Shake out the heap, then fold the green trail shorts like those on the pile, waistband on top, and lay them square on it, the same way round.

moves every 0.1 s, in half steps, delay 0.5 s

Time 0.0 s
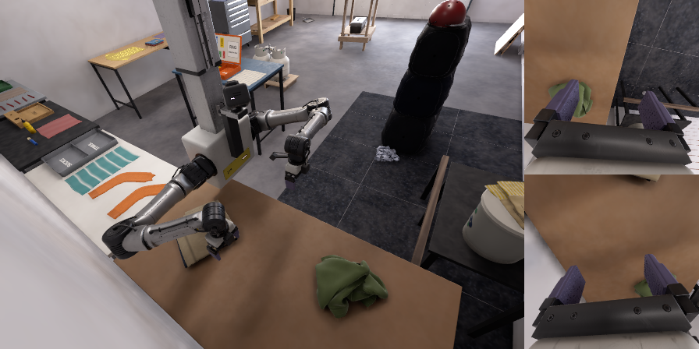C545 R448702362500600500557500582094e368671356 L520688427500600500557500582094e553654501

hold
B500500503
B500500512
B500500525
B500500537
B500500547
B500500556
B500500564
B500500569
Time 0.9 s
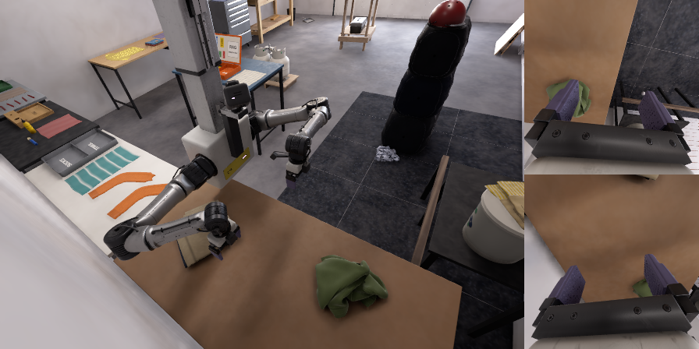C545 R453702363500600500554500584094e374671354 L522688430500600500554500584094e553654505

B500500574
B500500576
B500500576
B500500574
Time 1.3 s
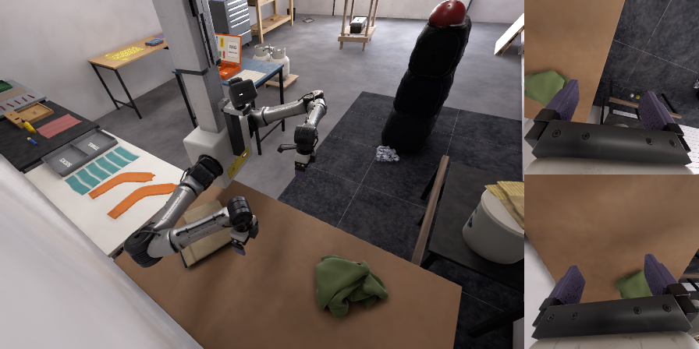C545 R475702369500600500539500592094e398671347 L532688446500600500539500592094e549654525

B500500569
B500500563
B500500555
B500500547
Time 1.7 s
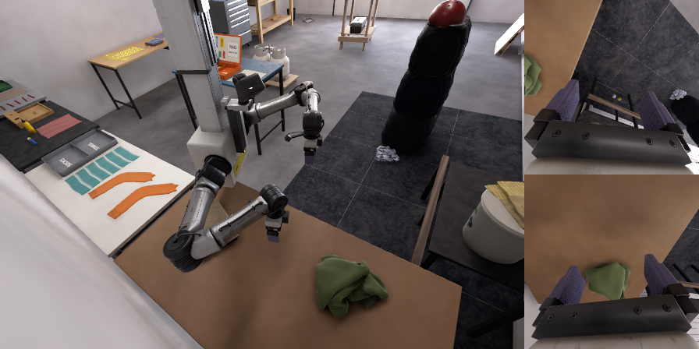C545 R500702380500600500520500598094e424671343 L540688467500600500520500598094e543654545

B500500537
B500500525
B500500512
hold
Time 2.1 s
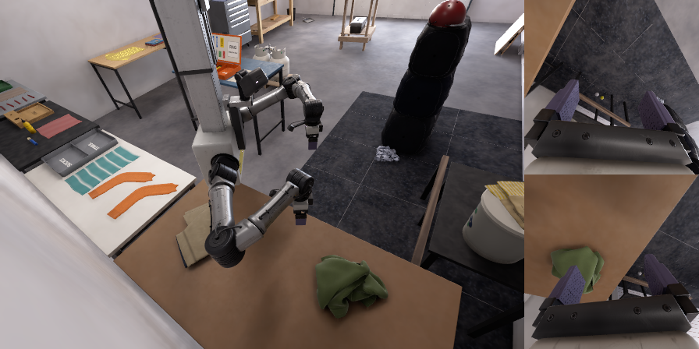C545 R523702398500600500498500600094e462671346 L543688492500600500498500600094e526654571

hold
R506506479500506500500 B500500500
R512514455501512498500
R518520434499516497500
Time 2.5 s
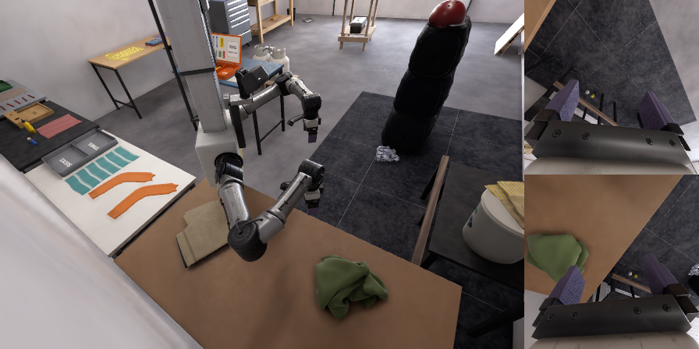C545 R531702406500600500490500599094e475671349 L543688502500600500490500599094e520654579

R521522420499518497500
R525524415499520497500
R525526415499520497500
R525526415499520497500
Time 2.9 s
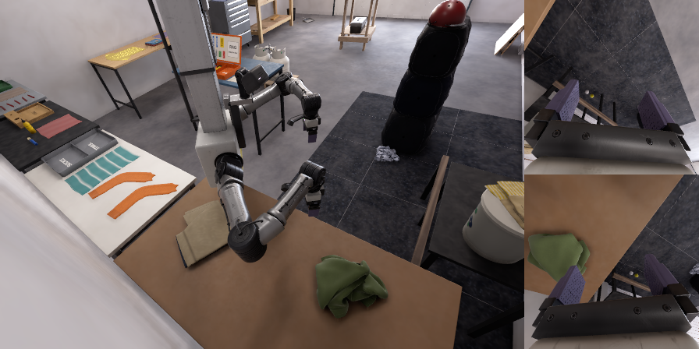C545 R532704401501600500494500600094e472674348 L543688502500600500490500599094e520654579

R523526415499522497500
R523524415497520497500
R525524415497520497500
R525524415499522497500
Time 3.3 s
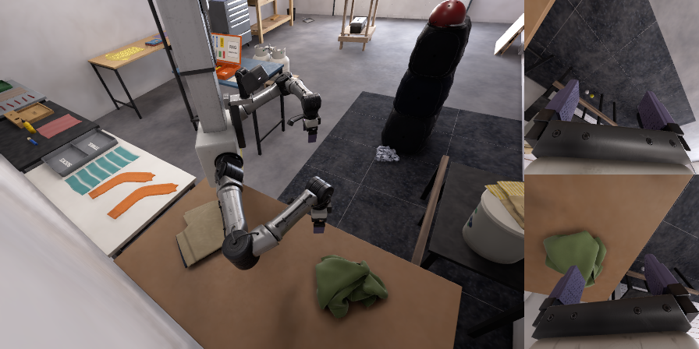C545 R537709383502600499509500600094e466681346 L543688501500600500490500599094e520654579

R525524415499522497500
R525524415498520495500
R525524415498520495500
R525524415499520497500
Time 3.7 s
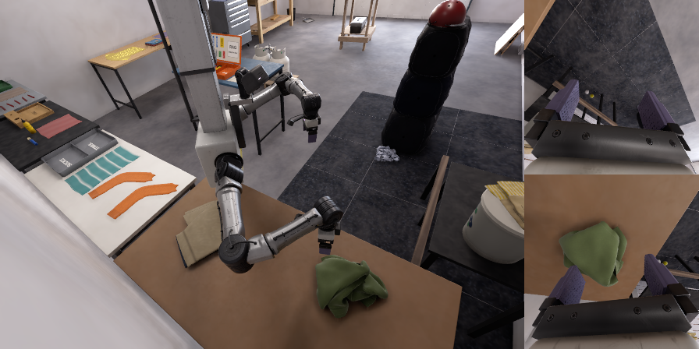C545 R542714365503600498524501597094e463685345 L543688501500600500490500599094e520654579

R525524415499520497500
R527524416497520497500
R526524418497520497500
R520518435499516497500
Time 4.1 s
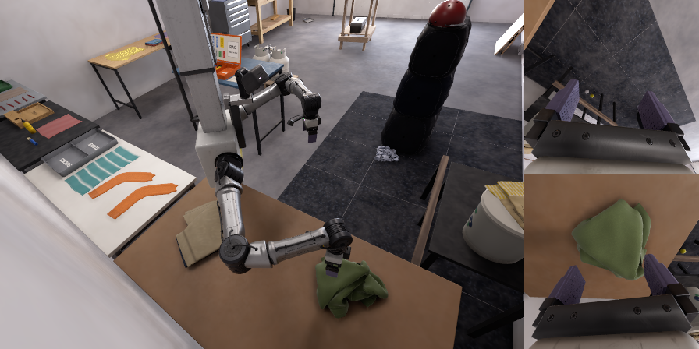C545 R547719348505600497538501593094e464685345 L543688501500600500490500599094e520654579

R514512456499510497500
R508506479499506497500
R504502495
hold
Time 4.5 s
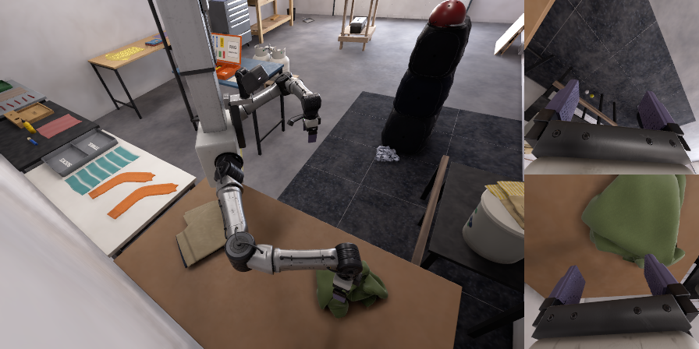C545 R552725330506600496551500586094e468683346 L543688501500600500490500599094e520654579

hold
hold
hold
R518512502500506500492
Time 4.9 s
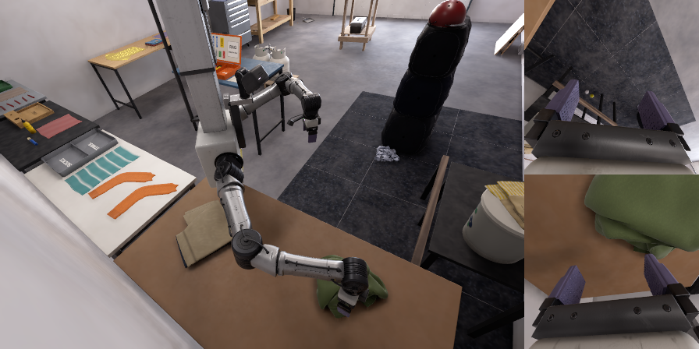C545 R554727322507600495557500582094e473681348 L543688501500600500490500599094e520654579

R541524504500514500478
R561534508498522499500
R573542510499526497464
R575548511499526497500
R573546510498526499469
R559536509498520499500
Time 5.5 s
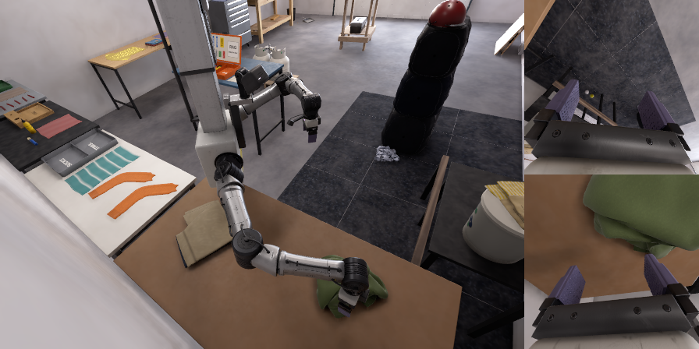C545 R557729322507600495560500580094e478680349 L543688501500600500490500599094e520654579

R540524506498514499500
R519512501
hold
R500500500501500498500
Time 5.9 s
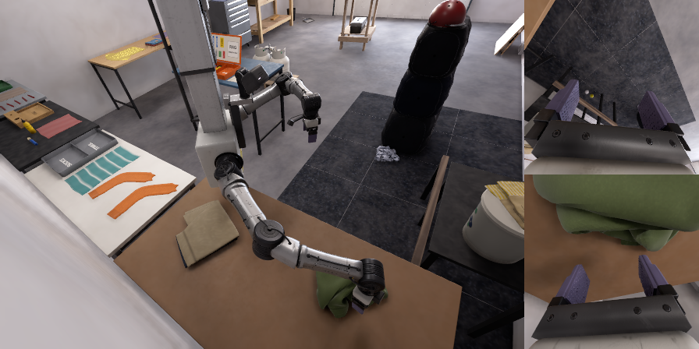C545 R571737323507600493572500569074e492680355 L543688501500600500490500599094e520654579

hold
R500502500500500500496
R500520500500502500500
R498538499500506500490
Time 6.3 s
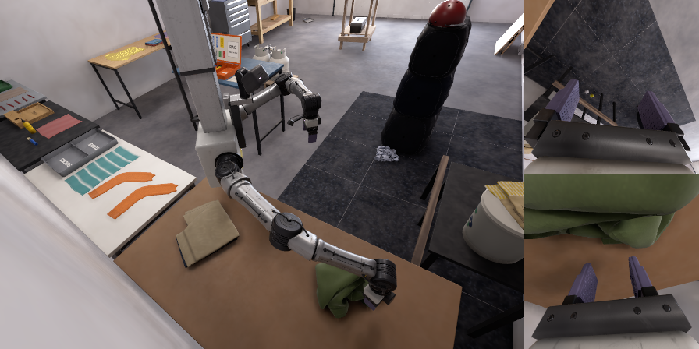C545 R580743325506599491580501560052e504683363 L543688502500600500490500599094e520654579

R496550500500508500500e508516507 Le499500502
R496556500500508500500
R496550499500506500500
R497542501500504500500
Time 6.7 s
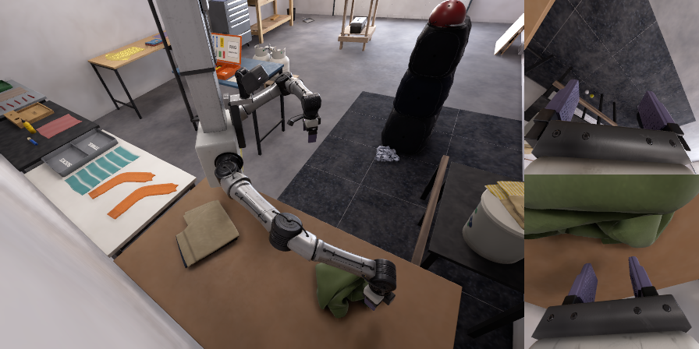C545 R580744325506599492580500560052e504684363 L543688501500600500490500599094e520654579

R497532501
R499526502500500500497
R499518502
R499510502
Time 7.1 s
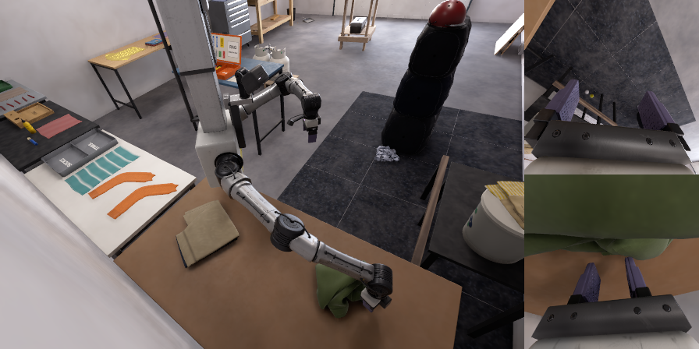C545 R579753325506599491583500556042e506687364 L543688501500600500490500599094e520654579

hold
hold
hold
hold
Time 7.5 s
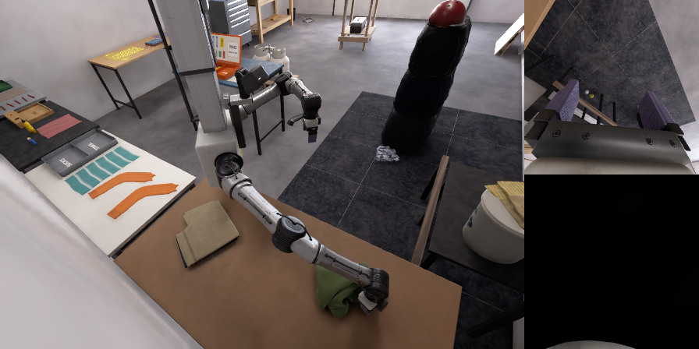C545 R579761325506599492584500555042e507692366 L543688501500600500490500599094e520654579

hold
R497506501499500502493
hold
hold
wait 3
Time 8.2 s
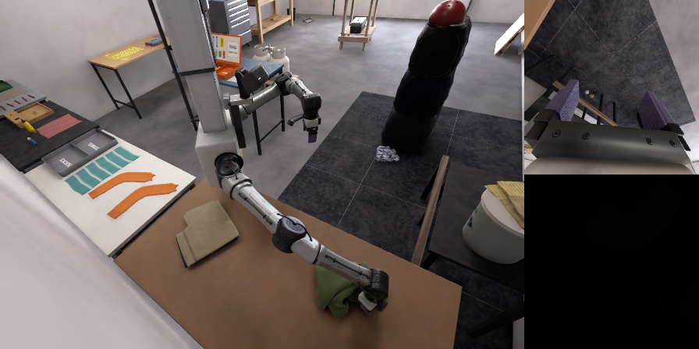C545 R579762325506599492584499555039e507692366 L543688501500600500490500599094e520654579

R496506499497500501490
R496506499497500501490
hold
hold
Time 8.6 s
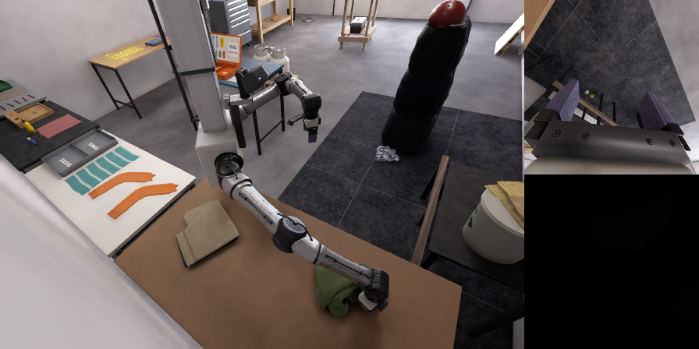C545 R579762325506600492584499555032e507692366 L543688501500600500490500599094e520654579

R494506498499500502490
R494506498499500502490
hold
hold
R496506500497500501493
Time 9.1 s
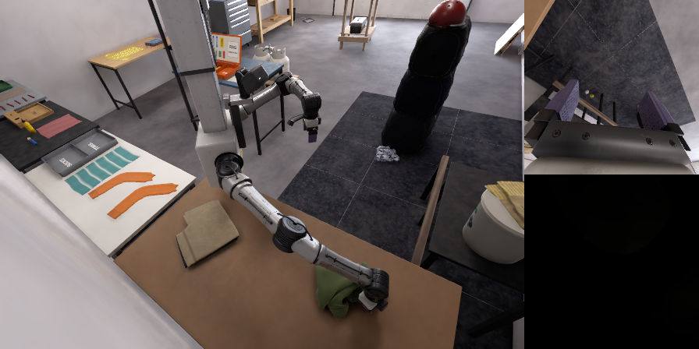C545 R579762325506599492584499555022e507692366 L543688501500600500490500599094e520654579

R496506500497500501493
R494506500499500502497
hold
R496506499499500502494
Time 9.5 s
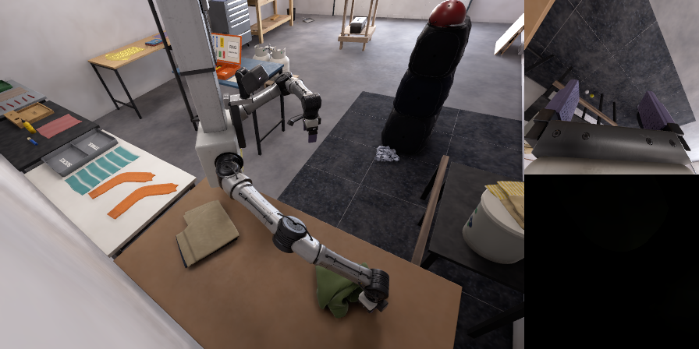C545 R579762325506599492584499555014e507692366 L543688501500600500490500599094e520654579

R496506499499500502494
R496506500500500500494
hold
hold
hold
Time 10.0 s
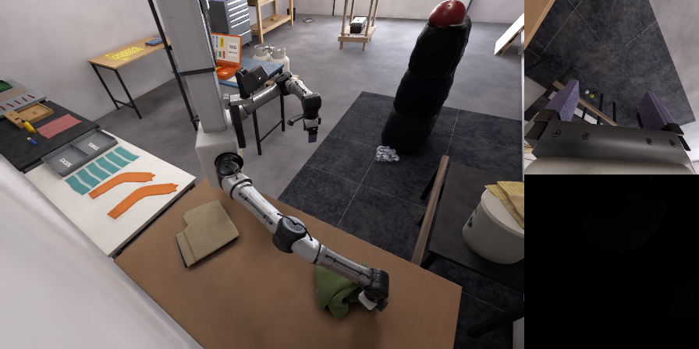C545 R579762325506599492584500554012e507692366 L543688501500600500490500599094e520654579

hold
hold
hold
hold
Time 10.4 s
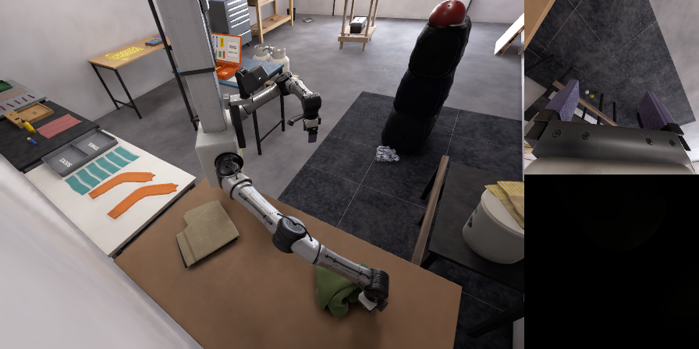C545 R579762325506599492584499554011e507692366 L543688501500600500490500599094e520654579

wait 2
R492494497
R489480494
R486466491
R487454489
R487450489
R486452491
R486454491e481472489
R488454491
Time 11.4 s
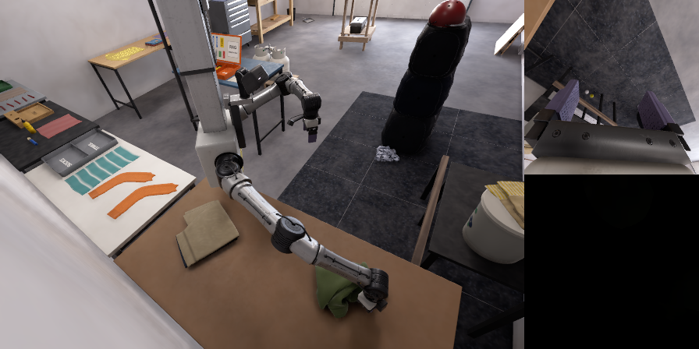C545 R578759324506599492584500554011e504689363 L543688502500600500490500599094e520654579

R492462493
R494474493
hold
R498498499
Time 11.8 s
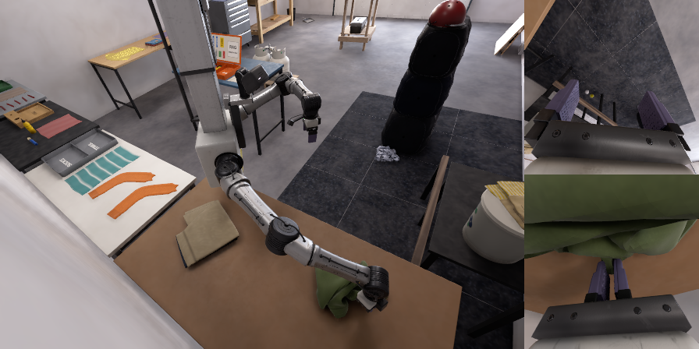C545 R575748322506599492584500554011e499684360 L543688501500600500490500599094e520653579

hold
hold
R500498500
R500496500 L500496500
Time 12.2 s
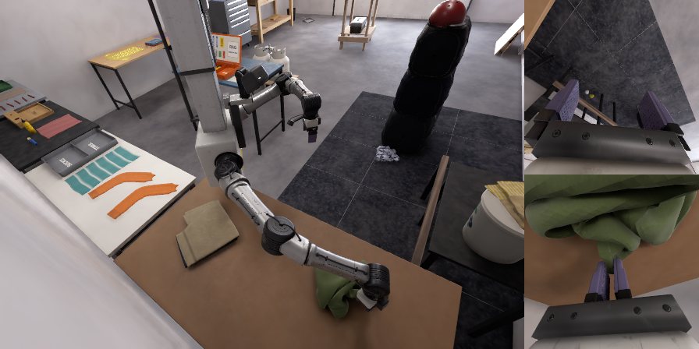C545 R573741321506599492584500554011e497681358 L543688501500600500490500599094e520653579

R500490500e502488501 L500490500e500492500
R500484500e502480501 L500484500e500484500
R502476501e502476501 L500478500e500478500
R500470500e500472500 L500472500e500472500
R500464500e500464500 L500464500e500464500
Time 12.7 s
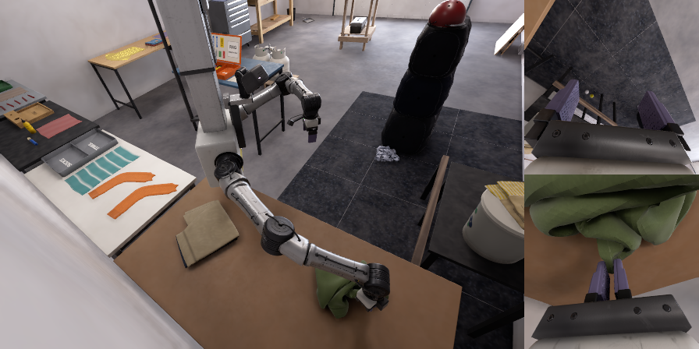C545 R573741321506599492584500554011e497681358 L543688501500600500490500599094e520653579

R500458500e500460500 L500458500e500458500
R500454500e500458500 L501452498e500456500
R500448500e498454499 L501448498e499454497
R500454500e500458500 L500454500e498458499
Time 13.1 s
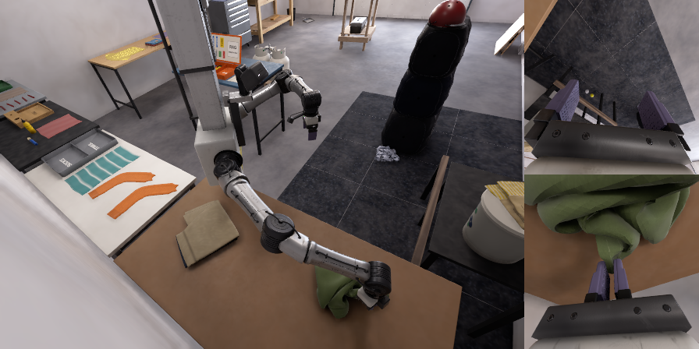C545 R573736321506599492584500554011e497676358 L543683502500600500490500599094e520649579

R500464500e500464500 L500464500e499464502
R500466500e502464501 L500466500e502464501
R500458500e500458500 L500460500e500458500
R501456498e500458500 L500458500e500458500
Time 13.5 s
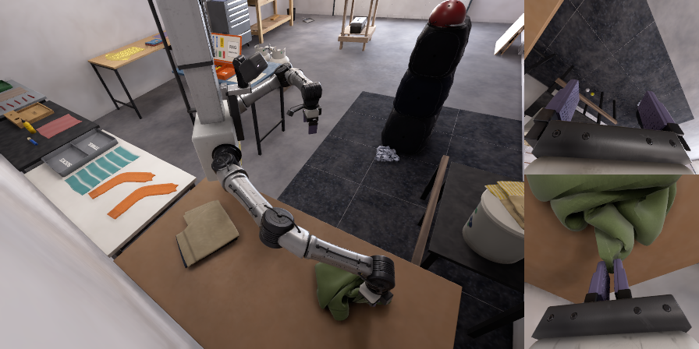C545 R573727321506599492584500554011e497669358 L543674501500600500490500599094e520641579

R501456498e500458500 L500458500e500458500
R500458500e500458500 L500458500e500458500
R499460502e500458500 L500460500e500460500
R500462500e500460500 L500462500e500462500
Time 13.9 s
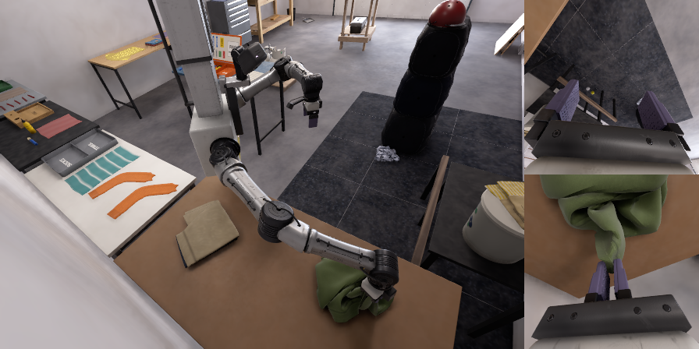C545 R573717321506599492584500554011e497658358 L543664501500600500490500599094e520630579

R500462500e500462500 L500462500e500462500
R500460500e500462500 L500462500e500462500
R500460500e500462500 L502462501e500462500
R500460500e500462500 L500462500e500462500
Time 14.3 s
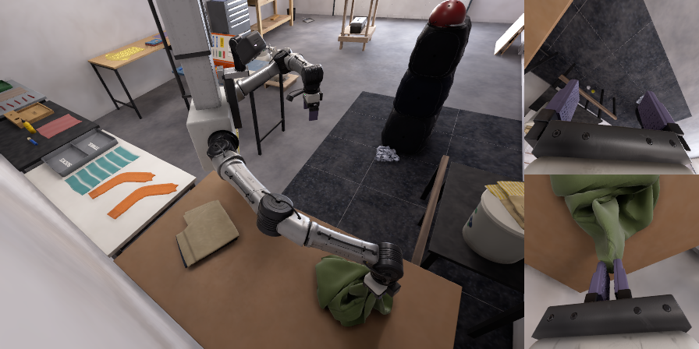C545 R573708321506599492584500554011e497651358 L543656501500600500490500599094e520623579

R500460500e500462500 L500460500e500462500
R500464500e502462501 L500464500e500464500
R500464500e502464501 L501464498e500464500
R501460498e500464500 L500462500e500462500
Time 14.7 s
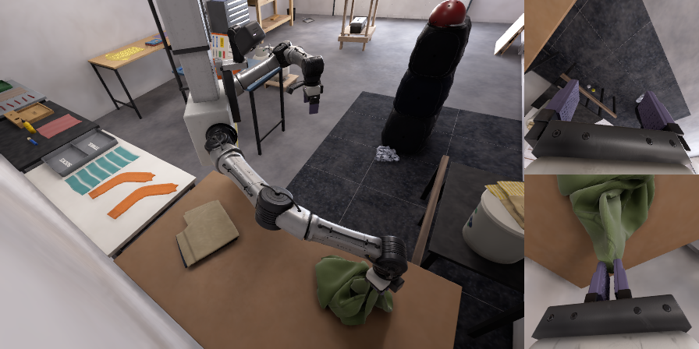C545 R573699321506599492584500554011e497640358 L543646502500600500490500599094e520613579

R501460498e500462500 L500462500e500460500
R500462500e500460500 L500462500e500462500
R500462500e500462500 L500462500e500464500
R500460500e500462500 L500462500e500462500
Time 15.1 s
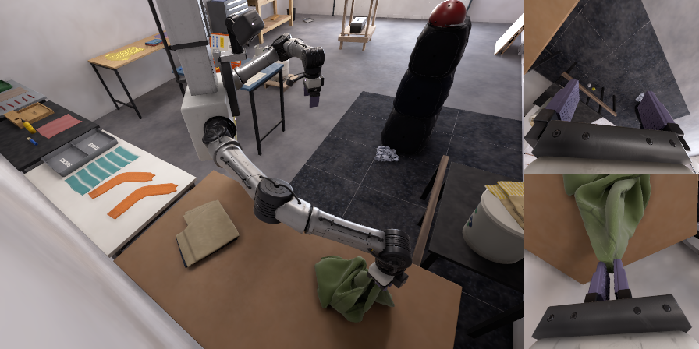C545 R573692321506599492584500554011e497634358 L543639502500600500490500599094e520606579

R500460500e500462500 L501462498e500462500
R500462500e500462500 L501464498e500462500
R500462500e502462501 L500464500e500464500
R500464500e502464501 L500464500e499464502
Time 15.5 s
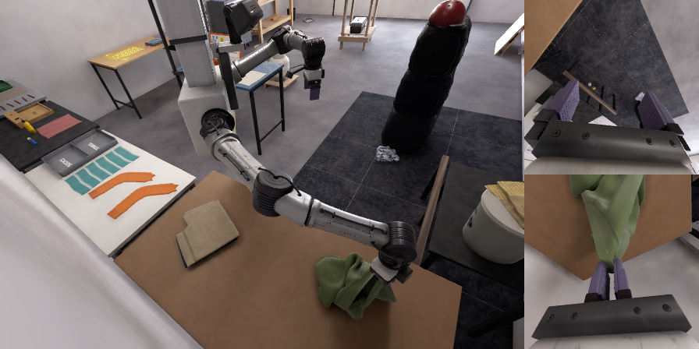C545 R573684321506599492584500554011e497625358 L543630502500600500490500599094e519598579

R500464500e500466500 L500466500e500464500
R501462498e500464500 L500464500e500464500
R501462498e502464501 L500464500e502464501
R502458501e500460500 L500458500e500460500
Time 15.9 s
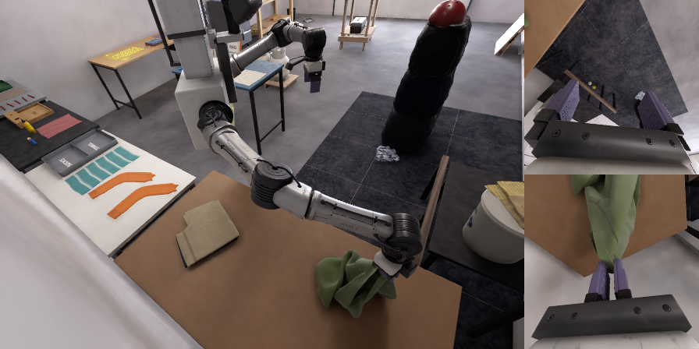C545 R573674321506599492584500554011e497615358 L543621501500600500490500599094e520588579

R500458500e500458500 L500460500e500460500
R500460500e500460500 L500462500e500462500
R500460500e500462500 L500462500e500462500
R500460500e500462500 L502462501e500462500
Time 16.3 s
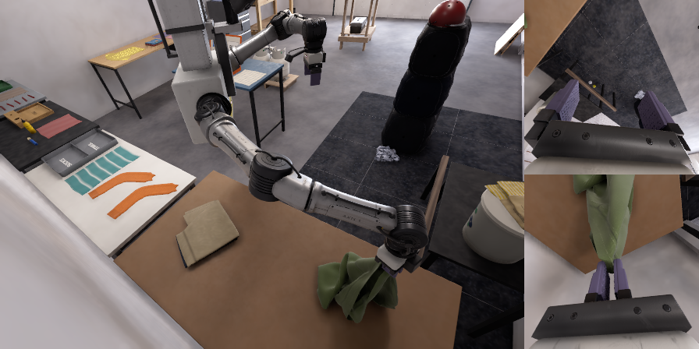C545 R573667321506599492584500554011e497609358 L543614501500600500490500599094e519582579

R500460500e500462500 L503462499e500462500
R500460500e500462500 L501462498e500462500
R500464500e502462501 L498466499e500464500
R500470500e502466501 L500472500e501468503
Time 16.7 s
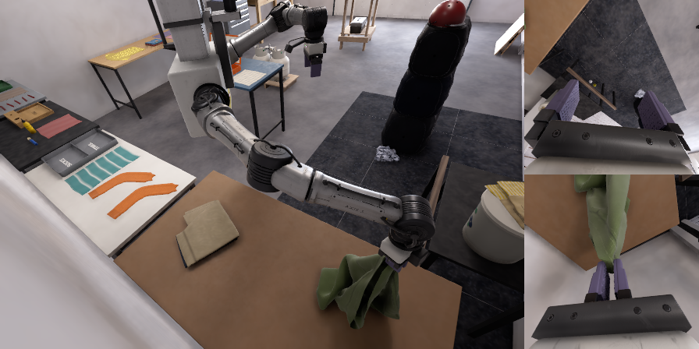C545 R573659321506599492584500554011e497601358 L543606502500600500490500599094e520573579

R500476500e502472501 L500478500e501472503
R501484498e502480501 L500484500e502480501
R500492500 L500492500
hold
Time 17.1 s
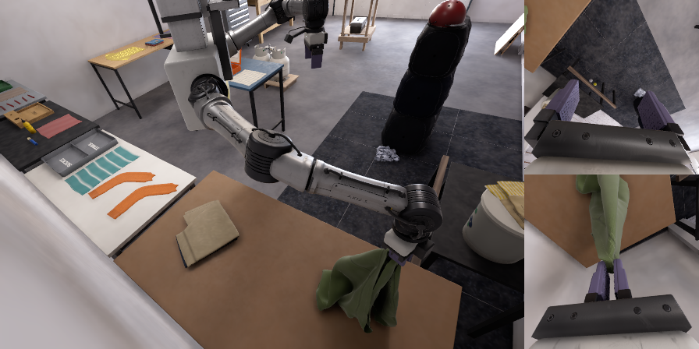C545 R573650321506599492584500554011e497590358 L543597501500600500490500599094e520563579

hold
hold
hold
hold
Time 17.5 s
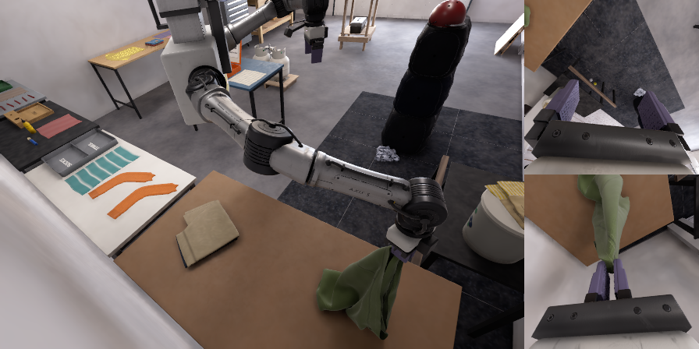C545 R573646321506599492584500554011e497586358 L543593501500600500490500599094e520559579

R486484510
R471470521e445494469
R457458529
R448450536
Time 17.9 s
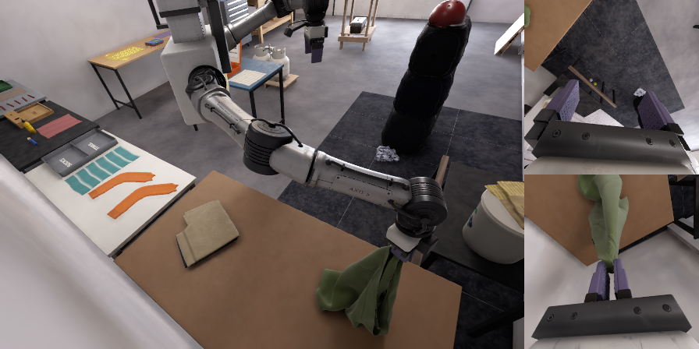C545 R573646321506599492584500554011e497586358 L543593501500600500490500599094e520559579

R444446541
R444448541
R447448540501500503500
R445448539
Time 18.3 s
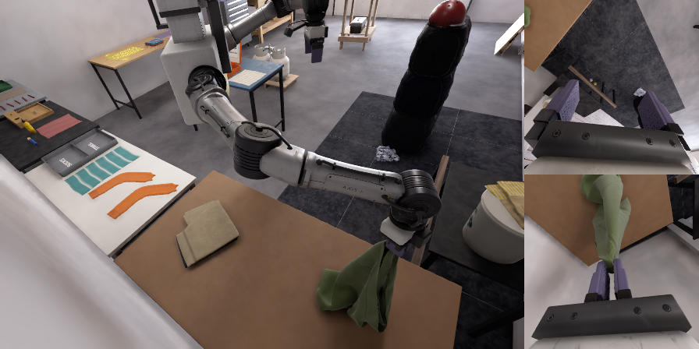C545 R568642324506599491584500554011e491585355 L543593501500600500490500599094e520559579

R444448541
R444448541
R446448542
R447448540
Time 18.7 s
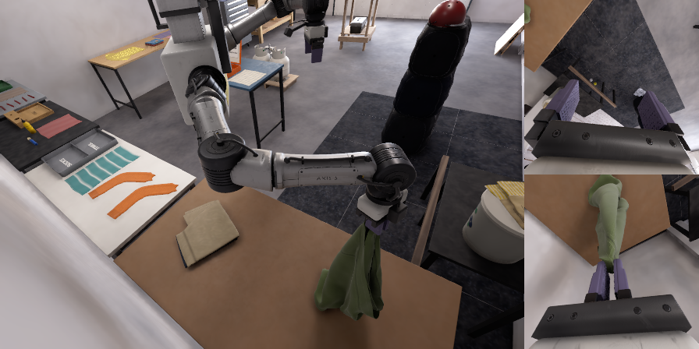C545 R556631333506599491584500554011e474586348 L543593501500600500490500599094e520559579

R445446539
R447448540
R450452537
R455456535
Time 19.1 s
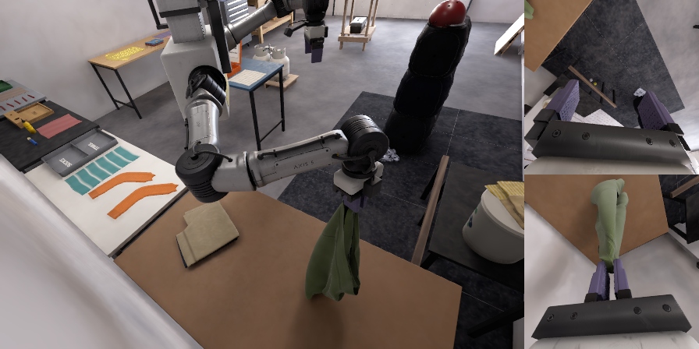C545 R543618343506599491584500554011e461591345 L543593501500600500490500599094e520559579

R461462530e486496497
R469470525e484484498 Le501500498
R479480516e486484497
R491490507e494490498
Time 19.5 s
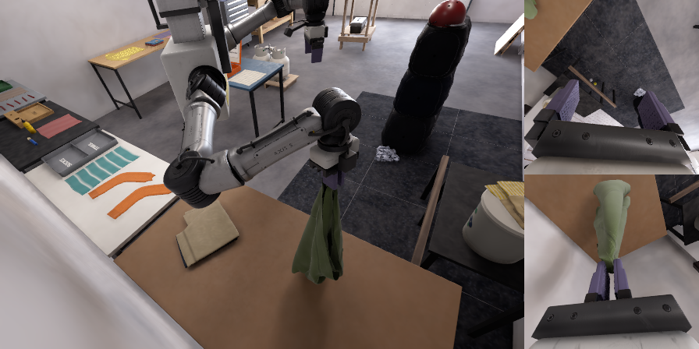C545 R533609350506599491584500554011e456594344 L543593501500600500490500599094e520559579

hold
hold
hold
hold
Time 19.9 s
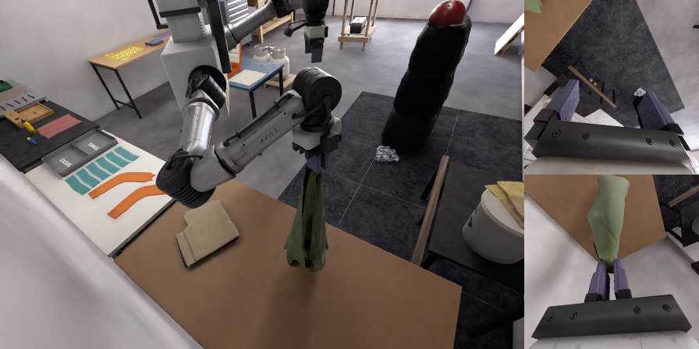C545 R524601356506599491584500554011e451593344 L543593501500600500490500599094e520559579

hold
hold
hold
hold
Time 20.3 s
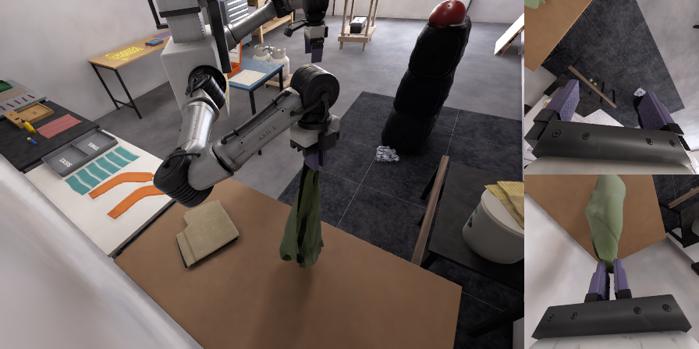C545 R524601357505599491584500554011e451592344 L543593501500600500490500599094e520559579

hold
hold
hold
hold
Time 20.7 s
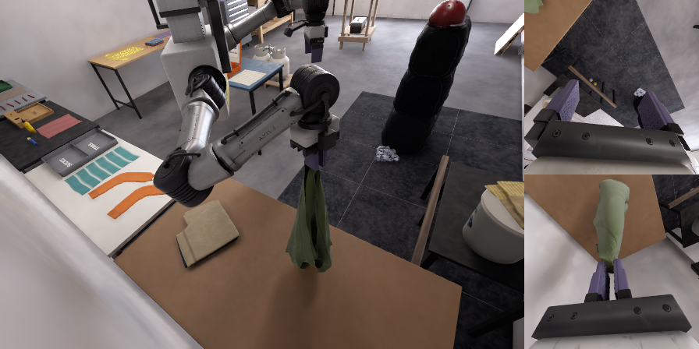C545 R524601357505599491584500554011e451592344 L543593501500600500490500599094e520559579

hold
hold
hold
hold
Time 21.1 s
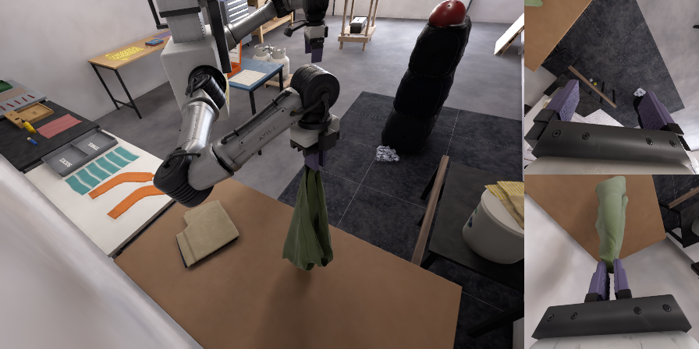C545 R524601357505599491584500554011e451592344 L543593501500600500490500599094e520559579

hold
hold
hold
hold
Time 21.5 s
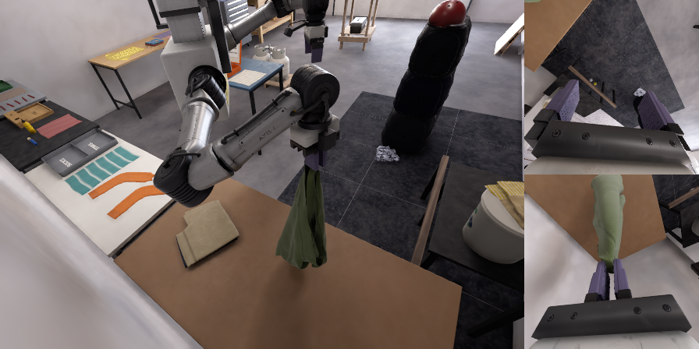C545 R524601357505599491584500554011e451592344 L543593501500600500490500599094e520559579

hold
hold
hold
hold
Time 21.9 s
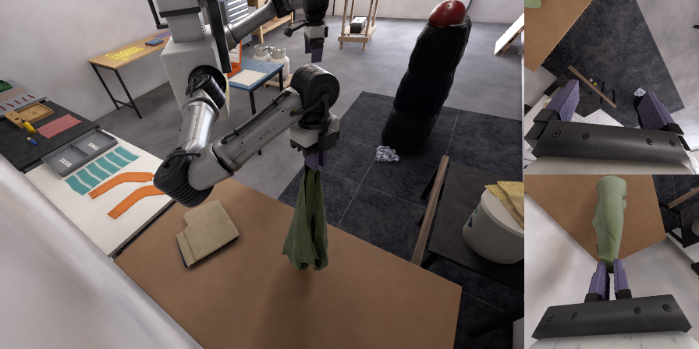C545 R524601357505599491584500554011e451592344 L543593501500600500490500599094e520559579

hold
hold
hold
hold
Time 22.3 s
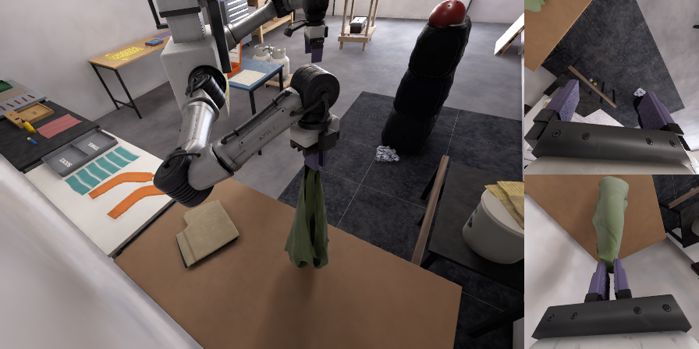C545 R524601357505599491584500554011e451592344 L543593501500600500490500599094e520559579

hold
hold
hold
hold
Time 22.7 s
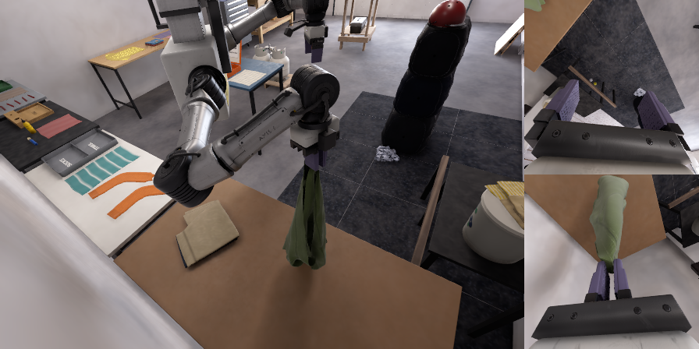C545 R524601357505599491584500554011e451592344 L543593501500600500490500599094e520559579

hold
hold
hold
hold
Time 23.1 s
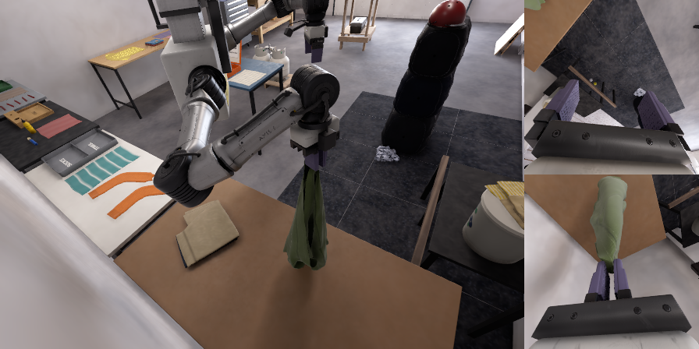C545 R524601357505599491584500554011e451592344 L543593501500600500490500599094e520559579

hold
hold
hold
hold
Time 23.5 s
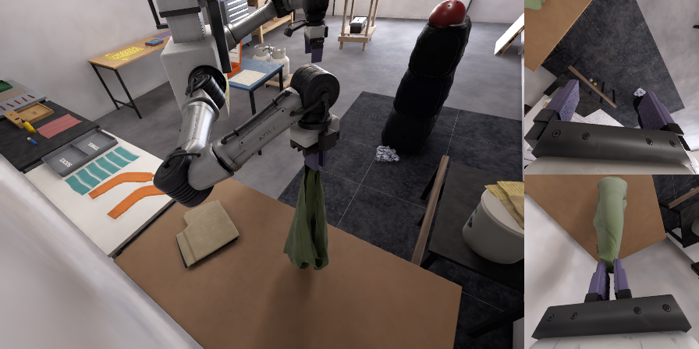C545 R524601357505599491584500554011e451592344 L543593501500600500490500599094e520559579

hold
hold
hold
hold
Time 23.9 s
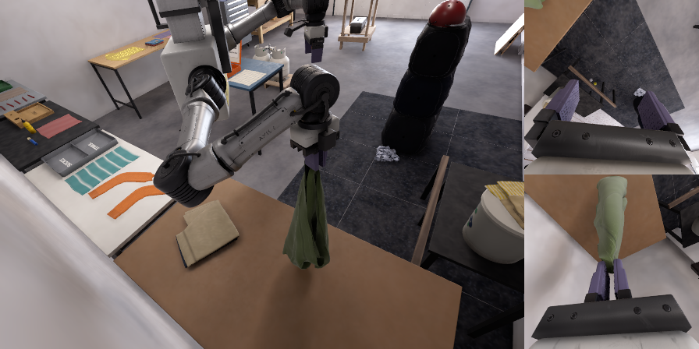C545 R524601357505599491584500554011e451592344 L543593501500600500490500599094e520559579

hold
hold
hold
R502498501
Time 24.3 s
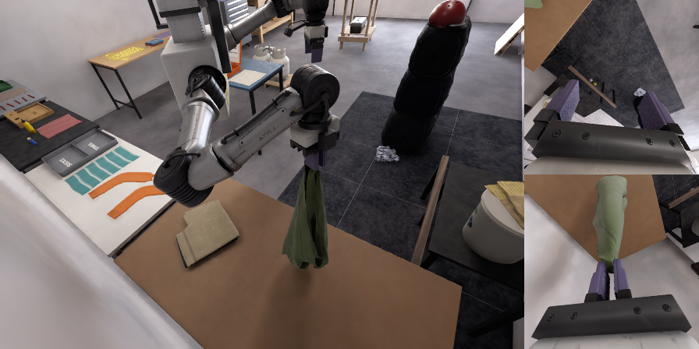C545 R524601357505599491584500554011e451592344 L543593501500600500490500599094e520559579

R506498502500498500500 B500500498
R507498505 B500500496
R509498505500498500500 B500500495
R510498508 B500500495
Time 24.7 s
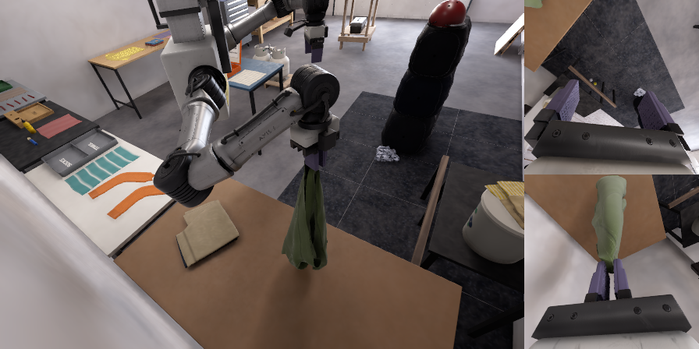C545 R524601357505599491584500554011e451592344 L543593501500600500490500599094e520559579

R512498509500498500500 B500500494
R516498510500496500500 B500500492
R517498511500496500500 B500500491
R519498513500496500500 B500500490
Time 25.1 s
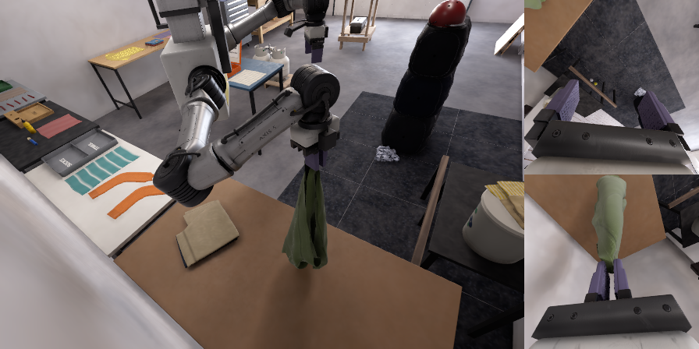C545 R524601357505599491584500555011e451592344 L543593500500600500491500600094e521559578

R520498514500496500500 B500500489
R522498515500496500500 B500500489
R524498515500494500500 B500500488
R527498519500494500500 B500500486
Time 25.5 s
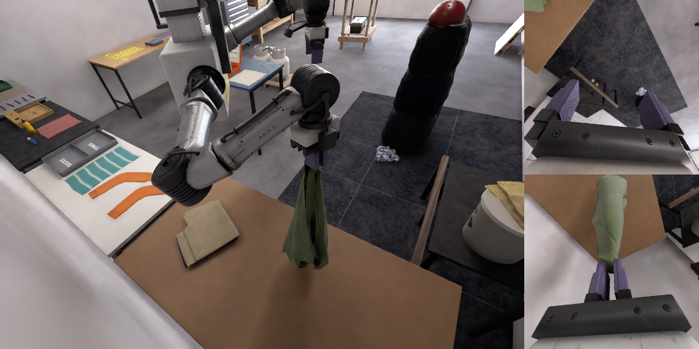C545 R524601357505599491584500555011e450590343 L543593498500600500493500600094e523559576

R529498519500494500500 B500500485
R528498521500494500500 B500500484
R530500522500494500500 B500500484
R532500523500492500500 B500500483
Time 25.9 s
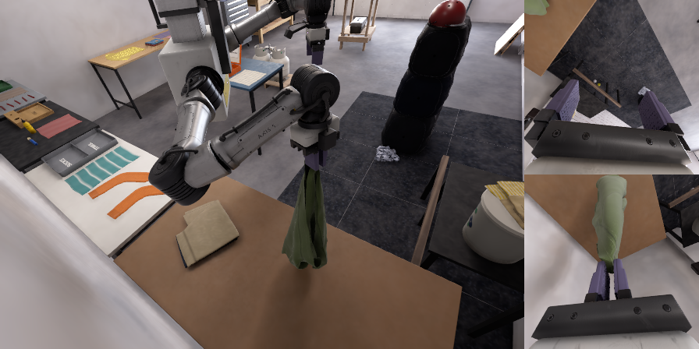C545 R524601357505599491584500555011e450589343 L543593494500600500496500600094e525559573

R534498523500492500500 B500500482
R536498524500492500500 B500500481
R537498526501492498500 B500500481
R539498527501492498500 B500500480
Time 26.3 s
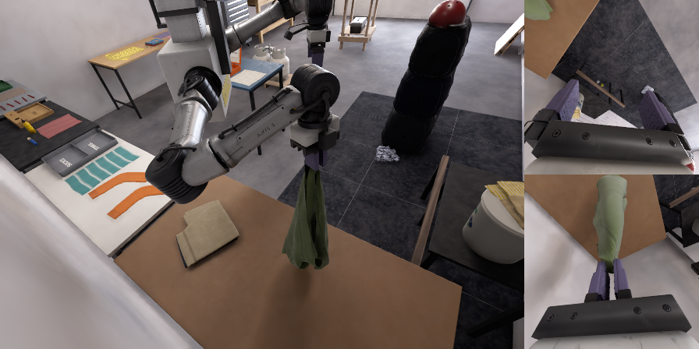C545 R524601357505599491584501555011e449587343 L543593489500600500501500600094e529559568

R539498527500492500500 B500500479
R541498528500492500500 B500500478
R541498528502492501500 B500500478
R543498529502492501500 B500500478
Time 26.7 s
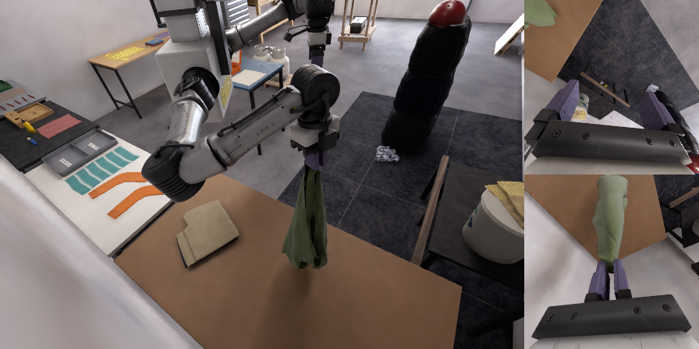C545 R524601357506599491584500555011e448585343 L543593482500600500507500600094e533559562

R542498530500490500500 B500500478
R544498531500490500500 B500500477
R544498531500490500500e545486510 B500500476
R546498532500490500500e541482511 B500500476
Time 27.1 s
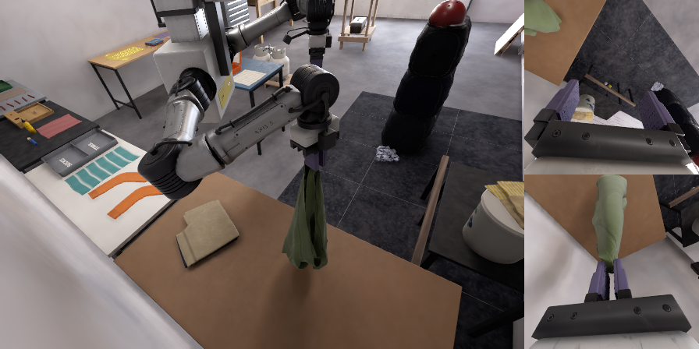C545 R524601356506599491584500555011e447583343 L542593476500600500513500599094e536559557

R546498532500492500500e543486511 B500500476
R546498532500492500500 B500500475
R546498532501490498500 B500500475
R546498532501490498500 B500500475
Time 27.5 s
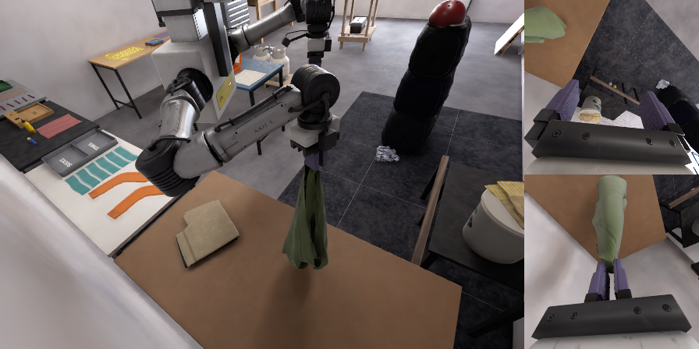C545 R524601356505599491584500555011e446581344 L540593468500600500519500598094e540559550

R548498532500490500500 B500500475
R548498532500490500500 B500500475
R547498534500490500500 B500500476
R545498534500490500500 B500500476
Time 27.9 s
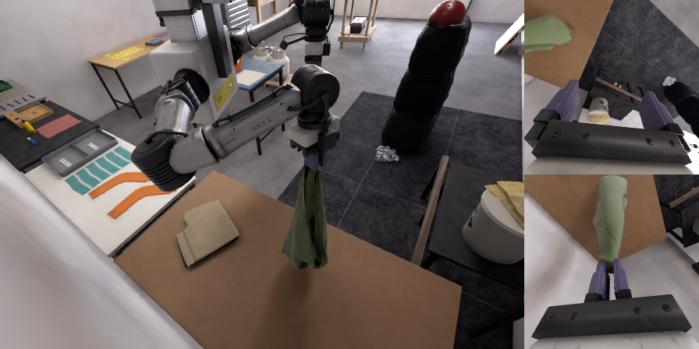C545 R524601356505599491584501554011e445579345 L538593460500600500527500596094e544559542

R546498532500490500500 B500500475
R546498532500490500500 B500500475
R546498532500490500500 B500500476
R546498532500490500500e545490517 B500500476
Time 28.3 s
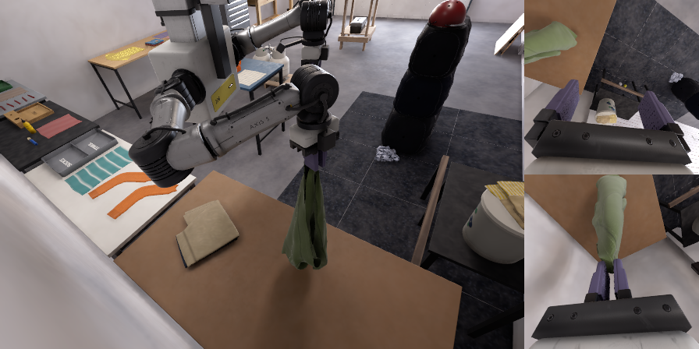C545 R524601356505599491584500554011e444577347 L534593451500600500535500594094e548559531

R544498531500490500500e543490516 B500500477
R542498530500490500500e543492516 B500500477
R543500529500492500500e539492516 B500500477
R543500529500492500500 B500500477
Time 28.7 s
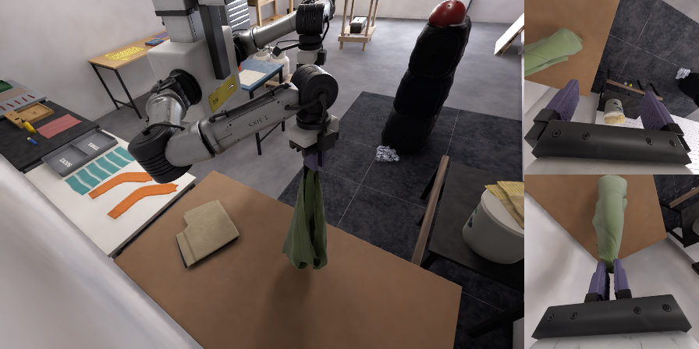C545 R524601356505599491584500554011e443576349 L531593443500600500542500591094e550559522

R541496528501492498500 B500500478
R541496528501492498500 B500500479
R539498527500492500500 B500500480
R537500526500492500500 B500500480
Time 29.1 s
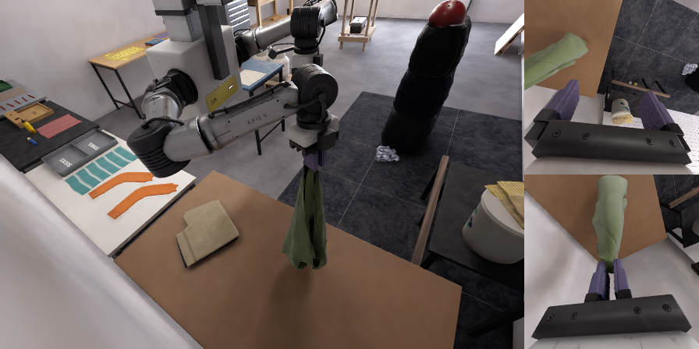C545 R523601356505599491584501554011e442574352 L527593436500600500548500588094e552559513

R535500526500492500500 B500500481
R534498523500492500500 B500500482
R534498523500492500500 B500500482
R533498521500494500500 B500500483
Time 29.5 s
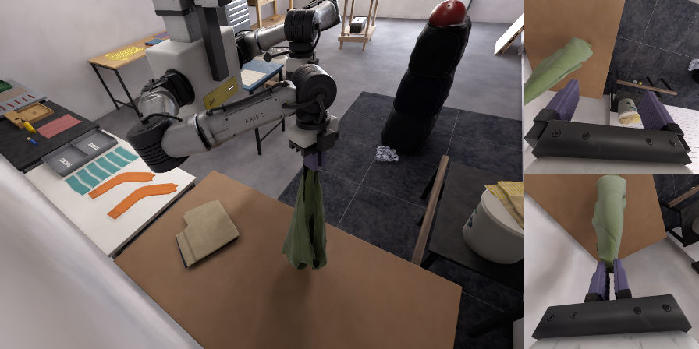C545 R523601356506599491584500554011e442573354 L523593430500600500554500584094e553559505

R530498522500494500500 B500500484
R528498521500494500500 B500500485
R527498519500494500500 B500500485
R526498516500494500500 B500500486
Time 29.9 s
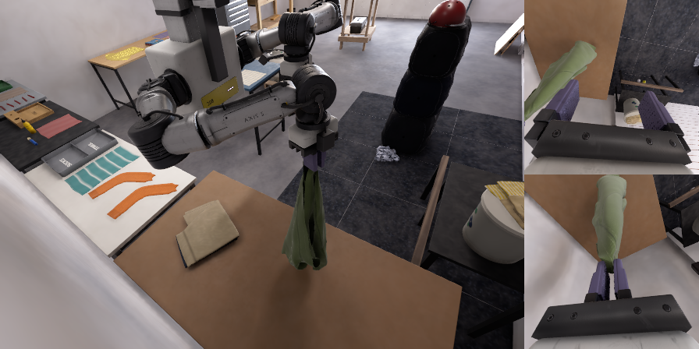C545 R523601356506599491584500554011e441573357 L519593425500600500559500581094e553559498

R522498515500496500500e519492511 B500500488
R522498515500496500500e519490511 B500500489
R520496514500496500500 B500500490
R519498513500496500500 B500500490
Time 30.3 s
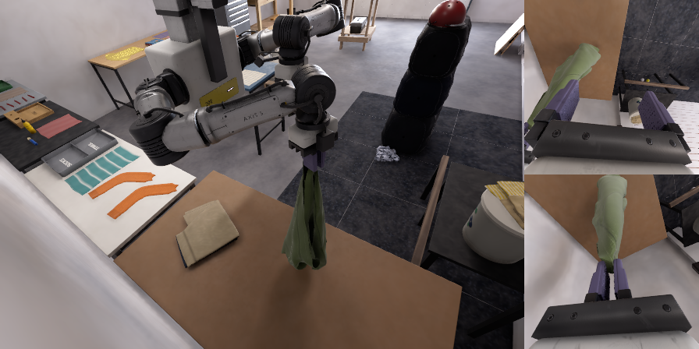C545 R523601356505599491584500554011e441573359 L515593421500600500562500578094e553559492

R516500510500496500500 B500500491
R514498509 B500500493
R512498509500498500500 B500500494
R509498505 B500500495
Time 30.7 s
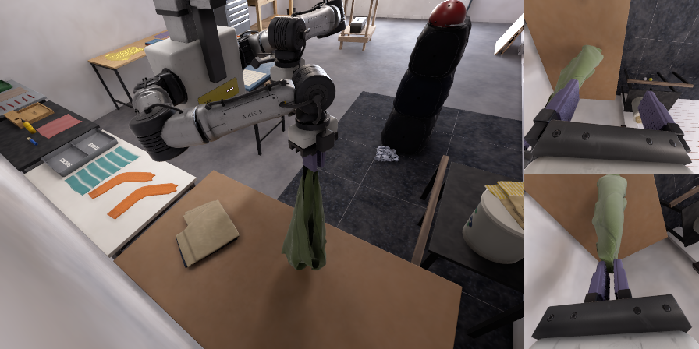C545 R523601356505599491584500554011e441572361 L513593418500600500565500576094e553559488

R507498505500498500500 B500500496
R505498504 B500500497
R504498501
hold
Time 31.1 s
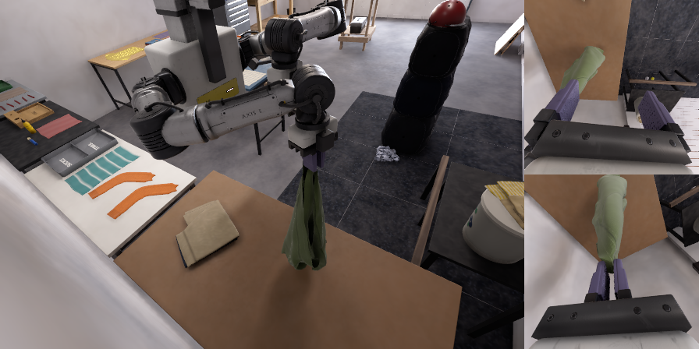C545 R523601356505599491584500554011e441572363 L511593416500600500567500574094e553559485

hold
hold
R502486501502508501500
R504472501504516501500
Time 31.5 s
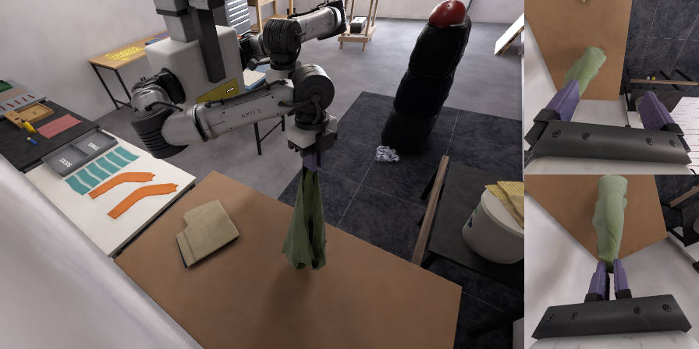C545 R523601356505599491584500554011e440572363 L510593415500600500568500574094e553559484

R505462504506522502500
R505460504506526502500
R507470505506528502500
R506484502504530501500
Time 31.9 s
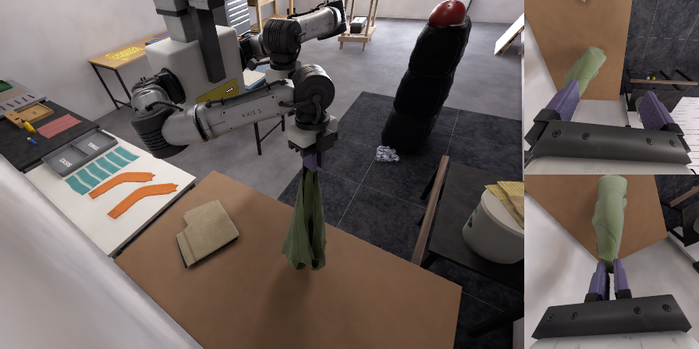C545 R523600356505599491586500552011e441571363 L510593415500600500568500574094e553559484

R504492501502530501500
R504494501502530501500
R504494501502530501500
R504496501501530498500
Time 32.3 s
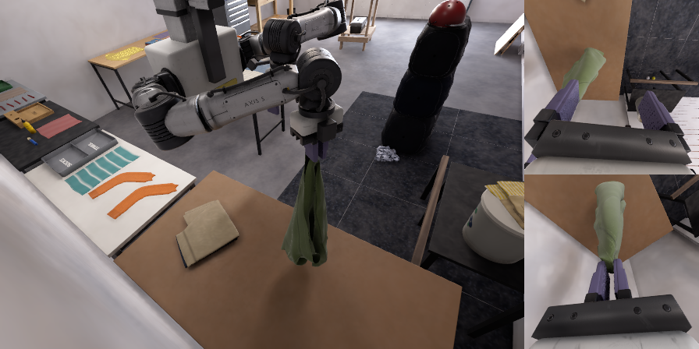C545 R524592356502600495594500535011e445568366 L510593415500600500568500574094e553559484

R504496501501530498500
R502496501502530501500e502492505
R504496501502530501500
R504496501501530498500
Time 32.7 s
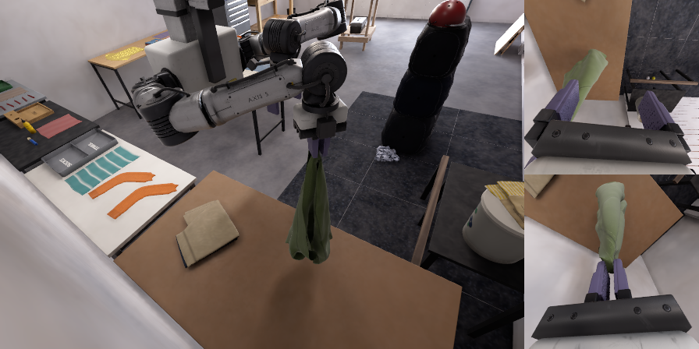C545 R525591357500600496599500512011e447567368 L510593415500600500568500574094e553559484

R502496501501530498500
R503496499503530499500
R504496500503530499500
R504496501500528500500
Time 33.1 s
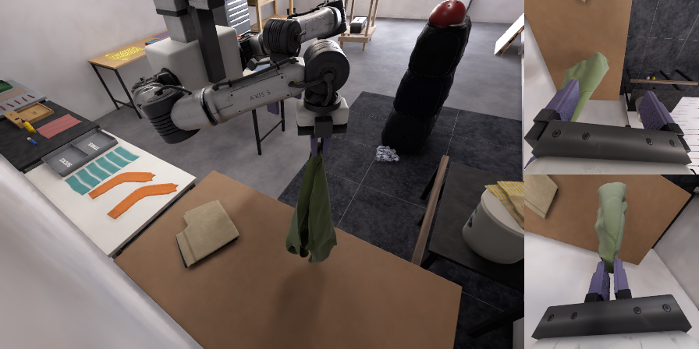C545 R526591357500600496599500489010e448566369 L510593415500600500568500574094e553559484

R502496501500528500500
R502496501503530499500
R502498501503530499500
R502498501500530500500
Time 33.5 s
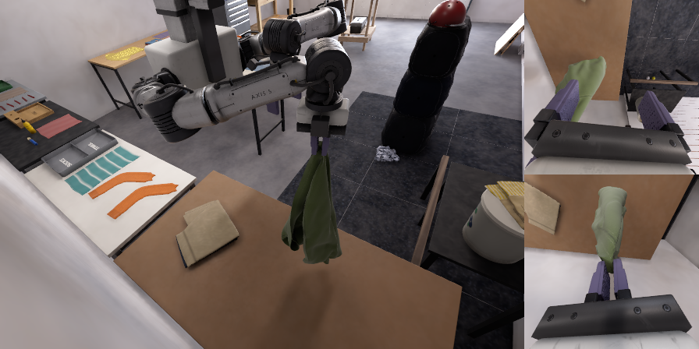C545 R526590357500600498594499466010e448566369 L510593415500600500568500574094e553559484

R502498501500530500500e499492504
R502498501503530499500
R502496501503530499500
R502498501502530501500
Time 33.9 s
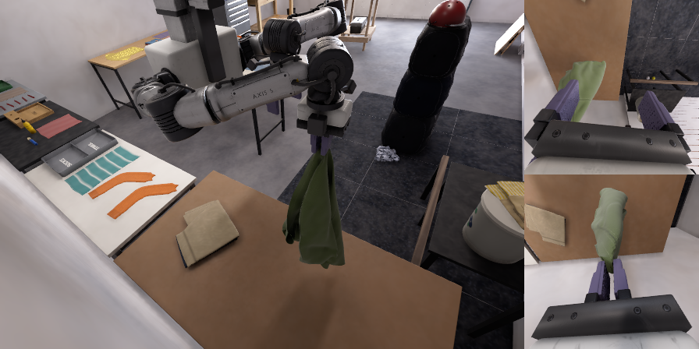C545 R527590357500600498584499446010e449566370 L510593415500600500568500574094e553559484

R500498500500530500500
R500498500501528498500
R500498500501522498500
R500498500500514500500
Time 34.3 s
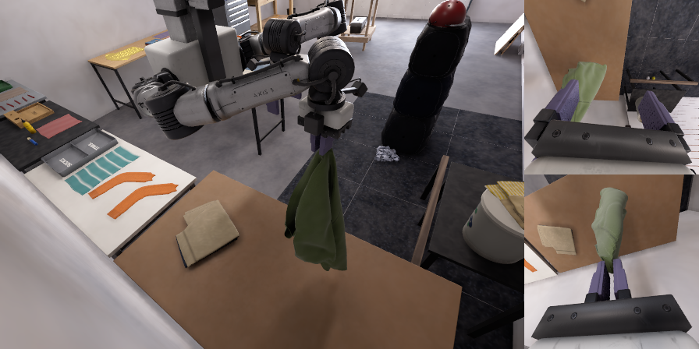C545 R527590358500600499569500428010e449565370 L510593415500600500568500574094e553559484

R500498500500508500500
hold
hold
hold
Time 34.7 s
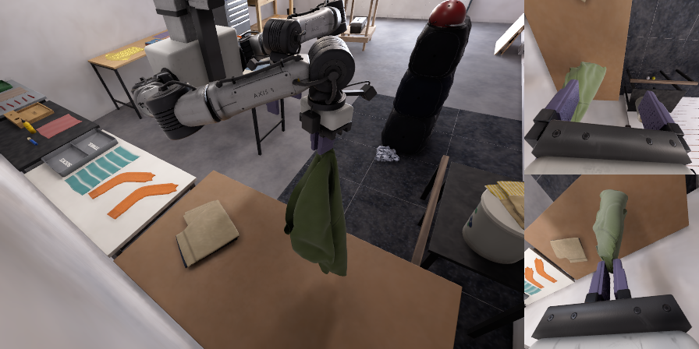C545 R527590358500600500553500415010e449565370 L510593415500600500568500574094e553559484

hold
hold
hold
hold
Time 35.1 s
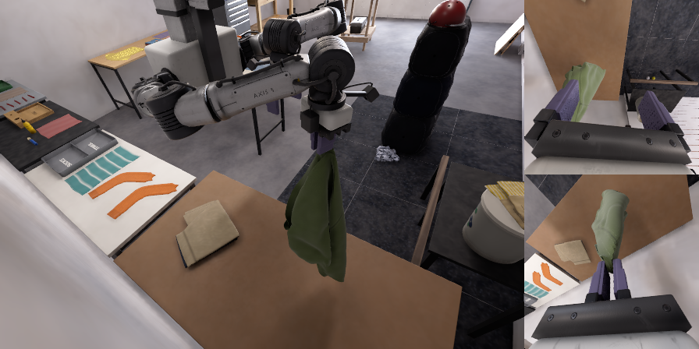C545 R527590358500600500550500413010e450565370 L510593415500600500568500574094e553559484

hold
hold
hold
hold
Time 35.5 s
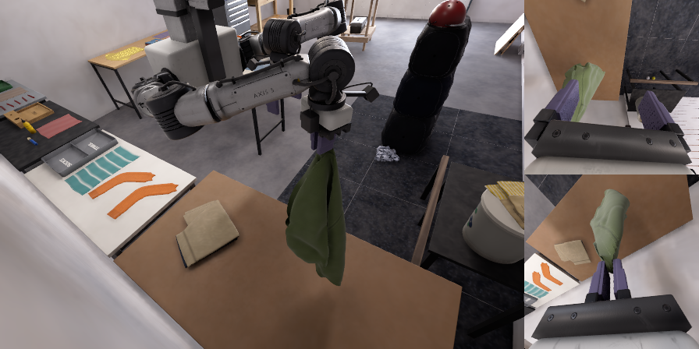C545 R527590358500600500550500413010e450565370 L510593415500600500568500574094e553559484

R501498498500504500500 L494518498496498494500
R501498498500510500500 L486538497492496488497
R501498498500516500500 L479556494487494483500
R501498496500518500500 L477564492484492479495
R500498496500520500500 L479566488483492477500
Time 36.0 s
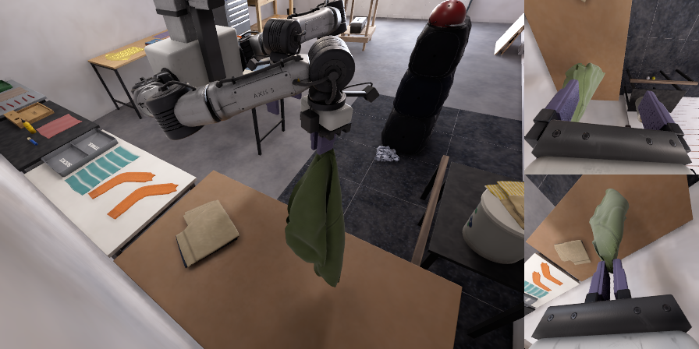C545 R527590358500600500550500413010e450565370 L510593415500600500568500574094e553559484

R500500496500520500500 L480564486483492477500
R500500496501520498500 L480562486484490479500
R501498496501520498500 L482562485484490479496e475506465
R501496496500520500500 L485560484483492477500
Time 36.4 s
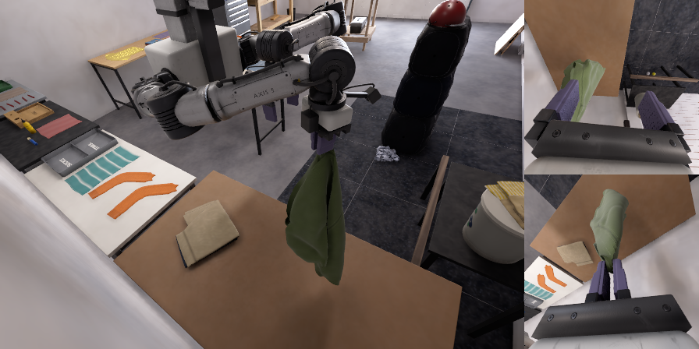C545 R527590357500600500544500410009e450565370 L507601415508600494565499576093e552560483

R501498498500520500500e501492503 L485558484483492477500
R501498496500520500500 L485558482483492477500
R500498496500520500500 L486556480483492477495
R501500498500518500500 L489554479485492477500
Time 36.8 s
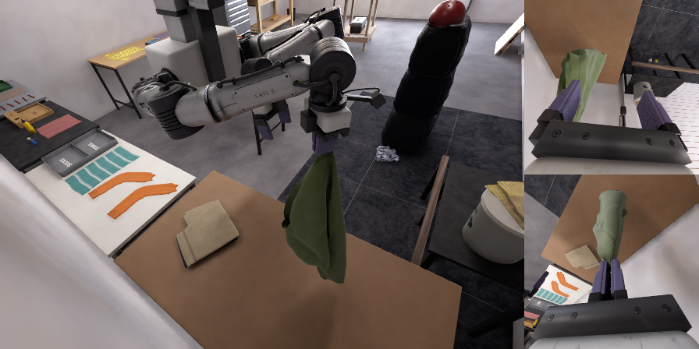C545 R527590356500600500530500404004e450566370 L503615412526595483560498580089e549562477

R502500501500518500500e495474507 L489552479485492477500
R505500504500514500500e495440519 L489550479485492477500
R501496498500512500500e493424530 L489548477486492476497
R496496492501512498500e495444524 L493548474488492474500
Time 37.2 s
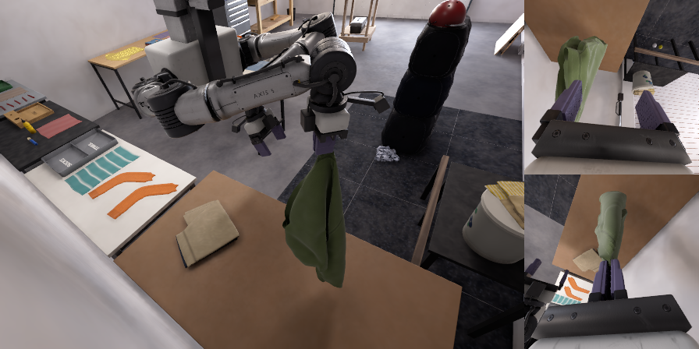C545 R528590356500600500513500401004e450565371 L499630408545585473553498585081e540566465

R498494493499512497500e496468516 L495546473490492475500
R501498498500510500500e503478514 L498544471490492475500
R501498498500508500500e505476517 L498544470488492474497e450554469
R501498498500508500500e503476520 L499544468488492474500e462576475
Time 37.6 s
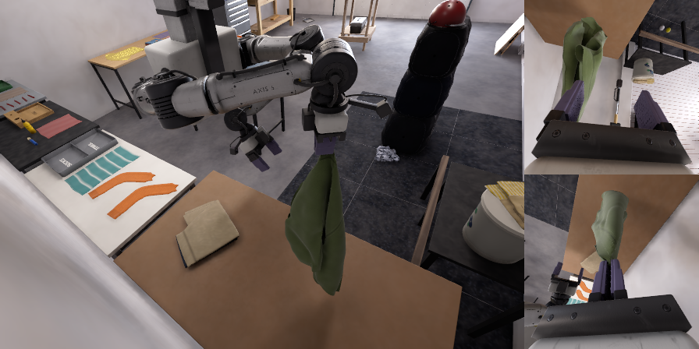C545 R528590356499600500502500400004e450559373 L497640404559574468548500588080e532571457

R501498498500510500500e506478519 L502542467488492474500e469588484
R501498498500510500500e506480519 L506540466488492474500e470590489
R499498497498508499500e505482517 L506538462491492473497e466590494
R500498500498508499500e506484517 L506538460490492475500e469604503
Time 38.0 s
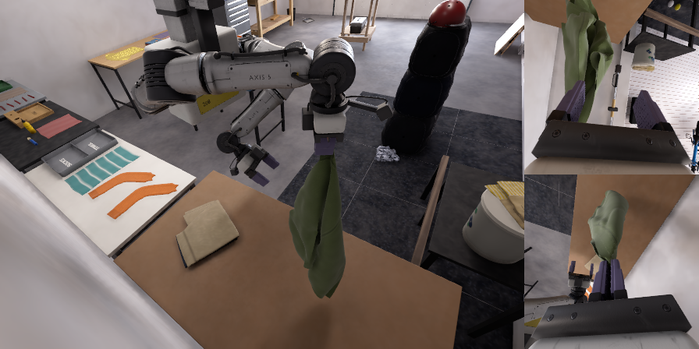C545 R528590355500600500492500400004e450548378 L496651397576556466541498591074e518582447

R501498498500508500500e508484518 L508536462489492477500e473618516
R501496498500506500500e505488515 L507528470491494479500e475604521
R501498498501504498500e503492510 L506520479495496485500e480574518
R500498500501504498500 L506510489e491538512
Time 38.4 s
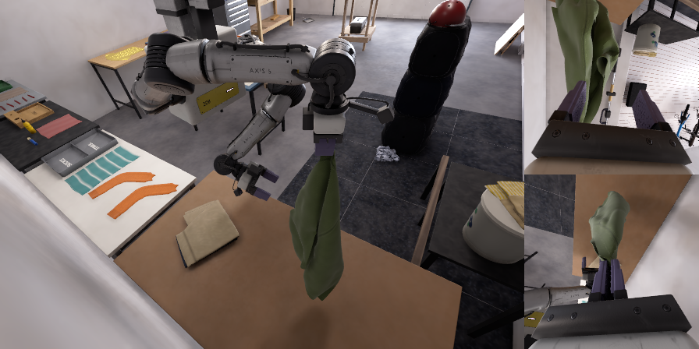C545 R528590354500600500486500401004e451545381 L496660390586539467536499593074e513597444

L505504498499500497500
hold
L500500500
hold
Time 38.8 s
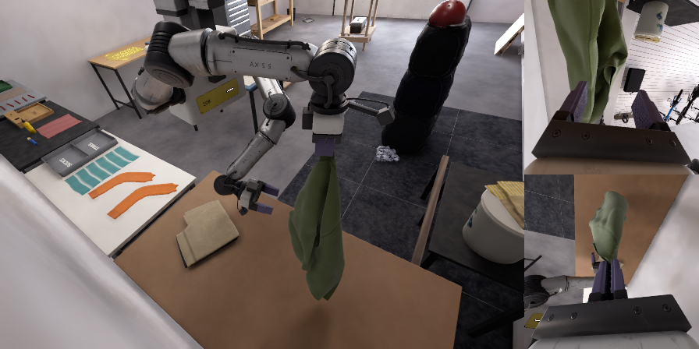C545 R528590354500600500480500402004e452542385 L497667381594520471529500596071e505623447

R501498498
hold
hold
hold
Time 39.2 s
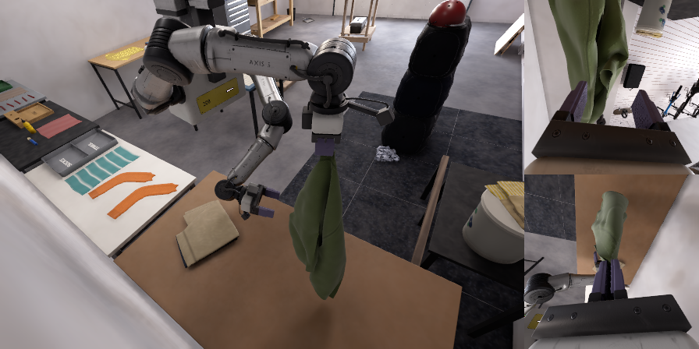C545 R528590354500600500479500402004e452541386 L498668381594517472529501596071e504624448

hold
hold
hold
hold
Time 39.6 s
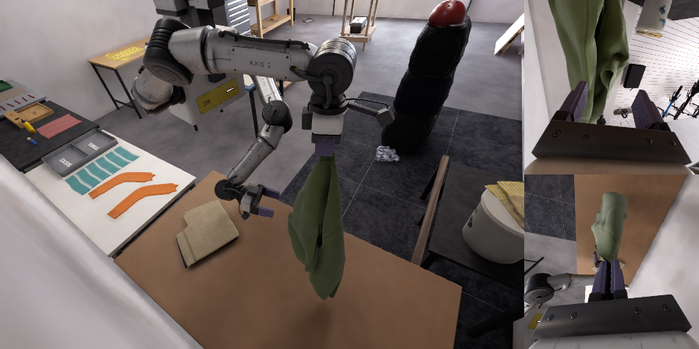C545 R528590354500600500479500402004e452541385 L498668381594517471529501596071e504624448

hold
hold
hold
hold
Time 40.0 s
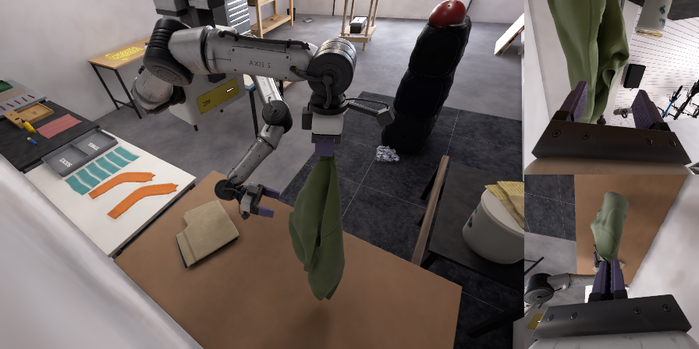C545 R528590354500600500479500402004e452541386 L498668381594517471529501596071e504624448

hold
hold
hold
hold
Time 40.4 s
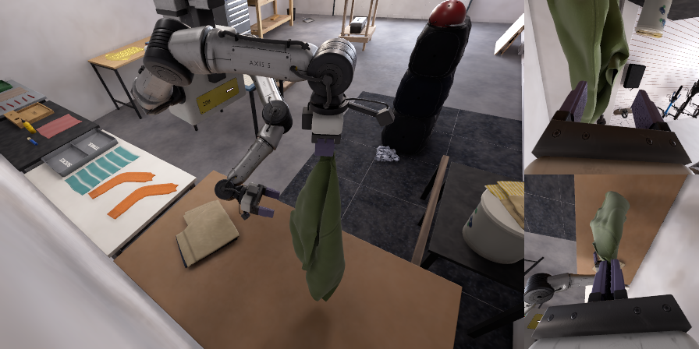C545 R528590354500600500479500402004e452541386 L498668381594517471529501596071e504624448

hold
hold
hold
hold
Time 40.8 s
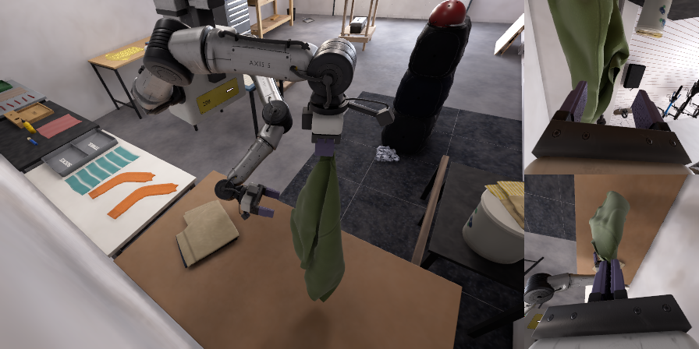C545 R528590354500600500479500402004e452541386 L498668381594517471529501596071e504624448

hold
hold
hold
hold
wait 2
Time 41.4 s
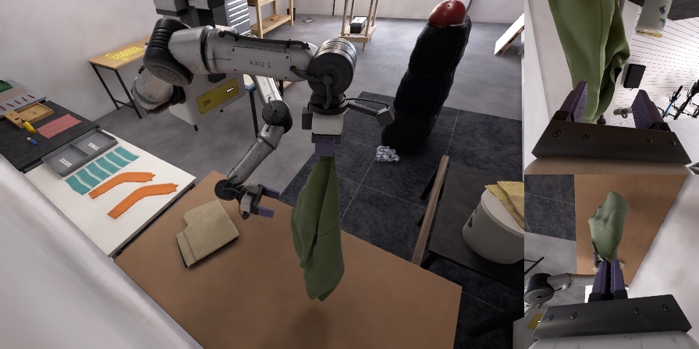C545 R528590354500600500479500402004e452541386 L498668381594517471529501596071e504624448

hold
hold
hold
hold
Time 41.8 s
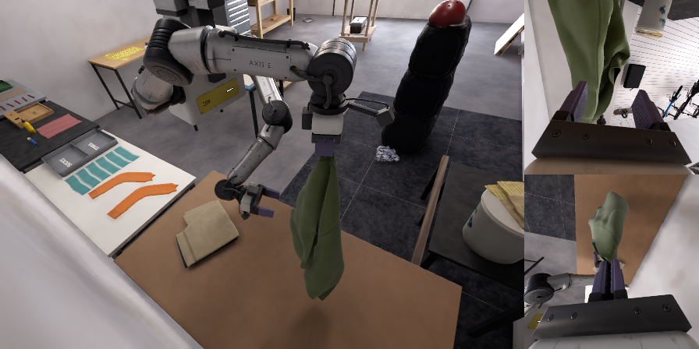C545 R528590354500600500479500402004e452541386 L498668381594517471529501596071e504624448

hold
hold
hold
hold
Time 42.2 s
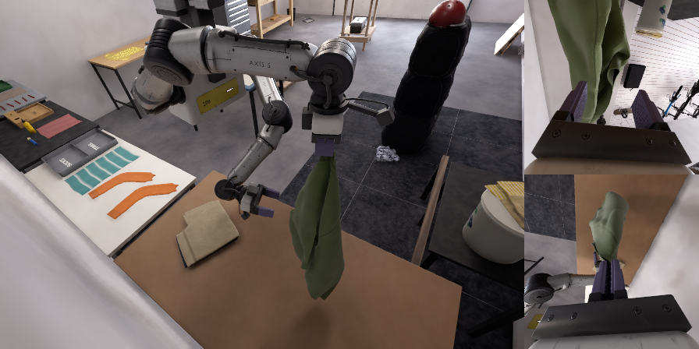C545 R528590354500600500479500402004e452541386 L498668381594517471529501596071e504624448

hold
hold
hold
hold
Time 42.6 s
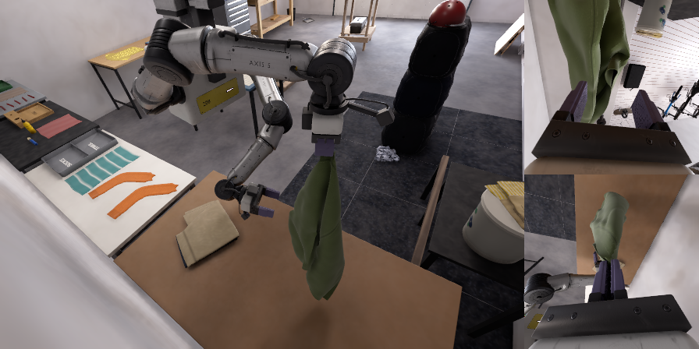C545 R528590354500600500479500402004e452541386 L498668381594517471529501596071e504624448

hold
hold
hold
hold
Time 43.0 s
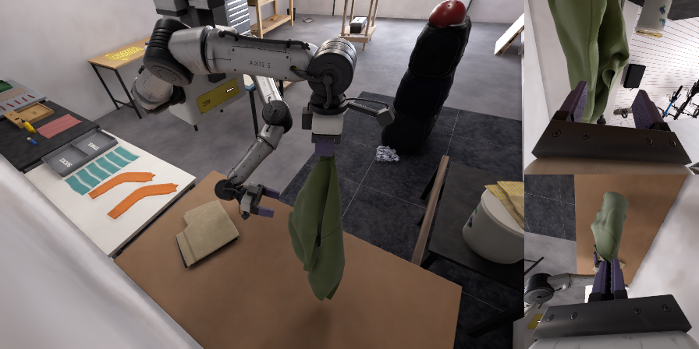C545 R528590354500600500479500402004e452541386 L498668381594517471529501596071e504624448

hold
hold
hold
hold
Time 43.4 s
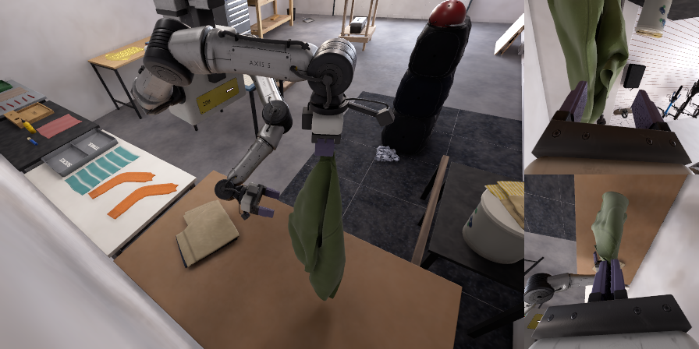C545 R528590354500600500479500402004e452541386 L498668381594517471529501596071e504624448

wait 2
L514500492501498498497
L525502484501496498500e497512503
L531502479499494497500e495520507
L530500481500494496500e492522505
L528500481500494496500e489524507
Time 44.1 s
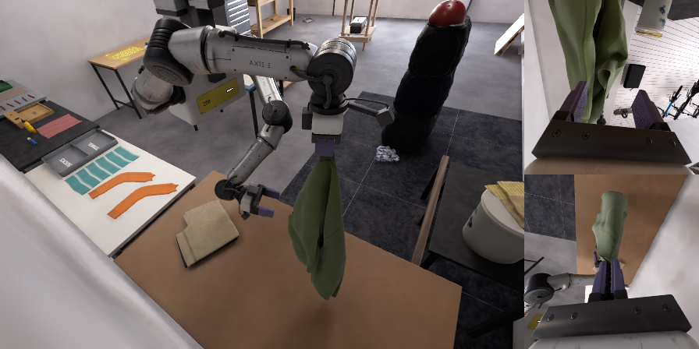C545 R528590354500600500479500402004e452541386 L498668381594517471529501596071e504624448

L526500482499496497500e488526508
L517500489498498499496e493518506
hold
R500500500
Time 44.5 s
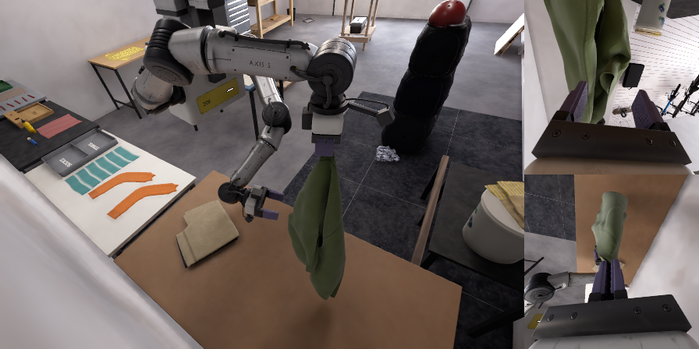C545 R528590354500600500479500402004e452541386 L503669377596516475525500597071e503628449

hold
hold
hold
hold
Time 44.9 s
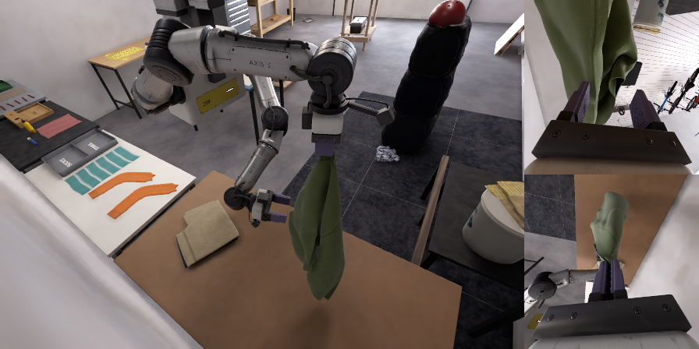C545 R528590354500600500479500402004e452541386 L508669374597514478522500598064e502631450

hold
hold
hold
hold
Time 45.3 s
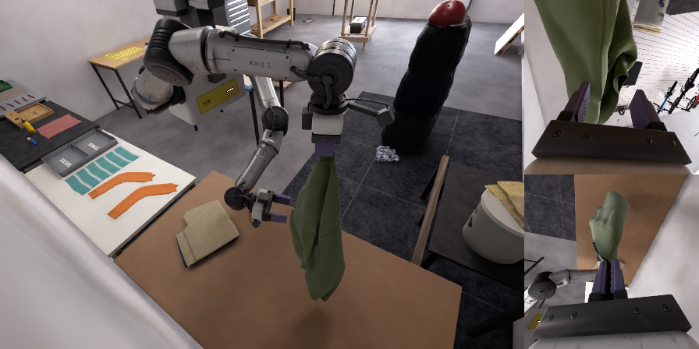C545 R528590354500600500479500402004e452541386 L508668375596514478522501597064e502631450

hold
hold
hold
hold
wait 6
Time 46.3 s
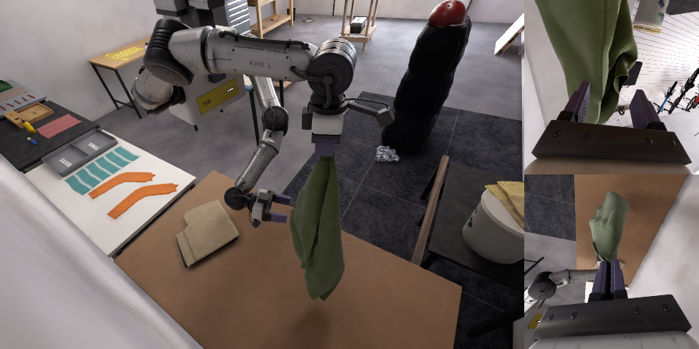C545 R528590354500600500479500402004e452541386 L508668375596514478523501597064e502631450

hold
hold
hold
hold
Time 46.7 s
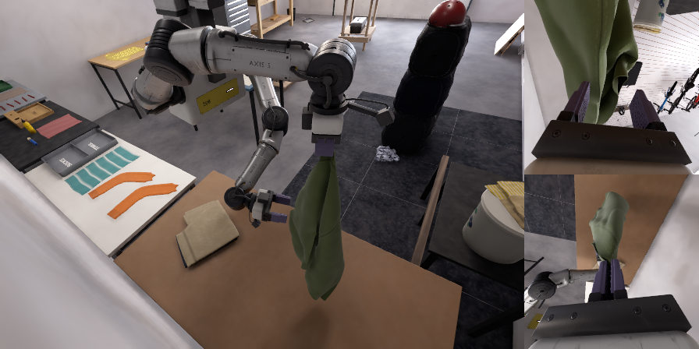C545 R528590354500600500479500402004e452541386 L508668375596514478523501597064e502631450

hold
hold
hold
hold
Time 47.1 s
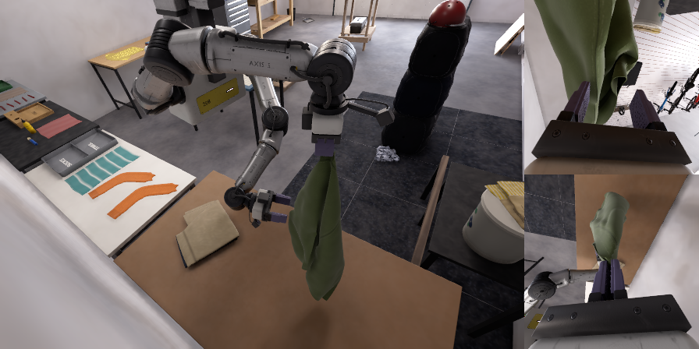C545 R528590354500600500479500402004e452541386 L508668375596514478523501597064e502631450

hold
hold
hold
hold
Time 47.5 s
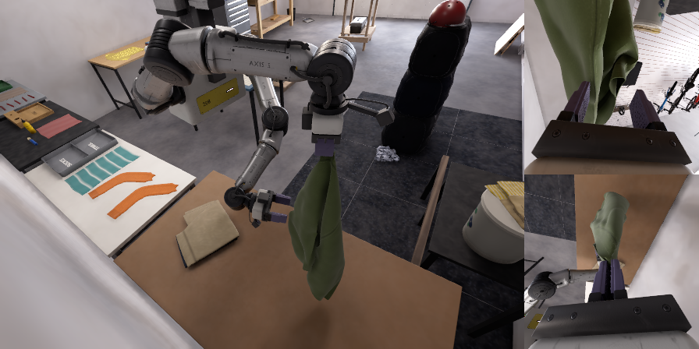C545 R528590354500600500479500402004e452541386 L508668375596514478523501597064e502631450

hold
hold
hold
hold
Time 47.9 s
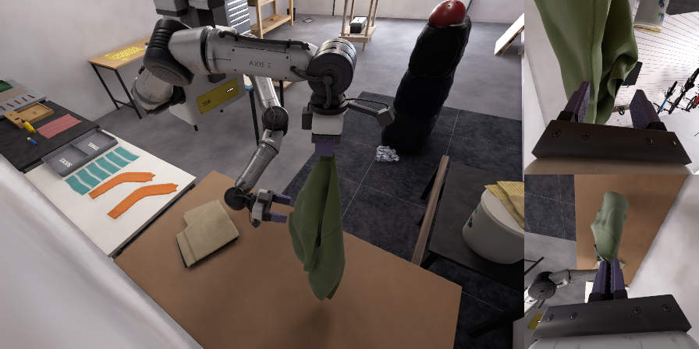C545 R528590354500600500479500402004e452541386 L508668375596514478523501597064e502631450

hold
hold
hold
hold
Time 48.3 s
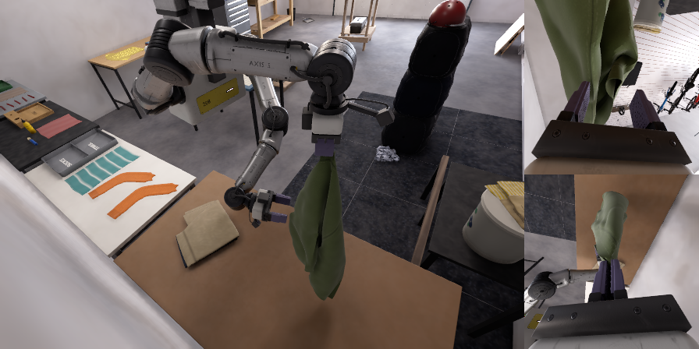C545 R528590354500600500479500402004e452541386 L508668375596514478523501597064e502631450

hold
L506502502502496501494
L512502507502494501485
L517502511499492502500
L522502510499490502500
L525504507501492503500
L526504503
L530504500
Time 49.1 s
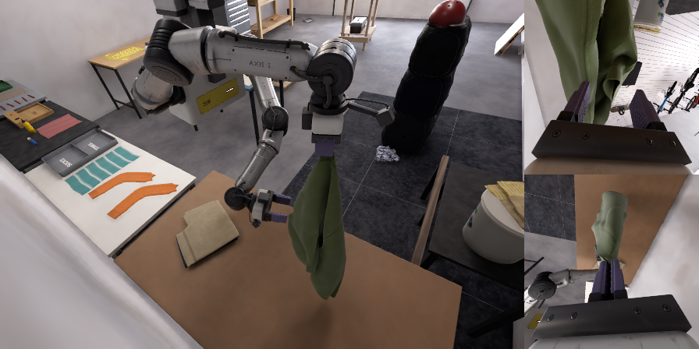C545 R528590354500600500479500402004e452541386 L509669375597515480521500598064e502631450

L531504497500498500500
L534504493499498502500
L535506492
L528504493
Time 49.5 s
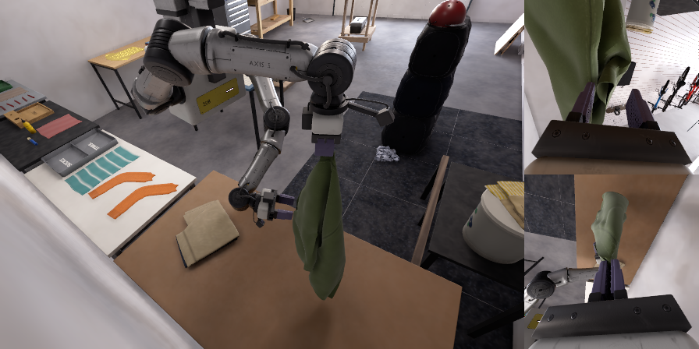C545 R528590354500600500479500402004e452541386 L513669377598516485515500599049e503632451

L519502494
hold
hold
L500500500
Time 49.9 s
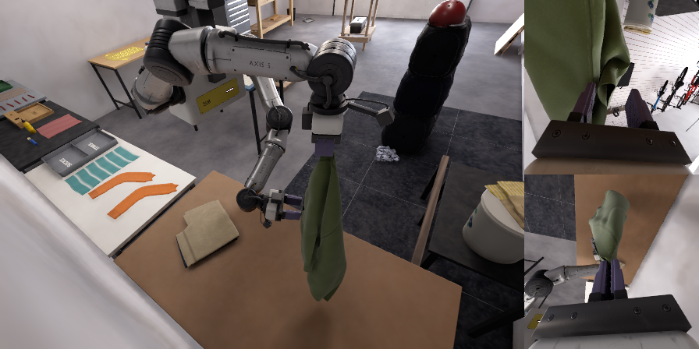C545 R528590354500600500479500402004e452541386 L519670376598517486514500599049e506632452

hold
hold
hold
hold
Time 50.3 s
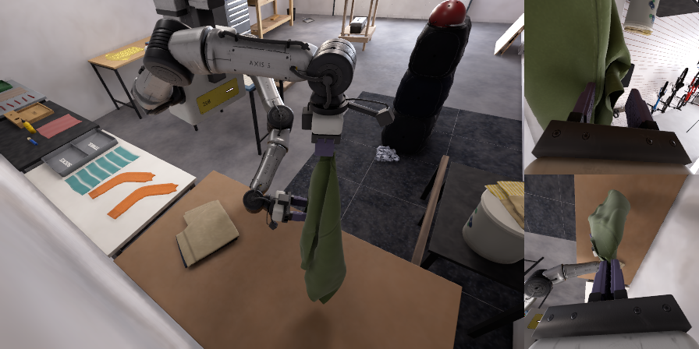C545 R528590354500600500479500402004e452541386 L524671375598517486514500599049e506632452

hold
hold
hold
hold
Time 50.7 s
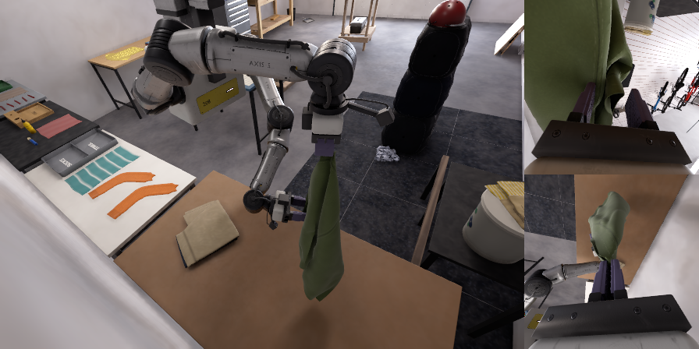C545 R528590354500600500479500402004e452541386 L524671375598517486514500599049e506632452

hold
hold
hold
hold
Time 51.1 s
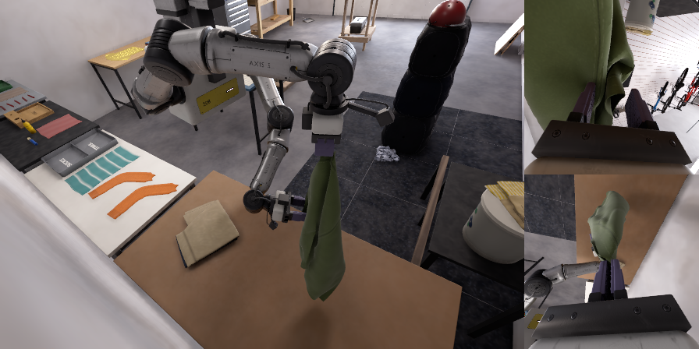C545 R528590354500600500479500402004e452541386 L524671375598517486514500599049e506632452

hold
hold
hold
hold
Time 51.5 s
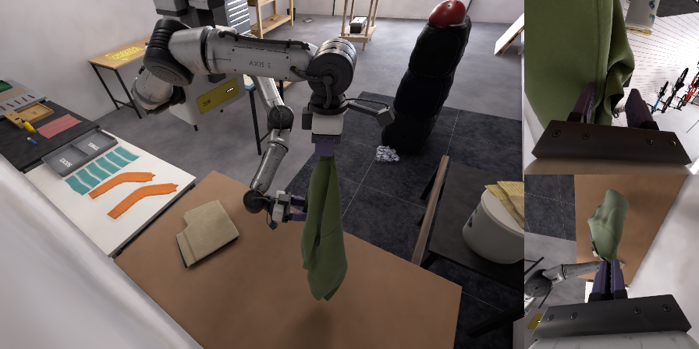C545 R528590354500600500479500402004e452541386 L524671375598517486514500599049e506632452

hold
hold
hold
hold
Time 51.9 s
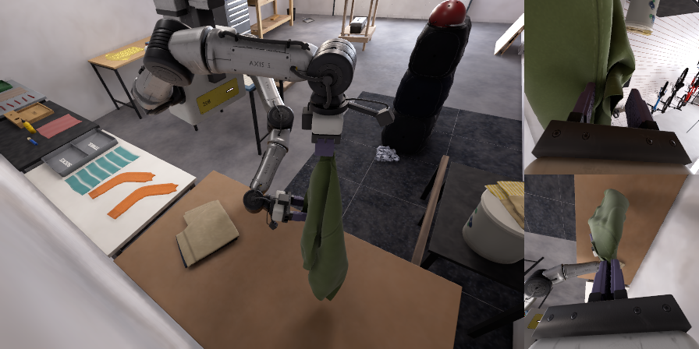C545 R528590354500600500479500402004e452541386 L524671375598517486514500599049e506632452

hold
hold
hold
hold
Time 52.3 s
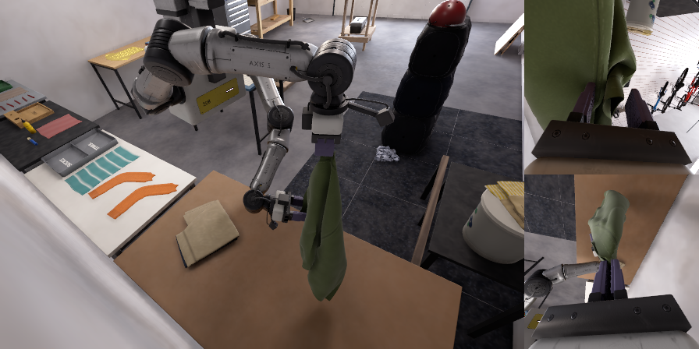C545 R528590354500600500479500402004e452541386 L524671375598517486514500599049e506632452

hold
hold
hold
hold
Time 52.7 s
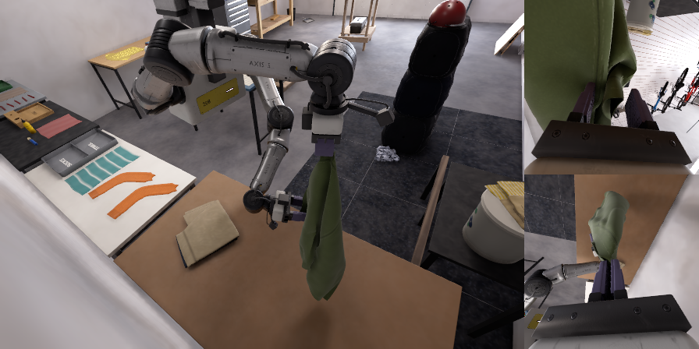C545 R528590354500600500479500402004e452541386 L524671375598517486514500599049e506632452

hold
hold
hold
hold
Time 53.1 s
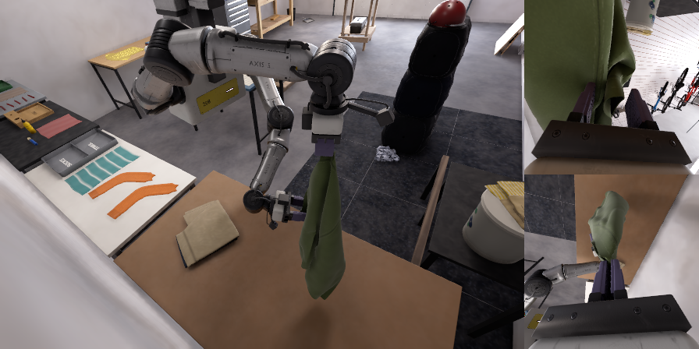C545 R528590354500600500479500402004e452541386 L524671375598517486514500599049e506632452

hold
hold
hold
hold
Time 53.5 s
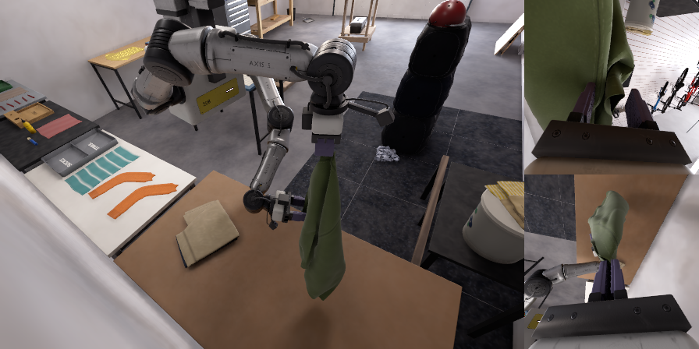C545 R528590354500600500479500402004e452541386 L524671375598517486514500599049e506632452

hold
hold
hold
hold
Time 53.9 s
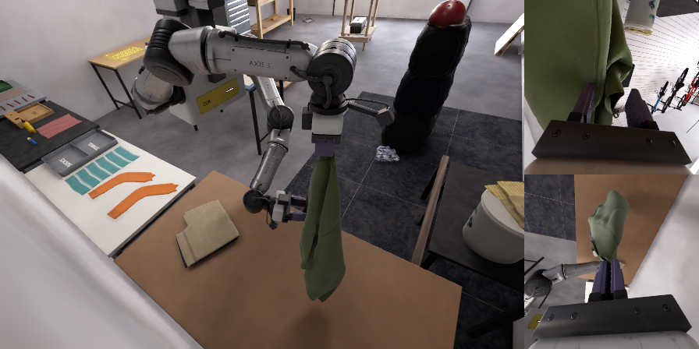C545 R528590354500600500479500402004e452541386 L524671375598517486514500599049e506632452

hold
L496498500
L491496501
L486496503
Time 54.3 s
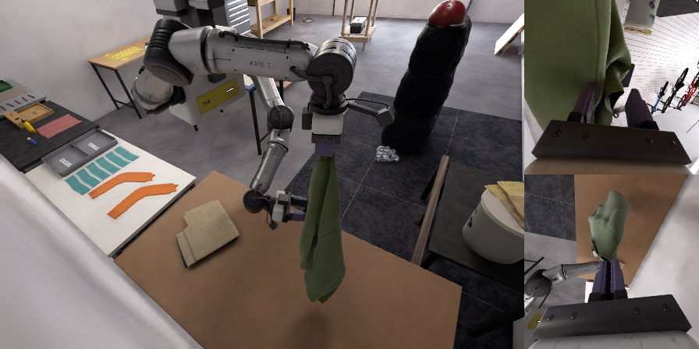C545 R528590354500600500479500402004e452541386 L524671375598517486514500599049e506632452

L483494505
L482494504
L482492504
L482494504
L482494504
L482494504
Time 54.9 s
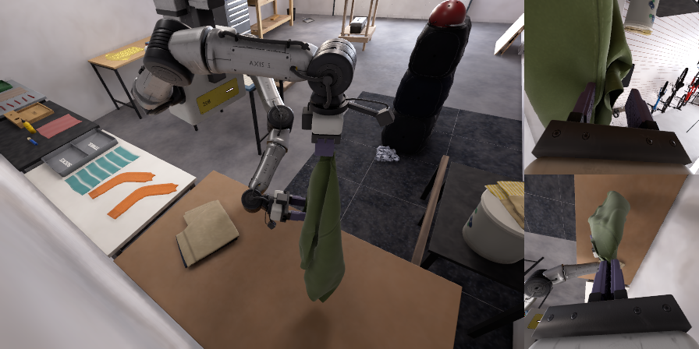C545 R528590354500600500479500402004e452541386 L522670375598517486514500599049e506632452

L484492503e498492495
L487494501
L491496501
L495500502
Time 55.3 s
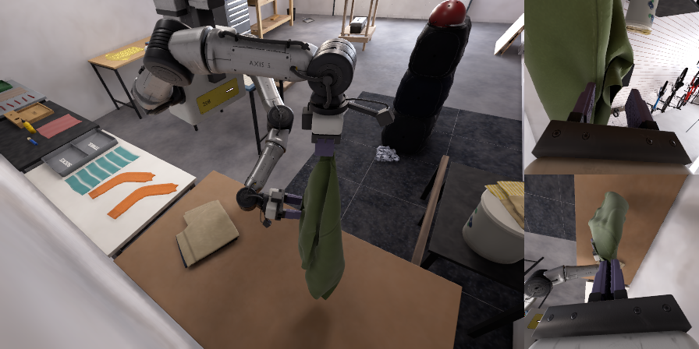C545 R528590354500600500479500402004e452541386 L518669376598517486514500599049e506632452

hold
hold
hold
hold
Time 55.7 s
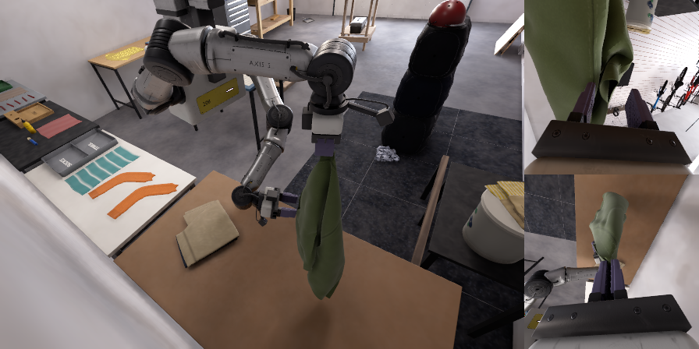C545 R528590354500600500479500402004e452541386 L514667377598517486514500599049e505631451

hold
hold
hold
hold
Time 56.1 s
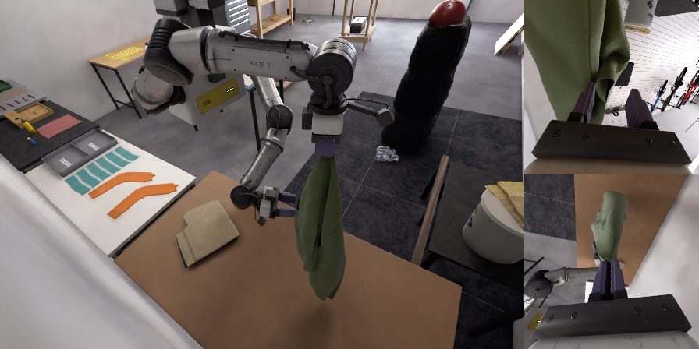C545 R528590354500600500479500402004e452541386 L514667377598517486514500599049e505631451

hold
hold
hold
hold
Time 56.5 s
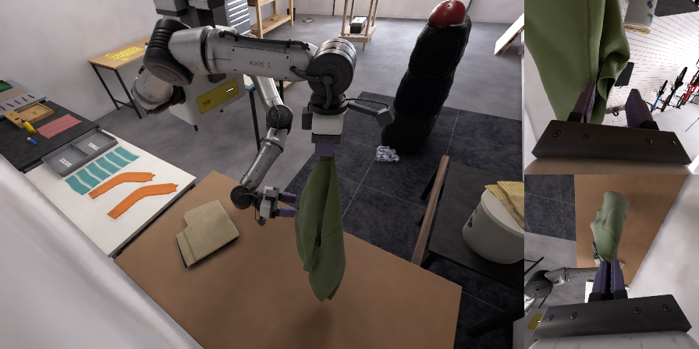C545 R528590354500600500479500402004e452541386 L514667377598517486514500599049e505631451

hold
hold
hold
hold
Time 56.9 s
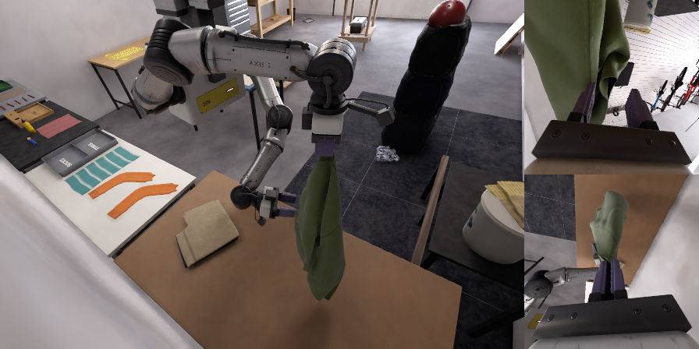C545 R528590354500600500479500402004e452541386 L514667377598517486514500599049e505631451

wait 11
L499500504
L497498508
L499500508
L502500507
L504500506
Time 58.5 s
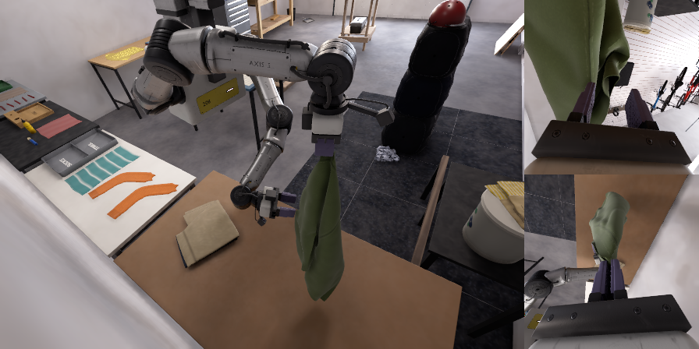C545 R528590354500600500479500402004e452541386 L514667377598517486514500599049e505631451

L508500503
L513502500
L516502497
L518502496
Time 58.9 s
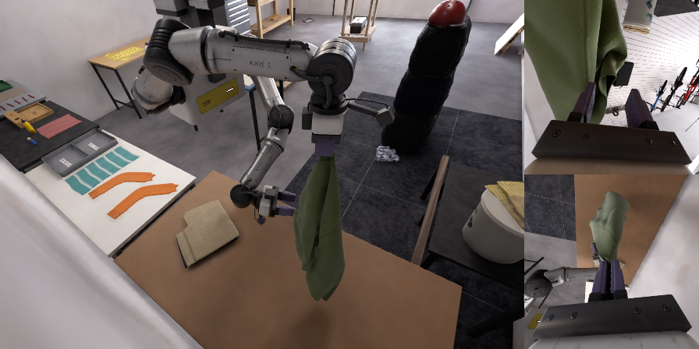C545 R528590354500600500479500402004e452541386 L514667379598517486514500599049e507631452

L518504496
L518504496
L520504497
L521504495
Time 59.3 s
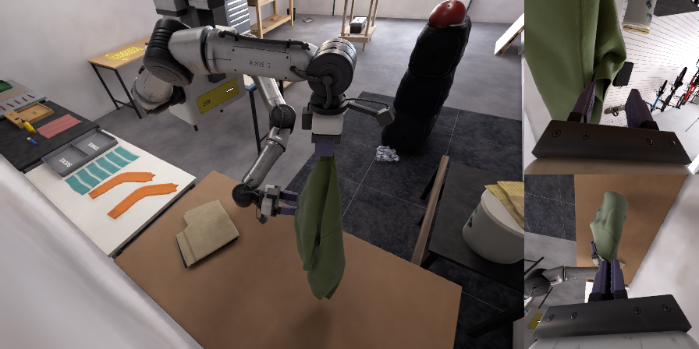C545 R528590354500600500479500402004e452541386 L516668379598517486514500599049e509631452

L523504496
L517502495
L512502496
hold
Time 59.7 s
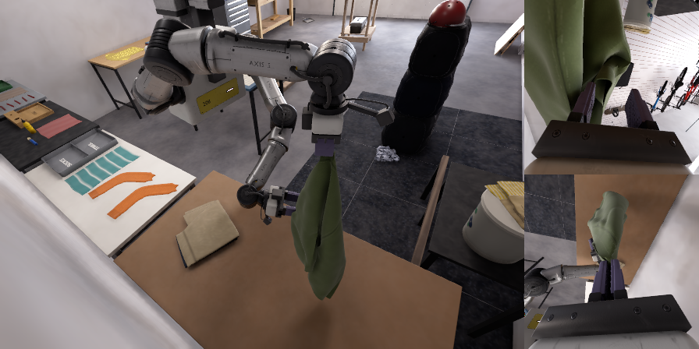C545 R528590354500600500479500402004e452541386 L520669379598517486514500599049e510631453

L502500501
hold
hold
hold
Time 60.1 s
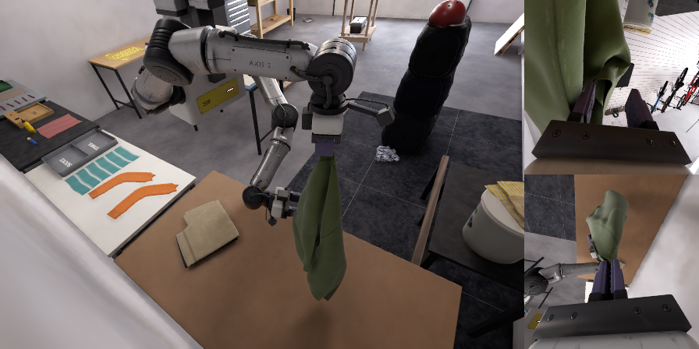C545 R528590354500600500479500402004e452541386 L524669378598517486514500599049e510631453

hold
hold
hold
hold
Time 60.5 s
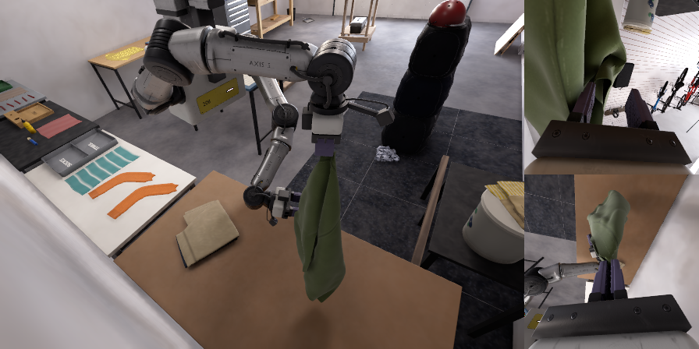C545 R528590354500600500479500402004e452541386 L524669378598517486514500599049e511631453

hold
hold
hold
hold
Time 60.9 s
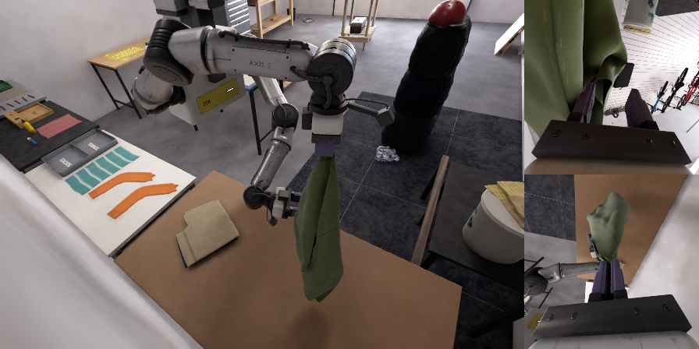C545 R528590354500600500479500402004e452541386 L524669378598517486514500599049e511631453

hold
hold
hold
hold
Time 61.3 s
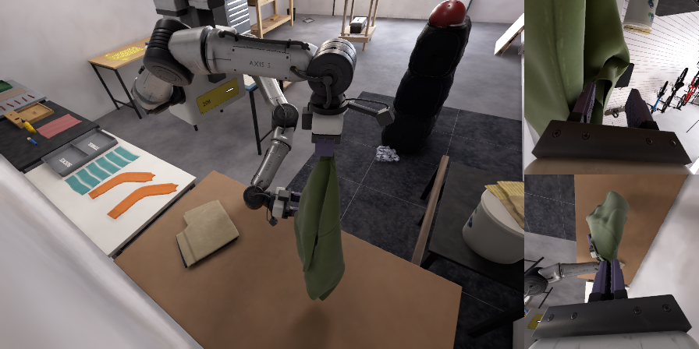C545 R528590354500600500479500402004e452541386 L524669378598517486514500599049e511631453

hold
hold
hold
hold
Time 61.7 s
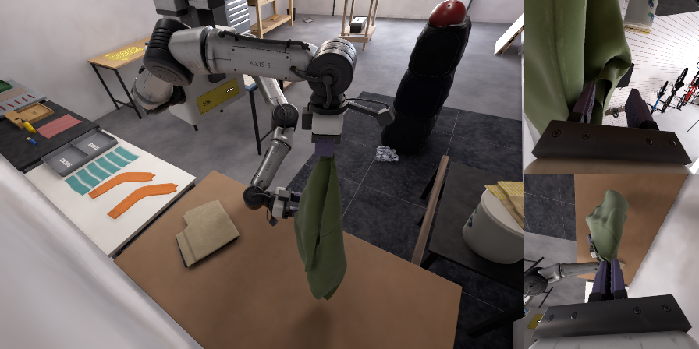C545 R528590354500600500479500402004e452541386 L524669378598517486514500599049e511631453

hold
hold
hold
hold
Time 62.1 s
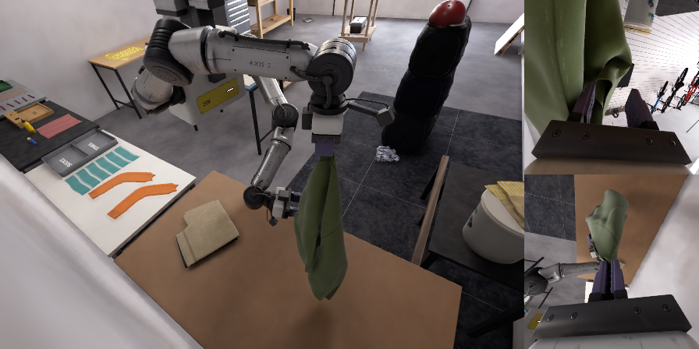C545 R528590354500600500479500402004e452541386 L524669378598517486514500599049e511631453

hold
hold
hold
hold
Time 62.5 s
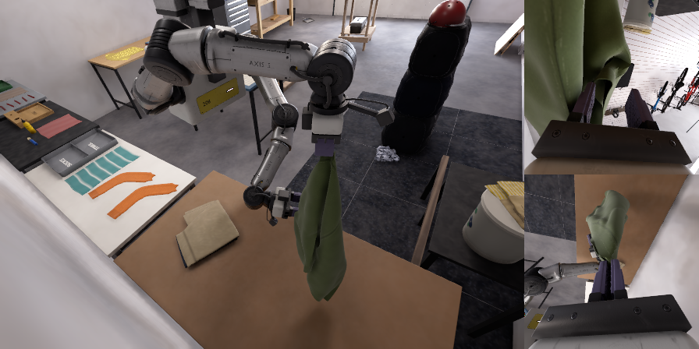C545 R528590354500600500479500402004e452541386 L524669378598517486514500599049e511631453

hold
hold
hold
hold
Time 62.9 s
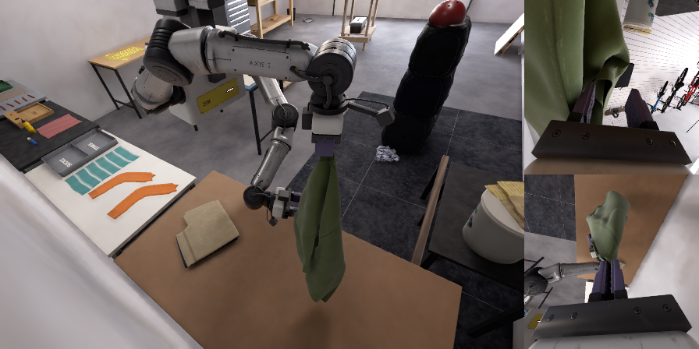C545 R528590354500600500479500402004e452541386 L524669378598517486514500599049e511631453

hold
hold
hold
hold
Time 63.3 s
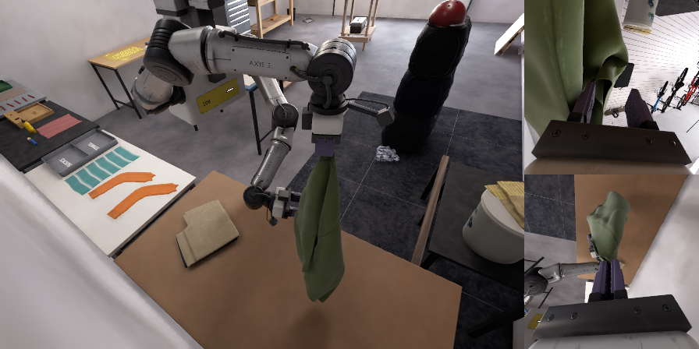C545 R528590354500600500479500402004e452541386 L524669378598517486514500599049e511631453

hold
hold
L498500499500500500505
L496500499500500500513
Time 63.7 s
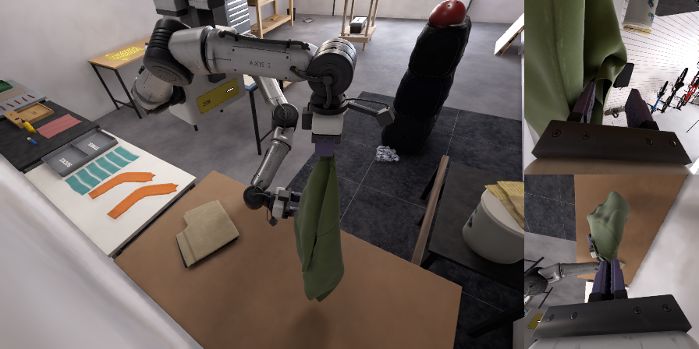C545 R528590354500600500479500402004e452541386 L524669378598517486514500599049e511631453

hold
L496498499500500500515
L496498499
L494498498500500500503
hold
L498500499
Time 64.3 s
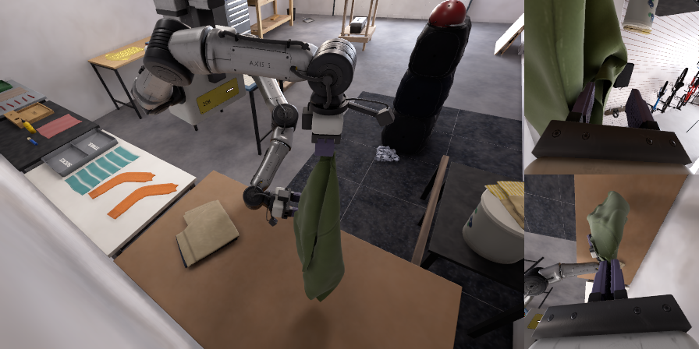C545 R528590354500600500479500402004e452541386 L524669378598517486514500599060e510631453

hold
hold
hold
hold
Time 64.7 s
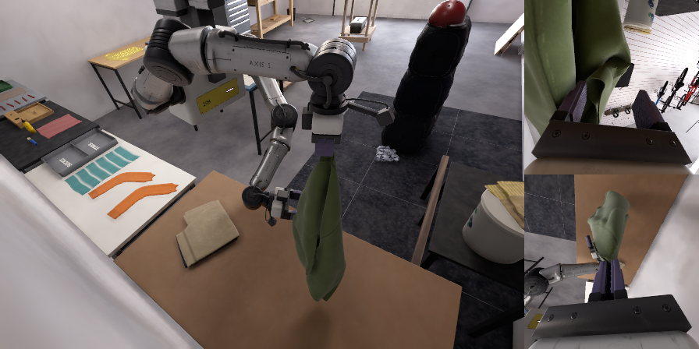C545 R528590354500600500479500402004e452541386 L523669377598517486514500599073e510631453

hold
hold
hold
hold
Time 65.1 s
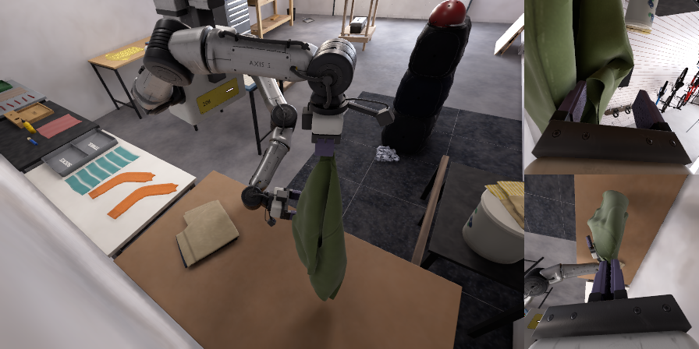C545 R528590354500600500479500402004e452541386 L523669377598517486514500599073e510631453

hold
hold
hold
hold
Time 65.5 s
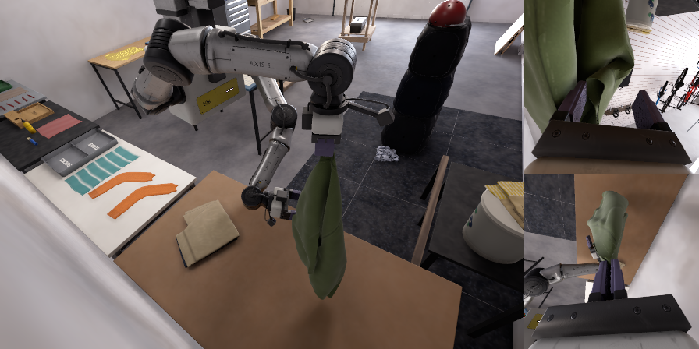C545 R528590354500600500479500402004e452541386 L523669377598517486514500599073e510631453

hold
hold
hold
hold
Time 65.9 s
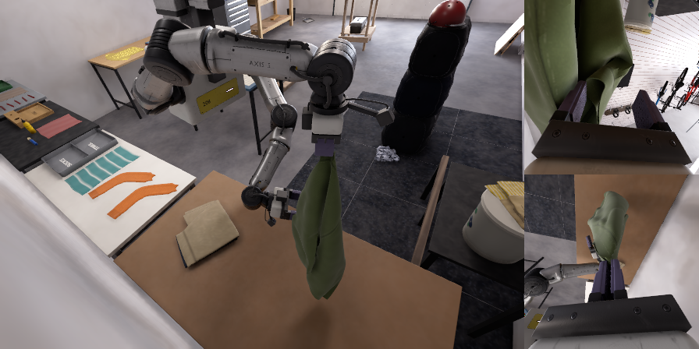C545 R528590354500600500479500402004e452541386 L523669377598517486514500599073e510631453

hold
hold
hold
hold
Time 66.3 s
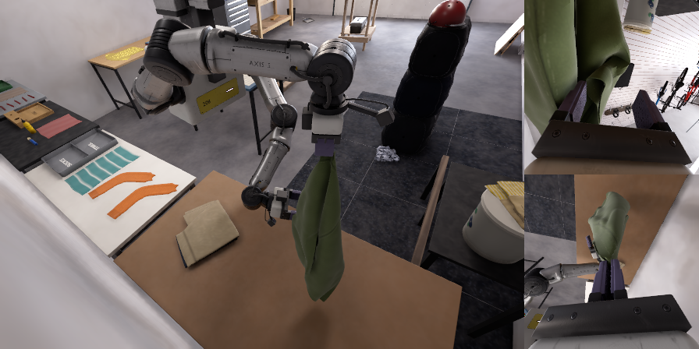C545 R528590354500600500479500402004e452541386 L523669377598517486514500599073e510631453

hold
hold
hold
hold
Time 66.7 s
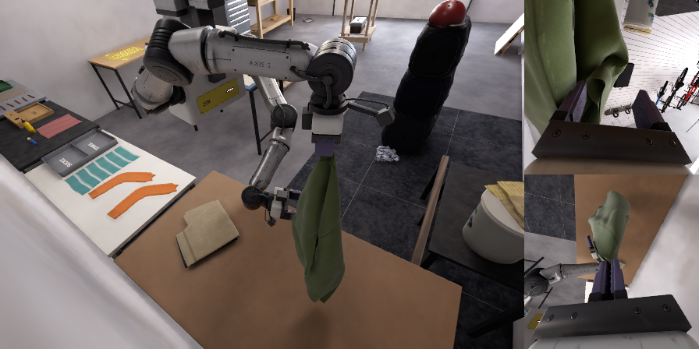C545 R528590354500600500479500402004e452541386 L523669377598517486514500599073e510631453

hold
hold
hold
hold
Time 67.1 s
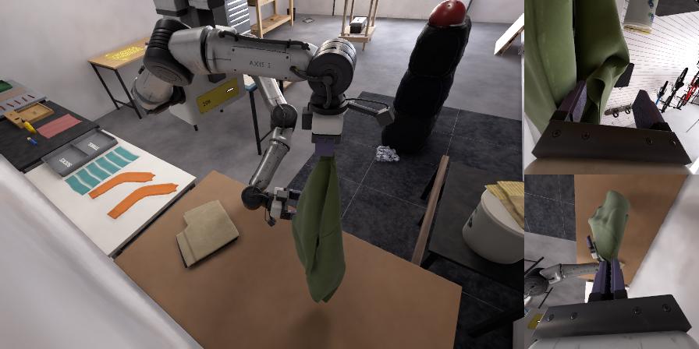C545 R528590354500600500479500402004e452541386 L523669377598517486514500599073e510631453

hold
hold
hold
hold
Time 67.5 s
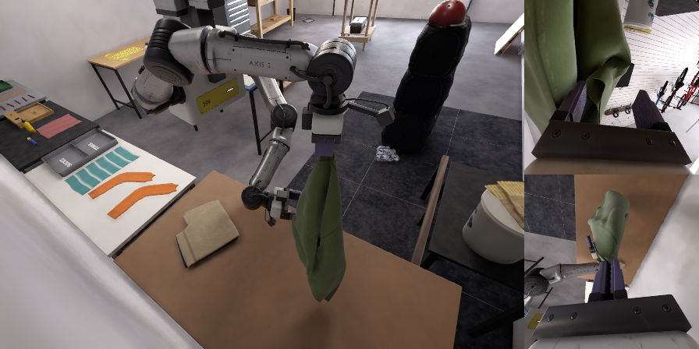C545 R528590354500600500479500402004e452541386 L523669377598517486514500599073e510631453

hold
hold
hold
hold
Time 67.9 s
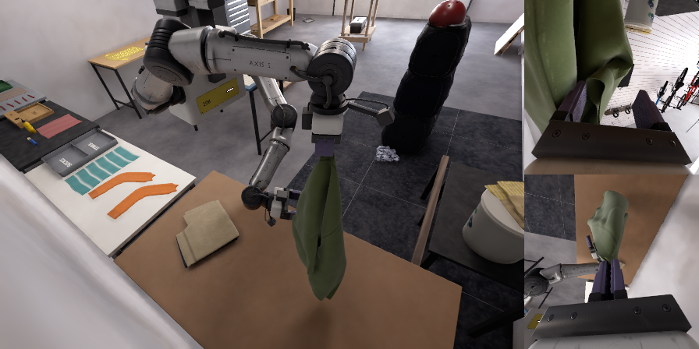C545 R528590354500600500479500402004e452541386 L523669377598517486514500599073e510631453

hold
L498500499
L496498499
L494498498
L492498497
L492500499
L492500499
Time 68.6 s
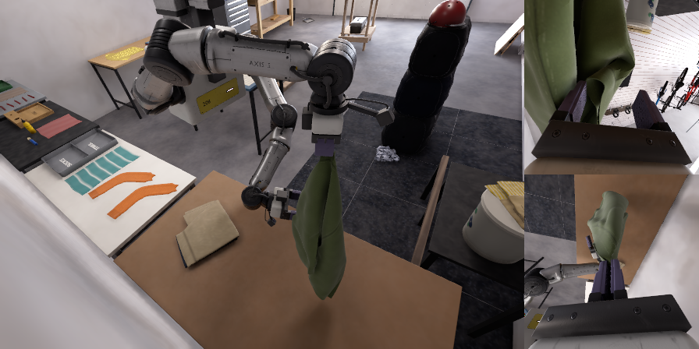C545 R528590354500600500479500402004e452541386 L523669377598517486514500599073e510631453

L492498497
L492498497
L494498498
hold
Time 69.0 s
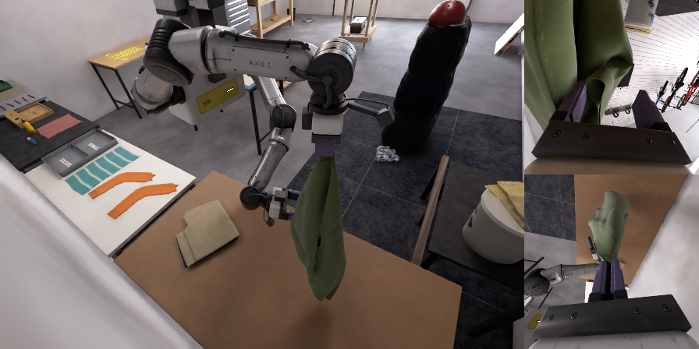C545 R528590354500600500479500402004e452541386 L521669377598517486514500599073e508631452

hold
hold
hold
hold
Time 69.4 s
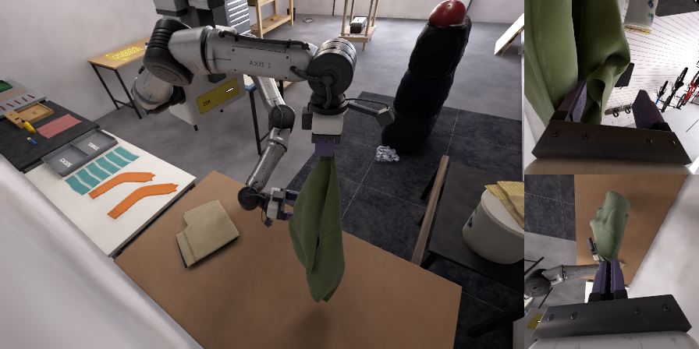C545 R528590354500600500479500402004e452541386 L520669377598517486514500599073e507631452

hold
hold
hold
hold
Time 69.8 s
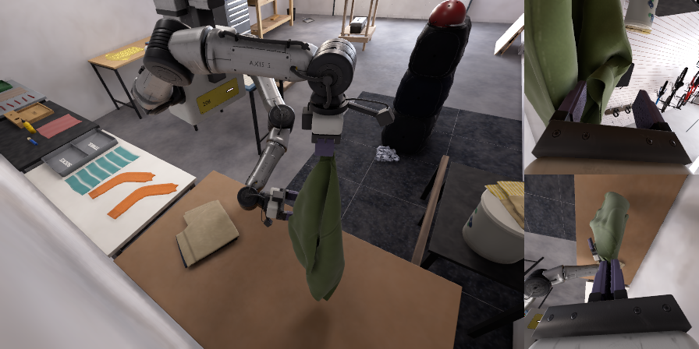C545 R528590354500600500479500402004e452541386 L519668377598517486514500599073e507631452

hold
hold
hold
hold
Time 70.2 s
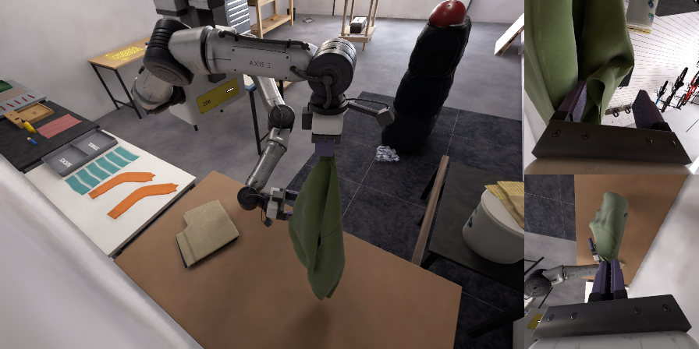C545 R528590354500600500479500402004e452541386 L520668377598517486514500599073e507631452

hold
hold
hold
hold
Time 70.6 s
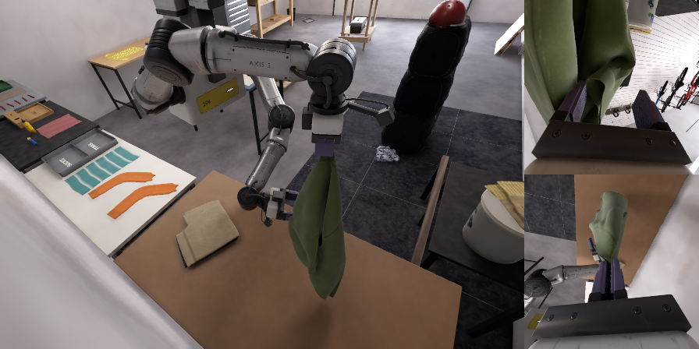C545 R528590354500600500479500402004e452541386 L520668377598517486514500599073e507631452

hold
hold
hold
hold
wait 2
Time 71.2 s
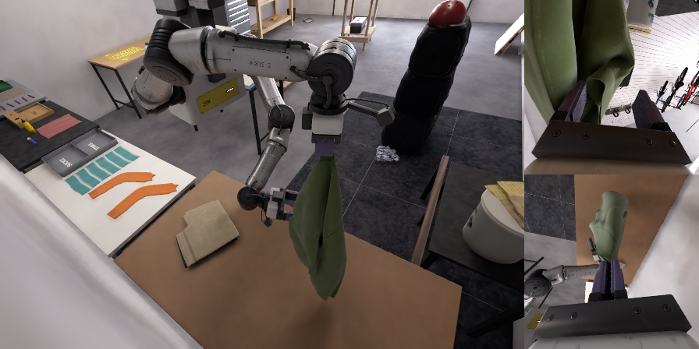C545 R528590354500600500479500402004e452541386 L520668377598517486514500599073e507631452

hold
hold
hold
hold
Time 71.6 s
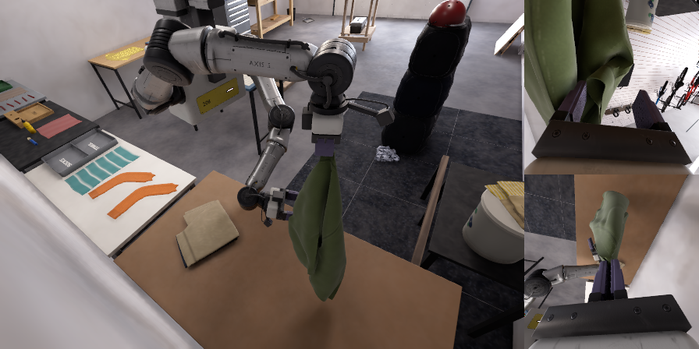C545 R528590354500600500479500402004e452541386 L520668377598517486514500599073e507631452

hold
hold
hold
hold
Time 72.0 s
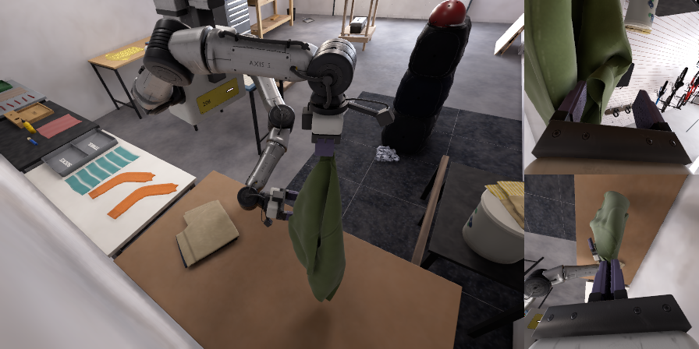C545 R528590354500600500479500402004e452541386 L520668377598517486514500599073e507631452

hold
hold
hold
hold
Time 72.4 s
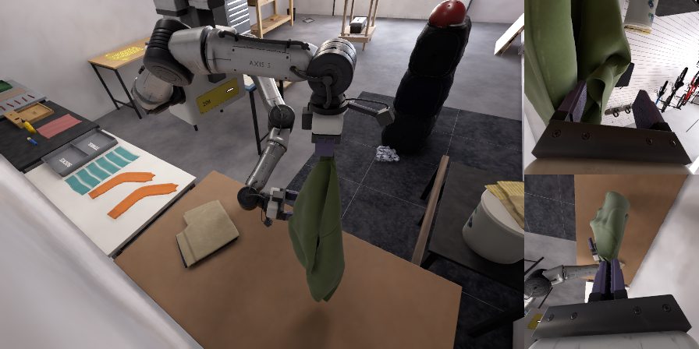C545 R528590354500600500479500402004e452541386 L520668377598517486514500599073e507631452

L496500499
L494498498
L491498497
L491498497
L491498497
L492498497
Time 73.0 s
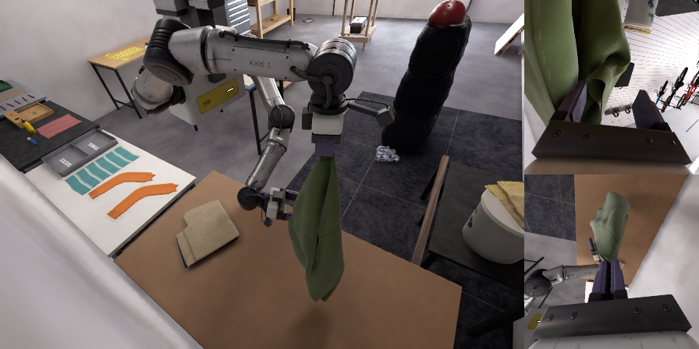C545 R528590354500600500479500402004e452541386 L520668377598517486514500599073e507631452

L492498497
L494498498
L496500499
hold
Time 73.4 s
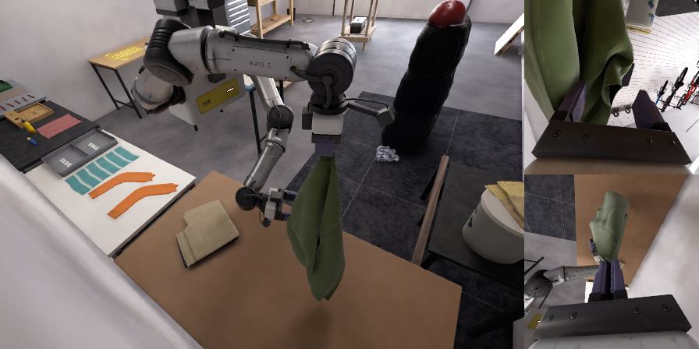C545 R528590354500600500479500402004e452541386 L517668376598517486514500599073e505631451

hold
hold
hold
hold
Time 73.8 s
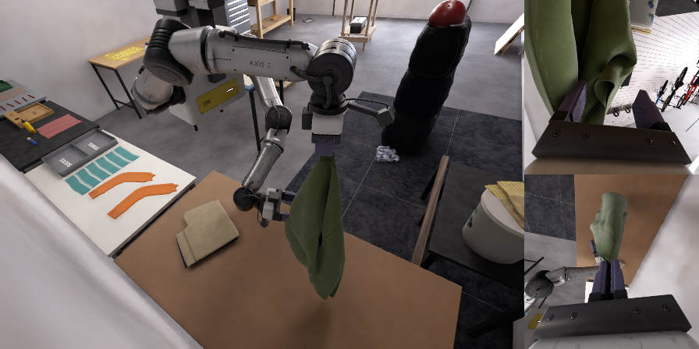C545 R528590354500600500479500402004e452541386 L516668376598517486514500599073e504631451

hold
hold
hold
hold
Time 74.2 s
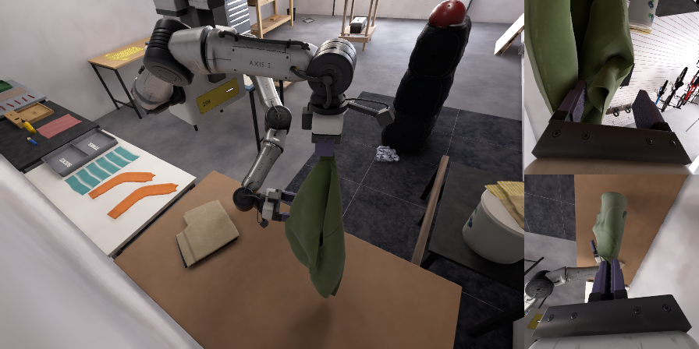C545 R528590354500600500479500402004e452541386 L516668376598517486514500599073e504631451

hold
hold
hold
hold
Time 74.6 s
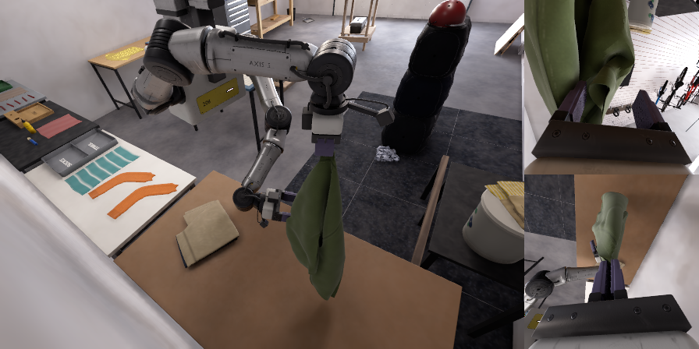C545 R528590354500600500479500402004e452541386 L516668376598517486514500599073e504631451

hold
hold
hold
hold
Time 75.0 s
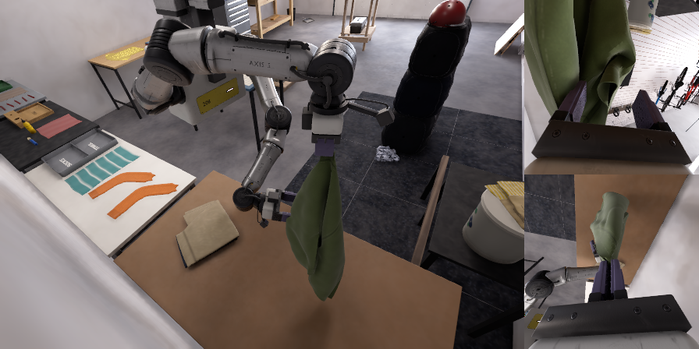C545 R528590354500600500479500402004e452541386 L516668376598517486514500599073e504631451

hold
hold
hold
hold
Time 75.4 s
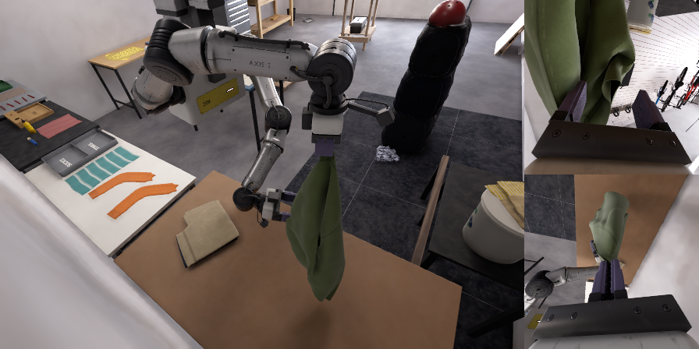C545 R528590354500600500479500402004e452541386 L516668376598517486514500599073e504631451

hold
hold
hold
hold
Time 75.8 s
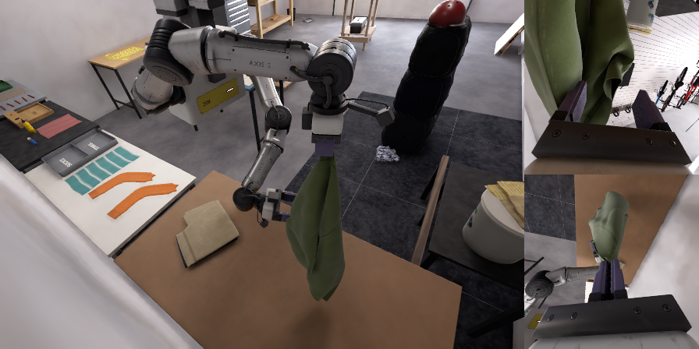C545 R528590354500600500479500402004e452541386 L516668376598517486514500599073e504631451

hold
hold
hold
hold
hold
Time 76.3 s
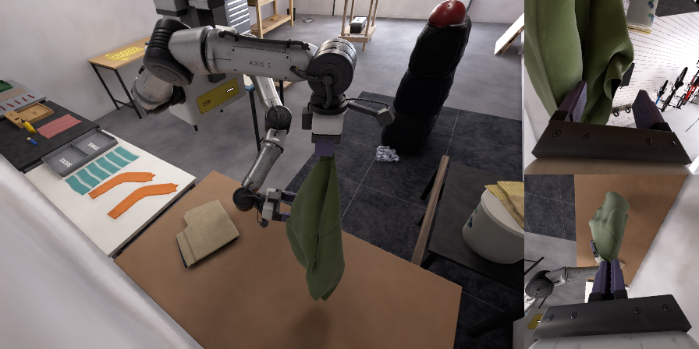C545 R528590354500600500479500402004e452541386 L516668376598517486514500599073e504631451

hold
hold
hold
hold
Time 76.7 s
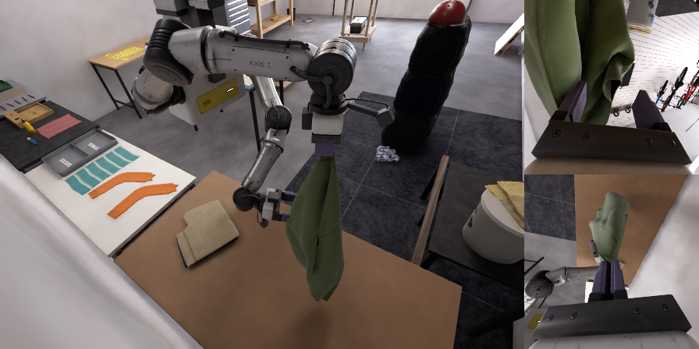C545 R528590354500600500479500402004e452541386 L516668376598517486514500599073e504631451

hold
hold
hold
hold
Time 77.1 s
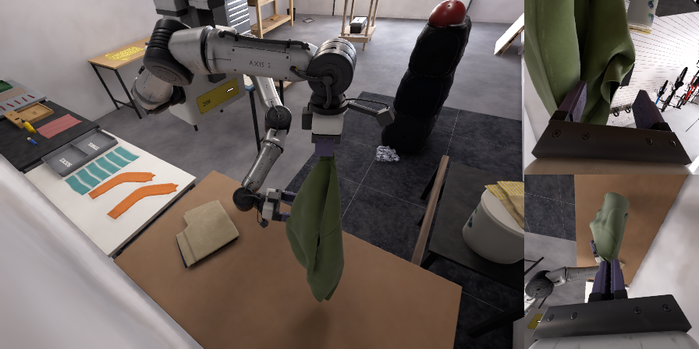C545 R528590354500600500479500402004e452541386 L516668376598517486514500599073e504631451

L507500498
L512502496
L518502496e505494498
L520502497e506494496
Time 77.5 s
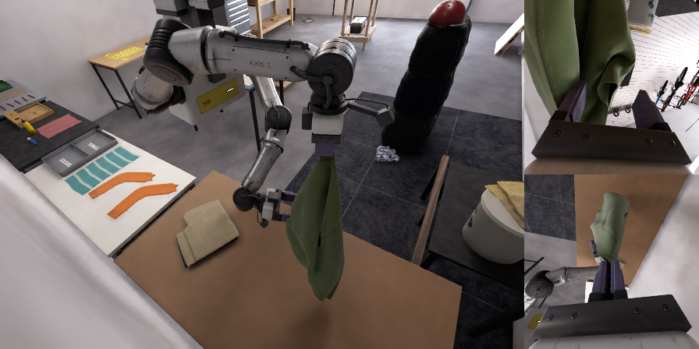C545 R528590354500600500479500402004e452541386 L516668376598517486514500599073e504631451

L523502496
L521504495
L516504497
L511504498
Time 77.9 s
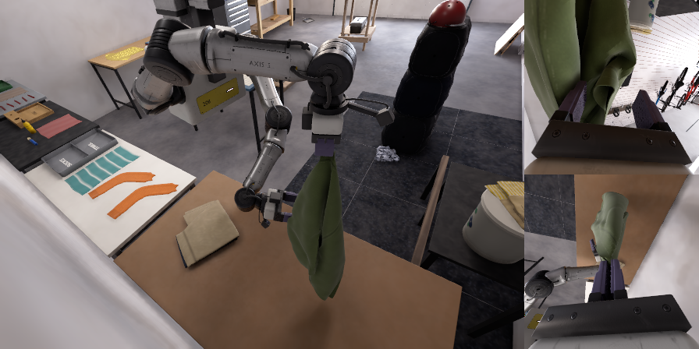C545 R528590354500600500479500402004e452541386 L518668375598517486514500599073e505631451

hold
hold
hold
hold
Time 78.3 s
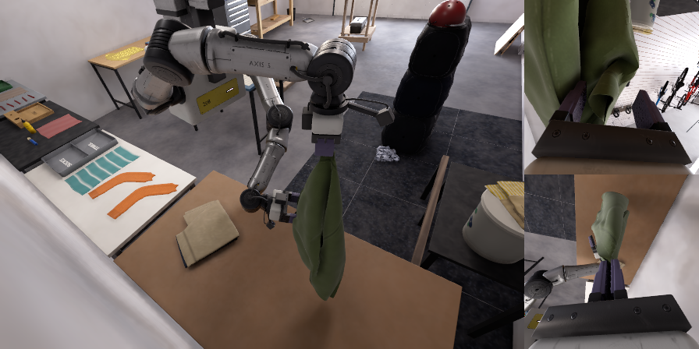C545 R528590354500600500479500402004e452541386 L523669374598517486514500599073e506630451

hold
hold
hold
hold
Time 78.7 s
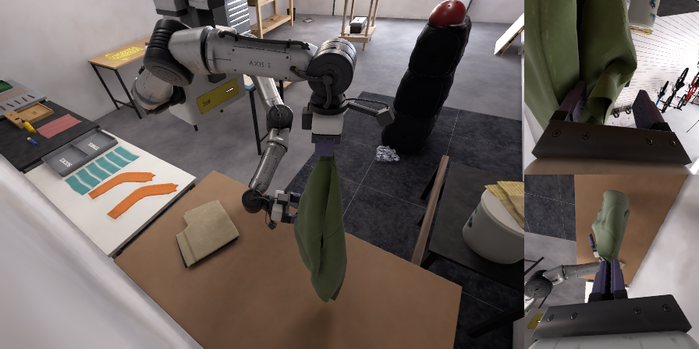C545 R528590354500600500479500402004e452541386 L523669374598517486514500599073e506630451

hold
hold
hold
hold
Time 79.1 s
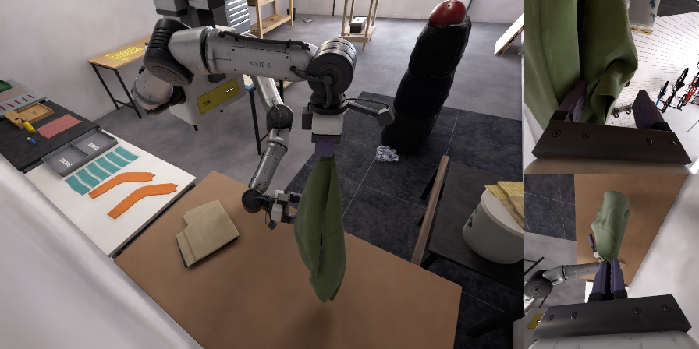C545 R528590354500600500479500402004e452541386 L523669374598517486514500599073e506630451

hold
hold
hold
hold
hold
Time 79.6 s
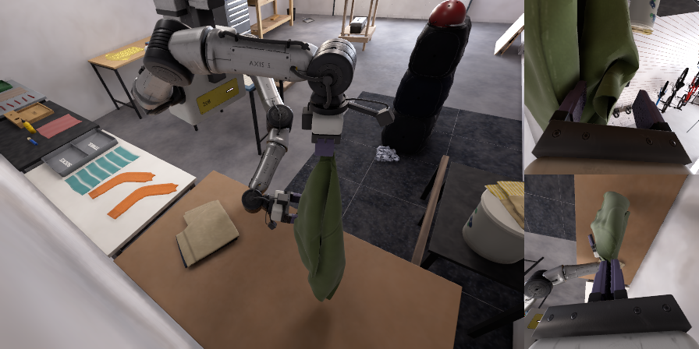C545 R528590354500600500479500402004e452541386 L523669374598517486514500599073e506630451

hold
hold
hold
hold
hold
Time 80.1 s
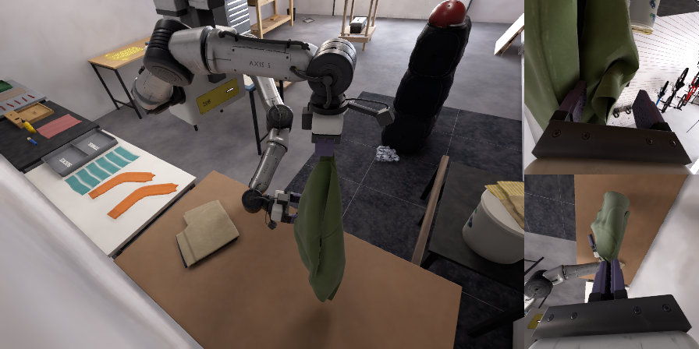C545 R528590354500600500479500402004e452541386 L523669374598517486514500599073e506630451

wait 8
L501500498500500500488
L500500496500500500476
L500500494
L500500494500500500464
hold
L500500496500500500464
L502500494
L502498494500500500470
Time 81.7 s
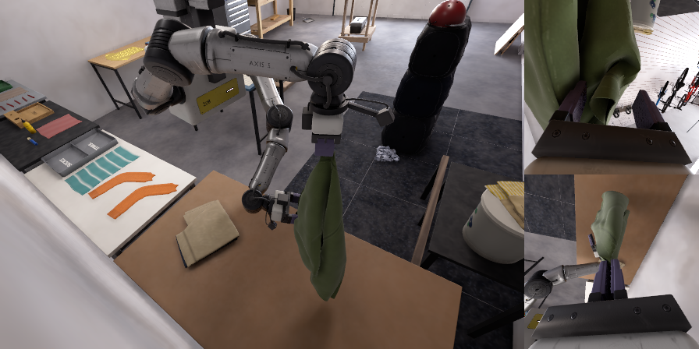C545 R528590354500600500479500402004e452541386 L523669373598517486514500599073e505630451

L501498496
L500500494500500500490
L500500494500500500492
L500500496500500500494e492514504
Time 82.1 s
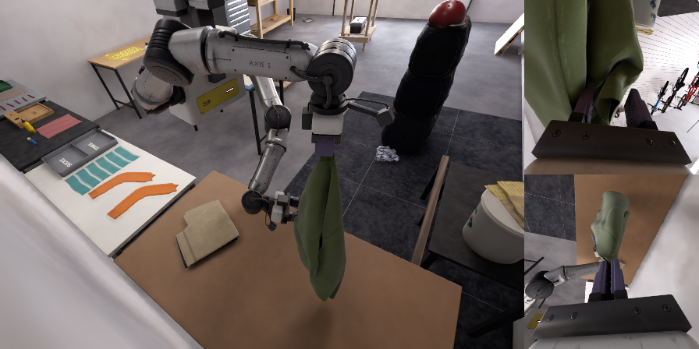C545 R528590354500600500479500402004e452541386 L523669372598517486514500599038e503630450

L501500498500500500493e495516507
L502502501500500500494
L501498498500500500500
hold
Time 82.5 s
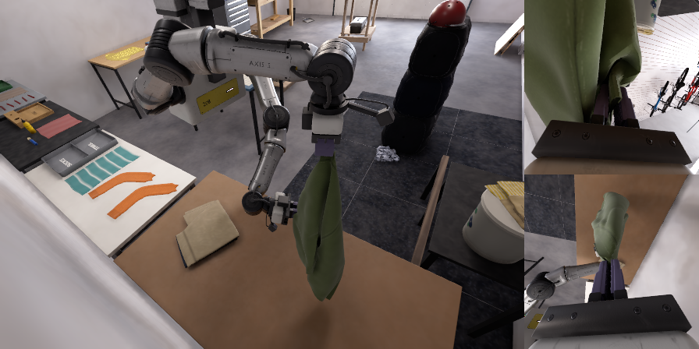C545 R528590354500600500479500402004e452541386 L524669372598517486514500599013e502630450

hold
hold
hold
hold
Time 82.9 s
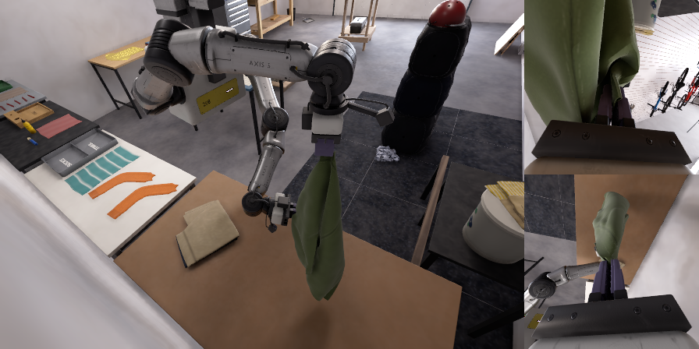C545 R528590354500600500479500402004e452541386 L523669371598517486514500599006e501632450

B500500497
B500500485
L500500500 B500500467
B500500451
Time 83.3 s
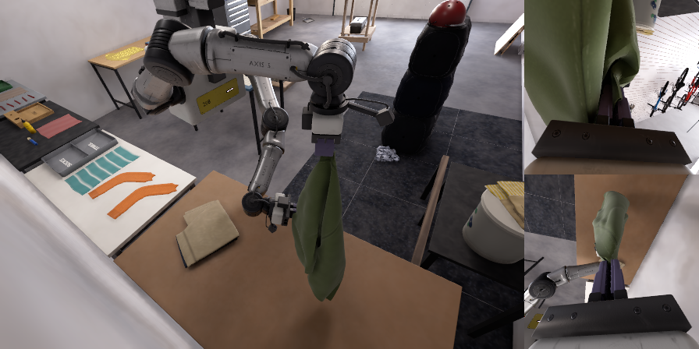C545 R528590354500600500479500402004e452541386 L523669371598517486514500599004e501632450

B500500443
B500500442
B500500450
B500500464
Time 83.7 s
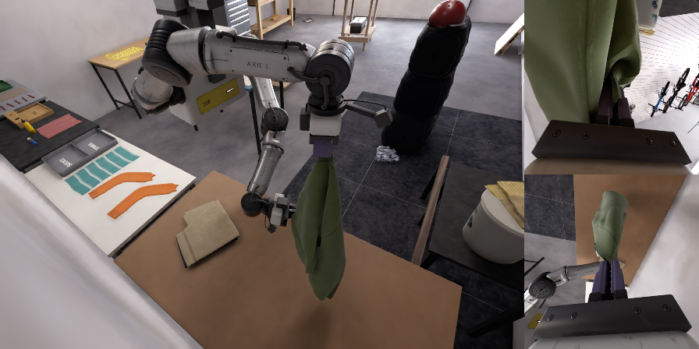C545 R524590351500600500476500403004e447541385 L520669368597517483517500599004e499632447

B500500483
hold
hold
hold
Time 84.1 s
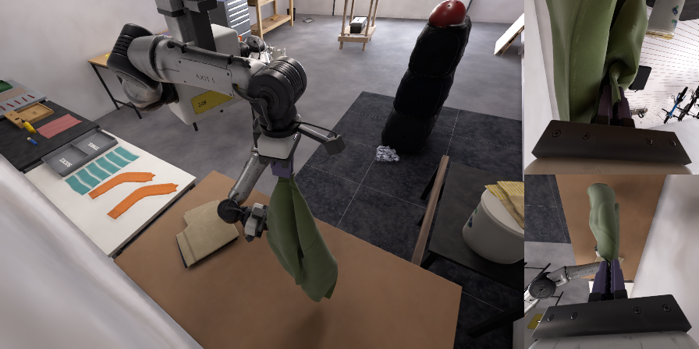C545 R498590338501600500460500408004e428541384 L497669355593517467533500594004e489632436

hold
hold
hold
hold
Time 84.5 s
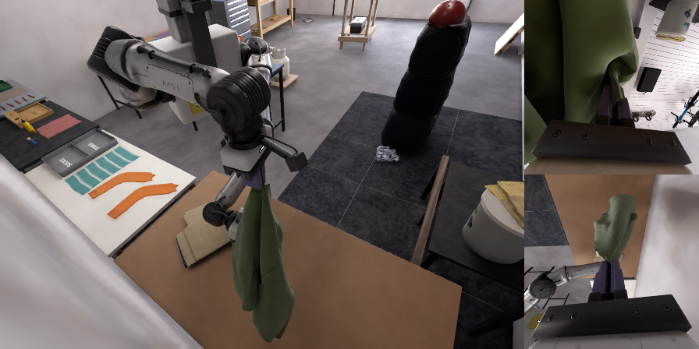C545 R491590335501600500456500410004e425541384 L491669352591517463537500593004e488632435

hold
hold
hold
hold
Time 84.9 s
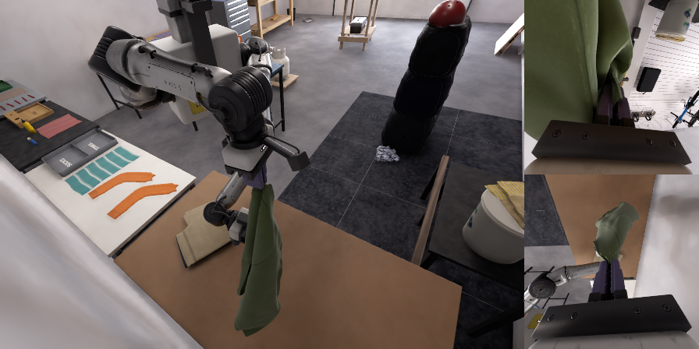C545 R491590335500600500456500410004e425541384 L491669352591517463537500593004e488632435

hold
hold
hold
hold
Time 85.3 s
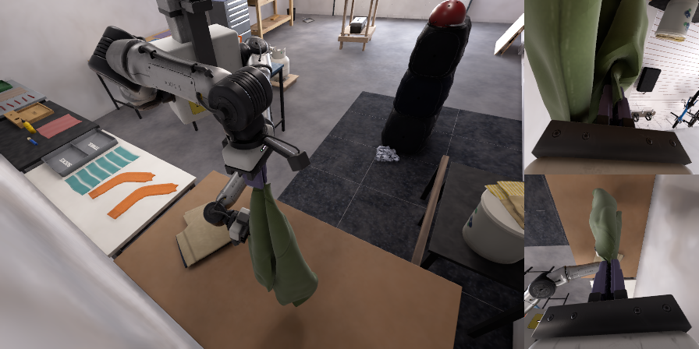C545 R491590335500600500456500410004e425541384 L491669352591517463538500593004e488632435

hold
hold
hold
hold
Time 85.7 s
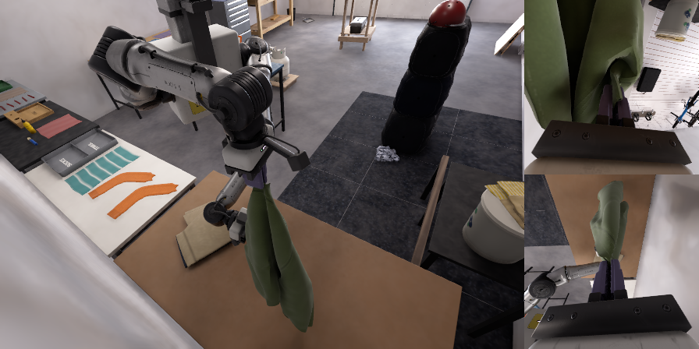C545 R491590335500600500456500410004e425541384 L491669352591517463538500593004e488632435

hold
hold
hold
hold
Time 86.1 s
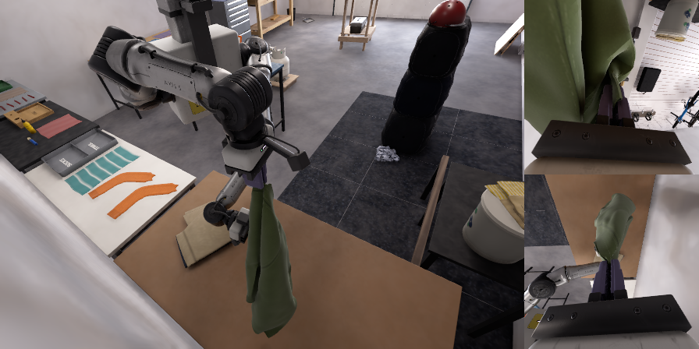C545 R491590335500600500456500410004e425541384 L491669352591517463538500593004e488632435

hold
hold
hold
hold
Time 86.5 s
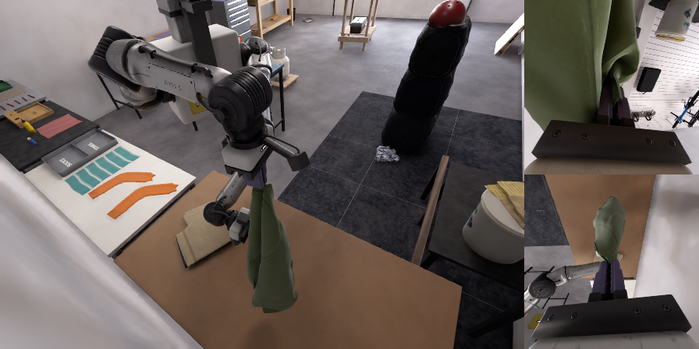C545 R491590335500600500456500410004e425541384 L491669352591517463538500593004e488632435

hold
hold
hold
hold
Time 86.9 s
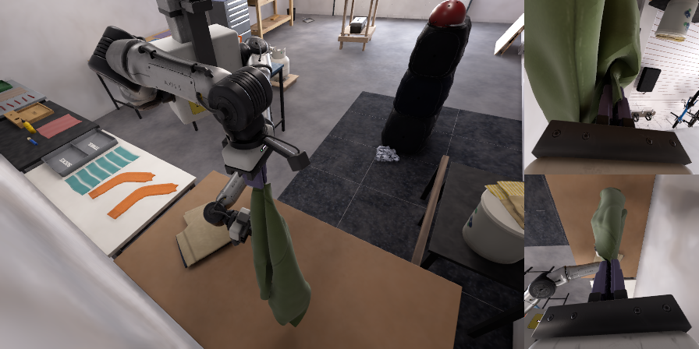C545 R491590335500600500456500410004e425541384 L491669352591517463538500593004e488632435

hold
hold
hold
hold
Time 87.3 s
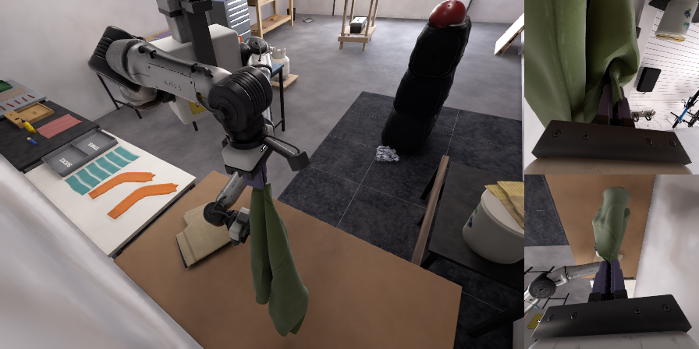C545 R491590335500600500456500410004e425541384 L491669352591517463538500593004e488632435

hold
hold
hold
hold
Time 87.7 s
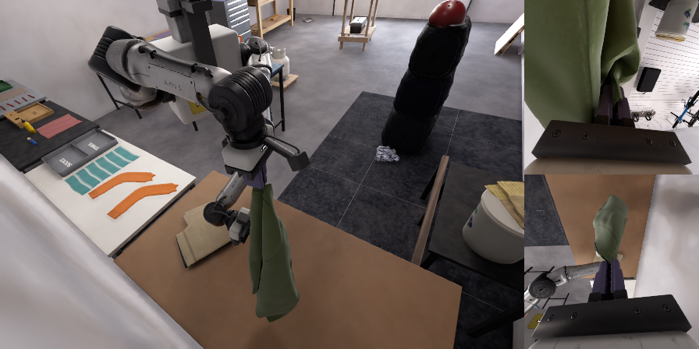C545 R491590335500600500456500410004e425541384 L491669352591517463538500593004e488632435

hold
R497498501498496499500 L499496515506506500500
R497498501498492499500 L496490533513512499500
R497498503496488499500e483498494 L502484548518516498500
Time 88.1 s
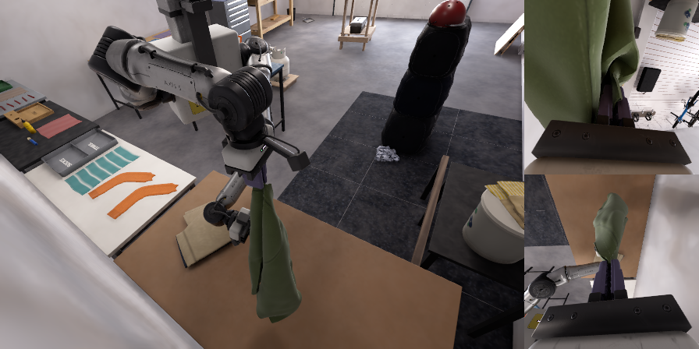C545 R491590335500600500456500410004e425541384 L491669352591517463538500593004e488632435

R494500504494486500500 L501480556520520497500
R492498504494486500500e479494492 L505476557522522498500
R494498504496484500500 L510476555524520498500
R493500502496484500500e480500491 L516476549524520498500
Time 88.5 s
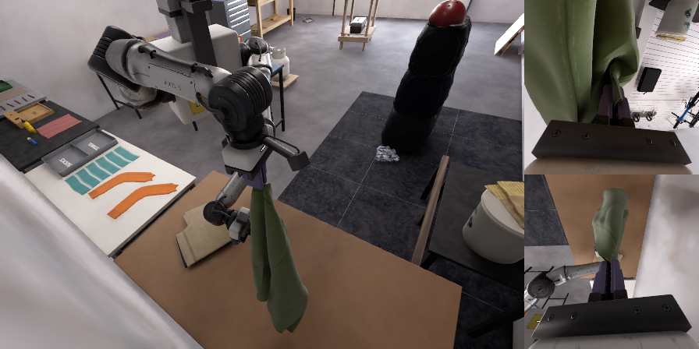C545 R490590335500600500457500410004e425541384 L490669353591518462539499592004e491632435

R494500504494484498500 L523476549523522496500
R494502504494486498500 L528472546523522496500e572464518
R494500504496486500500e481502493 L528472546524520498500
R493500502496484500500 L528470545524520498500
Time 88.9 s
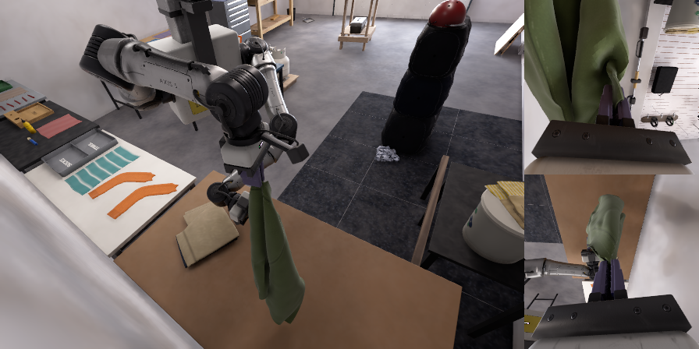C545 R489590336501600496467496406004e420540382 L490664366584524451554483583004e515630439

R493502502494484500500e478502490 L528470545524522498500
R494504504494484500500 L530470541522522498500
R494504504496486499500 L531470537522520498500
R494504504496486499500 L535468532524522498500
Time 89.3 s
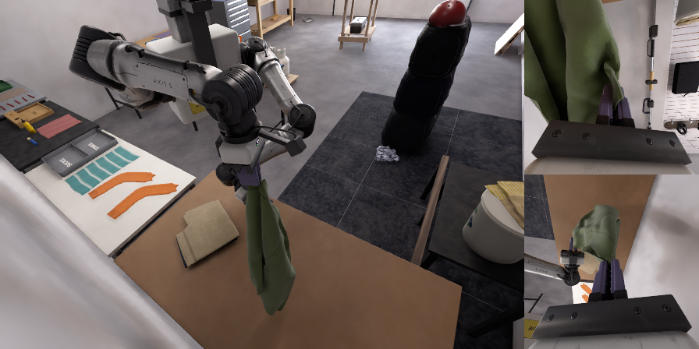C545 R488590337502600492479492403004e415540381 L495658377575532442566468568004e531623444

R493506502494484500500 L539466527524522498500e558450539
R494508504494484500500 L544468525522520498500e557448542
R494510504494486500500 L546470521523522496500e552446545
R494510504494486498500 L545470517524522498500
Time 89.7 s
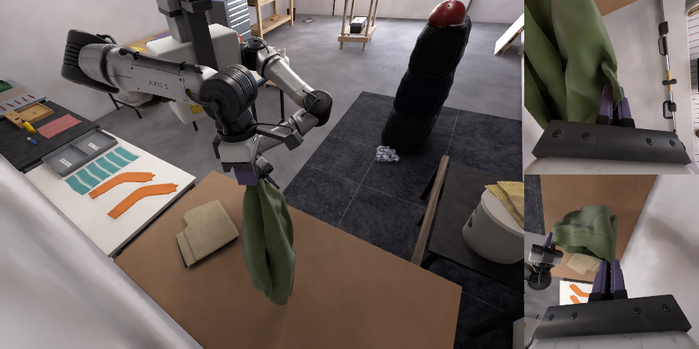C545 R486591337503599488491488401004e411540379 L501652386566541437575457550004e545615450

R492510504496484499500 L544470514524520498500
R492512504496484500500 L547472511522520498500
R495516502496486500500 L550472510522522498500
R495518502494486500500 L549474505522522498500
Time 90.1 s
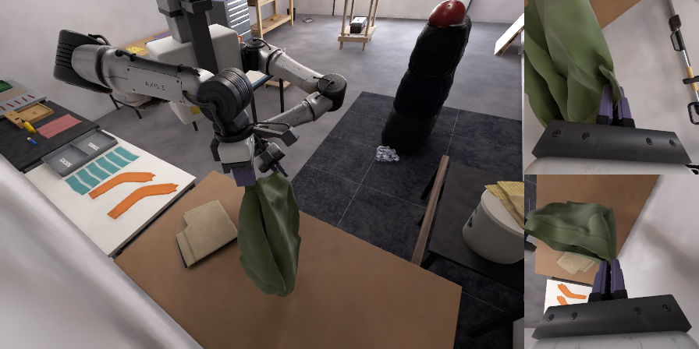C545 R485593338505599484502484401004e408539379 L510645392556552435581448529004e557604460

R494518504494484500500 L549474501524522498500
R494520504494484500500 L547476494524522498500
R494522504496484499500 L547476488522522498500e511462528
R492524504496486499500e480520484 L547478481522522498500e507462522
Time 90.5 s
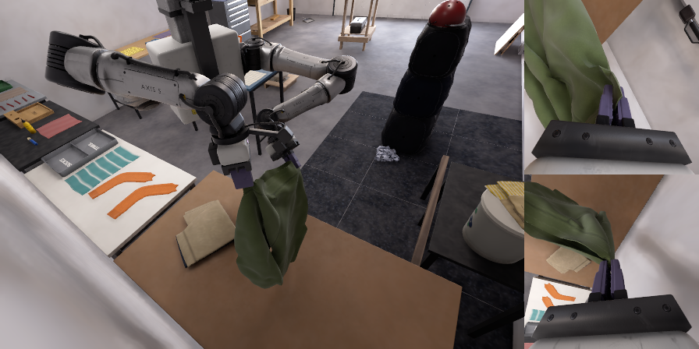C545 R484596339508598481513481403004e404539377 L520639395547562437582444506004e566595471

R494526504494486500500 L549478477522520498500e502466511
R495528502494484500500 L549478477524520498500
R495530502496484500500 L542480479524522498500
R492534504496486500500 L528484487522522499500
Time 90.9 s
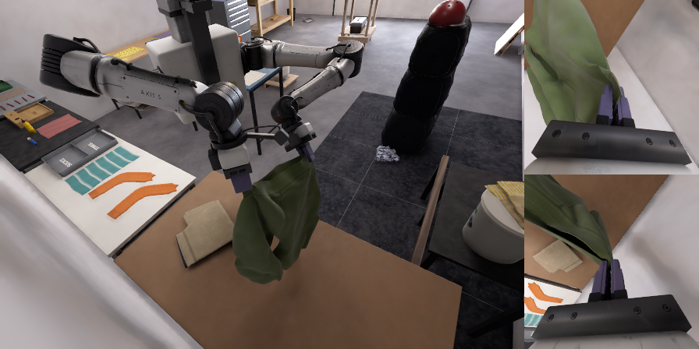C545 R482600340510597478525476406004e401540376 L531633395537572442580444481004e571586480

R492534504494484500500e484524486 L517484495522522498500
R494536504494484498500e480534480 L509488499522522498500
R494540504496486499500 L506490500522522498500
R494544504494486500500 L506490502522522498500
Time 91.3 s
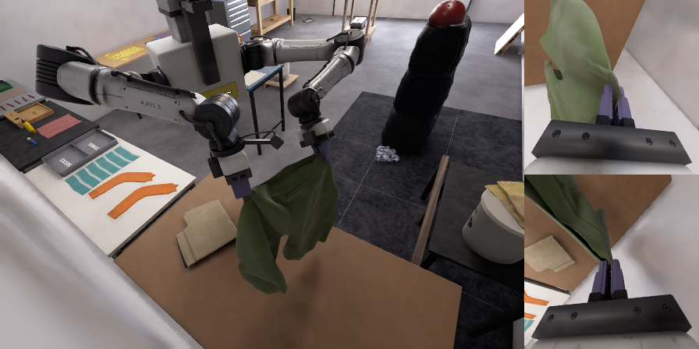C545 R481606341513596476535473411004e398544374 L541629390530582450575448459004e571580481

R494544504494484500500 L504492501522520498500
R495536502496488499500 L501494503518516498500
R496524500498492499500e493522491 L500496500511512498500
R499512502 L500498500
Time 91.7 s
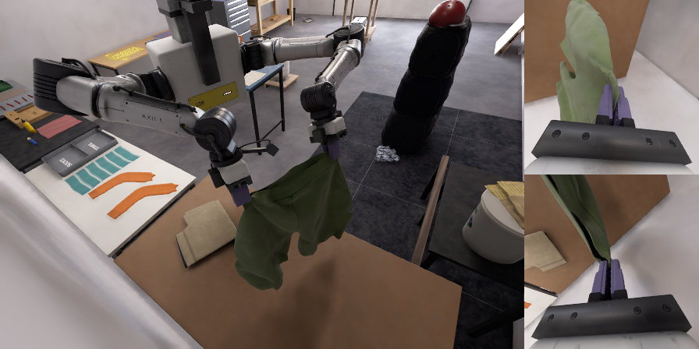C545 R480615342517595474545469416004e395550370 L545626389523589460565456439004e570576480

hold
L500498500502500501500
hold
hold
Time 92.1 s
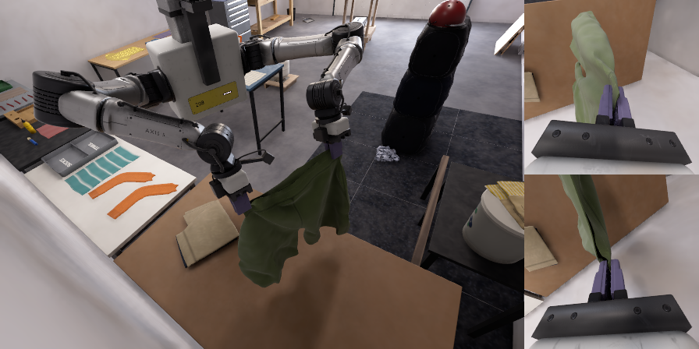C545 R478623342520594472553466422004e393554368 L545625389520594471555465424004e568575477

hold
hold
hold
hold
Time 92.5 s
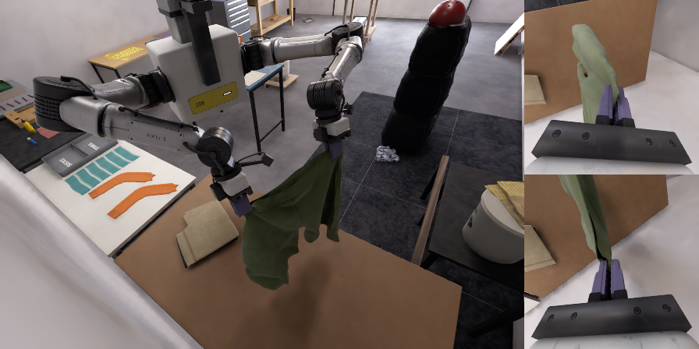C545 R479624343520594472554466423004e393555368 L545624389519594472554466423004e568575477

hold
hold
hold
hold
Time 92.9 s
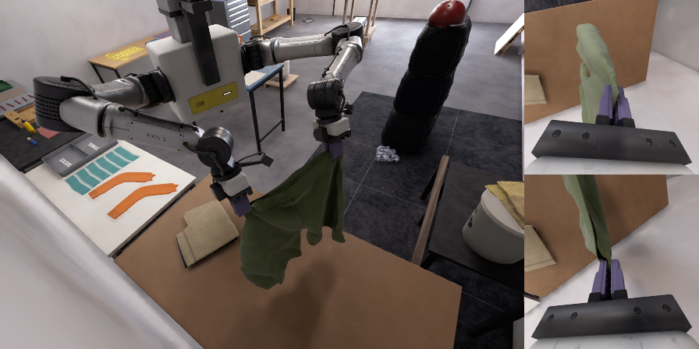C545 R478624343520594472554466423004e393555368 L545624389519594472554466423004e568575477

hold
hold
hold
hold
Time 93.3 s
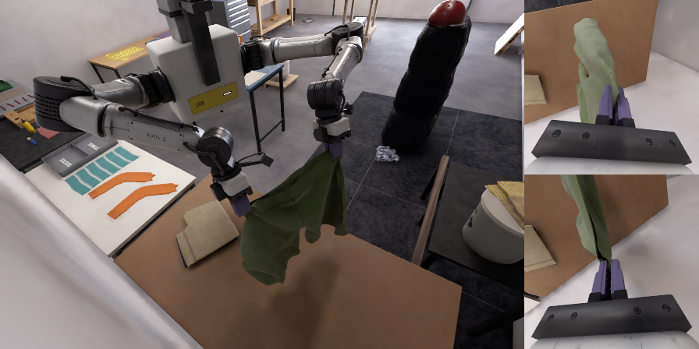C545 R478624343520594472554466423004e393555368 L545624389519594472554466423004e568575477

hold
hold
hold
hold
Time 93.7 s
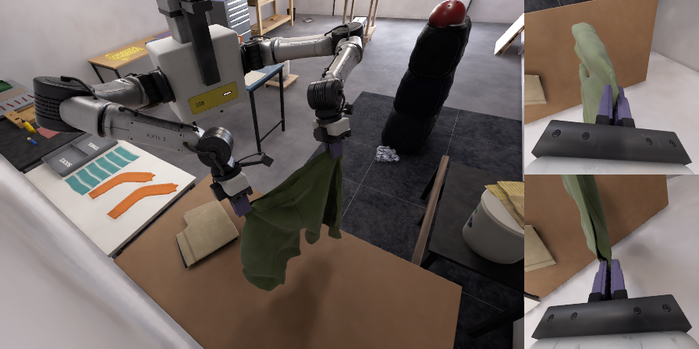C545 R478624343520594472554466423004e393555368 L545624389519594472554466423004e568575477

hold
hold
hold
hold
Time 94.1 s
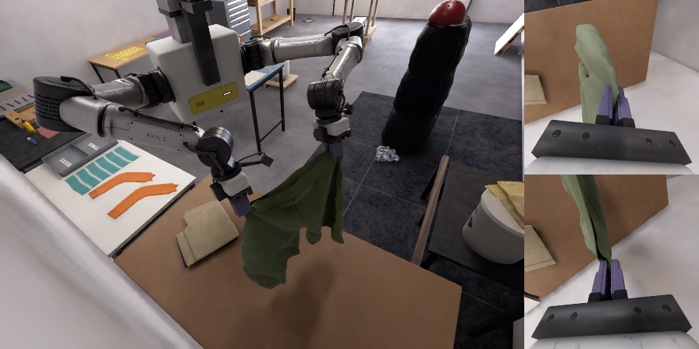C545 R478624343520594472554466423004e393555368 L545624389519594472554466423004e568575477

hold
hold
hold
hold
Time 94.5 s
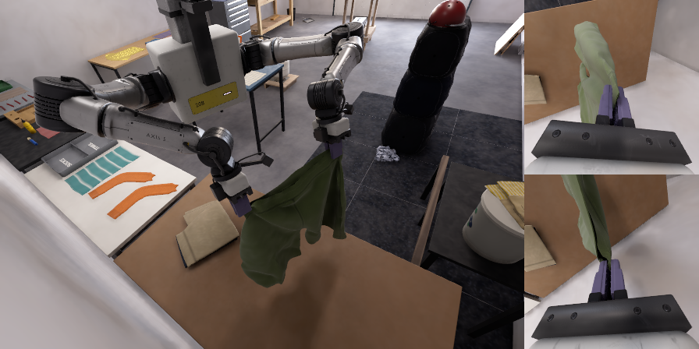C545 R478624343520594472554466423004e393555368 L545624389519594472554466423004e568575477

hold
hold
hold
hold
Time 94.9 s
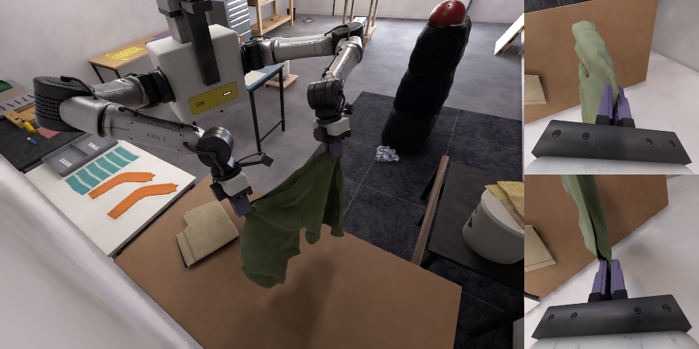C545 R478624343520594472554466423004e393555368 L545624389519594472554466423004e568575477

hold
hold
hold
hold
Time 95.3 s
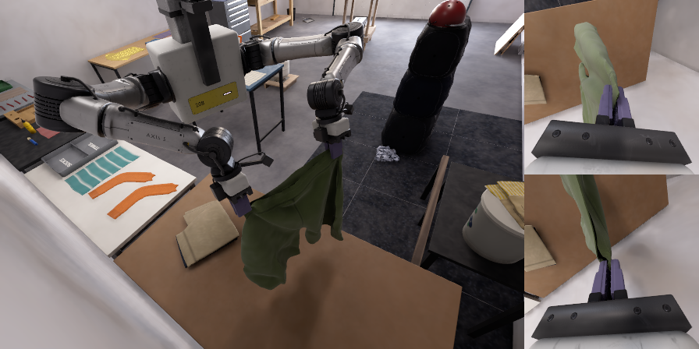C545 R478624343520594472554466423004e393555368 L545624389519594472554466423004e568575477

hold
hold
hold
hold
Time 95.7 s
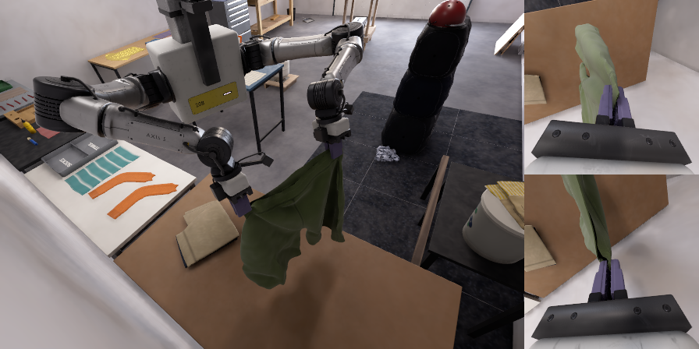C545 R478624343520594472554466423004e393555368 L545624389519594472554466423004e568575477

hold
hold
hold
hold
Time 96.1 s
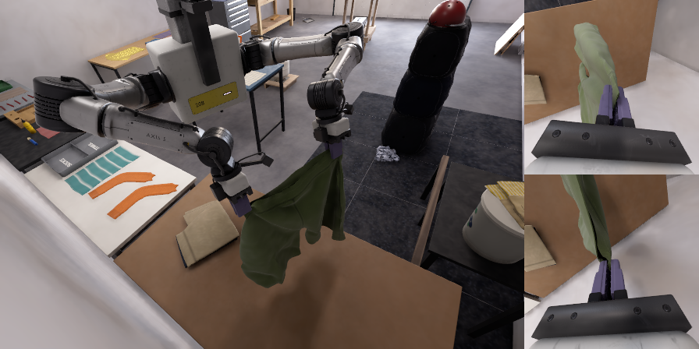C545 R478624343520594472554466423004e393555368 L545624389519594472554466423004e568575477

hold
hold
hold
hold
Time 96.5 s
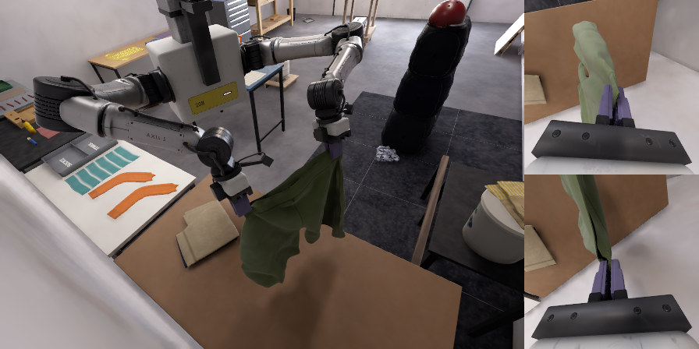C545 R478624343520594472554466423004e393555368 L545624389519594472554466423004e568575477

R498486499 L503486503
R494468498 L506468507498500499500
R490444503496500499500 L504444512497500497500e502468518
R491444501494500498500 L503444510497500497500e499466515
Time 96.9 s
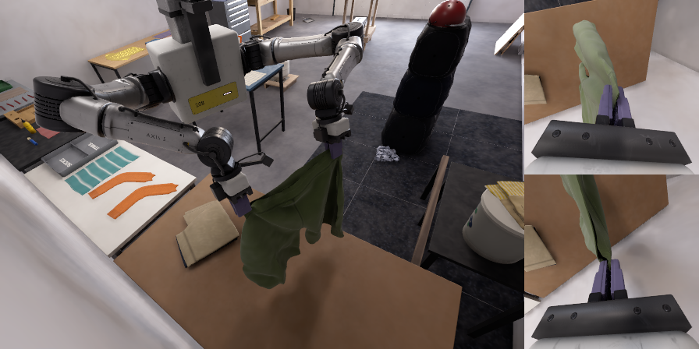C545 R478624343520594472554466423004e393555368 L545624389519594472554466423004e568575477

R519520465505500504500 L526520469505500504500e491510478
R547604430517500513500 L551604431517500511500e479558437
R520560469506500507500 L523560472507500505500
R467450543486500491500 L470450547486500491500
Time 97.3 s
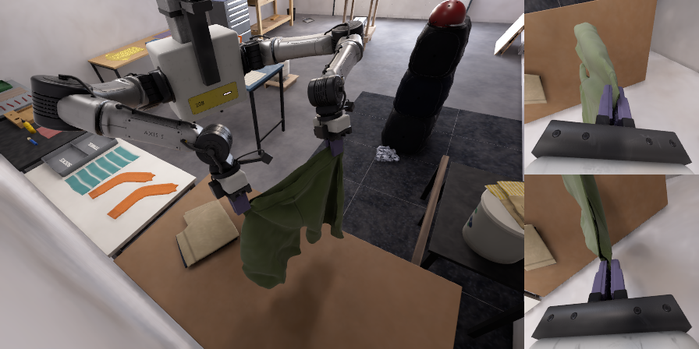C545 R478621343520594472554466423004e392553368 L546621390519594472554466423004e568573478

R440394582478500484500 L444392582478500484500
R476462532491500495500e464468512 L480462531491500495500
R531560452511500510500e559540485 L534560455512500509500
R559608415522500516500e604586472 L561608416522500515500
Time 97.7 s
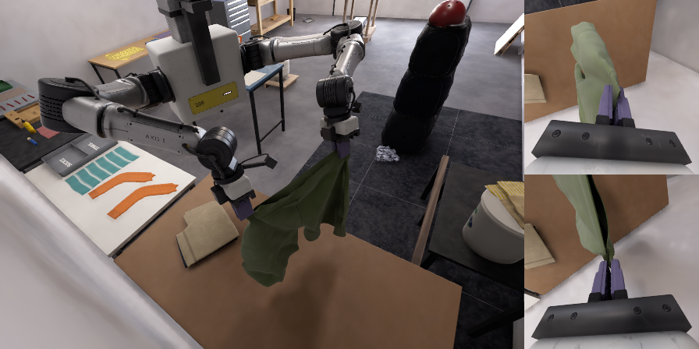C545 R483627335516596477555472421004e399559367 L552628383516596478555472421004e566576473

R520542469509500505500e538532490 L524540470509500505500
R466444545488500491500e445448516 L469444548488500491500
R440394582478500485500 L442394583478500485500
R477472528491500495500 L481472529493498495500
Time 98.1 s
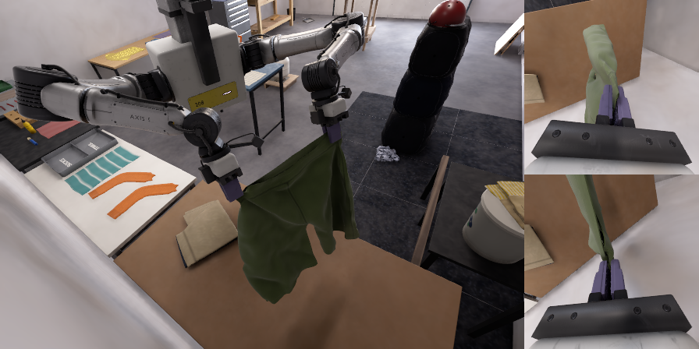C545 R477617343521593470553463424004e393553368 L546617391521593469553463424004e568573478

R533582450513500511500 L537580452516498510500e486540452
R536588449515500512500 L538588450516500510500e486542452
R500522500502500501500 L502522501500500500500
R480488527493500495500e468494499 L481488527493500495500
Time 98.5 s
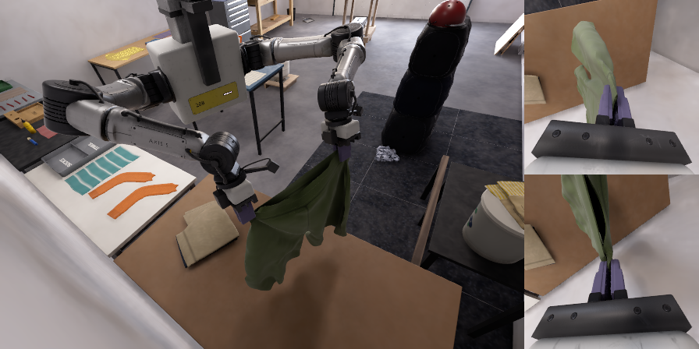C545 R477617342521593471553464424004e388549370 L546618390521593470553463424004e569570482

R484492520e474504497 L486492520
Re489510496
R497500501 L501500503
hold
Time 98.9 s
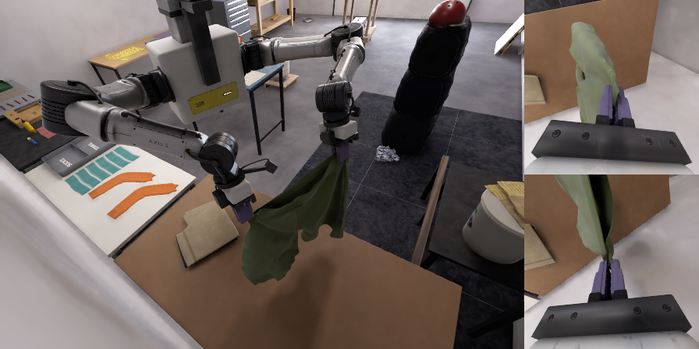C545 R481626338518595475554469422004e396557367 L550626386518595475555469422004e567575475

hold
hold
hold
hold
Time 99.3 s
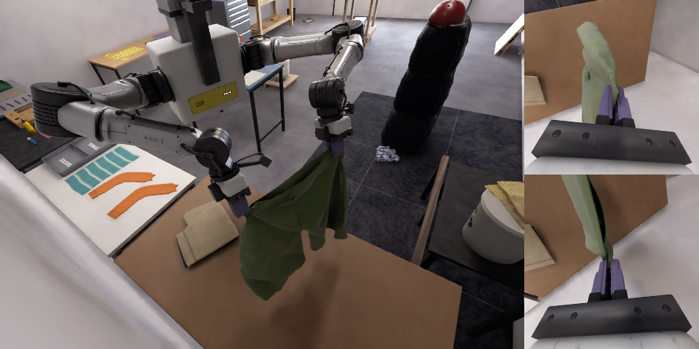C545 R478624342520594472554466423004e391557367 L547624390520594472554465423004e569574479

hold
hold
hold
hold
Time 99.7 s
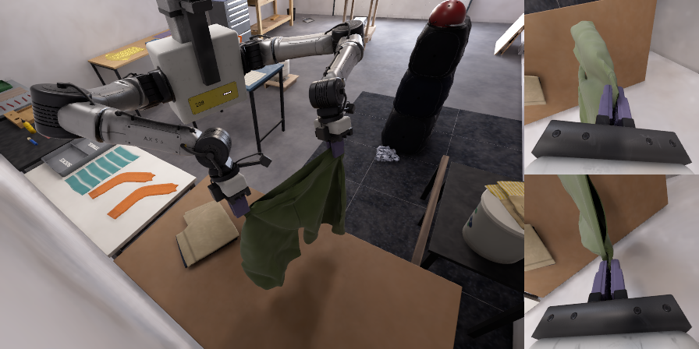C545 R477624342520594472554466423004e391557367 L547624390520594472554466423004e569574479

hold
hold
hold
hold
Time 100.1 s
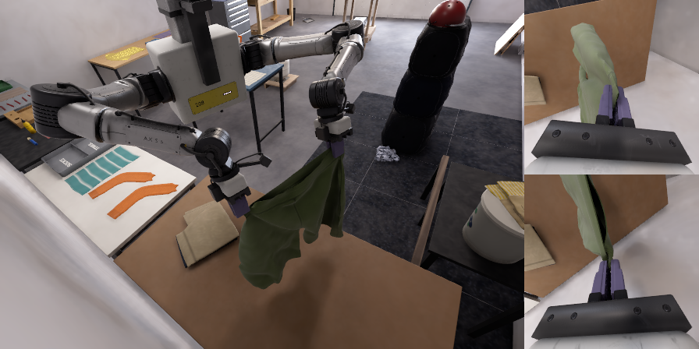C545 R477624342520594472554466423004e391557367 L547624390520594472554466423004e569574479

hold
hold
hold
hold
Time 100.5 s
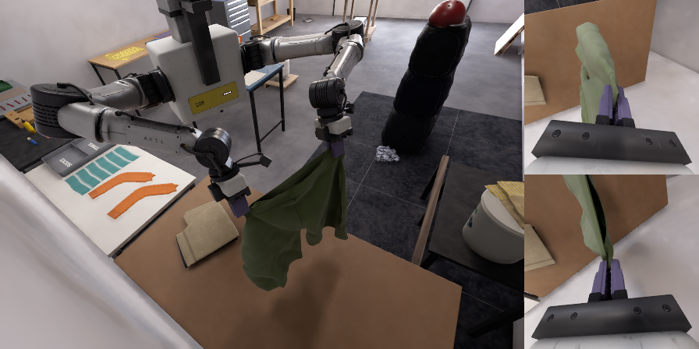C545 R477624342520594472554466423004e391557367 L547624390520594472554466423004e569574479

hold
hold
hold
hold
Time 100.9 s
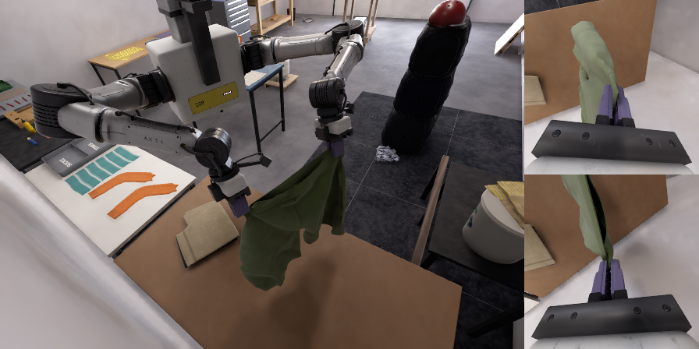C545 R477624342520594472554466423004e391557367 L547624390520594472554466423004e569574479

hold
hold
hold
hold
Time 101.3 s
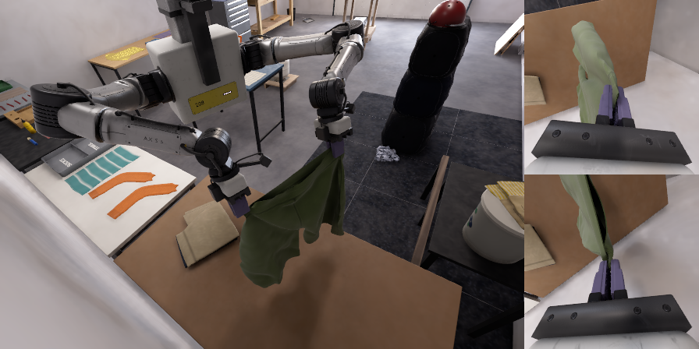C545 R477624342520594472554466423004e391557367 L547624390520594472554466423004e569574479

hold
hold
hold
hold
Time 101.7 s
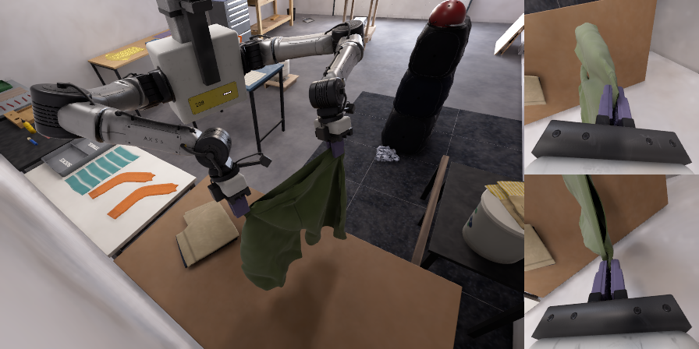C545 R477624342520594472554466423004e391557367 L547624390520594472554466423004e569574479

hold
hold
hold
hold
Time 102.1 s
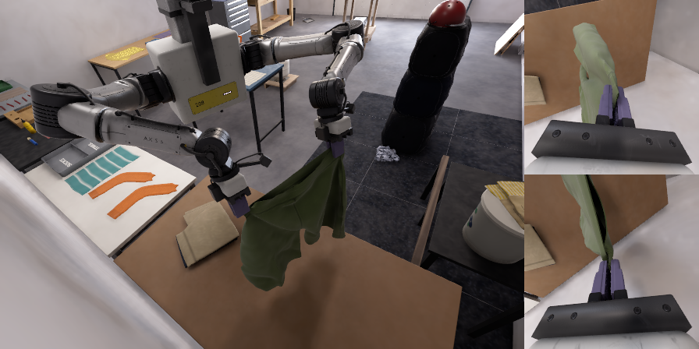C545 R477624342520594472554466423004e391557367 L547624390520594472554466423004e569574479

hold
hold
hold
hold
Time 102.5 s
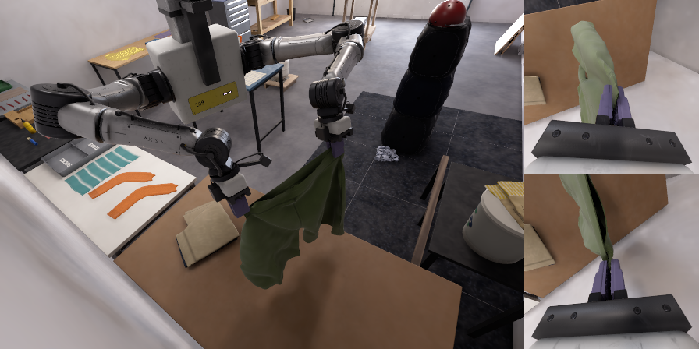C545 R477624342520594472554466423004e391557367 L547624390520594472554466423004e569574479

hold
hold
hold
hold
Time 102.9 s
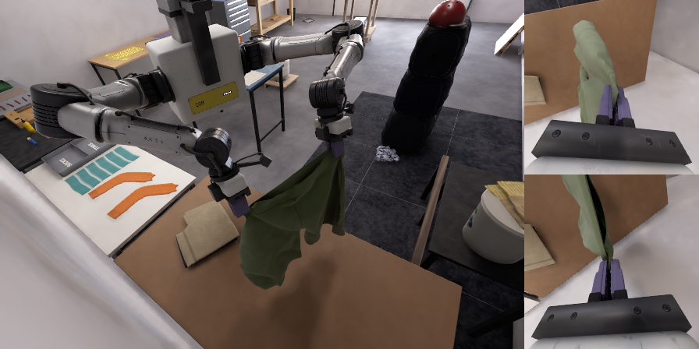C545 R477624342520594472554466423004e391557367 L547624390520594472554466423004e569574479

hold
hold
hold
hold
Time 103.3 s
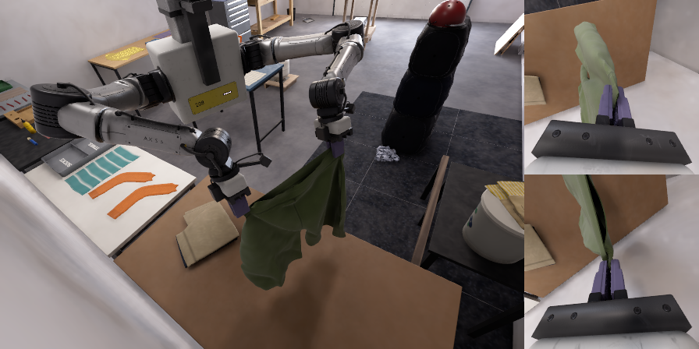C545 R477624342520594472554466423004e391557367 L547624390520594472554466423004e569574479

hold
hold
hold
hold
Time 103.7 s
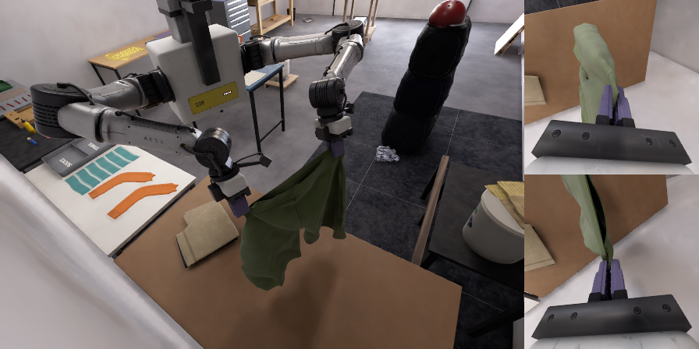C545 R477624342520594472554466423004e391557367 L547624390520594472554466423004e569574479

hold
hold
hold
hold
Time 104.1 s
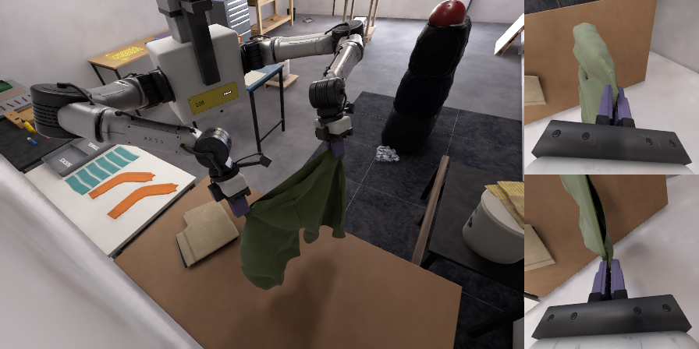C545 R477624342520594472554466423004e391557367 L547624390520594472554466423004e569574479

hold
hold
hold
hold
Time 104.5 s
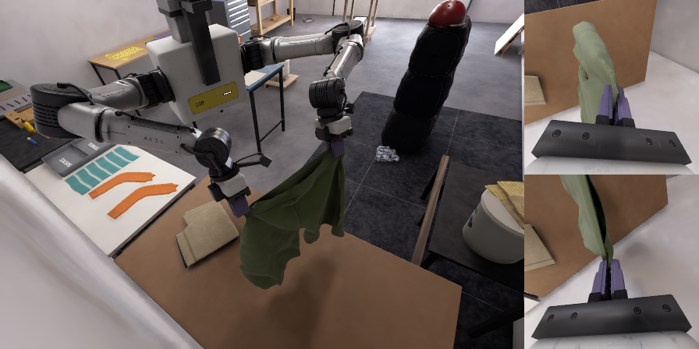C545 R477624342520594472554466423004e391557367 L547624390520594472554466423004e569574479

hold
hold
hold
hold
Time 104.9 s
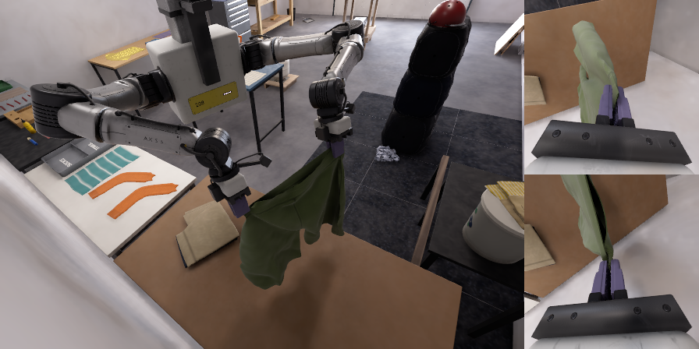C545 R477624342520594472554466423004e391557367 L547624390520594472554466423004e569574479

hold
hold
hold
hold
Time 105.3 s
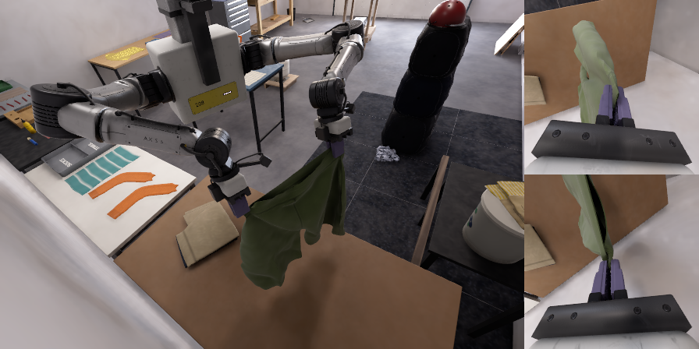C545 R477624342520594472554466423004e391557367 L547624390520594472554466423004e569574479

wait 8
R471504528505500504500 L473504528505500504500
R439508563510500508500 L440508563512500507500
R409514603519500513500e433484509 L411514604519500511500e511492528
R394514625524500517500e425484513 L394514625524500517500e512492532
R401510613524500517500e434492512 L405510614524500517500e507494522
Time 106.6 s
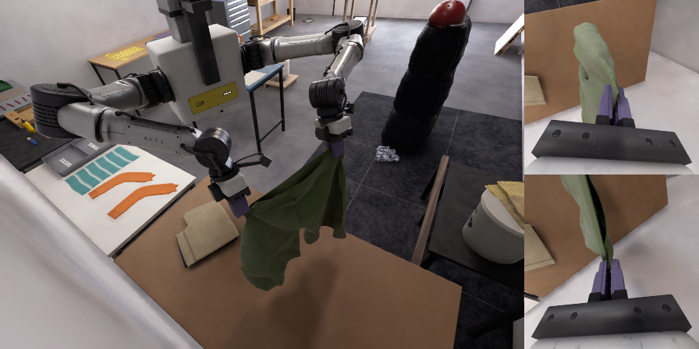C545 R477624342520594472554466423004e391557367 L547624390520594472554466423004e569574479

R435504566515500512500 L439502567516500510500
R530490443486500491500 L530488443486500491500
R619478327456500469500e567510486 L618478324456500469500e482502457
R653466281442500460500e595514484 L656466280442500460500e472504443
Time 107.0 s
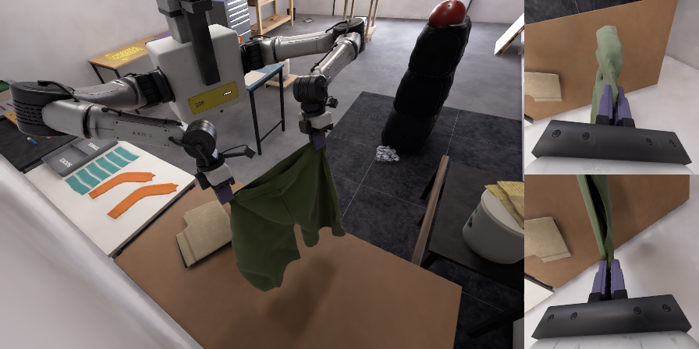C545 R460626362512598483556479420004e377555368 L529627410511598483556480420004e571573484

R649460286441500459500e603526487 L653458288441500459500e468512435
R633464308444500462500e604542489 L636464309444500460500e467524428
R613474339450500467500e595554490 L614476340451500465500e462532430
R597484365455498471500e581582489 L597486365458500470500e460538434
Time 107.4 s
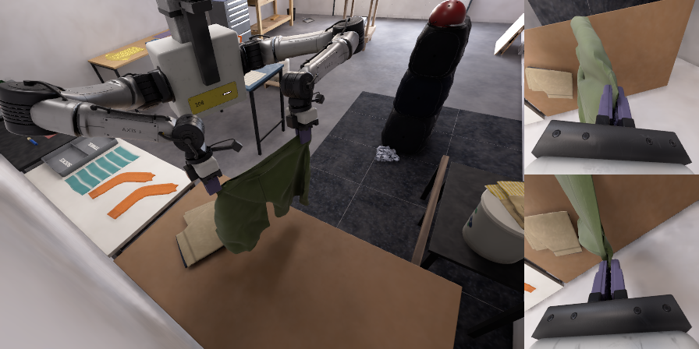C545 R460626359515597480555475421004e373555369 L529626407514597479556475421004e571572484

R588494377459500472500e581602494 L588494377460500470500e453546431
R545570431473502481500e548610492 L548568433473500480500
R491676507489500494500e494618487 L497672509492500493500
R455740564502498501500 L457738565502500501500
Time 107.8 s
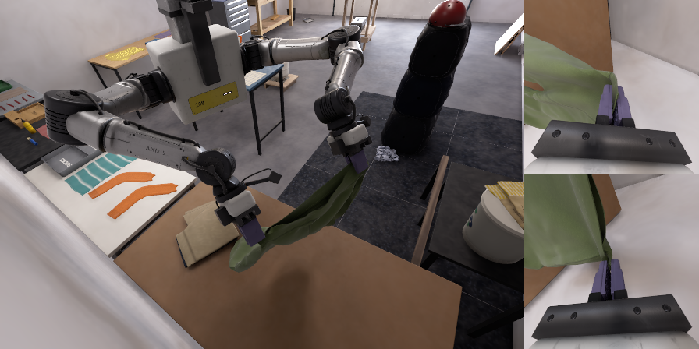C545 R493618311541570441540428443004e400564365 L562618359541570441540429443004e562577466

R439736590507498505500e430670500 L437736590507500505500e516622538
R429720600511500506500e418686521 L431722600510500508500e508614541
R419714609511502506500e420680543 L423714610510500508500e497614542
R417710616510500508500e426668562 L419710617510500508500e486618544
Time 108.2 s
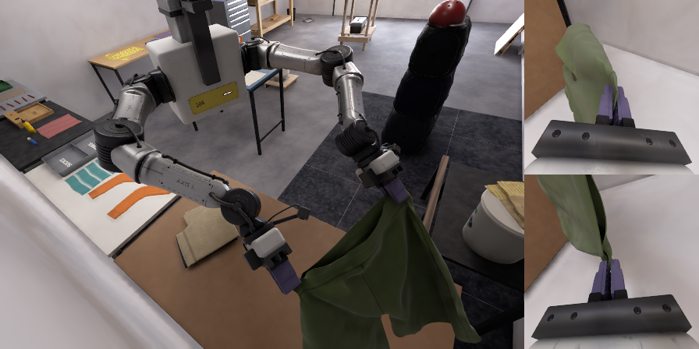C545 R503634297548552430530415457004e410587363 L572634345549553431530415457004e556592457

R415708620510500508500e432660581 L417706621512500509500e473618543
R411706625512500509500e437648601 L413706626512500509500e459618542
R406708634512500509500e443638620 L408708634514500509500e444620543
R407684632514500509500e446620629 L407682632516500510500e443606545
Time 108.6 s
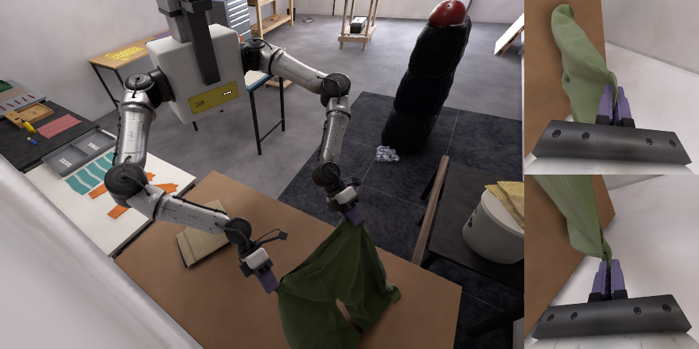C545 R489684318546560434534420451004e394624367 L557684366546559434534420451004e558618466

R414646624516500510500e448600636 L414642624516500510500e450582543
R428596602512500509500e451572622 L430594602512500509500e467554537
R438558586508500507500e454548600 L442558583511500506500
R452532567505500504500e459532583 L454532566
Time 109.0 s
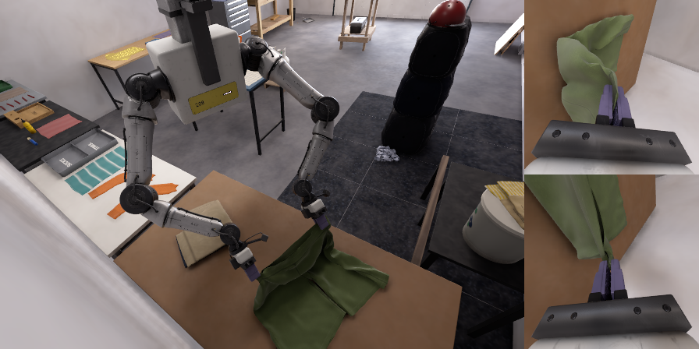C545 R469729345542568440539427445004e380657388 L538729394542568440539427445004e549644475

R462518552e467524573 L464516553
R479508533e481514551 L479506533
Re492506521 L491502512
R499498497
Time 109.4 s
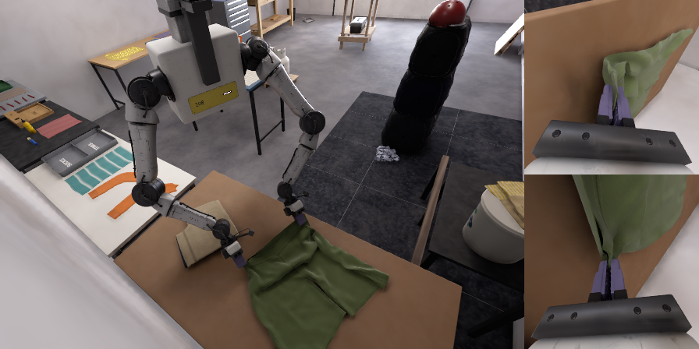C545 R453752369538576447544435438004e369674414 L522753418538576447544435438004e541657484

L501498498
R499500502
hold
hold
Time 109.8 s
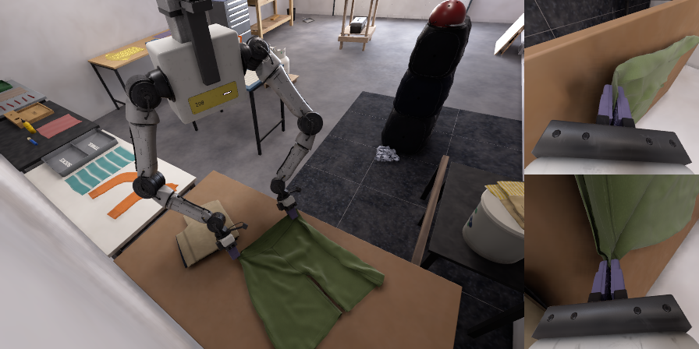C545 R447755377537577448544436437004e365677425 L516755425537576447544435437004e541660487

hold
hold
R495502507502500501500 L498502506
R489506513505500504500e495502513 L495504509
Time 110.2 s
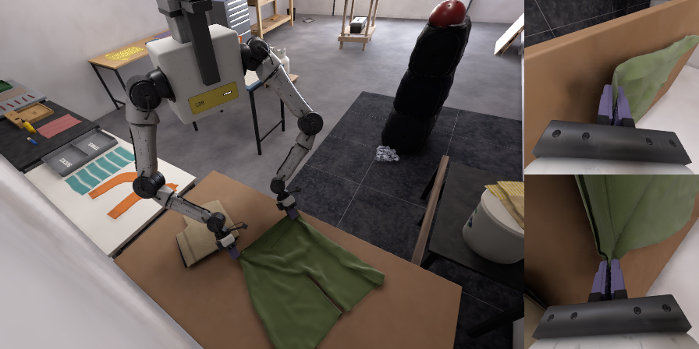C545 R447754377537576447544435438004e364677425 L516755425537576447544435437004e541660487

R482508519507500505500e494504523 L491506514
R482508525507502505500e489502517 L487508517498500499500
R482508525507500505500e486500508 L487508517
R480510525507500505500e485498505 L487508517498500499500
R478510524506500507500 L489508517498500499500
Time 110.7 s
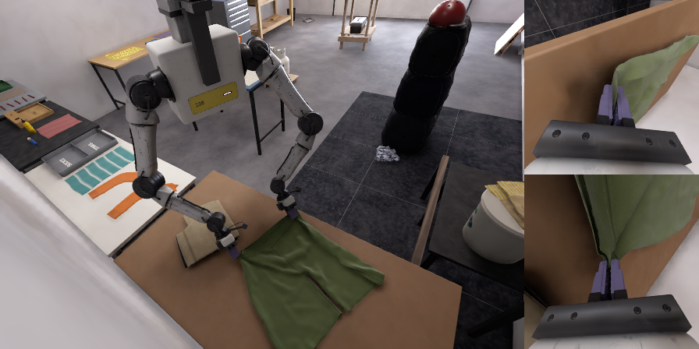C545 R446755378536578449545437437004e364677426 L516755426537576447544435437004e540660488

R480508525508500507500 L489508517498500499500
R484506520507500505500 L491506512499500497500
R489504513 L495504509
R493502506502500501500
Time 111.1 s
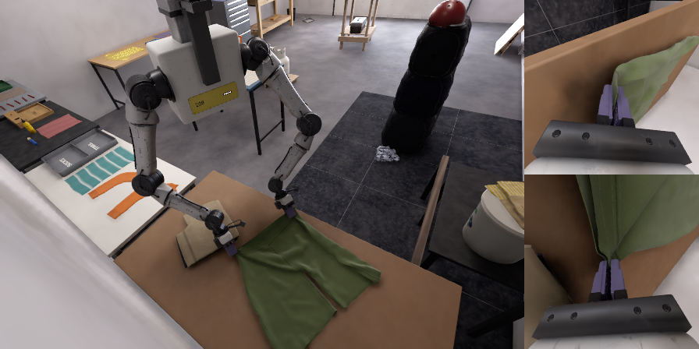C545 R442757383534581453547442433004e361677429 L513757429538575446543434438004e539662489

hold
R501500498
hold
R500502500499500502526
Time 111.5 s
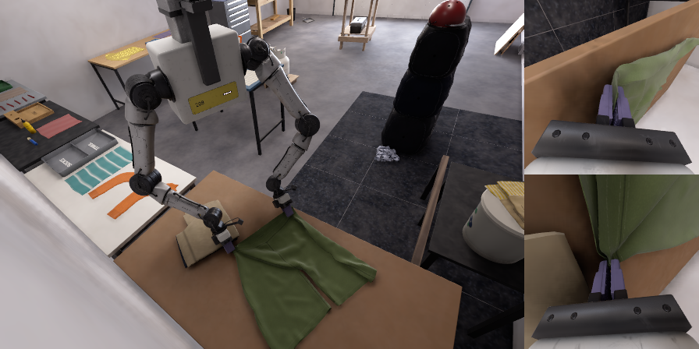C545 R439758387531584456548446431004e359677430 L512758432538574445543433439004e538663491

hold
hold
hold
hold
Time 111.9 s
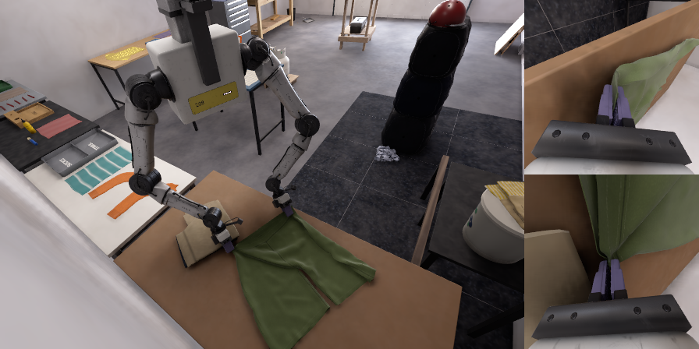C545 R439758388531585457549447431004e359677430 L511758432538574445543433439004e538664491

hold
L497500501
hold
hold
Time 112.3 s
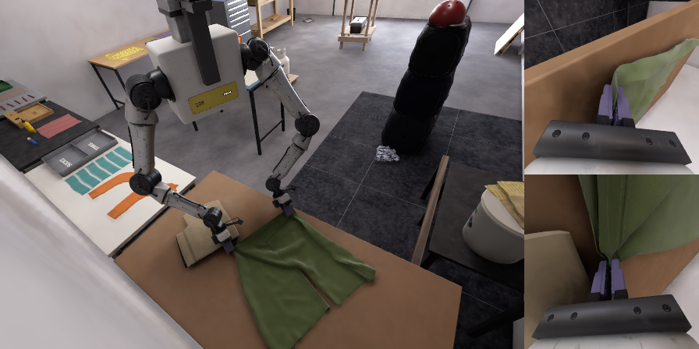C545 R439759388530585456549447431014e359677430 L512758432539574446543433439004e538664491

hold
R491492512503500503500
R489478517505500504500
R491460514505500504500
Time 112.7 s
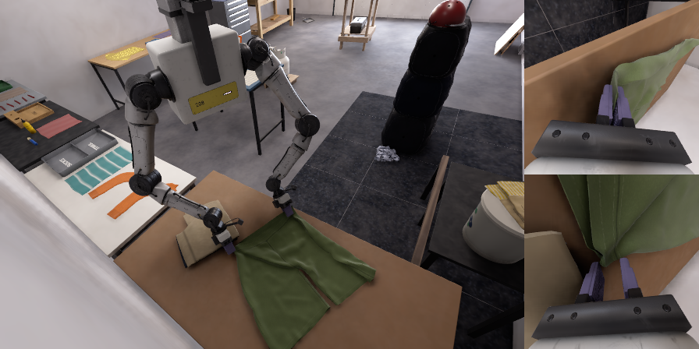C545 R439758387531585456548447431028e359676430 L512758432539574446542433439004e538663491

R493452508507498505500e473484480
R496452505507492509500e478480466
R499454502506484513496
R503456499506478517500
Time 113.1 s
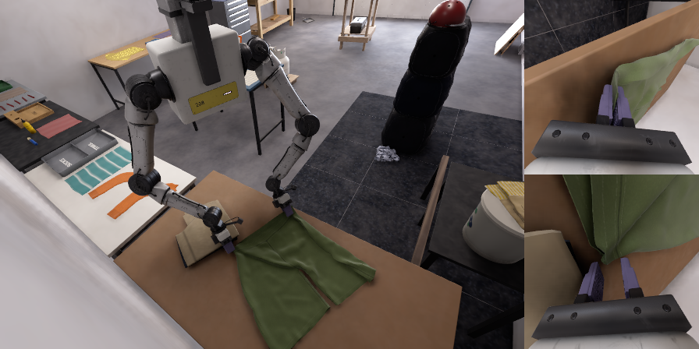C545 R438756388529586458549448430030e358676430 L511758432539574446543433439004e538664491

R503458497506474519494
R507458494506472517500
R508460490506472517500
R511460487506474519500
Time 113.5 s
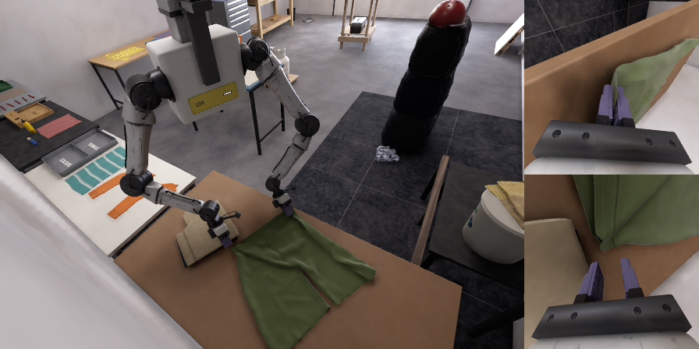C545 R437745390526590464557456431030e352672424 L511758432539574446543433439004e538664491

R512462485506474519495e520480452
R515462482506474517500e522480451
R516464478506474517500
R520464475506474519500
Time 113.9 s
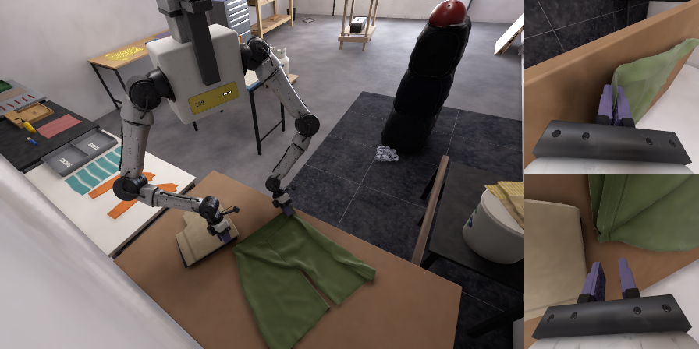C545 R438736389520594473575467442024e352668414 L511758432539574446543433439004e538664491

R523466472506472519496
R524468468506472517500
R525472467505474517500
R521478472503480514500
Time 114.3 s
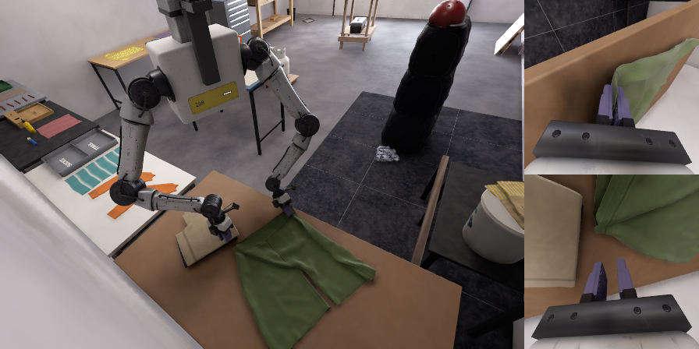C545 R441727385511597480589481458019e357664404 L511758432539574446543433439004e538664491

R516486478503488510500
R508492490502494505500
hold
R500500500
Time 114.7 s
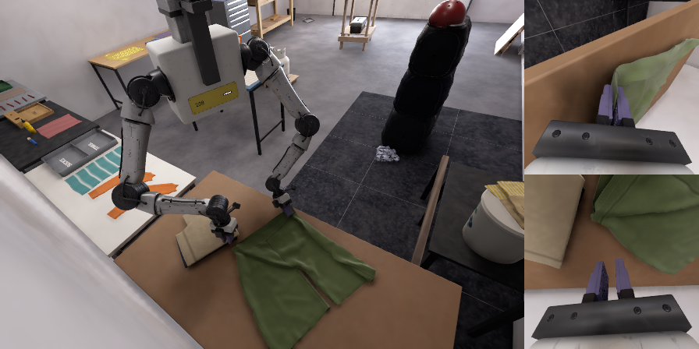C545 R446720378501599485597495477015e366660395 L511758432539574446543433439004e538664491

hold
hold
hold
R517502495500492500497
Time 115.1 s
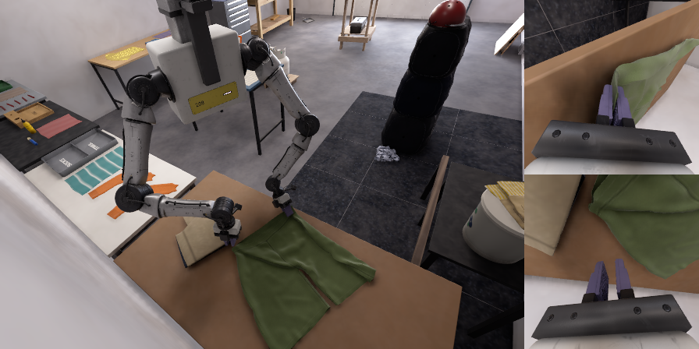C545 R449718375498599487598500483015e370659393 L511758432539574446543433439004e538664491

R536504490498484499496
R552504485498478499500
R562506482498474499500
R566506482498472499500e561492484
R566506482498470499497
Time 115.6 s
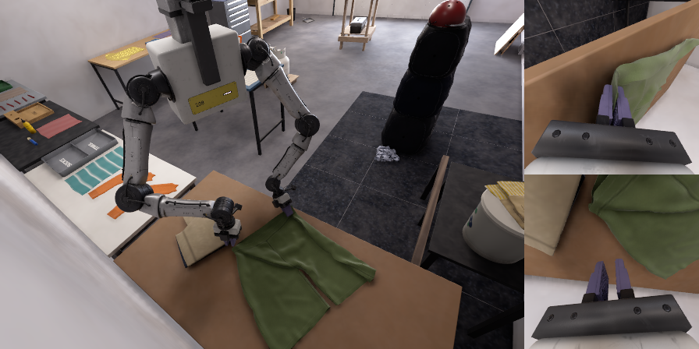C545 R450719375498599486599500485015e371659393 L511758432539575446543433439004e538664491

R567504480498470499500
R566506482500470500500
R566506482498472499500
R566506482498472499500
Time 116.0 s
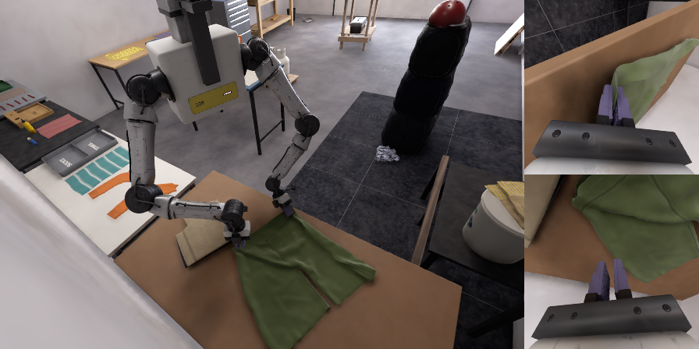C545 R463720371501599485600500504011e383659390 L511758432539574446543433439004e538664491

R566506482498470499500
R566504482498470499494
R566504482498472499500
R562506482498474499500
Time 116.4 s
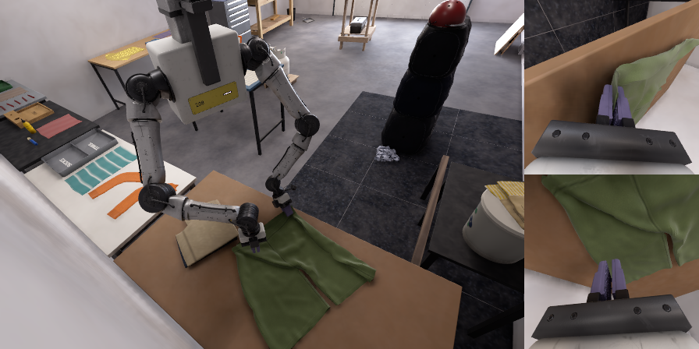C545 R476721368504599485597500524006e394658389 L511758432539574446543433439004e538664491

R550504486498478499500
R533502491498484499500
R517500495
R504500500
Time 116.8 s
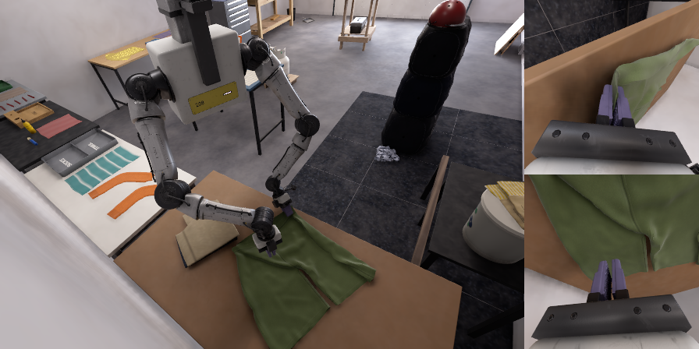C545 R492723363508599485588500547003e413654390 L511758432539574446543433439004e538664491

R500500500500500500500
hold
hold
hold
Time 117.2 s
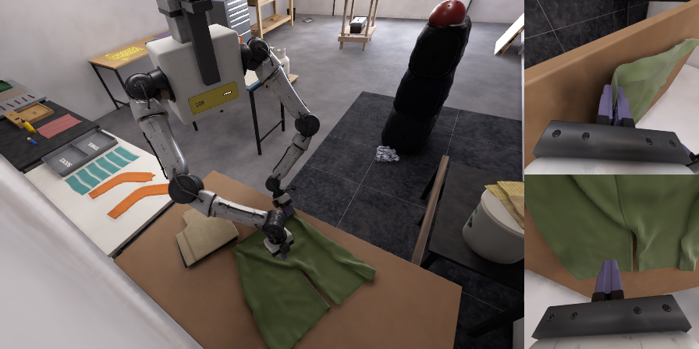C545 R500723361510598486582500557000e422651392 L511758432539574446543433439004e538664491

hold
Re496502492 Le506504502
L500498500
Re494508493 L500498500e510506502
Re494512493 Le510506502
Re492514493 Le512510502
R500498500e492514493 Le512510502
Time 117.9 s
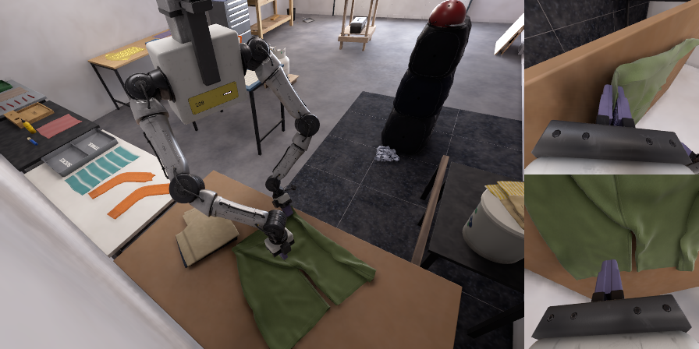C545 R500723361510598486582500557000e422651391 L511758432539574446543433439004e538664491

Re492516493 Le512510502
Re493516491 Le515512501
Re493518491 Le516514502
Re493520491 Le516514502
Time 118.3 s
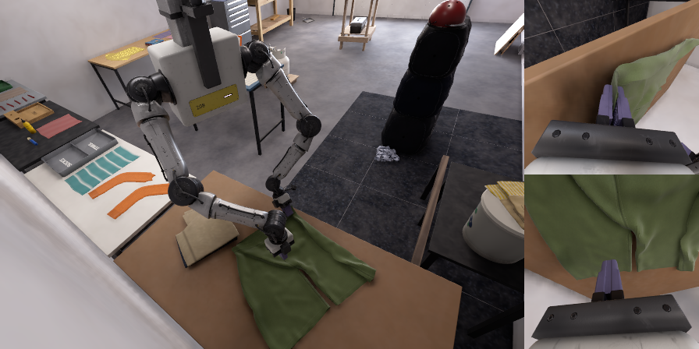C545 R500723361510598485582500557000e421654390 L511758432539575446543433439004e540666492

Re493520489 Le516516502
Re492522488 Le518518502
Re492524488 Le518518502
Re493524489 Le518518502
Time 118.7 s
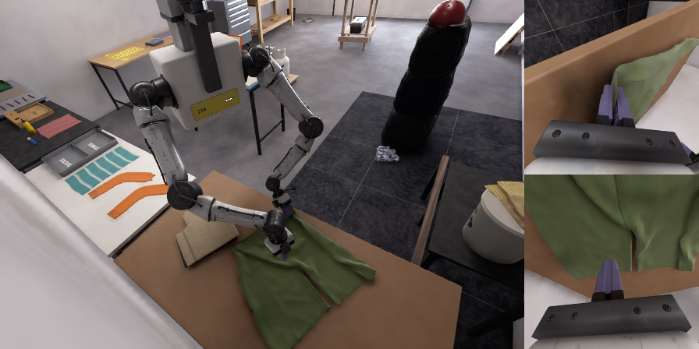C545 R500723361510598485582500557000e419657388 L511758432538575446543433439004e543668492

R502498501e493526489 L500498500e518520502
Re493526489 Le518522502
Re494526487 Le518522502
Re494528487 Le516522502
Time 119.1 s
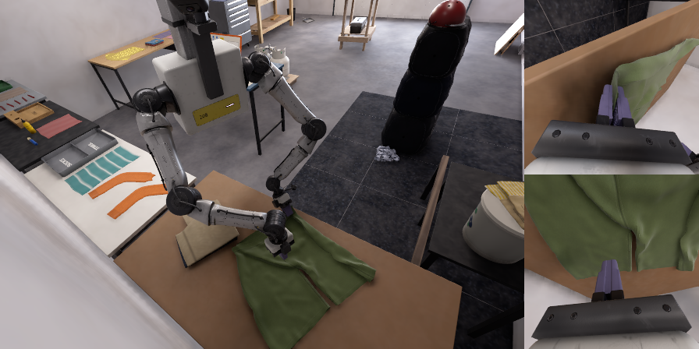C545 R500723361510598485582500557000e417662385 L511758432539575446543433439004e547672492

Re495528490 Le516524502
Re495526490 Le516524502
Re498526489 Le516524502
Re497528490 Le516524502
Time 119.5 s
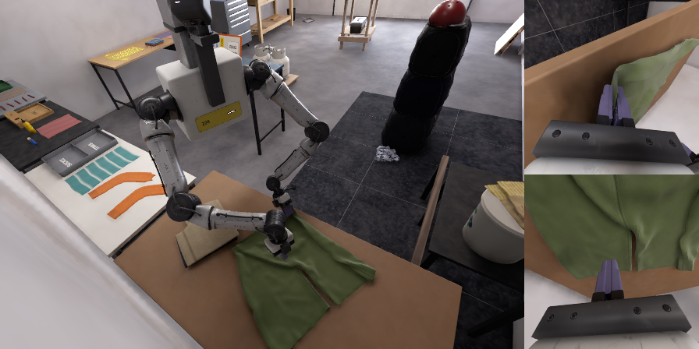C545 R500723361510598485582500557000e416668383 L511758432538575446543433439004e551677493

Re497528490 Le515524501
Re498526489 Le515524501
Re500526489 Le515526501
Re499528491 Le515526501
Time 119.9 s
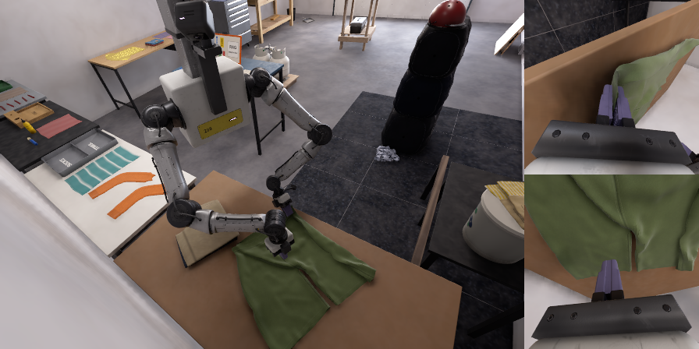C545 R500723361510598485582500557000e415674380 L511758432538575445543433439004e554682493

Re501526492 Le513524500
Re501524492 Le511524500
Re501524492 Le511524500
Re501524492 Le511524500
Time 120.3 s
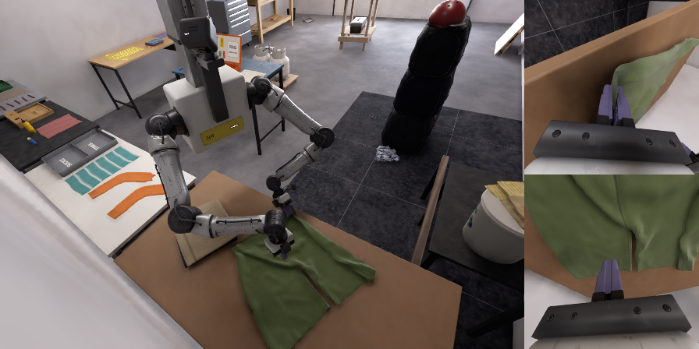C545 R500723361510598485582500557000e415680378 L511758432538575446543433439004e558687494

Re501524492 Le511524500
Re503524492 Le511522498
Re503524492 Le510524497
R500500500e503522492 Le510524497
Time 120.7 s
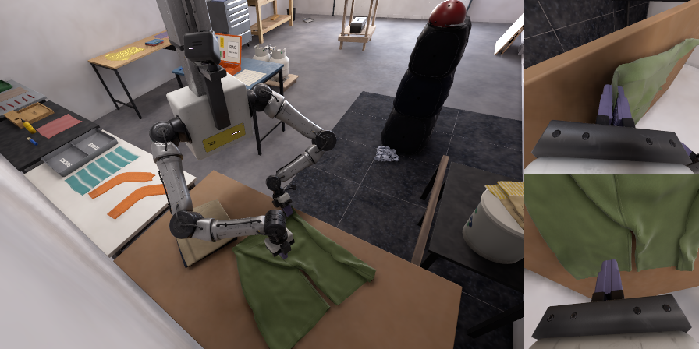C545 R500723361510598485582500557000e415686376 L511758432538574445543433439004e560693494

Re503522492 Le510524497
Re505524493 Le510524497
Re505524493 Le510524497
Re505522493 Le508524496
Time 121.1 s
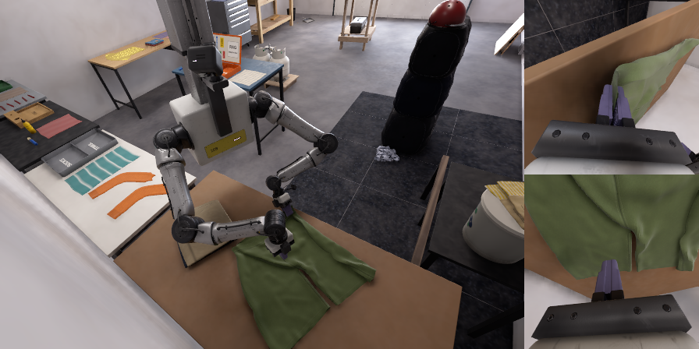C545 R500723361510598485582500557000e415690375 L511758432538575446543433439004e562697493

Re505522493 Le508524496
Re507522494 L500502500e508524496
Re507522494 Le508524496
Re507522494 Le507522494
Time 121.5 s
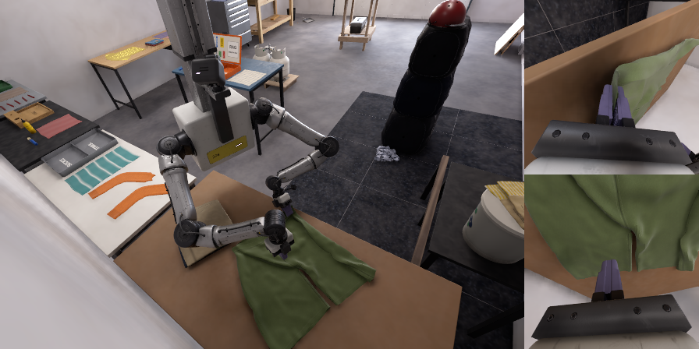C545 R500723361510598486582500557000e416696373 L511758432538575446543433439004e565703493

Re506522496 Le507522494
Re506518496 Le507522494
R500502500e504516495 Le506518496
Re503514497 Le504516495
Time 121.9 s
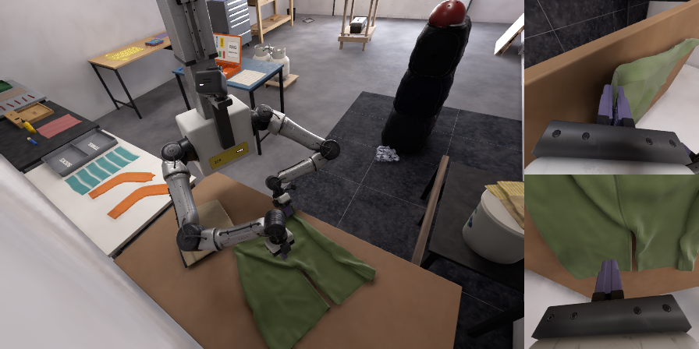C545 R500723361510598486582500557000e417700372 L511758432538575446543433439004e566707492

Re505512498 Le504514495
Re505512498 Le503512497
Re503512499 Le503512497
Re503510499 Le503510497
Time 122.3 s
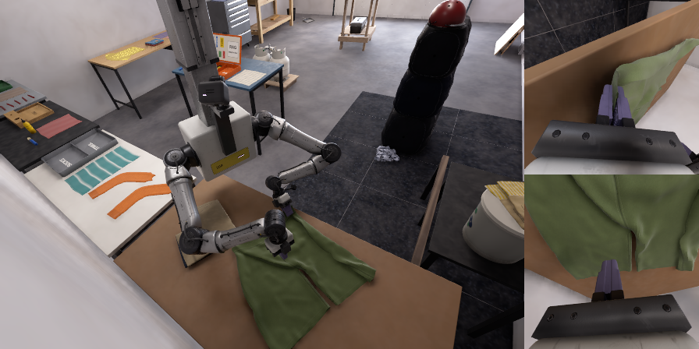C545 R500723361510598486582500557000e419705370 L511758432539574445543433439004e568713491

Re503508499 L500502500e503510497
Le501508498
Re503506499 Le501506498
R500502500
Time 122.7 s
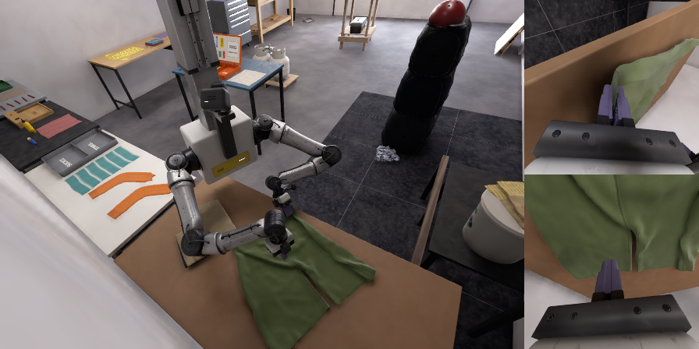C545 R500723361510598486582500557000e420708370 L511758432539574446543433439004e568716490

Re500506500 Le501504498
hold
hold
hold
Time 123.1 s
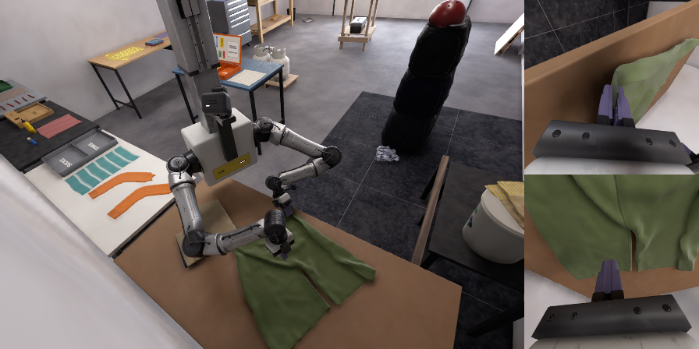C545 R500723361510598486582500557000e420709369 L511758432539574446543433439004e569717489

hold
L498502499
R498500499 B500500501
R494500498 L499500497 B500500502
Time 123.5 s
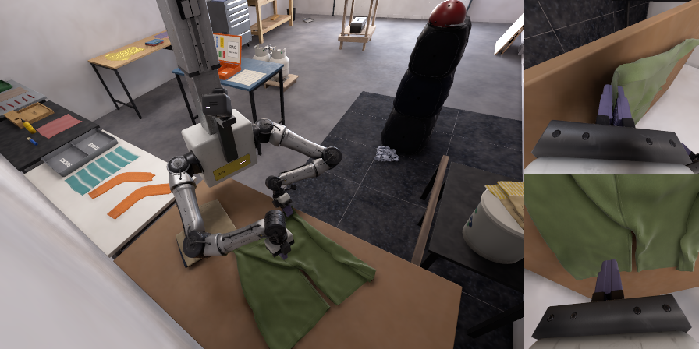C545 R500723361510598486582500557000e420710369 L511758432539574446543433439004e569718489

R492500497500502500500 L497500497500502500500 B500500504
R491502495 L496500494 B500500505
R489502494500502500500 L496500494500502500500 B500500506
R488500493500502500500 L494500493500504500500 B500500506
R486500493500504500500 L493500491 B500500507
R482500491500504500500 L492500488500504500500 B500500509
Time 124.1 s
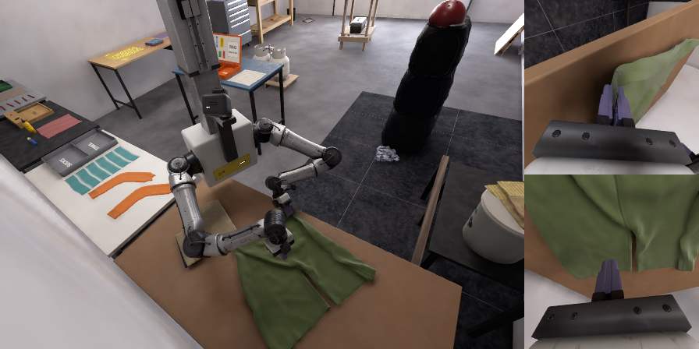C545 R500723361510598486582500558000e420710369 L511758432539574446543433439004e569718489

R480500491500504500500 L492500488 B500500510
R480500491500504500500 L492500488500504500500 B500500511
R478502490500504500500 L490500488500506500500 B500500512
R474502488500506500500 L488500487499506502500 B500500514
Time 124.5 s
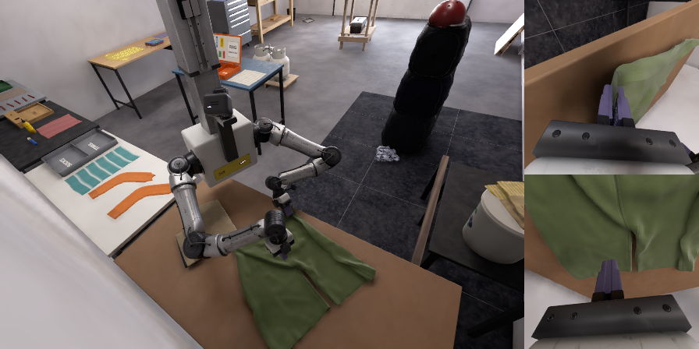C545 R500723361510598486582500557000e420710368 L511758432538574445542433439004e568718490

R473500486500506500500 L487502484499506502500 B500500514
R471500485500506500500 L487502483500506500500 B500500515
R469500484500506500500 L485500482500506500500 B500500516
R469500484500506500500 L484498481500506500500 B500500517
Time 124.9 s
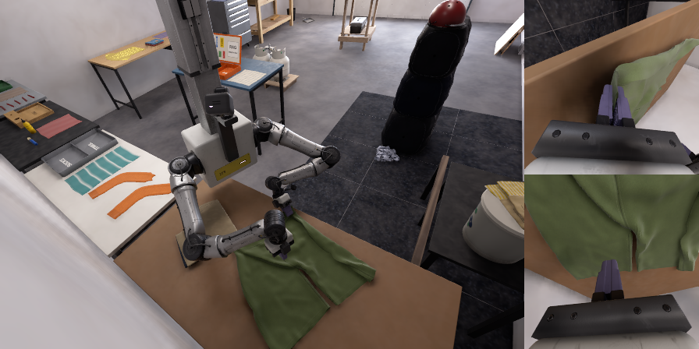C545 R500723361510598485582500557000e421711367 L511758432539574446543433439004e567718492

R468500484502508501500 L484500481500508500500 B500500518
R466500483502508501500 L484500479500508500500 B500500518
R464500482500508500500 L484500479500508500500 B500500519
R462500482500508500500 L482500479500508500500e494496476 B500500520
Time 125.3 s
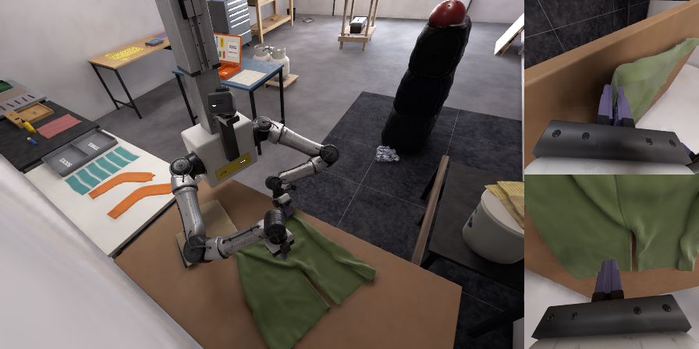C545 R500723361510598485582500557000e421712364 L511758432538574445543433439004e566719495

R460500481500508500500 L480500478500508500500e493496474 B500500521
R461502479500508500500 L480500478500508500500e492498476 B500500521
R459500478500508500500 L481500476500508500500 B500500522
R458500480500510500500 L479500475500510500500 B500500523
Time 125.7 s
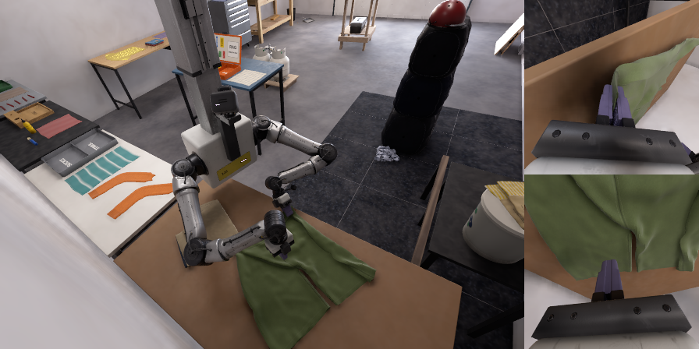C545 R500723361510599486582500557000e422713362 L511758432538574445543433439004e564719498

R458500480500510500500 L479500475500510500500 B500500523
R457500478500508500500 L479500475500510500500 B500500523
R455500477500508500500 L479500475500508500500 B500500523
R454502479500510500500 L478500473500510500500 B500500524
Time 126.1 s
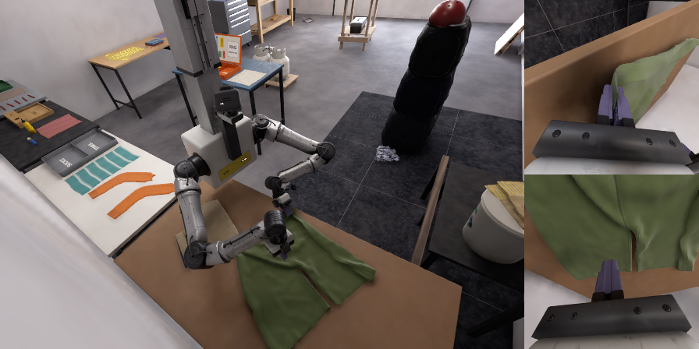C545 R500723361510598486582500557000e422714359 L511758432538574445543433439004e562718501

R454500479500510500500 L478500473500510500500 B500500525
R455500477499510502500e454492487 L479500475500510500500 B500500525
R453500476499510502500 L479500475500510500500 B500500524
R453500476500510500500 L478498473499510502500 B500500524
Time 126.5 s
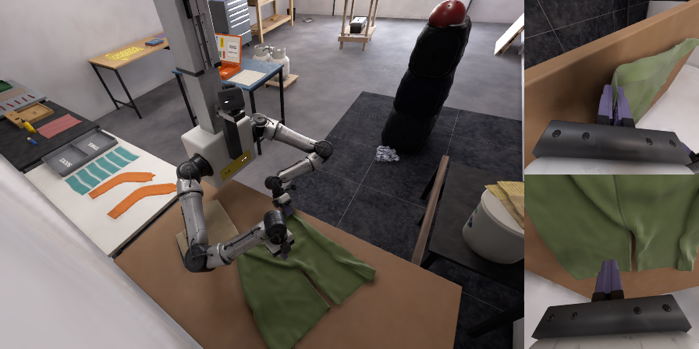C545 R500723361511598486582500558000e423715356 L511758432539574445542433439004e560719505

R453500478500510500500 L478500473499510502500e493492474 B500500525
R453500478500510500500 L478500473500510500500 B500500525
R455500477500510500500 L478500473500510500500 B500500525
R455500477502510501500 L478500473500510500500 B500500524
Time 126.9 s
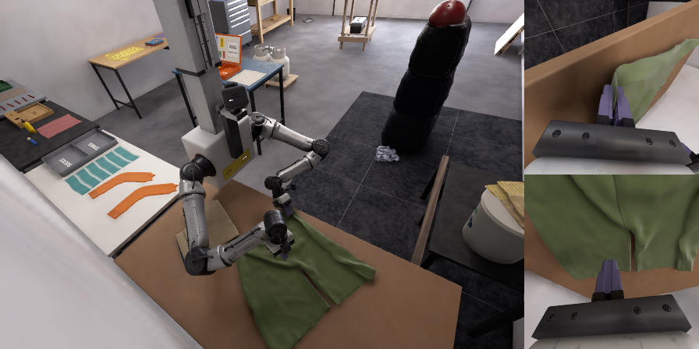C545 R500723361510598485582500557000e424714353 L512758433539574445542433439004e557719509

R455500477502510501500 L477500475500510500500 B500500524
R455502477500510500500 L477500475500510500500 B500500524
R454500479500510500500 L479500475500508500500 B500500524
R454500479500508500500 L479500475500508500500 B500500524
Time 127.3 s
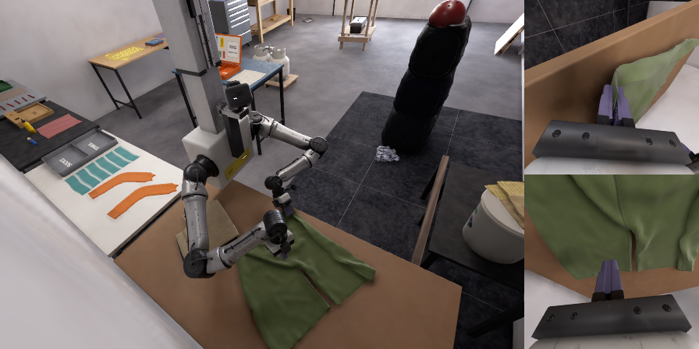C545 R500723361510598485582500557000e424713351 L512758432538574445543433439004e555718512

R457500478500508500500 L479500475500510500500 B500500523
R457500478500510500500 L479500475500510500500 B500500523
R458500480500510500500 L481500476500508500500 B500500523
R460500481500508500500 L481500476500508500500 B500500522
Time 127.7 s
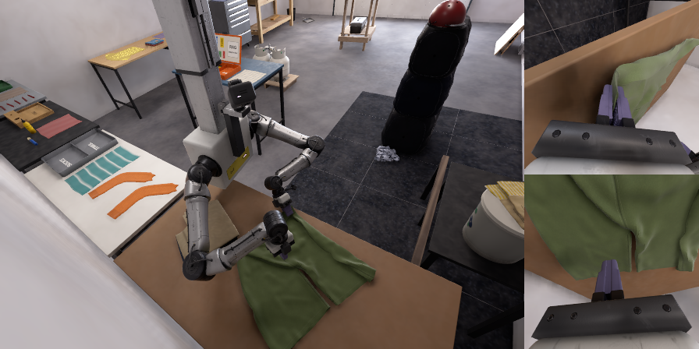C545 R500723361510598486582500557000e424712348 L511758432538574445543433439004e551718516

R460500481500508500500 L481500476500508500500 B500500521
R461500479500508500500 L480500478500508500500 B500500520
R463500480500508500500 L482500479500508500500 B500500520
R466500483500508500500 L484500479500508500500 B500500519
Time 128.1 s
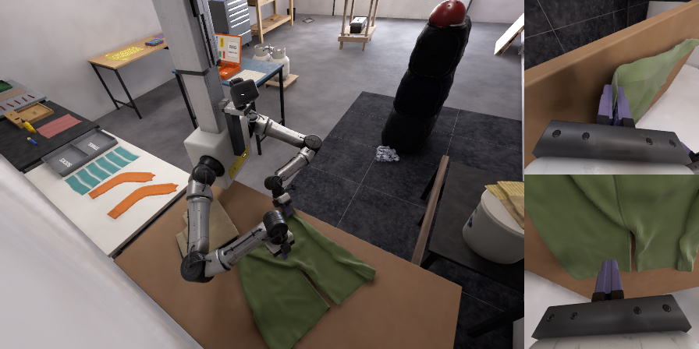C545 R500723361510598486582500557000e423709346 L512758433539574445543433439004e547718519

R468500484500508500500 L485500482500508500500 B500500518
R468500484500506500500 L485500482500508500500 B500500518
R468500484500506500500 L485500482500506500500 B500500517
R469500484500506500500 L485500482500506500500 B500500516
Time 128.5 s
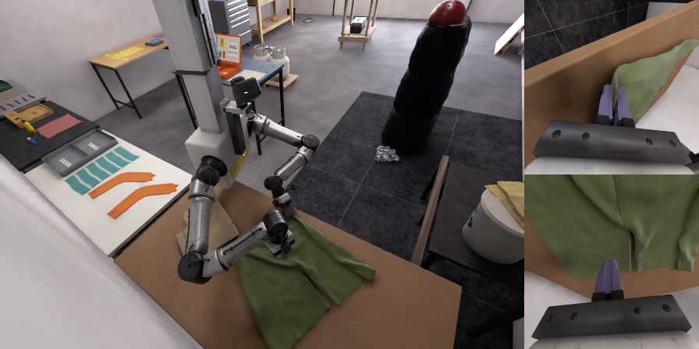C545 R500723361510598486582500558000e422706345 L512758433539574446543433439004e545718521

R473500488502506501500 L487500484500506500500e499492485 B500500515
R474500488500506500500 L488500485500506500500 B500500514
R477500487500506500500 L490498486500504500500 B500500513
R479500488 L490500488500504500500 B500500512
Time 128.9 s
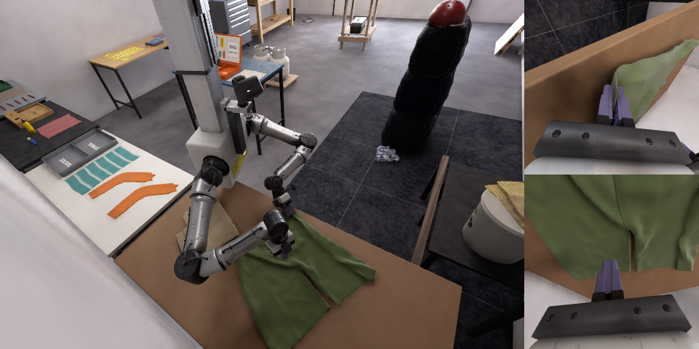C545 R501724361511598486582500558000e421699343 L512758433539574445543433439004e542718524

R480498491500504500500 L489500490500504500500 B500500511
R482500491500504500500 L491500490500504500500 B500500510
R484500492500504500500 L493500491500504500500 B500500509
R486500493 L495500492500504500500 B500500507
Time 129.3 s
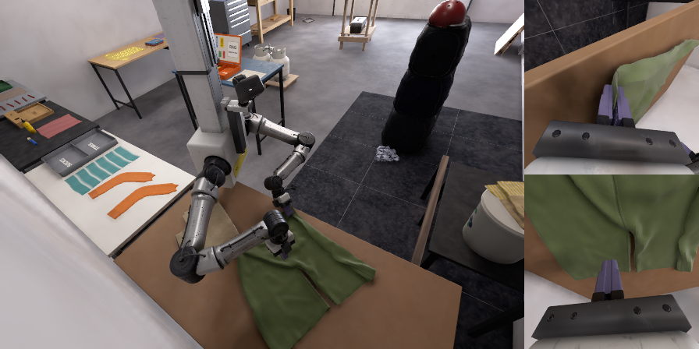C545 R501724361510598486582500558000e420694342 L512758433539574445543433439004e540717525

R488500493500502500500 L494500493 B500500506
R489500494 L496500494500502500500 B500500506
R491500497500502500500 L496500494 B500500505
R494500498 B500500503
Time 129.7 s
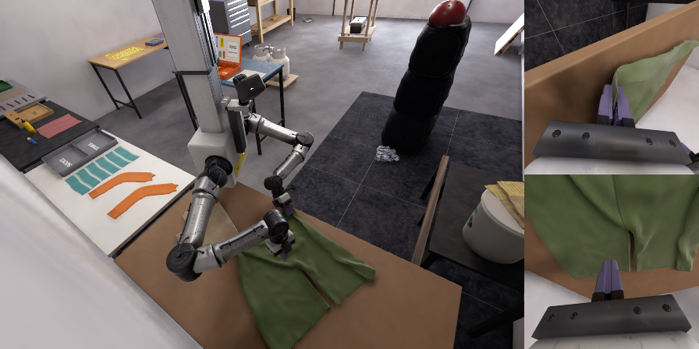C545 R501723361510598486582500558000e419687342 L512758433539574446543433440004e538718526

hold
L500500500
hold
hold
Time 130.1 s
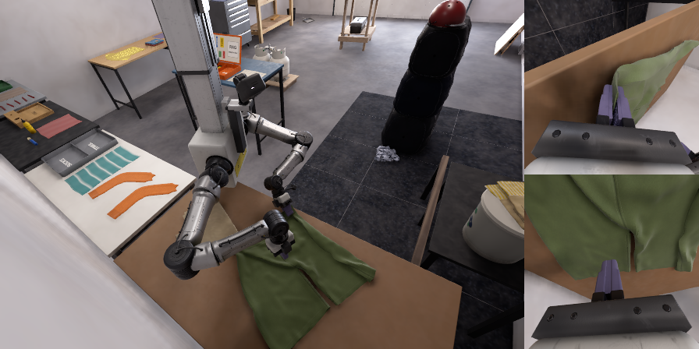C545 R501723361510598486581500558000e419683342 L512758433539574445543433440004e537718527

R522504498500498500500
R546508496500494500500
R568512495498492499500
R582516492498492499500
R586516491498492499500
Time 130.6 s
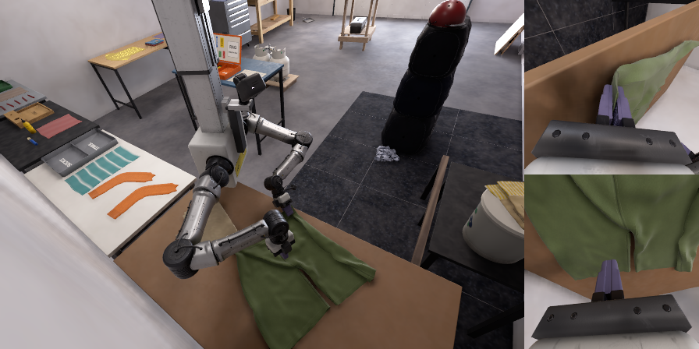C545 R501723361510598486581500558000e419683342 L512758433539574446543433440004e537718527

R586516491499490497500
R584516491499490497500
R584516491498490499500
R586516491498490499500
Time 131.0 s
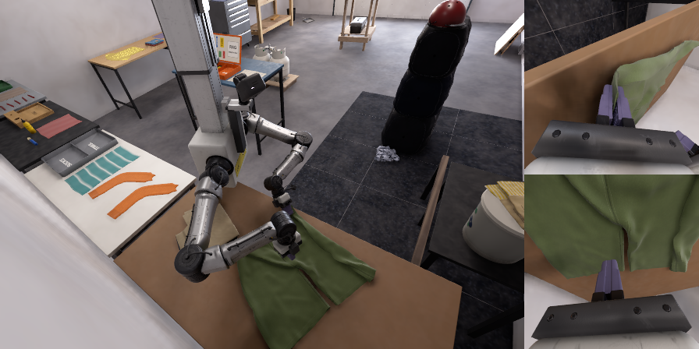C545 R510725360511598486579500561000e428694342 L512758433539574446543433440004e537718527

R588516492498492499500
R586516491497492497500
R586516491497490497500
R585516489499490497500
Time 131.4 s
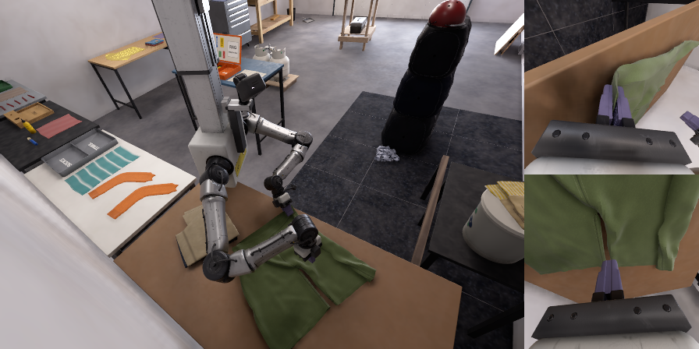C545 R531729358513598487574499567000e451710347 L512758433539574446543433440004e537718527

R583516490498490499500
R567512493
R544508495499496497500
R523504496
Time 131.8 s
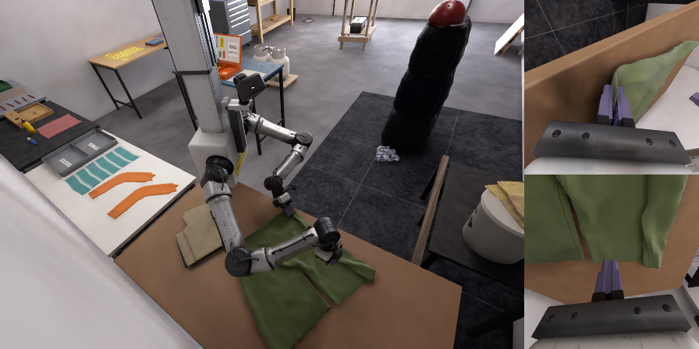C545 R550733356514598487569500572000e468713354 L512758433539574446543433440004e537718527

hold
R500500500498500499500
hold
R501504498e497496497
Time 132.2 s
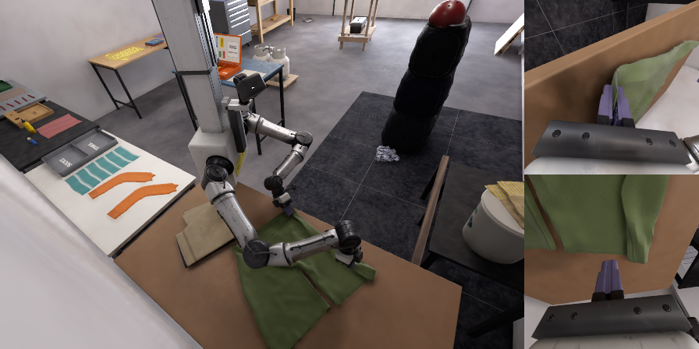C545 R564735355515598487565500576000e479713360 L512758433539574446543433440004e537718527

R505522491
R511544483
R515562482
R520568482
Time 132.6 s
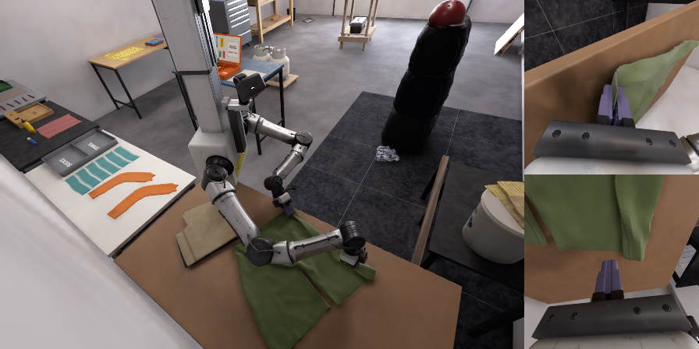C545 R567736354516598487564500577000e481713361 L512758433539574446543433440004e537718527

R516562485
R512554492
R507546498
R509538505
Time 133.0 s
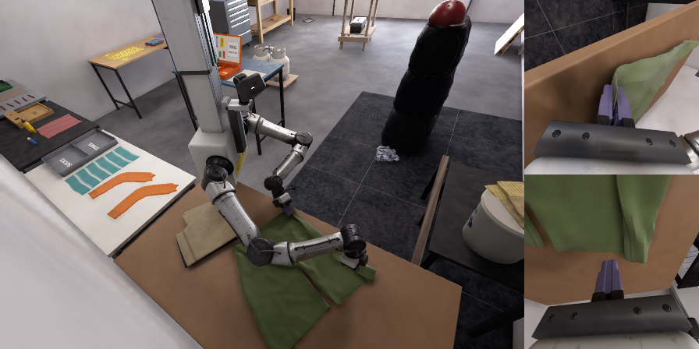C545 R569741352516598487564500576000e482714362 L512758433539574446543433440004e537718527

R512522513
R516510519
R524502526
R528500534
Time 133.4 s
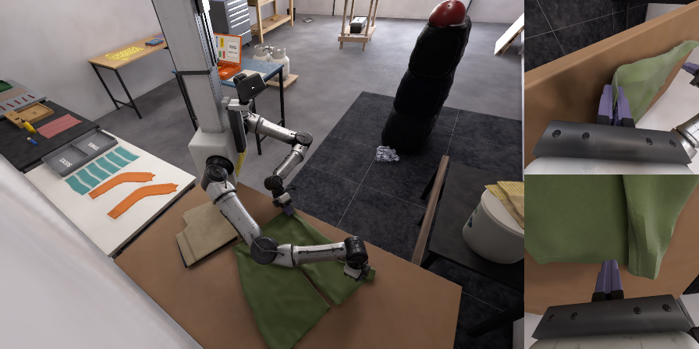C545 R572756349516598487564500576000e484719366 L512758433539574446543433440004e537718527

R530500539
R533500542
R535500543
R539498544
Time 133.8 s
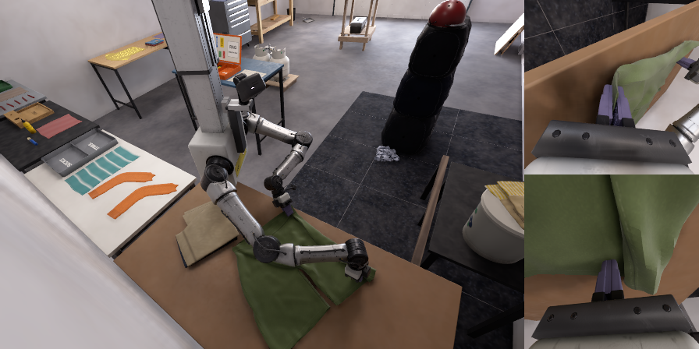C545 R575760352516598487564500577000e488720369 L512758433539574446543433440004e537718527

R540498547
R540500549
R537500545
R533500542
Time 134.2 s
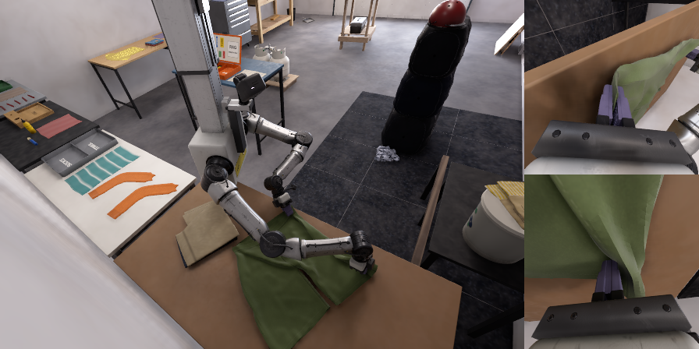C545 R582760361516598487564500576000e495720375 L512758433539574446543433440004e537718527

R529498536
R523496530
R515488523
R509474516500500500512
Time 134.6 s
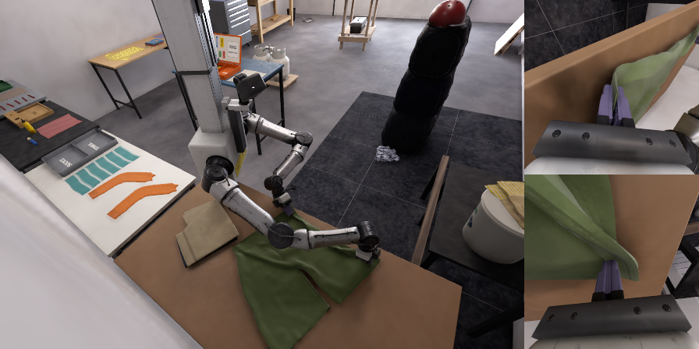C545 R590760369516598487564500576000e501718382 L512758433539574446543433440004e537718527

R501456509499500497500e499484487
R494446504499500497533e490484475
R484440496497500497500e483488466
R477440492495500496532
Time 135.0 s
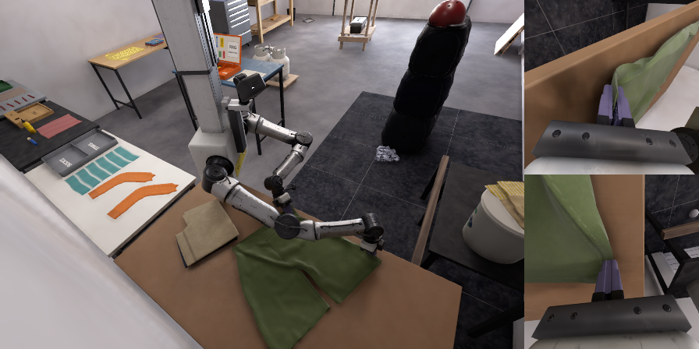C545 R597759378516598487564500576000e508715391 L512758433539574446543433440004e537718527

R476452489497500497500
R483466489499500497500
R491482495
R498494499
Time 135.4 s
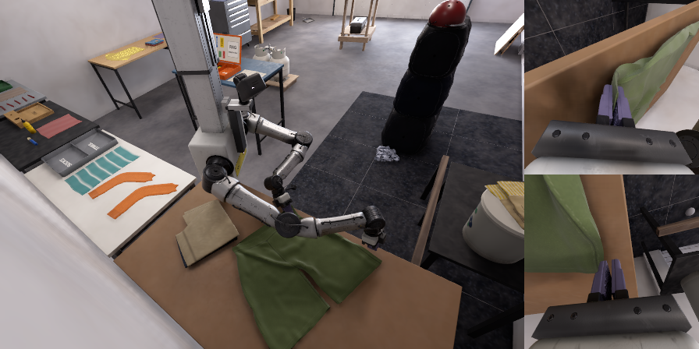C545 R597751380517598486564500576010e507713388 L512758433539574446543433440004e537718527

hold
hold
R508516490500502500500
R518532481498506499500
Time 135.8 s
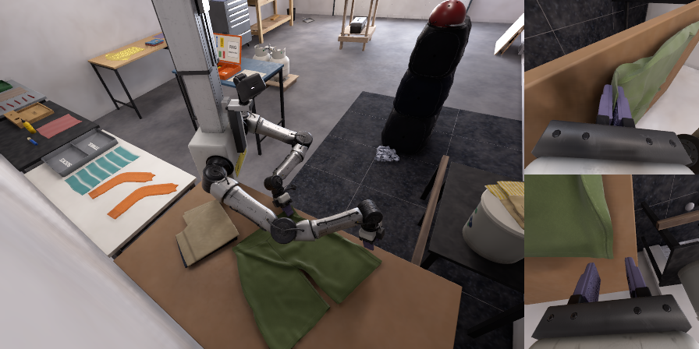C545 R592740378520597483564500576042e503711381 L512758433539574446543433440004e537718527

R524544477498510499500
R524548475499512497500
R519546477499512497500
R513542483498510499500
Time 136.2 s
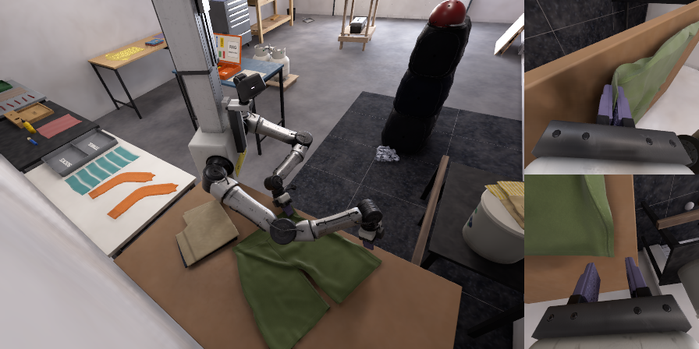C545 R592739378520597483564500576042e503711381 L512758433539574446543433440004e537718527

R507538492498506499500
R503534497
R501532498
R501528498
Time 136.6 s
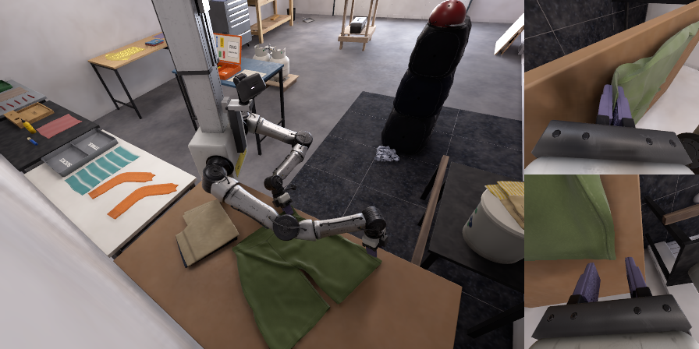C545 R596748373519596481569500572042e506711386 L512758433539574446543433440004e537718527

R501518498
R500510500
hold
hold
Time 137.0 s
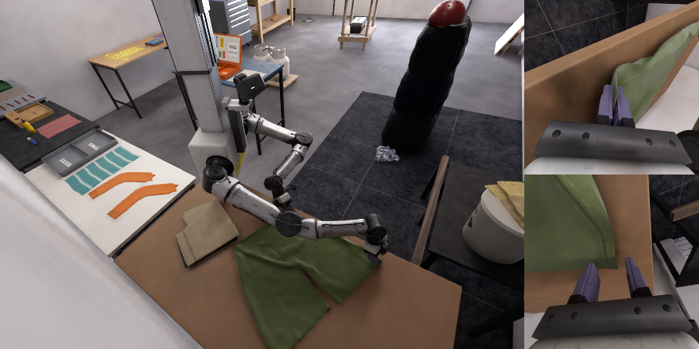C545 R598758371519596480573500568042e509713390 L512758433539574446543433440004e537718527

R500502500
hold
R500502500500500500492
hold
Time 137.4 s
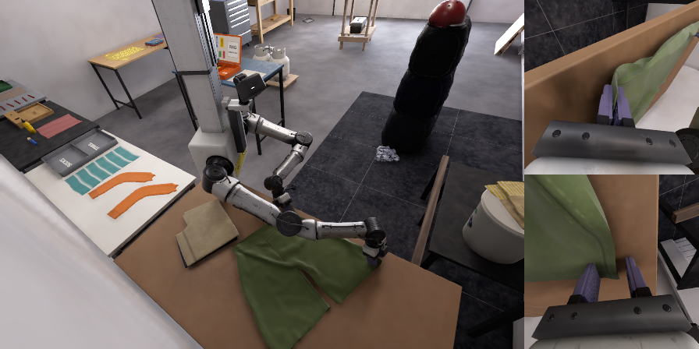C545 R598761370519596480573500568042e509714391 L512758433539574446543433440004e537718527

R499504497500500500483
R497504497
R498504499501500498490
R498504499
R496504499500500500491
R496504499
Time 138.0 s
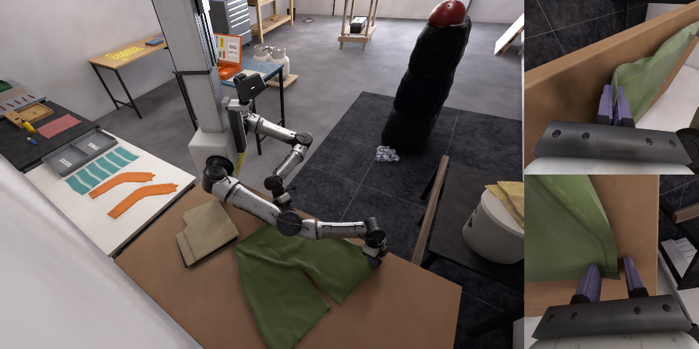C545 R598761370518596479573501568028e509714391 L512758433539574446543433440004e537718527

R496504499502500501493
R495504496502500501493
R495504496500502500494
R496504499500502500494
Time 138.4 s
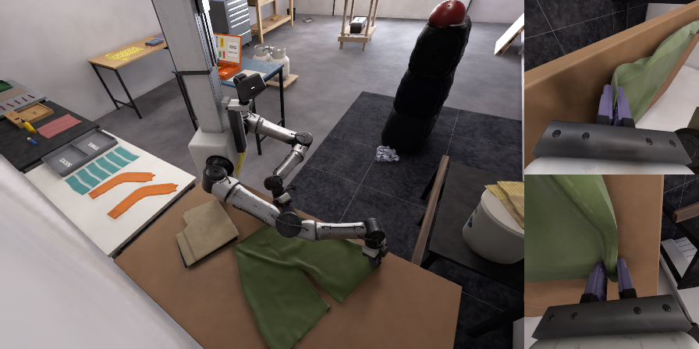C545 R598761370519596479573500568013e508714390 L512758433539574446543433440004e537718527

R498504499500500500494
hold
hold
hold
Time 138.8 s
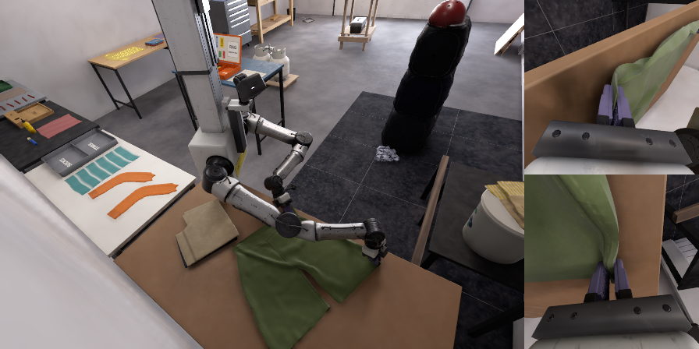C545 R597761369519596480573500568012e508714390 L512758433539574446543433440004e537718527

R494492498 L498494499504506495500
R491478495498500499500 L496486499509512488500
R489462490497500497500 L495480496513518483500
R488454485497498497500 L496478494514520480500
R488452487497498497500 L495478492515522478500
R488454487497500497500e485484471 L494478493516522478500
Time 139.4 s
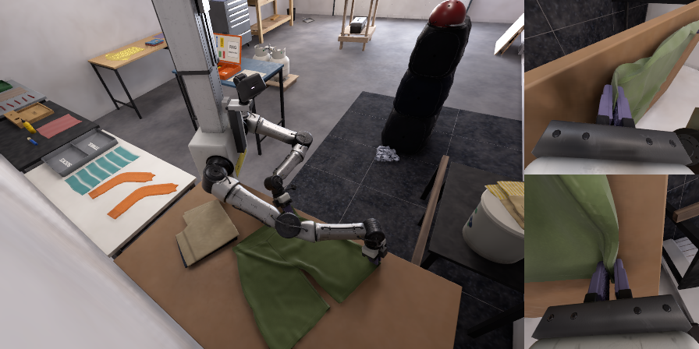C545 R597760369519596480573500568011e507715389 L512758433539574446541433438004e537717527

R488458487497500497500 L494478493516522478500
R488460487497498497500 L493478491515522478500
R486462486 L491480490516522478500
R484462486498500499500 L490480492516522478500
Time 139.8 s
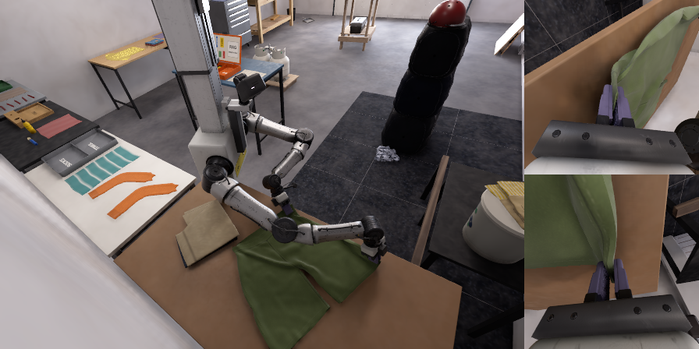C545 R594751367522595478572500569011e503714383 L511753432543573447521435427004e538708522

R487464484497498497500 L491480490516524478500
R487464484 L489482490518524481500
R485466484498498499500 L489482490518522481500
R485466484496498499500 L487482489518522481500
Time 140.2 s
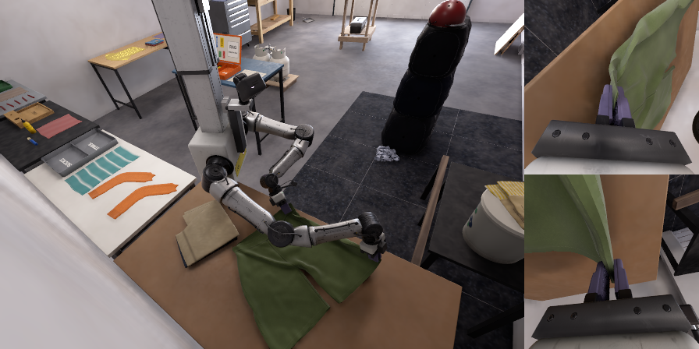C545 R591742364524594476572500569011e500711377 L509748430546572449498443418004e538698516

R483468483497498497500 L488482487518524481500
R483470483499498497500 L486484486518524481500
R484472481498498499500 L484484486518522481500
R483472483498498499500 L485484484518522481500
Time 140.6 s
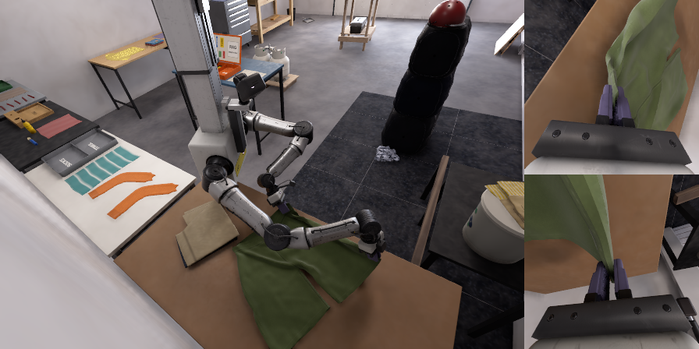C545 R588734360525593474571500570011e497709373 L507744428548572450475456414004e536689510

R482474480499498497500 L485484484518524481500
R484476481499496497500 L485486484516522480500
R487482484 L488490487514516484500
R491488490498500499500 L490492492510512489500
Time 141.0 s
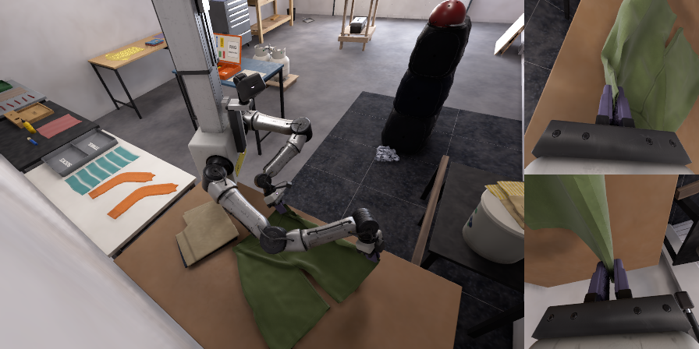C545 R585728357527592473570500571011e494708370 L504741425550571450456471415004e534682506

hold
hold
R500500500 L500500500
L501500498500502500500
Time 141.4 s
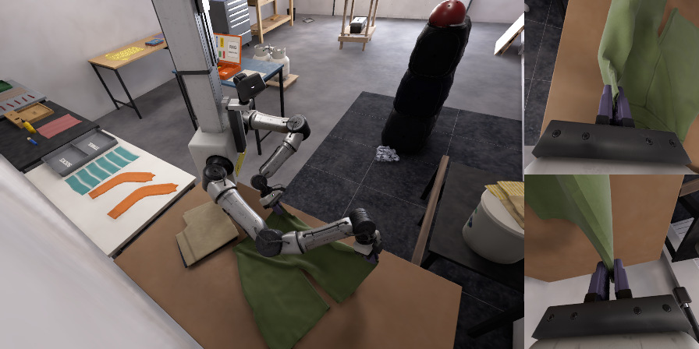C545 R581723353529592473568500573011e490706366 L501738421552570451440489421004e529674500

hold
hold
L499500502
hold
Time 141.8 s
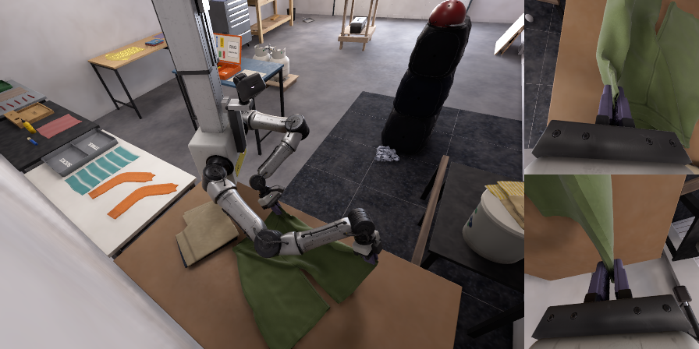C545 R580722352529591472569500573011e489706365 L500737421553570451437494423004e527672497

hold
hold
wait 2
B500500492
B500500478
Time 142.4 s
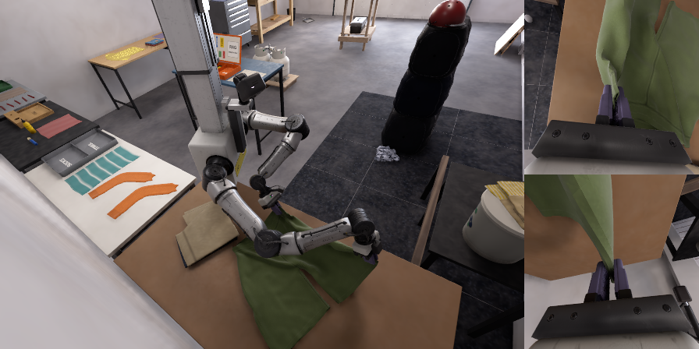C545 R580722352529591472569500573011e489706365 L500737421552569451436494423004e527672498

B500500462
B500500449
B500500439
B500500434
B500500432
B500500435
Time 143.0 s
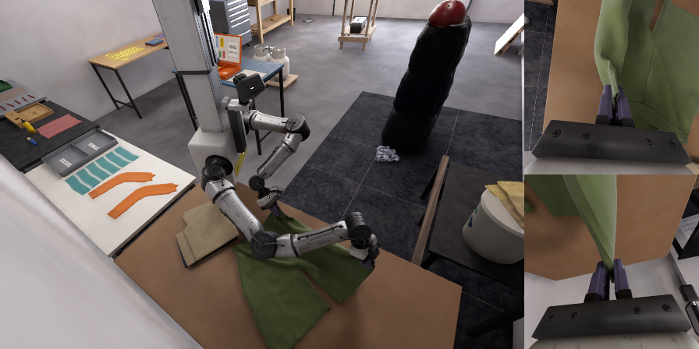C545 R574722346528591471572500570011e486706363 L497737418550569449433494426004e527672495

B500500442
B500500454
B500500469
B500500485
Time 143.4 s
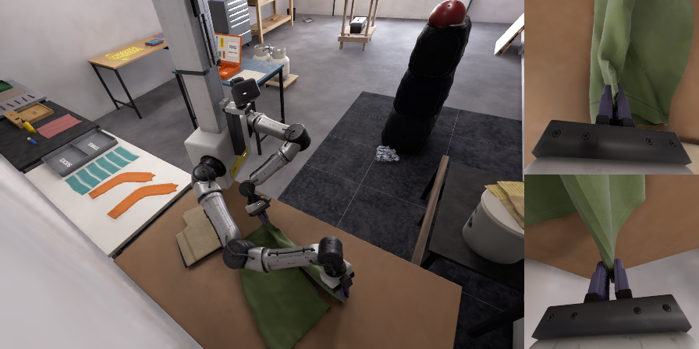C545 R539722319521591466585500553011e454706354 L479737405538569439419494442004e525672473

hold
hold
hold
hold
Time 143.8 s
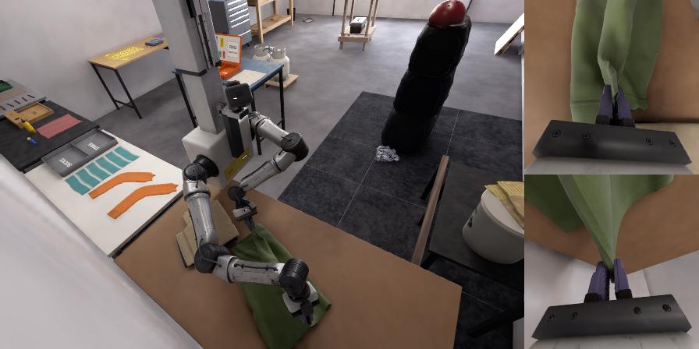C545 R512722305516591463592500540011e434706353 L465737399529569434411494455004e521672460

hold
R504500501 L502500501
R511500504500498500500 L506500502500498500500 B500500497
R521500508500496500500 L511500504 B500500493
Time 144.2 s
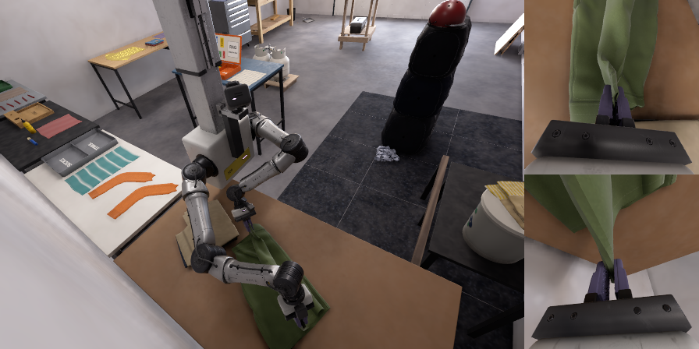C545 R511722305516591463592500539011e433706353 L465737399529569434411494455004e520672459

R527500512500496500500 L513500505500496500500 B500500489
R537500516500494500500 L517500506500494500500 B500500486
R542498518500494500500 L523500508500494500500 B500500484
R549498522500494500500 L526498510500492500500 B500500482
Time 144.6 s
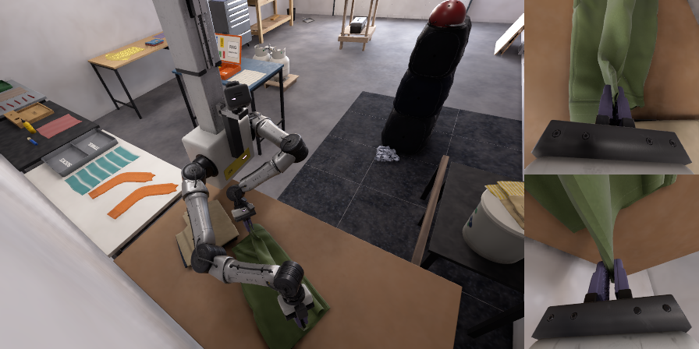C545 R512722305516592463592500539011e433706353 L465737399529569434411494455004e521672459

R553500524498492499500 L526498510500492500500 B500500480
R555500524498490499500 L526500510500492500500 B500500479
R557498525500490500500 L528500510500492500500 B500500478
R559500526500492500500 L528500510500490500500 B500500478
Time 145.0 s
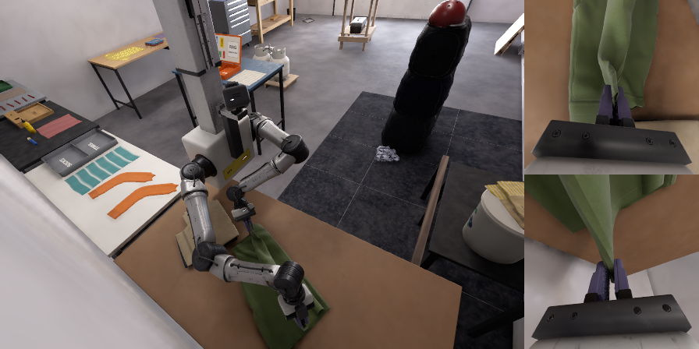C545 R512722305516592463592500540011e434705355 L465737399528569434411494455004e522671457

R557500525500492500500 L530500511500490500500 B500500479
R553500524500492500500 L528500510500492500500 B500500480
R549500522500492500500 L524500509500494500500 B500500481
R544500518500494500500 L521500508500494500500 B500500483
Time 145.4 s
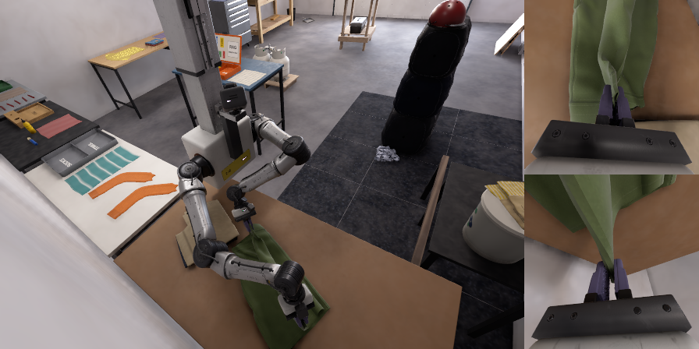C545 R512722305516592463592500540011e435704358 L465737399528569434411494455004e523671453

R537498516500494500500 L519500507500494500500 B500500486
R529498513 L515500506501496498500 B500500489
R521500508498498499500 L511500504500496500500 B500500491
R511500504498498499500 B500500495
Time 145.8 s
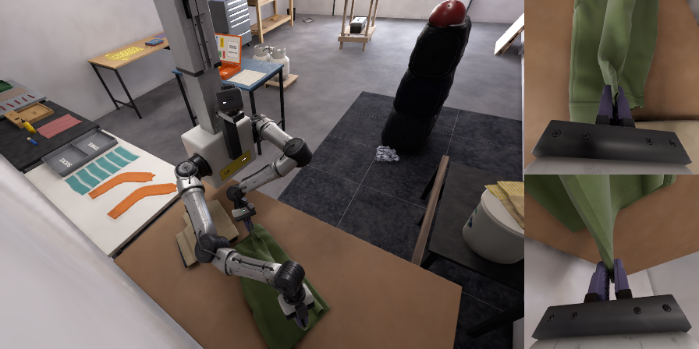C545 R512722305516592463592500540011e436702361 L465737399528569434411494455004e524671450

R504500501
L500498500
hold
hold
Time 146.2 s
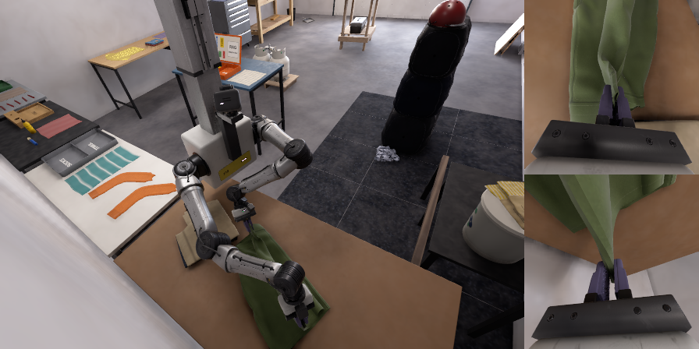C545 R512722305515592463592500539011e437701363 L465737399529569434411494455004e524670448

hold
hold
hold
R498502495501500496500 L497500497504506495500
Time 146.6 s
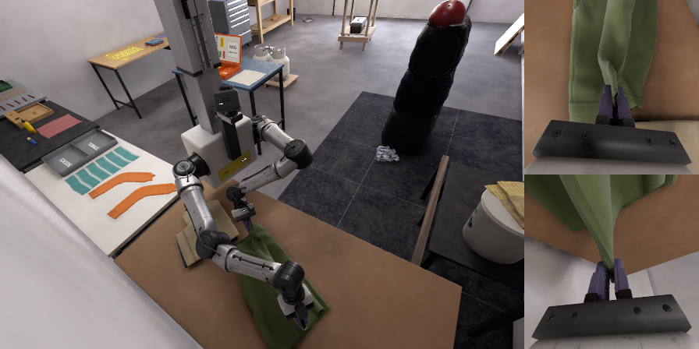C545 R511722305516591462592500540011e437701363 L465737399529569434411493455004e524670447

R493506489503500492500 L491500495507512488500
R488510485504498489500 L486502491511516483500
R485514482506498485500 L484504490514520480500
R485516482506498483500 L484504490515522478500
R487516483506498483500 L484506490515522478500
R487518484506498485500 L486508491513522477500e480502491
R487520484506498485500 L486508491512522479500e488518491
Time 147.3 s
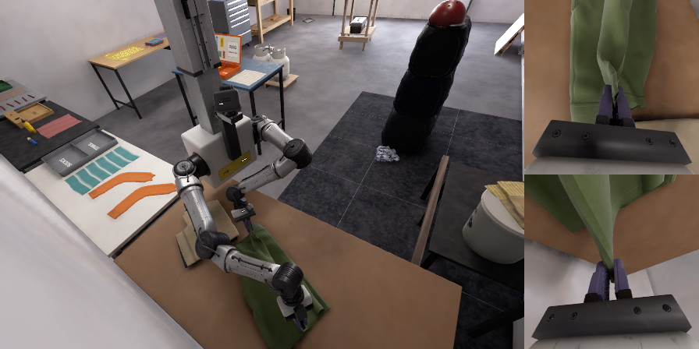C545 R511723304518591464592497539011e436701363 L465737399529570434409499459004e522669447

R488522485506498485500 L486508491514522480500e495528492
R488522485506498483500 L486510491515522478500e493530491
R488522485506498483500 L487510489515522478500e493530491
R488524487506498485500 L487510489515522478500e488526491
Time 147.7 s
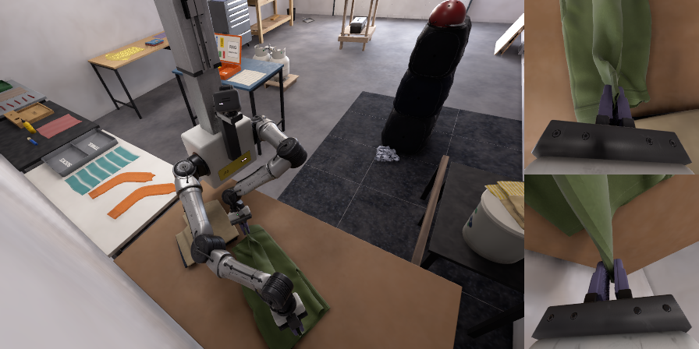C545 R508726300529590468590485540011e431705362 L461738396530572437405518474004e516665445

R488526487505498487500 L489512490514522480500e492528493
R487526489504498489500 L490514492514522480500e494532493
R489528490505496493500 L490514492516522480500e496534494
R489532490504494495500 L488516491515524482500e491530495
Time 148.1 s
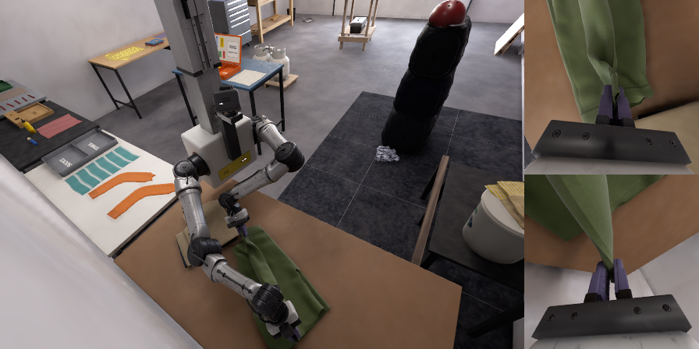C545 R505731296542587474586471541011e425710361 L458741394532573440407537496004e513672442

R489534490502494494500 L489520490515524482500e493534495
R486536491504494495500 L489522490517524483500e495540496
R486536491504494495500 L488524491517524483500e491534495
R488542491503494497500e499514502 L490528492518522481500e487534495
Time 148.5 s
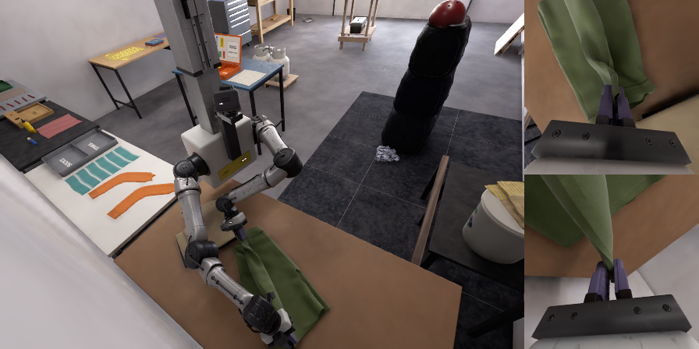C545 R502737294550584478583461541011e422713361 L455743392534574442416551516004e512679441

R488542493503494497500e501510503 L490526492518522481500e482522496
R488540493501496496500 L493526491515522482500e481512495
R491536497501496496500 L495524492511518487500e488522498
R494524498 L495516496510514491500e496526500
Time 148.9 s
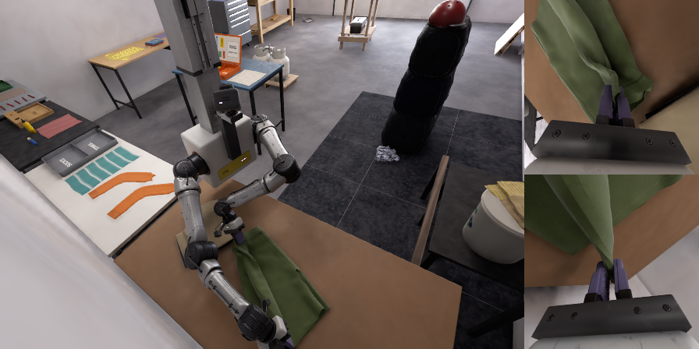C545 R499744292554582483579457544011e422716362 L453748390534577446428558537004e510686440

R498514499503498499500 L498508499
L500502500
hold
hold
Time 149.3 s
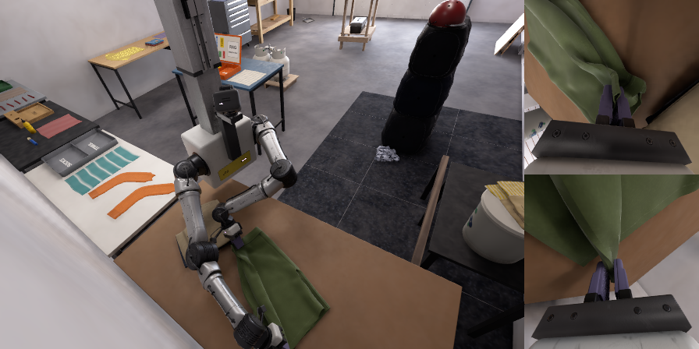C545 R496754290557581487576454546011e422717362 L451754388536578449444562555004e506691439

hold
R495500496
R492500493
R491502490501500498500
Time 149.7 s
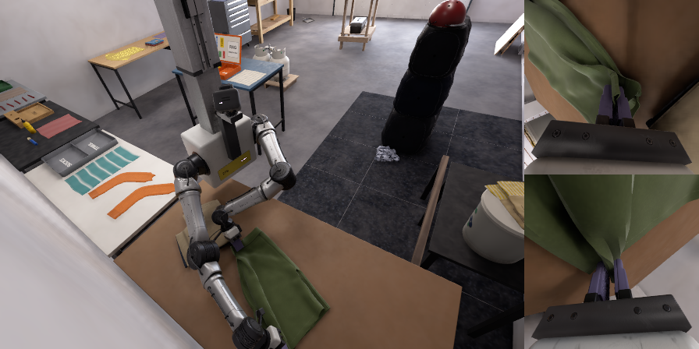C545 R496756290558580488575453547011e423717363 L451756387536579450448561560004e506693439

R490502488501500496500
R490502488
R490502488501500498500
R493502491501500498500
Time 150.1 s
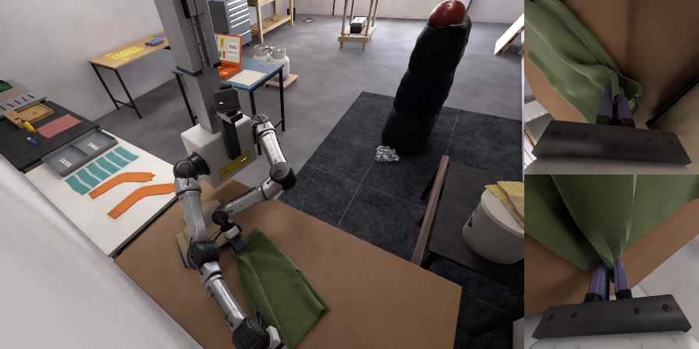C545 R495756289558581488575453547011e423717362 L451756387536579450448561560004e506693439

R494502493
hold
hold
R501498498
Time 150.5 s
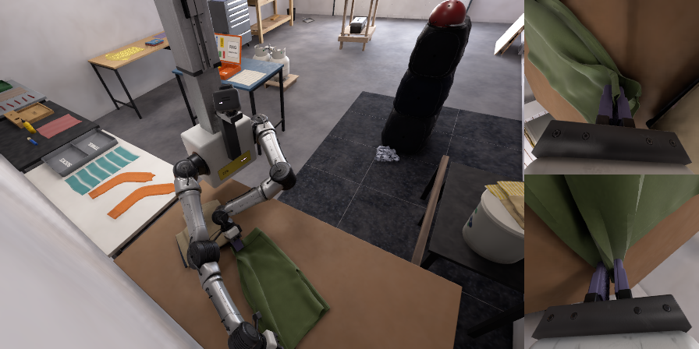C545 R493757287560579489574451546011e424715362 L451756387536579450448561560004e506693439

hold
hold
hold
R502500501
R504500501500500500510 L500500500500500500506
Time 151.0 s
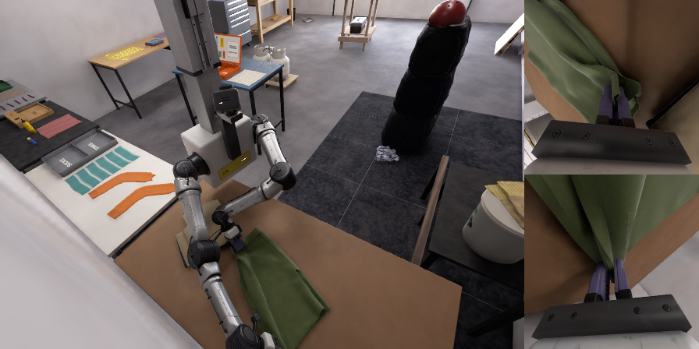C545 R492757286560579489573450546011e424714362 L451756387536579450448561560004e506693439

R503500503
R505500504500500500509 L500500500500500500513
R503502503
R504500506500500500507 L500500500500500500506
R502500505
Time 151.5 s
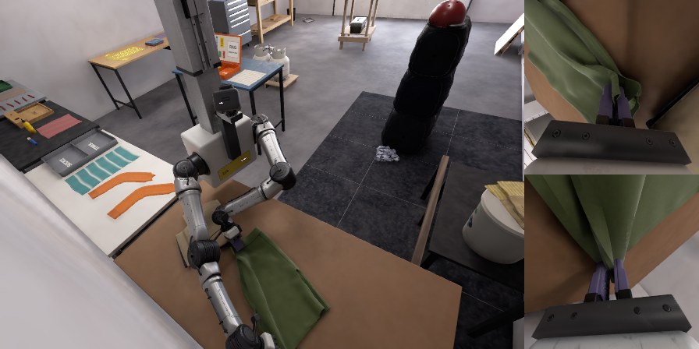C545 R492757286560579489573450546011e424714362 L451756387536579450448561560004e506693439

R503500503500500500511 L500502500500500500503
R501502503
R503500503
hold
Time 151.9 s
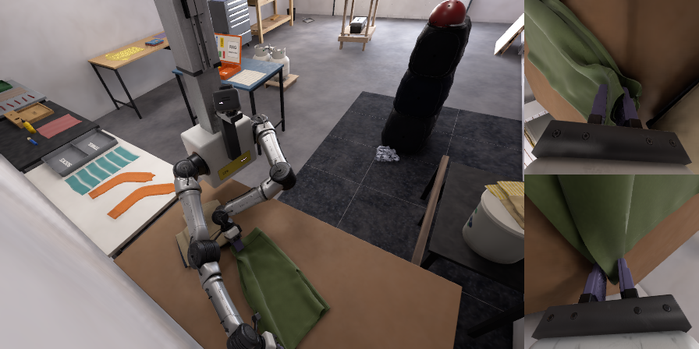C545 R493757287560579489573450546021e424715362 L451756387536579450448561560021e506693439

hold
hold
R494492498 L493490506e500506500
R489482496499500504500 L485480512e500508500
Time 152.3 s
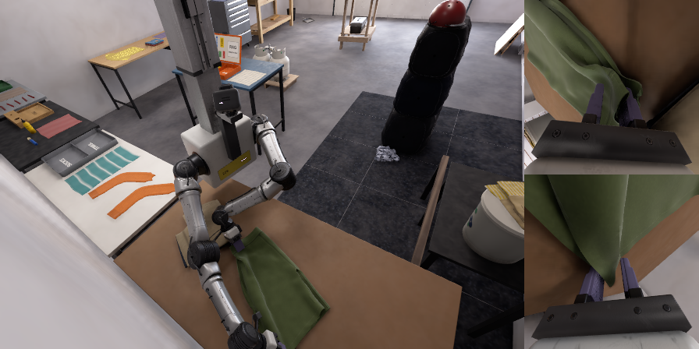C545 R494757288560579489574450546031e423716362 L451756387536579450448561560026e506693439

R484472498498500506500 L481474516e500506500
R482466504496500505500 L482468519e502500501
R478466507495500507500 L489466517500498500500e504498501
R478466513496502511492 L498468516500494504503e506494502
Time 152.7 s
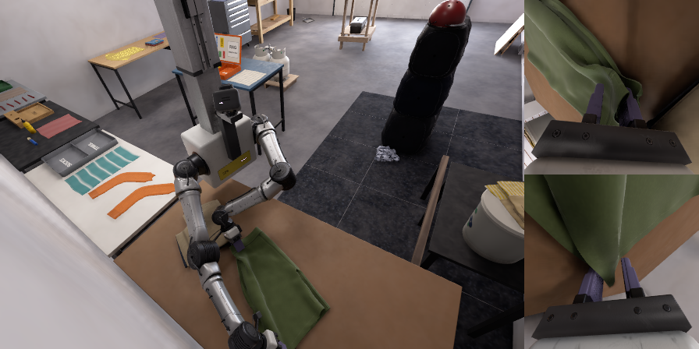C545 R494757288560579489573450546031e423716362 L451756387536579450448561560026e506693439

R482466521496502518500 L509468516501488509500
R484466531495502524485 L516468519501482515506
R486466544497504526500 L525470524502478518500
R486464556497504526484 L533468527504478518500
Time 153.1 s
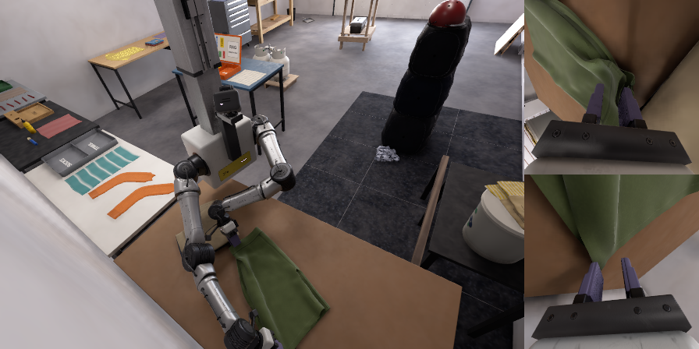C545 R489749288556582487576455547031e416717360 L447748392536579450448561559026e506694439

R490466569497504526500 L542468530504478518500e553494519
R492466578497504526496e482500496 L550470533502478518505e559472524
R495466590497504526500 L559468537503478516500e565470531
R496462592497502526495e496490499 L562468534503480516500e567486538
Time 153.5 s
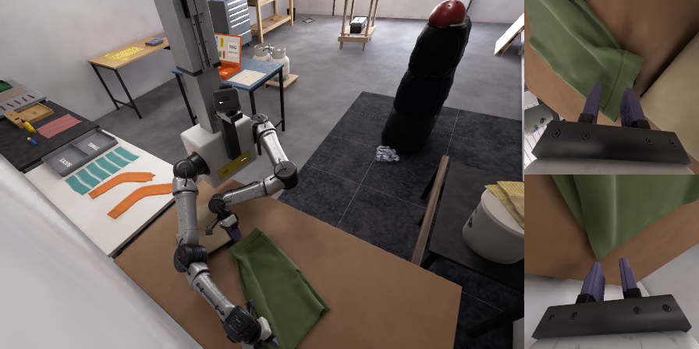C545 R485742295542589483583470547017e409717359 L450741396533583455435555553032e512694441

R497474578498502523500 L554480528503484514500
R500478558499502515500 L540484519503488510500
R500494530 L521494508500494504500
R499496508
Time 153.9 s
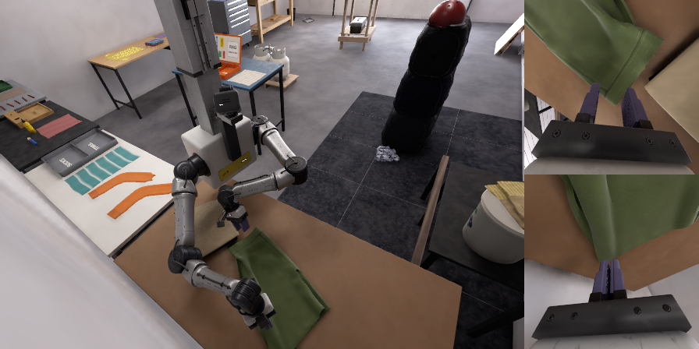C545 R483734312523595478589489545003e405717358 L460734403528588462420544541037e525689446

hold
hold
R502500501
hold
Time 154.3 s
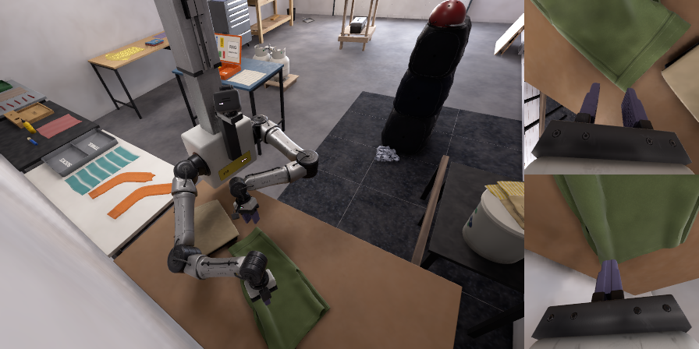C545 R483730324512596476590500544000e405716358 L469730408525591465414537535037e534690452

R502500501
R502500501
hold
hold
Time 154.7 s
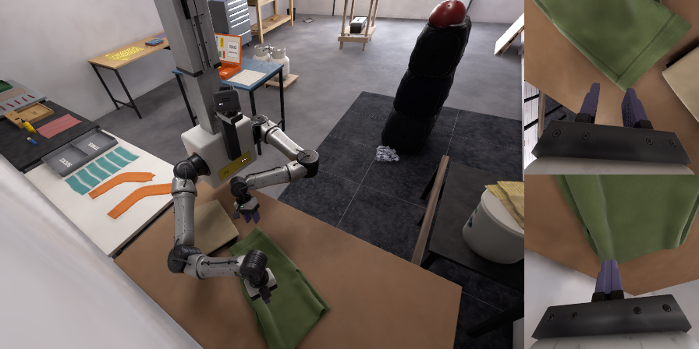C545 R483730324512597477590500544000e406716358 L469730408525590465414537535037e534690452

R488518510505500504500
R476540519511500506500e472508500
R465556525514502507500e460506500
R460562528518502509500e461512503
R464562527520500509500
R470556523520500509500
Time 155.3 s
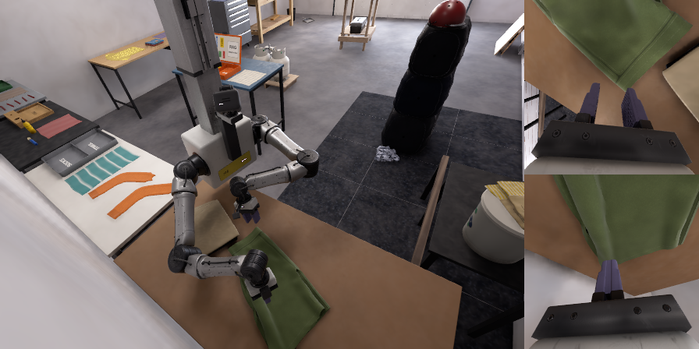C545 R483730325512597477590500544000e406716358 L469730408525590465414537535037e534690452

R479546516517502506500
R486542508511502504500
R492538504508500503500 L500500500
R496536500
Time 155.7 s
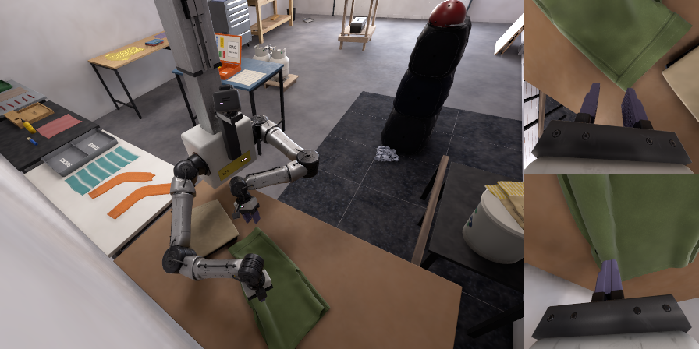C545 R475742330505599489590500543000e398720359 L469730408525590465414537535037e534690452

R494532498
R495528496
R493520495
R493512495
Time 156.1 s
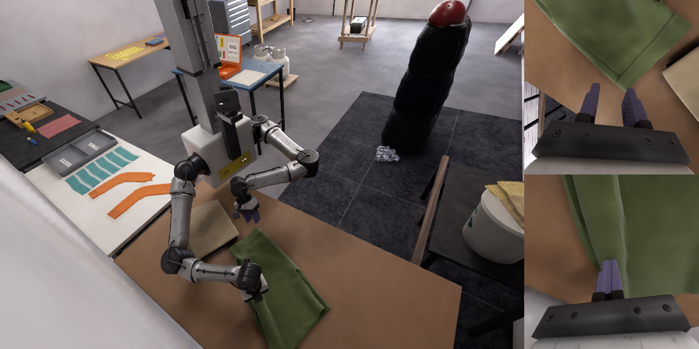C545 R471753333501600500591500542000e396724361 L469730408525590465414537535037e534690452

R488506493
R484504492
R480502491
R480500491
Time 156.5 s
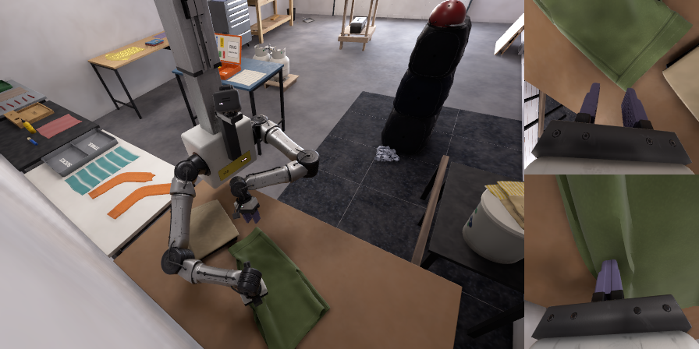C545 R470759333500600500591500542000e394726362 L469730408525590465414537535037e534690452

R482496491
R484490492
R488474493
R491460497500502500510
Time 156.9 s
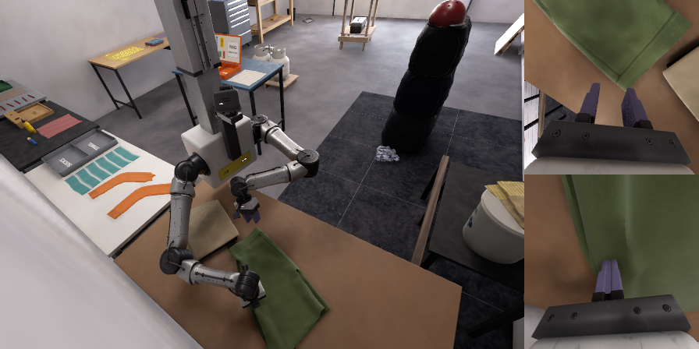C545 R467761332500600500591499542000e392726362 L469730408525590465414537535037e534690452

R492456504500506500508
R491458514499510502512
R489460530499514502500e477472492
R488460545500516500512e468458488
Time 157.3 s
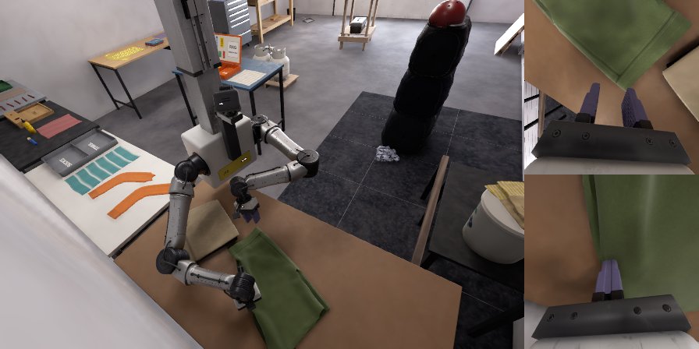C545 R463759330500600500591500542000e389724361 L469730408525590465414537535037e534690452

R483460558500516500500e461454490
R482460572500516500513e466464494
R481462587502516501500e465466496
R482464596503516499503e474468497
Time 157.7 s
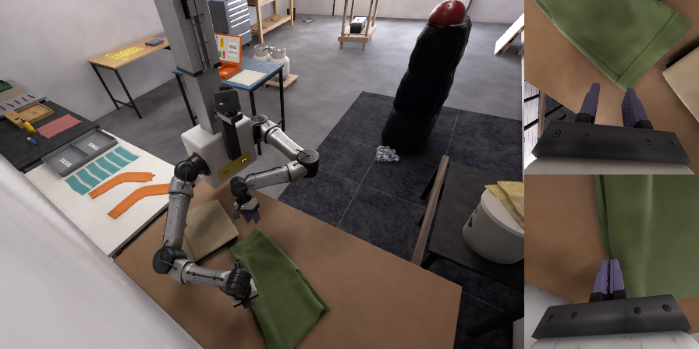C545 R461750332500600500593500537010e386720360 L469730408525590465414537535037e534690452

R485470582503512499500e482474498
R489478560502508501500e491474497
R495490530
R498496510
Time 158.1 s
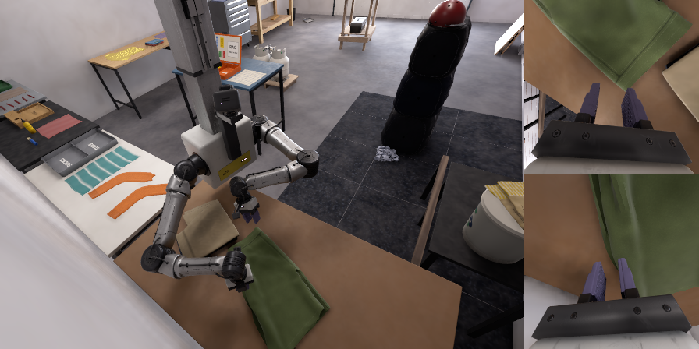C545 R458742343500600499596500527025e380713358 L469730408525590465414537535037e534690452

R501500503
hold
B500500499
B500500490
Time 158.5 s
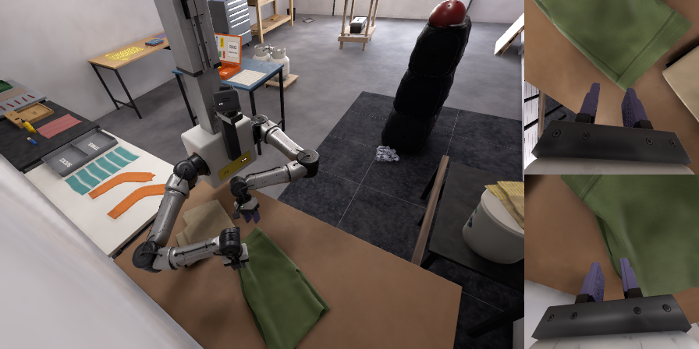C545 R455735360500600500598500518028e375707358 L469730408525590465414537535037e534690452

B500500473
B500500456
R494500498 B500500445
B500500441
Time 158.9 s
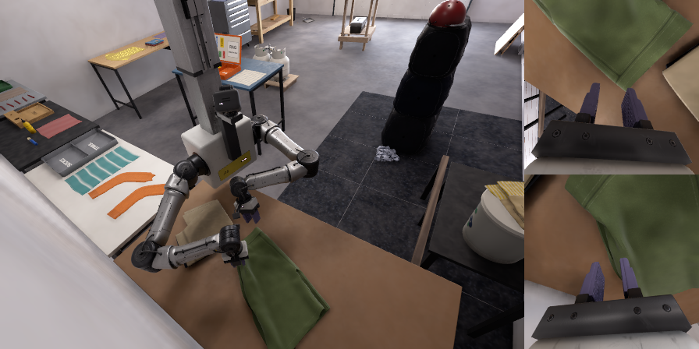C545 R455735362500600500598500518028e375706358 L469730408525590465414537535037e534690452

B500500444
B500500454
B500500470
hold
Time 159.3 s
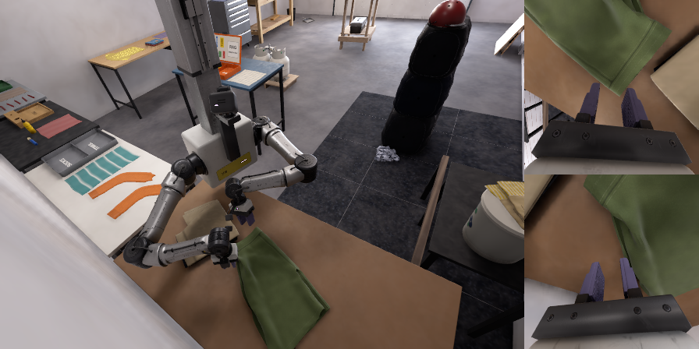C545 R439735360500600500600500506028e359706365 L459730404521590463418537545037e529690440

hold
L504500500500498500500 B500500500
L504502501500490504500e500484500
L505504504502480507503e506476500
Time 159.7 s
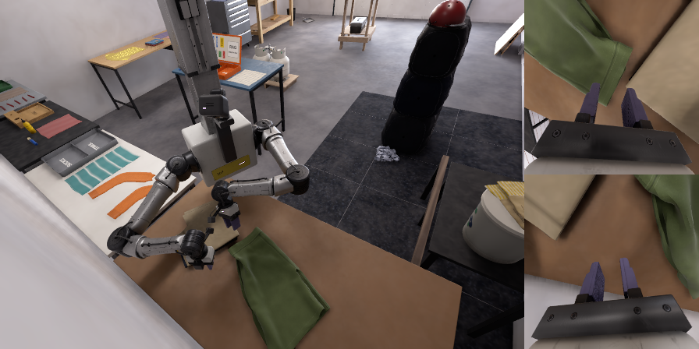C545 R419735360500600500600500492028e342706377 L445730401515591460425537556037e520690427

L511504504501474509500
R502500501500498500500 L514504503500468511504
R505502504500488500500 L515506506501464513500e513508505
R509502510498476499504 L515506506501460513500e514488503
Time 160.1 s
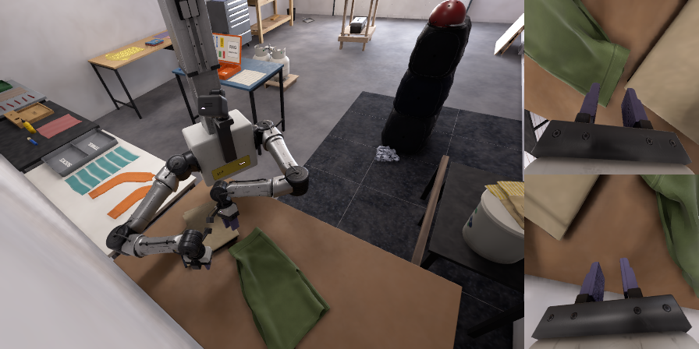C545 R420735360500600500600500492028e342706377 L446731401515591460425537555037e520690427

R512502513498468499500 L518506504501456515500e515490506
R516504514498462499506 L519506505502452518504
R517504517499454497500 L521508508502450518500
R518504520499450497509 L521508508502448518500
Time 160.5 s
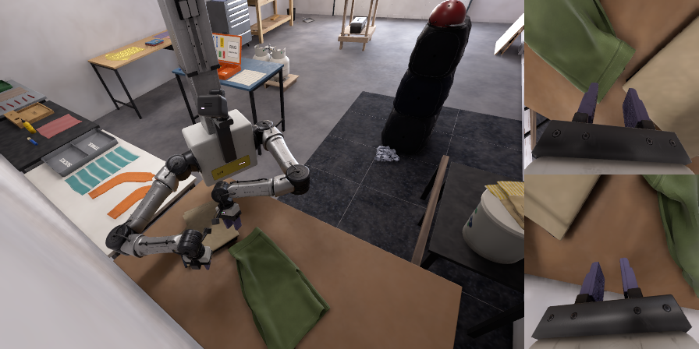C545 R420735360500600500600500495028e342706377 L448732402516592465410529534041e522688428

R520506520498446499500 L519510507502448518500
R523506524498442499503 L521510506501446520504
R525506524496440499500 L523508506501444520500e529500515
R525506524496438499503 L523508508503440520500e531492516
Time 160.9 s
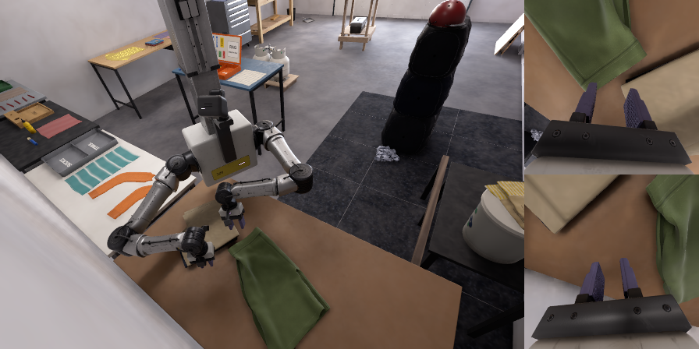C545 R423736363501600499597499524034e343707376 L453733403516595472401516500045e526689429

R525506524498434499500 L521508506501432520500
R525506524498434499504 L521510506499426519504
R524504526495436496500 L521508506498422518500
R524506526496436494503 L521508506498422518500
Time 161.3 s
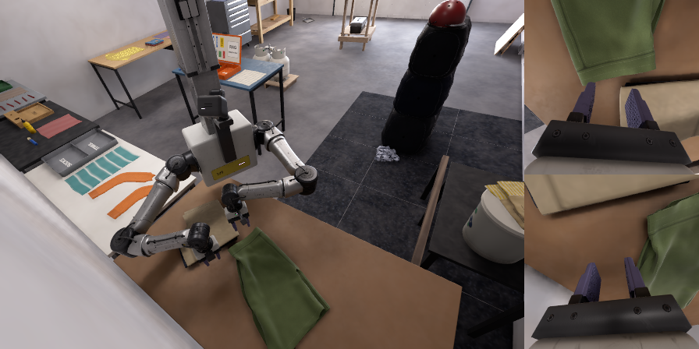C545 R427737368503600498581499558040e346708375 L456735404512597478406504465049e530694431

R524506526496436494500 L519508505499424519500
R525506524496436494500 L519508505499426519504
R525506524496440494500 L518508504498430516500
R523506524496442494505e517498495 L518508504499434515500
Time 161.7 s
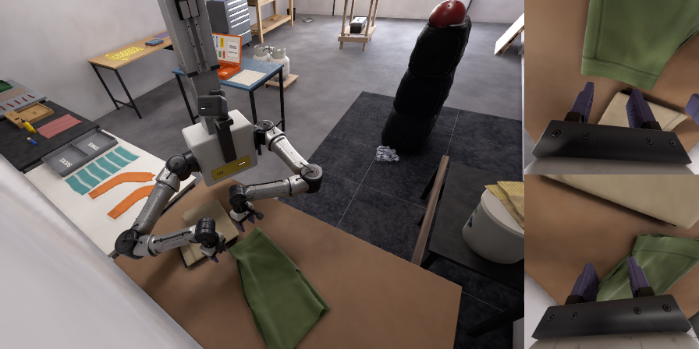C545 R433738374506600497538501593047e351710373 L462737406507598484444491418053e537698436

R522504521494446493500 L518508504499438515500
R520504520495450496500 L516508504499442515500
R518504520497454497500 L514504503500448513500
R517504517497458497503 L514504503498454510503
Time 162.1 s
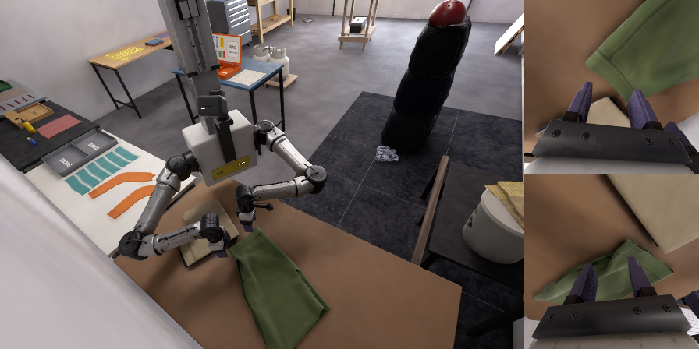C545 R439739379511599498491503600050e354712372 L466739407502599485498485401057e542705441

R514504514497466497500 L510504502498460510500
R511502510497472497500 L508504501499468508500
R506500507499484497500 L504502501500482504500
R501500503
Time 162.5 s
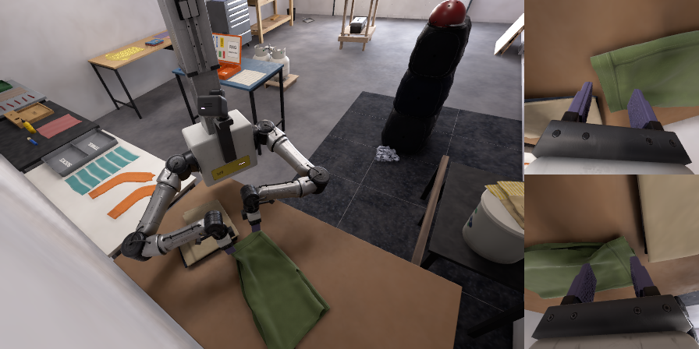C545 R443740383515599499457507590055e357712372 L469740408498599485538487408057e544709444

L500500500
hold
hold
hold
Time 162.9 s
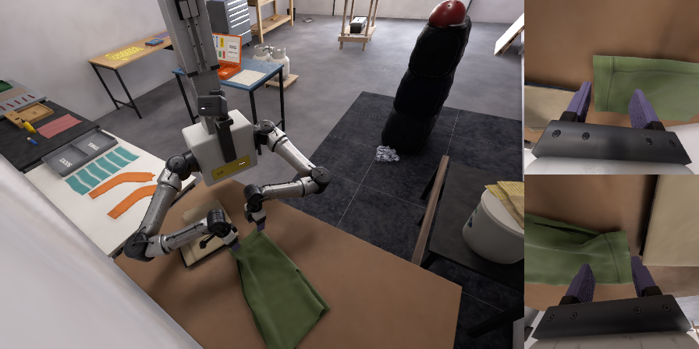C545 R446741386517598501436510577058e359712371 L472741408496599483563490423060e547713447

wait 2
R498500499
hold
R498500499
hold
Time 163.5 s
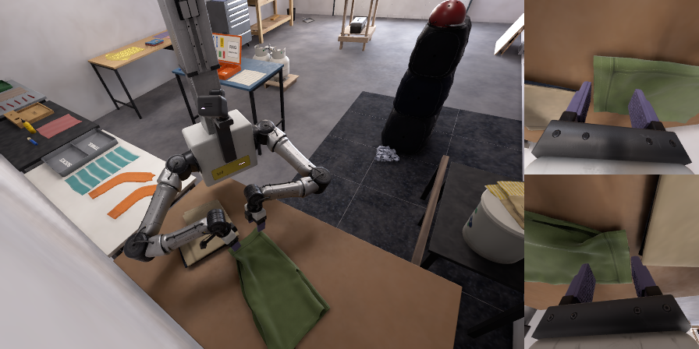C545 R446741386517598501437510577058e359713371 L472741408496599483563490423060e547713447

hold
R501516503 L497516503500498500500
R500532504500498500500 L496532505500496500500
R500544506500496500500 L495544509500496500500
R500546506500494500500 L494548511500496500500
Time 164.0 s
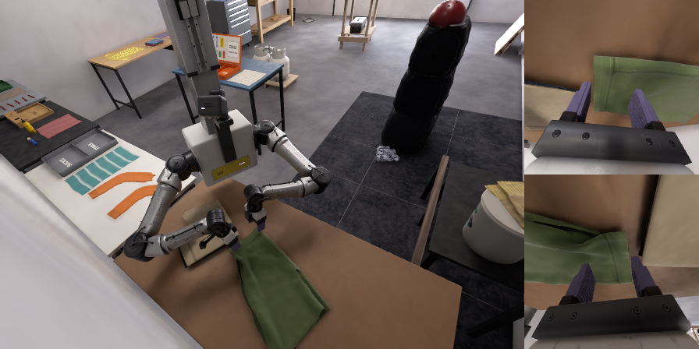C545 R445741386517598501437510577058e359712371 L472741408496599483563490423060e547713447

R499546504 L495546507500496500500
R499538502500496500500 L499538504500496500500
R500534500 L499534502
R500532500 L500532500
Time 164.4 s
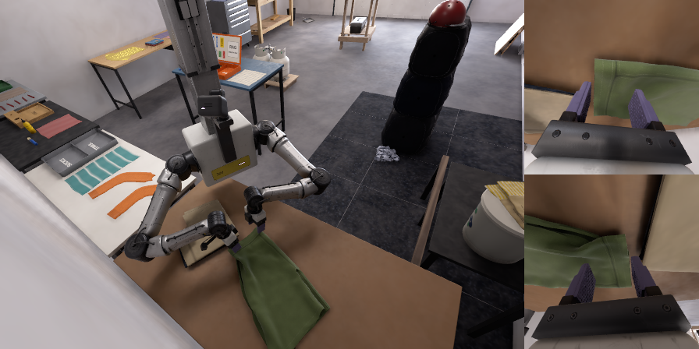C545 R446747387517598501436510576058e358715372 L471747409496599483565490424060e546717448

R499528502 L500528500
R498522499 L500522500
R498514499 L500514500
R500510500 L500508500
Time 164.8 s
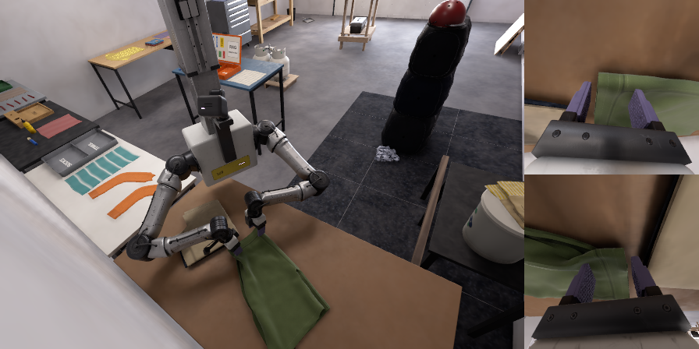C545 R445755388517599502433510574058e357719374 L470755410496599483567490426060e546721450

L500504500
hold
hold
R500502500500500500492 L500502500500500500490
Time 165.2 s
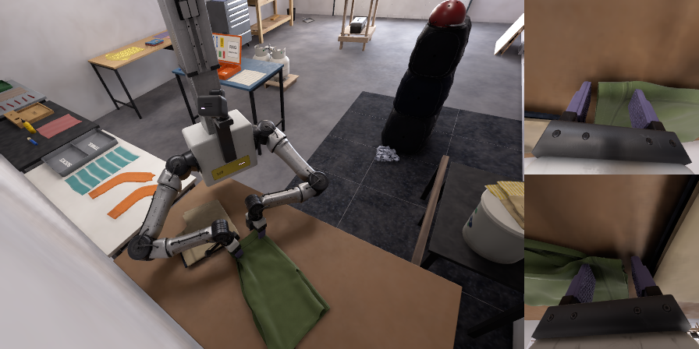C545 R445760388517598502433510574058e357721375 L470760410497599483566490426060e545724452

R501502498502500501484 L501502498500500500482
R501502498
R501502496501500503475 L503502497499500502473
R503504497 L504502495
R503504497502500501474 L504504495502500501467
hold
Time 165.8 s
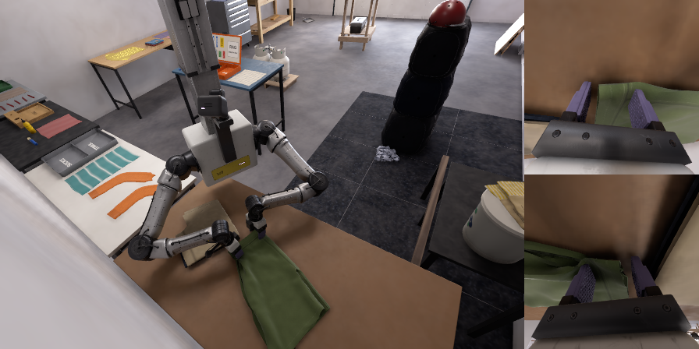C545 R445761388517598502433510574058e357722375 L470761410496599483566490426060e545725452

R500502500501502503490 L500502500502500501490
R500502500501502503490 L499502502502500501490
R500504500502500501490 L502504501501500503490
R500504500502500501491 L502504501501500503490
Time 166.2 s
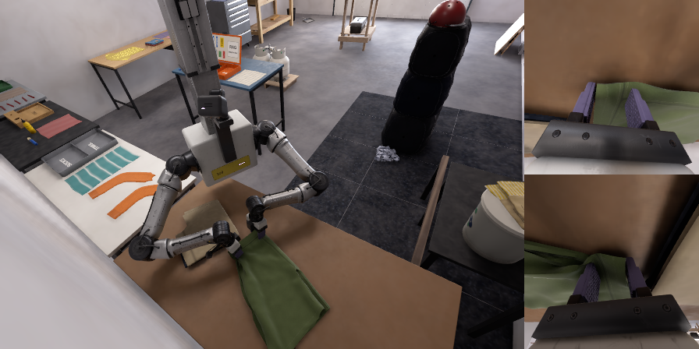C545 R446761387517599503433509574034e358722375 L471761409496599484567491426040e546725452

R500504500501500503492 L502502501502500501490
R499506502503500503494 L500504500502500501490
R499504502504500501494 L500504500502500501492
R499504502502500501494 L500504500502500501491
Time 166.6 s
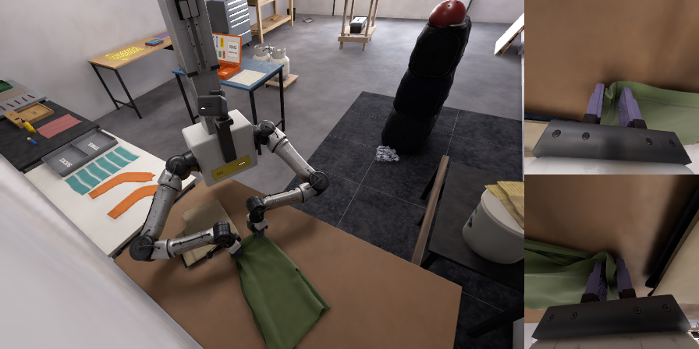C545 R447761386516599503433509574016e358722375 L471761409495599484566492426028e546725452

L499504502500500500492
R499506502 L500506504500500500494
L500506504502500501494
L501506503502500501494
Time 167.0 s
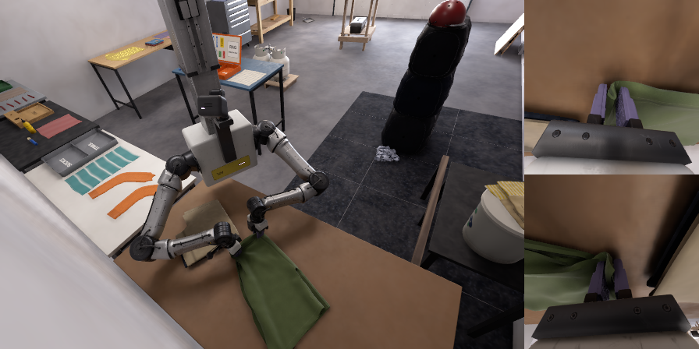C545 R447761386515599504433507574011e359722375 L471761408494599485566493426016e546725453

hold
L500506504500498500495
hold
L500508504503500499500
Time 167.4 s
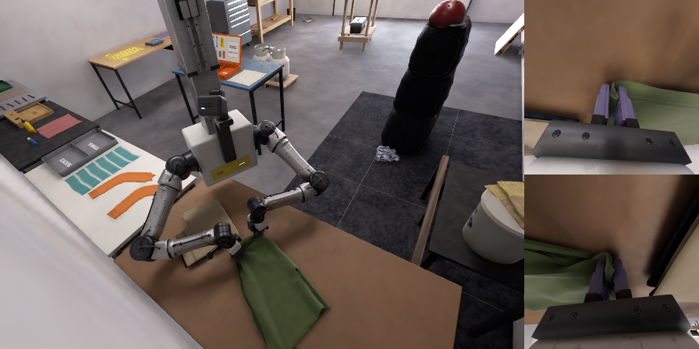C545 R447761386515599504433507574011e359722375 L471761408494599485566493426012e546725453

hold
hold
hold
R499496502496500499500 L500498504499500497500
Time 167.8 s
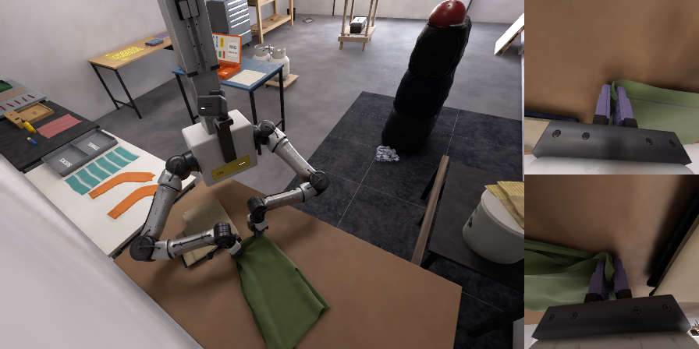C545 R447761386515599504433507574011e359722375 L472761408494599484567492426009e546725453

R499484504493500495500 L500486504496500494500
R499470504492500493500 L499474504492500493500
R497460501491500490500 L497460503490500492500
R497456501489500490500 L499452502489500490500
R497454501489500490500 L499452502489500490500
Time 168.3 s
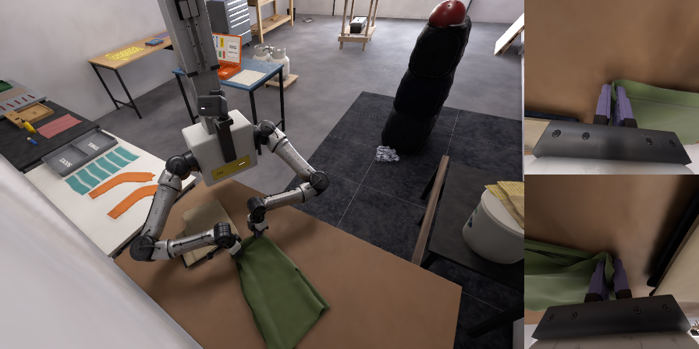C545 R447761386515599504433507574011e359722374 L472760408495599485567492426008e546724452

R497452503489500490500 L499450504489500490500
R497450503488502491500 L497448503489502490500e498446476
R496450505492502493500 L497448503492502493500e501424475
R496448505495500496500 L499446504495500496500e505420481
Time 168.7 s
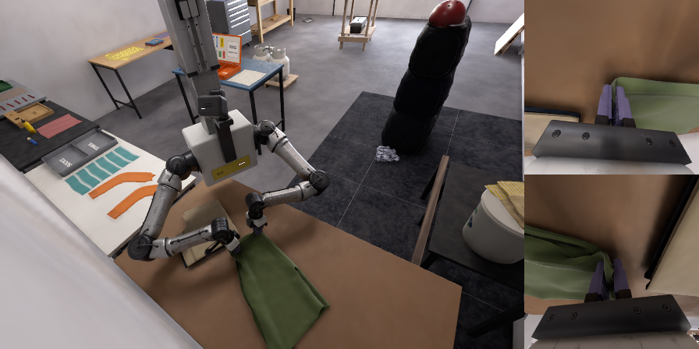C545 R447755386520598498434515574011e357720374 L471755409499598479566485426005e546721450

R496446505497500497500 L498444506497500497500e502424484
R495446507 L495442507499502497500e499434487
R493444508499500497500 L493442506499502497500e493428489
R493442508497502497500 L493440506497500497500e497426490
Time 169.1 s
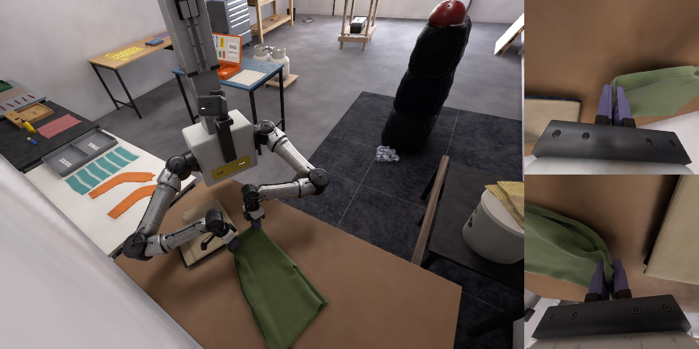C545 R446743387528595489436527572011e355714373 L471742409507595470563472428005e546708444

R493440508496502499500 L493438506497500497500
R494440511496500499500 L495438509497502497500e492422499
R495434509497500497500 L495434509497502497500e497418503
R493436508497502497500 L495434509e490438503
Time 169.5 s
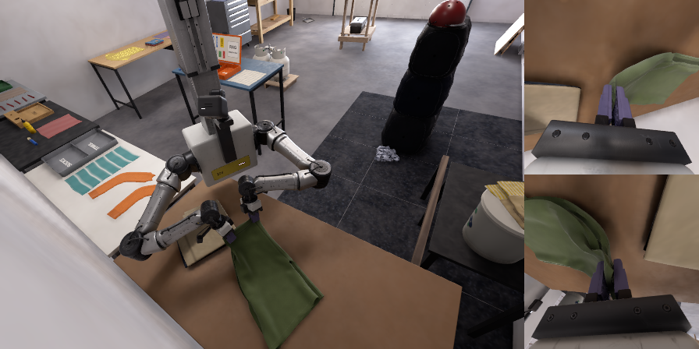C545 R445733388530594487437530572011e355710372 L470731410509594468563469428005e546696442

R490434509496502499500 L492432510497500497500e488438504
R491436512497500497500 L492432510e490422511
R495448509 L493446508496502499500e493434514
R496464505498500499500 L496464505498502499500
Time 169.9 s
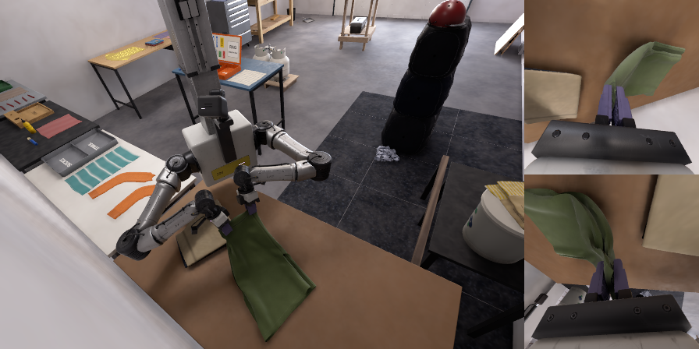C545 R443718390532593484439534571011e357701369 L469716412512593465561466429005e544676441

R497480503 L499480504
hold
hold
hold
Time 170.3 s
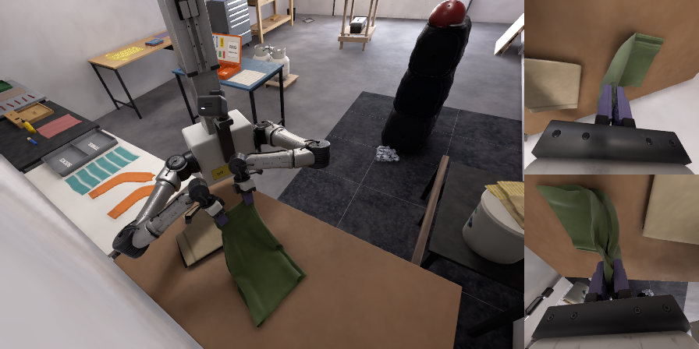C545 R442704393534592481440537571011e359693368 L467701414513592463560463429005e542661443

hold
hold
hold
hold
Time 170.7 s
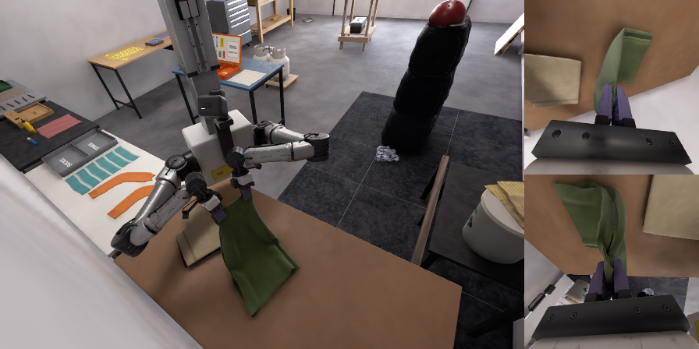C545 R441700393534592481440537571011e359691367 L467698415513592463560463429005e542659443

hold
R513500488504500501500 L513500488502500501500
R526500476507500505500 L527502474505500504500
R538502465508500507500 L541502464508500507500
R545504459509500510500e529484491 L548504458510500508500
R546506457511500510500e526472493 L548506456511500510500
R544506456510500508500 L544508455511500510500
R541508458510502508500 L544508455512500509500
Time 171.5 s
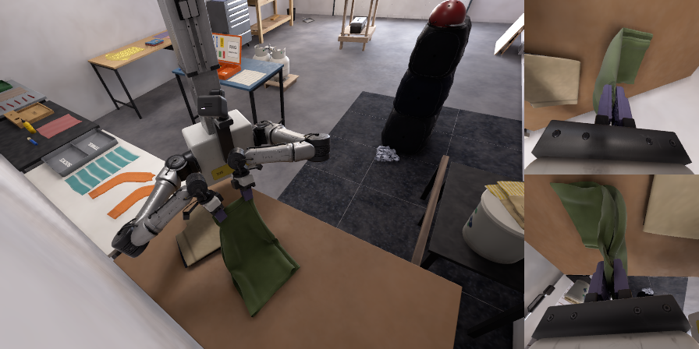C545 R443700391533593483440535572011e360692367 L468698413512592464560464428005e543660444

R543510458510502508500 L546510457510500508500
R543512458510500508500 L544512456508500507500
R541518458508500507500 L542516456508500507500
R540522455506502507500 L542522456508500507500
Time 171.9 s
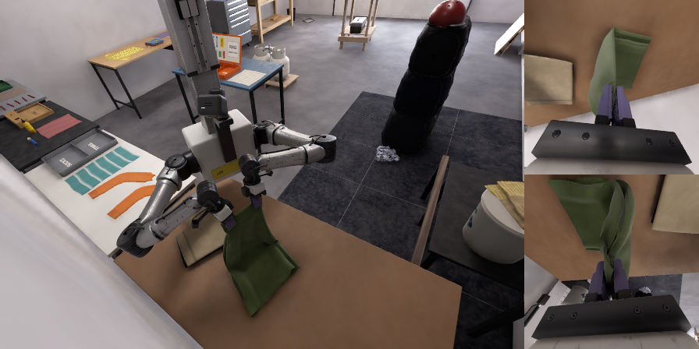C545 R452701383526596490437525574011e367689366 L478699404505596472562475426005e550666448

R542528456506502507500 L542528456506500507500
R541532458507500505500 L541534458507502505500
R539534459507500505500 L539536457507502505500
R537536458506502507500 L537538458506500507500
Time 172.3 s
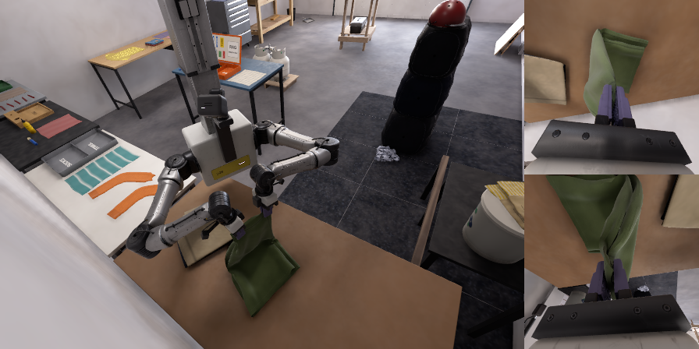C545 R462704373520598498436515576011e376690364 L488702394499598479563484424005e553671450

R536538460506502507500 L536540460506500507500
R535538464507500505500 L535540462507500505500
R532538465505500504500 L532540465507500505500
R530540464503502503500 L530540466505502504500
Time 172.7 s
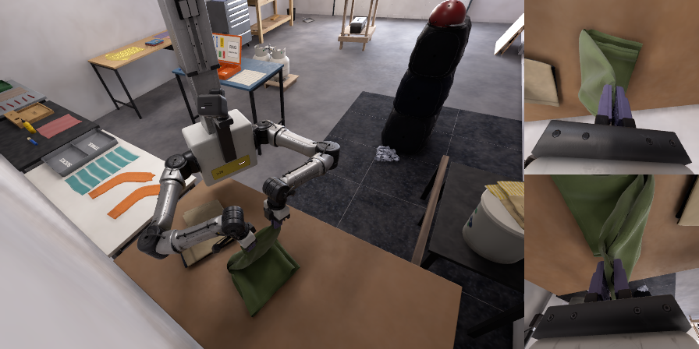C545 R472711363515599504436506577011e388693364 L498710383494599486563493423005e554679450

R530540466503502503500 L529542468503502503500
R528540470503502503500 L529542468503500503500e490516492
R528542470504502501500 L529544468503500503500
R526542469504500501500 L528544470503502503500
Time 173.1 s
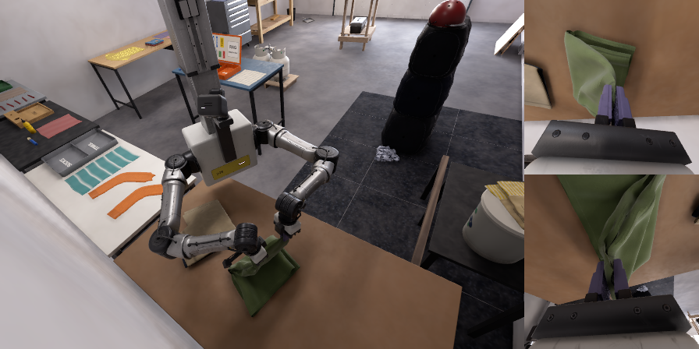C545 R479720354510599509437499577011e397695365 L506718375489599491563500422005e553685448

R523542472503500503500 L525544473503502503500
R522540476503502503500 L522542476504500501500
R521540478503502503500 L519542477504500501500
R518538479 L518540479503500503500
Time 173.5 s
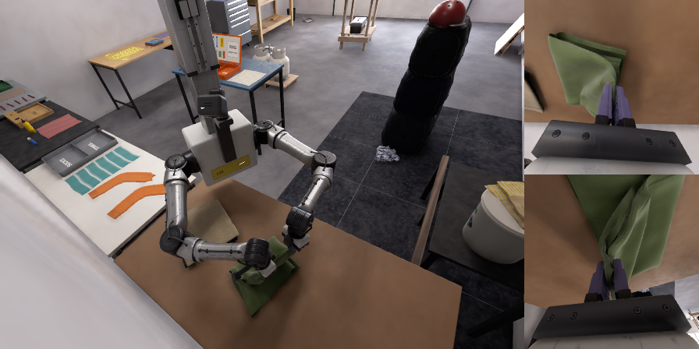C545 R485728348508599512438496578011e403697366 L511727368487599494562504422005e551688446

R516538480 L518538481
R515536482502500501500 L517536483
R514536484 L514538484502500501500
R514534486501500503500 L514536486
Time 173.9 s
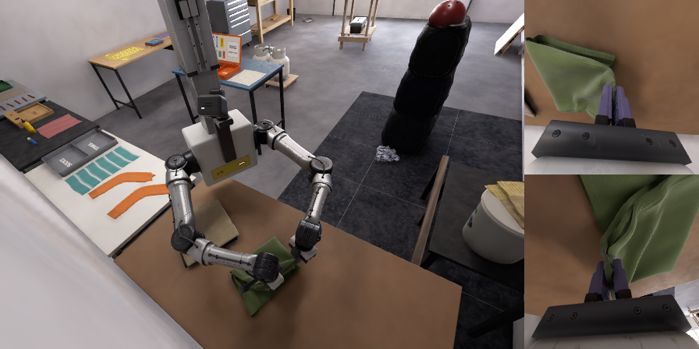C545 R490737342506599515439492578011e412700369 L517736363485599497561508422005e547693443

R512534485 L512534485502500501500
R511532487 L511534487
R510530489500500500500 L509532488
R507524492 L507524494500500500500
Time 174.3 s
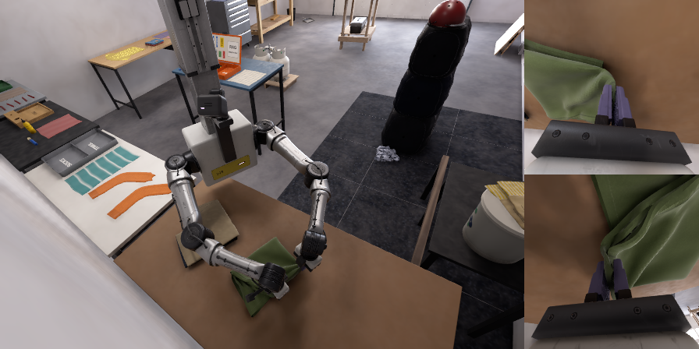C545 R494746338505598517439490578011e422702373 L521746358483598499561510422005e541698439

R504516495500500500500 L505516498
R503508499 L503508497
hold
hold
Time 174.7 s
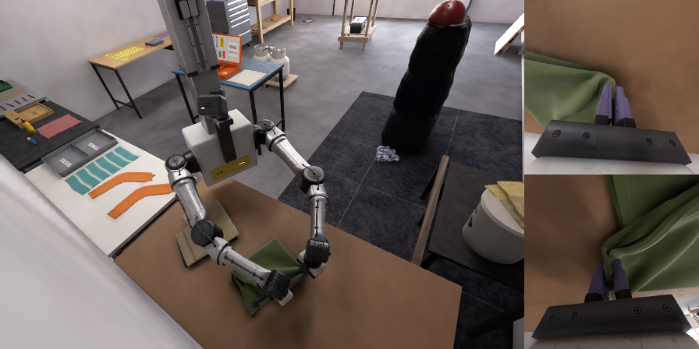C545 R496754335504598518439488578011e431703377 L523754355482598500561511422005e536702436

L500500500
R501500498
R500500496 L499500497
R500502494 L497502497
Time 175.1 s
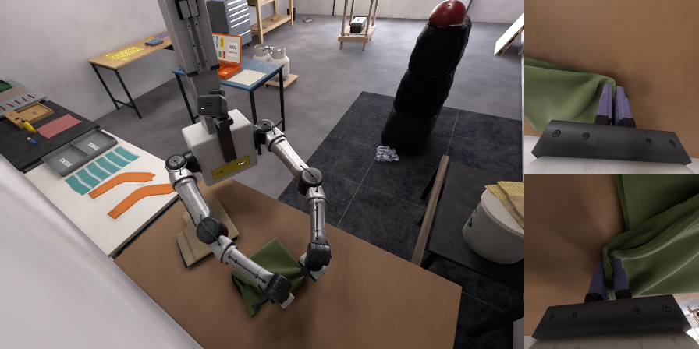C545 R497756334504598518439488578011e433704379 L524756355482598500561512422005e535703436

R499502491496498499500 L496502494499498497500
R500502489495498496500 L496504494497498497500
R497504486 L494504493494498498500
R499504487497498497500 L494504493496498499500
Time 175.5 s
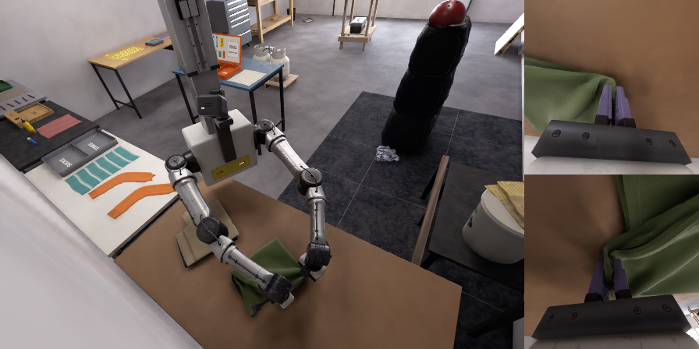C545 R497756334504598518439488578011e434703379 L523756354482598500561512422005e535703436

R501502492 L496504494497500497500
R498502493496500499500 L496502494
R498500495498500499500
R499500497
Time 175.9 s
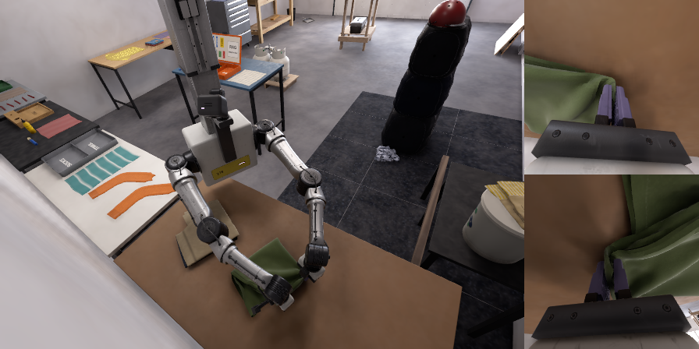C545 R496757332505599516438491578011e433703379 L522756353483599499562509422005e534703435

hold
hold
R500500500500500500527 L500502500500498500532
hold
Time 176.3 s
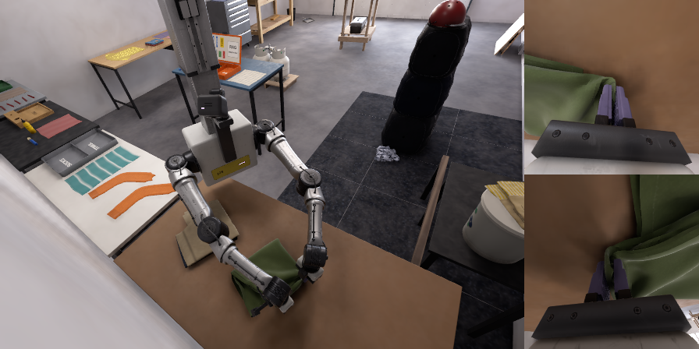C545 R496757330506599514437493577011e434703379 L521757352485599497562507422005e534703435

L500500500500500500500
hold
hold
hold
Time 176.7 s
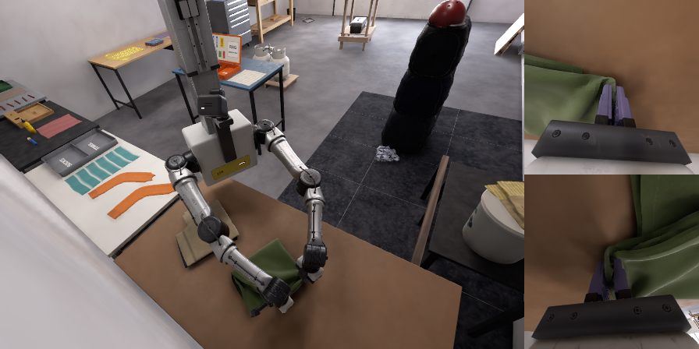C545 R496757330506599514437493577011e434703380 L522757352485599497562507422005e534703435

hold
hold
hold
hold
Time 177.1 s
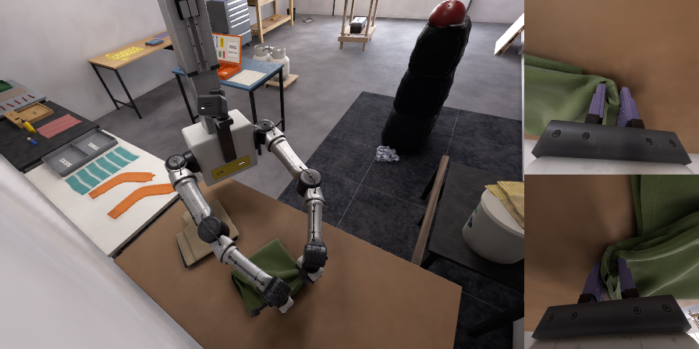C545 R496757330506599514437493577032e434703380 L522757352485599497563507423030e534703435

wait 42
R503496492497500497500 L504496495497500497500
R507492488492500493500 L509492488493500495500
R512484485488500491500 L513484483488500491500e508484501
R513478483488500491500 L513478481487500489500e510480502
R512472485489500490500 L514472484489500490500e509480503
R510466489489500490500 L513468488490500492500e511480504
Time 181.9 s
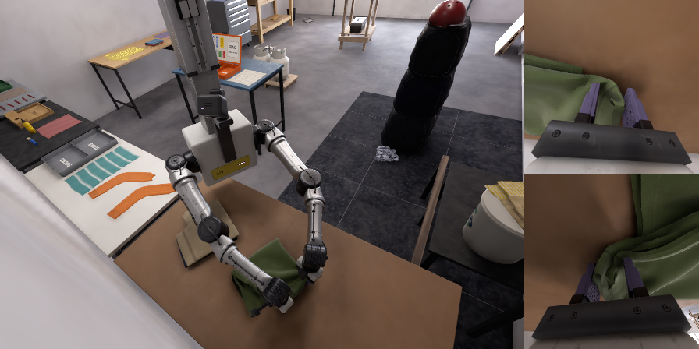C545 R496757330507599514437493577038e434703380 L522757352485599496563507423037e534703435

R507460492490500492500 L510460489489500494500
R508454495493500495500 L509454493491500495503
R505456498495502496500 L505456498495500496500
R499460502497502497506 L501458503497502497506
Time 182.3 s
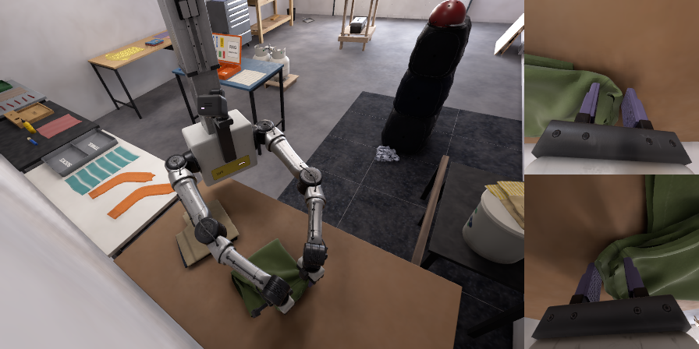C545 R499753327513599506437503578038e430702377 L524753349492599488563496422037e535700435

R485466507 L492464510
R471466515502502501509 L484468522502502501504
R459470523e435496474 L475468533
R448472530502502501513e423496472 L470470542502502501504
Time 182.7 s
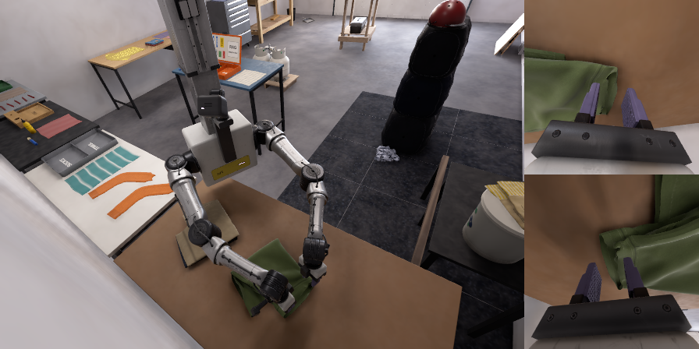C545 R501744325518598500437512577038e426699374 L526744347497598482562488423038e538695436

R437472537504504501500 L461472554501504503500
R427474543503504503504 L454474562503504503503
R416478550 L446476572
R410482552504502501500 L443480575502504501500e532480529
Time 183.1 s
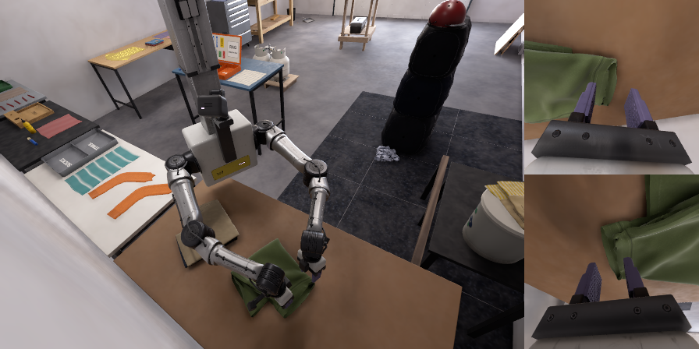C545 R498737327519598498439513578038e420698371 L525737349497598481561487422047e541692438

R421486546 L451486563
R445490533 L466492547
R472496517 L483496524
L495498507502500501503
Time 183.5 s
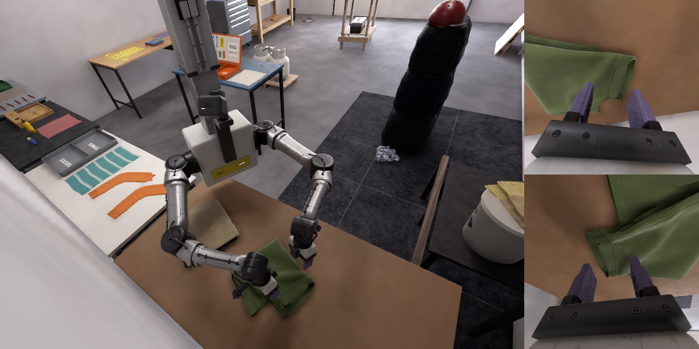C545 R484731335518598499441512580055e401698366 L517731360496598482560488421054e549690444

hold
hold
hold
hold
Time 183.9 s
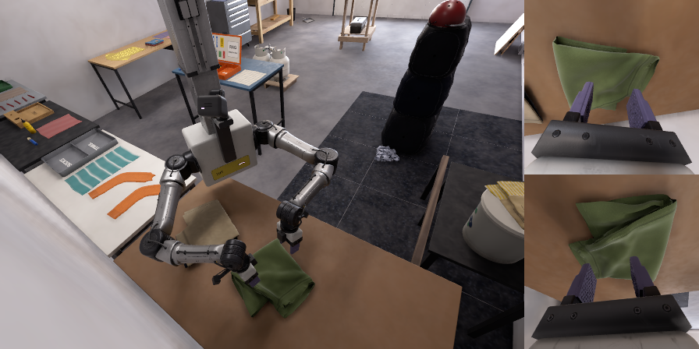C545 R468727344518598499441511580055e383699365 L506727374496598482558488420054e554687449

hold
R488514515497500501503 L487512512501500498500
R474528531493502502504 L471528528500500496500
R460540545490502503500 L455542541501498492500
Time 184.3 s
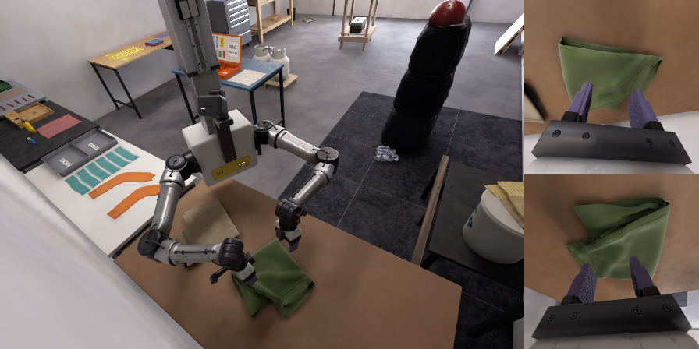C545 R467727345517598500441510580055e382700365 L506727375495598483559489420057e555687449

R453546553490500503503 L449546547500498489503
R456548550490500503500e452516510 L452546544500498489500
R463546544490500503500 L460544539500498489504
R470542534490500505500 L468542529500498489500
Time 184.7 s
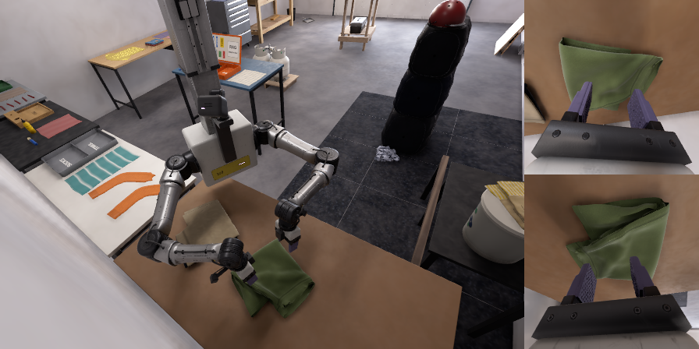C545 R466729347517599498441511580055e378701365 L504729376497599483558488420057e555688449

R478540526490500503500 L476542523502498490500
R487538512493502502500 L488540515501498492500
R496538505495500502503 L496536505500498494500e490510492
R502534501 L500534500
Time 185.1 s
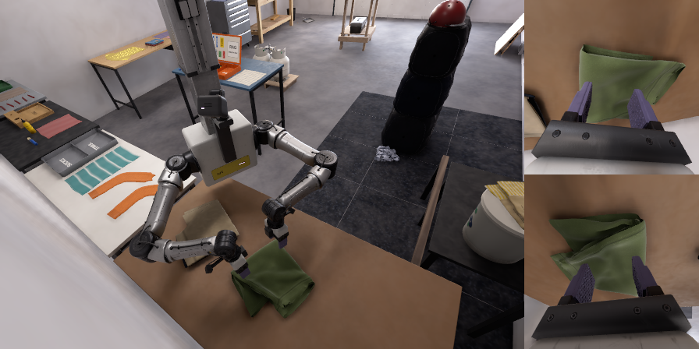C545 R456739358515598490442517580060e367705367 L494739386504598483559484421061e553692448

R500534500 L501532498
R500532500 L500532500
R500532500 L500530500
R500530500 L500530500
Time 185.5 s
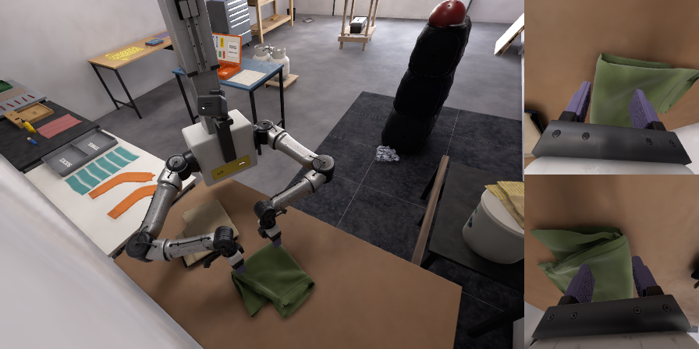C545 R452747362513598484442520579060e365708369 L489747390511598483559480421061e550695446

R500526500 L500528500
R500520500 L500520500
R500514500 L500512500
L500506500
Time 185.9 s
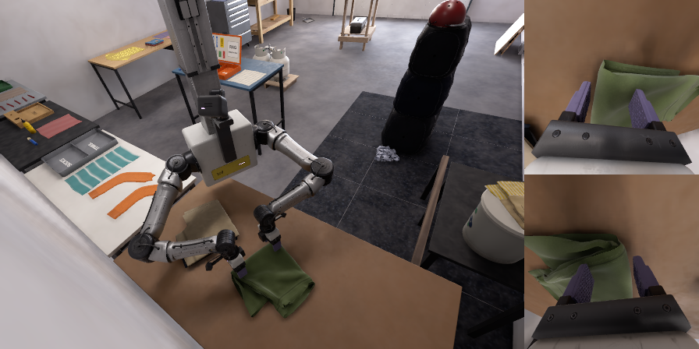C545 R452754362512598483441521578063e365712369 L489754390512598483559479422061e549698445

R500502500
hold
hold
R501502498500500500490 L500502500500500500492
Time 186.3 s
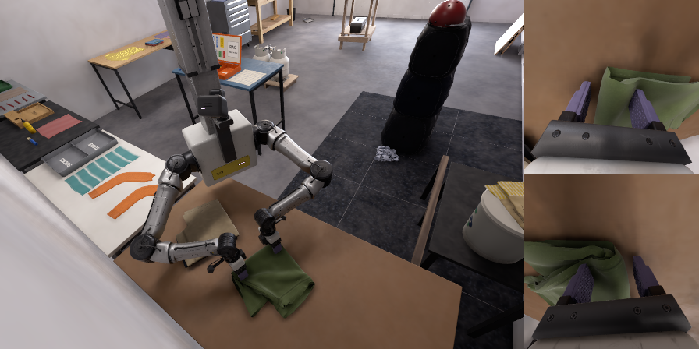C545 R452760362512598483441521578063e365715370 L489760390512598483559479422061e549702445

R503502499498500499481 L503502499498500499483
R503502499 L503502497
R503502497499500497472 L503502497497500497474
L503502497
R503502499498502499474 L501500498498500499479
R500502500498502499500 L501500498498500499500
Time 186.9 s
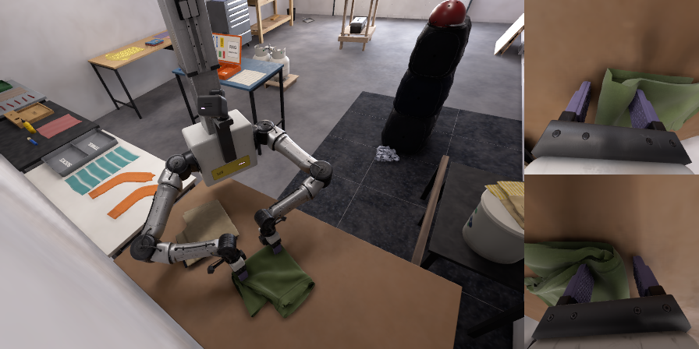C545 R452761362513598483441521578063e364715370 L489761390512598483559479422061e549702445

R500502500499500497490 L503502499499500497490
R501502498499500497490 L503502499499500497490
R501502496498500499490 L501502498498500499490
R501502496498500499490 L503502499498500499490
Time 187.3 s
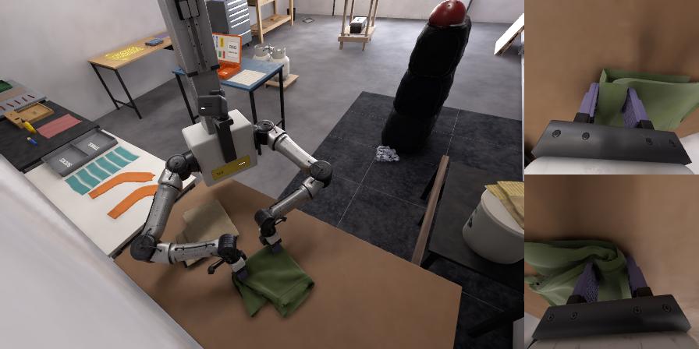C545 R453761361514597481442523578035e365715370 L490761389514597481558477422030e549702445

R501504498498500499490 L503502497498500499491
R501504498498500499492 L503502497497500497492
R503504497498500499492 L503502497497500497493
R501504496499500497492 L503502499498500499493
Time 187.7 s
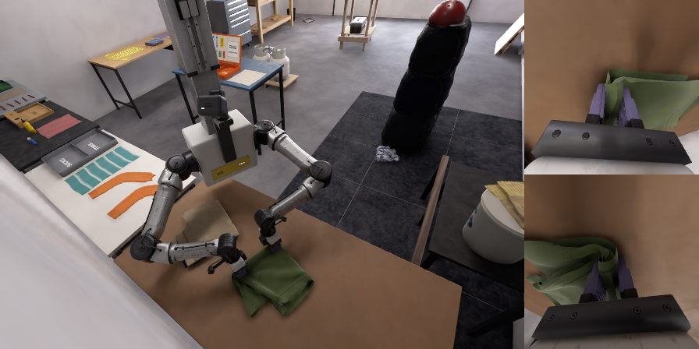C545 R453760361515597480442525578020e364715371 L490761389515597480558475422017e548701445

R501504498 L502502501500500500493
hold
hold
hold
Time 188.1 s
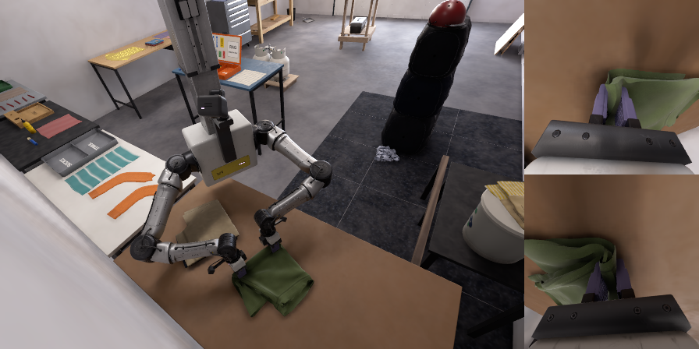C545 R453760360516596478442527577016e364715371 L490761388516596478557472423015e548701445

R501496498 L503494499502500501500
R501486496501500503500 L503484497
R504476495503500503500 L506474496502500501500
R507466492 L507466494501500503500
R506460489502500501500 L508460490503500503495
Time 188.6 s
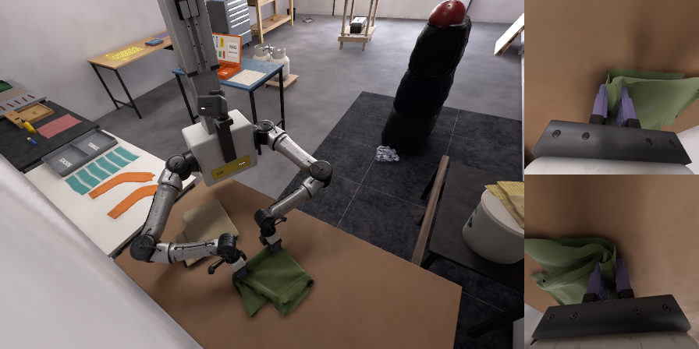C545 R453760360517596478443528577015e364715371 L490760388516596477557472423014e548701445

R506458489503500503500 L508458490504500501495e500470496
R509456488505500504500 L509456488506500502495
R509454486507500505500 L509454488507500505500
R509452486507500505500 L511452487506500507495
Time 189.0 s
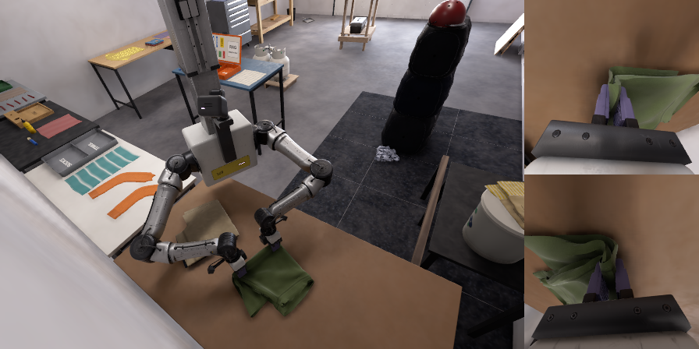C545 R454756360516597479442526577014e365714370 L491756388516596479557473422011e549700445

R512450485508500507500e521466489 L512450485508500507495
R513448483508502507500 L513448483509500505495
R514444480508500507500 L514444480509500505500
R515442478508500507500 L516442478508500507500
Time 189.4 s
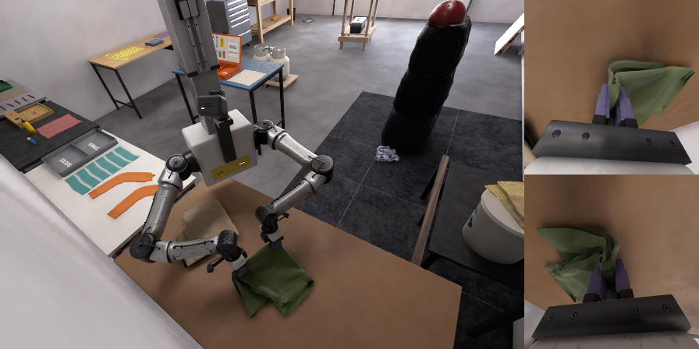C545 R456746357513598483441521578014e369708368 L493746385513598483558478421009e550693445

R516444478509500505500 L516442478508500507500
R513454483507500505500 L514454484507500505500
R509468488505500504500 L509468488506500502500
R503484492 L502484494
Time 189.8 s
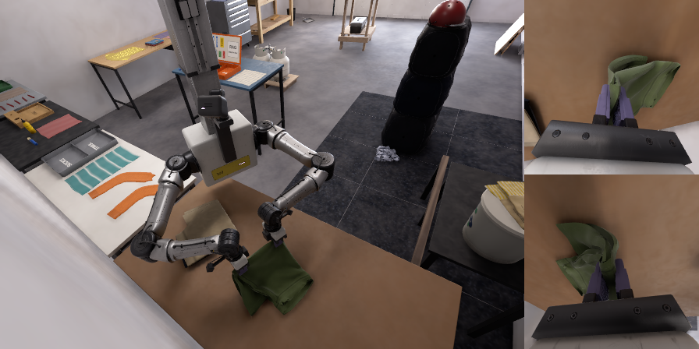C545 R459734353508599489441514579014e375701366 L496734381508599489559486420009e549687444

R501494498 L501496498
hold
R500500500
hold
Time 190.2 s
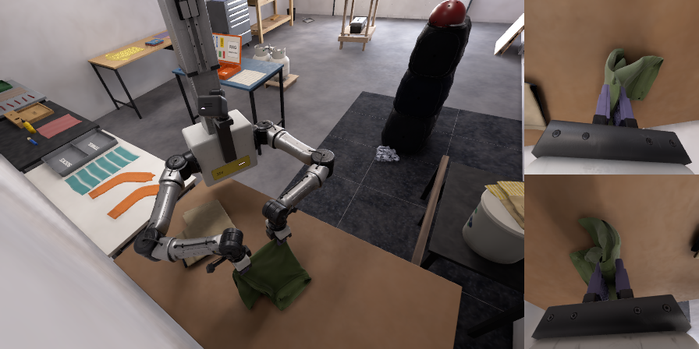C545 R462725350505600494440508580014e380697365 L499725378504600494559492420009e549684444

R500494500e500492500 L500494500e501488503
R500484500e500482500 L500482500e501476503
R501470498e500470500 L502470501e502468501
R499460497e500460500 L500460500e502460501
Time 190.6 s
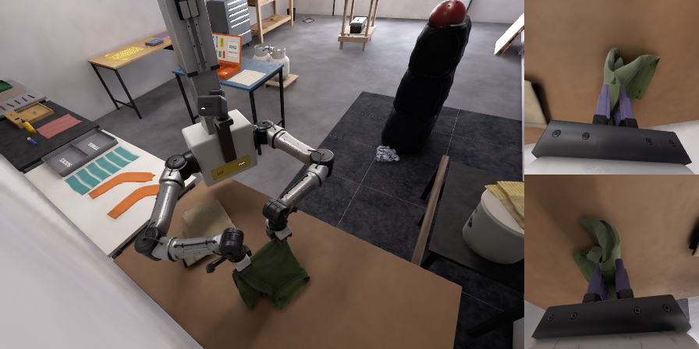C545 R462723349504600495440507580014e381696364 L499724377504600494559493420009e548683443

R500452500e500452500 L500450500e500454500
R500444500e501448498 L500444500e500450500
R500450500e503458499 L500452500e500456500
R498460499e500464500 L501460498e500462500
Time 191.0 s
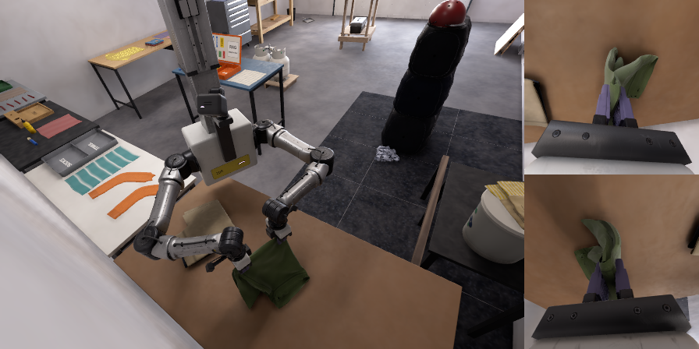C545 R462721349504600495440507580014e381694364 L499721377504600494559493420009e548680443

R500462500e500460500 L500460500e500460500
R501462498e500460500 L500460500e502460501
R501458498e500458500 L502458501e502458501
R500456500e500456500 L502456501e502456501
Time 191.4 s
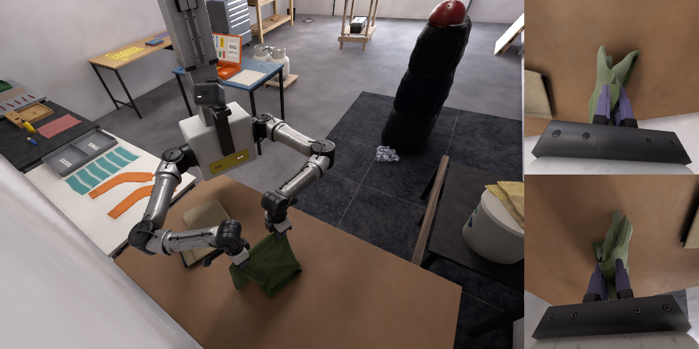C545 R462709349504600495440507580014e381682364 L499709377504600494559493420009e548668443

R500454500e500454500 L500454500e500454500
R498456499e500456500 L501456498e500456500
R498456499e500454500 L501454498e500454500
R500454500e500454500 L500452500e502454501
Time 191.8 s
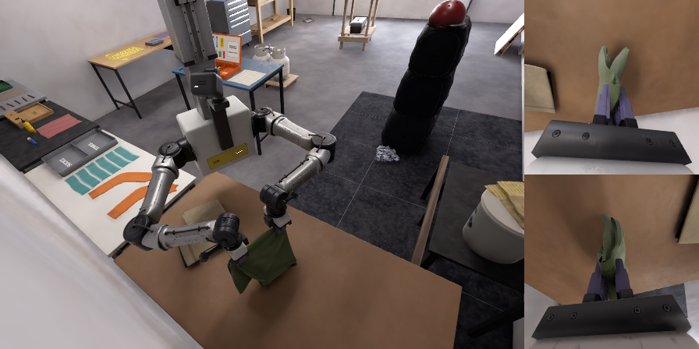C545 R462700349504600495440507580014e381673364 L499700377504600494559493420009e548659443

R501454498e500454500 L500454500e502454501
R501464498e500460500 L500464500e502460501
R500476500e500470500 L500478500e502470501
L500490500
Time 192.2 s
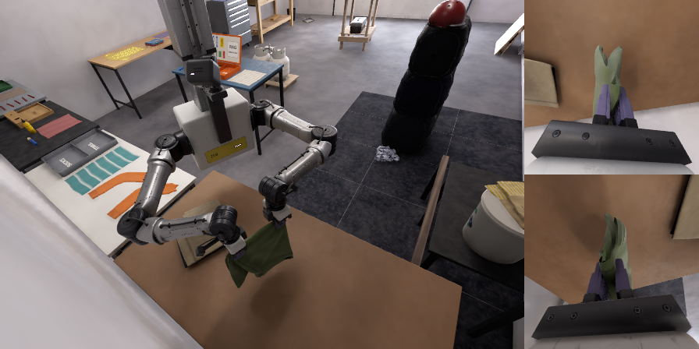C545 R462692349504600495440507580014e381665364 L499692377504600494559493420009e548652443

hold
R498498499
hold
hold
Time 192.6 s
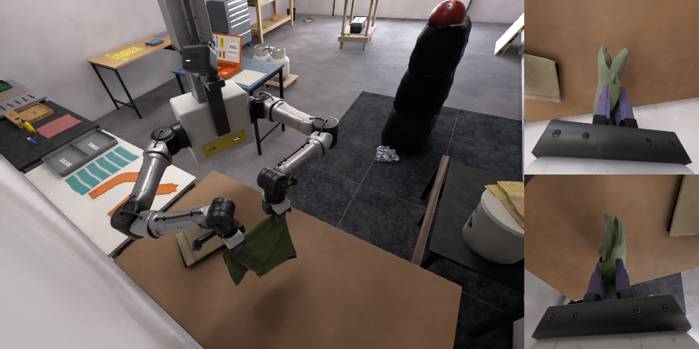C545 R462683349504600495440507580014e381654364 L499683377505600494559493420009e548641443

R500498500
hold
hold
hold
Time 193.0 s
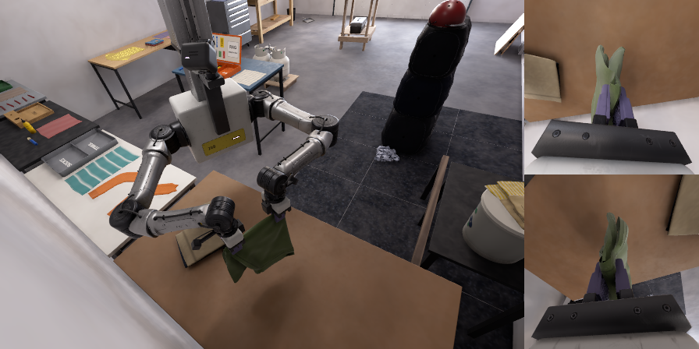C545 R462683349504600495440507580014e381654364 L499682377504600494559493420009e548641443

hold
hold
hold
hold
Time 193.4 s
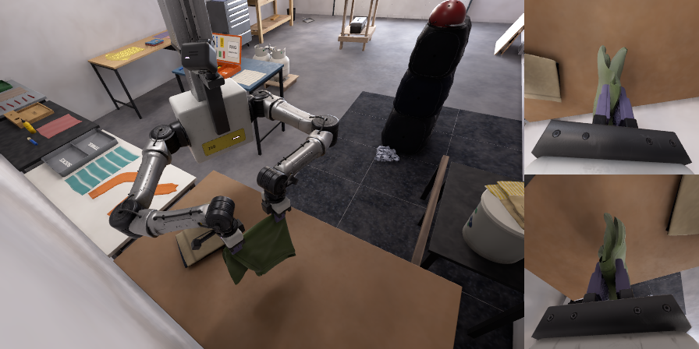C545 R462682349504600495440507580014e381654364 L499682377504600494559493420009e548641443

hold
hold
hold
hold
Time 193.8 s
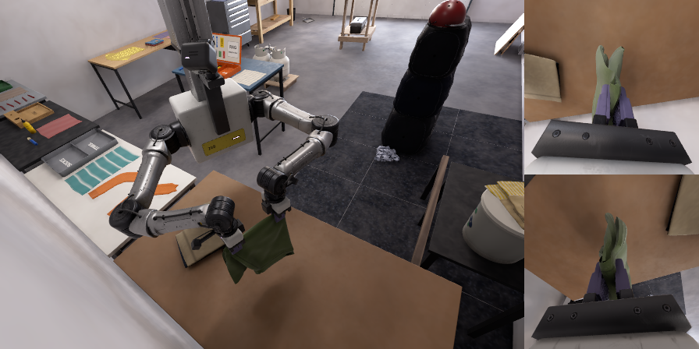C545 R462682349504600495440507580014e381654364 L499682377504600494559493420009e548641443

hold
hold
hold
hold
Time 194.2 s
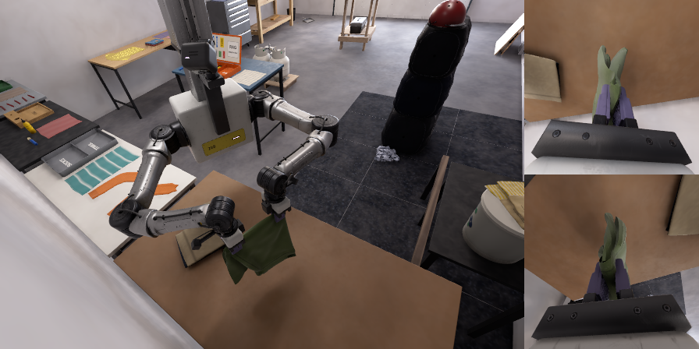C545 R462682349504600495440507580014e381654364 L499682377504600494559493420009e548641443

hold
hold
hold
hold
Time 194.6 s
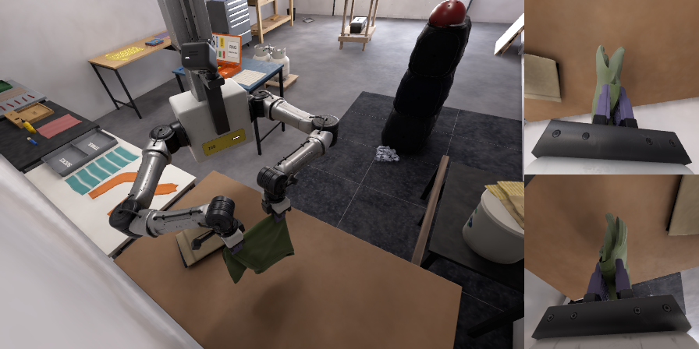C545 R462682349504600495440507580014e381654364 L499682377504600494559493420009e548641443

B497498500
B487494500
B475488500
B464482499
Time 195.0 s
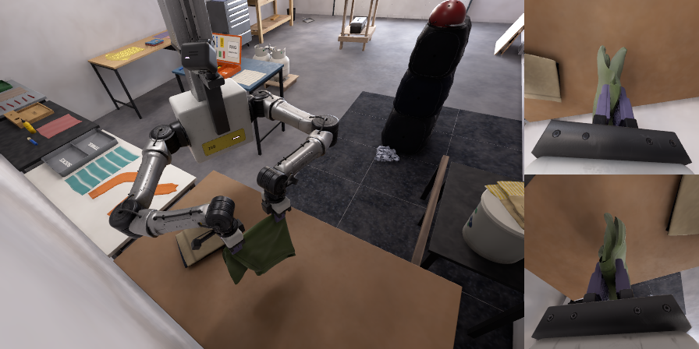C545 R462682349504600495440507580014e381654364 L499682377504600494559493420009e548641443

L494502504 B454478499
B448475499
B446473500
B446473499
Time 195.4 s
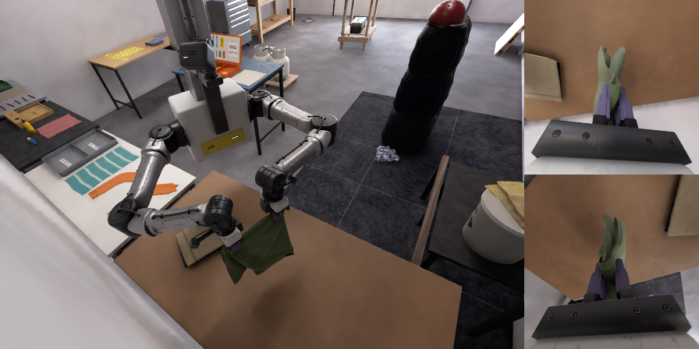C545 R458682352505600495440507580014e376654368 L495682380505600494559493420009e543641447

B449475499
B456478499
B465482500
B475488500
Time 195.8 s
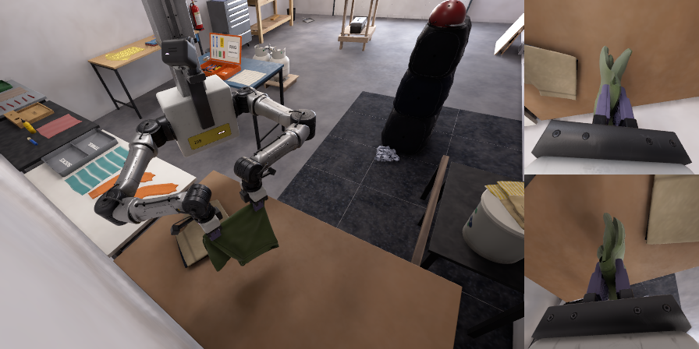C545 R437683367504600495441507580014e356654382 L474682394504600494559493419009e523641460

B487494500
B497499495
B502501481
B502500463
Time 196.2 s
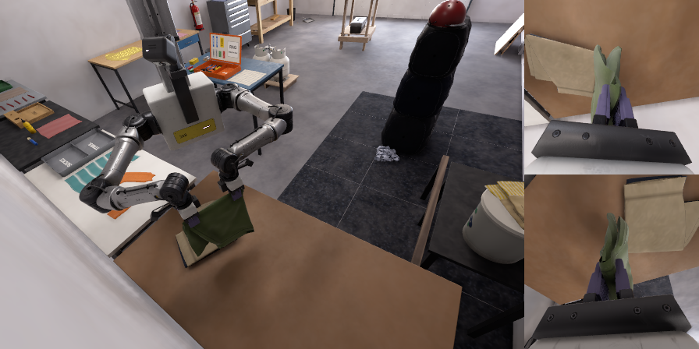C545 R419683378504600495441507580014e341654392 L456683406504600494559493419009e508641470

B500500448
B499500440
B499500438
B499500442
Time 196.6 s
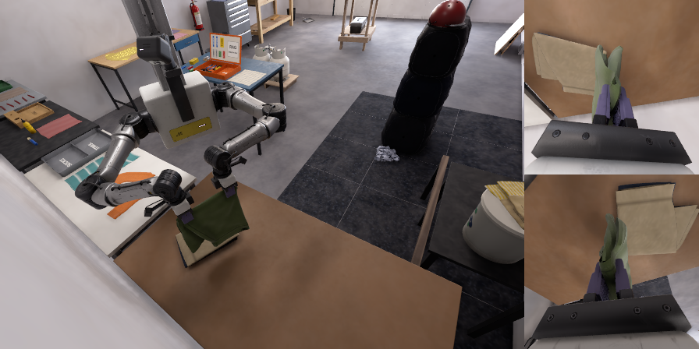C545 R413682380504600495443507582014e332654397 L451682407504600494557493418009e501641472

B500499452
B500499466
B500500484
hold
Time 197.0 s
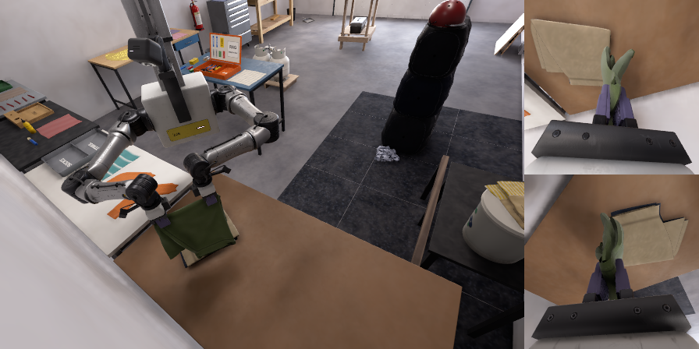C545 R386682378503600494458507590014e310654409 L428682398503600494542493409009e490641453

hold
hold
hold
hold
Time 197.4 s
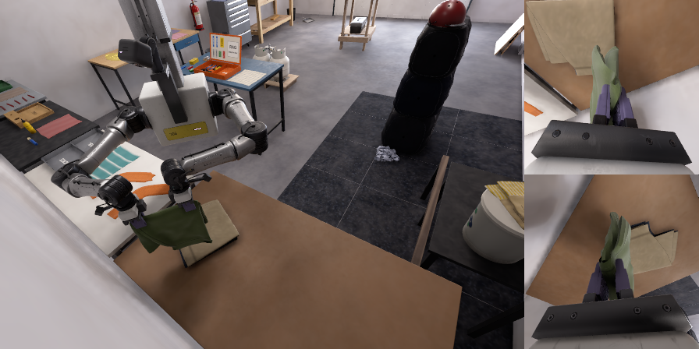C545 R369682379503600494468507594014e298654418 L413682394503600493532493405009e481641442

hold
hold
hold
hold
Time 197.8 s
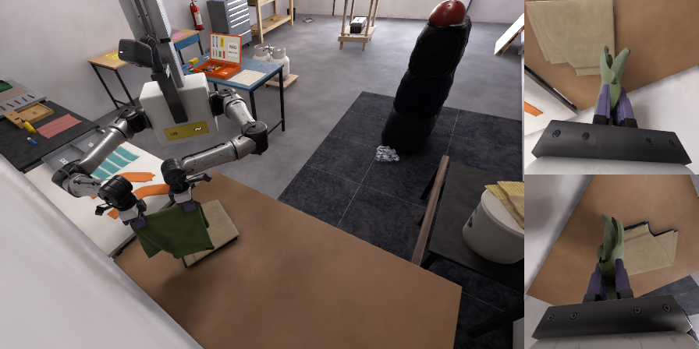C545 R370682378503600494467507594014e298654417 L414682394502600493532493406009e481641442

hold
hold
hold
R500500500
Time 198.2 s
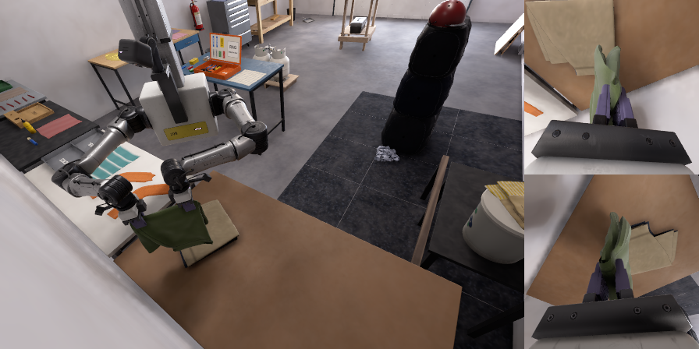C545 R370682379503600494467507594014e298654417 L414682394503600493532493406009e481641442

hold
hold
hold
hold
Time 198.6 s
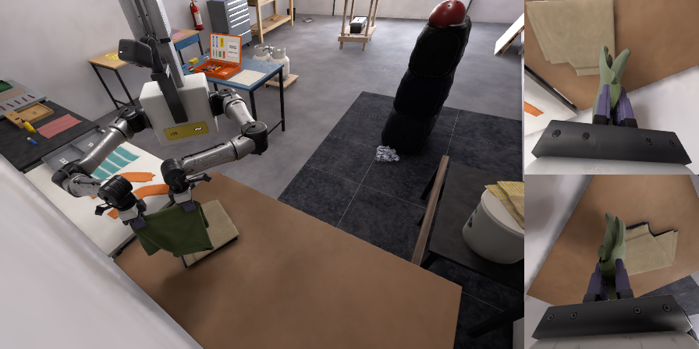C545 R370682378503600494467507594014e298654417 L414682394503600493532493406009e481641442

hold
hold
hold
hold
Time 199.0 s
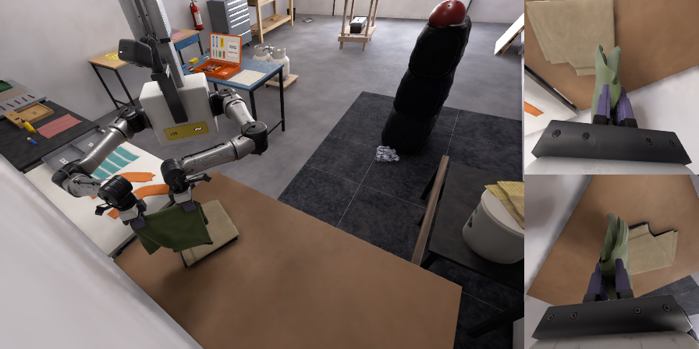C545 R370683379503600494467507594014e298654417 L414682394503600493532493406009e481641442

hold
hold
hold
hold
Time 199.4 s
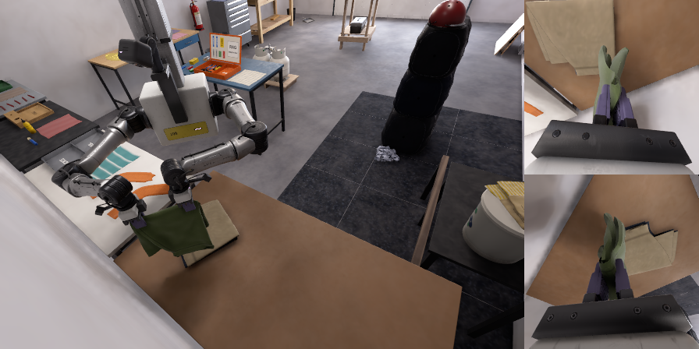C545 R370683379503600494467507594014e298654417 L414682394503600493532493406009e481641442

hold
hold
hold
hold
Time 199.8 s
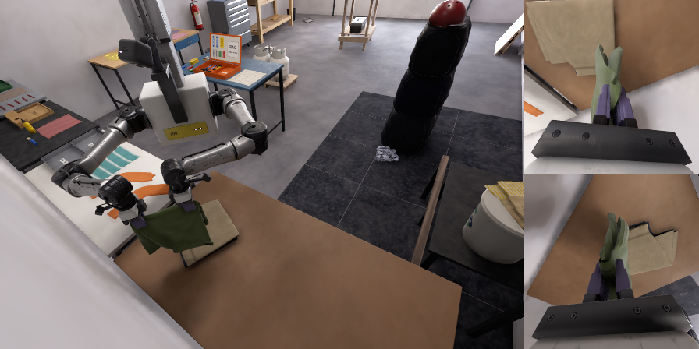C545 R370683379503600494467507594014e298654417 L414682394503600493532493406009e481641442

hold
hold
hold
hold
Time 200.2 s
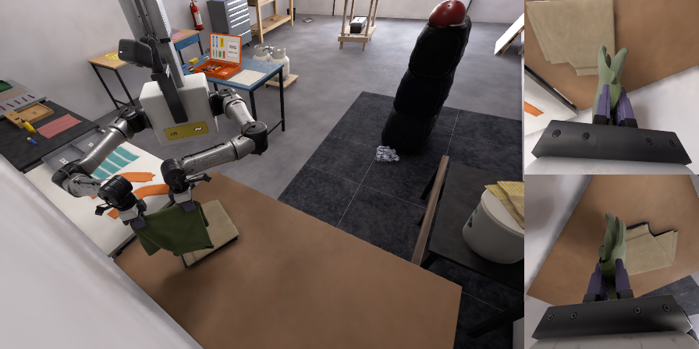C545 R370683379503600494467507594014e298654417 L414682394503600493532493406009e481641442

hold
hold
hold
hold
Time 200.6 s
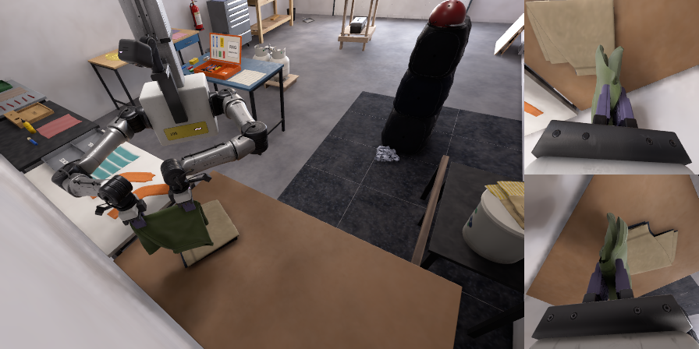C545 R370683379503600494467507594014e298654417 L414682394503600493532493406009e481641442

R493500506500506500500 L497500497500506500500
R486500514498514499500 L495502492498514499500
R482502521498522499500 L492502488498522499500
R480502525498526499500 L488502485498526499500
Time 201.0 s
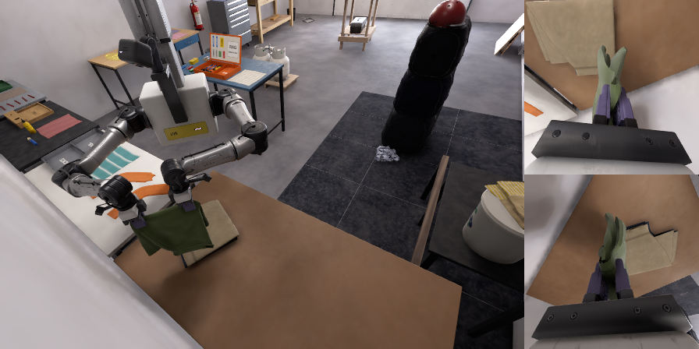C545 R370683379503600494467507594014e298654417 L414682394503600493532493406009e481641442

R480502527497526501500 L487502483497526501500
R480502527497526501500 L487502484497526501500
R483502528498528499500 L487502484498528499500
R483502528500528500500 L485504484498528499500
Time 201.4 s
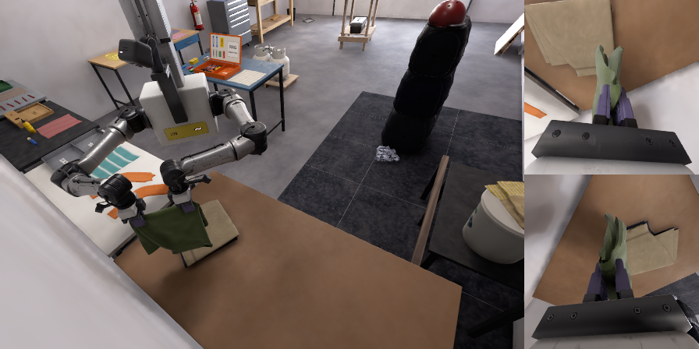C545 R369683381502600492474508596014e296655418 L414683393502600493525492404009e480641442

R484502526500526500500 L483504483497526501500
R486504527497526501500 L483502483497526501500
R486504527497526501500e482490508 L482500485498528499500
R488504527498526499500e478476509 L480502486498528499500
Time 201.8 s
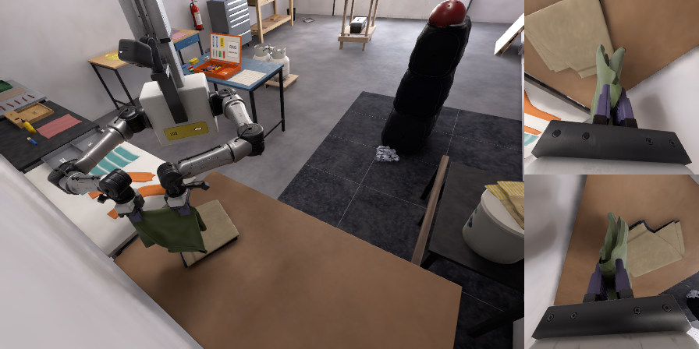C545 R364683387500600490497510599013e290656421 L410683389500600491503491400009e477642440

R488502527498528499500e482484508 L478502484497526501500
R488502527499528502500e492496505 L478502485497526501500
R490502526499526502500e494498504 L478502485496528500500
R493504525499526502500e492498504 L476504485497528501500
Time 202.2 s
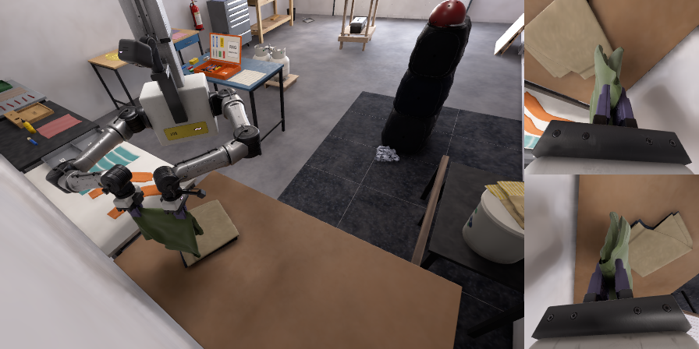C545 R361684394498599489517511598013e286656423 L406684385498599490482490402009e473643439

R493502525497526501500e492492504 L473502486497528501500
R493500525497526501500e488480504 L473500488497526501500
R495502526500528500500e495484502 L473502488497526501500
R495502524499528502500e500496500 L473502488497528501500
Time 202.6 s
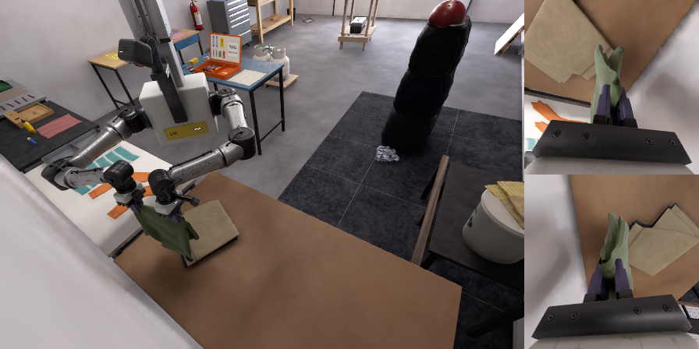C545 R359685399496599488535513593013e283654424 L402685383496599489465488407009e469643438

R495502524499526502500e497498501 L472502490497528501500
R498504523499526502500e498488499 L470504489497526501500
R498502523499526502490e501480498 L467502490497526501500
R499502521499526502500e501484498 L467502490499528502500
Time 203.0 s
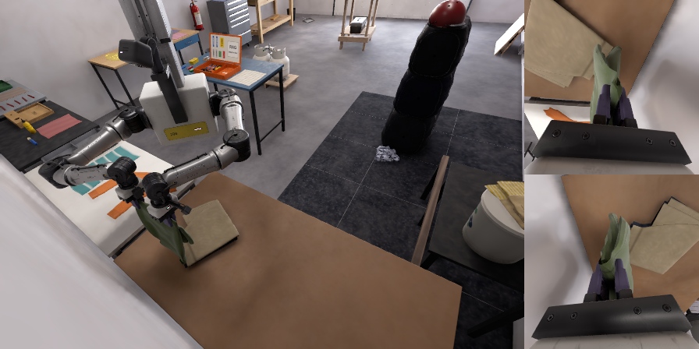C545 R357686404492599488553514584012e281652425 L396686380493599489447486416009e464644437

R499502521499528502500 L467500492499528502500
R499502519499526502500 L469502493497526501500
R501502515499520502500 L474502495497520501500
R502502511500514500495e505488498 L482500498499514502500
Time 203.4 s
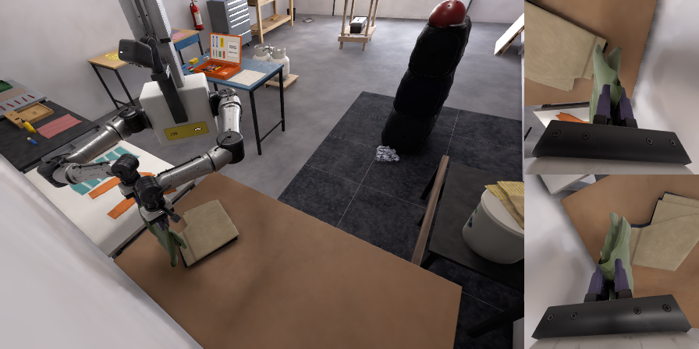C545 R356687410488599489571516569012e281649425 L389687377489599489430485431009e456645435

R502500505500508500495 L492500497499508502500
R500498500500502500495
hold
hold
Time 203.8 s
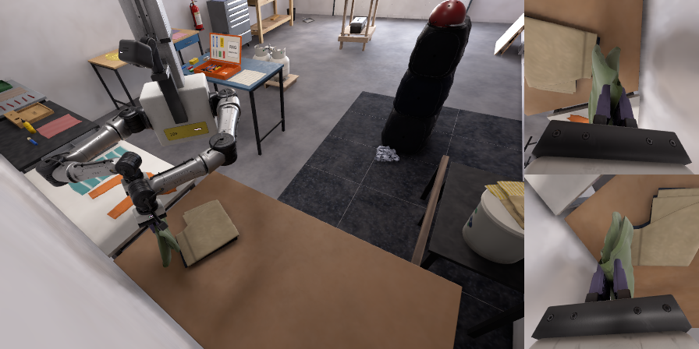C545 R356687414485598491582517554009e282648424 L382687376486599491418483445009e449646435

hold
hold
hold
hold
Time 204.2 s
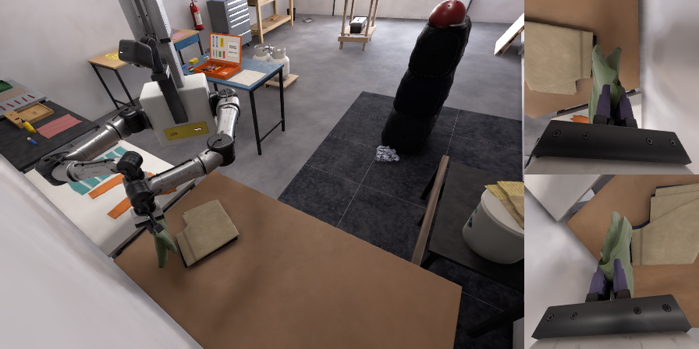C545 R357687415485599491584517552009e282647424 L381687375485598491416483448008e448646435

hold
hold
hold
hold
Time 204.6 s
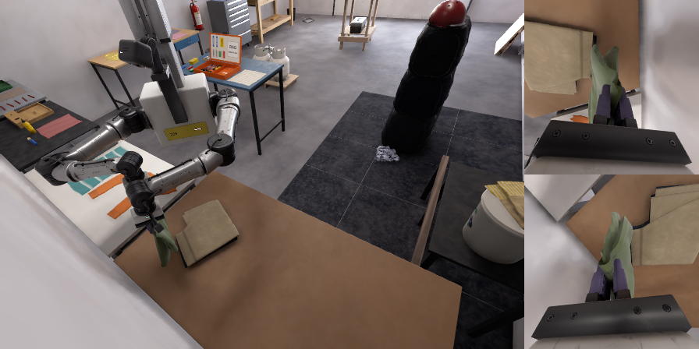C545 R357687415485599491584517552009e282647424 L381687375485598491416483448008e448646435

hold
hold
hold
R501512503499500502500 L502510501499500502500
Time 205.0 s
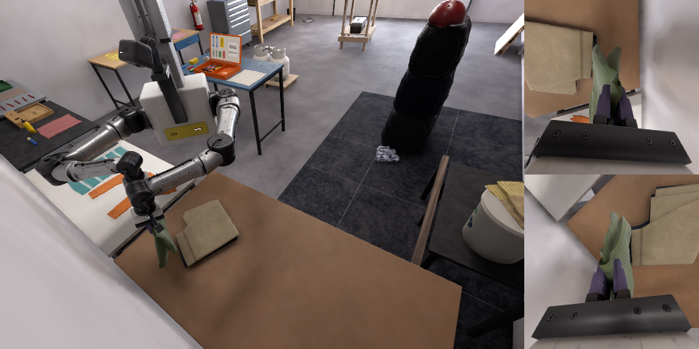C545 R357687415485599491584517552009e282647424 L381687375485598491416483448008e448646435

R503524503496500505500 L504524501497500503500
R507536505495500507500 L507536505495502507500e525516501
R511540506495500507500 L511542506495502509500e535526504
R512542507495500509500 L512542507495500509500e533530504
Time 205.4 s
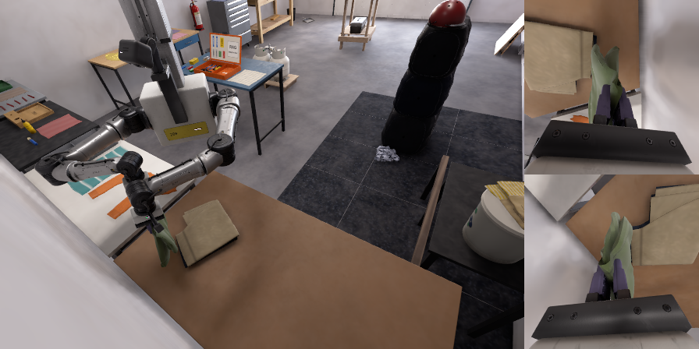C545 R357687415485599491584517552009e282647424 L381687375485598491416483448008e448646435

R512540509495500509500e526502486 L512540507495500509500
R514538509495502507500e531494486 L516538508495500509500
R516536510495500507500e531500486 L517536511495500509500
R519536511495500507500 L520534509495500507500
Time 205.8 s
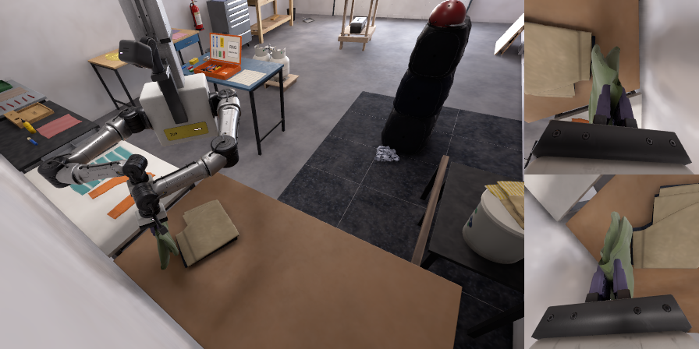C545 R358693416482598489583522551009e284649423 L382693376482598489417479449008e451649435

R522534515495500507500 L523536513495500507500
R526532516495500507500e545504482 L524534515495500507500
R526532516495500507500e551496483 L528534517497500508500
R526532516497500508500e555500484 L529530515495502507500
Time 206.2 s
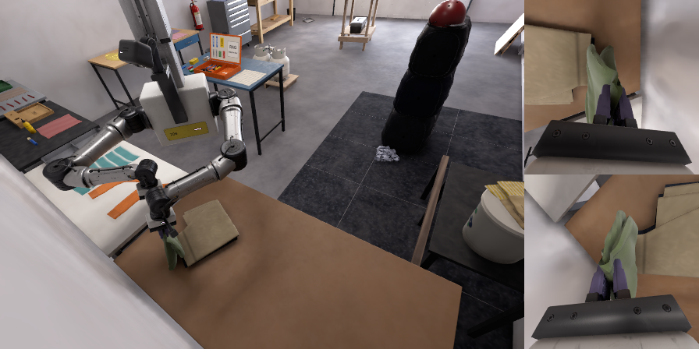C545 R361703418475596485581529550009e291651420 L385703378475596484419470450008e461657437

R528532517497500508500 L528530517495502507500
R529530519495500507500e558508487 L528532517495500507500
R527530519495500507500e560496488 L528532517495500509500
R526530516495500507500e557504491 L528530517495500509500
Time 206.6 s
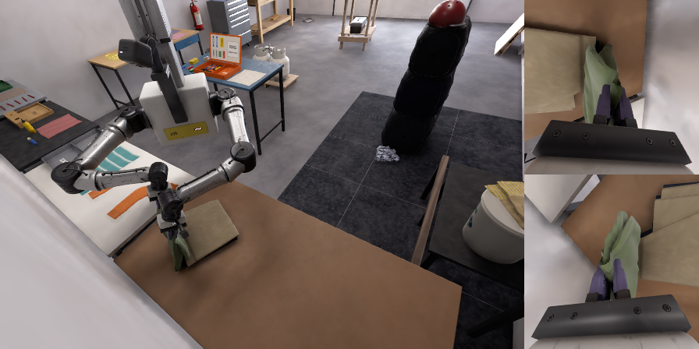C545 R366710421471594482580534549009e298653417 L390710381471594482420466450008e467661439

R526530516495500507500e553516494 L528530517497500508500
R527532519495500507500 L528532517498500506500
R527530519496500505500 L528532517496500505500
R528530517498500506500e556510499 L528530517495500507500
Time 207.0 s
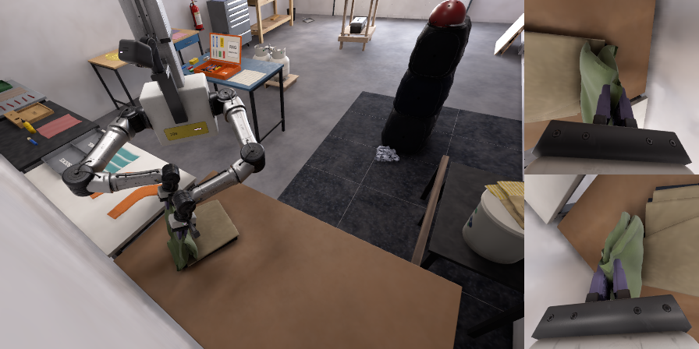C545 R372717424466592479578540548009e310654414 L396717385466592479422460452008e476667443

R528530517497500508500e560500499 L526530516495500507500
R528530517495500507500e557508502 L529530515495500507500
R527530519496500505500e549520505 L528532517495500507500
R527530519496500505500e547522507 L530532517496500505500
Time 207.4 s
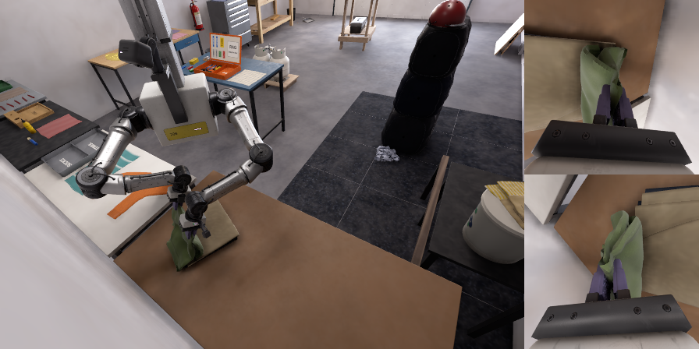C545 R379725429461589476576546547009e324658412 L403725389461589476424454453008e486673449

R525528518498500506500 L528528517498500506500
R523522513498500506500 L521522512498500506500
R516514510 L514514509
L507506505497500501500
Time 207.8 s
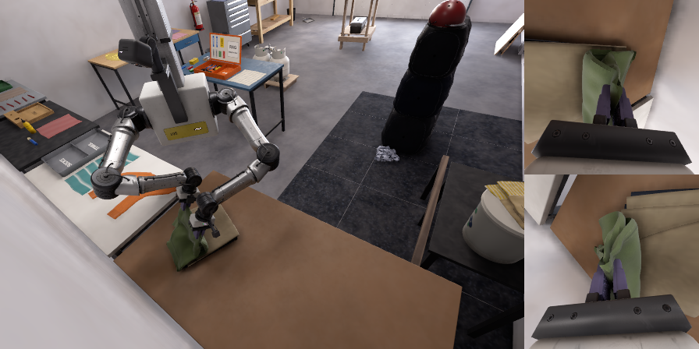C545 R385732432457586473573551545009e337660413 L409731393457586473427449455008e493678455

R500502500
hold
hold
hold
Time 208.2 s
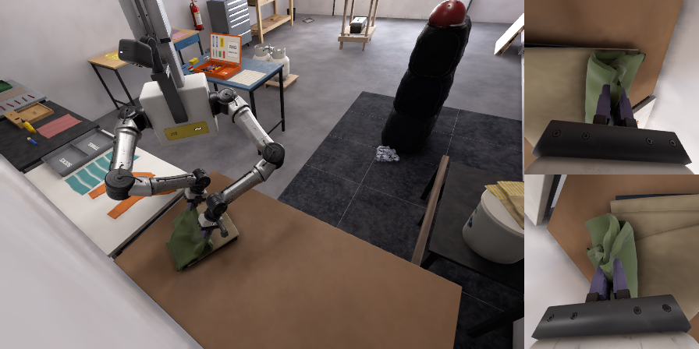C545 R390736435454584472572554544009e343664414 L414736396454584472428446455008e497680458

R505506504497500503500 L506508502499502504500
R514514509495500507500 L514516507498502506500
R522522515495500509500 L522524515495500507500
R526526516495500509500 L526526516495500509500
R526526516495500509500 L526526516494500511500
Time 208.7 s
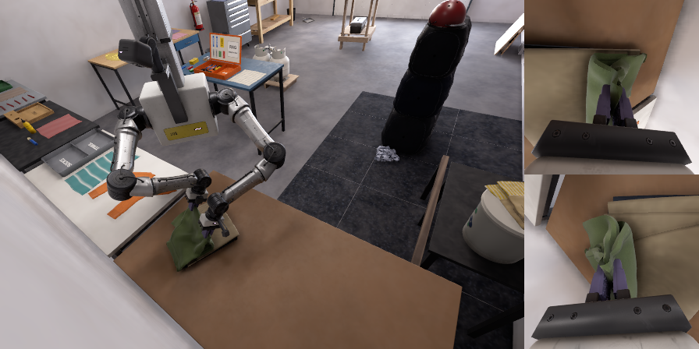C545 R390737436454584472572554545009e345665414 L414737396454584471428446456008e498681460

R524524515495500509500e555506518 L527524514494500511500
R524522515495500509500e561492518 L524522515494500511500
R524518515493500508500e554504522 L525518513492500510500
R524516515495500509500e543516522 L524516515495500509500
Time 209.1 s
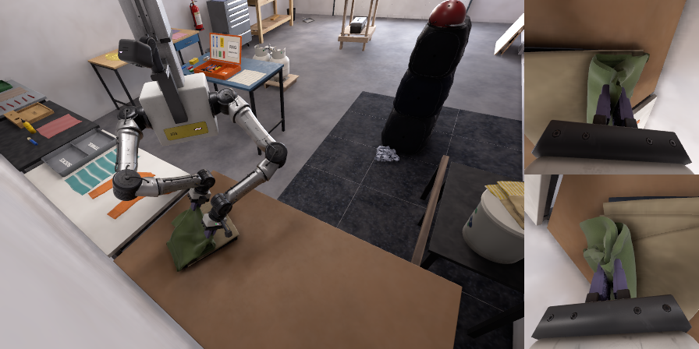C545 R393740438450581469569559543009e353669417 L418741398451582469430442457008e502684464

R522516515495500509500e537518522 L522514515495500507500
R522514515495500507500e533516521 L523514513495500507500
R522512515496500505500 L523512513495500507500
R522512515498500506500 L523512513
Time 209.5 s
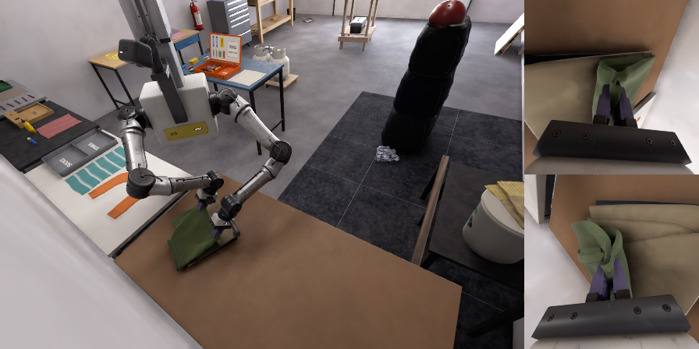C545 R399746441445576466565565540009e364670421 L423746401445576466435435460009e507687471

R522510515498500506500 L523510513498500506500
R522508515497500503500 L523510513498500506500
R521506512497500503500 L523508513496498505500
R517504511499500504500 L516504510497500503500
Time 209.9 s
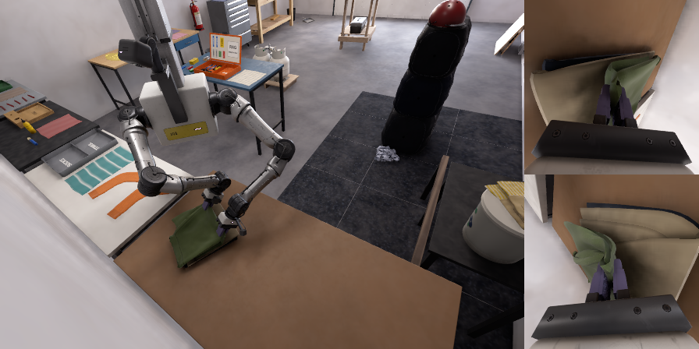C545 R404749444440571463561570537009e372674426 L428749404440571463439430463009e510688477

R512504509499500504500 L512502509
L505502504499500502500
hold
L502500501
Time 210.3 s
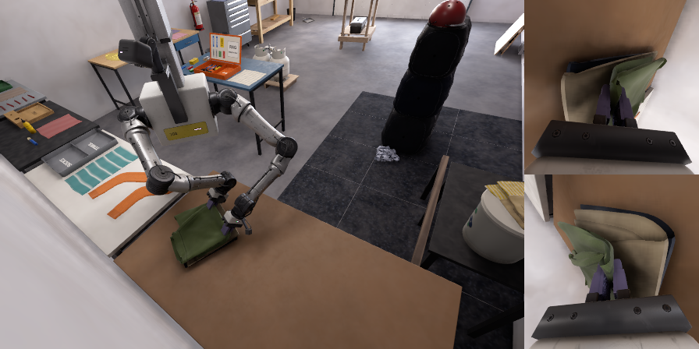C545 R408751447438568462558573536009e377677430 L433751407438568462442427464009e513689481

hold
hold
R505500504 L505500504
R508500507 L509500505
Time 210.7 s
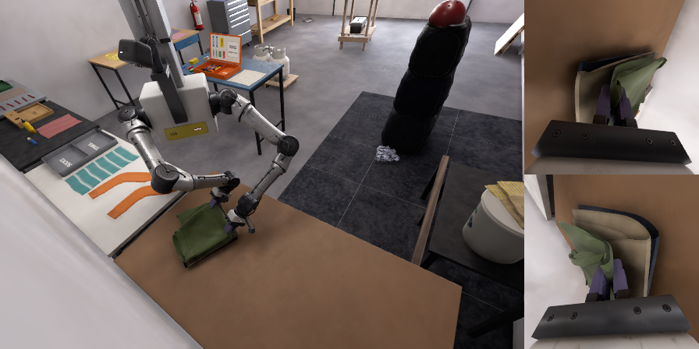C545 R410751448436566461556575535009e379678432 L435752408437567461443426465009e514689483

R512502509 L512500509
R512502509 L512500509
R512500509 L510500508
R510500508 L508500507
L507500505
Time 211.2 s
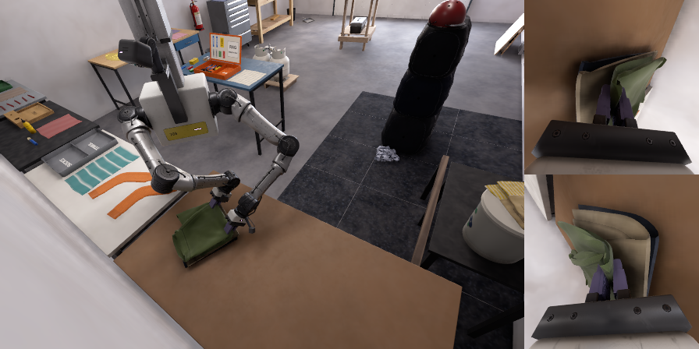C545 R411751448436566461556575535009e380678432 L435751409437567461443426465009e515688483

hold
R501500503
hold
R501502503501500498510 L502500501500500500510
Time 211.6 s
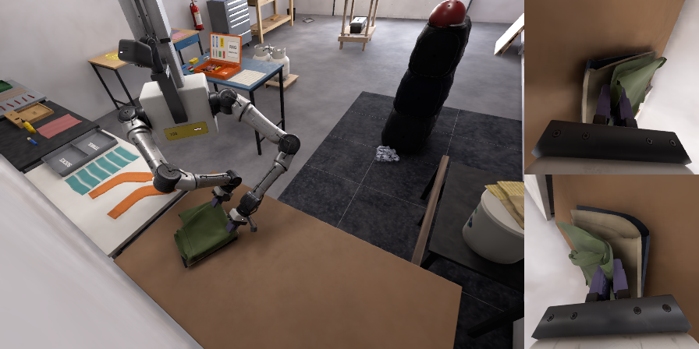C545 R413751450436566461556575535009e381678433 L437751410437567461443426465009e516688484

R501500503501500498505 L502498501500500500506
R503496503501500498519 L504496501501500498520
R503494503 L503494503
R504494501500500500528 L503494503501500498528
R502494501 L502494501
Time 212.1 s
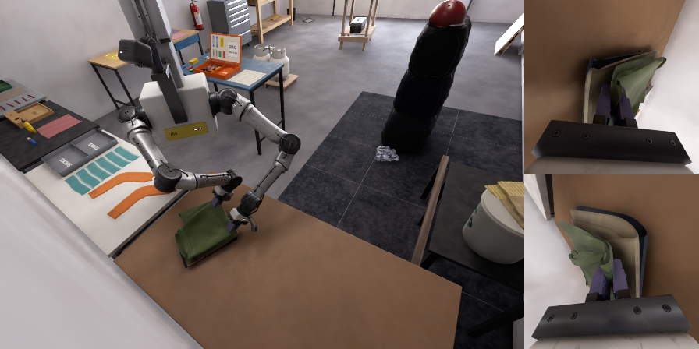C545 R413751450436567461557575535009e382678434 L438751410437567461443426465009e516688485

R504492501501500498536 L504494501500500500535
R502492501 L503494503
R502494501 L503496503503500499500
hold
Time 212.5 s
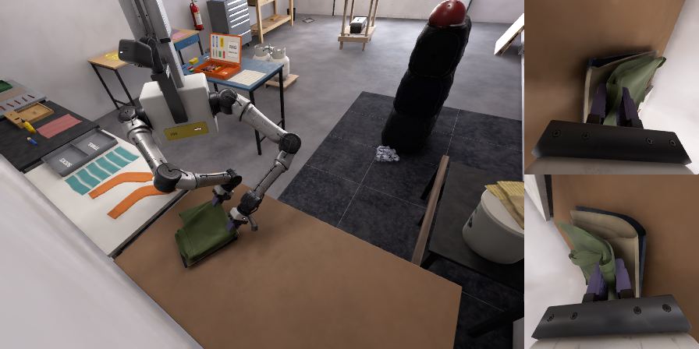C545 R414750450437567461557574535021e381678433 L438750411438568461442426465022e517687485

hold
hold
hold
L500500500
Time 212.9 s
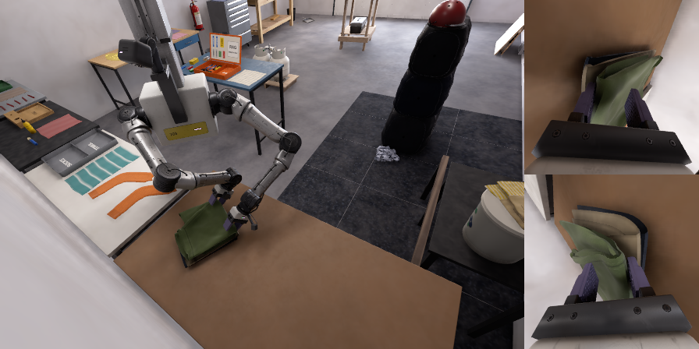C545 R414749450438568461558573536056e381677433 L438749411438568461442427464057e518686485

R502500501 L504500501e501492496
R511498506501500498500 L512498507501500498500
R521494512503500497500 L521492512501500496500
R531486520504500495500 L529486519504500495500
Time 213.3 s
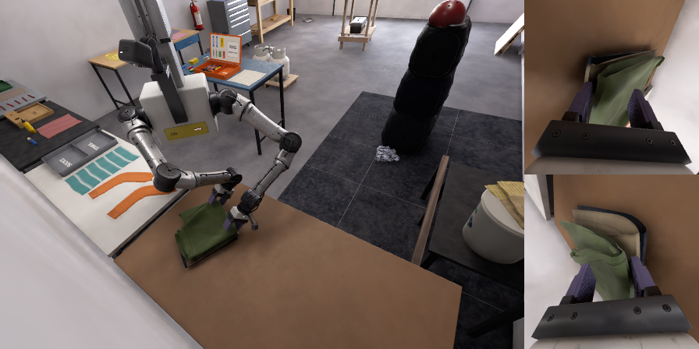C545 R414749451438568461558573536057e381677433 L438749411438568462442427464057e518686485

R535478521505500491503 L533478521505500493503
R532472518506500489500e511480500 L531472520506500489500
R525466513507500486514 L526468516507500486514
R521458512511500481500 L521458512511500481500
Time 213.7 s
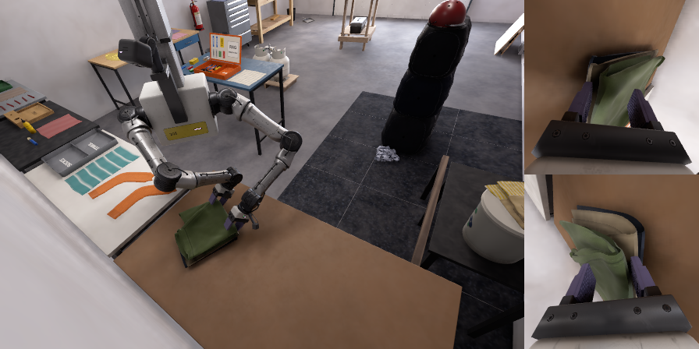C545 R416748452439569462559572536057e383677434 L441748412439569462441428464057e519684486

R519450511515502478523 L517448511515500478523
R516444510515500476500 L516442508515500476500
R512436507515500476512 L514436507515502476513
R509430505515500476500 L509430505516502474500
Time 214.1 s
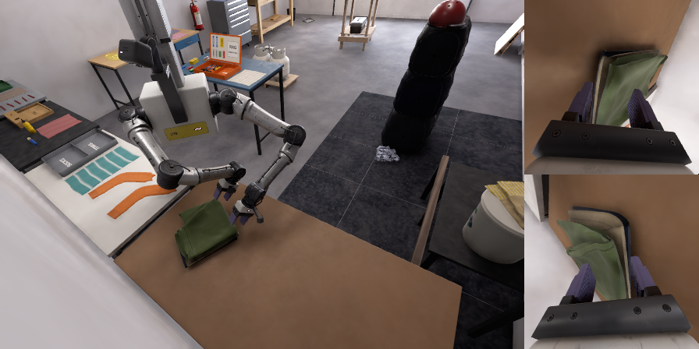C545 R423742456445576465564565540057e385673434 L448742417444575465436434460057e524678490

R507426505515500476506e466460470 L505426504516500474506
R505420504515500476500e469432469 L503418503517500476500
R506420502515500478500e471436474 L506416502517500476500
R506432502513500483500e473462481 L504430501513500481500
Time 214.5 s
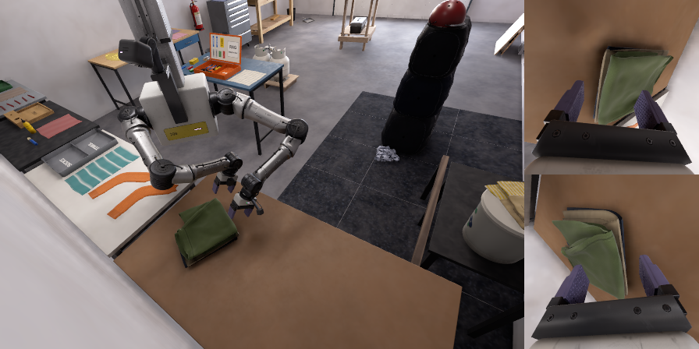C545 R427732458457586473574550545084e381669430 L451732419457586473427449455084e526672489

R503452503509500488500e481482489 L501452503509500486500
R501476503505500493500e489490494 L499476502
hold
L500500500
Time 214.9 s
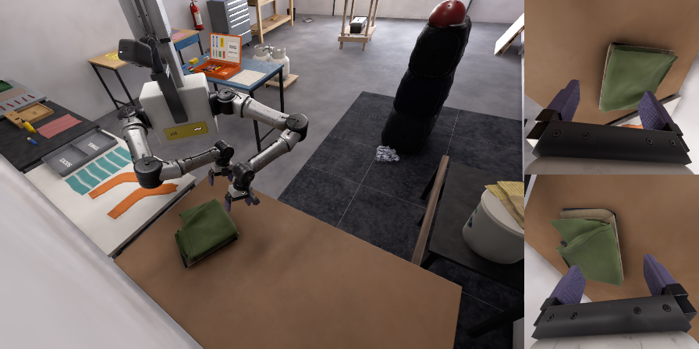C545 R428715459475595484581530550092e373659423 L453715420474595484419469450092e525662483

hold
hold
hold
hold
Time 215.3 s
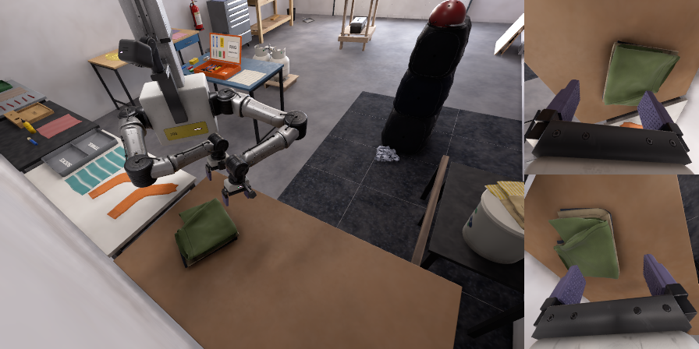C545 R429706460482598489583521552092e369653420 L453706420482598489417479448092e523655478

hold
hold
hold
hold
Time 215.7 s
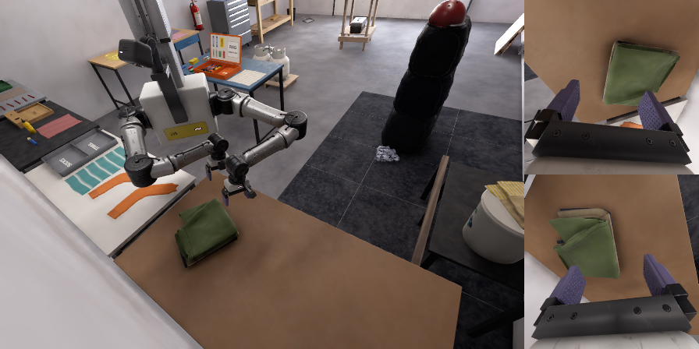C545 R429706460482598489583521552092e369653420 L453706420482598489417479448092e523655478

hold
hold
hold
hold
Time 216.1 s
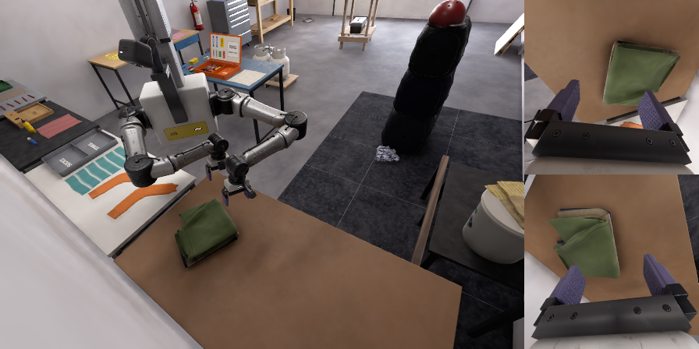C545 R429706460482598489583521552092e369653420 L453706420482598489417479448092e523655478

done
